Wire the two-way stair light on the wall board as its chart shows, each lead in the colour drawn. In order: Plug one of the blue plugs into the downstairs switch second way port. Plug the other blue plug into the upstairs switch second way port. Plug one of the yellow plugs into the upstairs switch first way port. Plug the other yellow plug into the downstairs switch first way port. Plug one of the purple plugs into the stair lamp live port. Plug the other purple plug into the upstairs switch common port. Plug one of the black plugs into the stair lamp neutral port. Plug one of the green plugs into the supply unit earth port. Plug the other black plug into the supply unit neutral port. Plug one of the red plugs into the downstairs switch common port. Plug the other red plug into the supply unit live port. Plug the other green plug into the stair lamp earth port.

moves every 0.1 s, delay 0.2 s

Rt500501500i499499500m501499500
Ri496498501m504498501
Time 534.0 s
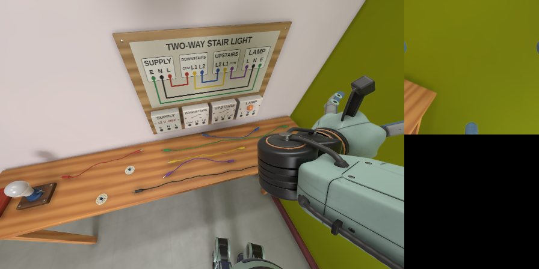C550 R586550302591507542540515410142t500418647i570541647m430541647e569509208

Rt500519506i485491505m515491505
Rt500522506i485491504m515491504
Rt500522506i485491504m515491504
Rt500526502i484491502m516491502
Rt500529498i484491501m516491501
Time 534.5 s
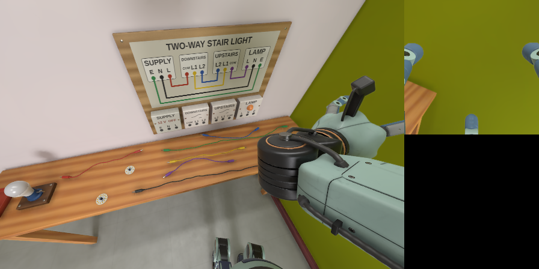C550 R586550302591507542540515410105t500442654i553531652m447531652e569509208

Rt500529496i484491500m516491500
Rt500528492i485491499m515491499
Rt500526490i485491498m515491498
Rt500525487i485492497m515492497
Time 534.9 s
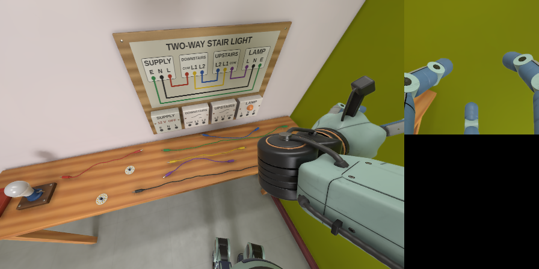C550 R586550302591507542540515410050t500480648i534519652m466519652e569509208

Rt500523485i485492496m515492496
Rt500521482i487493496m513493496
Rt500518482i491494497m509494497
Rt500515485 B500501501
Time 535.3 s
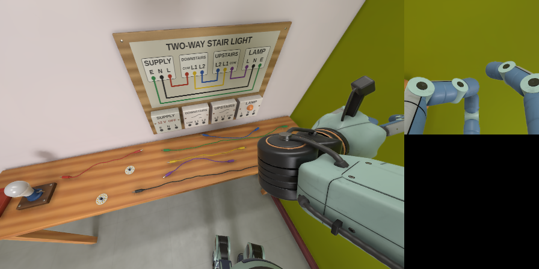C550 R586550302591507542540515410018t500510628i517510647m483510647e569509208

Rt500512482 B499505505
Rt500510486 B498511511
Rt500506490i499500500m501500500 B497516516
Rt500503493 B496520521
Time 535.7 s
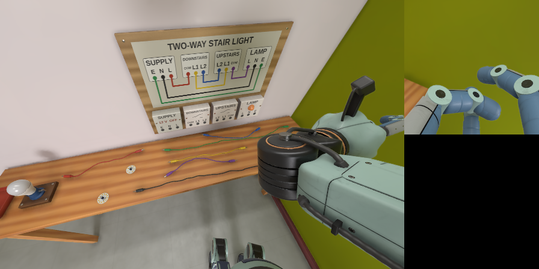C550 R586550302591508542540515410022t500525610i514508646m486508646e568509208

Rt500501495 B495524525
Rt500500495 B495528528
B494532532
Rt500500499 B494534535
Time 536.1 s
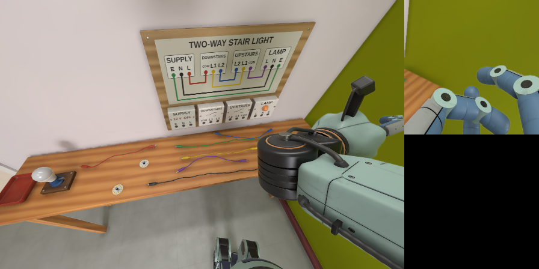C550 R586550303591508542540515410023t500528602i514508646m486508646e568509209

B493536537
Rt500501501 B492537537
Rt500501501 B492537538
Rt500500501 B493536537
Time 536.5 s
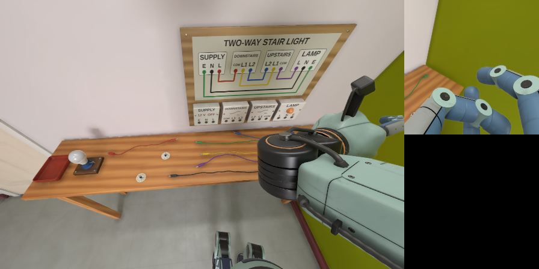C550 R586550302591507542540515410024t500528601i513508646m487508646e569509208

B493535536
B493533534
B494530531
B495526527
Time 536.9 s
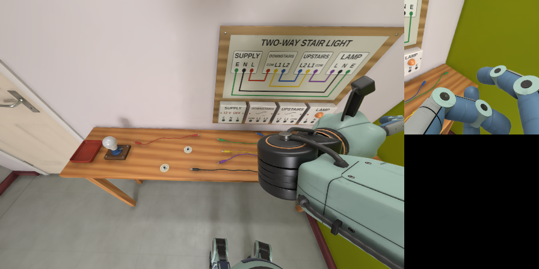C550 R586550302591507542540515410024t500528602i513508646m487508646e569509208

B496522522
B497518518
B498513514
B499508508
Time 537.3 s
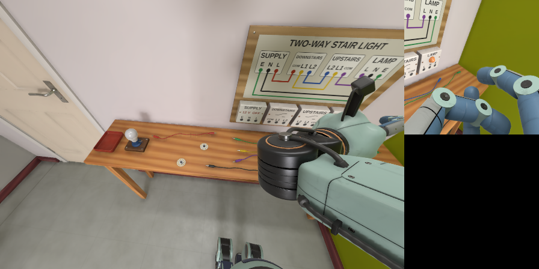C550 R586550302591507542540515410024t500528602i513508646m487508646e569509208

hold
hold
hold
hold
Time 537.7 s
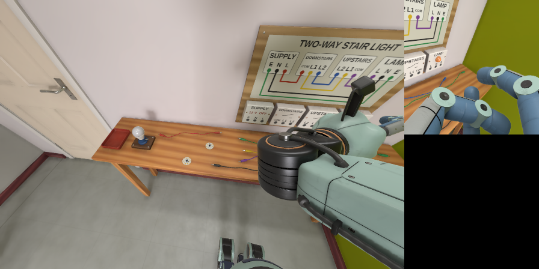C550 R586550302591507542540515410024t500528602i513508646m487508646e569509208

hold
R500502502
R501510511498499503500
R502520521496497507500
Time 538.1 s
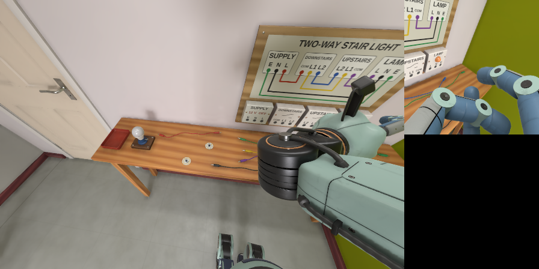C550 R586550303591507542540515410024t500528602i513508646m487508646e569509209

R504530531495496510500
R506538537494495513500
R508543539494495515500
R509545537495495517500
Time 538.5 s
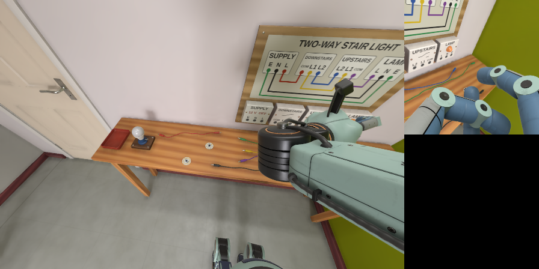C550 R588563315587522545543514411024t500528602i513508646m487508646e561507216

R510546535497496518500
R511546532498496518500
R514547531498497519500
R516548529499498521500
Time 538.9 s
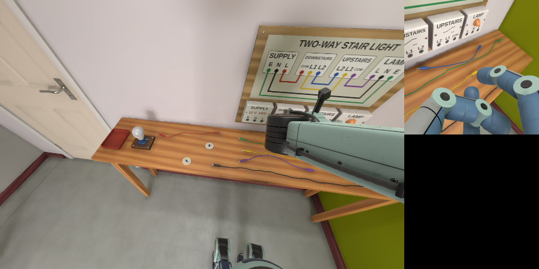C550 R591583331576545547543520412024t500528602i513508646m487508646e555507230

R518549528501498523500
R520548527503499524500
R523546525505500525500
R527545523507501526500
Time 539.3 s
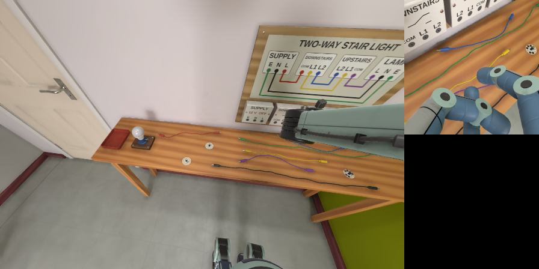C550 R600607345554568549534536413024t500528602i513508646m487508646e554509245

R532542520510502527500
R536538518512502527500
R539530513514503526500
R541523511516504524500
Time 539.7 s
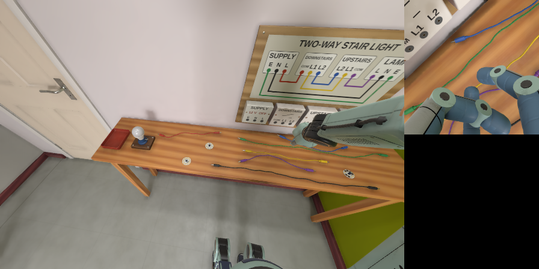C550 R611623353530577557517555418024t500528602i513508646m487508646e564515261

R539524516515504520500
R534531524512503516500
R522538532507501508500
R512542535
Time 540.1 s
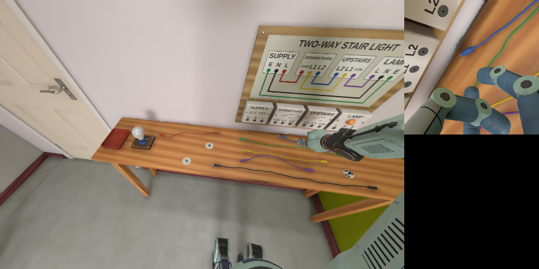C550 R627637362509570571492572431024t500528602i513508646m487508646e581526273

R505540529502501500500
R502533519
R501519509
R500506503500500499500
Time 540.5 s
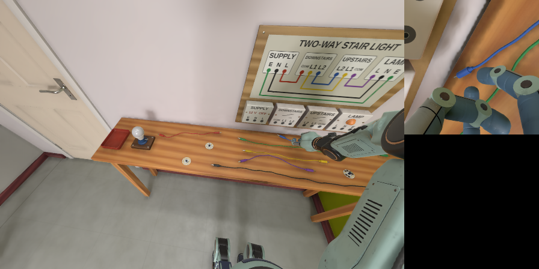C550 R629651372509568572490573432024t500528602i513508646m487508646e590541285

R499501500
hold
R500501502
R501508514
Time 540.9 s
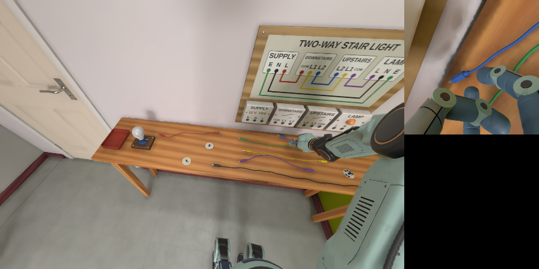C550 R629653373510568573491573432023t500528602i513508646m487508646e590542286

R503514525
R503511519
R501503507
hold
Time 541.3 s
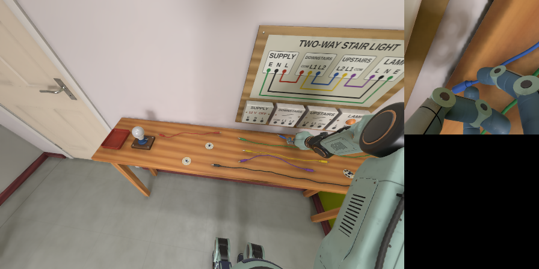C550 R630657380510568572491573432024t500528602i513508646m487508646e591548290

hold
hold
R500502502
R500503504
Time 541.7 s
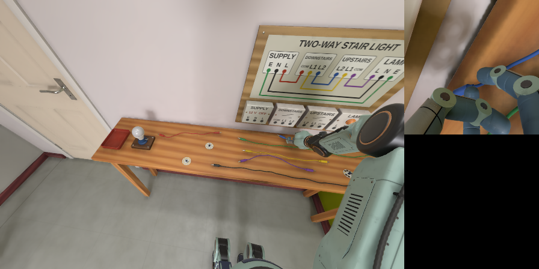C550 R630657381510568572491573432023t500528602i513508646m487508646e591548290

R501504505
R501504504
R501504504
R501503504
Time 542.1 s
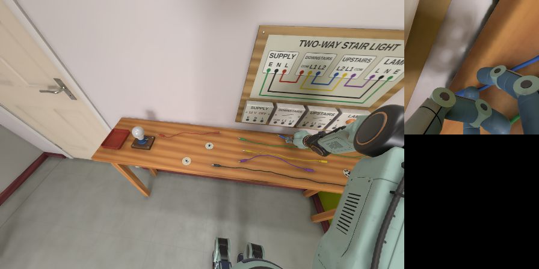C550 R630658382510568572491573432024t500528602i513508646m487508646e591549292

R500504503
R500505502
R500505501
R500505501
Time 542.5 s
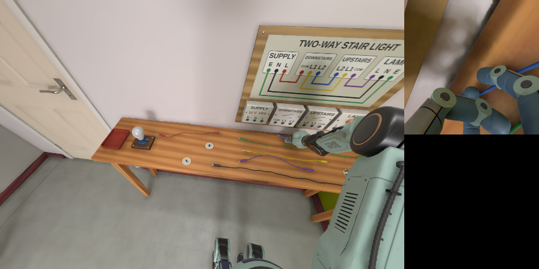C550 R631660384510568573491573432023t500528602i513508646m487507646e592551293

R500505501m499501501
R500506501m498502502
R500500500m496504503
Ri500502501m494507504
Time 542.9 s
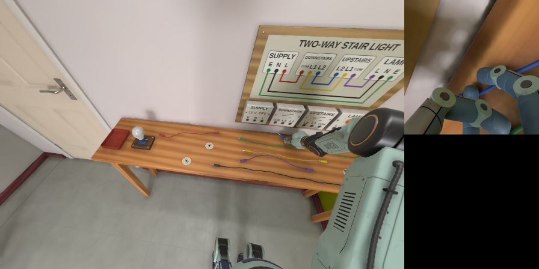C550 R631662384510568573491573432021t500528602i513506646m488505646e592553294

Rt500500499m493509504
Rm493509503
Rm493509502
Rm494509501
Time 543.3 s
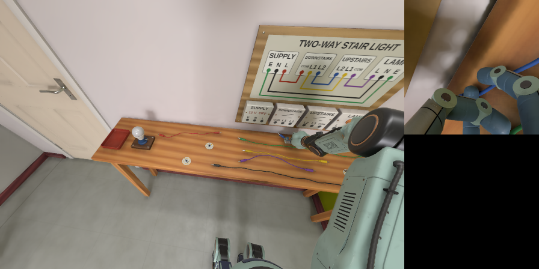C550 R631661384510568573491573433024t500528601i513508647m486508648e592552293

Rt500500501i500499500m496508500
Rm498507500
Rm500506500
Rm501504502
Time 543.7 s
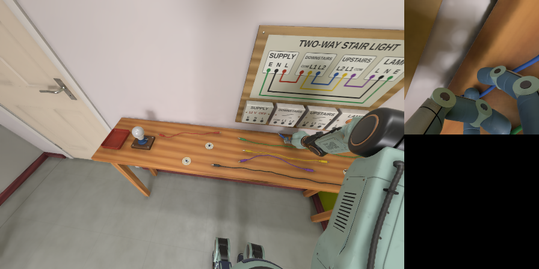C550 R631661384510568573491573433025t500528602i513508647m485509646e592552293

R500501496m503503502
R500501492m506501501
R500501485m505501501
R498500478
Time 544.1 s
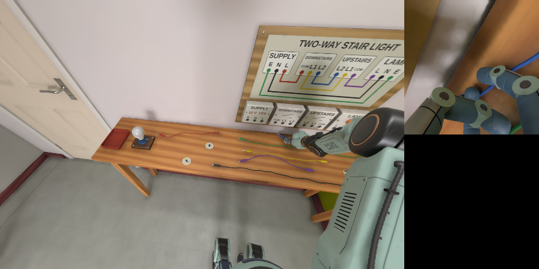C550 R630661383510568573491573433023t500528602i513507647m487508647e592551293

R497500475m501502500
R497500475m497503500
R497500475m496502500
R496500475t500500499m496501500
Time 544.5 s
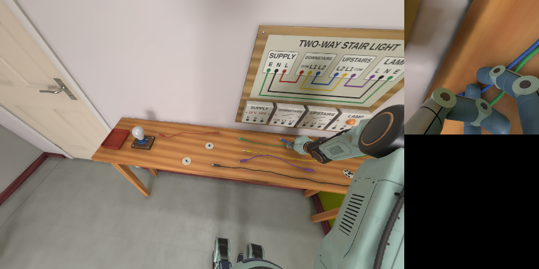C550 R629661371510568573491573432021t500528602i513507647m490507646e592547289

R496500476499499500500t500500498
R496500476m497501501
R498496485t500500499m499501501
R500491499500500500500t500500501m500501500
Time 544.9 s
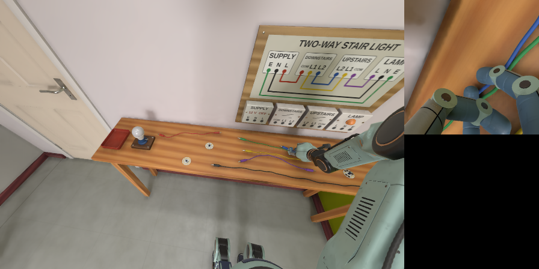C550 R628661362509569572492573432023t500528600i513507647m487507646e592543285

R500482503t500500502
R499474498
R499477495
hold
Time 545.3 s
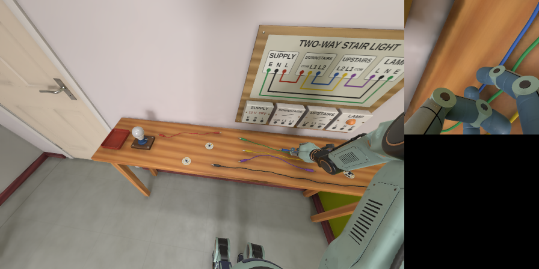C550 R628652361510568572492573432023t500528602i513507647m487508646e590537282

R501499500
hold
hold
R499499499501495500500
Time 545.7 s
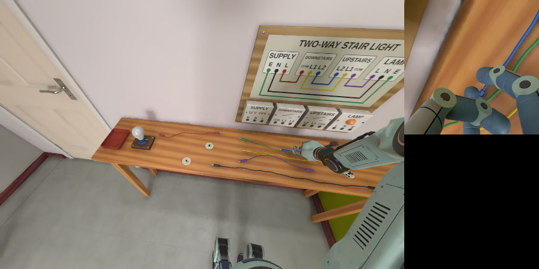C550 R628651360510569572492573432023t500528602i513507647m487508646e589536280

R499499498502488500500
R499500497503481500500
R498500497503476500500
R498500497503473500500
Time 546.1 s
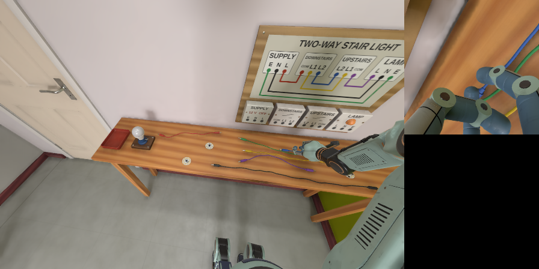C550 R627651360495566575506575434023t500528602i513507647m487508646e593537280

R498500496502472500500
R499499496500472499500
R499499497498472498500
R498500498497472498500
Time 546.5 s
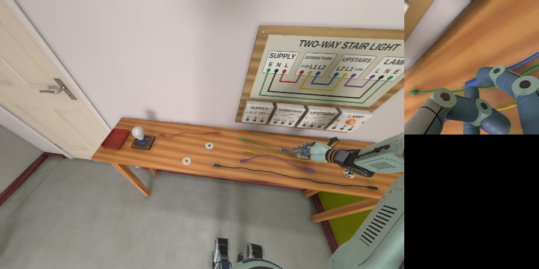C550 R626650358469565569529576442023t500528602i513507647m487508646e601544280

R498500498496473497500
R499499498494473495500
R499498499493474493500
R499499499493477493500
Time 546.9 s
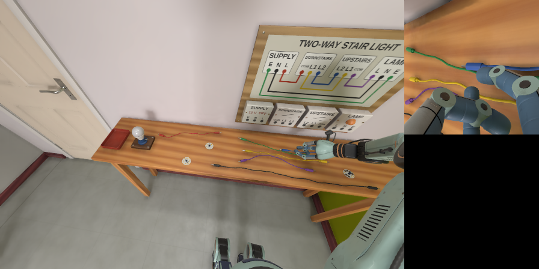C550 R624650357448571548554570454023t500528602i513507647m487508646e605551283

R499500499493482494500
R499499500495489496500
hold
hold
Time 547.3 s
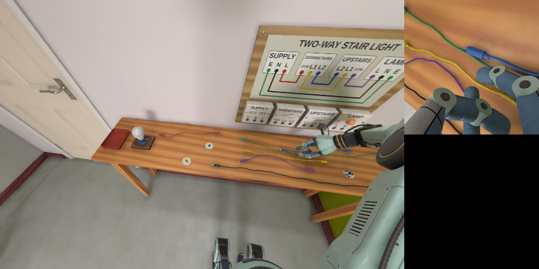C550 R624650356445579527571561465023t500528602i513507647m487508646e605556287

hold
R495506510501503501500
R491511519501506501500
R492513517500507500500
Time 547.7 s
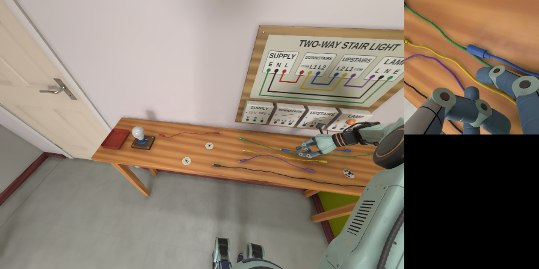C550 R622651359445579528570562464023t500528602i513507647m487508646e605557288

R495513510500507500500
R498515504
R500515502
R500514501
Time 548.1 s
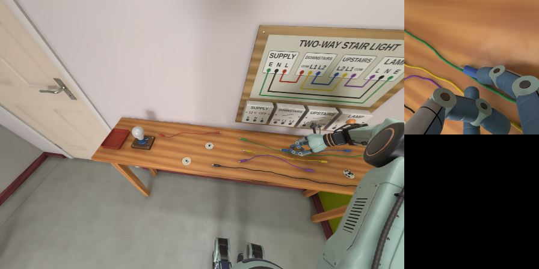C550 R620657363447579532567562459023t500528602i513507647m487508646e604560290

R500511500
R500506500
R500502500
hold
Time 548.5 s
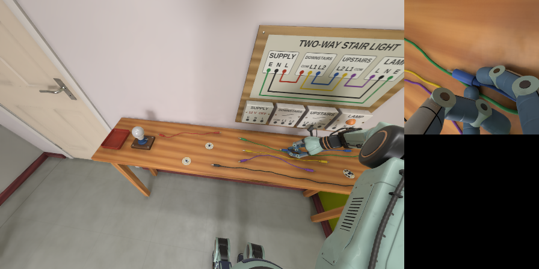C550 R621661363447579532567562459023t500528602i513507647m487507646e605562291

hold
R499503500
R499505500
R499505501i500501500
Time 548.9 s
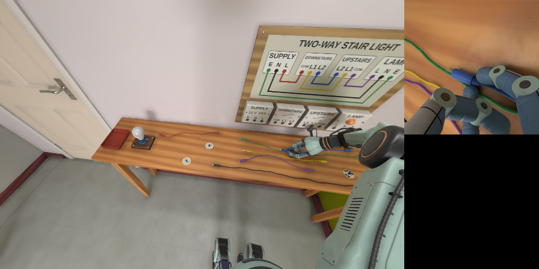C550 R621661363447579532567562459022t500528602i513506647m487506645e605563291

R499504501i500504500
Ri501506500
Ri501508501
Rt500500498i502510502
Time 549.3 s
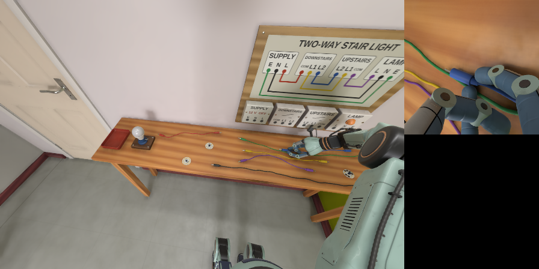C550 R621662363447579532567562459022t500528602i513506646m487505645e605563291

Ri503510503
Ri503510503
Ri502510503
R499506501i501509503
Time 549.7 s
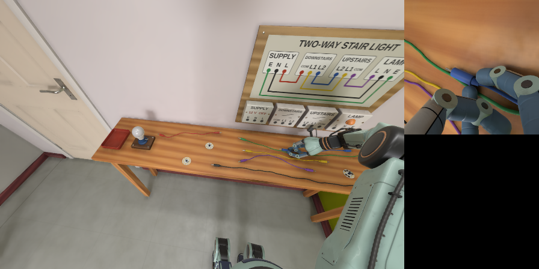C550 R621662363447579532567562459022t500528600i513507645m487505645e605563291

R499507501t500500501
Ri501508503m500504502
Rt500500502i502509503m500508503
Rt500500501i503510504m502510503
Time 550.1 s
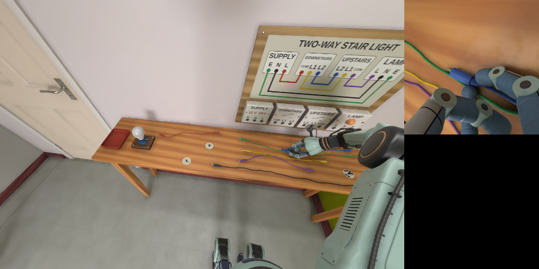C550 R621662363447579533567562459021t500528601i511507646m486504646e605563291

Rt500499498i505511504m502512503
Ri506511504m501513503
Ri507511504m500514503
Ri509512504m499515502
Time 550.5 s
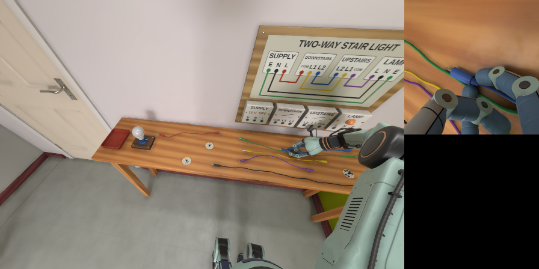C550 R621661363447579532567562459021t500527600i512508646m487506647e605563291

Ri510511504m497515502
Ri511511504m496516502
Rt500501501m495516502
Rt500501502i510509504m495517503
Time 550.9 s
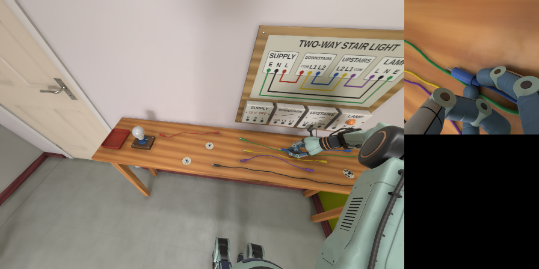C550 R621661363447579533567562459022t500527600i512508646m487506646e605563291

R500508500500500500500t500501502i504503503m515497493
Rt500500502i488492493m513495493
Rt500500501m513494493
Rt500500498i488495493m511493492
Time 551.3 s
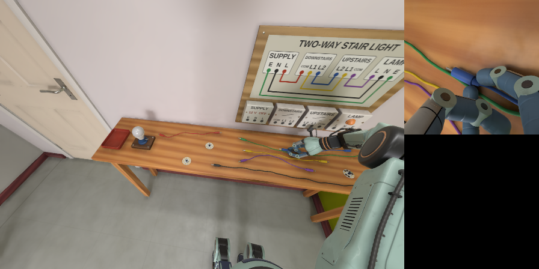C550 R621663363448579533567562459015t500528602i511503644m494502641e605563291

R498502500i490496494m513496492
hold
Ri489497494m512499493
Rt500500501i489496494
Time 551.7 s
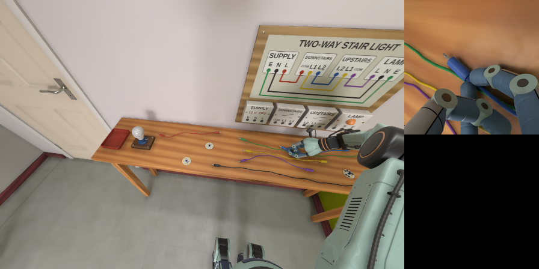C550 R620663363447579533567562459014t500528600i510500643m495499640e605563291

Ri488496493
Rt500500502
hold
hold
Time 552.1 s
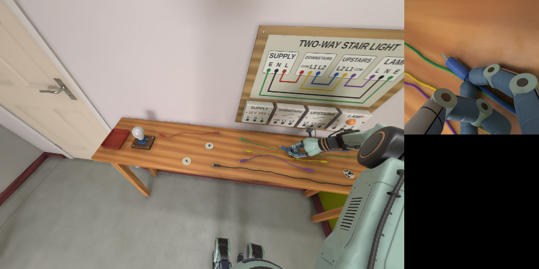C550 R620663363447579533567562459014t500528601i511500643m495499640e605563291

hold
R500486498499502500500
R499472494498505500500
R497462485496511500500
R495459477493517500500
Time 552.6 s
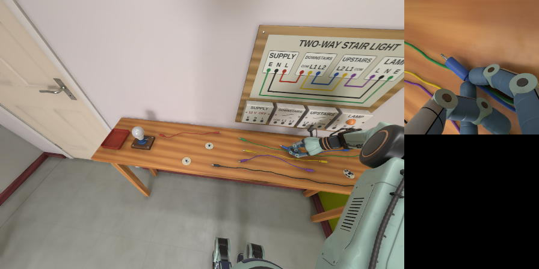C550 R620658362449579533565561456014t500528602i511500643m495499640e604558289

R493462471492521500500
R492467469493523499500
R492470469494523498500
R492471469494523498500
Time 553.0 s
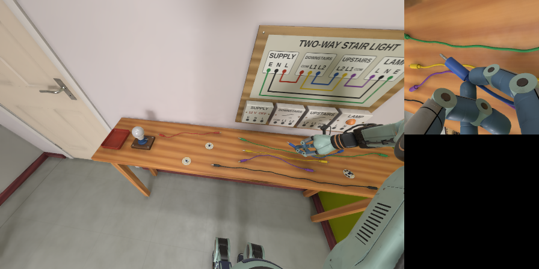C550 R618642351460583540549556433014t500528602i511500643m495499640e594537278

R492470469496524497500
R492471471497524497500
R493474481499524497500
R495481496500524496500
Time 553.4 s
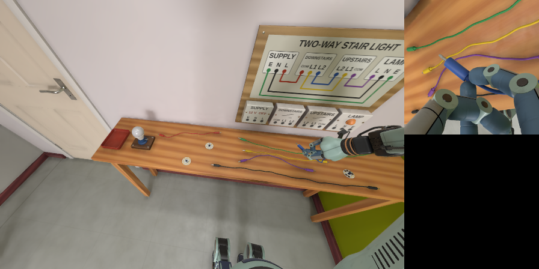C550 R616629337479586546523550417014t500528602i511499643m495499640e579520263

R497491521502522497500
R500501543503520498500
R502510553504517499500
R503515553504513499500
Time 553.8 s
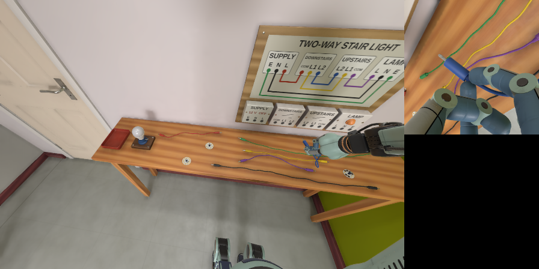C550 R615625347500585553494553415014t500528602i511499643m495499640e572516261

R503517544504508499500
R503516533503505500500
R502509518
R501503507
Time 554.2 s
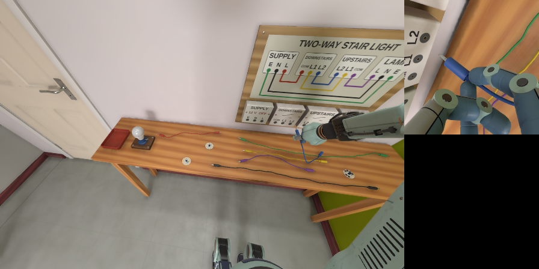C550 R616631363507583556484556419014t500528602i511499643m495499640e575523272

hold
hold
hold
R499501506498500500500
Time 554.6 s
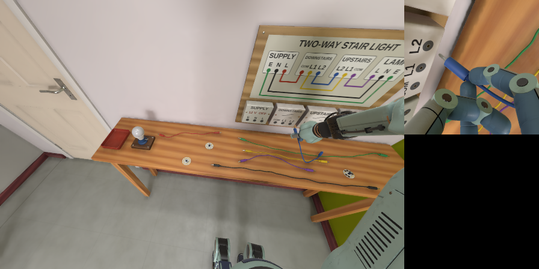C550 R616631365507582556484557419014t500528602i511499643m495499640e576524273

R498502512495500500500
R498502514494499500500
R498502513495500500500
R500502510497500499500
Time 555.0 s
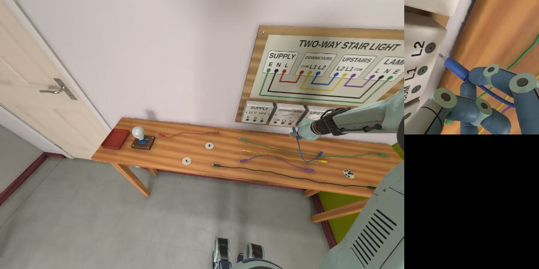C550 R615632369506585552484552416014t500528602i511499643m495499640e576527276

R500502507
R499502507500500500500
R499502506
R500501506
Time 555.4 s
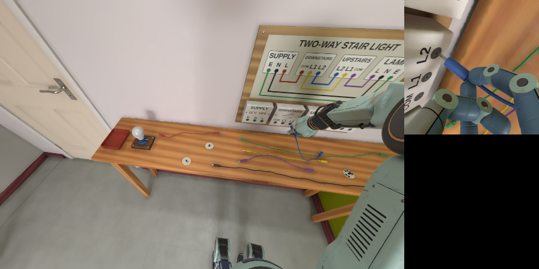C550 R615633372507587549485550415014t500528602i511499643m495499640e576529279

R501499506
R501499504
hold
hold
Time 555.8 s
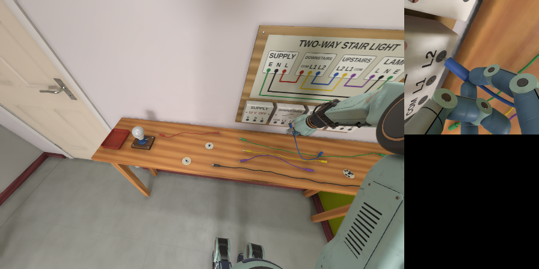C550 R615633374507587549484550415013t500528602i511500643m495499640e577530281

R501499505
R501499508
R501498509
R502498509
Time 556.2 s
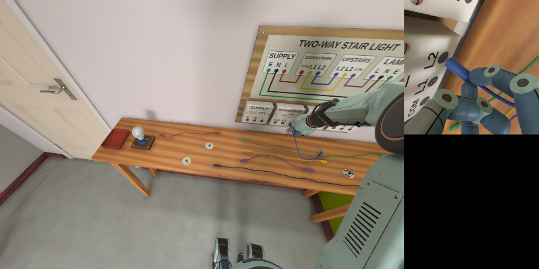C550 R615633376507587549484549414013t500528602i511501643m495501640e577531281

R502498510
R502498511t500499498
R503498513i488491492m512493492
R503498514t500500499m512490491
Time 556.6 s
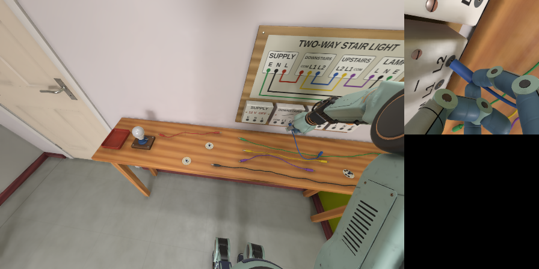C550 R615632378506587549484549414016t500528602i510505643m495506641e577532283

R502498513
R502498514t500500501i487490492m511491492
R502498514t500500502
R502499510
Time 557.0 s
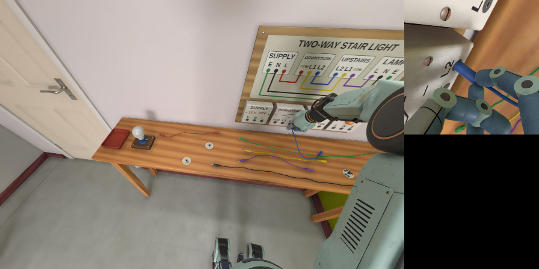C549 R616631381506587548484549414021t500528601i512510645m495511642e578533284

R501503500
R499506491
R499505492t500500497i487488492
Ri488495493m511497493
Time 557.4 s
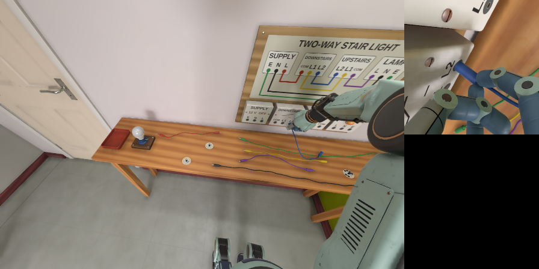C550 R616632377507587549484549415014t500528602i511502643m495502641e577531282

Rt500500498i489498494m511500494
Rm511501494
Rt500500501i504502499m492504502
Rt500500502i506503499m493504501
Rt500500502i506503499m493504500
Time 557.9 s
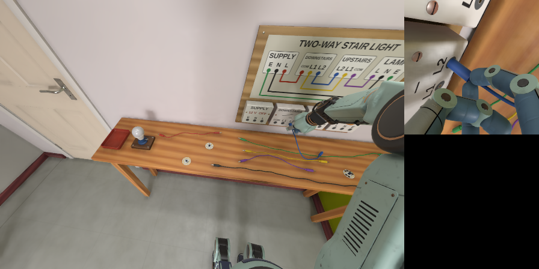C550 R616632377507587549485550415014t500528600i511501643m495501641e577531282

Rt500500501i507504501m491505503
Rt500500498i501503503m496503504
Rt500499497i496502502m500501503
Ri494501502m502500502
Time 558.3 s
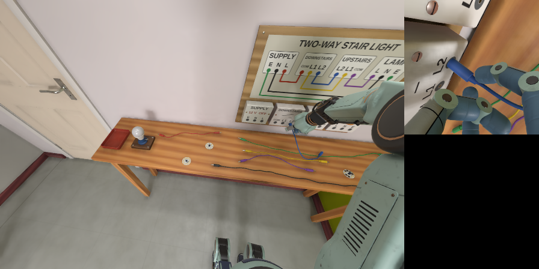C550 R616632377507587549485550415026t500528602i518505642m486507643e577531282

Ri497501502
Rm501500501
Rt500500501
Rt500501502i500500501
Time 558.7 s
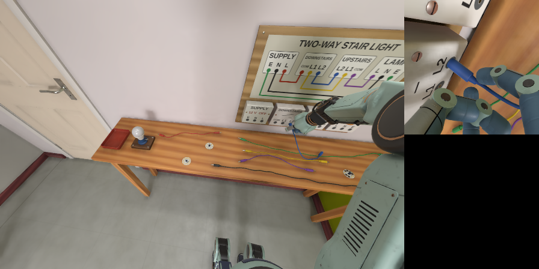C550 R616632377507587549485550415023t500528601i514507647m487507646e577531282

hold
Rt500501502
R499499499
R499489493500501500500t500500501
R502479486501502501500
R511481478505507502500
R521492474508514503500
R530506476509518502500
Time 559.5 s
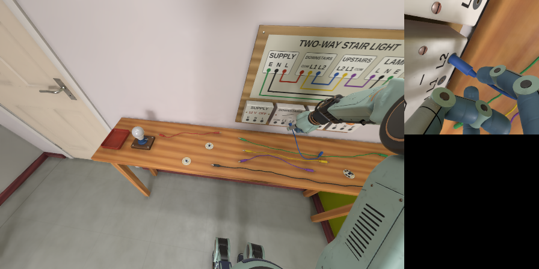C550 R616626373507586551482551416023t500528602i514507647m487507646e576526276

R533516480508520500500
R534521482506522498500
R534521482504523497500
R534521482501523496500
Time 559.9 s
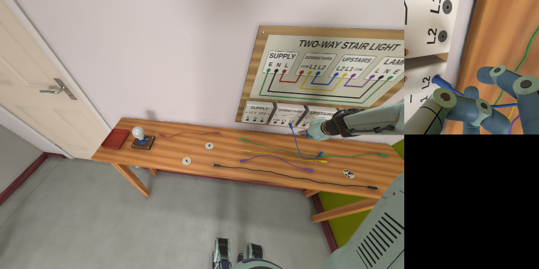C550 R630630364521579557460560431023t500528602i514507647m487507646e578525273

R534520483499522496500
R532520485497521496500
R529520486496520497500
R523521488495516499500
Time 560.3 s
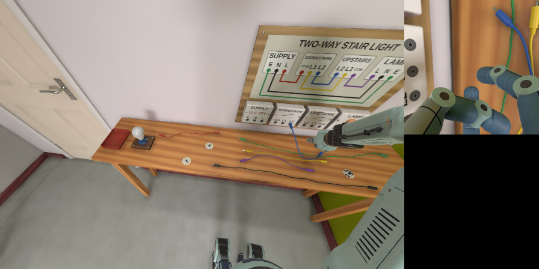C550 R645638356542577548443564448023t500528602i514507647m487507646e582530277

R517523492497511499500
R510519496498507499500
R504509499
R500502500
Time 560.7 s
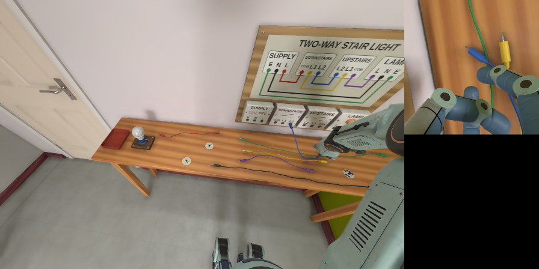C550 R655648351552578534434562457023t500528602i514507647m487507646e586536283

hold
hold
R507506507500501500500
R512512512
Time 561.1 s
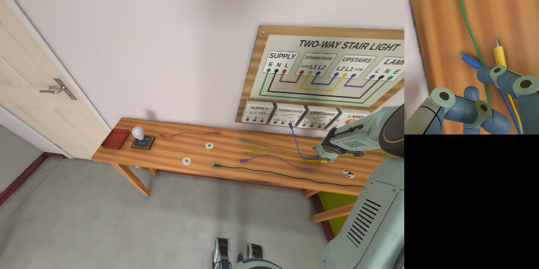C550 R655649350553579532434562458023t500528602i514507647m487507646e586537283

R512515511500501501500
R507514507501501501500
R503515503501501500500
R501516501
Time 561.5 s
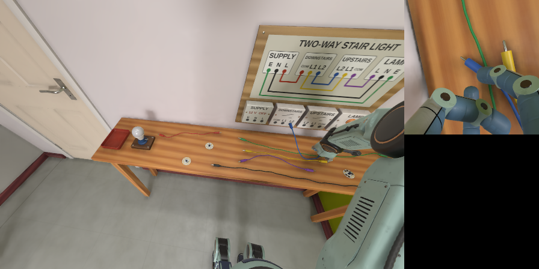C550 R659655354552579532432561459023t500528602i514507647m487507646e590543287

R500514500
R500511500
Ri500501500
R500504500i502506501
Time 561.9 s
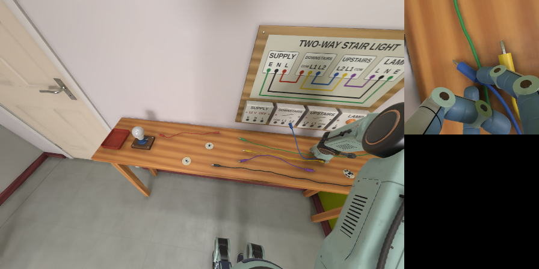C550 R659660355553579532432562460022t500528602i513505646m487507646e591546289

Ri504513503
Ri507517504
Ri508518505
Rt500500498i508519505
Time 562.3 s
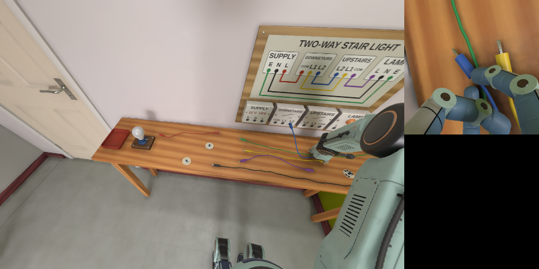C550 R659661355553579532433562460021t500528602i511503645m487507646e591547290

Rt500499497i508519505
Ri509519505
hold
Ri507518503
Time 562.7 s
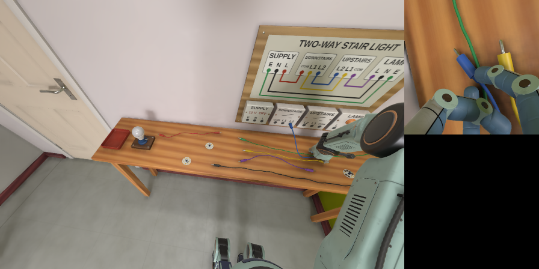C550 R659660355553579531433562459023t500527599i514506647m487507646e591546289

Rt500500501i506517502
Rt500501501i504516501
Rt500501502i504514500m505497500
Rt500501502i496503500m513493492
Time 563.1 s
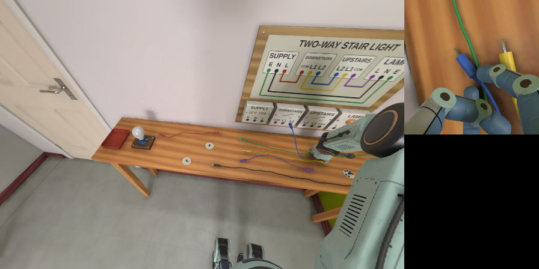C550 R659660355553579531433562459023t500527600i515507647m487507646e591546289

Ri486496492m513493492
Rt500500501i485497492m512493492
Ri484499491m509496494
Rt500500499i483501491m509497495
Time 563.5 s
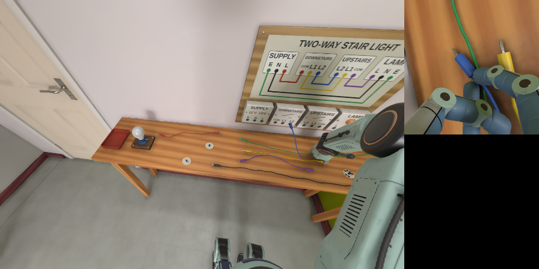C550 R659661355553579531433562459011t500528602i508502642m496501641e591547290

Rt500500498i483502491
Ri484501491m509499495
hold
Rt500500501i492496493
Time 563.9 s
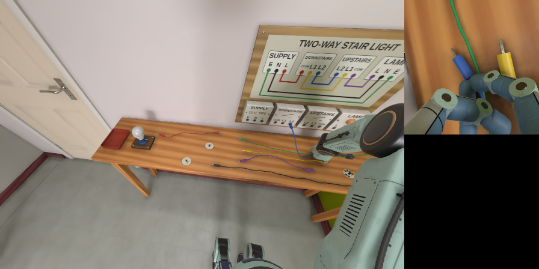C550 R659662355553579532432562460013t500528600i498508639m500493637e591547290

Rt500500502
hold
hold
Rt500499498
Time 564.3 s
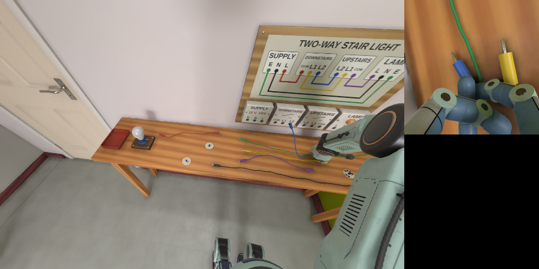C550 R659662355553579532432562460015t500528602i496509638m503493635e591547290

Rt500499497
Ri496494500m497507506
Ri512498507m490512509
Ri516498508m490512509
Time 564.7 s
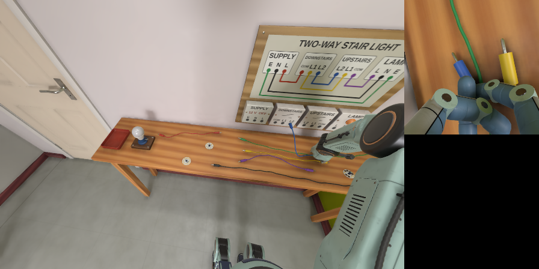C550 R659662355553579532432562460015t500527600i496509638m503493635e591547290

Rt500500501i516498506m490511508
Rm490510506
Rt500501502m491509505
Rt500501502m489511506
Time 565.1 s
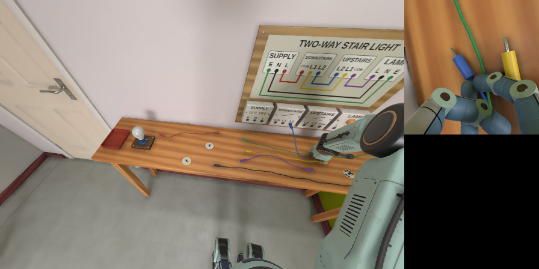C550 R659661355553579532432562460014t500527600i508507645m493502643e591547290

Rm488512506
Rt500499498i503501501m488512505
Rm488513505
hold
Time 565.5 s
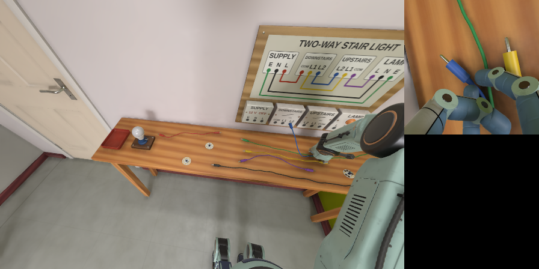C550 R659661355553578532432562460021t500528602i511507646m488506646e591547290

Rt500500499
Rm491512504
Rt500500501m492512504
R495498498m493512504
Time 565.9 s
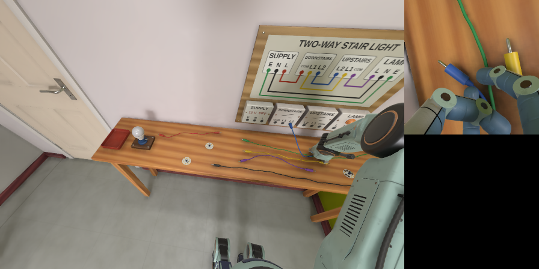C550 R660661355553578532433562460023t500527599i513507646m486508646e591546289

R490490495t500501502m494512504
R487484493t500501502m496509503
R487482493t500501502m501500500
R488482493m504492497
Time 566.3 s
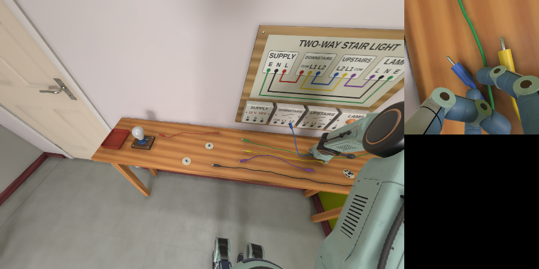C550 R657658353553579532432562460029t500528601i513507646m482517650e589542287

R488482493m505491497
R491488495m504493498
hold
R500500500
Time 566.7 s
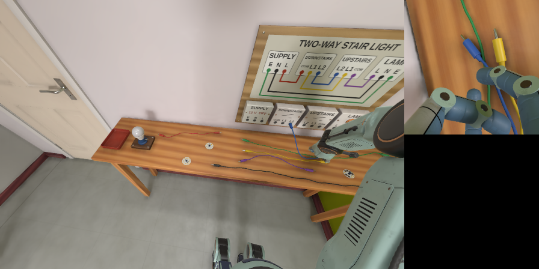C550 R652650350553579532433562460025t500529603i513507646m486509647e585536283

R501500500
hold
hold
R501500500500504500500
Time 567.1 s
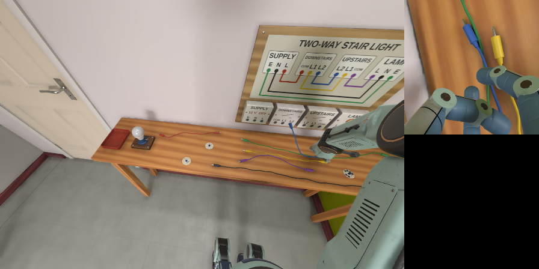C550 R651650350553579532432562460024t500529602i513507646m487508647e584536283

R502500501500510499500
R503500501500515499500
R504500501500519499500
R504500500499518500500
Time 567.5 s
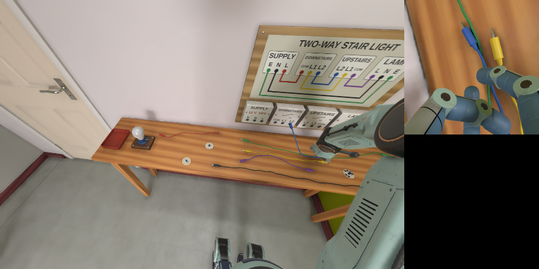C550 R652649350556578526429562467023t500529603i513507646m487508647e584537285

R503500500499514501500
R501500500500508501500
R500500500500503500500
R500500500
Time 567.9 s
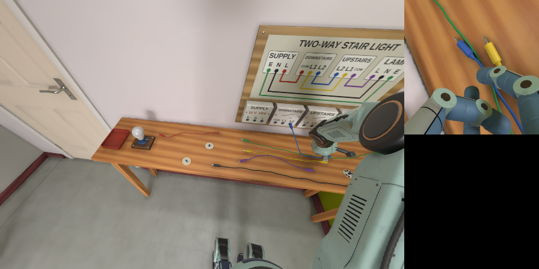C550 R653650350560579512423561484024t500529602i513507646m487508647e583540288

hold
R501500501
R513504503500501500500
R528510507500503500500
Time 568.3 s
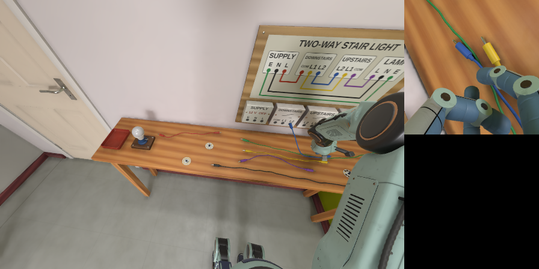C550 R654650350560579511423561485023t500529603i513507646m487508647e583541289

R530514507501503500500
R520514505501503499500
R509514502
R502516501
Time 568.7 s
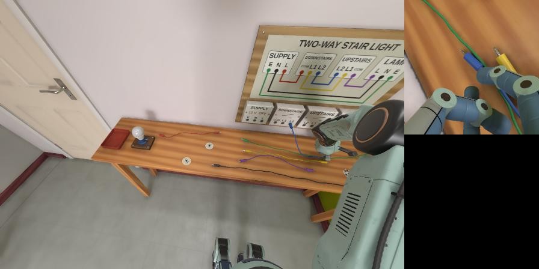C550 R664655352561579509422562488024t500529602i513507646m487508647e589548292

R500515500500500500500
R500512501
R500507501
Ri502504502
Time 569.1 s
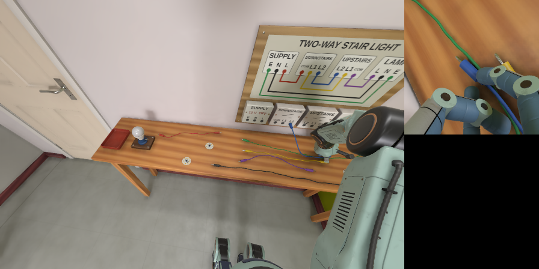C550 R665660353561579509422562489022t500529603i512505646m487508647e591553294

Ri504508504
Ri506513505
Ri507516505
Rt500499498i507518504
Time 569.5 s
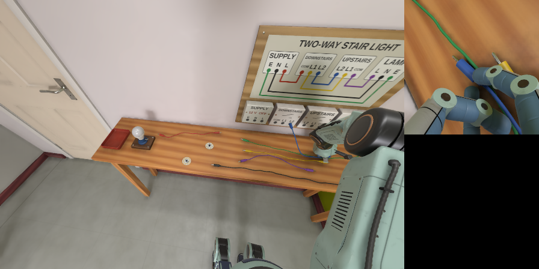C550 R665661353561579508422562489022t500529603i512504647m487508647e591553294

Rt500499497i505517502
Ri504513501m505497500
Ri498503500m513492493
Ri486494492m513492492
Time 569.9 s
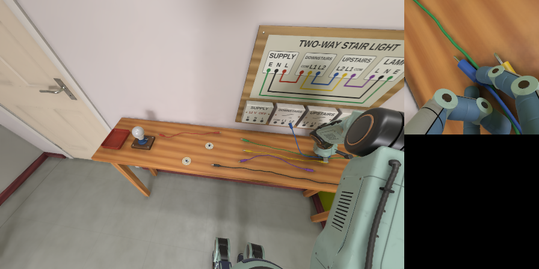C550 R665660353561579508422562488022t500528600i513507647m488507647e591553294

Rt500500501i486495492m511494493
Ri485496492m509496493
Rt500501502i485497491m509497493
Rt500501502i485498491m509498494
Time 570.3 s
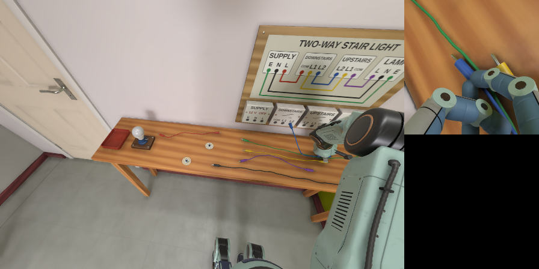C550 R665661353561579508422562489010t500528600i507502643m496499642e591553294

Rt500500501
Rt500499498i487497492
Rt500499497i490495492
hold
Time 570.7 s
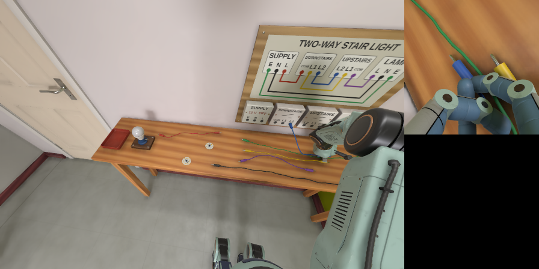C550 R665661353561579509422562489012t500528601i499506640m502492635e591553294

hold
Rm501505501
Rt500500501
Ri499495501m497507506
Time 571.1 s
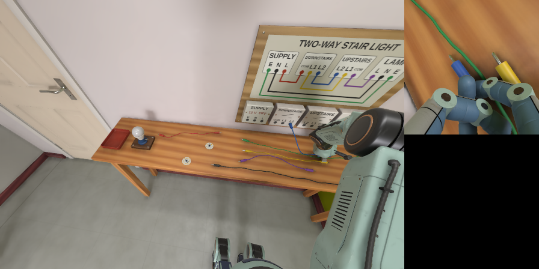C550 R665661353561579509422562489013t500527599i497507640m504492634e591553294

Rt500501502i512500506m490511509
Rt500501502i515500506m490511509
Rm489511509
Rt500499498i509499502m489510507
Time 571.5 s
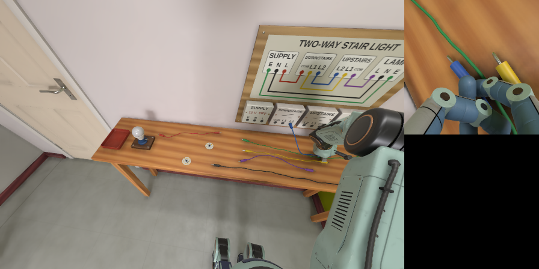C550 R665661353561579509422562489012t500528601i506508645m498498640e591553294

Ri504501501
Ri503501501m495503502
Ri502502501
Ri502503501
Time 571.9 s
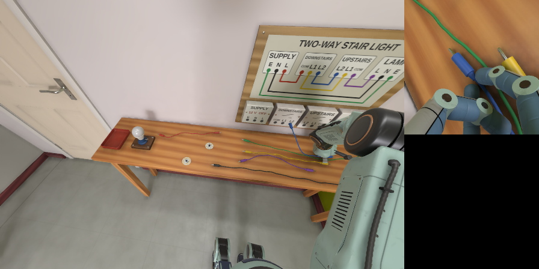C550 R665661353561579509422562489021t500527599i513507646m488507646e591553294

Rt500500501
Rt500501501i502504502
Rt500501502i501502501
Rt500501502i500501500
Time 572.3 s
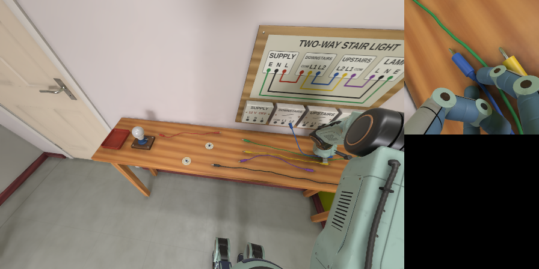C550 R665661353561579509422562489023t500527600i513508646m487508647e591553294

hold
Rt500500501
Ri500500501
R499500500
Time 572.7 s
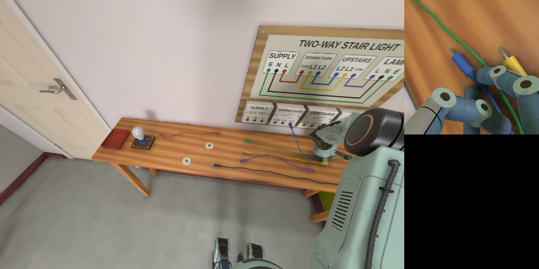C550 R665661353561579509422562489023t500529602i513507646m487507647e591553294

R495493499m499501499
R489486499i500501500m499501500
R486482498
R486482498
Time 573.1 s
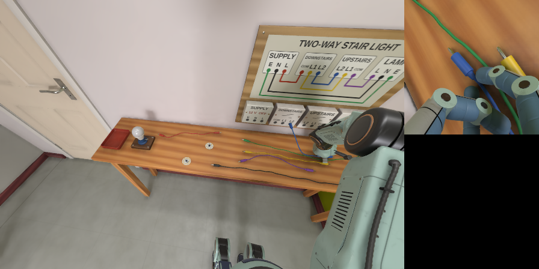C550 R662658352561579509422562489024t500528602i513507647m486508646e589550293

R486482498m501500500
R487483498
R491489499
hold
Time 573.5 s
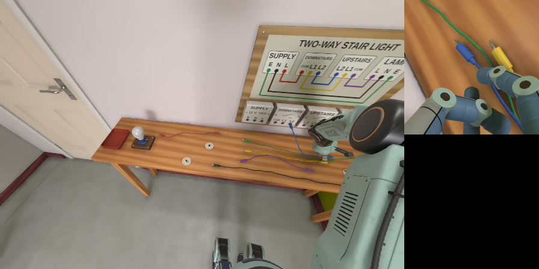C550 R656651351561578509422562489024t500528602i513508647m487508647e585544290

R500500500
hold
R502500500
R516504502500503500500
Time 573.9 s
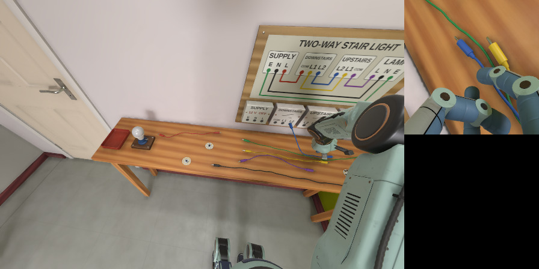C550 R655650351561579509422562489023t500528603i513508647m487508646e584543290

R530510503500506500500
R530514503500507500500
R520514503500506500500
R508514501500504500500
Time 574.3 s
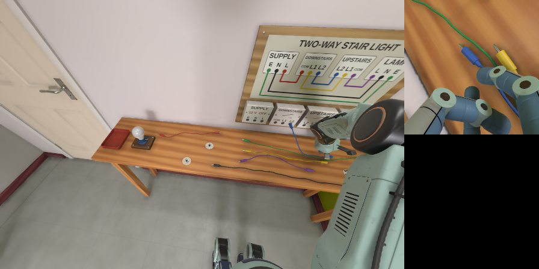C550 R665653352561579504421561494023t500528602i513508647m487508646e589550293

R502515501
R500514501
R500512500
R500506500
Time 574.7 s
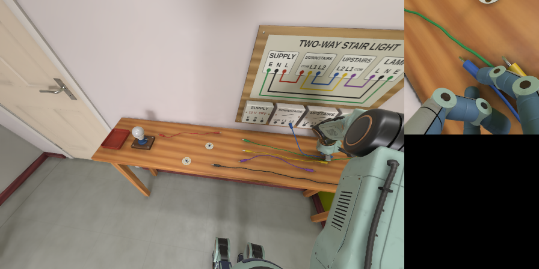C550 R667659353561579502421561497023t500528602i513508647m487508646e592555295

Ri501500500
Ri502501500
R500501500i503502500
Ri503503501
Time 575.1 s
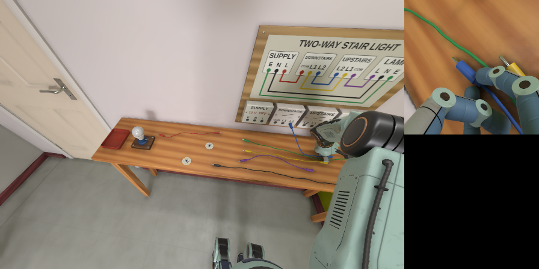C550 R667661353561579502421561497023t500528602i512507646m487508646e592556296

Ri504504501
Rt500500499i504505502
R500503500i504506503
Rt500500501
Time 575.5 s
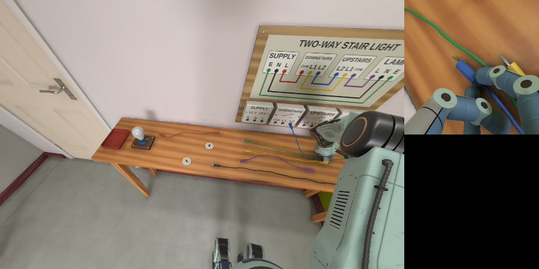C550 R667661353561579502421561497023t500528602i513507646m487508646e592556296

R500502500t500500501i502504503
Ri500504502
Ri500504502
Ri499504502
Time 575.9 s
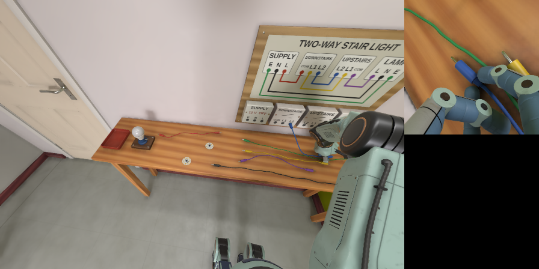C550 R667661353561579502421562497024t500528603i514508647m487508646e592556296

Ri499505501
Ri499505500
Ri500506499
hold
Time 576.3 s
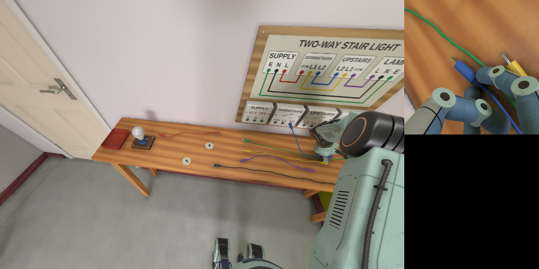C550 R667661353561579502421562497023t500528603i513507647m487508646e592556296

Ri501506500m499500501
Ri502506500m498500501
Ri502505501m497500501
Ri502504502
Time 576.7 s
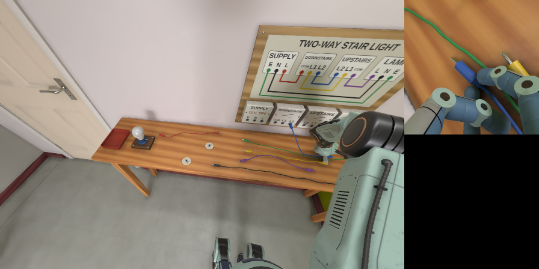C550 R667661353562579502421562497023t500528603i513509645m487507647e592556296

Rt500500499i488493493m513493492
Rm514493492
hold
Ri493498496m507499497
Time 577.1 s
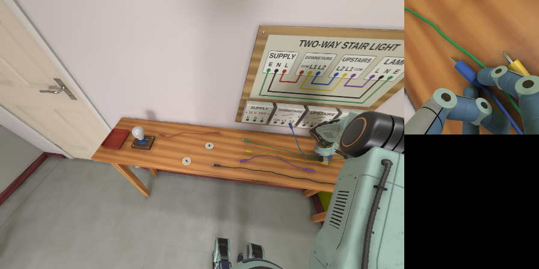C550 R667662353561579502421561497017t500528602i509506643m491504644e592557296

Ri493499497m506501498
Rt500499498
hold
hold
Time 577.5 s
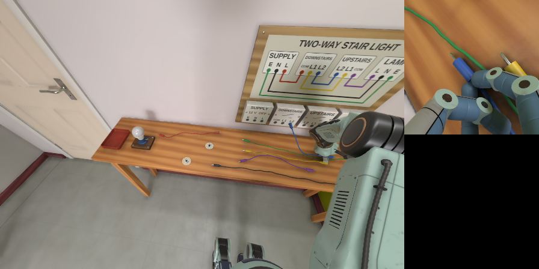C550 R667662353561579502421561497015t500528602i509504642m492502643e592557296

Rt500500499m505500498
hold
hold
Rt500500501i489494493m514496491
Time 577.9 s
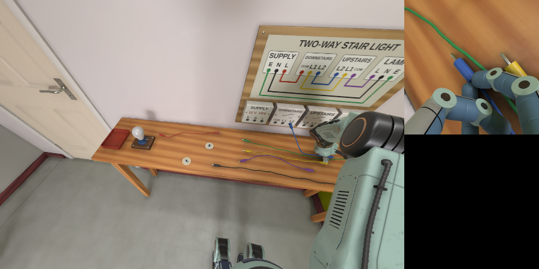C550 R667662353561579502421561497014t500528599i508504643m492502643e592557296

Rt500500502
Rt500501503
Rt500501501i488498493m512499493
Rt500500498i488498494
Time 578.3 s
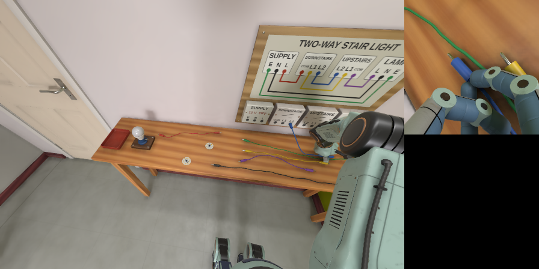C550 R667662353561579502421561497013t500528601i509501642m493500642e592557296

Rm512499494
hold
hold
hold
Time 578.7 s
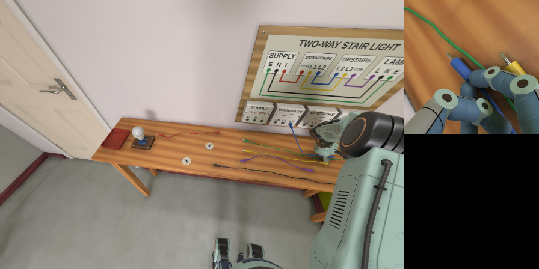C550 R667662353561579502421561497013t500528599i509501642m493500642e592557296

R499487500500498500500
R497473499500495499500
R493462498500489498500
R490460497500483497500
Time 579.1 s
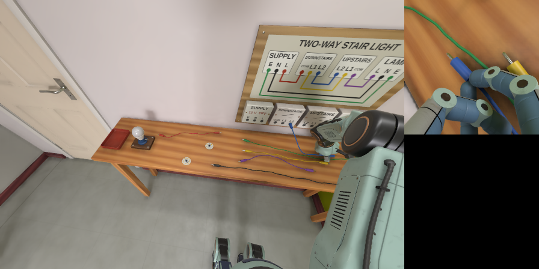C550 R667656353562578504422562494013t500528599i508501642m493500642e591552294

R488463497500479497500
R486468497501478497500
R486471497501477497500
R486472497501477498500
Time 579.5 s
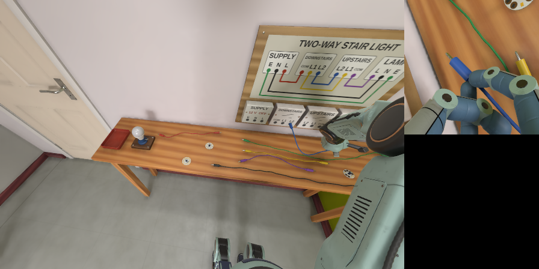C550 R661639352561575526431566470013t500528599i508501642m493500642e585537284

R485472497501477498500
R484473497501476498500
R482478498500476499500
R482484501499477500500
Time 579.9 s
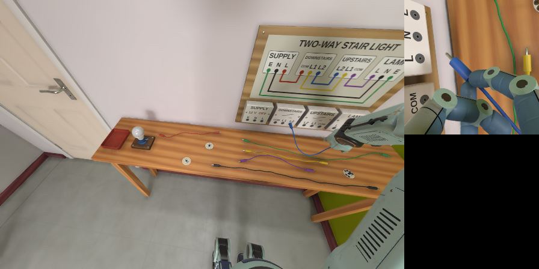C550 R655628352553572545446569452013t500528599i508501642m493500642e580526273

R479491505498477500500
R477497507497477501500
R476501509496477502500
R476503510496477502500
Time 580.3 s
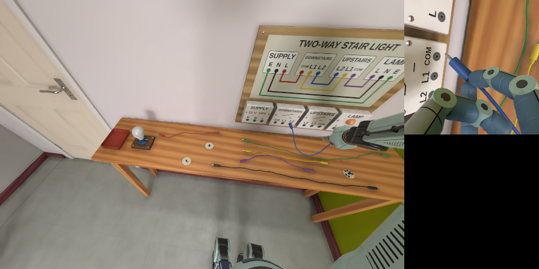C550 R644623354532574559469567433013t500528599i508501642m493500642e579522268

R477507514496477502500
R479510519495478502500
R486514523496484501500
R494515523498492501500
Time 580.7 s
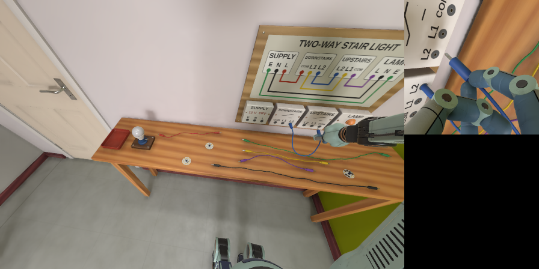C550 R635626360513578561489562422013t500528599i508501642m493500642e581524270

R498511515
R499504505500499500500
hold
R500499500501500500500
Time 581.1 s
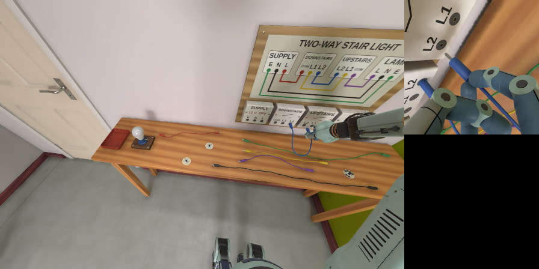C550 R633631366508580560495560420013t500528599i508501642m493500642e583529275

hold
hold
hold
R500501502498500500500
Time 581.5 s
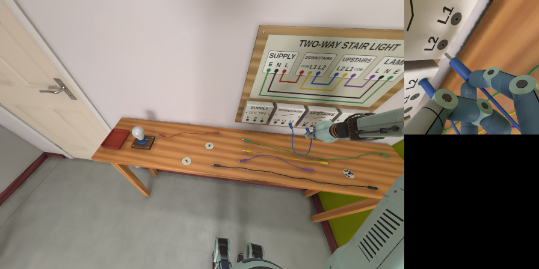C550 R633630366508579560495561421013t500528599i508501642m493500642e583529275

R502502505495500501500
R502502506494500501500
R502502506495500500500
R501501506497500500500
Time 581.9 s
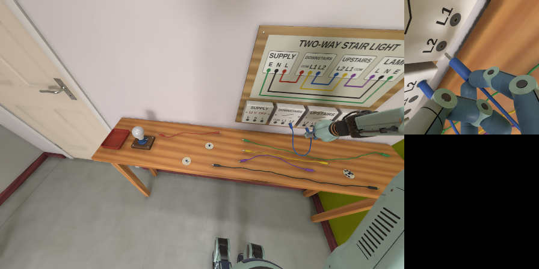C550 R633631368507583556494556418013t500528599i508501642m493500642e584530277

R501502506
R500502506
R500502506
R500501506
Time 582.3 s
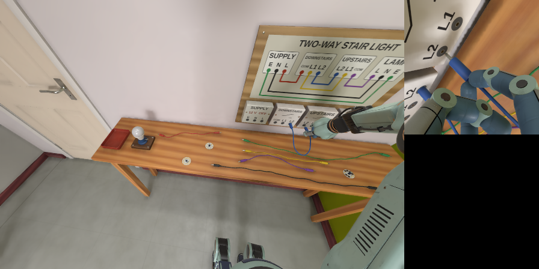C550 R633632371507584554494554416013t500528599i508501642m493500642e585532279

R501499506
hold
hold
hold
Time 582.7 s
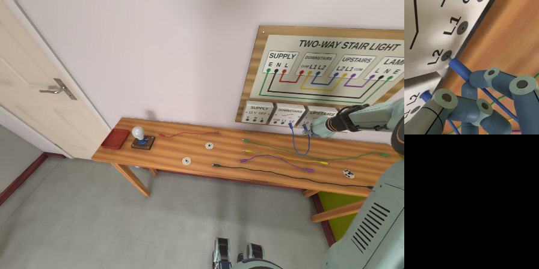C550 R634632372507584554494554416013t500528599i508502642m493501643e585533280

hold
hold
hold
hold
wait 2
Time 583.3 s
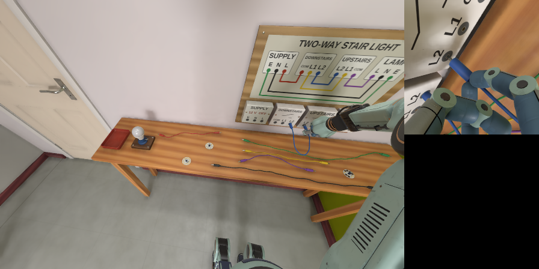C550 R634632372507584554494554416013t500528599i508502642m493501643e585533280

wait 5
R500500505
R500499509
R500498511t500500503
R500498511t500500502
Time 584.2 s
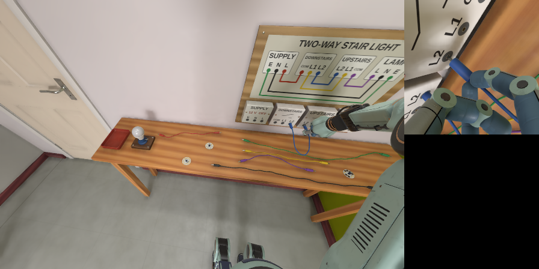C550 R634632374507584554494554416013t500528599i508503643m493502643e585534281

R501497512t500500499i489493493m512494492
R502497513m512492491
R502498514i489489492m512489491
R502498515i488491492m513491491
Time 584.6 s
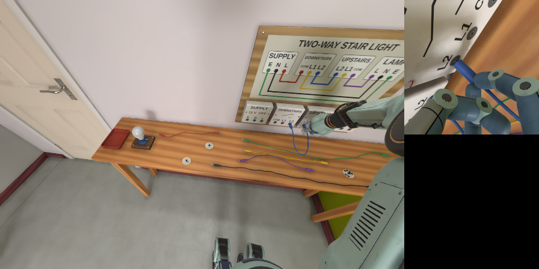C550 R634631376507584553494554416018t500528600i509508644m492508644e586535282

hold
R501499509
R500503499
R498506490
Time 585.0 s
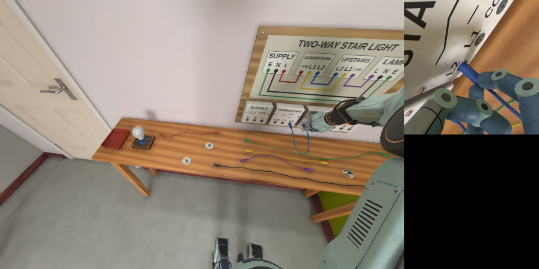C550 R634630378507585553494553415021t500528599i510511645m493511645e586536283

R498505491
Rt500500502i487496493m512497493
Rt500499500i487499494m512501494
Ri487500494
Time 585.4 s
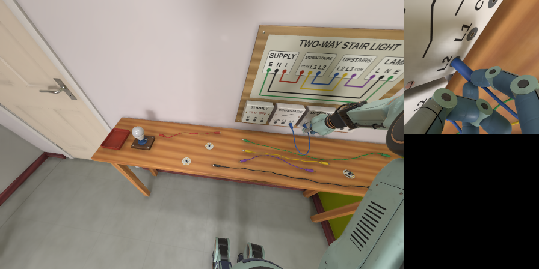C550 R634632375507584554494554416013t500528599i509502643m494501643e585534281

Rt500500499i505503499m493504501
Ri506503499m493503499
hold
Rt500500501i506504502m493504502
R500500499t500500501i502503503m497503503
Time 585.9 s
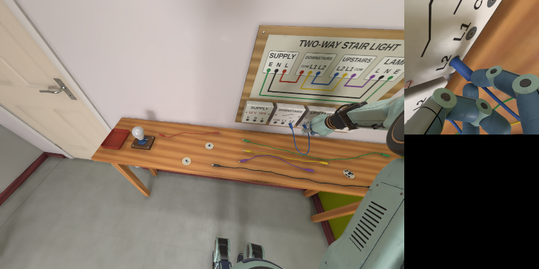C550 R634631375507584554494554416019t500527599i513504642m489504642e585534281

Rt500501502i498502503m500502503
R500500500t500501502m502501502
Ri498500502m501500502
Rt500499498
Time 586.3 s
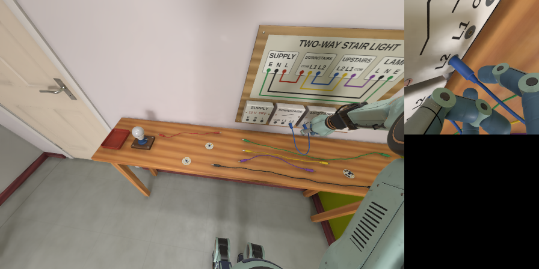C550 R634631374507584554494554416024t500528601i514507645m486507645e585534281

Rm500500501
hold
hold
R499487492500501500500
R499474482501503501500t500500501
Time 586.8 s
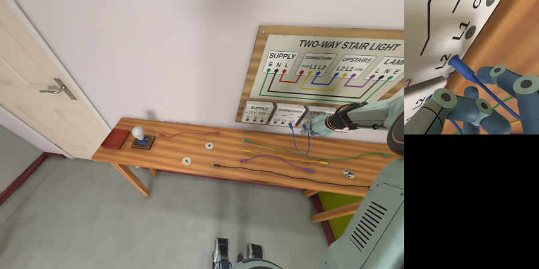C550 R634631374507584554494554416023t500527599i514507647m486507647e585534281

R500472473506512502500t500501501
R503481470509521503500t500501502
R507490471510526502500t500501502
R510498475509528501500
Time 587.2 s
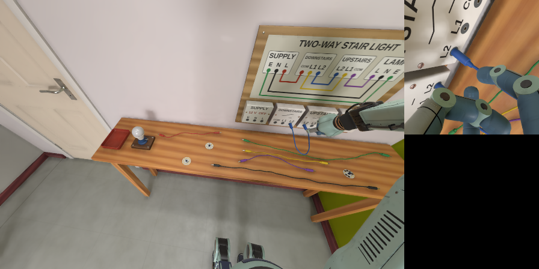C550 R634621364515580558479560423024t500528601i514507647m486507647e580524271

R514502478508530500500
R517502482506530499500
R517506484504531498500
R515513486502532499500
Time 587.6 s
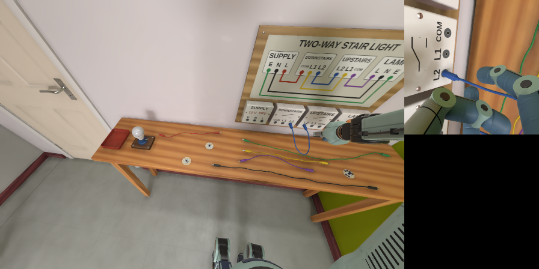C550 R642621354543572555447569451024t500529602i514507647m486507647e575520267

R511521491499531501500
R507526494496530503500
R505529495495531504500
R505528495495531506500
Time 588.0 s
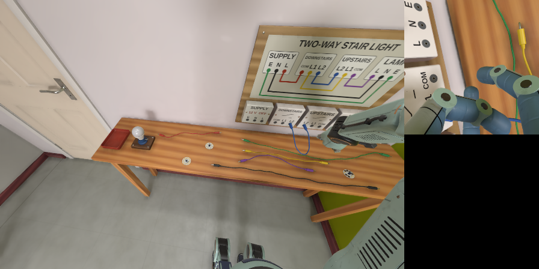C550 R647630348560575528428566478024t500529602i514507647m486507647e575525274

R505527496496530507500
R505529496496529509500
R504531497496524508500
R503530497498517506500
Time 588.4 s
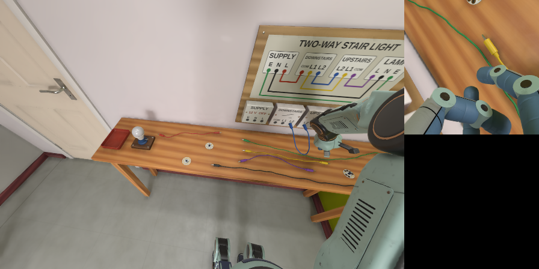C550 R649643346556582497418557508024t500529602i514507647m486507647e580536286

R502518498499509503500
R501506499
hold
hold
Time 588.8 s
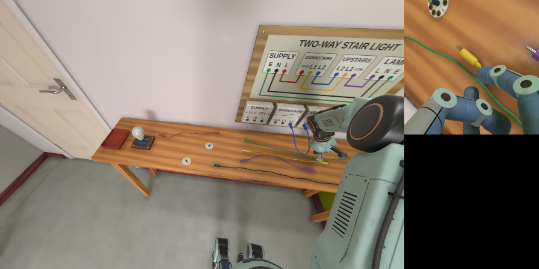C550 R649649345552585489417553516024t500529602i514507647m486507647e583544291

R508506499501492501500
R516513498501484501500
R515516498501482500500
R509516498500483500500
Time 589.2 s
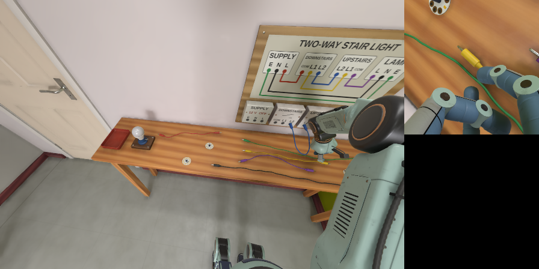C550 R653653345553585497415553504024t500529602i514507647m486507647e585544290

R503516499500489500500
R501516500
R500515500
R499511501
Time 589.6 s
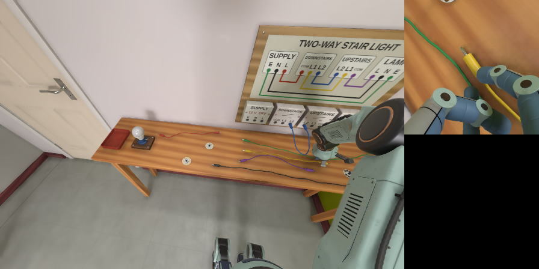C550 R655659345553585504415553493024t500529602i514507647m486507647e588545290

R499506500
Ri499502500
Ri499505501m500504501
Ri498507501m500506501
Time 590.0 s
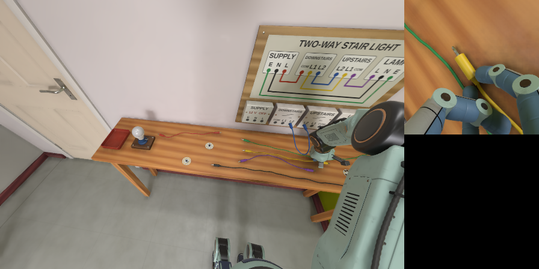C550 R655662345553585505415553494023t500529602i514505646m487506646e588547292

Ri498509502m499508502
Ri499510502m499509502
Rt500499498i500511502m499509502
hold
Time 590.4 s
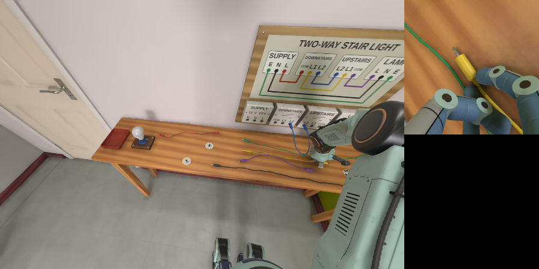C550 R655662345553585505416553494023t500529602i512507646m487508646e588547291

hold
hold
Rt500500501i489492494m510493496
Ri488490492m512491492
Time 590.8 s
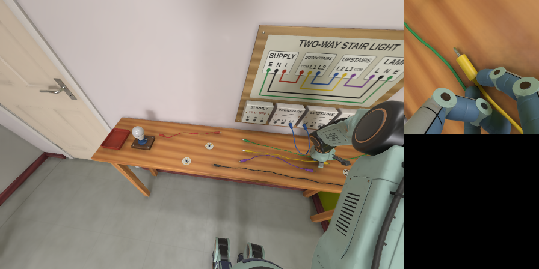C550 R655661345553585505416553494022t500528600i511509646m487509646e588547291

Rt500501502i491491494m510492494
Ri493497496m508498496
hold
Rt500499498i492499496m508499496
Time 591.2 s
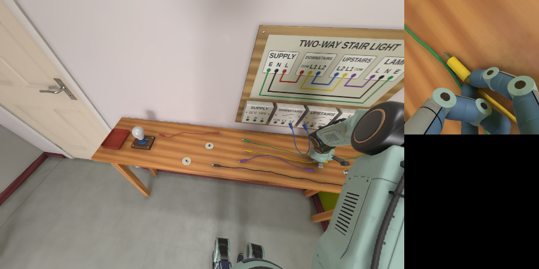C550 R655662345553585504415553494015t500528602i508501643m491502644e588547291

Rt500499497i492497495m508498495
Rm508497495
Ri492497495
hold
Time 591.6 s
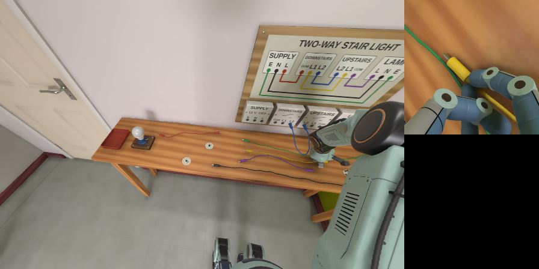C550 R655662345553585504415553494014t500528600i508500643m491501643e588547291

hold
hold
R499486498500498500500
R498472494500495499500
R493467483501488499500
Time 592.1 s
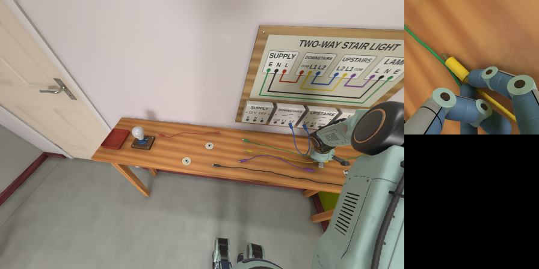C550 R655660344553585505415553493014t500528600i508500642m491501643e588545290

R488470472501480499500
R485475467502476500500
R484480469504475501500
R486483481505475502500
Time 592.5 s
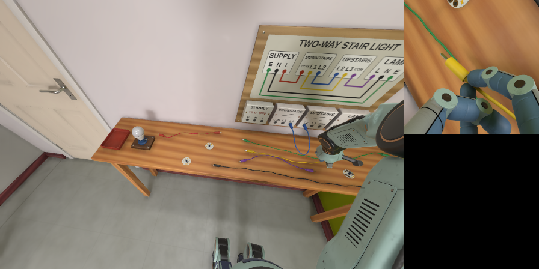C550 R651647335551584520421555472014t500528599i508500642m491501643e583530277

R489484497505475503500
R493485512506476503500
R496485522506476502500
R497484527505475502500
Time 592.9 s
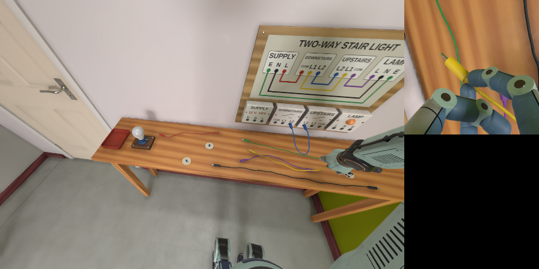C550 R646640332539582541432556452014t500528599i508500642m491501643e581523267

R497483528503474502500
R497483528502474501500
R498484528501475500500
R499486530499475500500
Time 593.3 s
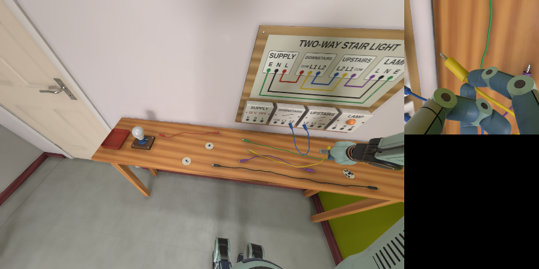C550 R643632345515580558456558431014t500527600i508500642m491501643e585524267

R500491534498475499500
R501501534498483499500
R502509530499491499500
R501508518
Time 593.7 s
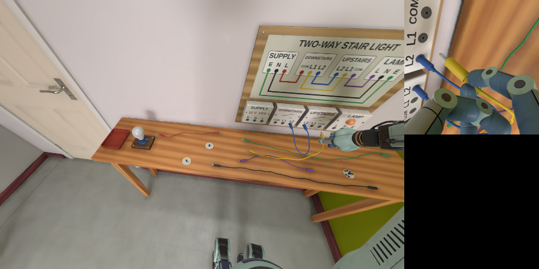C550 R642628358498582558480556420014t500528599i508500642m491501643e591531273

R500504506501499500500
R500500500
hold
hold
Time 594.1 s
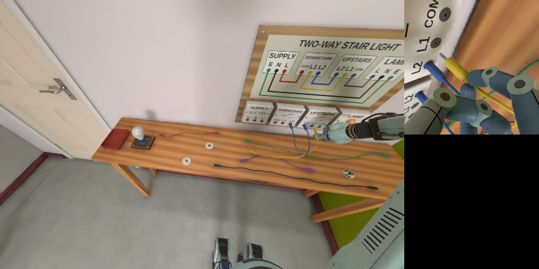C550 R643631364495582557484556419014t500528599i508500642m491501643e593534276

R501501503498499500500
R503501506496498499500
R504502507496498499500
R503502507496499499500
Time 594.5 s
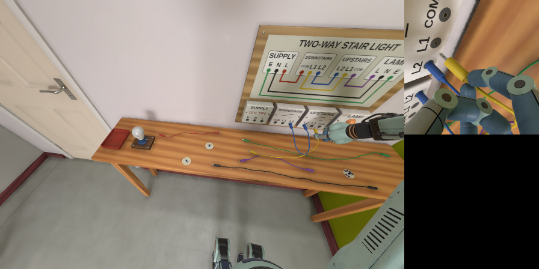C550 R643631365495583556485554418014t500528600i508500642m491501643e593536277

R501502507497499500500
R500501507
R500502506
R499502506
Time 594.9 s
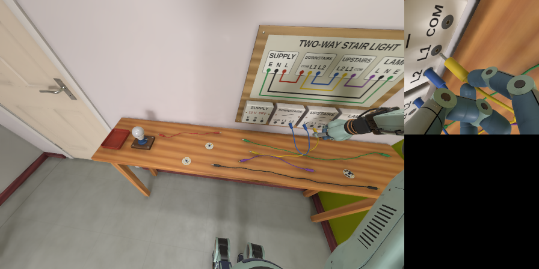C550 R644632368495586552487551415014t500528599i508500642m491501643e594539280

R500500506
R501499506
R501499504
hold
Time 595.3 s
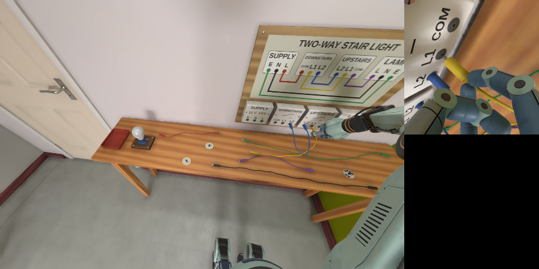C550 R644633370494586552487551415014t500527600i508500642m491501643e595540281

hold
R501500505
R501500508
R501499510
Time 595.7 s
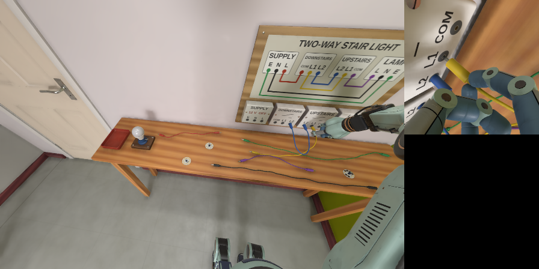C550 R644632371494586552487551415014t500528599i507501643m491503643e595540282

R501499511
R501498510
R501498511
R501498513t500501502
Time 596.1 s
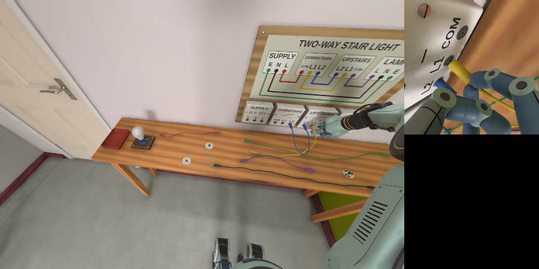C550 R644632373494586551487550415016t500528599i507505643m491506644e595542283

R501498514t500500499i492491494
R501498515i492490495
R502499516
R502500513i492488494
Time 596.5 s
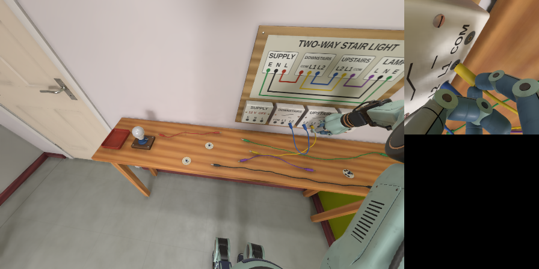C550 R645631376494586551487550414021t500528600i507510644m491511644e596544285

R502498508t500500501
R499503499
R497506491
R497505492
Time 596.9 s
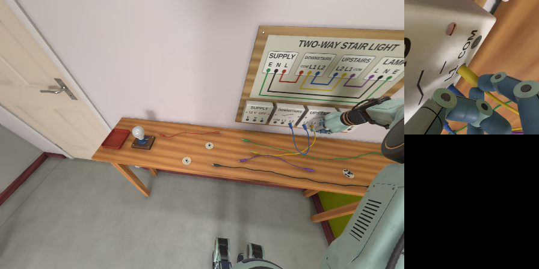C550 R645630377494586551487550414022t500528599i507512645m490512645e596544284

Rt500501502i492495495m507497496
R500500499i491499496m507500497
Rt500500499i491499495m508499496
Ri507504501m493504501
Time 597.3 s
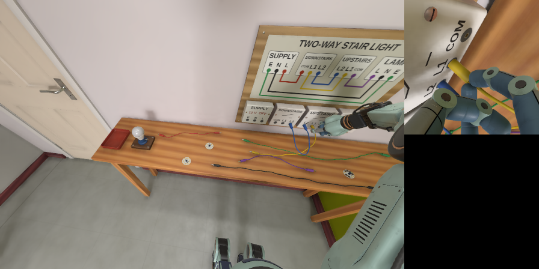C550 R644632374495585552487551415014t500528601i508501643m491502643e595542283

Ri506503499m494504499
Ri506503499m494504499
Ri506504502m494505502
Rt500500501i503503504m498503504
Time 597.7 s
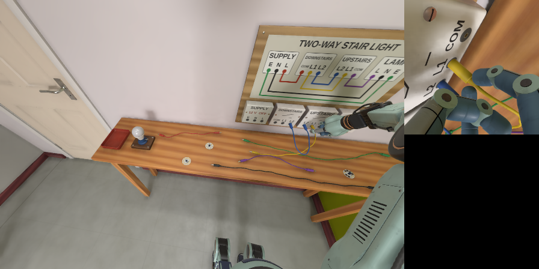C550 R644632373494585552487551415021t500528599i513504642m486505642e595542283

Ri499502502m502501502
Rt500500502i498501502m503500502
Rt500500502
Rm501500501
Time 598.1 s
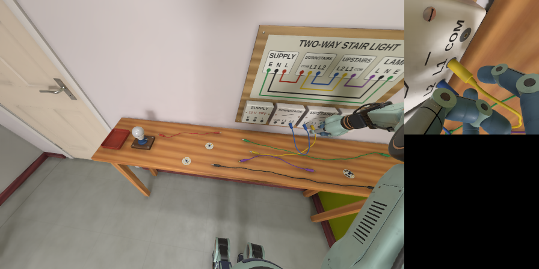C550 R644632373494585552487551415025t500528600i514507645m485508645e595542283

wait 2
R497487493
R492475484499497500500
R478473476499489499500
R464478472498482498500
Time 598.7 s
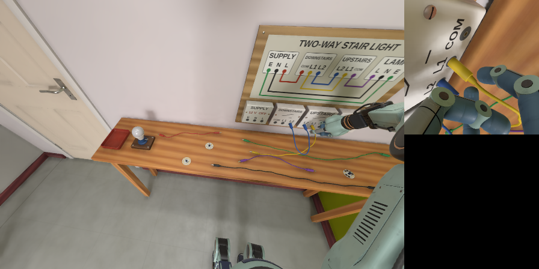C550 R643627370494586551488550415024t500528602i514507646m486508646e593538280

R455487476499476498500
R448495483500471498500
R446500491501470498500
R448502497503470498500
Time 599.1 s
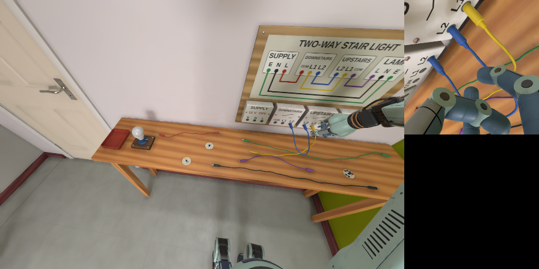C550 R627621361483586547514550414024t500528602i514507646m486508646e585528273

R449505499504469499500
R452510499504470500500
R457522498504470502500
R464535497503471503500
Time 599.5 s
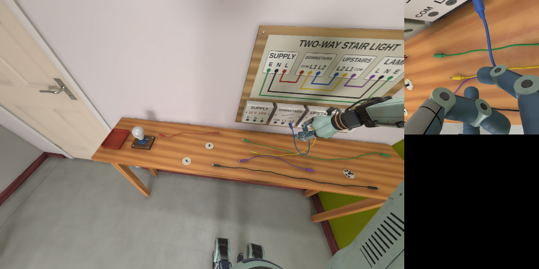C550 R604622359467585540551552431024t500528602i514507646m486508646e580526274

R468546496503472505500
R473549497504475506500
R480545497504481505500
R487536498503488503500
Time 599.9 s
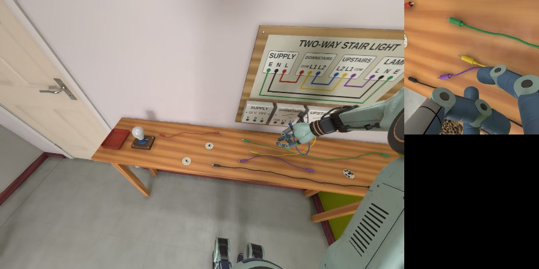C550 R588638357449582526571558460024t500528602i514507646m486508646e583536284

R494520498501494501500
R498507499
hold
hold
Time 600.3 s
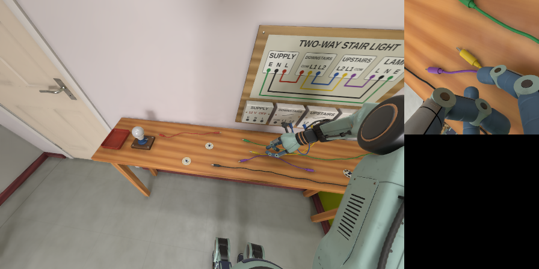C550 R583651356442579520575561474024t500528602i514507646m486508646e586542289

R490505503500499500500
R480510505501498500500
R481513505501498500500
R488513503500498500500
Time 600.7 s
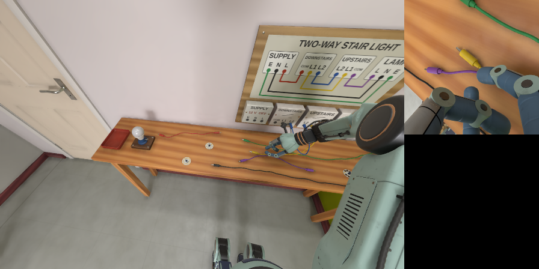C550 R580652356442579519575561475024t500528602i514507646m486508646e584543291

R495515501
R499516500
R500514500
R500511500
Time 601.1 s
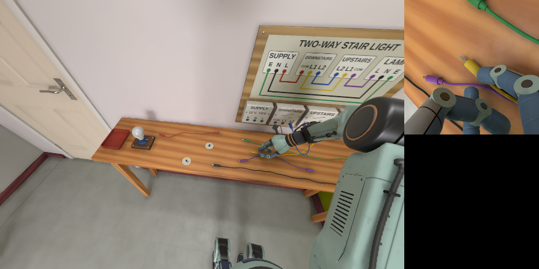C550 R576659357441579518575562477024t500528602i514507646m486508646e584547293

R500506500
hold
Ri499501501
Ri498503501
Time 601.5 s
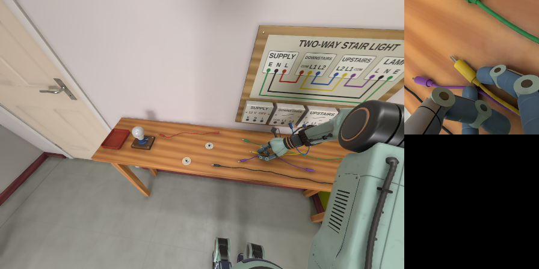C550 R576662357441579518575561477023t500528602i514507646m487505645e584548295

hold
R499504501i498505501
R499505501i499506501
R499505500i501508502
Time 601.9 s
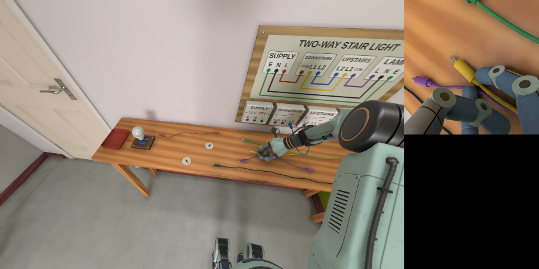C550 R576662358441579518575561477021t500528602i512506646m486504645e585549295

Rt500500498i502510502
Ri503512503
Ri504514503
Ri502508503m510498498
Rt500500501i489497496m514495492
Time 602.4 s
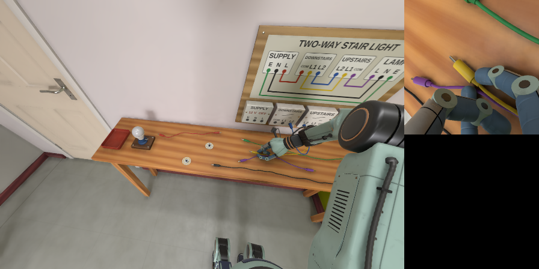C550 R576662358441579518575562477021t500528600i512506646m486504645e585549295

Ri486495492m514495492
Rt500500502m514495491
Rt500500501m515498491
Rt500500498i489498494m515500491
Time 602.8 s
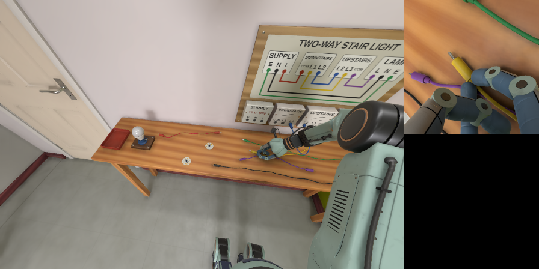C550 R576663357441579518575561477014t500528601i509502644m493500642e585549295

hold
hold
hold
hold
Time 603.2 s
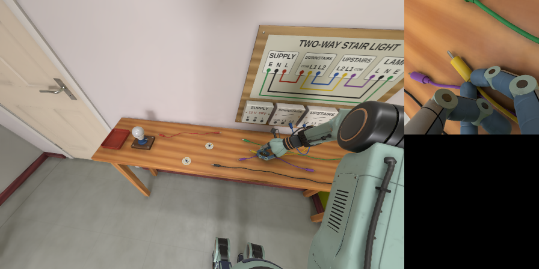C550 R576663357441579518575561477014t500528599i509502643m494500642e585549295

R501487500500501500500
R502472501499504499500
R504461500499511496500
R507457500498517494500
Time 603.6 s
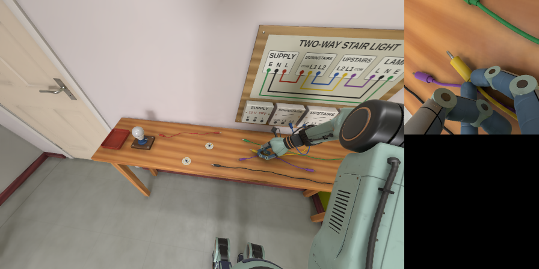C550 R576657357442579519575561474014t500528599i510502644m494500642e583545292

R509459500498521494500
R510466501499522494500
R510468502500523494500
R510469501501523495500
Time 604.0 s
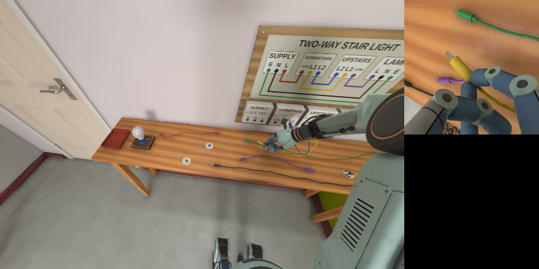C550 R581640358457584533569554452013t500528599i510502644m494500642e576530281

R510471501502523496500
R512473502503524497500
R515478503503524498500
R518484503503524499500
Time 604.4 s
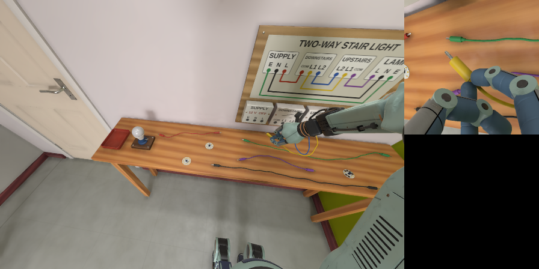C550 R586628359476585547551552432013t500528599i510502644m494500642e570520270

R522493504503524500500
R525500505502523500500
R527507509502523501500
R527512514502522501500
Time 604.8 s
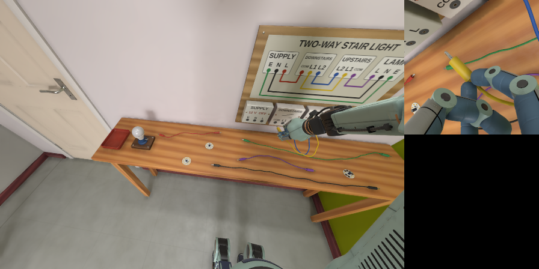C550 R596624361494583556524555420013t500528599i510502644m494500642e568518266

R521516520502516500500
R514517522501509500500
R506511514500504500500
hold
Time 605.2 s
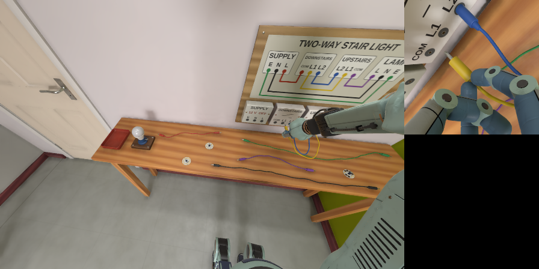C550 R605630369507582557504557418013t500528599i510502644m494500642e571523273

hold
hold
hold
R499501504497500501500
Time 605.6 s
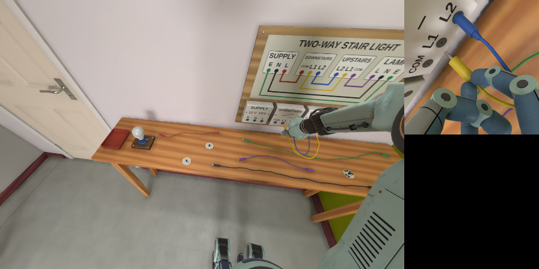C550 R605631370508582557503557418013t500528599i510502644m494500642e571524274

R500502507494500501500
R501503508492500501500
R502502507492500501500
R502502506495500500500
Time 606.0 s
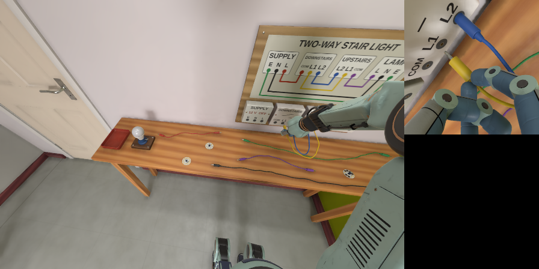C550 R605631372506586551503551414013t500528599i510502644m494500642e572526277

R501502506
R500502506
R499502506
R500501506
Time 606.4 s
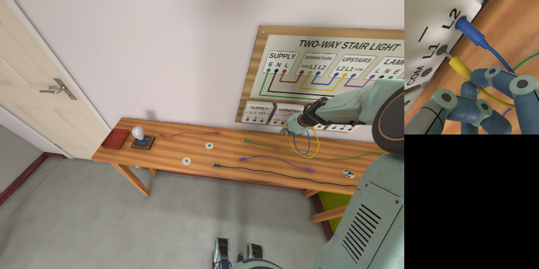C550 R606633375506588547503547412013t500528599i510502644m494500642e573528280

R501499506
R501498504
hold
hold
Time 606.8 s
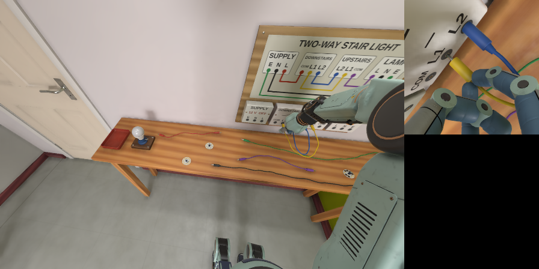C550 R606632377506588547503547412014t500528599i510504644m494502642e573529281

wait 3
R501499505501500500500
R501498509503500499500
R501498510
R501498510
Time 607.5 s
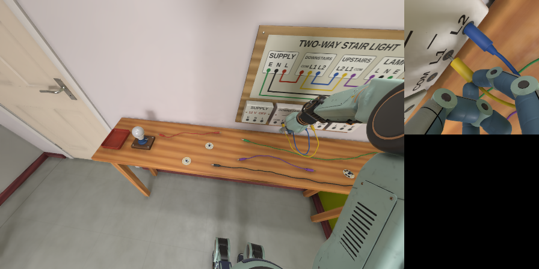C550 R606632378506587548503548412014t500528599i510505644m494503642e573529281

R501498512
R502498513
R502497514
R502498514t500499499
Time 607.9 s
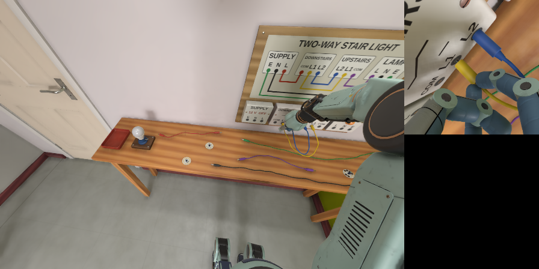C550 R606631380507587549503549413019t500528599i509510644m493508643e573530283

R502498512
R502499509
R500503499t500500501
R499506490
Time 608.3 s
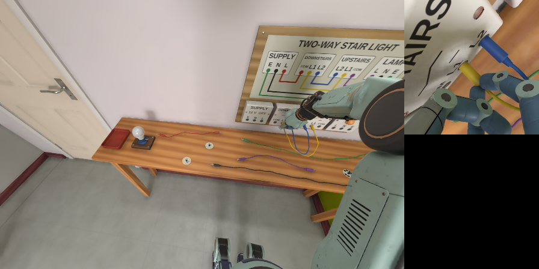C550 R606630382506587548503548413023t500527598i509514645m493512644e573531284

R498505491t500501502i489490493m515491490
hold
hold
hold
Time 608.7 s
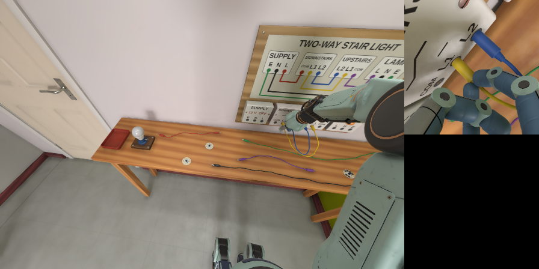C550 R606632379507587550503550413014t500528600i510504644m494502642e573529281

R500500499t500500499i505503499m493504502
Rt500499498i506504499m493504501
Ri506504499m494504500
Ri506504501m492505502
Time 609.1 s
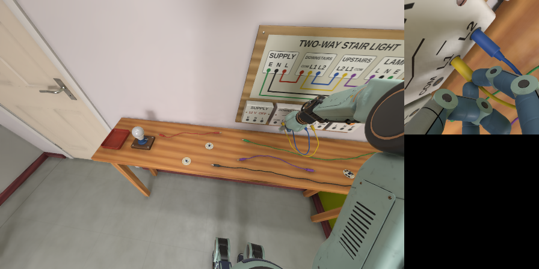C550 R606632379507586550503550413016t500528600i512504643m493503642e573529281

Ri501502502m496503503
Rt500501501i497500502m499502503
Ri495499501m501500502
Rt500501502i497499502m502500502
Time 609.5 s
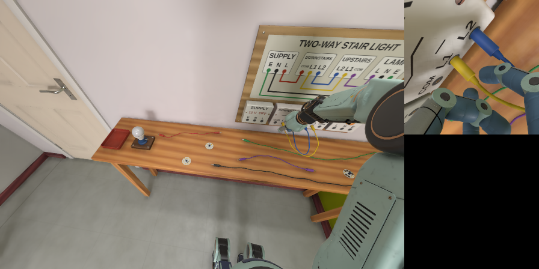C550 R606632378507587550503550413026t500527599i517508644m485508645e573529281

Rt500501502i499500502
Rt500500502
hold
Rt500500501
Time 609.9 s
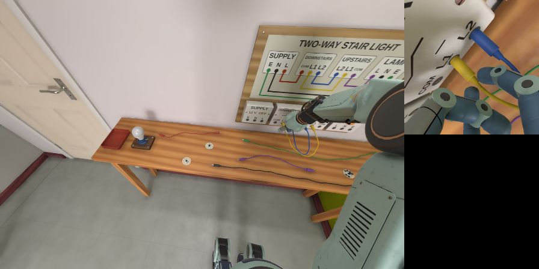C550 R606632378507587550503550413024t500528602i514508647m487508647e573529281

R500498499
R499487491501501501500
R498476481501503502500
R497471466504509503500
R496473454507516505500
R496479446509522506500
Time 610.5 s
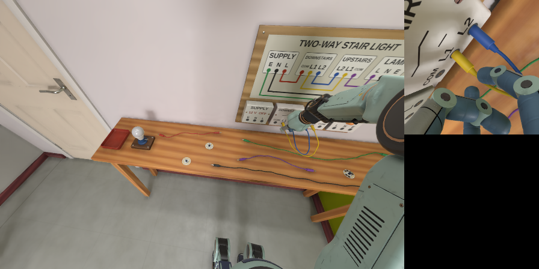C550 R605625373507586551499551414024t500528603i514508647m487508647e570522272

R497488444510526506500
R498492442510529505500
R499492443509529503500
R504494448508529501500
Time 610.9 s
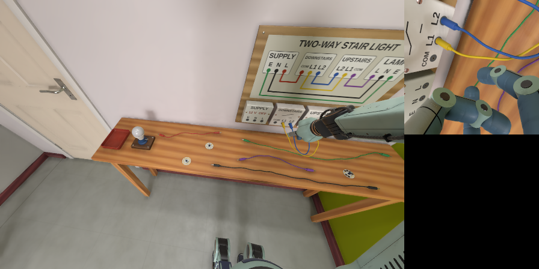C550 R605616347521578559462562431024t500529603i514508647m487508647e560511252

R512499455506530500500
R523508471504530500500
R530519487500530500500
R527535503496530501500
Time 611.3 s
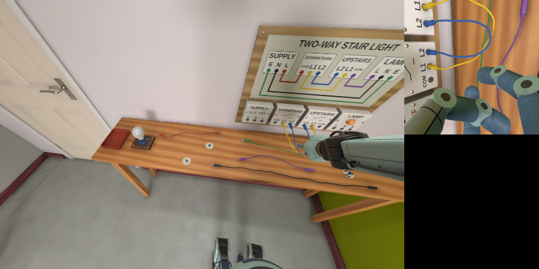C550 R609614329542573554440567457024t500529602i514508647m487508647e555508241

R520549512493529502500
R515557515491528501500
R512557514491525501500
R508550510493520501500
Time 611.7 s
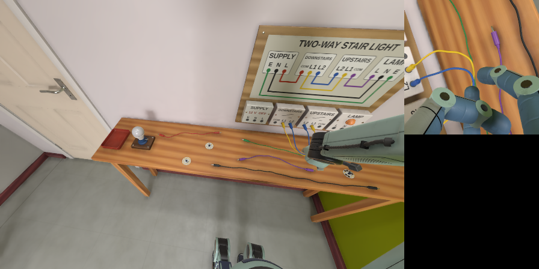C550 R620634330560577522424563484024t500528603i514508647m487508647e563517266

R504538507496513500500
R502522503498506500500
hold
hold
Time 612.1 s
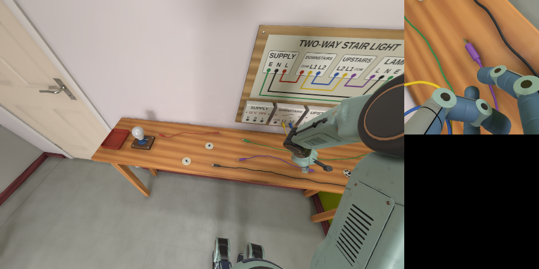C550 R623651332562579503421562496024t500529602i514508647m487508647e568530283

hold
R513505502500499500500
R524510503500498500500
R523513502500497500500
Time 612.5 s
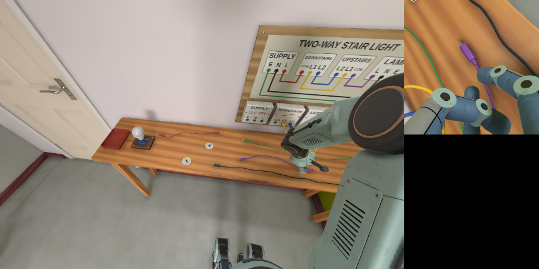C550 R625651333562579504421562496024t500528603i514508647m487508647e570531284

R514513502500497500500
R506514501
R501516500
R500514500
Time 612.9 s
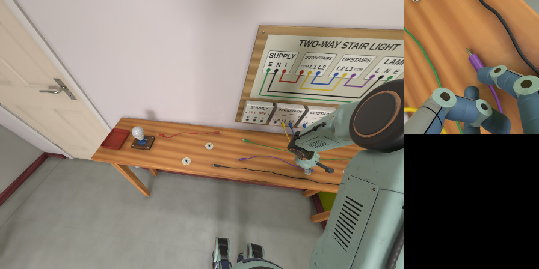C550 R631657334561579505421562493024t500529602i514508647m487508647e574535287

R500511500
R500506500
hold
Ri500502501m499503501
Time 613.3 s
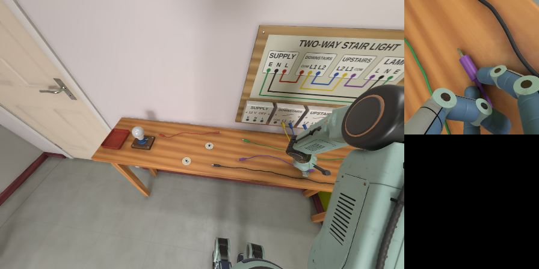C550 R631662334562579506422562493023t500529603i513506646m487506646e575538290

Ri500504501m498504501
Ri491498499m508498498
Rt500500498i486495492m514494492
Ri488495493m513494493
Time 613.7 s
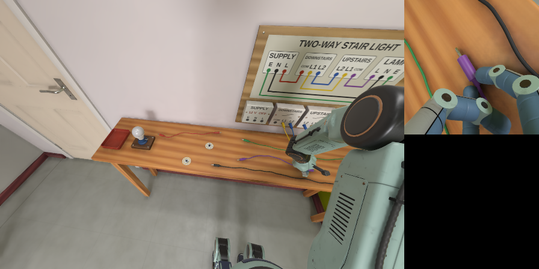C550 R631662334562579506422562493021t500528603i512506646m488506646e575538290

Ri491498495m510497495
Ri493502497m508500496
Rt500500501
Rt500500502
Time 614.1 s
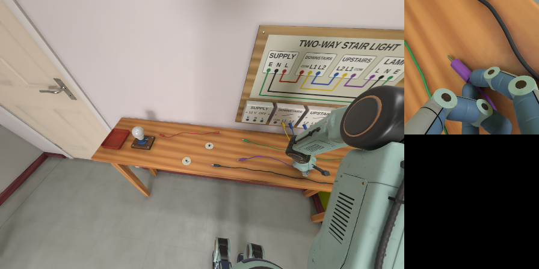C550 R631662334561579505422562493015t500529601i509503644m492503644e575538290

hold
hold
hold
R498489490500499500500
R497477479
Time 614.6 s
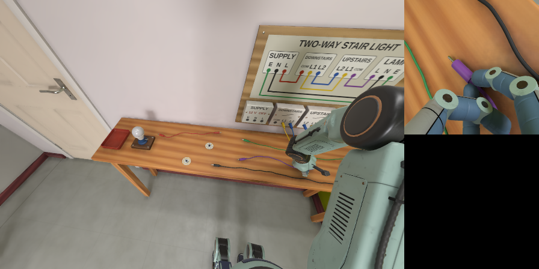C550 R631662333561579506422562493016t500529603i509504644m491504644e575538290

R496466470502495502500
R496458469504491503500
R498450477505486503500
R501445488506482502500
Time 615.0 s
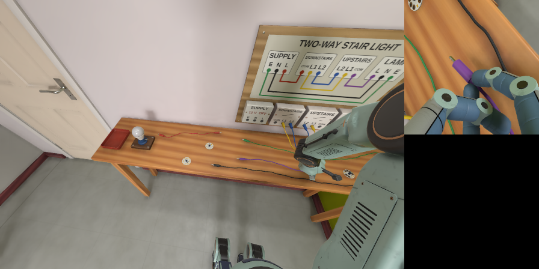C550 R630646322558580515421560487016t500529602i509504644m492505644e572525275

R508447501507480501500
R516448511507478499500
R523452520506478497500
R526456525505478495500
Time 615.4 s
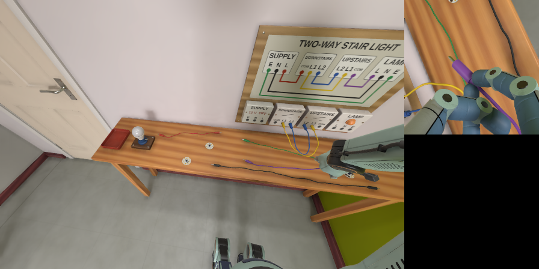C550 R633625323551578537426561472016t500528603i509504644m492505644e565513254

R529461527503477494500
R531467528501476494500
R535486529499475495500
R537508529496475497500
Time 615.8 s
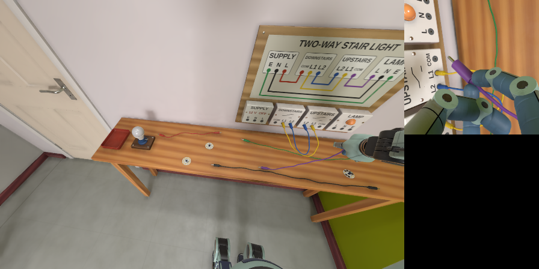C550 R645609335540572556445568452016t500529602i509504644m492505644e568512253

R539523529495475498500
R539531528495475498500
R536534529497477498500
R532534531498479498500
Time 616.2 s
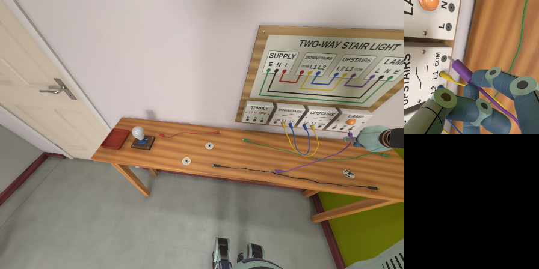C550 R660616347520575562470565431016t500529603i509504644m492505644e588524264

R522530531499486498500
R513524527500493498500
R505514517
hold
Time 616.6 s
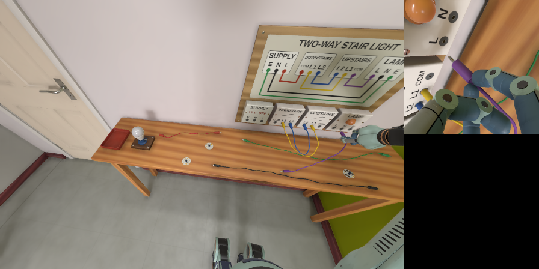C550 R670629360508577563488564424016t500529603i509504644m492505644e603541274

hold
hold
R502502506499500500500
R503504511499500501500
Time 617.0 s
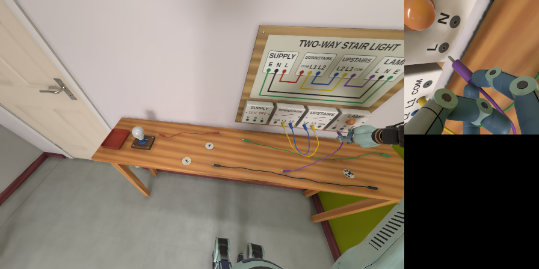C550 R670630361508577564488564424016t500529602i509504644m492505644e604542275

R502505511
R500503508
R499502506
R499501506
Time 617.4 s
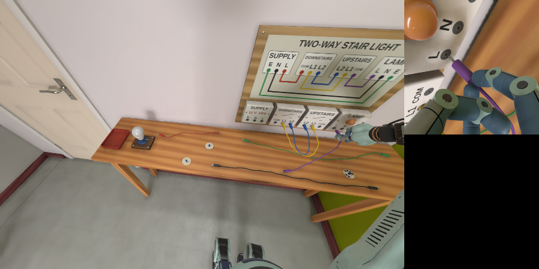C550 R671632366508577563488563424016t500528603i509504644m492505644e605545277

R500500507
R501499506
R501499504
hold
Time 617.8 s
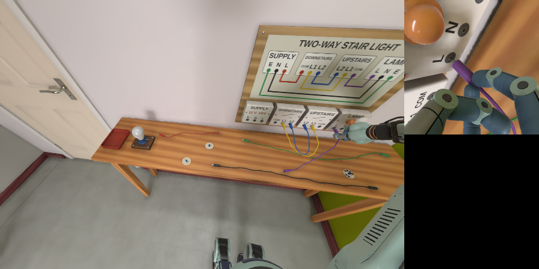C550 R671632368508577563488563424017t500529602i509506644m492506644e605547279

hold
hold
R501500505
R501499509
R501499511
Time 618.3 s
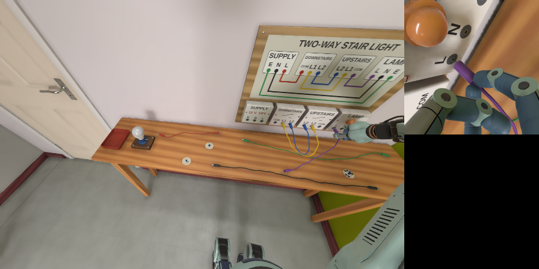C550 R671631368508577563487563424018t500529603i509506645m492507644e606547279

R501499511
R502498512t500499497
R502497513i492493495m508492495
R501498515i492493496m507492496
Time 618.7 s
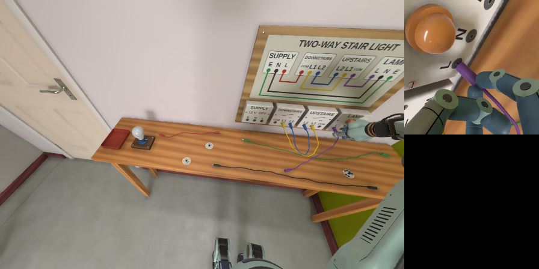C550 R672631371508578563487563423021t500529602i509511645m492511645e606549281

R501499516i492492496
R501500513t500500501m507490495
R501499509t500500502
R499503500501500499500
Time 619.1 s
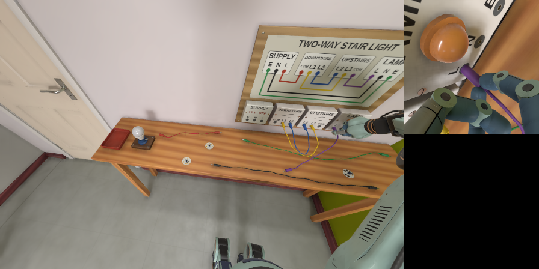C550 R672630374507578562487563423026t500528600i509515645m492516645e607551282

R498506491
R498505492t500501501
Ri492498497m506497497
Ri493502498m506501498
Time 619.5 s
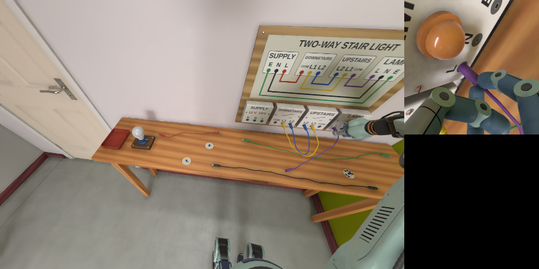C550 R672631371508578563488563423018t500528602i509507645m492507644e606548280

Rt500500499m505501498
Rt500499498
hold
Ri505503500m494504499
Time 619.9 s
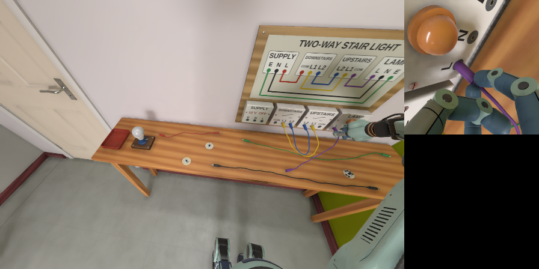C550 R672631371508577563488563424018t500528601i509507645m492507644e606548280

Ri506503499
Rt500500501i506503499m494504499
Ri504502500m496501501
Rt500501502i500500502m499499503
Rt500500501i498498502m502497502
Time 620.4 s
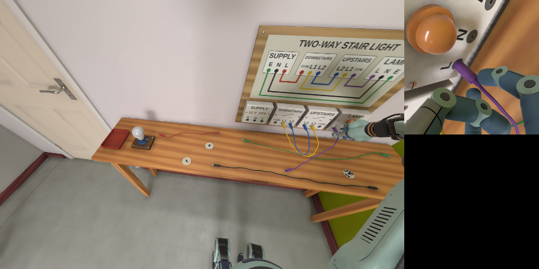C550 R671631371508577563488563424026t500528601i515509644m486511643e606548280

Rt500500498m502497502
Rm501498501
hold
hold
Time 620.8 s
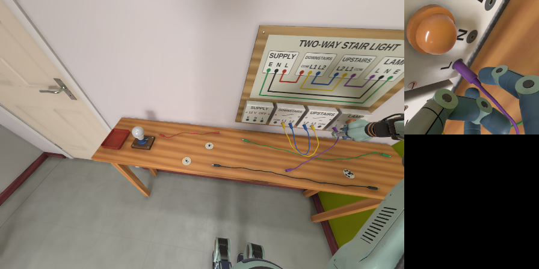C550 R671631370508577563488563424024t500528600i513508646m486508646e606548280

R498487491
R495474480499498500500t500500501
R490469465496493499500
R485473454494488498500t500500502
R481480447493484497500t500500502
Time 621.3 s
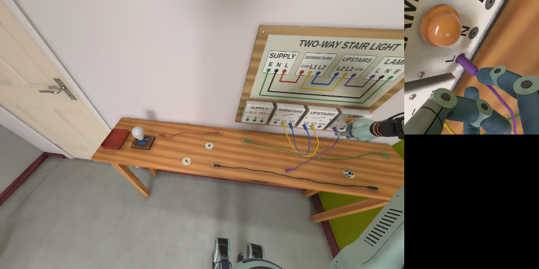C550 R670624365507578562490563423024t500528600i513508646m486508646e602540274

R478487444492481497500
R476490443492479498500
R475491444493478498500
R468493452494476499500
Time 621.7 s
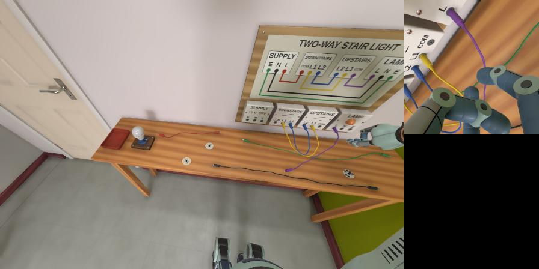C550 R662616342497584555512555417024t500528602i513508646m486508646e596528264

R461495464496473500500
R456498482497470500500
R454502498498469501500
R457513508499468504500
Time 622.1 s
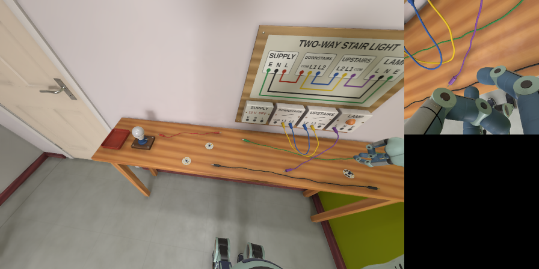C550 R644613323479587544548548427024t500528602i513508646m486508646e589521258

R465524512499468505500
R474537515500468507500
R481546516500469508500
R484553516501470509500
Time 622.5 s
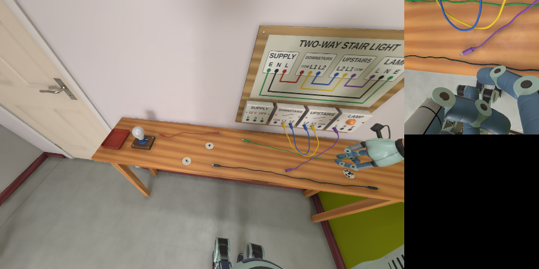C550 R629621326460587530571550451024t500528602i513508646m486508646e593527266

R486554516502472508500
R489548512503479506500
R493537507502487504500
R496522503501494502500
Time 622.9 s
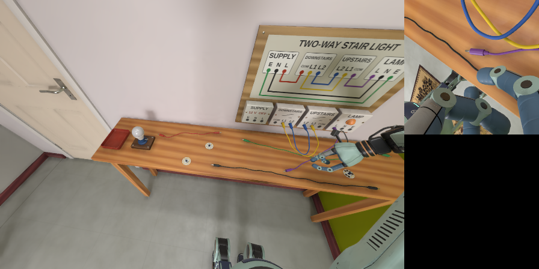C550 R622643332442581510579559484023t500528602i513508646m486508646e604547280

hold
R500500500501500500500
hold
hold
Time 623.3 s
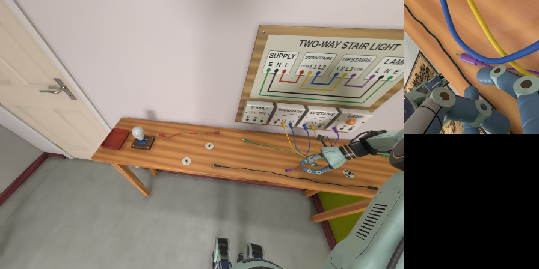C550 R620650333439579506578562492024t500528602i513508646m486508646e606551283

R490506502500501500500
R480511504500502499500
R482513504500503499500
R489513502
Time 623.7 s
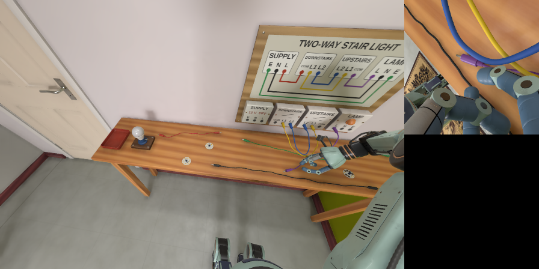C550 R616653334439579507578562491024t500528602i513508646m486508646e604550283

R495515500
R499516500500501500500
R500515500
R500511500
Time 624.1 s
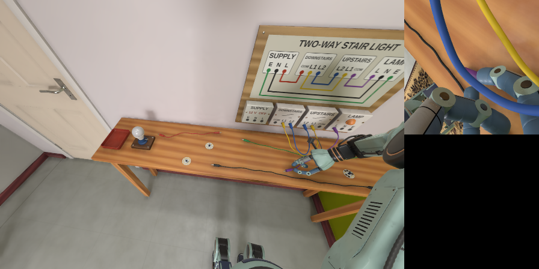C550 R613659334439579508578561490024t500528602i513508646m486508646e604552285

R500506500
hold
Ri501503502m501502501
Ri502504503m501504502
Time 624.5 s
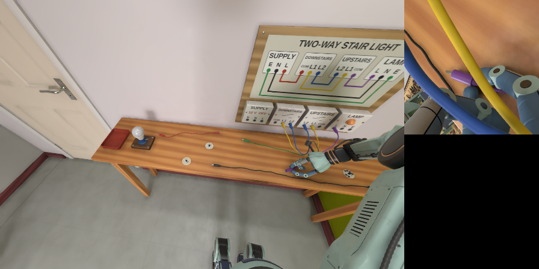C550 R614662334439579508578561489022t500528602i513506646m486506646e605554286

Ri503506503m501506502
Ri503508503m501507502
Rt500500498i493500499m510499498
Ri486494492m515495492
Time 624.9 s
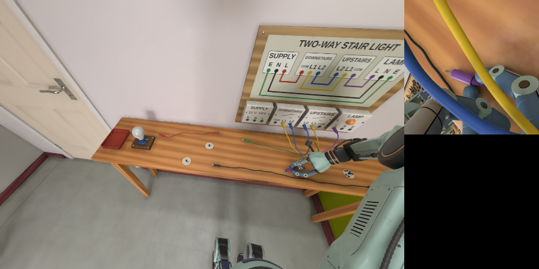C550 R614662334439579508578561489022t500528602i513507647m487507647e605554286

Rm513495493
Ri490498495m508498495
Rt500500501i491501497
Ri492502497
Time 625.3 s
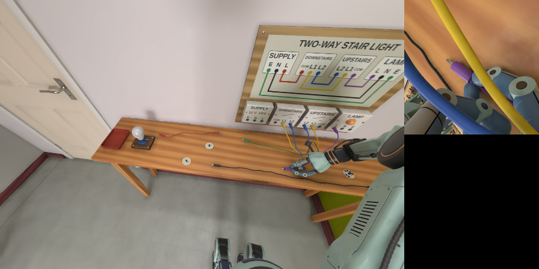C550 R613662334439579508578561489015t500528600i509503644m492503645e604554286

Rt500500502
hold
hold
hold
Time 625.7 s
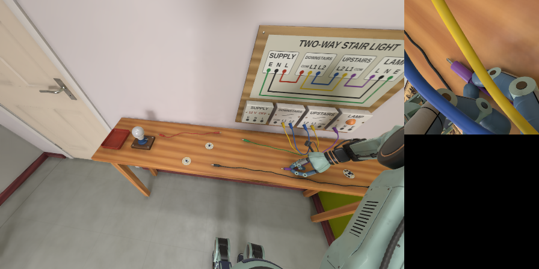C550 R613662334439579508578561489016t500528602i509505645m492504645e604554286

R498489490
R497477479499501500500
R496467472498507499500
R495461469496514498500
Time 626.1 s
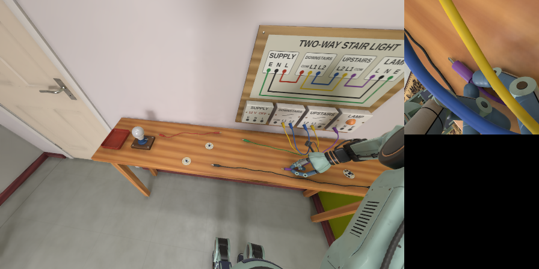C550 R613658330440579508578561489016t500528603i509505645m492505645e603549283

R496460477495520496500
R497461488495523496500
R500463497496525496500
R504467502497525497500
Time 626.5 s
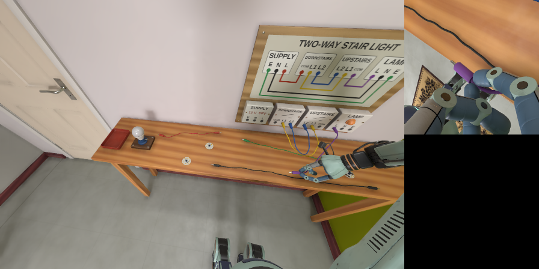C550 R612643321446582518576557468017t500528603i510505645m492505645e593530270

R511472511498526497500
R517478519498526497500
R523483525499525499500
R526485529500526500500
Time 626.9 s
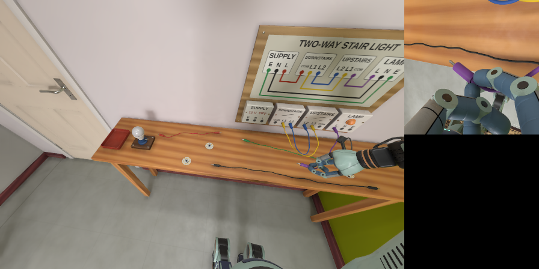C550 R617629325462586534558551436017t500528603i510506645m492505645e585522263

R527488528501526501500
R528491528502526502500
R530496527502526503500
R532500526502526504500
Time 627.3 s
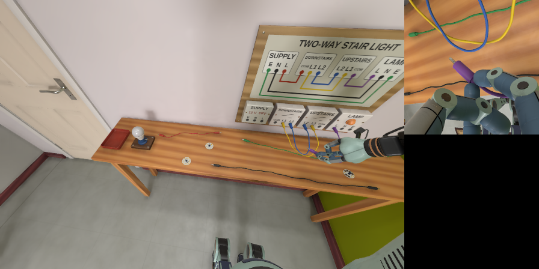C550 R627624336474585545533552421017t500528603i510506645m492505645e586523264

R532502525502525505500
R532504525503525506500
R532507528503525506500
R531510532504523506500
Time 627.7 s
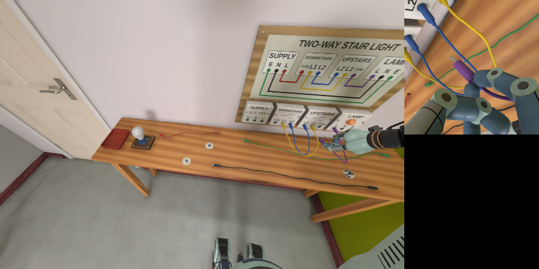C550 R642624349488582556493555417016t500528603i509506645m492505645e591528268

R524514532503516504500
R515516527502509502500
R506511516
hold
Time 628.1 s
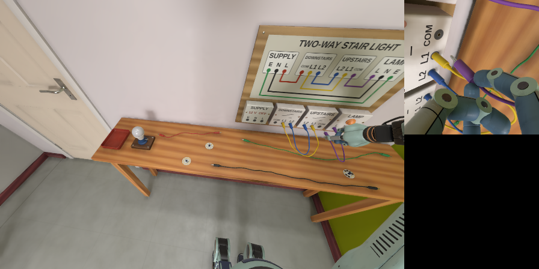C550 R652628361496580560470557423016t500528603i509506645m492505645e597537275

hold
hold
hold
R500501502501498498500
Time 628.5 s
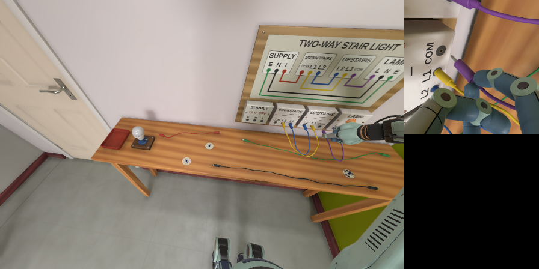C550 R653630364497579561469557424016t500528603i509506645m492505645e598538276

R501501504502496497500
R501501505502495496500
R501501505502495496500
R501501504502495496500
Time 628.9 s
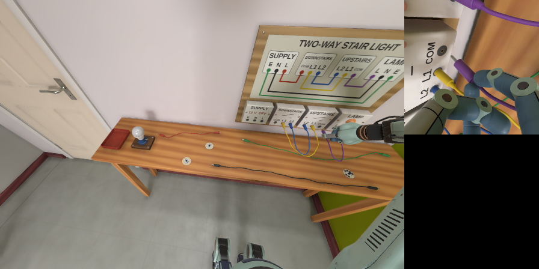C550 R653630365497578563475560424016t500528603i509506645m492505645e598538276

R501502504502495496500
R500502505
R499501506501499499500
R499502506
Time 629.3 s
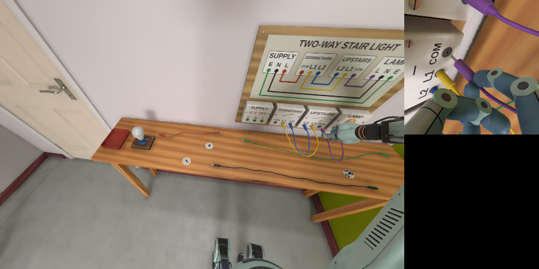C550 R653631367497577564483563424016t500528603i509506645m492505645e599540277

R499502506
R500501507
R501499506
R501499504
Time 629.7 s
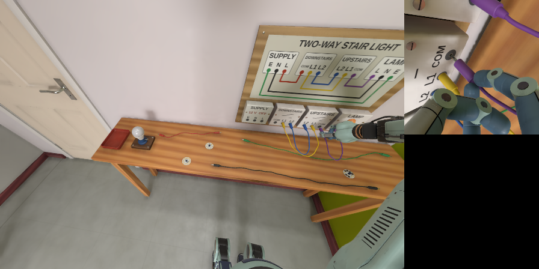C550 R653631370497576565483563424017t500528603i509507645m492505645e599541279

hold
hold
hold
hold
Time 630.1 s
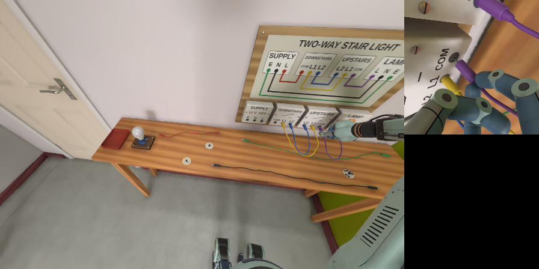C550 R653631371497576564483563424018t500528603i509509645m492506645e599541279

R502499505
R503499509
R503499511
R502499511t500500499
R502497511t500500497m508494495
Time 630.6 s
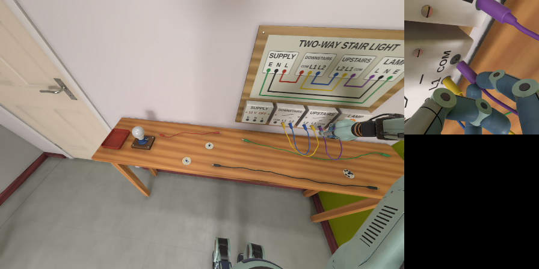C550 R654631372497576564483563424019t500528603i509510645m492508645e600543280

R502498513i493492496m508491495
R502499515
R502499516i493491496m509490495
R502499513
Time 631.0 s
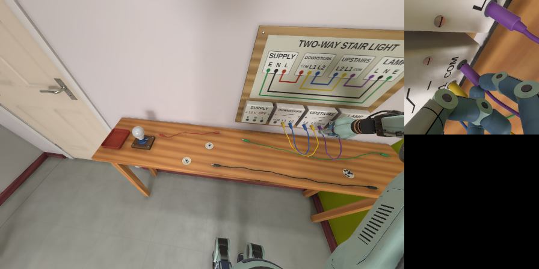C550 R654630375497577564483563424025t500528600i508514646m491513646e600544282

R502499509
R499503499
R497506491
R498505492t500500502i492492495m508491495
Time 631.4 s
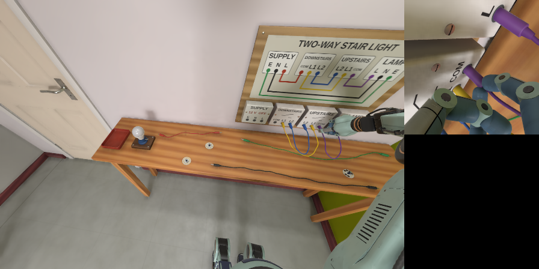C550 R655629376497577564483563424027t500528600i508517646m492516646e600544281

Rt500500503i492499497m507498497
Rm508501497
Rt500500498i493501497m509501496
Ri504502500m494503500
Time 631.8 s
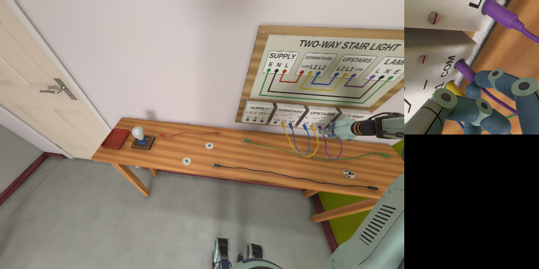C550 R654631373497576565483563425018t500528602i509508646m493507645e600543280

Ri506503499
Ri506504499m493503499
Rt500500501i504502500m495502500
Ri500499501m499500501
Rt500500502i499497502m500499502
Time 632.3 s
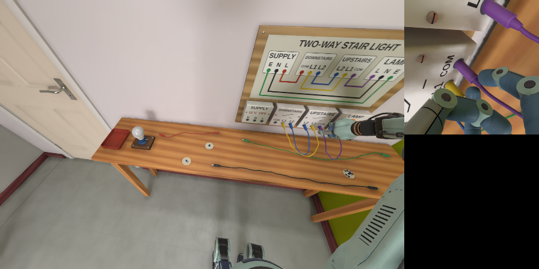C550 R654631373497576565483563425026t500528600i514511645m487509644e600543280

Rt500500502i498497501m501498502
hold
hold
hold
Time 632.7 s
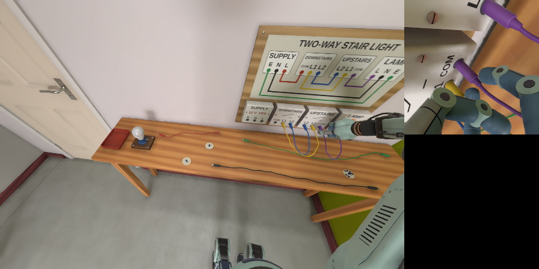C550 R654631373497576565483563425024t500528602i513508646m486508647e600543280

R500487491500501500500
R501475480500504501500
R506474465501513501500
R513482455503521501500
R520491451503527500500
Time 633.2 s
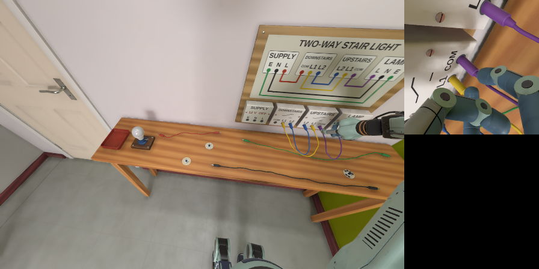C550 R655623365503576565476564427024t500528602i513508646m486508647e596535274

R523498451502530499500
R523501452501531499500
R524502453500530498500
R525504453499531497500
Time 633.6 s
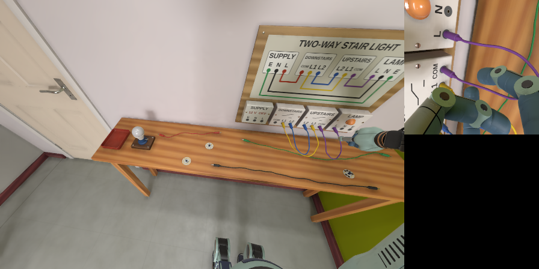C550 R666621343530573562449567446024t500528602i513508646m486508647e589525264

R524509454498531497500
R522522458495531499500
R519536464493530501500
R518546469491530502500
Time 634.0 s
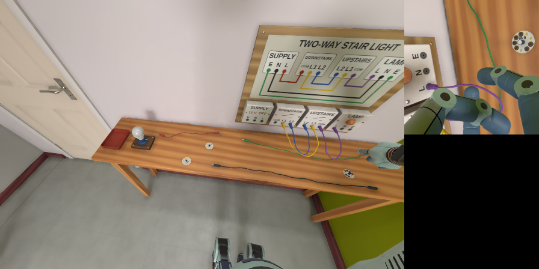C550 R677625323555573540432567471024t500528602i513508646m486508647e587523263

R516550474491527503500
R511547482493520503500
R507538489495513501500
R503521495497506500500
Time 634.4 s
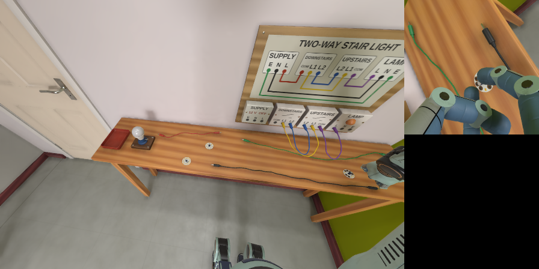C550 R683643311561578512422562490024t500528602i513508646m486508647e596533271

R500507499499502500500
R500501500
hold
R502500501500501500500
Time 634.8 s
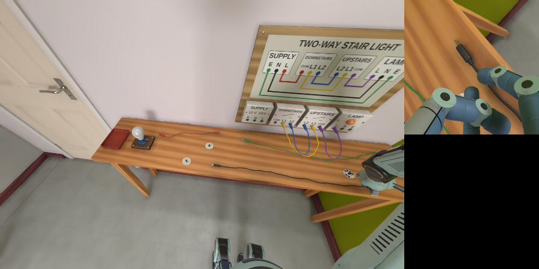C550 R684650309561579504421561495024t500528602i513508646m486508647e599536274

R511502502500507501500
R520505504501513502500
R523507505501516503500
R520506504501516503500
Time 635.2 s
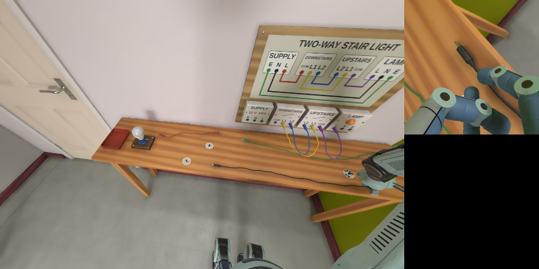C550 R687651310561580500420561501024t500528602i513508646m486508647e602540275

R515506503500516503500
R511506502500517503500
R508507503501517503500
R506508502501515503500
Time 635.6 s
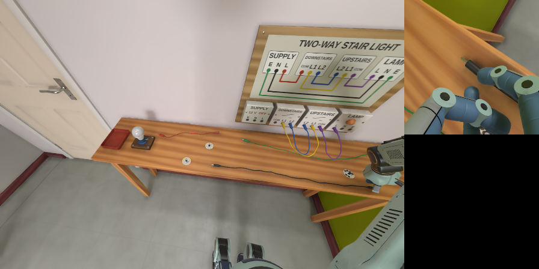C550 R695654311555583486420556521024t500528602i513508646m486508647e607549279

R503511501500509502500
R500514500
R499514499
R500511499
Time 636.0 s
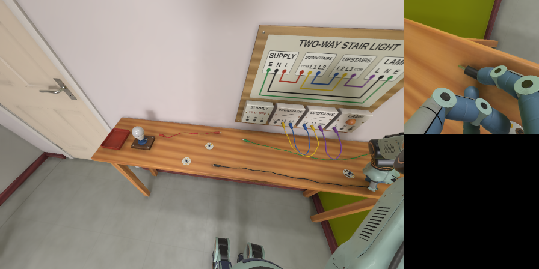C550 R696659311548585477423553535024t500528602i513508646m486508647e610556282

R500507500i500500501
hold
Ri499502502m499502501
R501502500i499504502m499504502
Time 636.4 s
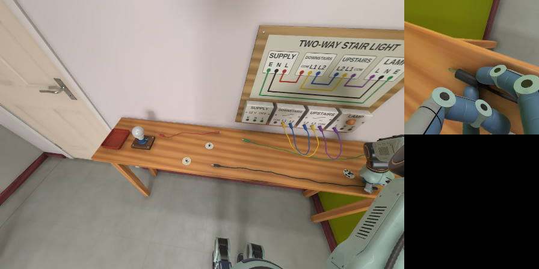C550 R696662311548585477423553535022t500528602i513506646m487506646e611558282

Ri500506503m499506503
Ri491499499m509499499
Ri485495492m514495492
hold
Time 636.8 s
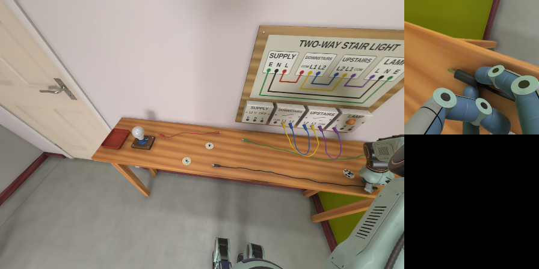C550 R696662312548585477423553535022t500528602i512506647m487507647e611557282

Ri487498493m512497493
Ri489500495m512499495
Rt500500498i489501495
hold
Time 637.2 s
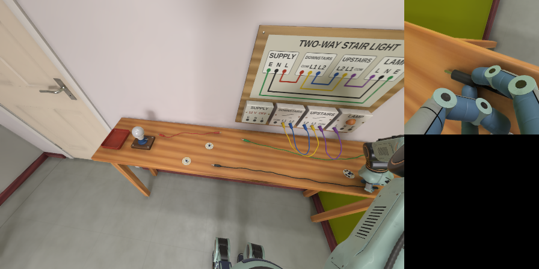C550 R696662311548585477423553535018t500528602i511503646m489504645e611558282

hold
hold
hold
hold
Rt500500501i504502500m496502500
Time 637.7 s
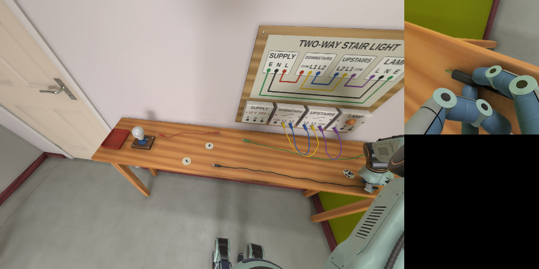C550 R696662311548585478423553535019t500528601i511503646m489504645e611558282

Rt500499499i507504500m494504500
Rt500499498i506504499m494504499
Ri506504499m494504499
Ri504504501m495504501
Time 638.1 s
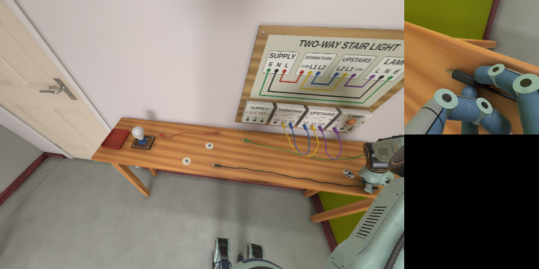C550 R696662311548585477423553535024t500527600i515505645m485506645e611558282

Ri501502502m497503502
Rt500501501i495499501m503500502
Rt500501502i493498501m507498501
Ri493498501
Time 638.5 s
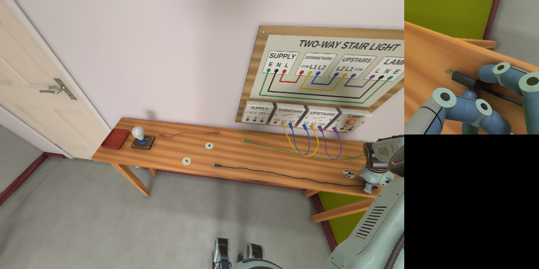C550 R696662311548585478423553535026t500528599i515506645m483507645e611558282

Rt500500502i493497500m507498500
hold
Rt500500502i505502500m497502500
Ri507503499m494503499
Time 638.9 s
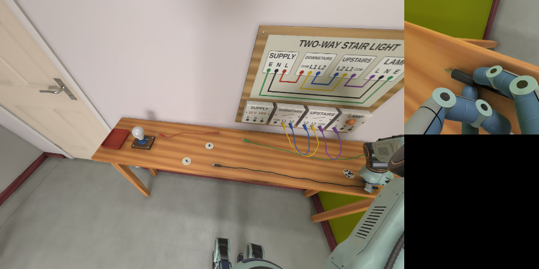C550 R696662311548585478423553535019t500528602i511504646m488504646e611558282

R500500500t500500497m494504499
R496492502i507504500m494505500
R491484504i504503500m496504501
R489480505i498501500m502500501
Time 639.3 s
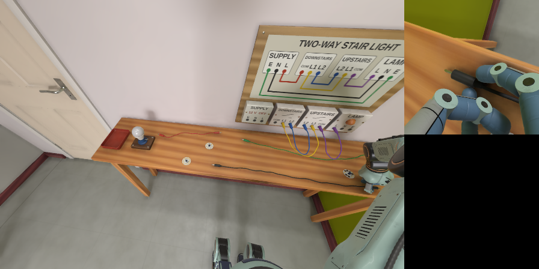C550 R695661312548585477423553535028t500528600i517506645m482508645e610557282

R489480506i495500501m504499501
R493488504t500500501m505498501
Rt500500502i497500501
R500500500t500500502
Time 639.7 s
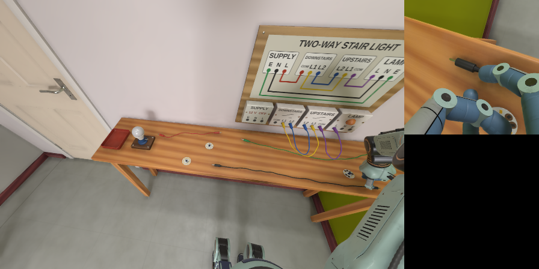C550 R691654314548585478423553535025t500528600i515508646m485508646e607551282

Rt500500502
R499497501i499500500
R495490502
R492486503
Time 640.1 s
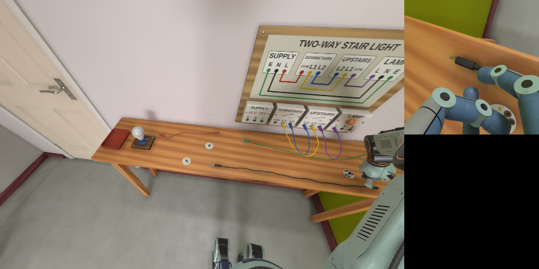C550 R691653314548585478423553535024t500528602i514508646m486507646e606551282

R494491502501501500500
hold
R500500500500500500500
hold
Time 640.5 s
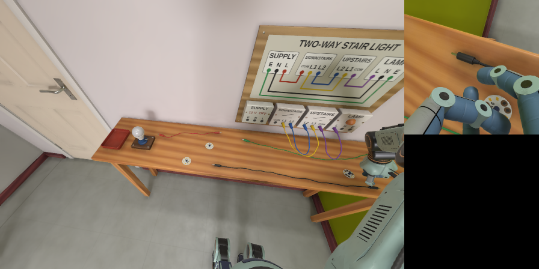C550 R689650315548585478423553536024t500528602i513508646m486507646e604548281

hold
R504503498500493500500
R509505496500486500500
R510506495500483500500
R508506496500483500500
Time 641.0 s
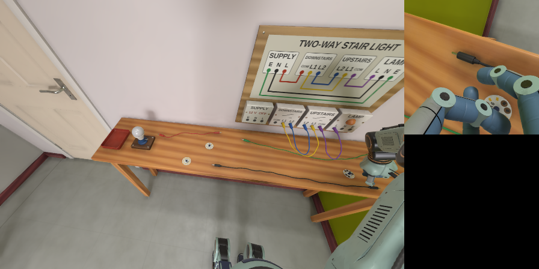C550 R690650314550585481421553530024t500528602i513508646m486507646e605547280

R506506496500483500500
R506506496500483500500
R505506497500483500500
R504506498500484500500
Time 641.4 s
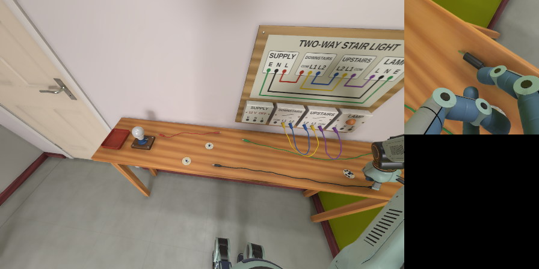C550 R694653313553585494416553509024t500528602i513508646m486507646e606545276

R502506498500483500500
R501507498500484500500
R501511499500490500500
R500515500
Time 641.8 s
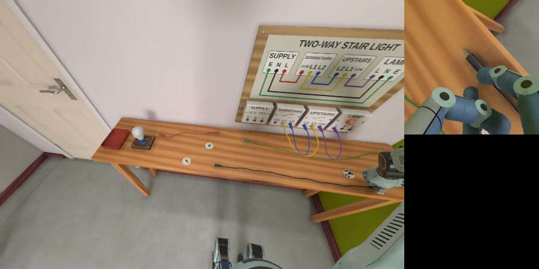C550 R695656312553585507416553488024t500528602i513508646m486507646e608544273

R500514500
R499511500
R499507500
Rm501501500
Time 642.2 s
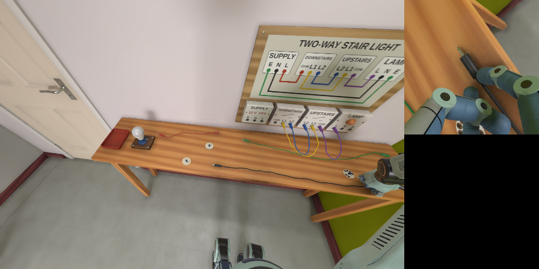C550 R695662312552585510417553483023t500528602i513507646m486507646e610547274

Ri500503501m501503501
Ri500505502m501505502
Ri492499500m509500500
R501502500t500500499i486495492m515495492
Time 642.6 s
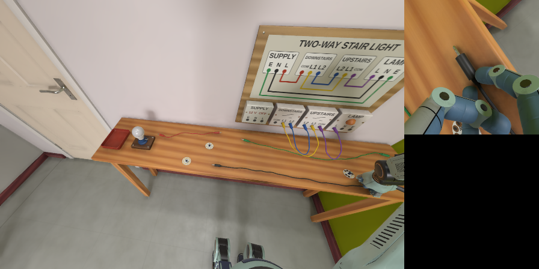C550 R695662312552585510417553483022t500528602i513506646m487506646e610547274

Rm512496492
Ri491498494m507499495
Ri492501497m506501497
Rt500500501i493501498
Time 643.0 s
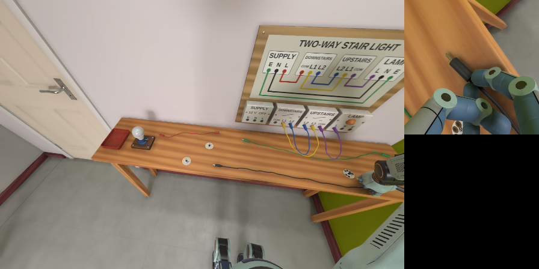C550 R695662312552585510417553483015t500528601i509503644m492503644e610548274

hold
hold
Rt500500498
Rt500499497
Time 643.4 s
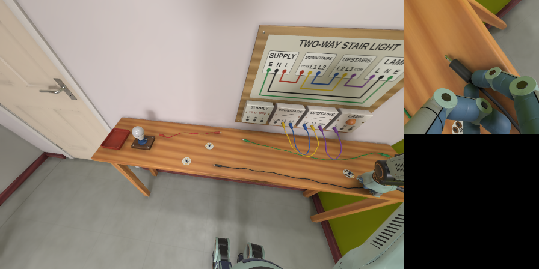C550 R695662312552585510417553483016t500528601i509504644m491505644e610548274

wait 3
R500486501501499500500
R499472503501498498500
R498464509504492494500
R497464517508486491500
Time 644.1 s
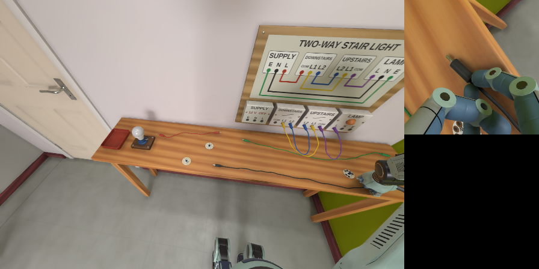C550 R695658313552584511417554482015t500527599i509504644m491505644e608544273

R496468521510482491500
R496472523512481493500
R496475523513480496500
R496476523512478499500
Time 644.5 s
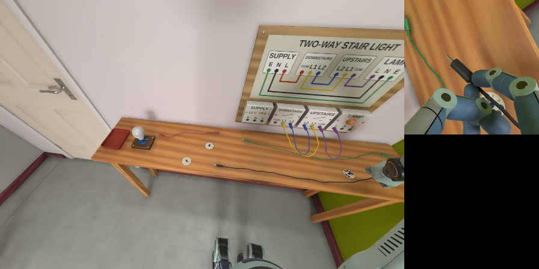C550 R694642322557574536431567472015t500527599i509504644m491505644e603536269

R497475523511477501500
R498476522510477503500
R498477522507476504500
R498478521504476504500
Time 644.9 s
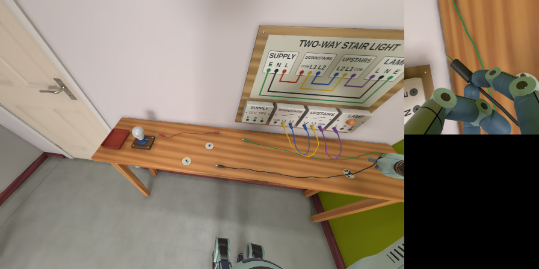C550 R692631333540565564442572463015t500527599i509504644m491505644e606535264

R495483521500476505500
R492489522497476505500
R488496522494477505500
R486502522491478504500
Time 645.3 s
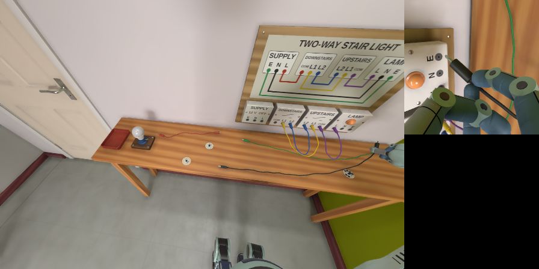C550 R688623343511567574454569444015t500527599i509504644m491505644e612541264

R486506524488480503500
R487510527487483502500
R492514528491489500500
R497516527496494499500
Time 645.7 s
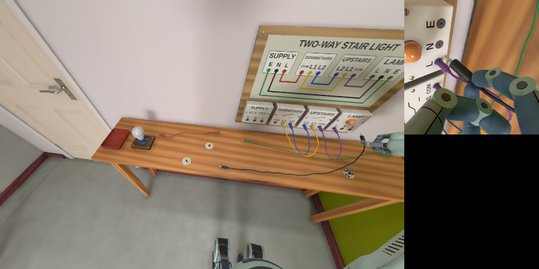C550 R682625351489577563469557424015t500527599i509504644m491505644e618555271

R500511517499498500500
hold
hold
hold
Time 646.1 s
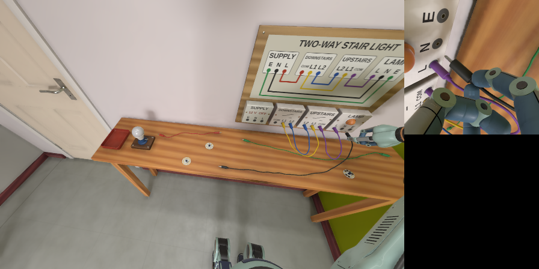C550 R680630360483581557475552418015t500527599i509504644m491505644e620564276

hold
R503501506499500499500
R505502512498499499500
R503503512498499500500
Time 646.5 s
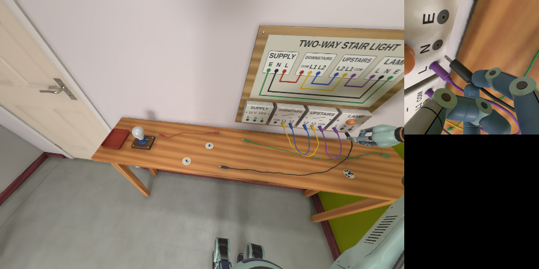C550 R681630361484581556475552418015t500527599i509504644m491505644e621566277

R500502508
R499501506
R499502506
R500501507
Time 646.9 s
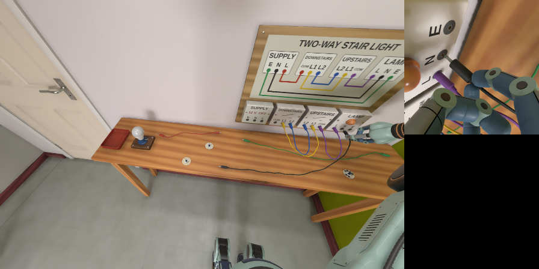C550 R681631365484582555476550417015t500527599i509504644m491505644e622573279

R501499506
R501499504
hold
hold
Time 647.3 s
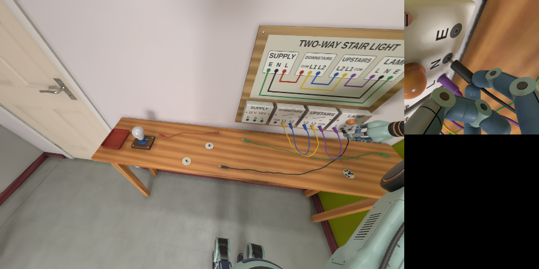C550 R681631367483582555476550417016t500527599i508506645m491507645e623577280

hold
R500500505504501499500
R500499508507502499500
R500497510505501499500
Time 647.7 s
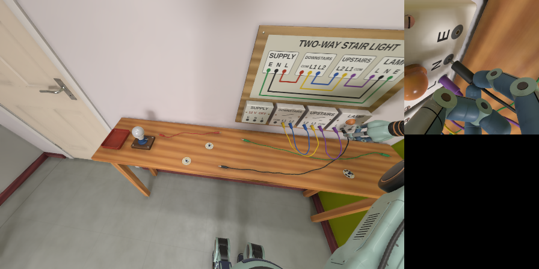C550 R682631367484582555476551417017t500527599i508506645m491508645e623576280

R501498511
R502498512
R502499513t500501502i493493496
R501499514m507491496
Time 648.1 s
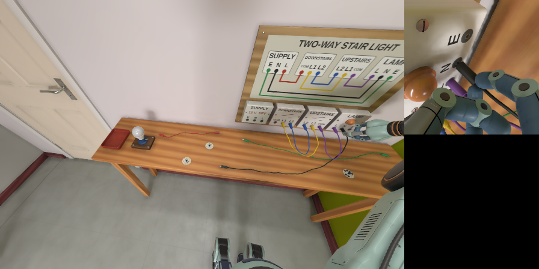C550 R682630370485579560475555420021t500527599i508510645m491511645e623578281

R499500514i494491496m507491496e503531503
R499500512t500500499e500517502
R499500508t500499498e497497500
R498502500e492467499
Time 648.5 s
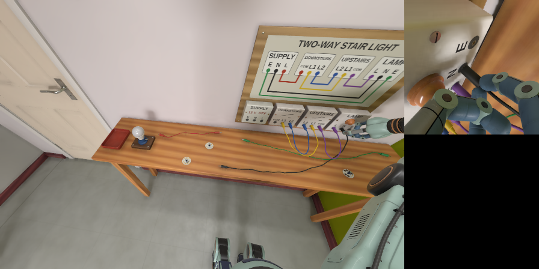C550 R683630373485579559475555420026t500528601i508515646m491515646e625589282

R496505492
R495505491m507491496
R497503494t500501501i493497497m506498497
Ri494502497m506502497
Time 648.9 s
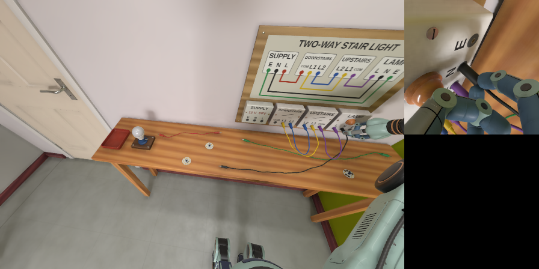C550 R682631370485579560475556421017t500527599i509507645m492508644e622574280

Rt500501502i494503498m507502497
Rt500500502m508501496
Rt500500501i506503499m494503499
Rt500499498
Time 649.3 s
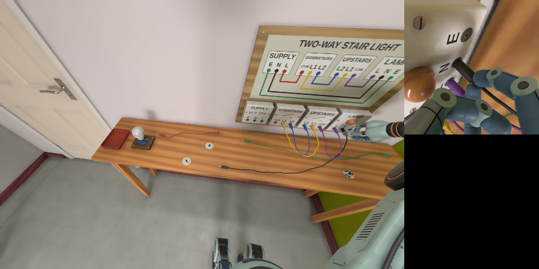C550 R681631369485579560476556421017t500528601i510506645m493506644e621572279

Ri507503499m493502499
Ri504502501m494502502
Ri500500502m498500503
Ri497499502m501499502
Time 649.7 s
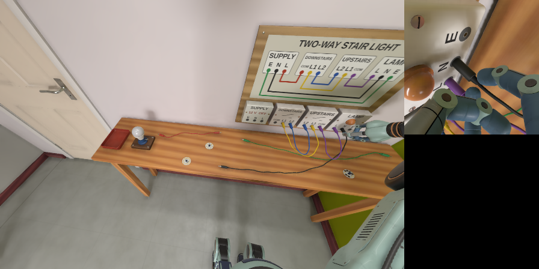C550 R681631369485579560475556421025t500527599i516509644m486509643e622572279

Rt500501501i497499502m502499502
Ri498499501
Rt500501501
Rt500500502
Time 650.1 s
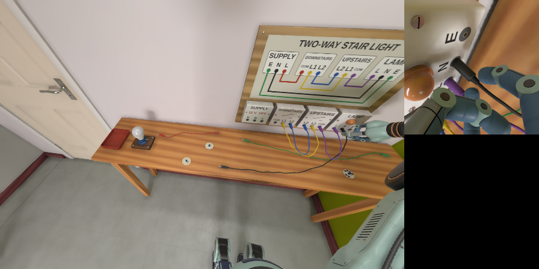C550 R681631369485579560475556421024t500528600i514508646m487508646e622572279

Rt500500502m500499500
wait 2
R497487493
R491475485500499501500
R475472479501497502500
R460481479502494503500
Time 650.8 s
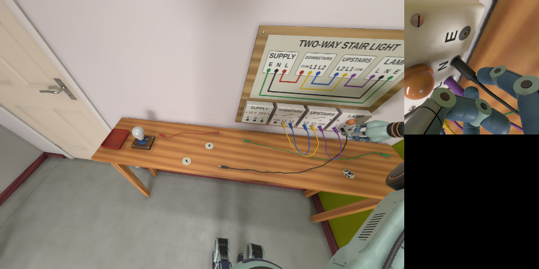C550 R680626366485578560476556421023t500528602i513508646m487507646e619565277

R449489482503492503500
R443497486503490503500
R441501493504489502500
R441502498505489500500
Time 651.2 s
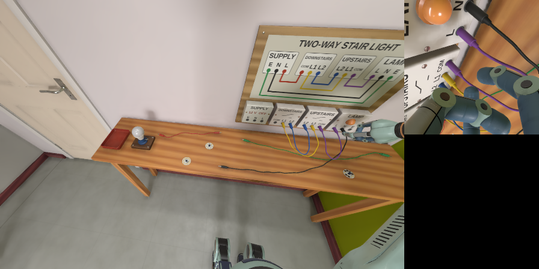C550 R663621358477576561480558421024t500528602i513508646m487507646e608544273

R440502503506488498500
R441501506506488497500
R441501508507488497500
R442501509507487496500
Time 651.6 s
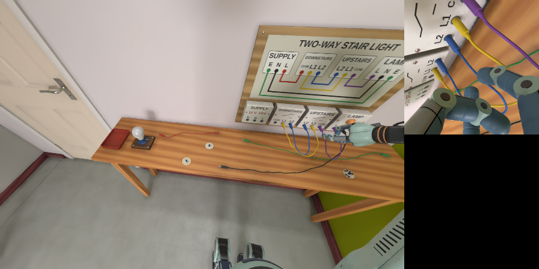C550 R634621358468571563496566425024t500528602i513508646m487507646e596533272

R441502509508487495500
R442504509508487495500
R445512510507487495500
R449522511506487495500
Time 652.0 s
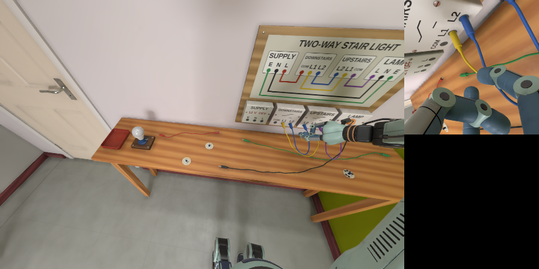C550 R611622361462566564512573432024t500528602i513508646m487507646e585527272

R454532511505488496500
R459538511504489496500
R460543512503489495500
R464544512503490495500
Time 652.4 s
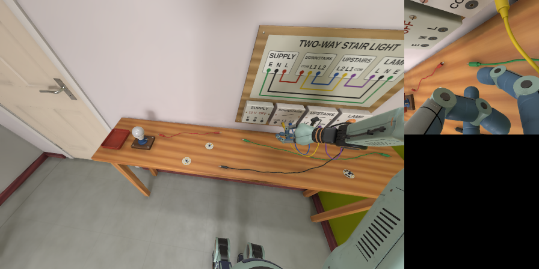C550 R587635366454564562531576443024t500528602i513508646m487507646e582531279

R473539508503493497500
R483532505502495498500
R492519502
hold
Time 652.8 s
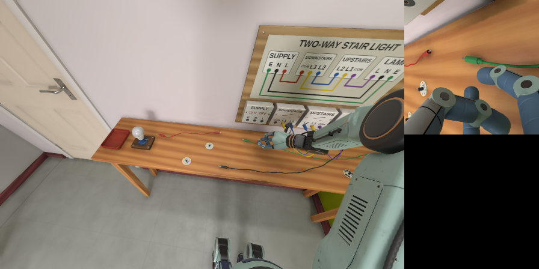C550 R575652370451564558541576451024t500528602i513508646m487507646e581540289

hold
hold
R492502512498502498500
R485505523496503496500
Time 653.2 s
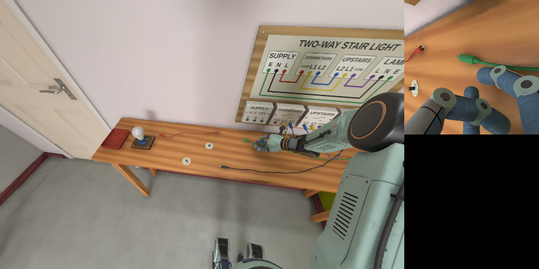C550 R574653370450565558542576451024t500528602i513508646m487507646e581542290

R485506521494503495500
R491507513494504496500
R497510505
R499514501
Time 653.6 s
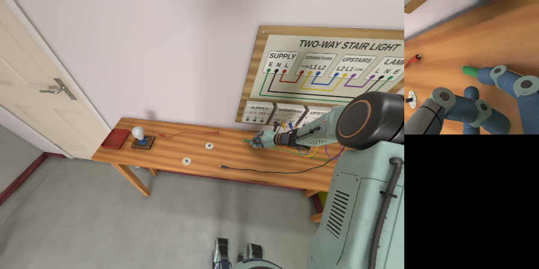C550 R569656377457571555544570443024t500528602i513508646m487507646e576543293

R500514500500500499500
R500511500
R500506500
hold
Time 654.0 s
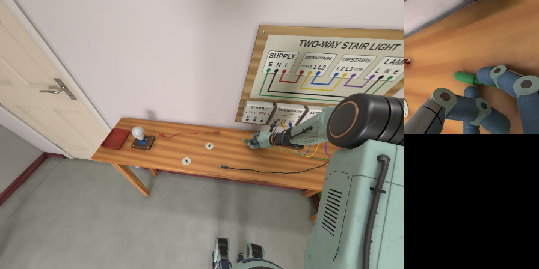C550 R569662378458572555544569443023t500528602i513507646m487507646e576546296

Ri501503501m500503501
Ri501505502m500504502
Ri491499500m508499500
Rt500500498i486495492m514495492
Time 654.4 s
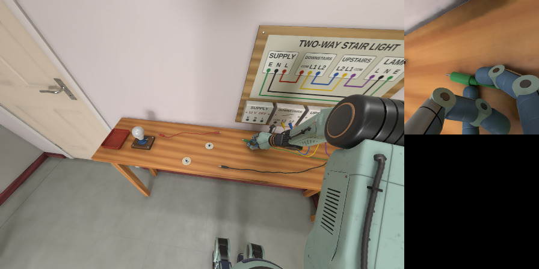C550 R569662378458572555544569443022t500528603i513506646m487506646e576546296

Ri487495492m513495492
Ri492498494m509497494
R500500500i494501497m507500497
Rt500500501m507501497
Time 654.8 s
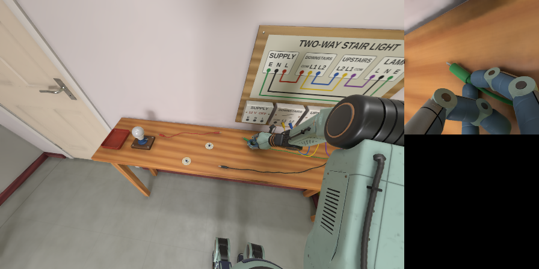C550 R569662378458572555544569442015t500528601i508503644m491503644e576546296

hold
hold
hold
hold
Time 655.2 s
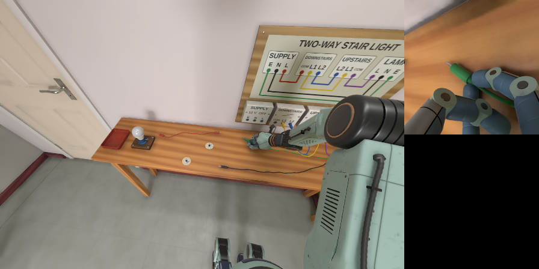C550 R569662378458572555544569443016t500528602i509504644m491504644e576546296

hold
R499486497499502500500
R497472491497505500500
R493467477493512499500
R489472465489518498500
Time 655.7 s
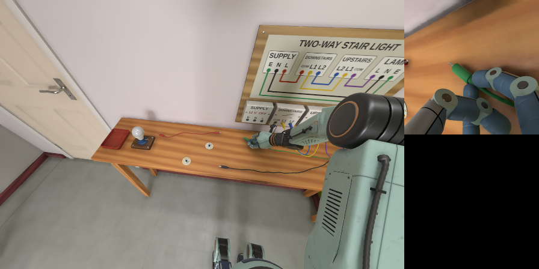C550 R568656376460573555542568440016t500528601i509504644m491504644e574541292

R486478458488522498500
R485482457489524497500
R485482463491525496500
R486479474495525496500
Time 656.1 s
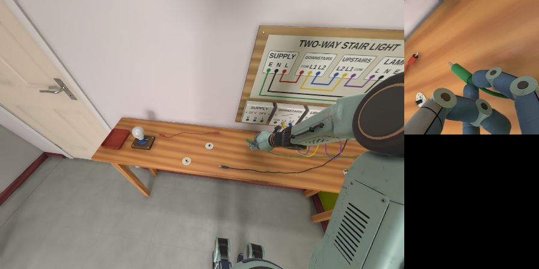C550 R564646359479582553522556420016t500528602i509504644m491504644e564524277

R488473497500525496500
R490469519505525496500
R492471535508524497500
R493476543510522499500
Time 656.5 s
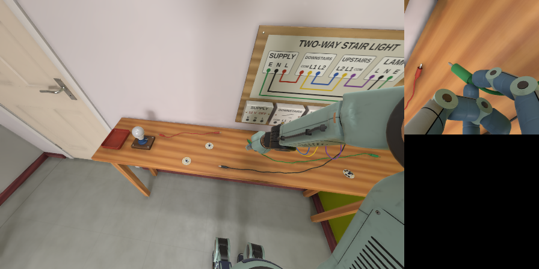C550 R560635357504583556494556417016t500528601i509504644m491504644e555517266

R497489542508516500500
R500502535505509500500
R501505521
hold
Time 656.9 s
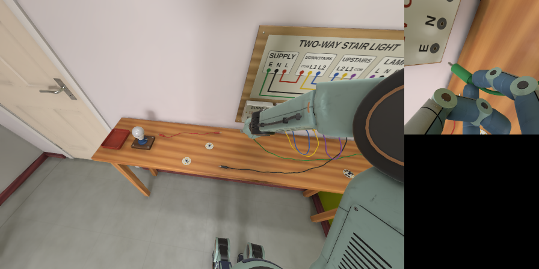C550 R559630374519577561475564427016t500528601i509504644m491504644e552521274

hold
hold
hold
hold
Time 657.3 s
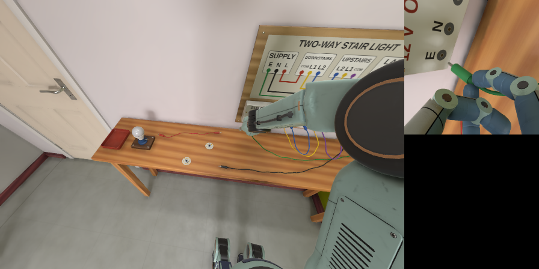C550 R559630375519576562475565428016t500528602i509504644m491504644e552522275

R503502505502500500500
R505503509503500500500
R503503509
R500503507
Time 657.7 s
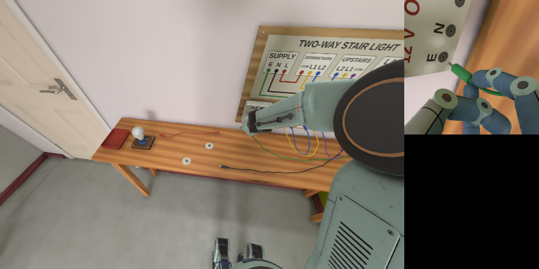C550 R560631377519575564475566430016t500528601i509504644m491504644e552523276

R499502506
R500502506
R501501506
R501499507
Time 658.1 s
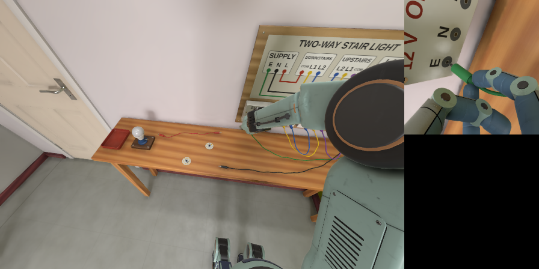C550 R560632380519575564475567430017t500528602i509506644m492505644e552524279

R501498506
R501499505t500499497
Rt500499498
hold
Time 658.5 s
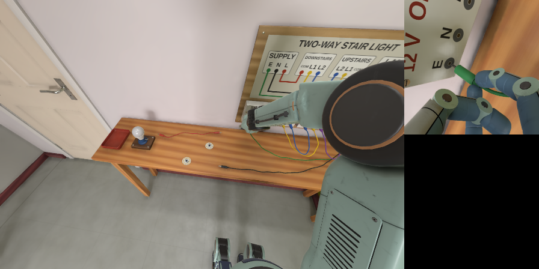C550 R560631381519575564475566430019t500528601i510508645m492509645e552524279

R501500503m506494496
R500501498
R498502494t500501501
R498502493t500501502m507497497
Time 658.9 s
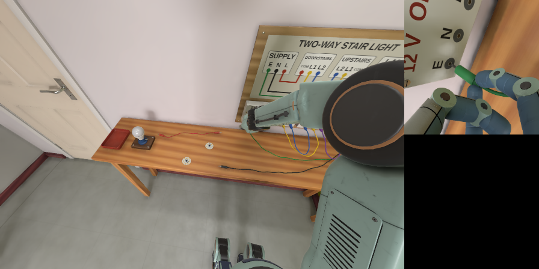C550 R560631381519575564475566430018t500527599i510507644m492507644e552524279

R499500493
hold
R500500498
hold
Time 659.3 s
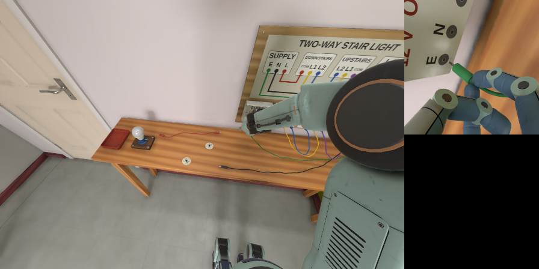C550 R559632378519574564475567430016t500528602i509505644m492505645e552523277

R500500500
hold
R501500502503500499500
R500500504506500500500
R499501506
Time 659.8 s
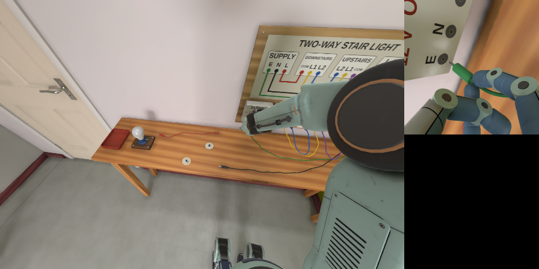C550 R559632378519574564475567430017t500528601i509505644m492505645e552523277

R499502506502500500500
R500501507
R500499506
R501498504
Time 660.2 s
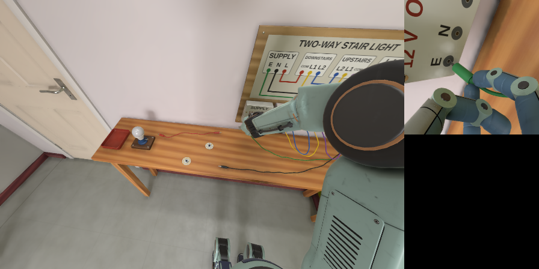C550 R559632381519570568475571434016t500528602i509505644m492505645e552525279

hold
hold
hold
hold
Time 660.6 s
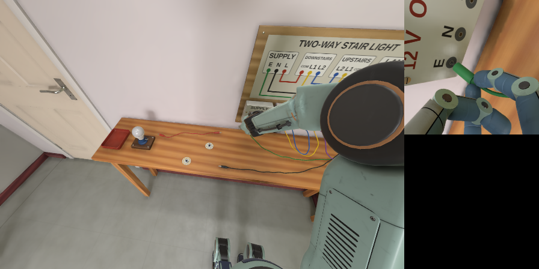C550 R559632382519570568475571434017t500528601i509506644m492507645e552525279

R501499505
R501499508
R501499510
R501499509
R502498510
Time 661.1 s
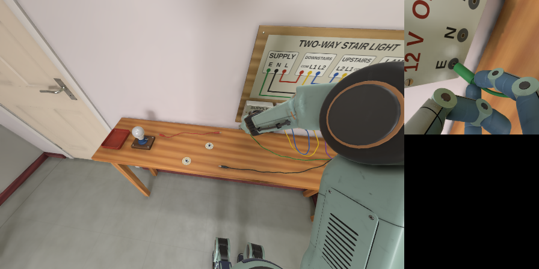C550 R559632383519571568475571434018t500528601i509507644m492507645e552525280

R502498512t500499498i492495496m506494497
R502498513i491493495
R502498514501500500500i492493496m505492497
R503498516i491492496
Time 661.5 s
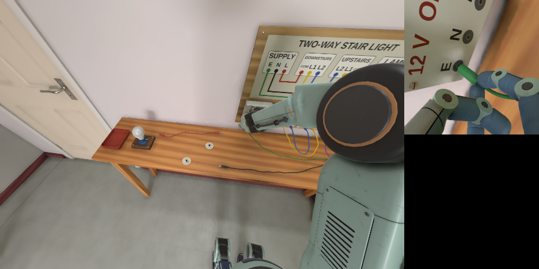C550 R559631385519571568475570433023t500528600i511512645m494513645e552526282

R503499517m504490497
R503499516
R503499513
R502501504
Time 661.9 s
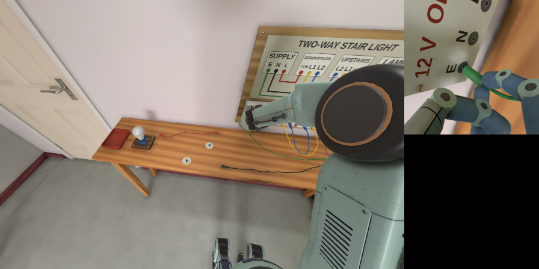C549 R559630387518572567475570433027t500527600i512516646m495517644e552526283

R500504495
R500504496t500501503
Ri493496497m506494497
Ri494499498m506498497
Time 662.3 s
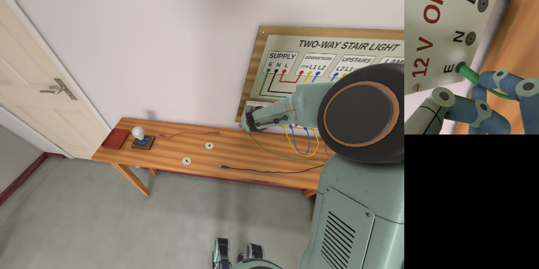C550 R559631384519571568475570433019t500527600i510509645m493510645e552525280

Rt500500498
hold
R501499504
R501499506
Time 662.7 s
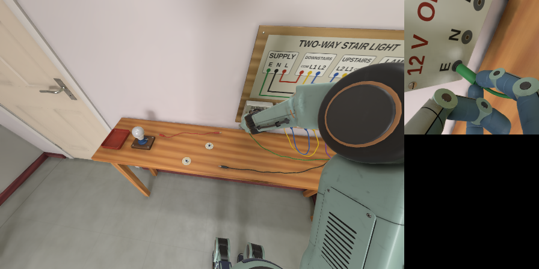C550 R559631384519570568475571434020t500528600i510509645m493510645e552525280

R501499508
R501499510
R502499511t500500502
R502499512m504493497
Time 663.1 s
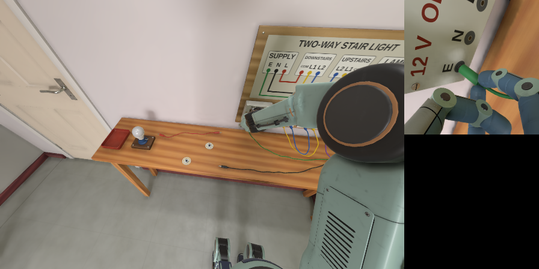C550 R559631386519571568475571434024t500528600i511512646m494514645e552526281

Rt500500499
hold
hold
Rm504491498
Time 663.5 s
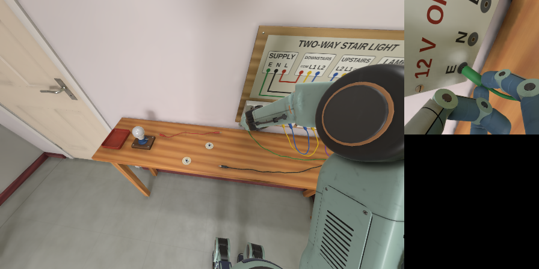C550 R560630386519571568475570433027t500528600i512514646m494516644e552526282

R501500510
R501500512
R501500513
R503498513
R504497512
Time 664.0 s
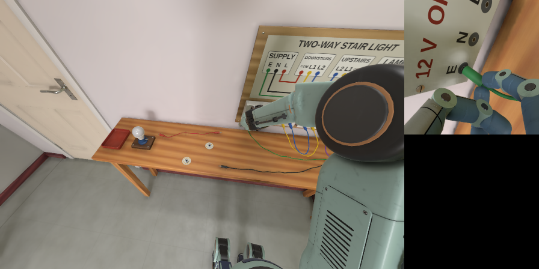C549 R559630387519571568475570433028t500528600i512516646m495517644e552526282

R503498512
R501501511
Rt500500503
hold
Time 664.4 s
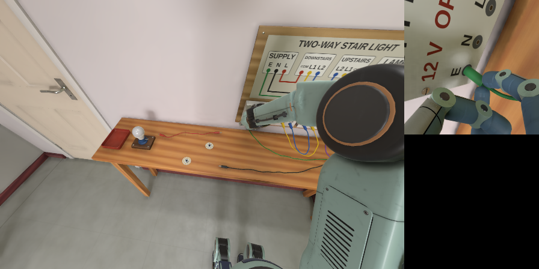C550 R560630387518571568475570433028t500528600i512515646m495517644e552526282

hold
hold
R502500513t500500499
R502500514
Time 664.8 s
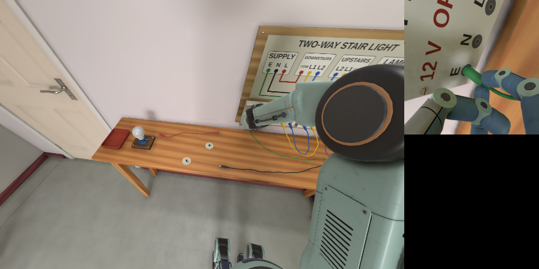C550 R560630387519571568475570433027t500528603i513514646m495516644e552526282

R501502504
R499505494
R499504494t500500501
Ri493499498m505497498
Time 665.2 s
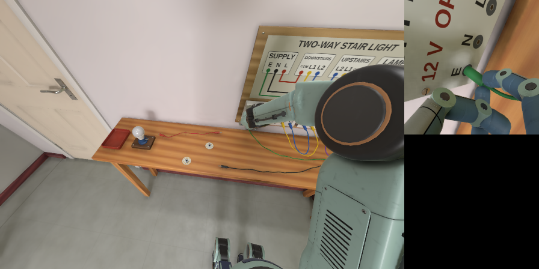C550 R560630386519571568475570433024t500528601i512512646m494514645e552526281

R500500500i494502498m505500498
Rt500500499
Ri502501500m494503500
Ri504502500
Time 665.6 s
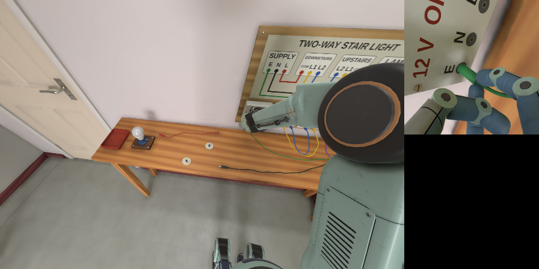C550 R560631385519570569475571434020t500528602i511508646m494510645e552526280

Ri504502500m493503499
Rt500500501i503502500m496502500
Ri500499500m499499501
Rt500500498i498498501m500497502
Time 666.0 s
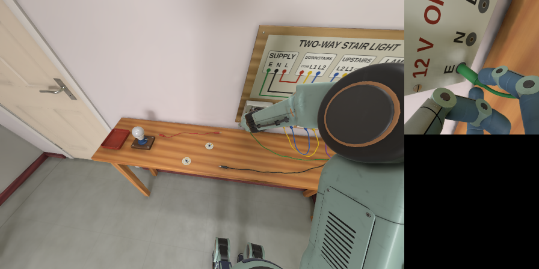C550 R560631385519570569475571434027t500528602i515510646m487513644e552526280

Rm500496502
Rm500496501
hold
hold
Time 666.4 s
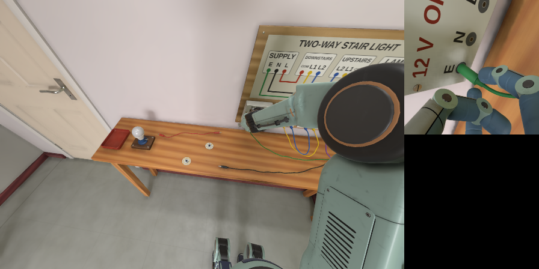C550 R560631385519570569475571434024t500528600i514508647m486509646e552526280

R499487492500499500500
R497475482499497499500t500500501
R492474470497488497500t500500502
R489482463494479495500t500500502
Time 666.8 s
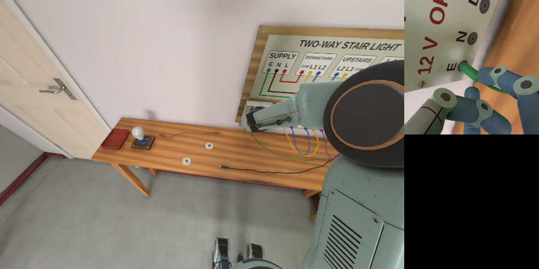C550 R559625381518570569477571433024t500528600i513508647m487508646e552522275

R487490461493473494500t500500502
R486497462493471494500
R486502463494470494500
R486503462495469495500
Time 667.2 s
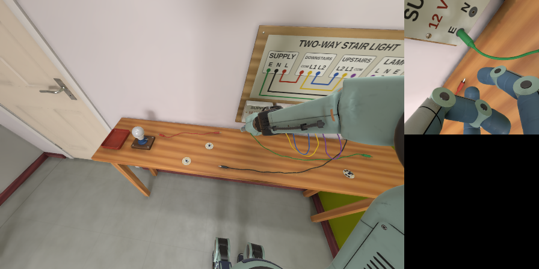C550 R553620364498576565513565425024t500528602i513508647m487508646e554514261

R487503463496469495500
R487505464497469496500
R488512468496469497500
R490519473495469499500
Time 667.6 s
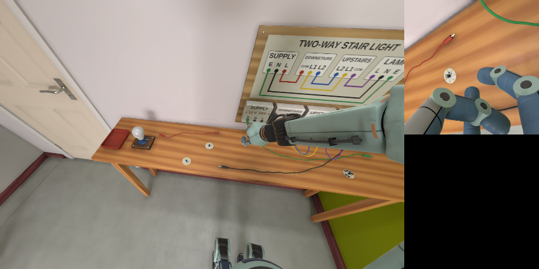C550 R546622348476580555550559437024t500528603i513508647m487508646e555511252

R492528478494469501500
R494534481494469502500
R495538483495469505500
R495540485496471507500
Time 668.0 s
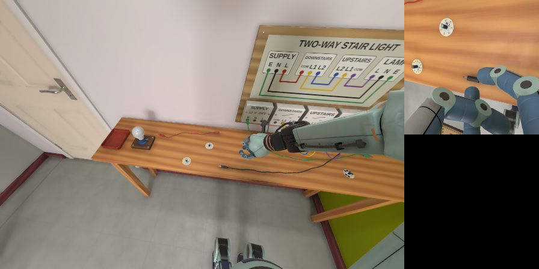C550 R542634338455583533574555461024t500528603i513508647m487508646e558514261

R496539488497477507500
R497535491498484505500
R499521495499492503500
hold
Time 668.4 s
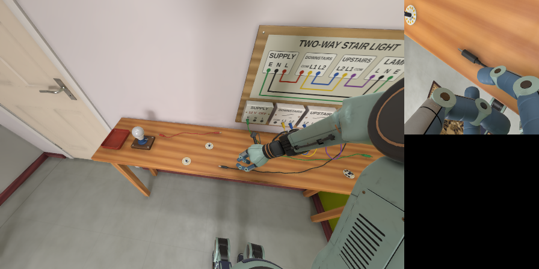C550 R541649333441580515577561481024t500528603i513508647m487508646e565526279

hold
R499500500500500500500
R497501501
R487506505500498500500
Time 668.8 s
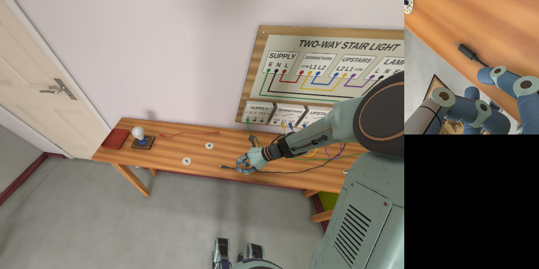C550 R540650333440579513577561483024t500528603i513508647m487508646e565527281

R478511508500497500500
R479514507500496500500
R487514504500496500500
R494515502
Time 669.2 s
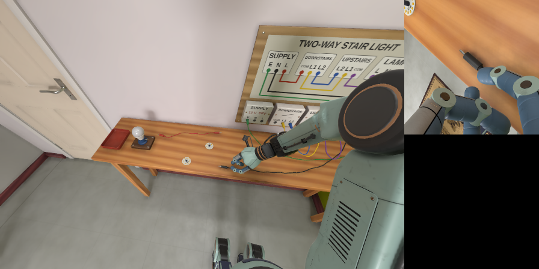C550 R533655335440579510578561487024t500528603i513508647m487508646e563530285

R498516501
R500514500
R500511499
R500506500
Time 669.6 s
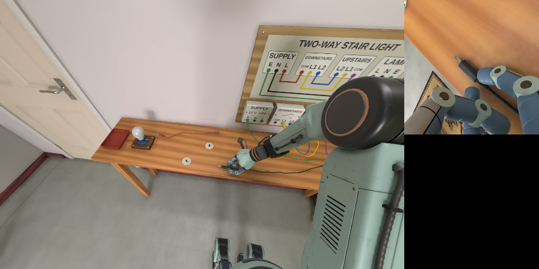C550 R532661335439579509578561488023t500528603i513508647m487508646e563535290

Rm500500501
Ri501503501
Ri502506502m499503502
Ri490498498m508498500
Rt500500498i486495492m514494492
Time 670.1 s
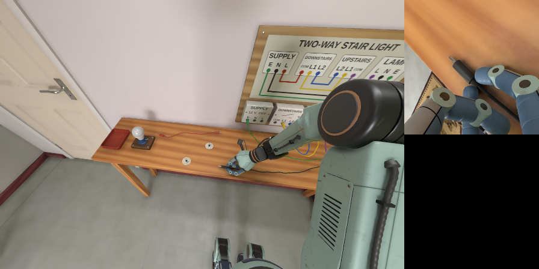C550 R532662336439579509578561488021t500528603i513506646m487506646e563535291

Rm513495492
Ri491497494m510499494
Ri492500496m508502496
Rm508502497
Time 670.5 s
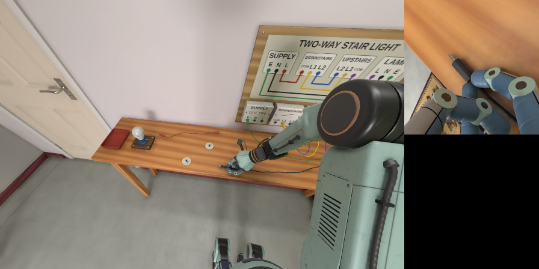C550 R532662335439579509578561487015t500528601i508503643m491502644e563536291

Rt500500501
hold
hold
hold
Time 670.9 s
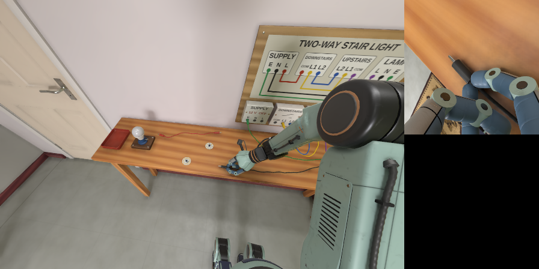C550 R532662335439579509578561487016t500528602i508504643m490504645e563536291

hold
R501485502500502500500
R503470504501504499500
R506458511502510498500
R509453519502517498500
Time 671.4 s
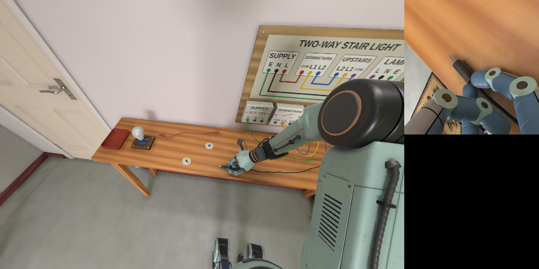C550 R532658336440579511578561486016t500528602i508504643m490504645e562531286

R513451525503522499500
R514454527504524500500
R515456529505526502500
R515457529505526503500
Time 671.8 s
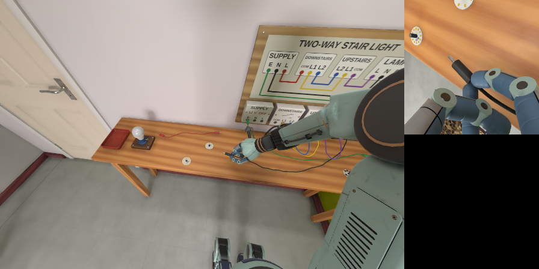C550 R536638345446579529573561469016t500528602i508504643m490504645e560520272

R515456529505525504500
R515457529505525506500
R516461528504525507500
R518468525503524508500
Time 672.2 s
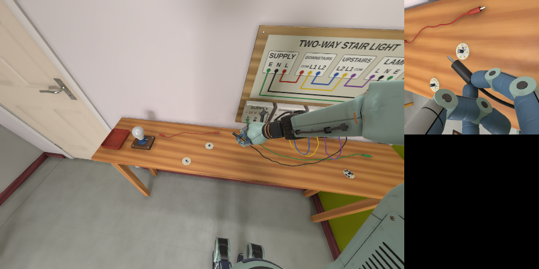C550 R544617360459573555550568447016t500528602i508504643m490504645e558514261

R520486517500524509500
R523504509497523509500
R526518503494523510500
R527526501492522510500
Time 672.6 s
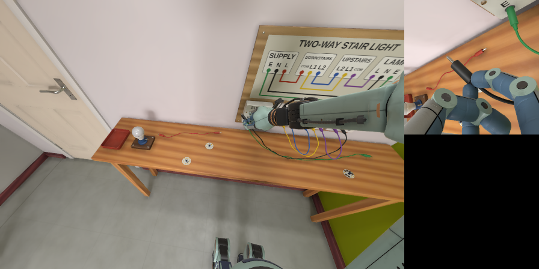C550 R552609368470569566523573435016t500528602i508504643m490504645e558513259

R528533503491523509500
R527536507492521508500
R521533514494515506500
R513526518497509503500
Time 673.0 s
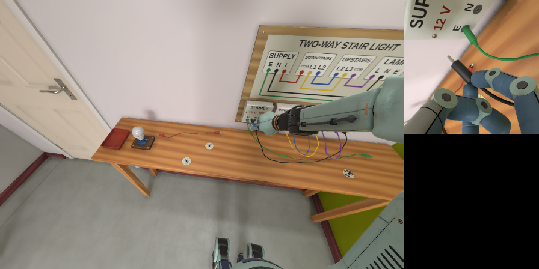C550 R564621369482573566490565425016t500528602i508504643m490504645e561518267

R506515513
hold
hold
hold
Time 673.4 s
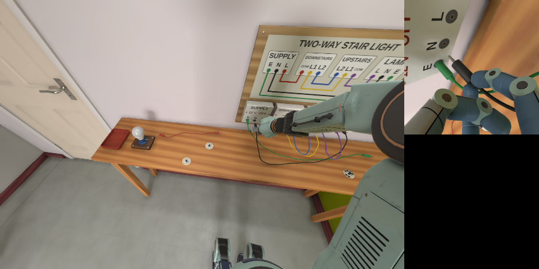C550 R569631374486575565478561424016t500528602i508504643m490504645e563522274

hold
R503502506498500501500
R505504511497501501500
R504504511
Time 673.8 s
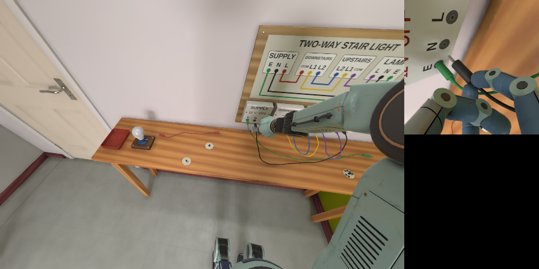C550 R569631375486576564478561424016t500528602i508504643m490504645e563523275

R500502508
R498502506
R499501506
R500500507
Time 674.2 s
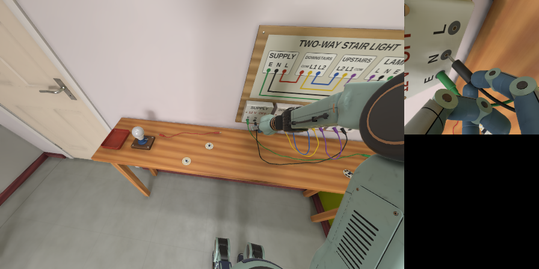C550 R570632379486577563477559423016t500528602i508504643m490504645e563525278

R501499506
R501499504
hold
R501500502
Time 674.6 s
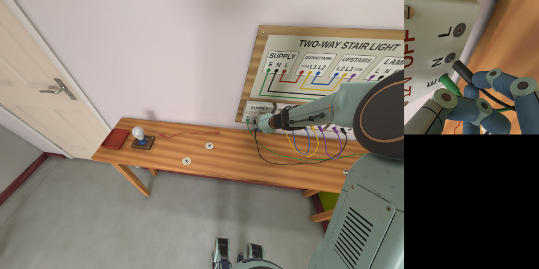C550 R570632381486577563477559423017t500528602i508506644m490506645e564526279

hold
hold
R501499505
R502498508
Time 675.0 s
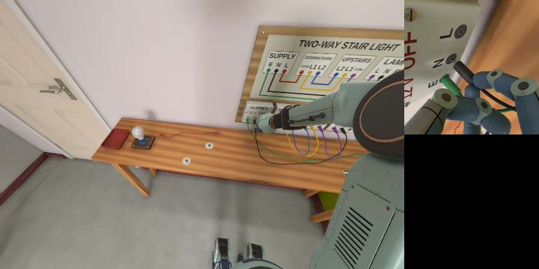C550 R570632381486577563477559423017t500528602i508506644m490506645e564526279

R502498509
R502498510
R502498510
R502498511t500500499
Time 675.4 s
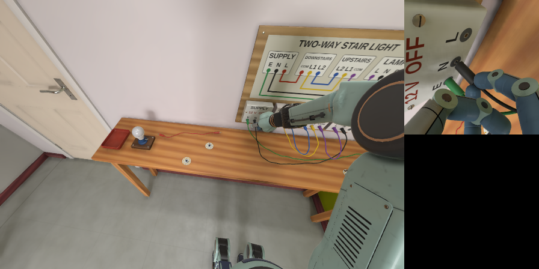C550 R570631383486577563477559423019t500528602i508508644m490508646e564526281

R503498513i492491495m508493495
R503498514t500500501i492491495
R503498515501500500500m509491495
R503498514
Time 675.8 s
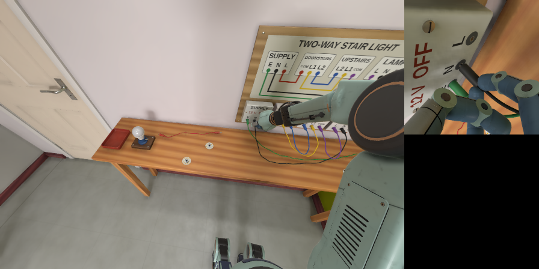C550 R571630386486577562477559422024t500528601i507513644m490513646e564527282

R503497512t500499498
R502499509
R500503499
R497506490
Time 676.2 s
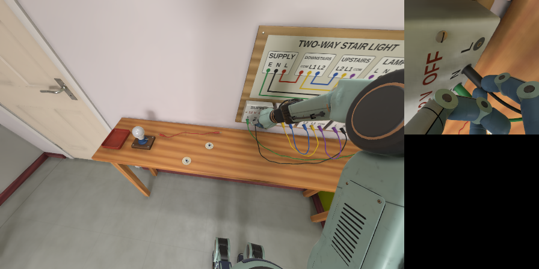C550 R571630387485577562477558422028t500527600i508517645m491517646e565528283

R497505492
Rt500501500i492497496m508498496
R500500499t500501501i492501497m507502498
hold
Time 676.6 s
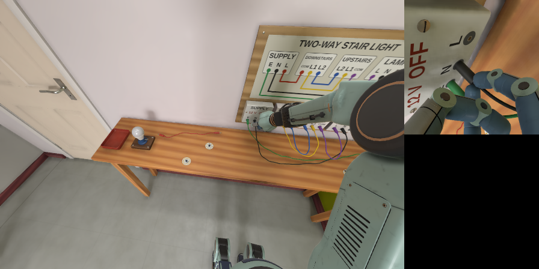C550 R570631383486577563477559423016t500527600i508505644m491506645e564527280

Rt500500502i506503500m494503500
Ri507502499m493503499
Rt500500498i507502499
Ri506502501m496501500
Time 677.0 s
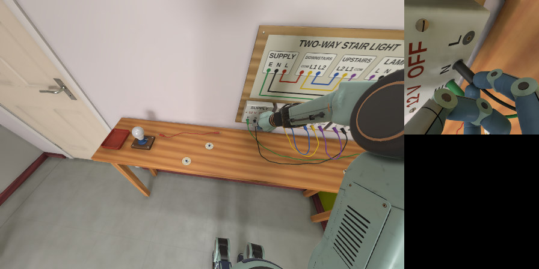C550 R570631383486576563477559423020t500528602i510507644m489508645e564527280

Ri501501502m500499501
Ri498499502m502499501
Ri497499502m503499501
Rt500500501m502499501
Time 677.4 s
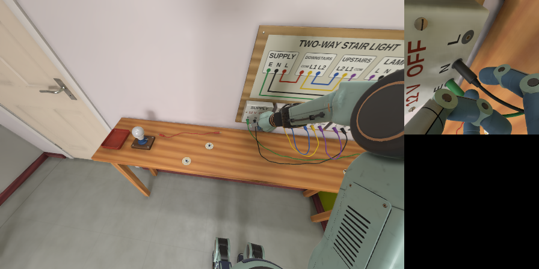C550 R570631383486576563477559423027t500528599i516509645m484509645e564526280

hold
Rt500500502
Rt500500502
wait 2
R498487493500501500500
R493476487501502499500
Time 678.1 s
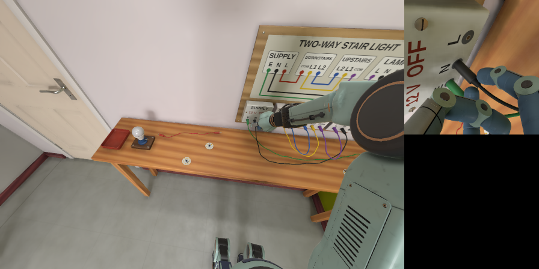C550 R570631383486576563477559423024t500528602i513508646m486508646e564527280

R477480489502508497500
R463492497503514495500
R460504505503516493500
R464512508502516492500
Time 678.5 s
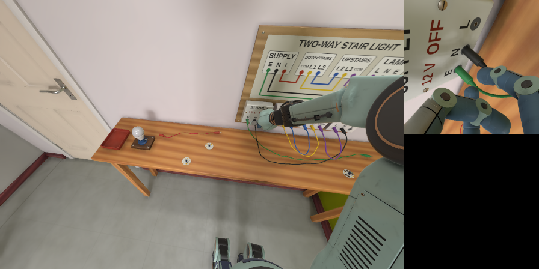C550 R564624380493575566472562426024t500528602i513508646m486508646e557521273

R464515510500516492500
R459516512499519491500
R455518513499522489500
R453519514498524489500
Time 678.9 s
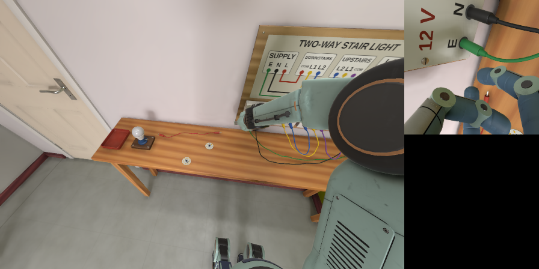C550 R546630384522573565461567437024t500528602i513508646m486508646e546526280

R455518514498526491500
R457517513497527494500
R461516512497527496500
R465514511498526499500
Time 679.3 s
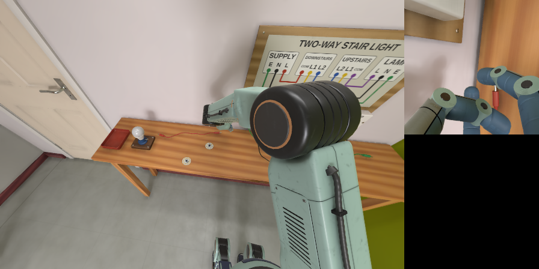C550 R527637388552571547449570451024t500528602i513508646m487508646e527544295

R470513510499523503500
R474513509499521506500
R479514508500518507500
R484518507501513506500
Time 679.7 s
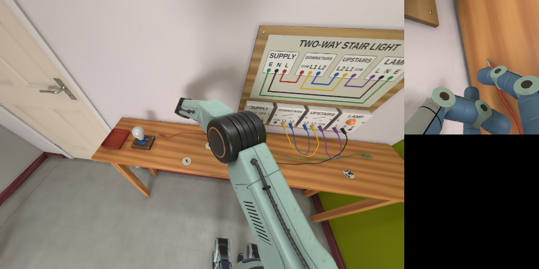C550 R515643391563574526434568467024t500528602i513508646m487508646e515570304

R490517505502508505500
R495510502501504503500
R499502501
hold
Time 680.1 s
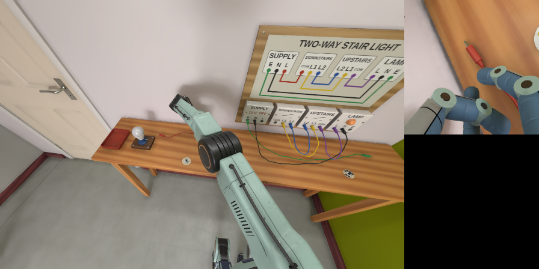C550 R508651392560579515424561480024t500528602i513508646m486508646e511587307

hold
hold
R512505503500502502500
R522510505500504505500
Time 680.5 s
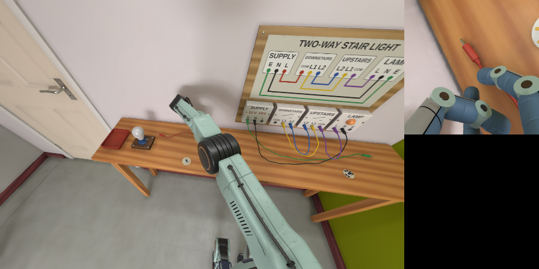C550 R508651392559579515424561480024t500528602i513508646m486508646e511587308

R521513505499505507500
R513513502499505507500
R505516501
R502516500
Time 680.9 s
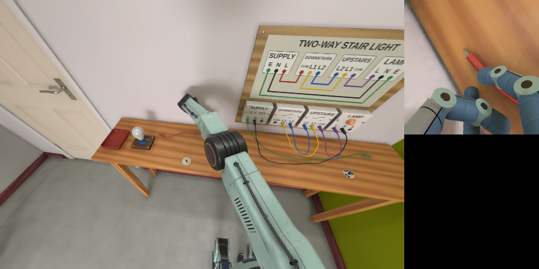C550 R515656394553584510418554484024t500528602i513508646m486508646e517587310

R500514500
R500510500
R500507500
Ri501500501
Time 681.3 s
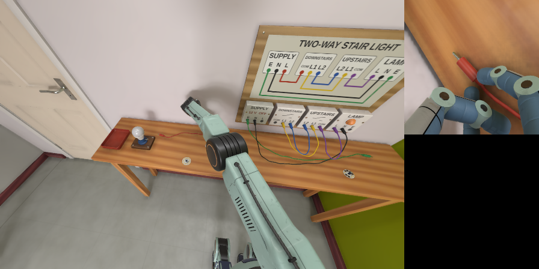C550 R516661394553584510417554485023t500528602i513507646m487507646e517590311

Ri501502502m500502501
Ri502504503m500504502
Ri502506503m499506503
Ri491498499m508499500
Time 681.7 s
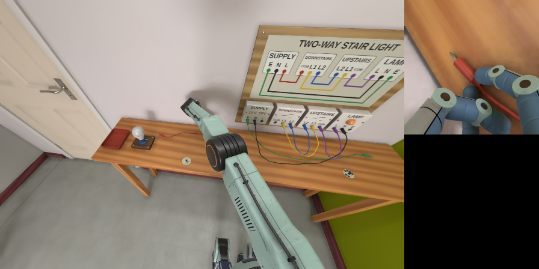C550 R516662394553584510417554485022t500528602i512506646m487506646e517590311

Rt500500498i486495492m514495492
Ri487495492m513495492
Ri491498495m508499495
Ri492500497m508502497
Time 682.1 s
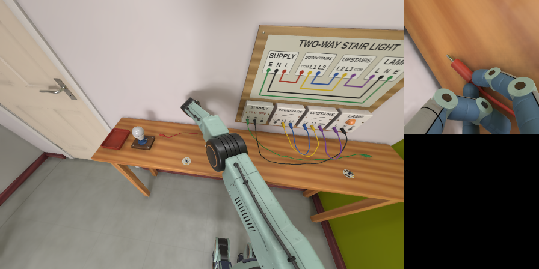C550 R516662394553584510417554485015t500528600i509503644m491503644e517590311

hold
Rt500500501m507501497
hold
hold
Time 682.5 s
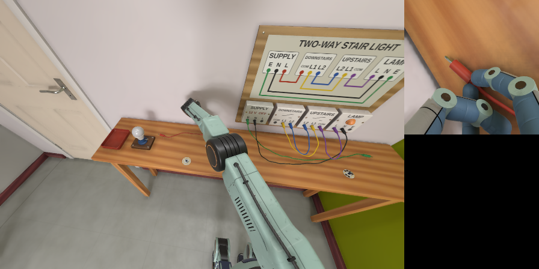C550 R516662394553584510417554485016t500528600i509503645m491504645e517590311

hold
hold
hold
R499487494499499500500
R499473486497496500500
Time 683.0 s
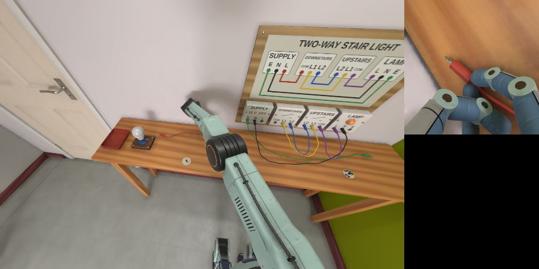C550 R516662394553584510417554485016t500528601i509503645m491504645e517590311

R500463476495491500500
R501461468492486500500
R502461462490481500500
R503464458489478501500
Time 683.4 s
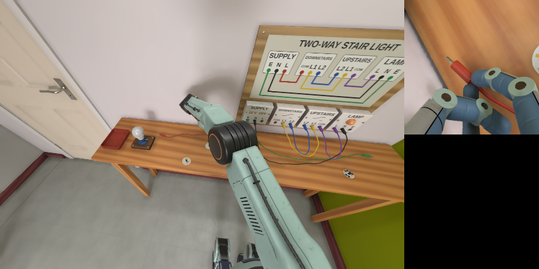C550 R516646383551585511421552467016t500528601i508504645m491504645e520566305

R504466456490476501500
R506465454492475502500
R511468454493476502500
R519472455493477502500
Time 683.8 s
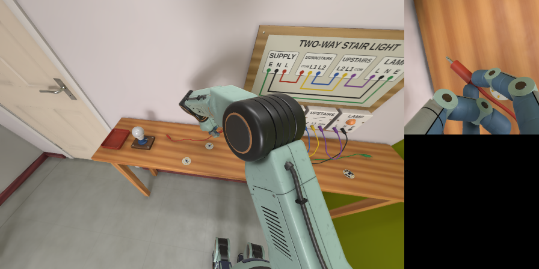C550 R518633366546587518436546439016t500528601i508504645m491504645e527537289

R531480458494479502500
R542488461494482502500
R548492465495485501500
R550494469497488500500
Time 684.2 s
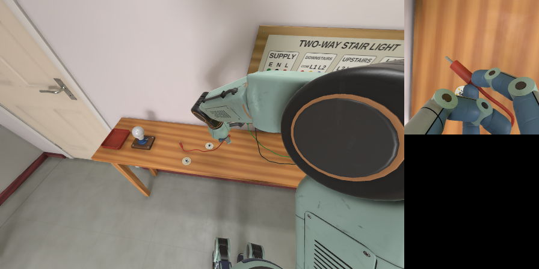C550 R530625349536590524458539418016t500528601i508504645m491504645e540519270

R552495479499490500500
R555496489500492500500
R558497498501494499500
R558498505503494498500
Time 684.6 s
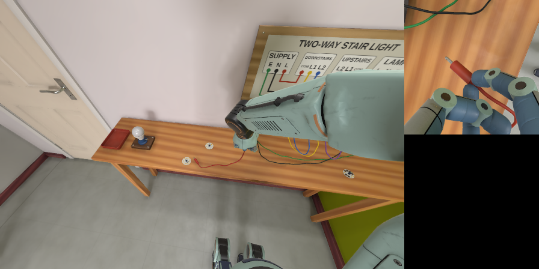C550 R556622339531591528472537411016t500528601i508504645m491504645e550512256

R557499510504494497500
R555500516504493496500
R549502528504490495500
R541505539505488494500
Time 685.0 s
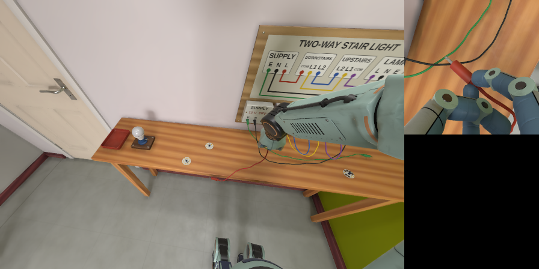C550 R577622344531588535481542411016t500528601i508504645m491504645e555512255

R534509547505488494500
R527513548505489495500
R519516543504492497500
R511516534502495498500
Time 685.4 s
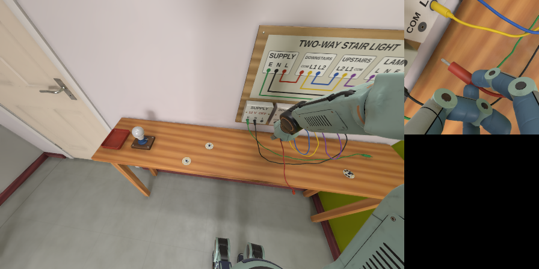C550 R593626362530583546500548412016t500528601i508504645m491505645e560518268

R505510520
hold
hold
R499499500501500500500
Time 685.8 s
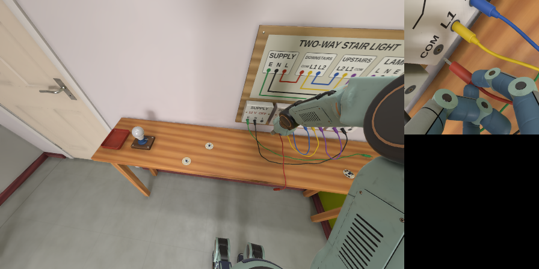C550 R596630371530582548504550413016t500528601i508504645m491505645e562523276

hold
hold
hold
hold
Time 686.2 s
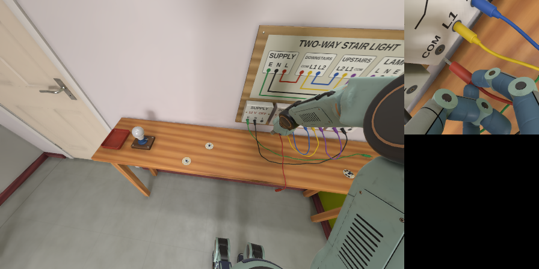C550 R595630371530582549504550414016t500528601i508504645m491505645e562523276

hold
hold
hold
hold
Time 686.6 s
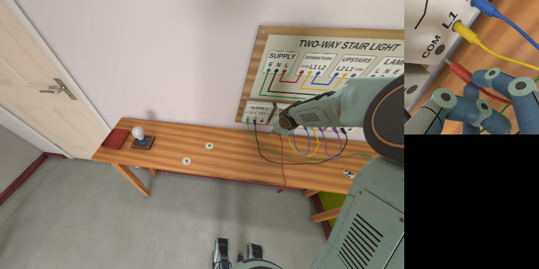C550 R595630371530582549504550414016t500528601i508504645m491505645e562523276

hold
hold
R501501503498502500500
R502502505496503501500
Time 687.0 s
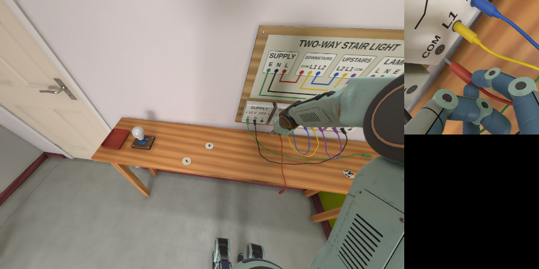C550 R595630371530582549504550414016t500528601i508504645m491505645e562523276

R502502506496503502500
R502502506496503502500
R501503506
R500503506499501500500
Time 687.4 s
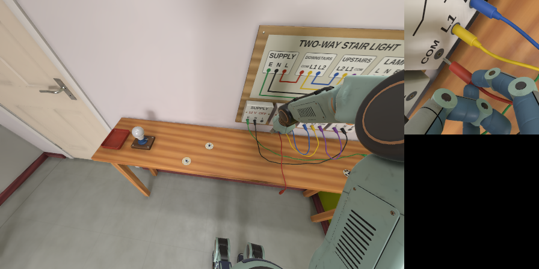C550 R596631373530585543499545411016t500528601i508504645m491505645e563525279

R500502506
R500502506
R500501507
R501499506
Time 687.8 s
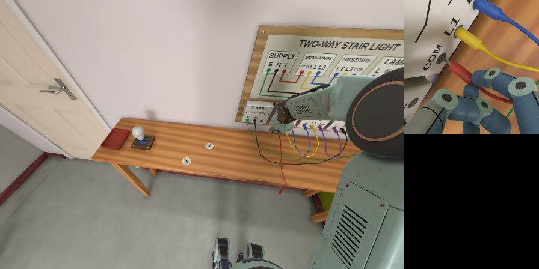C550 R596632376530586542498544410016t500528601i508504645m491505645e563527281

R501499504
hold
R500500502
hold
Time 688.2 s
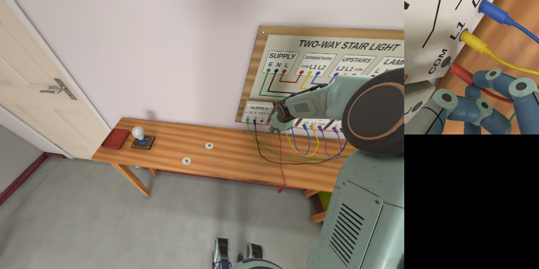C550 R596632377530586542499544410017t500528601i508506645m491507645e563528282

hold
hold
hold
hold
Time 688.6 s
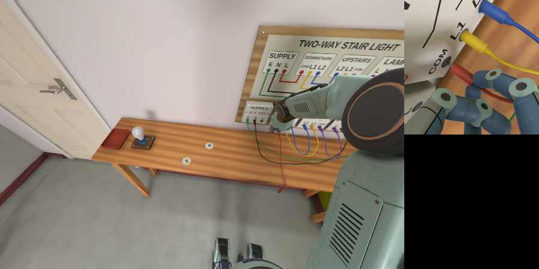C550 R596632377530586542499544410017t500528601i508506645m491507645e563528282

hold
hold
hold
hold
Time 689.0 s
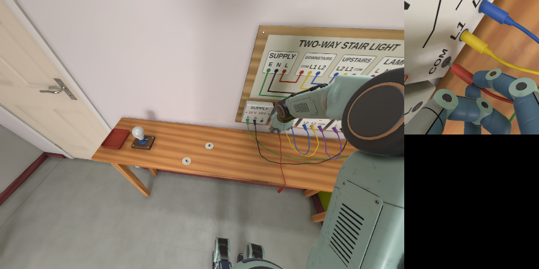C550 R596632377530586542499544410017t500528601i508506645m491507645e563528282

hold
hold
hold
hold
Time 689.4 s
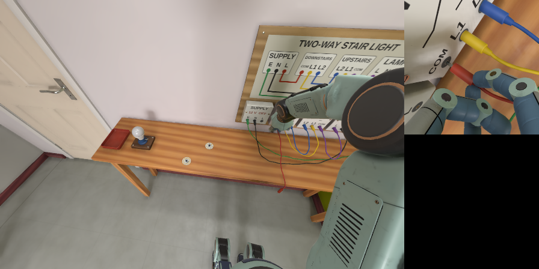C550 R596632377530586542499544410017t500528601i508506645m491507645e563528282

hold
hold
hold
hold
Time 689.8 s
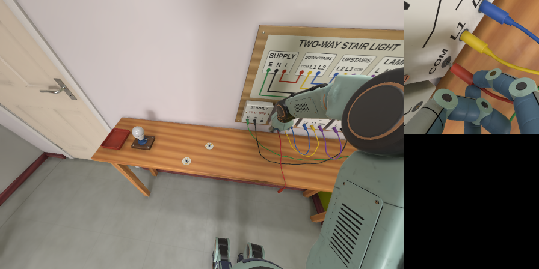C550 R596632377530586542499544410017t500528601i508506645m491507645e563528282

hold
R499498505503499500500
R499497507505498499500
R499497509504499499500
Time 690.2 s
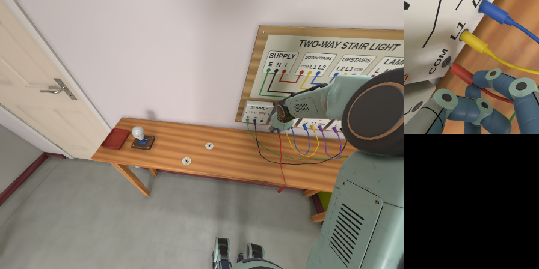C550 R596631378530585544499546411019t500528601i508507646m491508645e563528282

R500498510
R500499510
R500498511t500500501
R501498512m507493496
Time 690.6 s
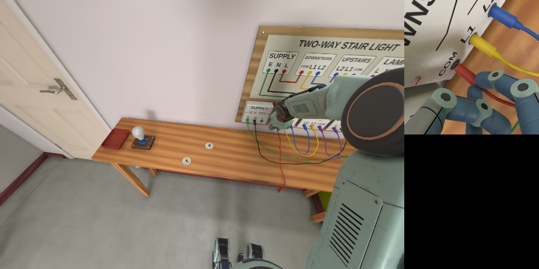C550 R596630380531584545500548412021t500528601i508510646m491511645e563528283

R501498514t500499498i492490495m507491496
R501498515502499500500i492490495m507491496
R501498515
R502498514
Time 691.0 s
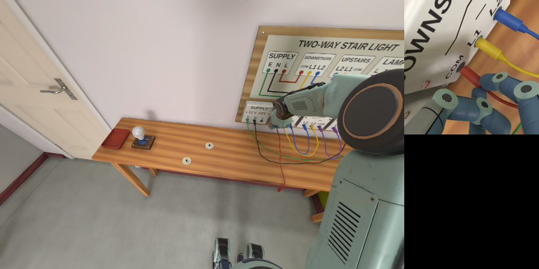C550 R596629383531584545500547412028t500528600i508516646m491517646e563529284

R502499511
R501503500
R500507491
R500506492t500501502
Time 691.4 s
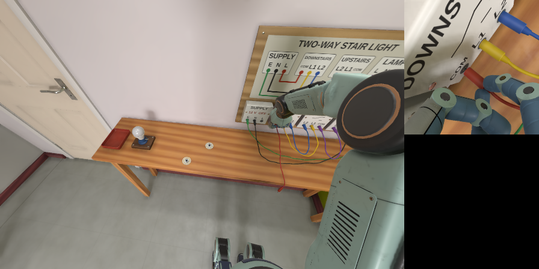C550 R596629382530584545500547412028t500527599i508516646m491517646e563528284

R500503497i492494496m507495497
Rt500501503i492499497m507500498
Rt500500501i493500497
Rt500499498m507500497
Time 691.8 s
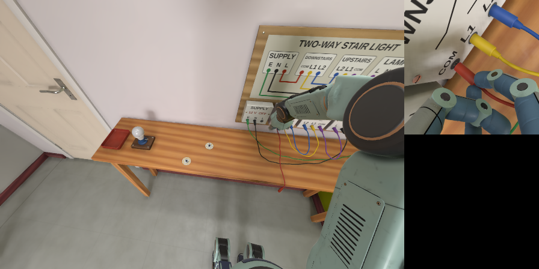C550 R596631379530583546500549413019t500528602i508508646m491509646e563527282

hold
hold
hold
R500499503
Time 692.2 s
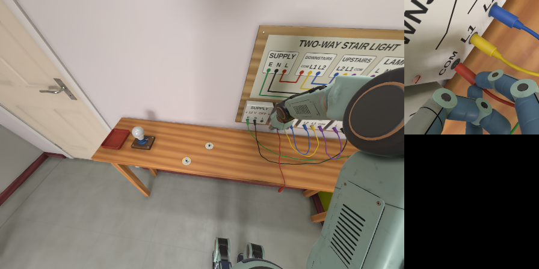C550 R596631379530583547500549413019t500527600i508509646m491510646e563527282

R501498506
R501498508
R501498509
R500498510t500501502
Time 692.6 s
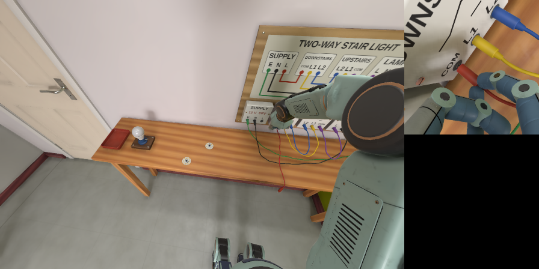C550 R596630381530583546500548413023t500527600i508513646m491514646e563528283

R500498511i493492496m507493496
R501499510t500500499m506491497
Ri493491496m506491497
hold
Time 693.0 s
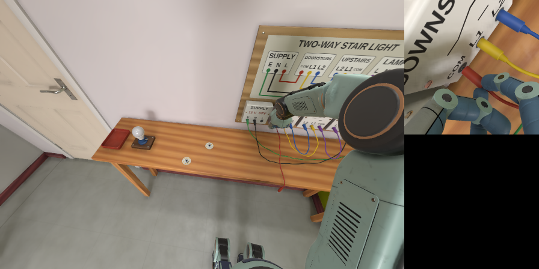C550 R596629383530584546500548412029t500528601i508517647m491518646e563529284

hold
hold
R500505498
R500509490
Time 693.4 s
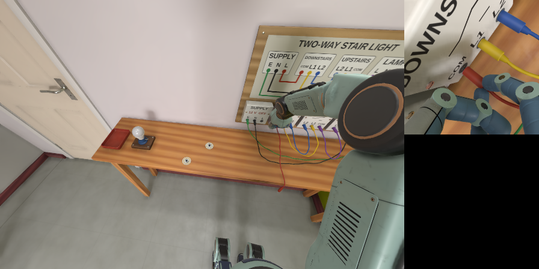C550 R596629383530584545500548412029t500527599i508518647m491519646e563529284

R501507494t500501502
R501501501i493498497m506499498
R500498506t500501502i492500496m507500497
R500498508
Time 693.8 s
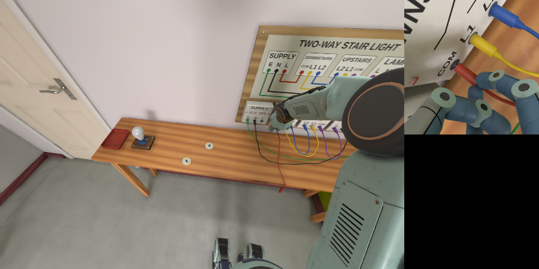C550 R596631380530583546500549413022t500528601i508511646m491512646e563528282

R500498509t500499498i492496496m508496496
R500497510
R501497512i492491495m507492496
R501497513
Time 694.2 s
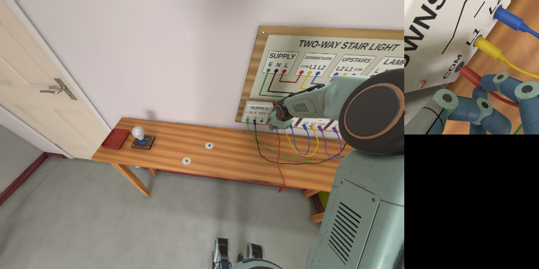C550 R596630382530584546500548412029t500528600i508518646m491518647e563529284

hold
hold
hold
hold
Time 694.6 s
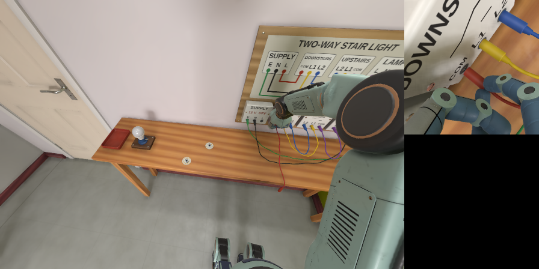C550 R596629383530584545500547412032t500527600i508519646m491521647e563529285

R501501511
R501502513
R501500512
R502497511t500501503
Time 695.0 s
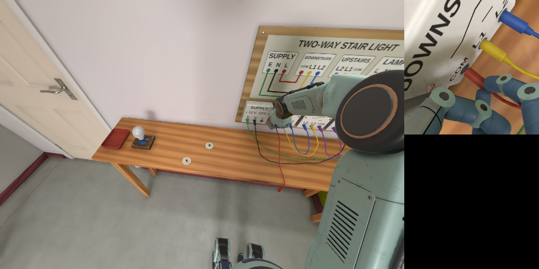C550 R596630384531584545500547412034t500527600i508521646m491522647e563530285

hold
R501500508
R500501508
hold
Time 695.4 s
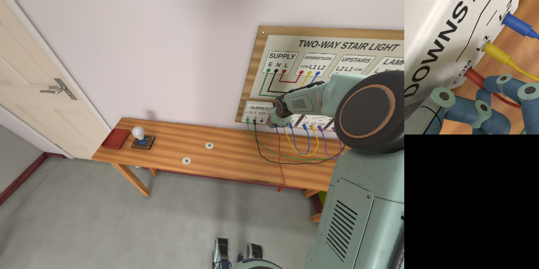C550 R596629385530584545500547412033t500528603i508520646m491522647e563530285

hold
hold
hold
R501500510
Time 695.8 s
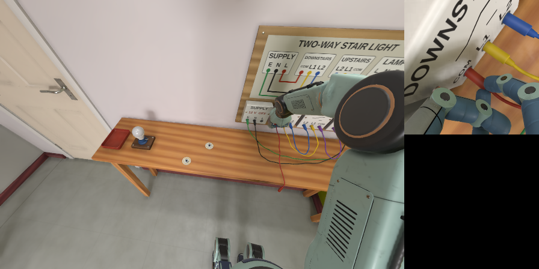C550 R596629385530584545500547412033t500529602i509520646m491522647e563530285

R501501509
R500504498
R500507488
R500506490
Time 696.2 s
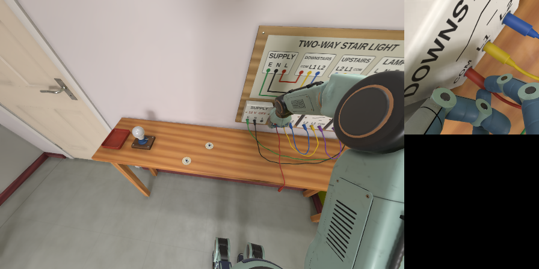C550 R596630383530584546500548412029t500528603i509517646m491519646e563529284

Ri492497496m507498497
Ri492502497m506503498
hold
Rt500499498i506503500m496502500
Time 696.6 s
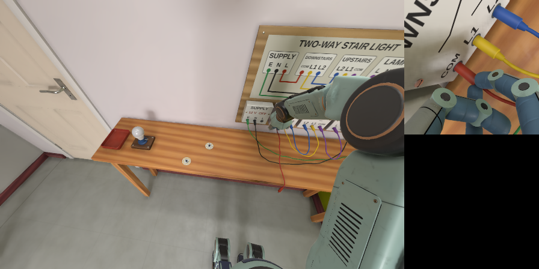C550 R596631381530583547500549413019t500528603i508508645m492510646e563528282

Rt500499497i507503499m493503499
Ri507502499
Ri505501500m496501500
R500500500i501499502m500498501
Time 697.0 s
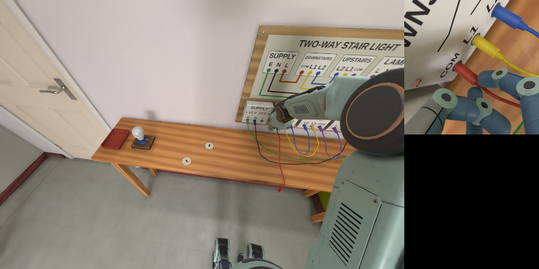C550 R596631380530583547500549413026t500528600i514511644m487512645e563528283

Rt500500501i498498502m501496502
Ri498497501
Rt500501502i498498501m501497501
Rt500501502
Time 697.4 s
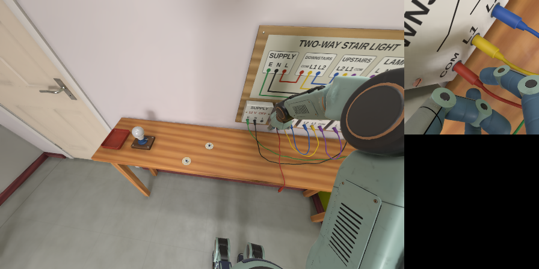C550 R596631380530583547500549413025t500528600i514509646m486510647e563528282

hold
Ri500499500
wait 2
R499487492500501501500
R498475483500504502500
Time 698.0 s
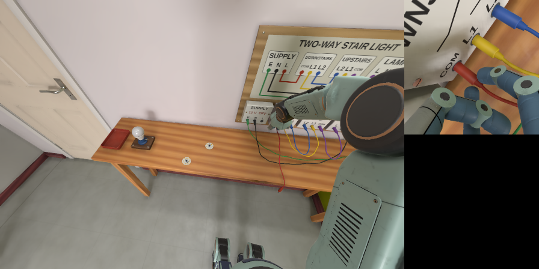C550 R596631380530583547500549413024t500529602i514508647m486508647e563528282

R498473475502512507500
R498479472503520511500
R499489473504525513500
R500498476504526514500
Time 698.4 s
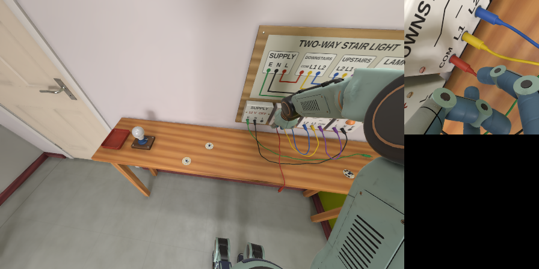C550 R595621371530585544481550416024t500529602i514508647m486508647e561521272

R500501478504527514500
R500501479504527513500
R500501479503527512500
R500500479504527512500
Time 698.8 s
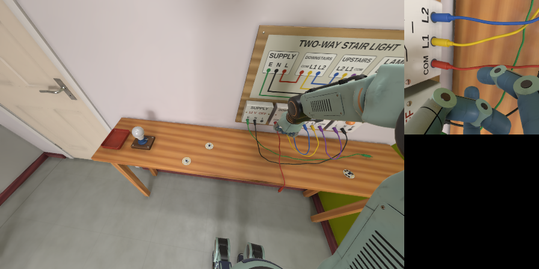C550 R595621361529588538441547434024t500529602i514508647m486508647e560517267

R500500479504527512500
R500500478503528512500
R501500479503528511500
R501500480504527510500
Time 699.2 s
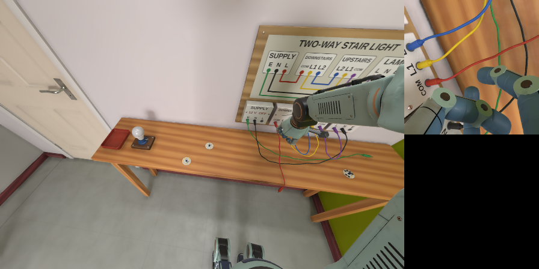C550 R595621351527591531413536468024t500529602i514508647m486508647e560515262

R500500479504528510500
R500499479503528510500
R500500479503528510500
R500500479503529510500
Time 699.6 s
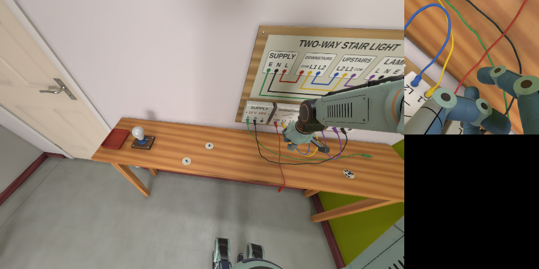C550 R595621341524594525403521514024t500529602i514508647m486508647e559513258

R500500479503529509500
R500500479502529509500
R500502480502528509500
R501503482502528508500
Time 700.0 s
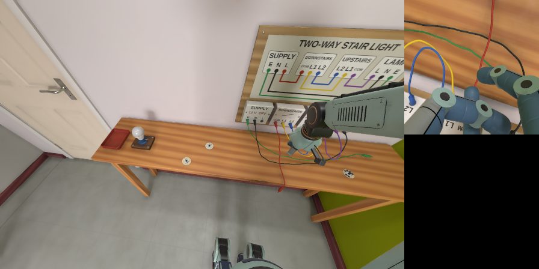C550 R595621333521596520414508550024t500529602i514508647m486508647e559511253

R501507484500529508500
R500511486499529508500
R500514488499528508500
R501516489498528508500
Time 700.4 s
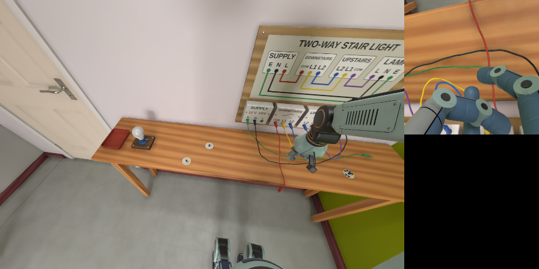C550 R595625325515598512447498585024t500529602i514508647m486508647e559511252

R501517488497529508500
R501517489497529507500
R501517489497530506500
R501517489496530506500
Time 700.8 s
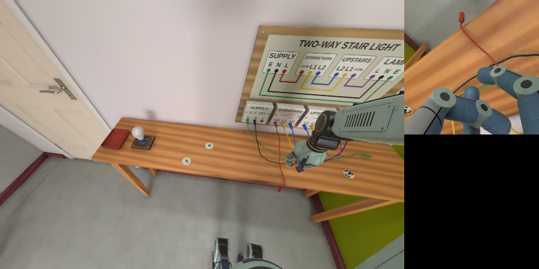C550 R596631320508600504482498598024t500529602i514508647m486508647e562513257

R500518490495529505500
R500518490495529505500
R501518489495529505500
R501520489495528504500
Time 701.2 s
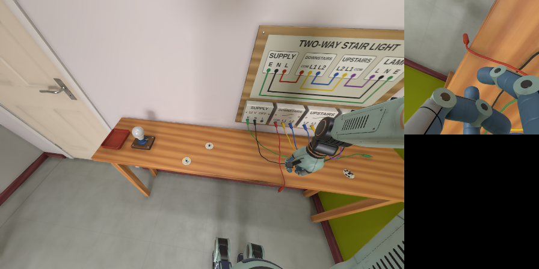C550 R596640315499600494532506595024t500529602i514508647m486508647e566516263

R501523491495523503500
R500525493496518502500
R500517497498510501500
hold
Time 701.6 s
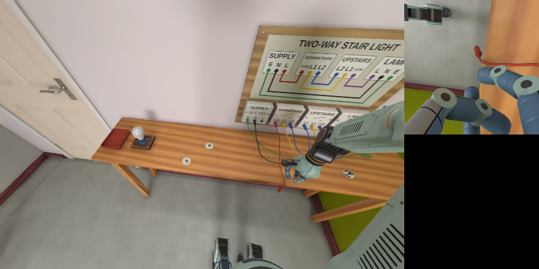C550 R596650311492599489559514579024t500529602i514508647m486508647e571521269

hold
hold
R501501504493492505500
R503504509485484510500
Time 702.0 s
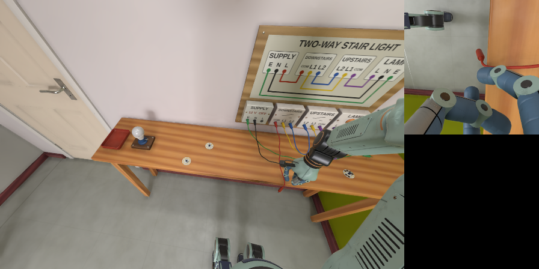C550 R596650311491599488559515579024t500529602i514508647m486508647e572522271

R506509514481481511500
R506514515481481509500
R505517513483483507500
R503517510486486505500
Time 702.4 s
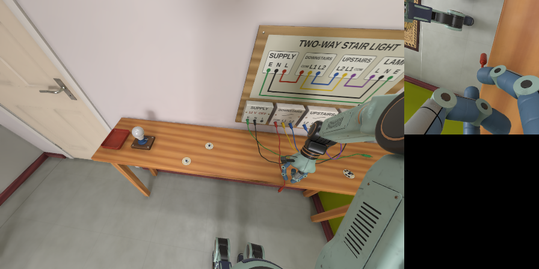C550 R597654316485590458532544584024t500529602i514508647m486508647e578534285

R501515504493492502500
R500514500498497501500
R500512499
R500510500
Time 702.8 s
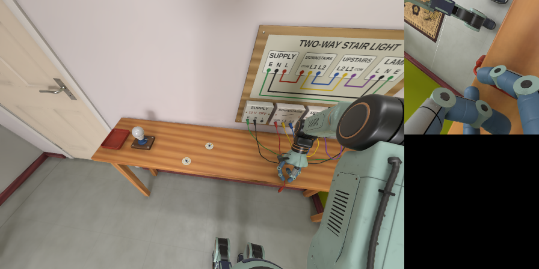C550 R598660317486585448521553582024t500529602i514508647m486508647e580545294

hold
Ri500502501
R500502499i500504502m500504501
Ri500506502m500506501
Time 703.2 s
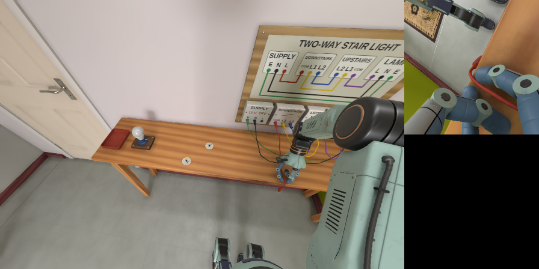C550 R598662317486585449521553582023t500529602i513506646m487506646e581547295

Ri500508502m500508501
Rt500500499i500509503m500509502
Rt500499498i501510503m500509502
Ri491501499m509500499
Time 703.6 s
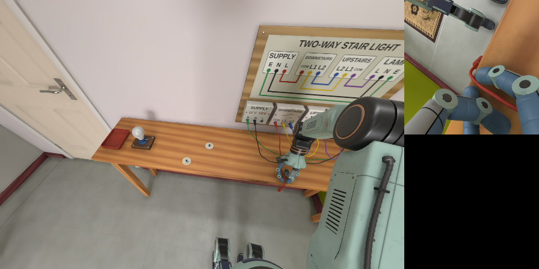C550 R598662317486585449521553582023t500529602i513507646m487508646e581547295

Ri485495492m514494492
Rt500500501i487495493m512494493
Ri490496493m510496493
Rt500501502m510497494
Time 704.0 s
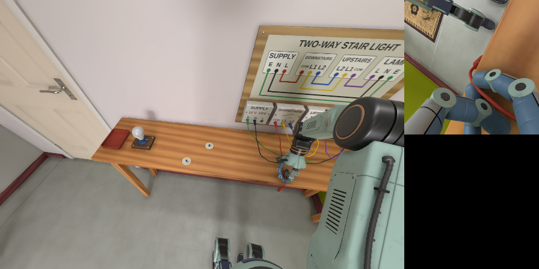C550 R598662317486585449521553582014t500528601i507504644m492505644e581547295

hold
Rt500500498
Rt500499497
hold
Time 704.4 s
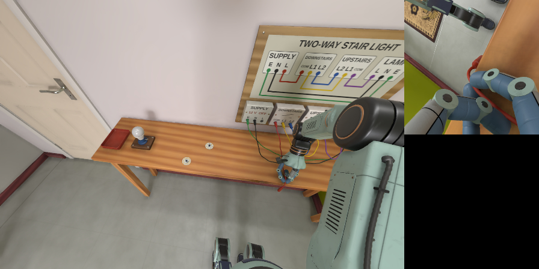C550 R598662317486585449522553582014t500528602i507503643m492504643e581547295

hold
hold
Rt500500501
hold
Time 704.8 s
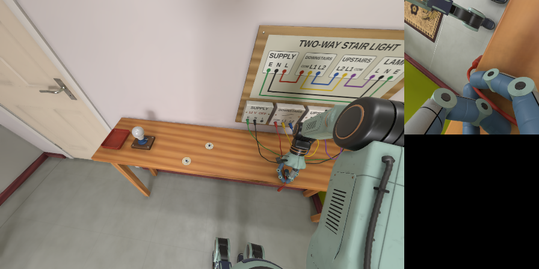C550 R598662317486585449522553582013t500528599i507503643m492504643e581547295

Rt500501502
hold
hold
Rt500499498
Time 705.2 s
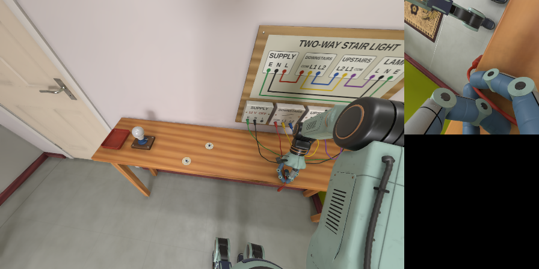C550 R598662317486585449522553582013t500528602i507503643m492504643e581547295

hold
hold
R500492499
R500483498
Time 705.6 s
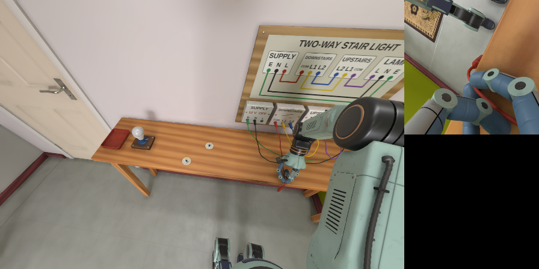C550 R598662317486585449522553582013t500527600i507503643m492504643e581547295

R499475497500502500500
R498470497500505500500t500501501
R496469501500510500500t500501502
R492473505499514500500t500501502
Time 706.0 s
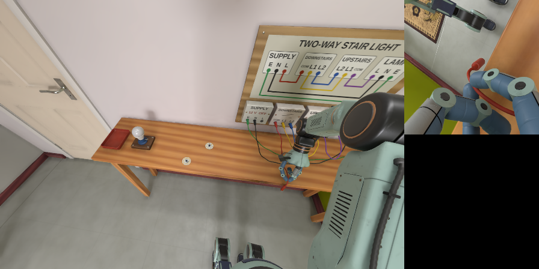C550 R598652316485585450524553581013t500528600i507503643m492504643e579540290

R484480511499517500500t500500501
R475487515500518500500t500499498
R466493518500519500500
R461497519500519500500
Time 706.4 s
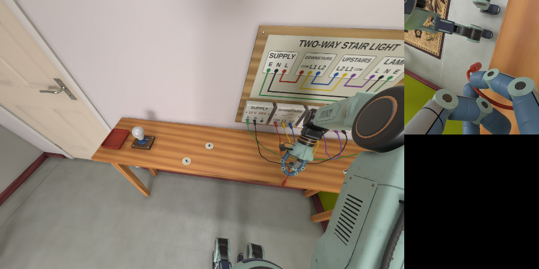C550 R590643320474585454543553573013t500528601i507503643m493504643e577537288

R458499519500519500500
R459500518500518501500
R459501518501519501500
R459501517501519500500t500501501
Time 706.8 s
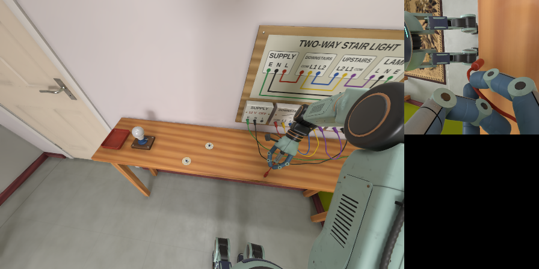C550 R573642328463585462561553559013t500527599i507503643m493504643e573536288

R462502515501519500500t500501502
R466503512501519501500t500501502
R475507509501519501500t500500501
R483511506500519500500t500499498
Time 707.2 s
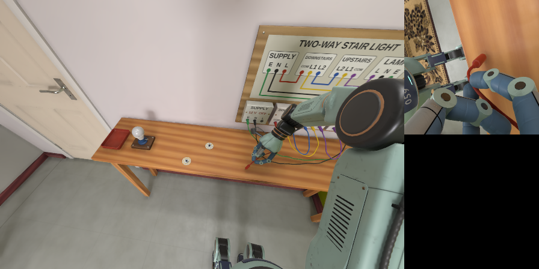C550 R556643335454585475575553540013t500528601i507503643m493504643e568533287

R496513502500518500500
R508516499501516501500
R518518497500514503500
R522520496499511505500
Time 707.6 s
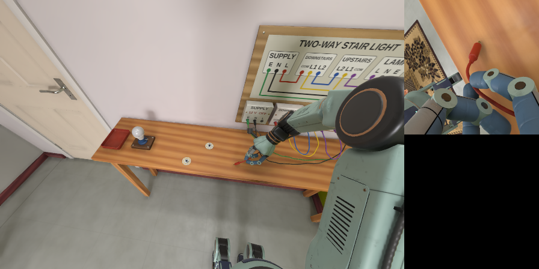C550 R553649337448585488583553518013t500527599i507503643m493504643e569533287

R522520497499507506500t500500501
R521520497500505506500t500501501
R517518497500502504500t500501502
R512515498t500501502
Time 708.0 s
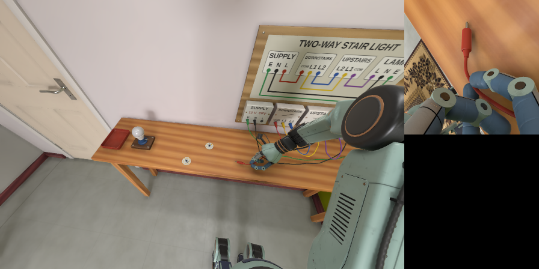C550 R563658336439579494579561507013t500528600i507503643m493504643e577540290

R505508500500500500500t500500501
Rt500499498
R500500500
hold
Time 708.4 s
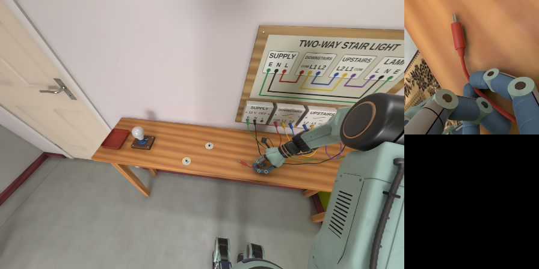C550 R565661336439579494578562507013t500528601i507503643m493504643e580543292

Ri503505502m496505503
Ri505505503m495504503
Ri506504503m495503503
Rt500501501
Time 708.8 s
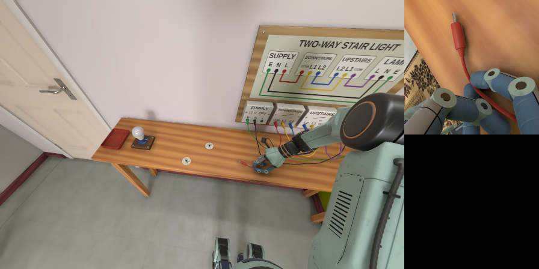C550 R565661336439579494579562507018t500527599i509506645m490507645e580543292

Rt500501502
Rt500501502
Rt500500501
Rt500499498
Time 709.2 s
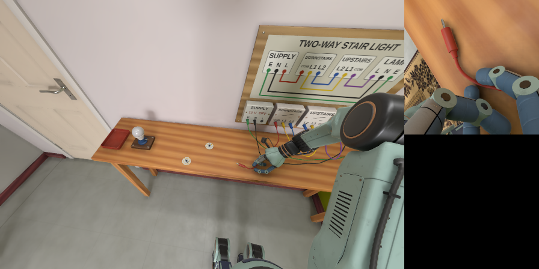C550 R565661336439579494579562507022t500528602i512507646m488507646e580543292

hold
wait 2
R499490498500505500500
R498480496501511501500
R497479493501517501500t500501501
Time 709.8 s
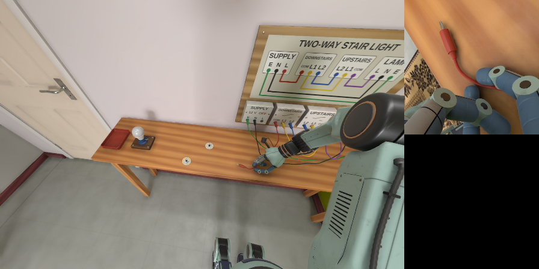C550 R565658335438579497579562503022t500527599i513507646m488507647e580541291

R497484492500522501500t500501502
R496489491500523500500t500501502
R496492491500523500500t500500502
R496494492499519499500t500500501
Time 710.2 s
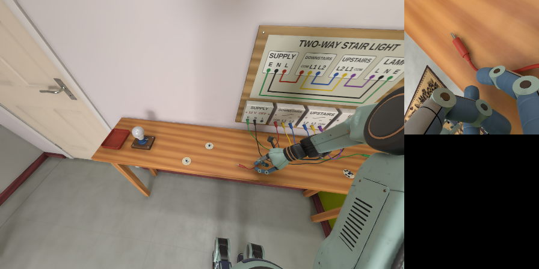C550 R564652332440578517575562479023t500528602i513507646m488507647e577531282

R497496494499515499500
R498497497499509499500t500500498
R500499499500503500500
hold
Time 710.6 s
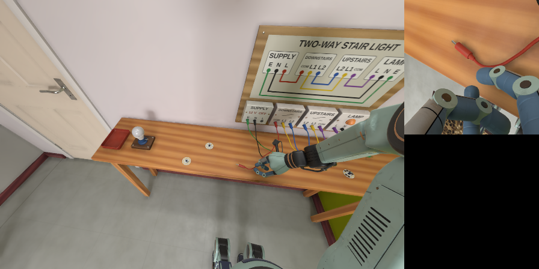C550 R563651331445579527571561465022t500528602i513507646m487507647e574526276

hold
R486506508500498500500t500500501
R473511514500496500500t500500502
R475514514500496500500
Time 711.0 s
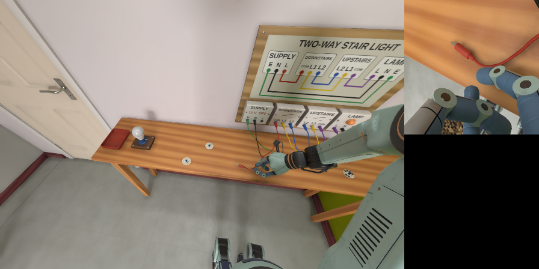C550 R561651332445579527571562465023t500528600i513507646m487507647e574527278

R485513508500497500500
R494514503500498500500
R498516501t500500498
R500514500
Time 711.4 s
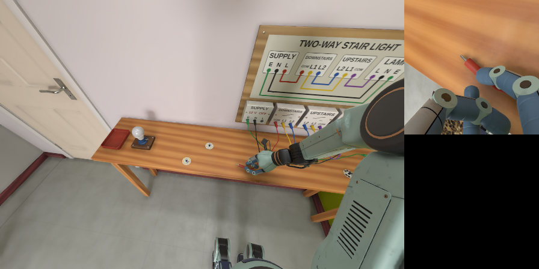C550 R553658335443579524573561469022t500528602i513507646m487507647e572531284

R500511500
R500506500
Rt500500501i501502501m499502501
Rt500500502i502505502m497505502
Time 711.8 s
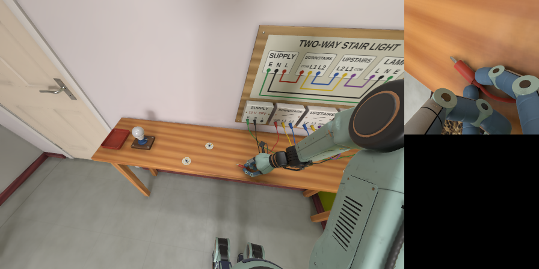C550 R553662336443579524573561469021t500528600i513505646m488505646e573534287

Ri503508503m496508502
Ri491500499m508500498
Rt500499498i485496492m515495492
Rt500499497i487496492
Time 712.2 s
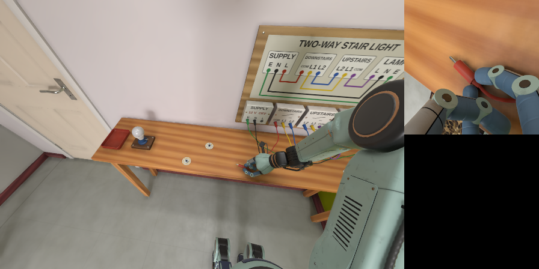C550 R553662336444579524573561469018t500528602i510505646m490506645e573534286

Ri491498494m510497494
R500500500i492501496m510499495
Rm509499496
Rt500500501
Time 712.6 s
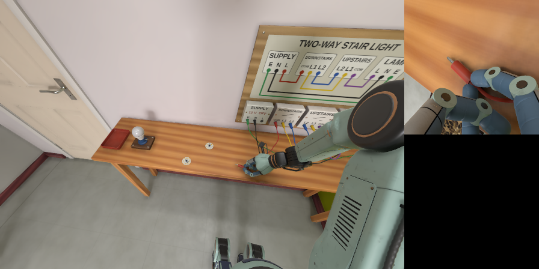C550 R553662335443579524573561469015t500527599i509503644m491503644e573534287

hold
hold
hold
R501486501500501500500
R502471503499503499500
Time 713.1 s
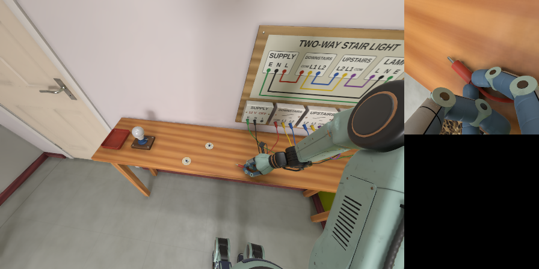C550 R553662335443579524573561469015t500527600i509504644m491504644e573534287

R504461507498510497500
R507458511498517496500
R509459515498522496500
R510463516499524497500
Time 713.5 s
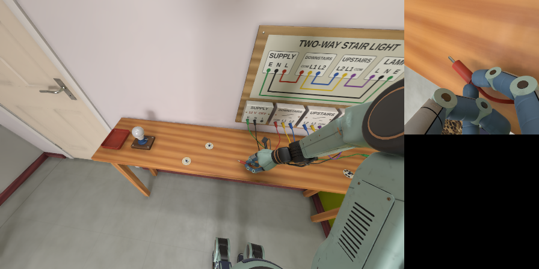C550 R555647339450581530569558457015t500527600i509504644m491504644e568524275

R510467516500524498500
R510468517500524499500
R510469517501525501500
R511473517502525502500
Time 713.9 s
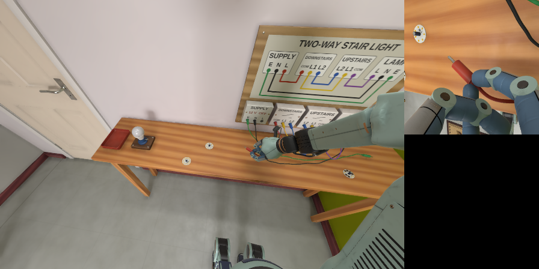C550 R559634345464583542554556437015t500527600i509504644m491504644e562516263

R514481518501525503500
R517489520501524504500
R520496523500524505500
R521502524500524505500
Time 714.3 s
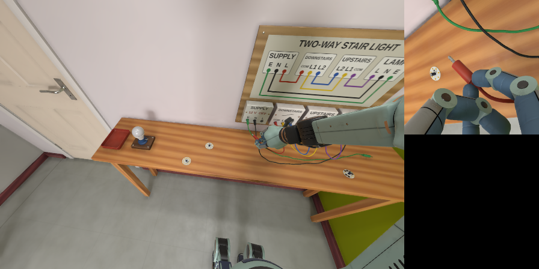C550 R565624353479582554526558423015t500527600i509504644m491504644e560514259

R522507528501524505500
R521511531501522505500
R516515531501515504500
R509516527501508502500
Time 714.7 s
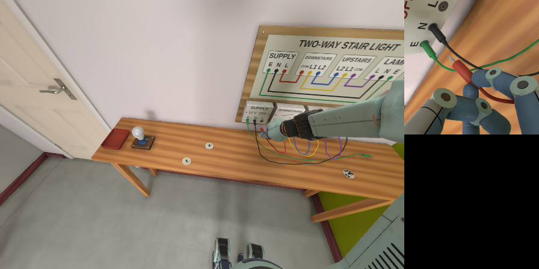C550 R575626366493580559490558419015t500527600i509504644m491504644e562518267

R504510516
hold
hold
hold
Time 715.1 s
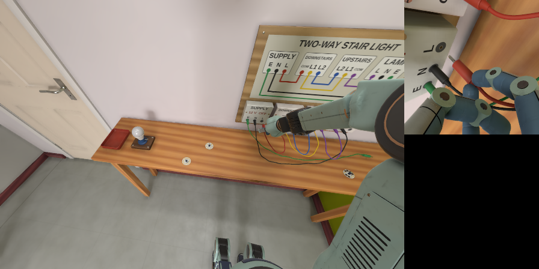C550 R578631373496580560483558421015t500527600i509504644m491504644e563522274

hold
R500501506501498499500
R501503510501497498500
R501503510
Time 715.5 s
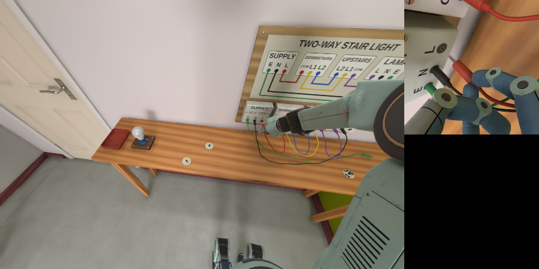C550 R578630375496580560484559421015t500527600i509504644m491504644e564522275

R500502508500499499500
R499502506
R499502506
R500500507
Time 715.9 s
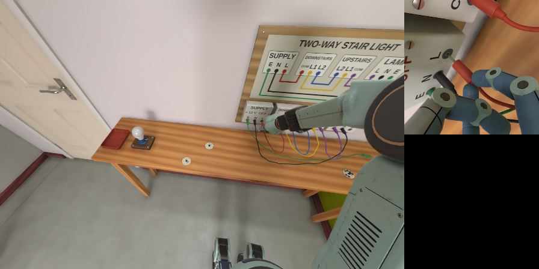C550 R578632378496580561487560421015t500527600i509504644m491504644e564524277

R501499506
R501499504
hold
hold
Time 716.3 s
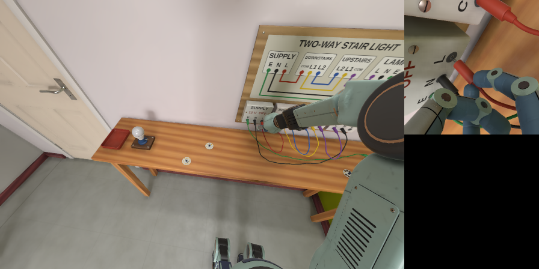C550 R578632380496580560487559421016t500527600i509506644m492505644e564525279

R501499505
R502498508
R502498510
R502499510
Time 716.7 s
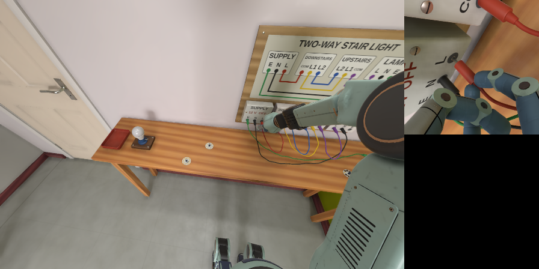C550 R578631381496580560487559421017t500527600i509508644m491506644e564526279

R502498511t500501501
R503498512t500501502i492493495m509493495
R503498513t500501501
R503498515t500500498i492491495m509491495
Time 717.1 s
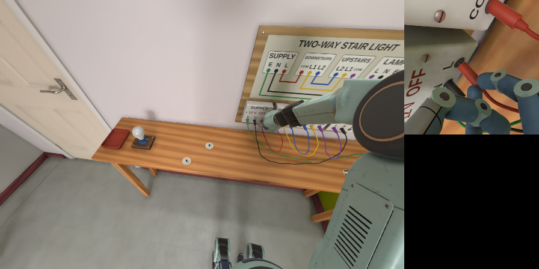C550 R579631384496580560487559420022t500528601i509512645m491511645e565527281

R503498516t500499497
R502498515
R502498514
R502499511
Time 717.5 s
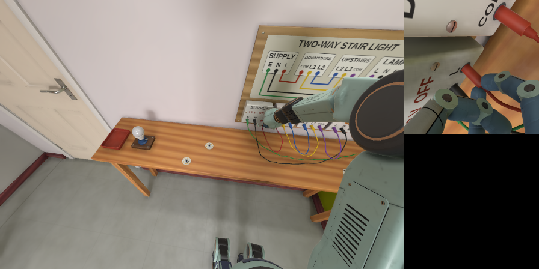C550 R579630386496580559487558420027t500528599i509517645m492516645e565528282

R500503500
R498507490
R498505491t500501502
R499502496t500501503i491497496m508497496
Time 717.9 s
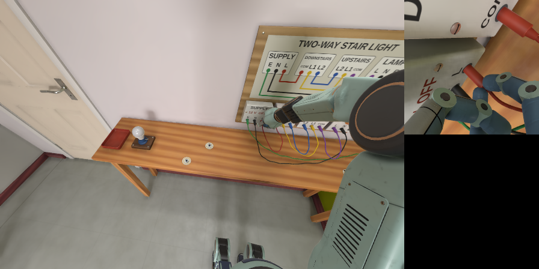C550 R579631383496580560487559420019t500527599i510510645m492509645e565526280

R500500499t500501503i492501497m507501497
hold
Rt500499498
Ri506503499m494504499
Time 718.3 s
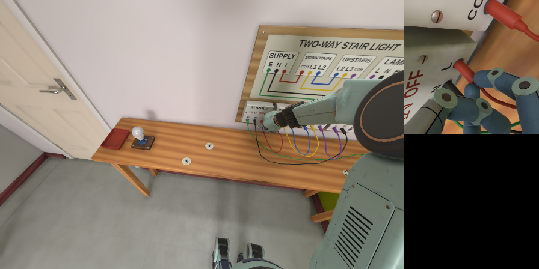C550 R579631382496580561487560421017t500528602i509507645m492506644e564526280

hold
Rt500500499i506503499m494503499
Ri504502501m495502501
Rt500500501i500499502m498500502
Ri498498502m501499502
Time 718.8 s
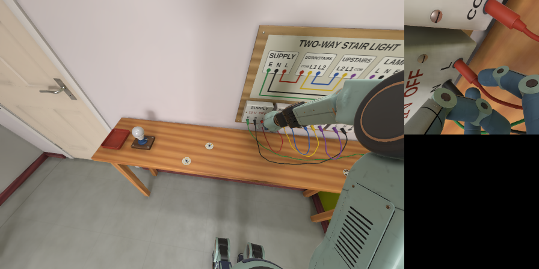C550 R579631382496580561487560421026t500528599i515510643m486509643e564526280

Rt500500502i497498502m502498502
Rt500501502i498499501
Ri499499501m501499501
hold
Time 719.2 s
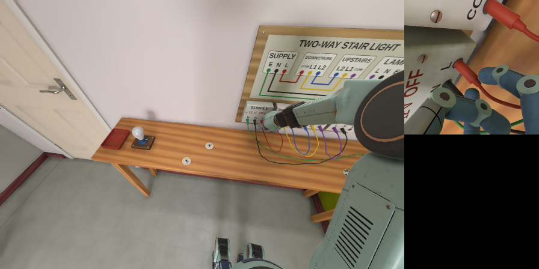C550 R579631382496580560487560421024t500528602i513508646m486508646e564526280

hold
R499491495
R498481489
R497474480
R497473474
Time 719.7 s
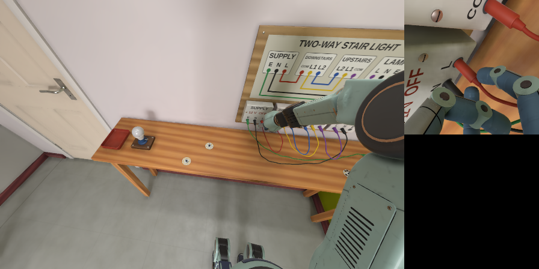C550 R578627380496579561487560421024t500529602i513508647m487508647e564524276

R497481473
R497489477
R498496487
R499499496500500500500
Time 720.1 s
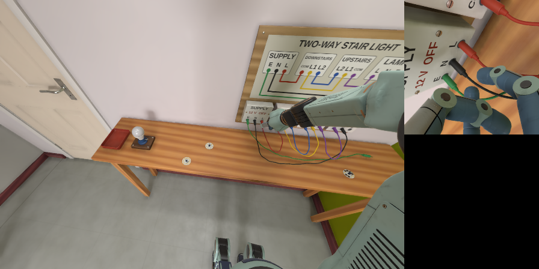C550 R577619370496579561487560421024t500529602i513508647m487508647e561516265

hold
hold
hold
B500497500
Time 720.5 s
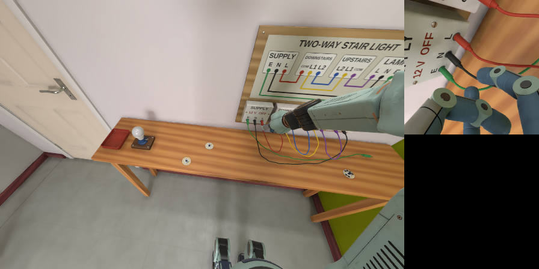C550 R577619368496579561487560421024t500529602i513508647m487508647e561516264

B501492500
B502486500
B504481500
B504477500
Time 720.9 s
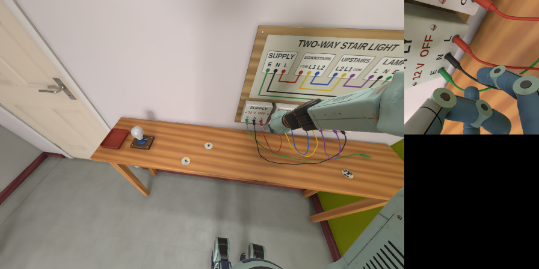C550 R577618368496579561487560421024t500529602i513508647m487508647e561516264

B505472500
B505469500
B506466500
B506465500
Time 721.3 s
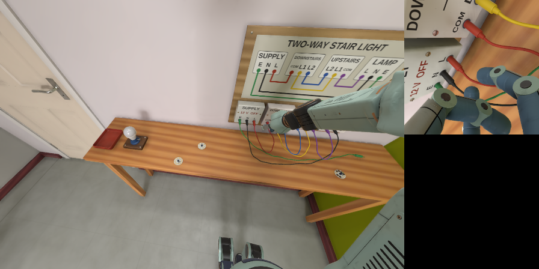C550 R577619368496579561487560421024t500529602i513508647m487508647e559516264

B506464500
B506464500
B506465500
B505467500
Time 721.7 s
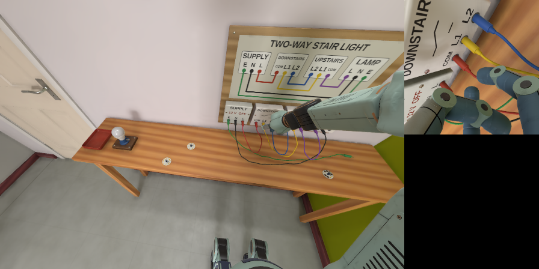C550 R577618368496579561487560421024t500529602i513508647m487508647e561516264

B505470500
B505473500
B504477500
B503482500
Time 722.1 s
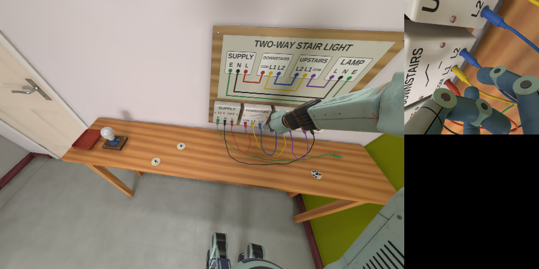C550 R577619368496579561487560421024t500529602i513508647m487508647e560516264

B502487500
B501493500
hold
hold
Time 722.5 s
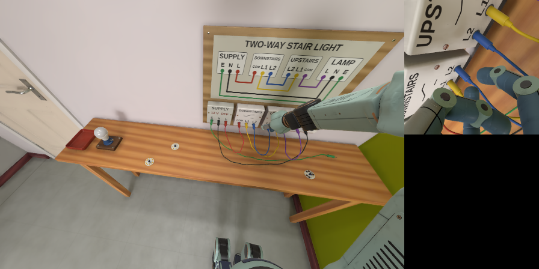C550 R577619368496579561487560421024t500529602i513508647m487508647e560516264

hold
hold
hold
hold
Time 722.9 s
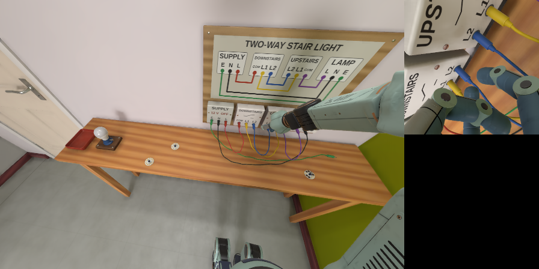C550 R577619368496579561487560421024t500529602i513508647m487508647e561516264

hold
R512502492501507500500
R526503483502514500500
R538504476503520499500
R546505473503525498500
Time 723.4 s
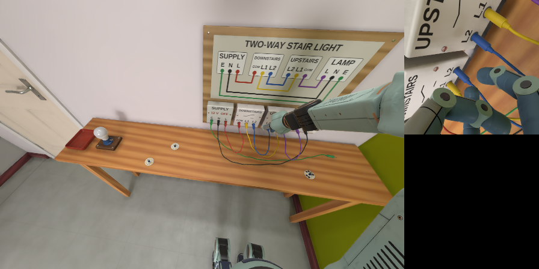C550 R580619366500579562481561423024t500529602i513508647m487508647e561515262

R553505475503528497500
R555504481502528497500
R557503486502527496500
R557502490501527495500
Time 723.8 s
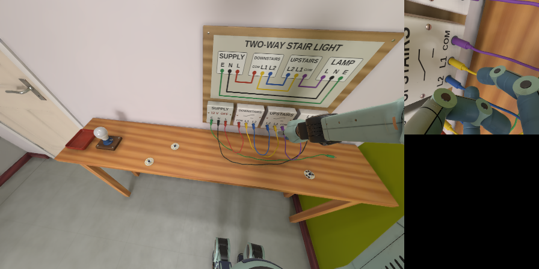C550 R602620356525576560456564437024t500529602i513508647m487508647e562514260

R557501492501528496500
R558502493500528496500
R556509495499528497500
R555517495498528499500
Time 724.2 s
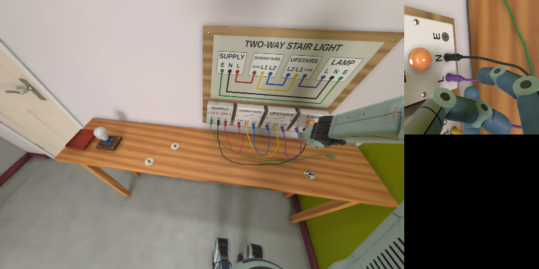C550 R627621351550573547439568460024t500529602i513508647m487508647e567518266

R549528496496527501500
R544537497495526502500
R541544501495525504500
R538545504496523504500
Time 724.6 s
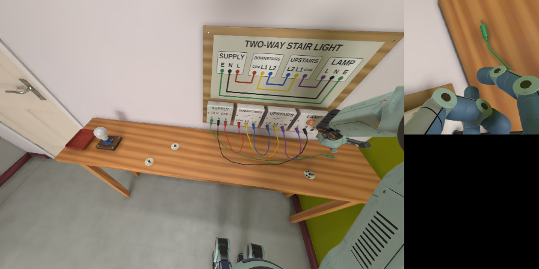C550 R650630349564575520427566484024t500529602i513508647m487508647e578530280

R528539510498516503500
R516529515499509502500
R507515511500504500500
R502505504
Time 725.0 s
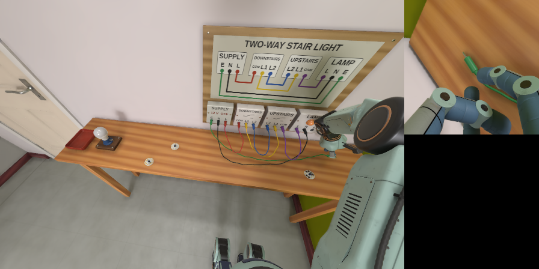C550 R663648351561579498421561503024t500529602i513508647m487508647e588550293

hold
hold
R507505505500497500500
R513510509500495500500
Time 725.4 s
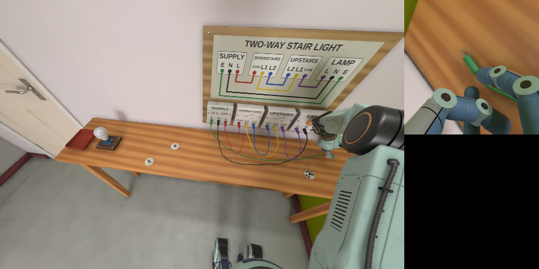C550 R665651353562579496421562504024t500529602i513508647m487508647e589552295

R513513507500495500500
R508513504501495500500
R504515502
R501516500
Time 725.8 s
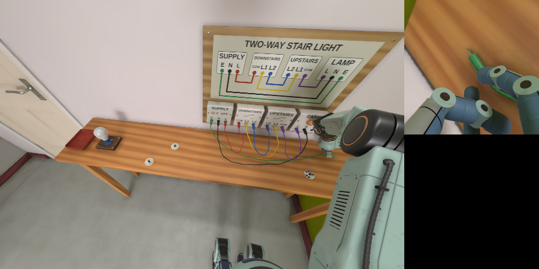C550 R669656356562579501421562499024t500529602i513508647m487508647e592556296

R500514500
R500511500
hold
R500502500
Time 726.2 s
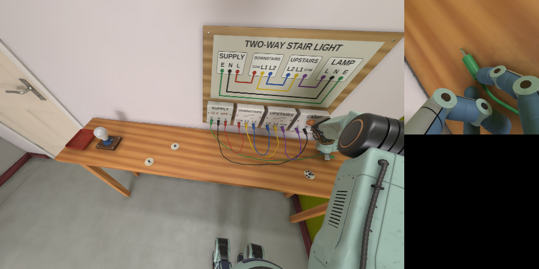C550 R670661356562579502421562498024t500529602i513508647m487508647e593560297

Ri500502500
Ri500503500m499502501
Ri491497498m509497498
Ri486494492m514493492
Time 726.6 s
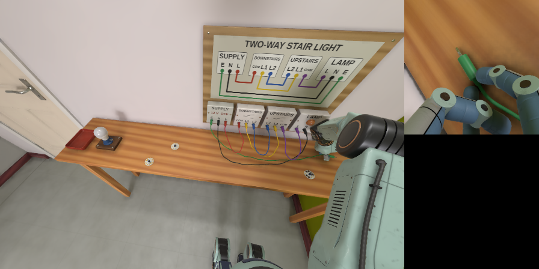C550 R670662356562579502421562499023t500529602i513507646m487507646e593560297

Rt500500499
Ri491497494m509496494
Rt500499500i492500496m508500496
Rt500500501i492501497
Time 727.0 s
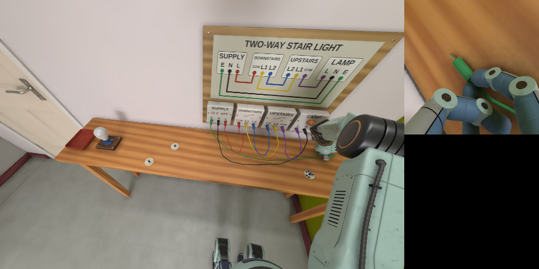C550 R670662356562579502421562498015t500529601i509502643m492502643e593560297

hold
Rt500500498
Rt500499497
hold
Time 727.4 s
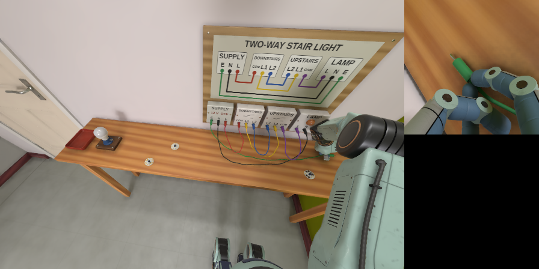C550 R670662356562579502421562499015t500528600i509503644m492503644e593560297

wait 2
R499486499499498500500
R497470496499496500500
R493457488500490499500
R490451481501484498500
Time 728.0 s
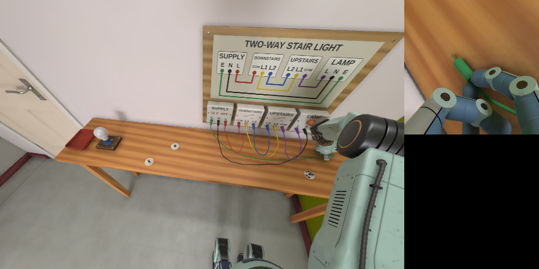C550 R669658356562579502421562496015t500527599i509503644m492503644e592555295

R488448475501480498500
R486450472502477498500
R485453471503476497500
R484453471503477496500
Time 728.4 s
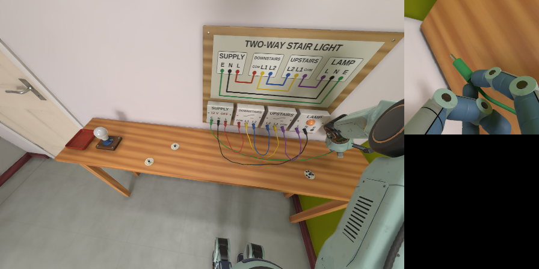C550 R664634346561576523428565476015t500527599i509503644m492503644e585532279

R484453471504478496500
R484455473504477496500
R483466481503476497500
R482480492502476498500
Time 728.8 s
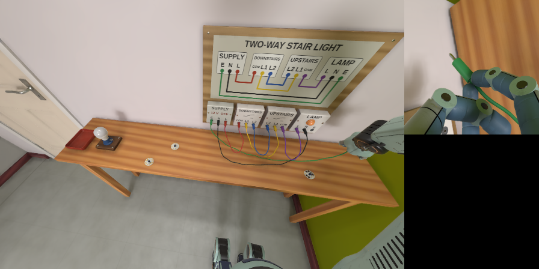C550 R657613335554570547445571457015t500527599i509504644m491503644e574516259

R482499507500475501500
R483516519499475503500
R483526526498474504500
R484528529498475505500
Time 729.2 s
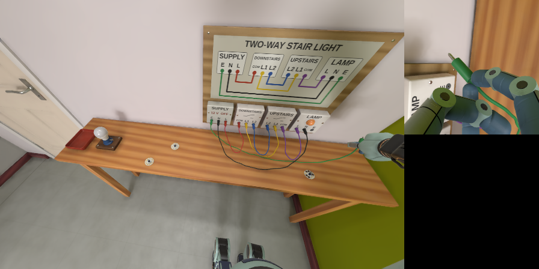C550 R650610335536569563461572443015t500527599i509504644m491503644e574514255

R484531534499475505500
R487532537499477504500
R493529534500485503500
R497523528500492502500
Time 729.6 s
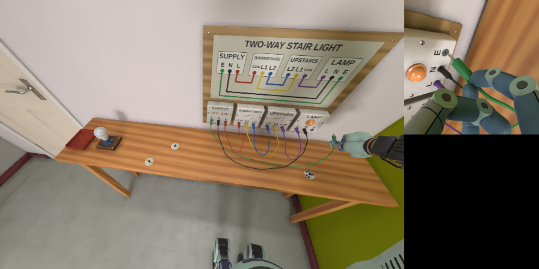C550 R641622348507572569481569430015t500527599i509504644m491503644e585523265

R500512516
R500504506
R500500501501500500500
hold
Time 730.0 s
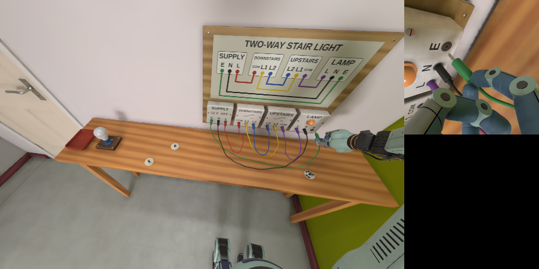C550 R639630358498573569487568428015t500527599i509504644m492503644e590529271

hold
R501501503498500500500
R501502506496499500500
R501502507495499500500
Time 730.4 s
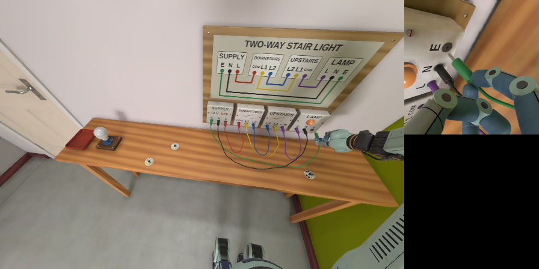C550 R640630358498573568487568427015t500527599i509504644m492503644e590530272

R501502506496500500500
R500502505497500500500
R500501506
R499502506
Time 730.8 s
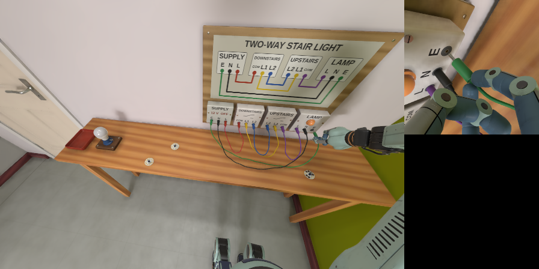C550 R640631360497577564488563424015t500527599i509504644m492503644e591531274

R499502506
R500501506
R501499506
hold
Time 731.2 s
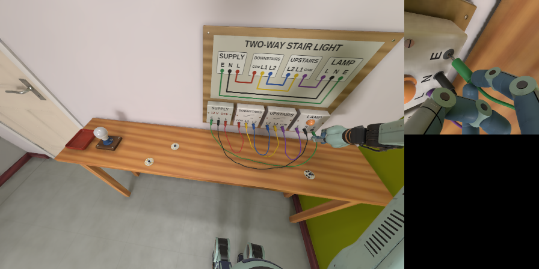C550 R639632363497577563488563423015t500527599i509504644m491504644e591532275

R501499503
R501500503501500499500
hold
hold
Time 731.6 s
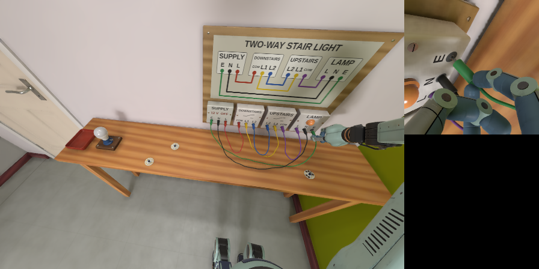C550 R640632364497577563488563423016t500527599i508506644m491506644e591533275

hold
R500499505
R501498508
R501498510
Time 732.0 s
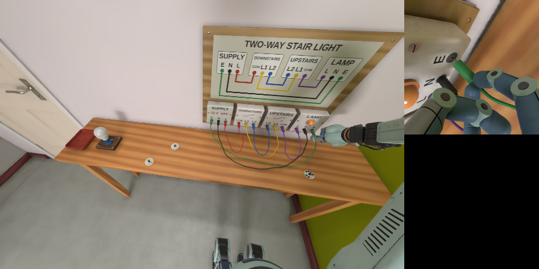C550 R640632364498577564488563423017t500527599i508506644m491506644e591533276

R501498511
R501497511
R502498513t500500499i493493496
R502499514i493491495m509492495
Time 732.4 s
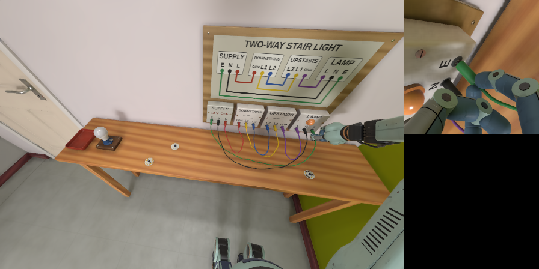C550 R640631367497577563488563423019t500527599i508510645m491509645e591534277

R502499515i493491496m509491495
R502498517t500500501
R501499516m508490495
R502499515t500500502
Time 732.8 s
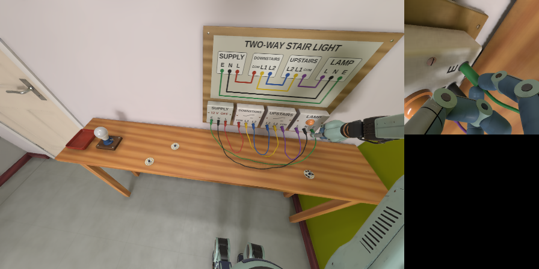C550 R641630369497578563488562423024t500527598i508514645m491513645e592535278

R501500511
R499504500
R497507490
R497506491t500501502i492490496m508490495
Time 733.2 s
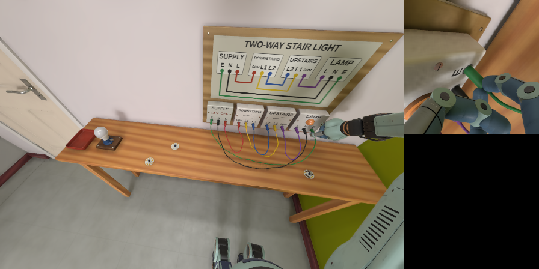C550 R641630369497578563489562423024t500528601i508514645m491514645e591534278

Ri492498497m506498497
Ri493501497m505501498
Rt500500498
Ri506503499m494504499
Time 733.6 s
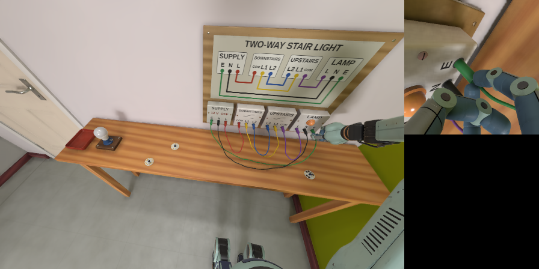C550 R640631366498577564489563423017t500528603i509506645m492505644e591533276

hold
Ri506504499m494503499
Ri504502501m495502501
Rt500500501i500500502m498500503
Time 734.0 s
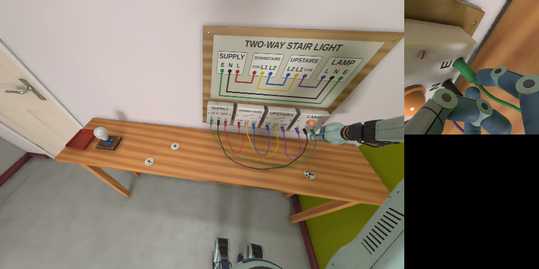C550 R640631366498577564489563423025t500528600i515509644m487509643e591533276

Rt500500502i498499502m501499502
Rm502498502
Ri498499501
Rm501499501
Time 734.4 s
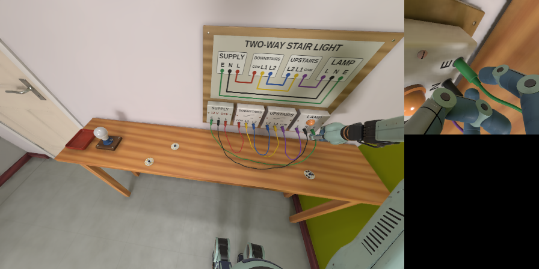C550 R640631366498577564489563423024t500528602i514508646m486508646e591533276

hold
hold
R499488494
R498475486499500500500
R496467475498500500500
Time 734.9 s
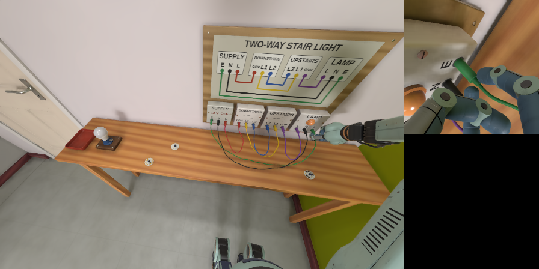C550 R640629365498577564488563424023t500528602i513508647m487508646e590532275

R495464467497501499500
R494465460495501498500
R494469455494501498500
R493472453494501497500
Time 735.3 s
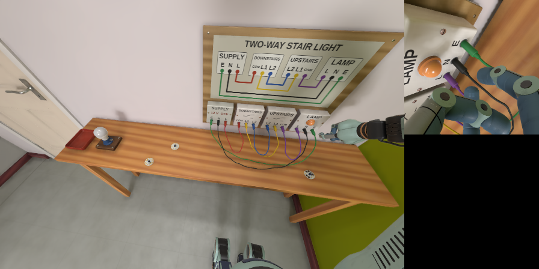C550 R638613350500580560489560420023t500528602i513508647m487508646e582521264

R494473455494502496500
R494476461494502497500
R495483471495501498500
R498491484497501498500
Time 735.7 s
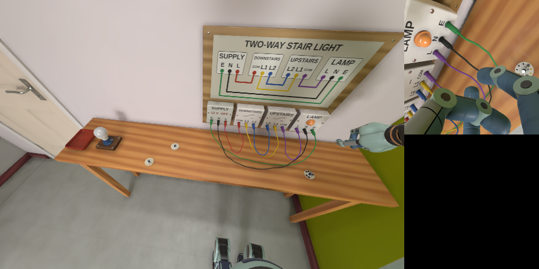C550 R636603333505584555489555417023t500528602i513508647m487508646e571513252

hold
R500500500
hold
Rt500496511i507504500m493504500
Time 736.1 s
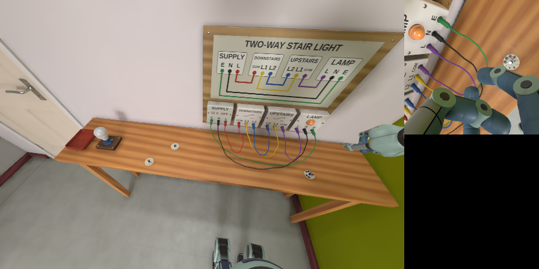C550 R635601329507585553490553416023t500528602i513508647m487508646e567511249

Rt500488523
Rt500487522i514508504m486508504
Rt500489512i514508504m486508504
Rt500487510i515508503m485508503
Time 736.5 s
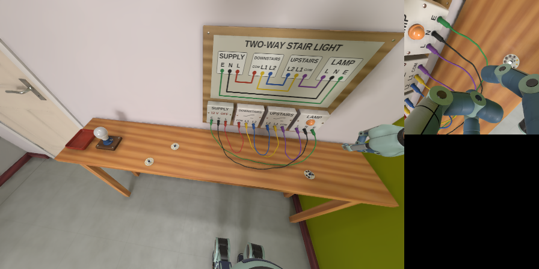C550 R635601329507585552490553416032t500517624i523514649m477513648e567511249

Rt500479518i515508502m485509502
Rt500479517i515509501m485509501
Rt500476514i515509500m485509500
Rt500480509i513508499m486508499
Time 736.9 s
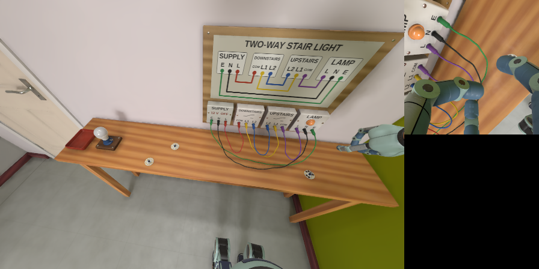C550 R635601329507585552490553416046t500497641i539523651m461523651e567511249

Rt500484505i512507498m487507498
Rt500481504i511506497m488507497
Rt500479503i510506497m489506497
Rt500478502i509505497m492505497
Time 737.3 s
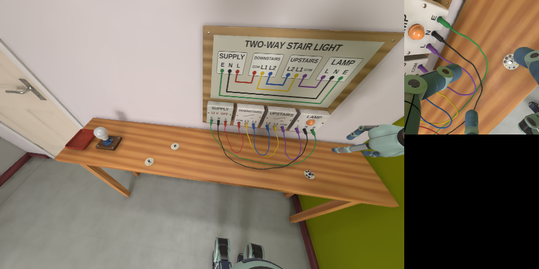C550 R635601329507585552490553416091t500470651i556532649m443533649e567511249

Rt500478500
Rt500480499
Rt500481497
Rt500483496
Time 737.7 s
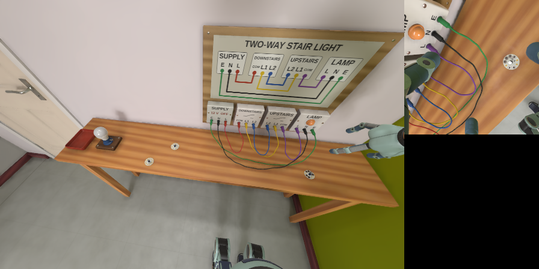C550 R635601329507585552490553416119t500443652i563536647m437536647e567511249

Rt500485495
Rt500492497
Rt500497498
Rt500500499
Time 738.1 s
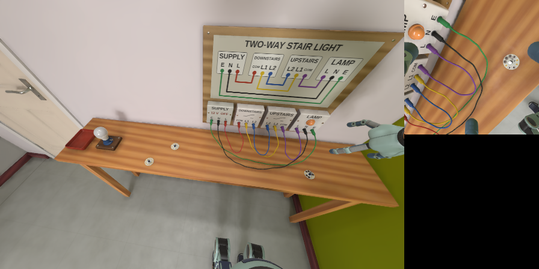C550 R635601329507585552490553416130t500427647i563536647m437536646e567511249

hold
hold
hold
hold
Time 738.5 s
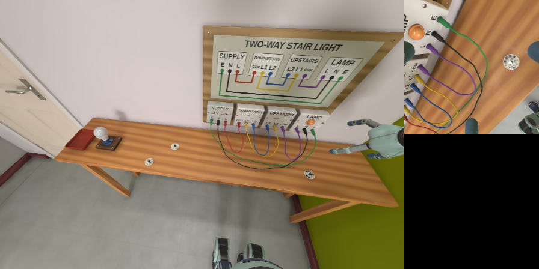C550 R635601329507585552490553416130t500427646i563536647m437536646e567511249

hold
hold
hold
hold
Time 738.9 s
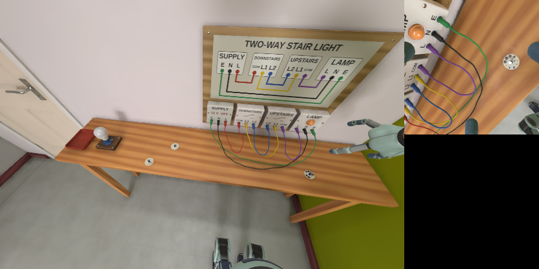C550 R635601329507585552490553416130t500427646i563536647m437536646e567511249

done
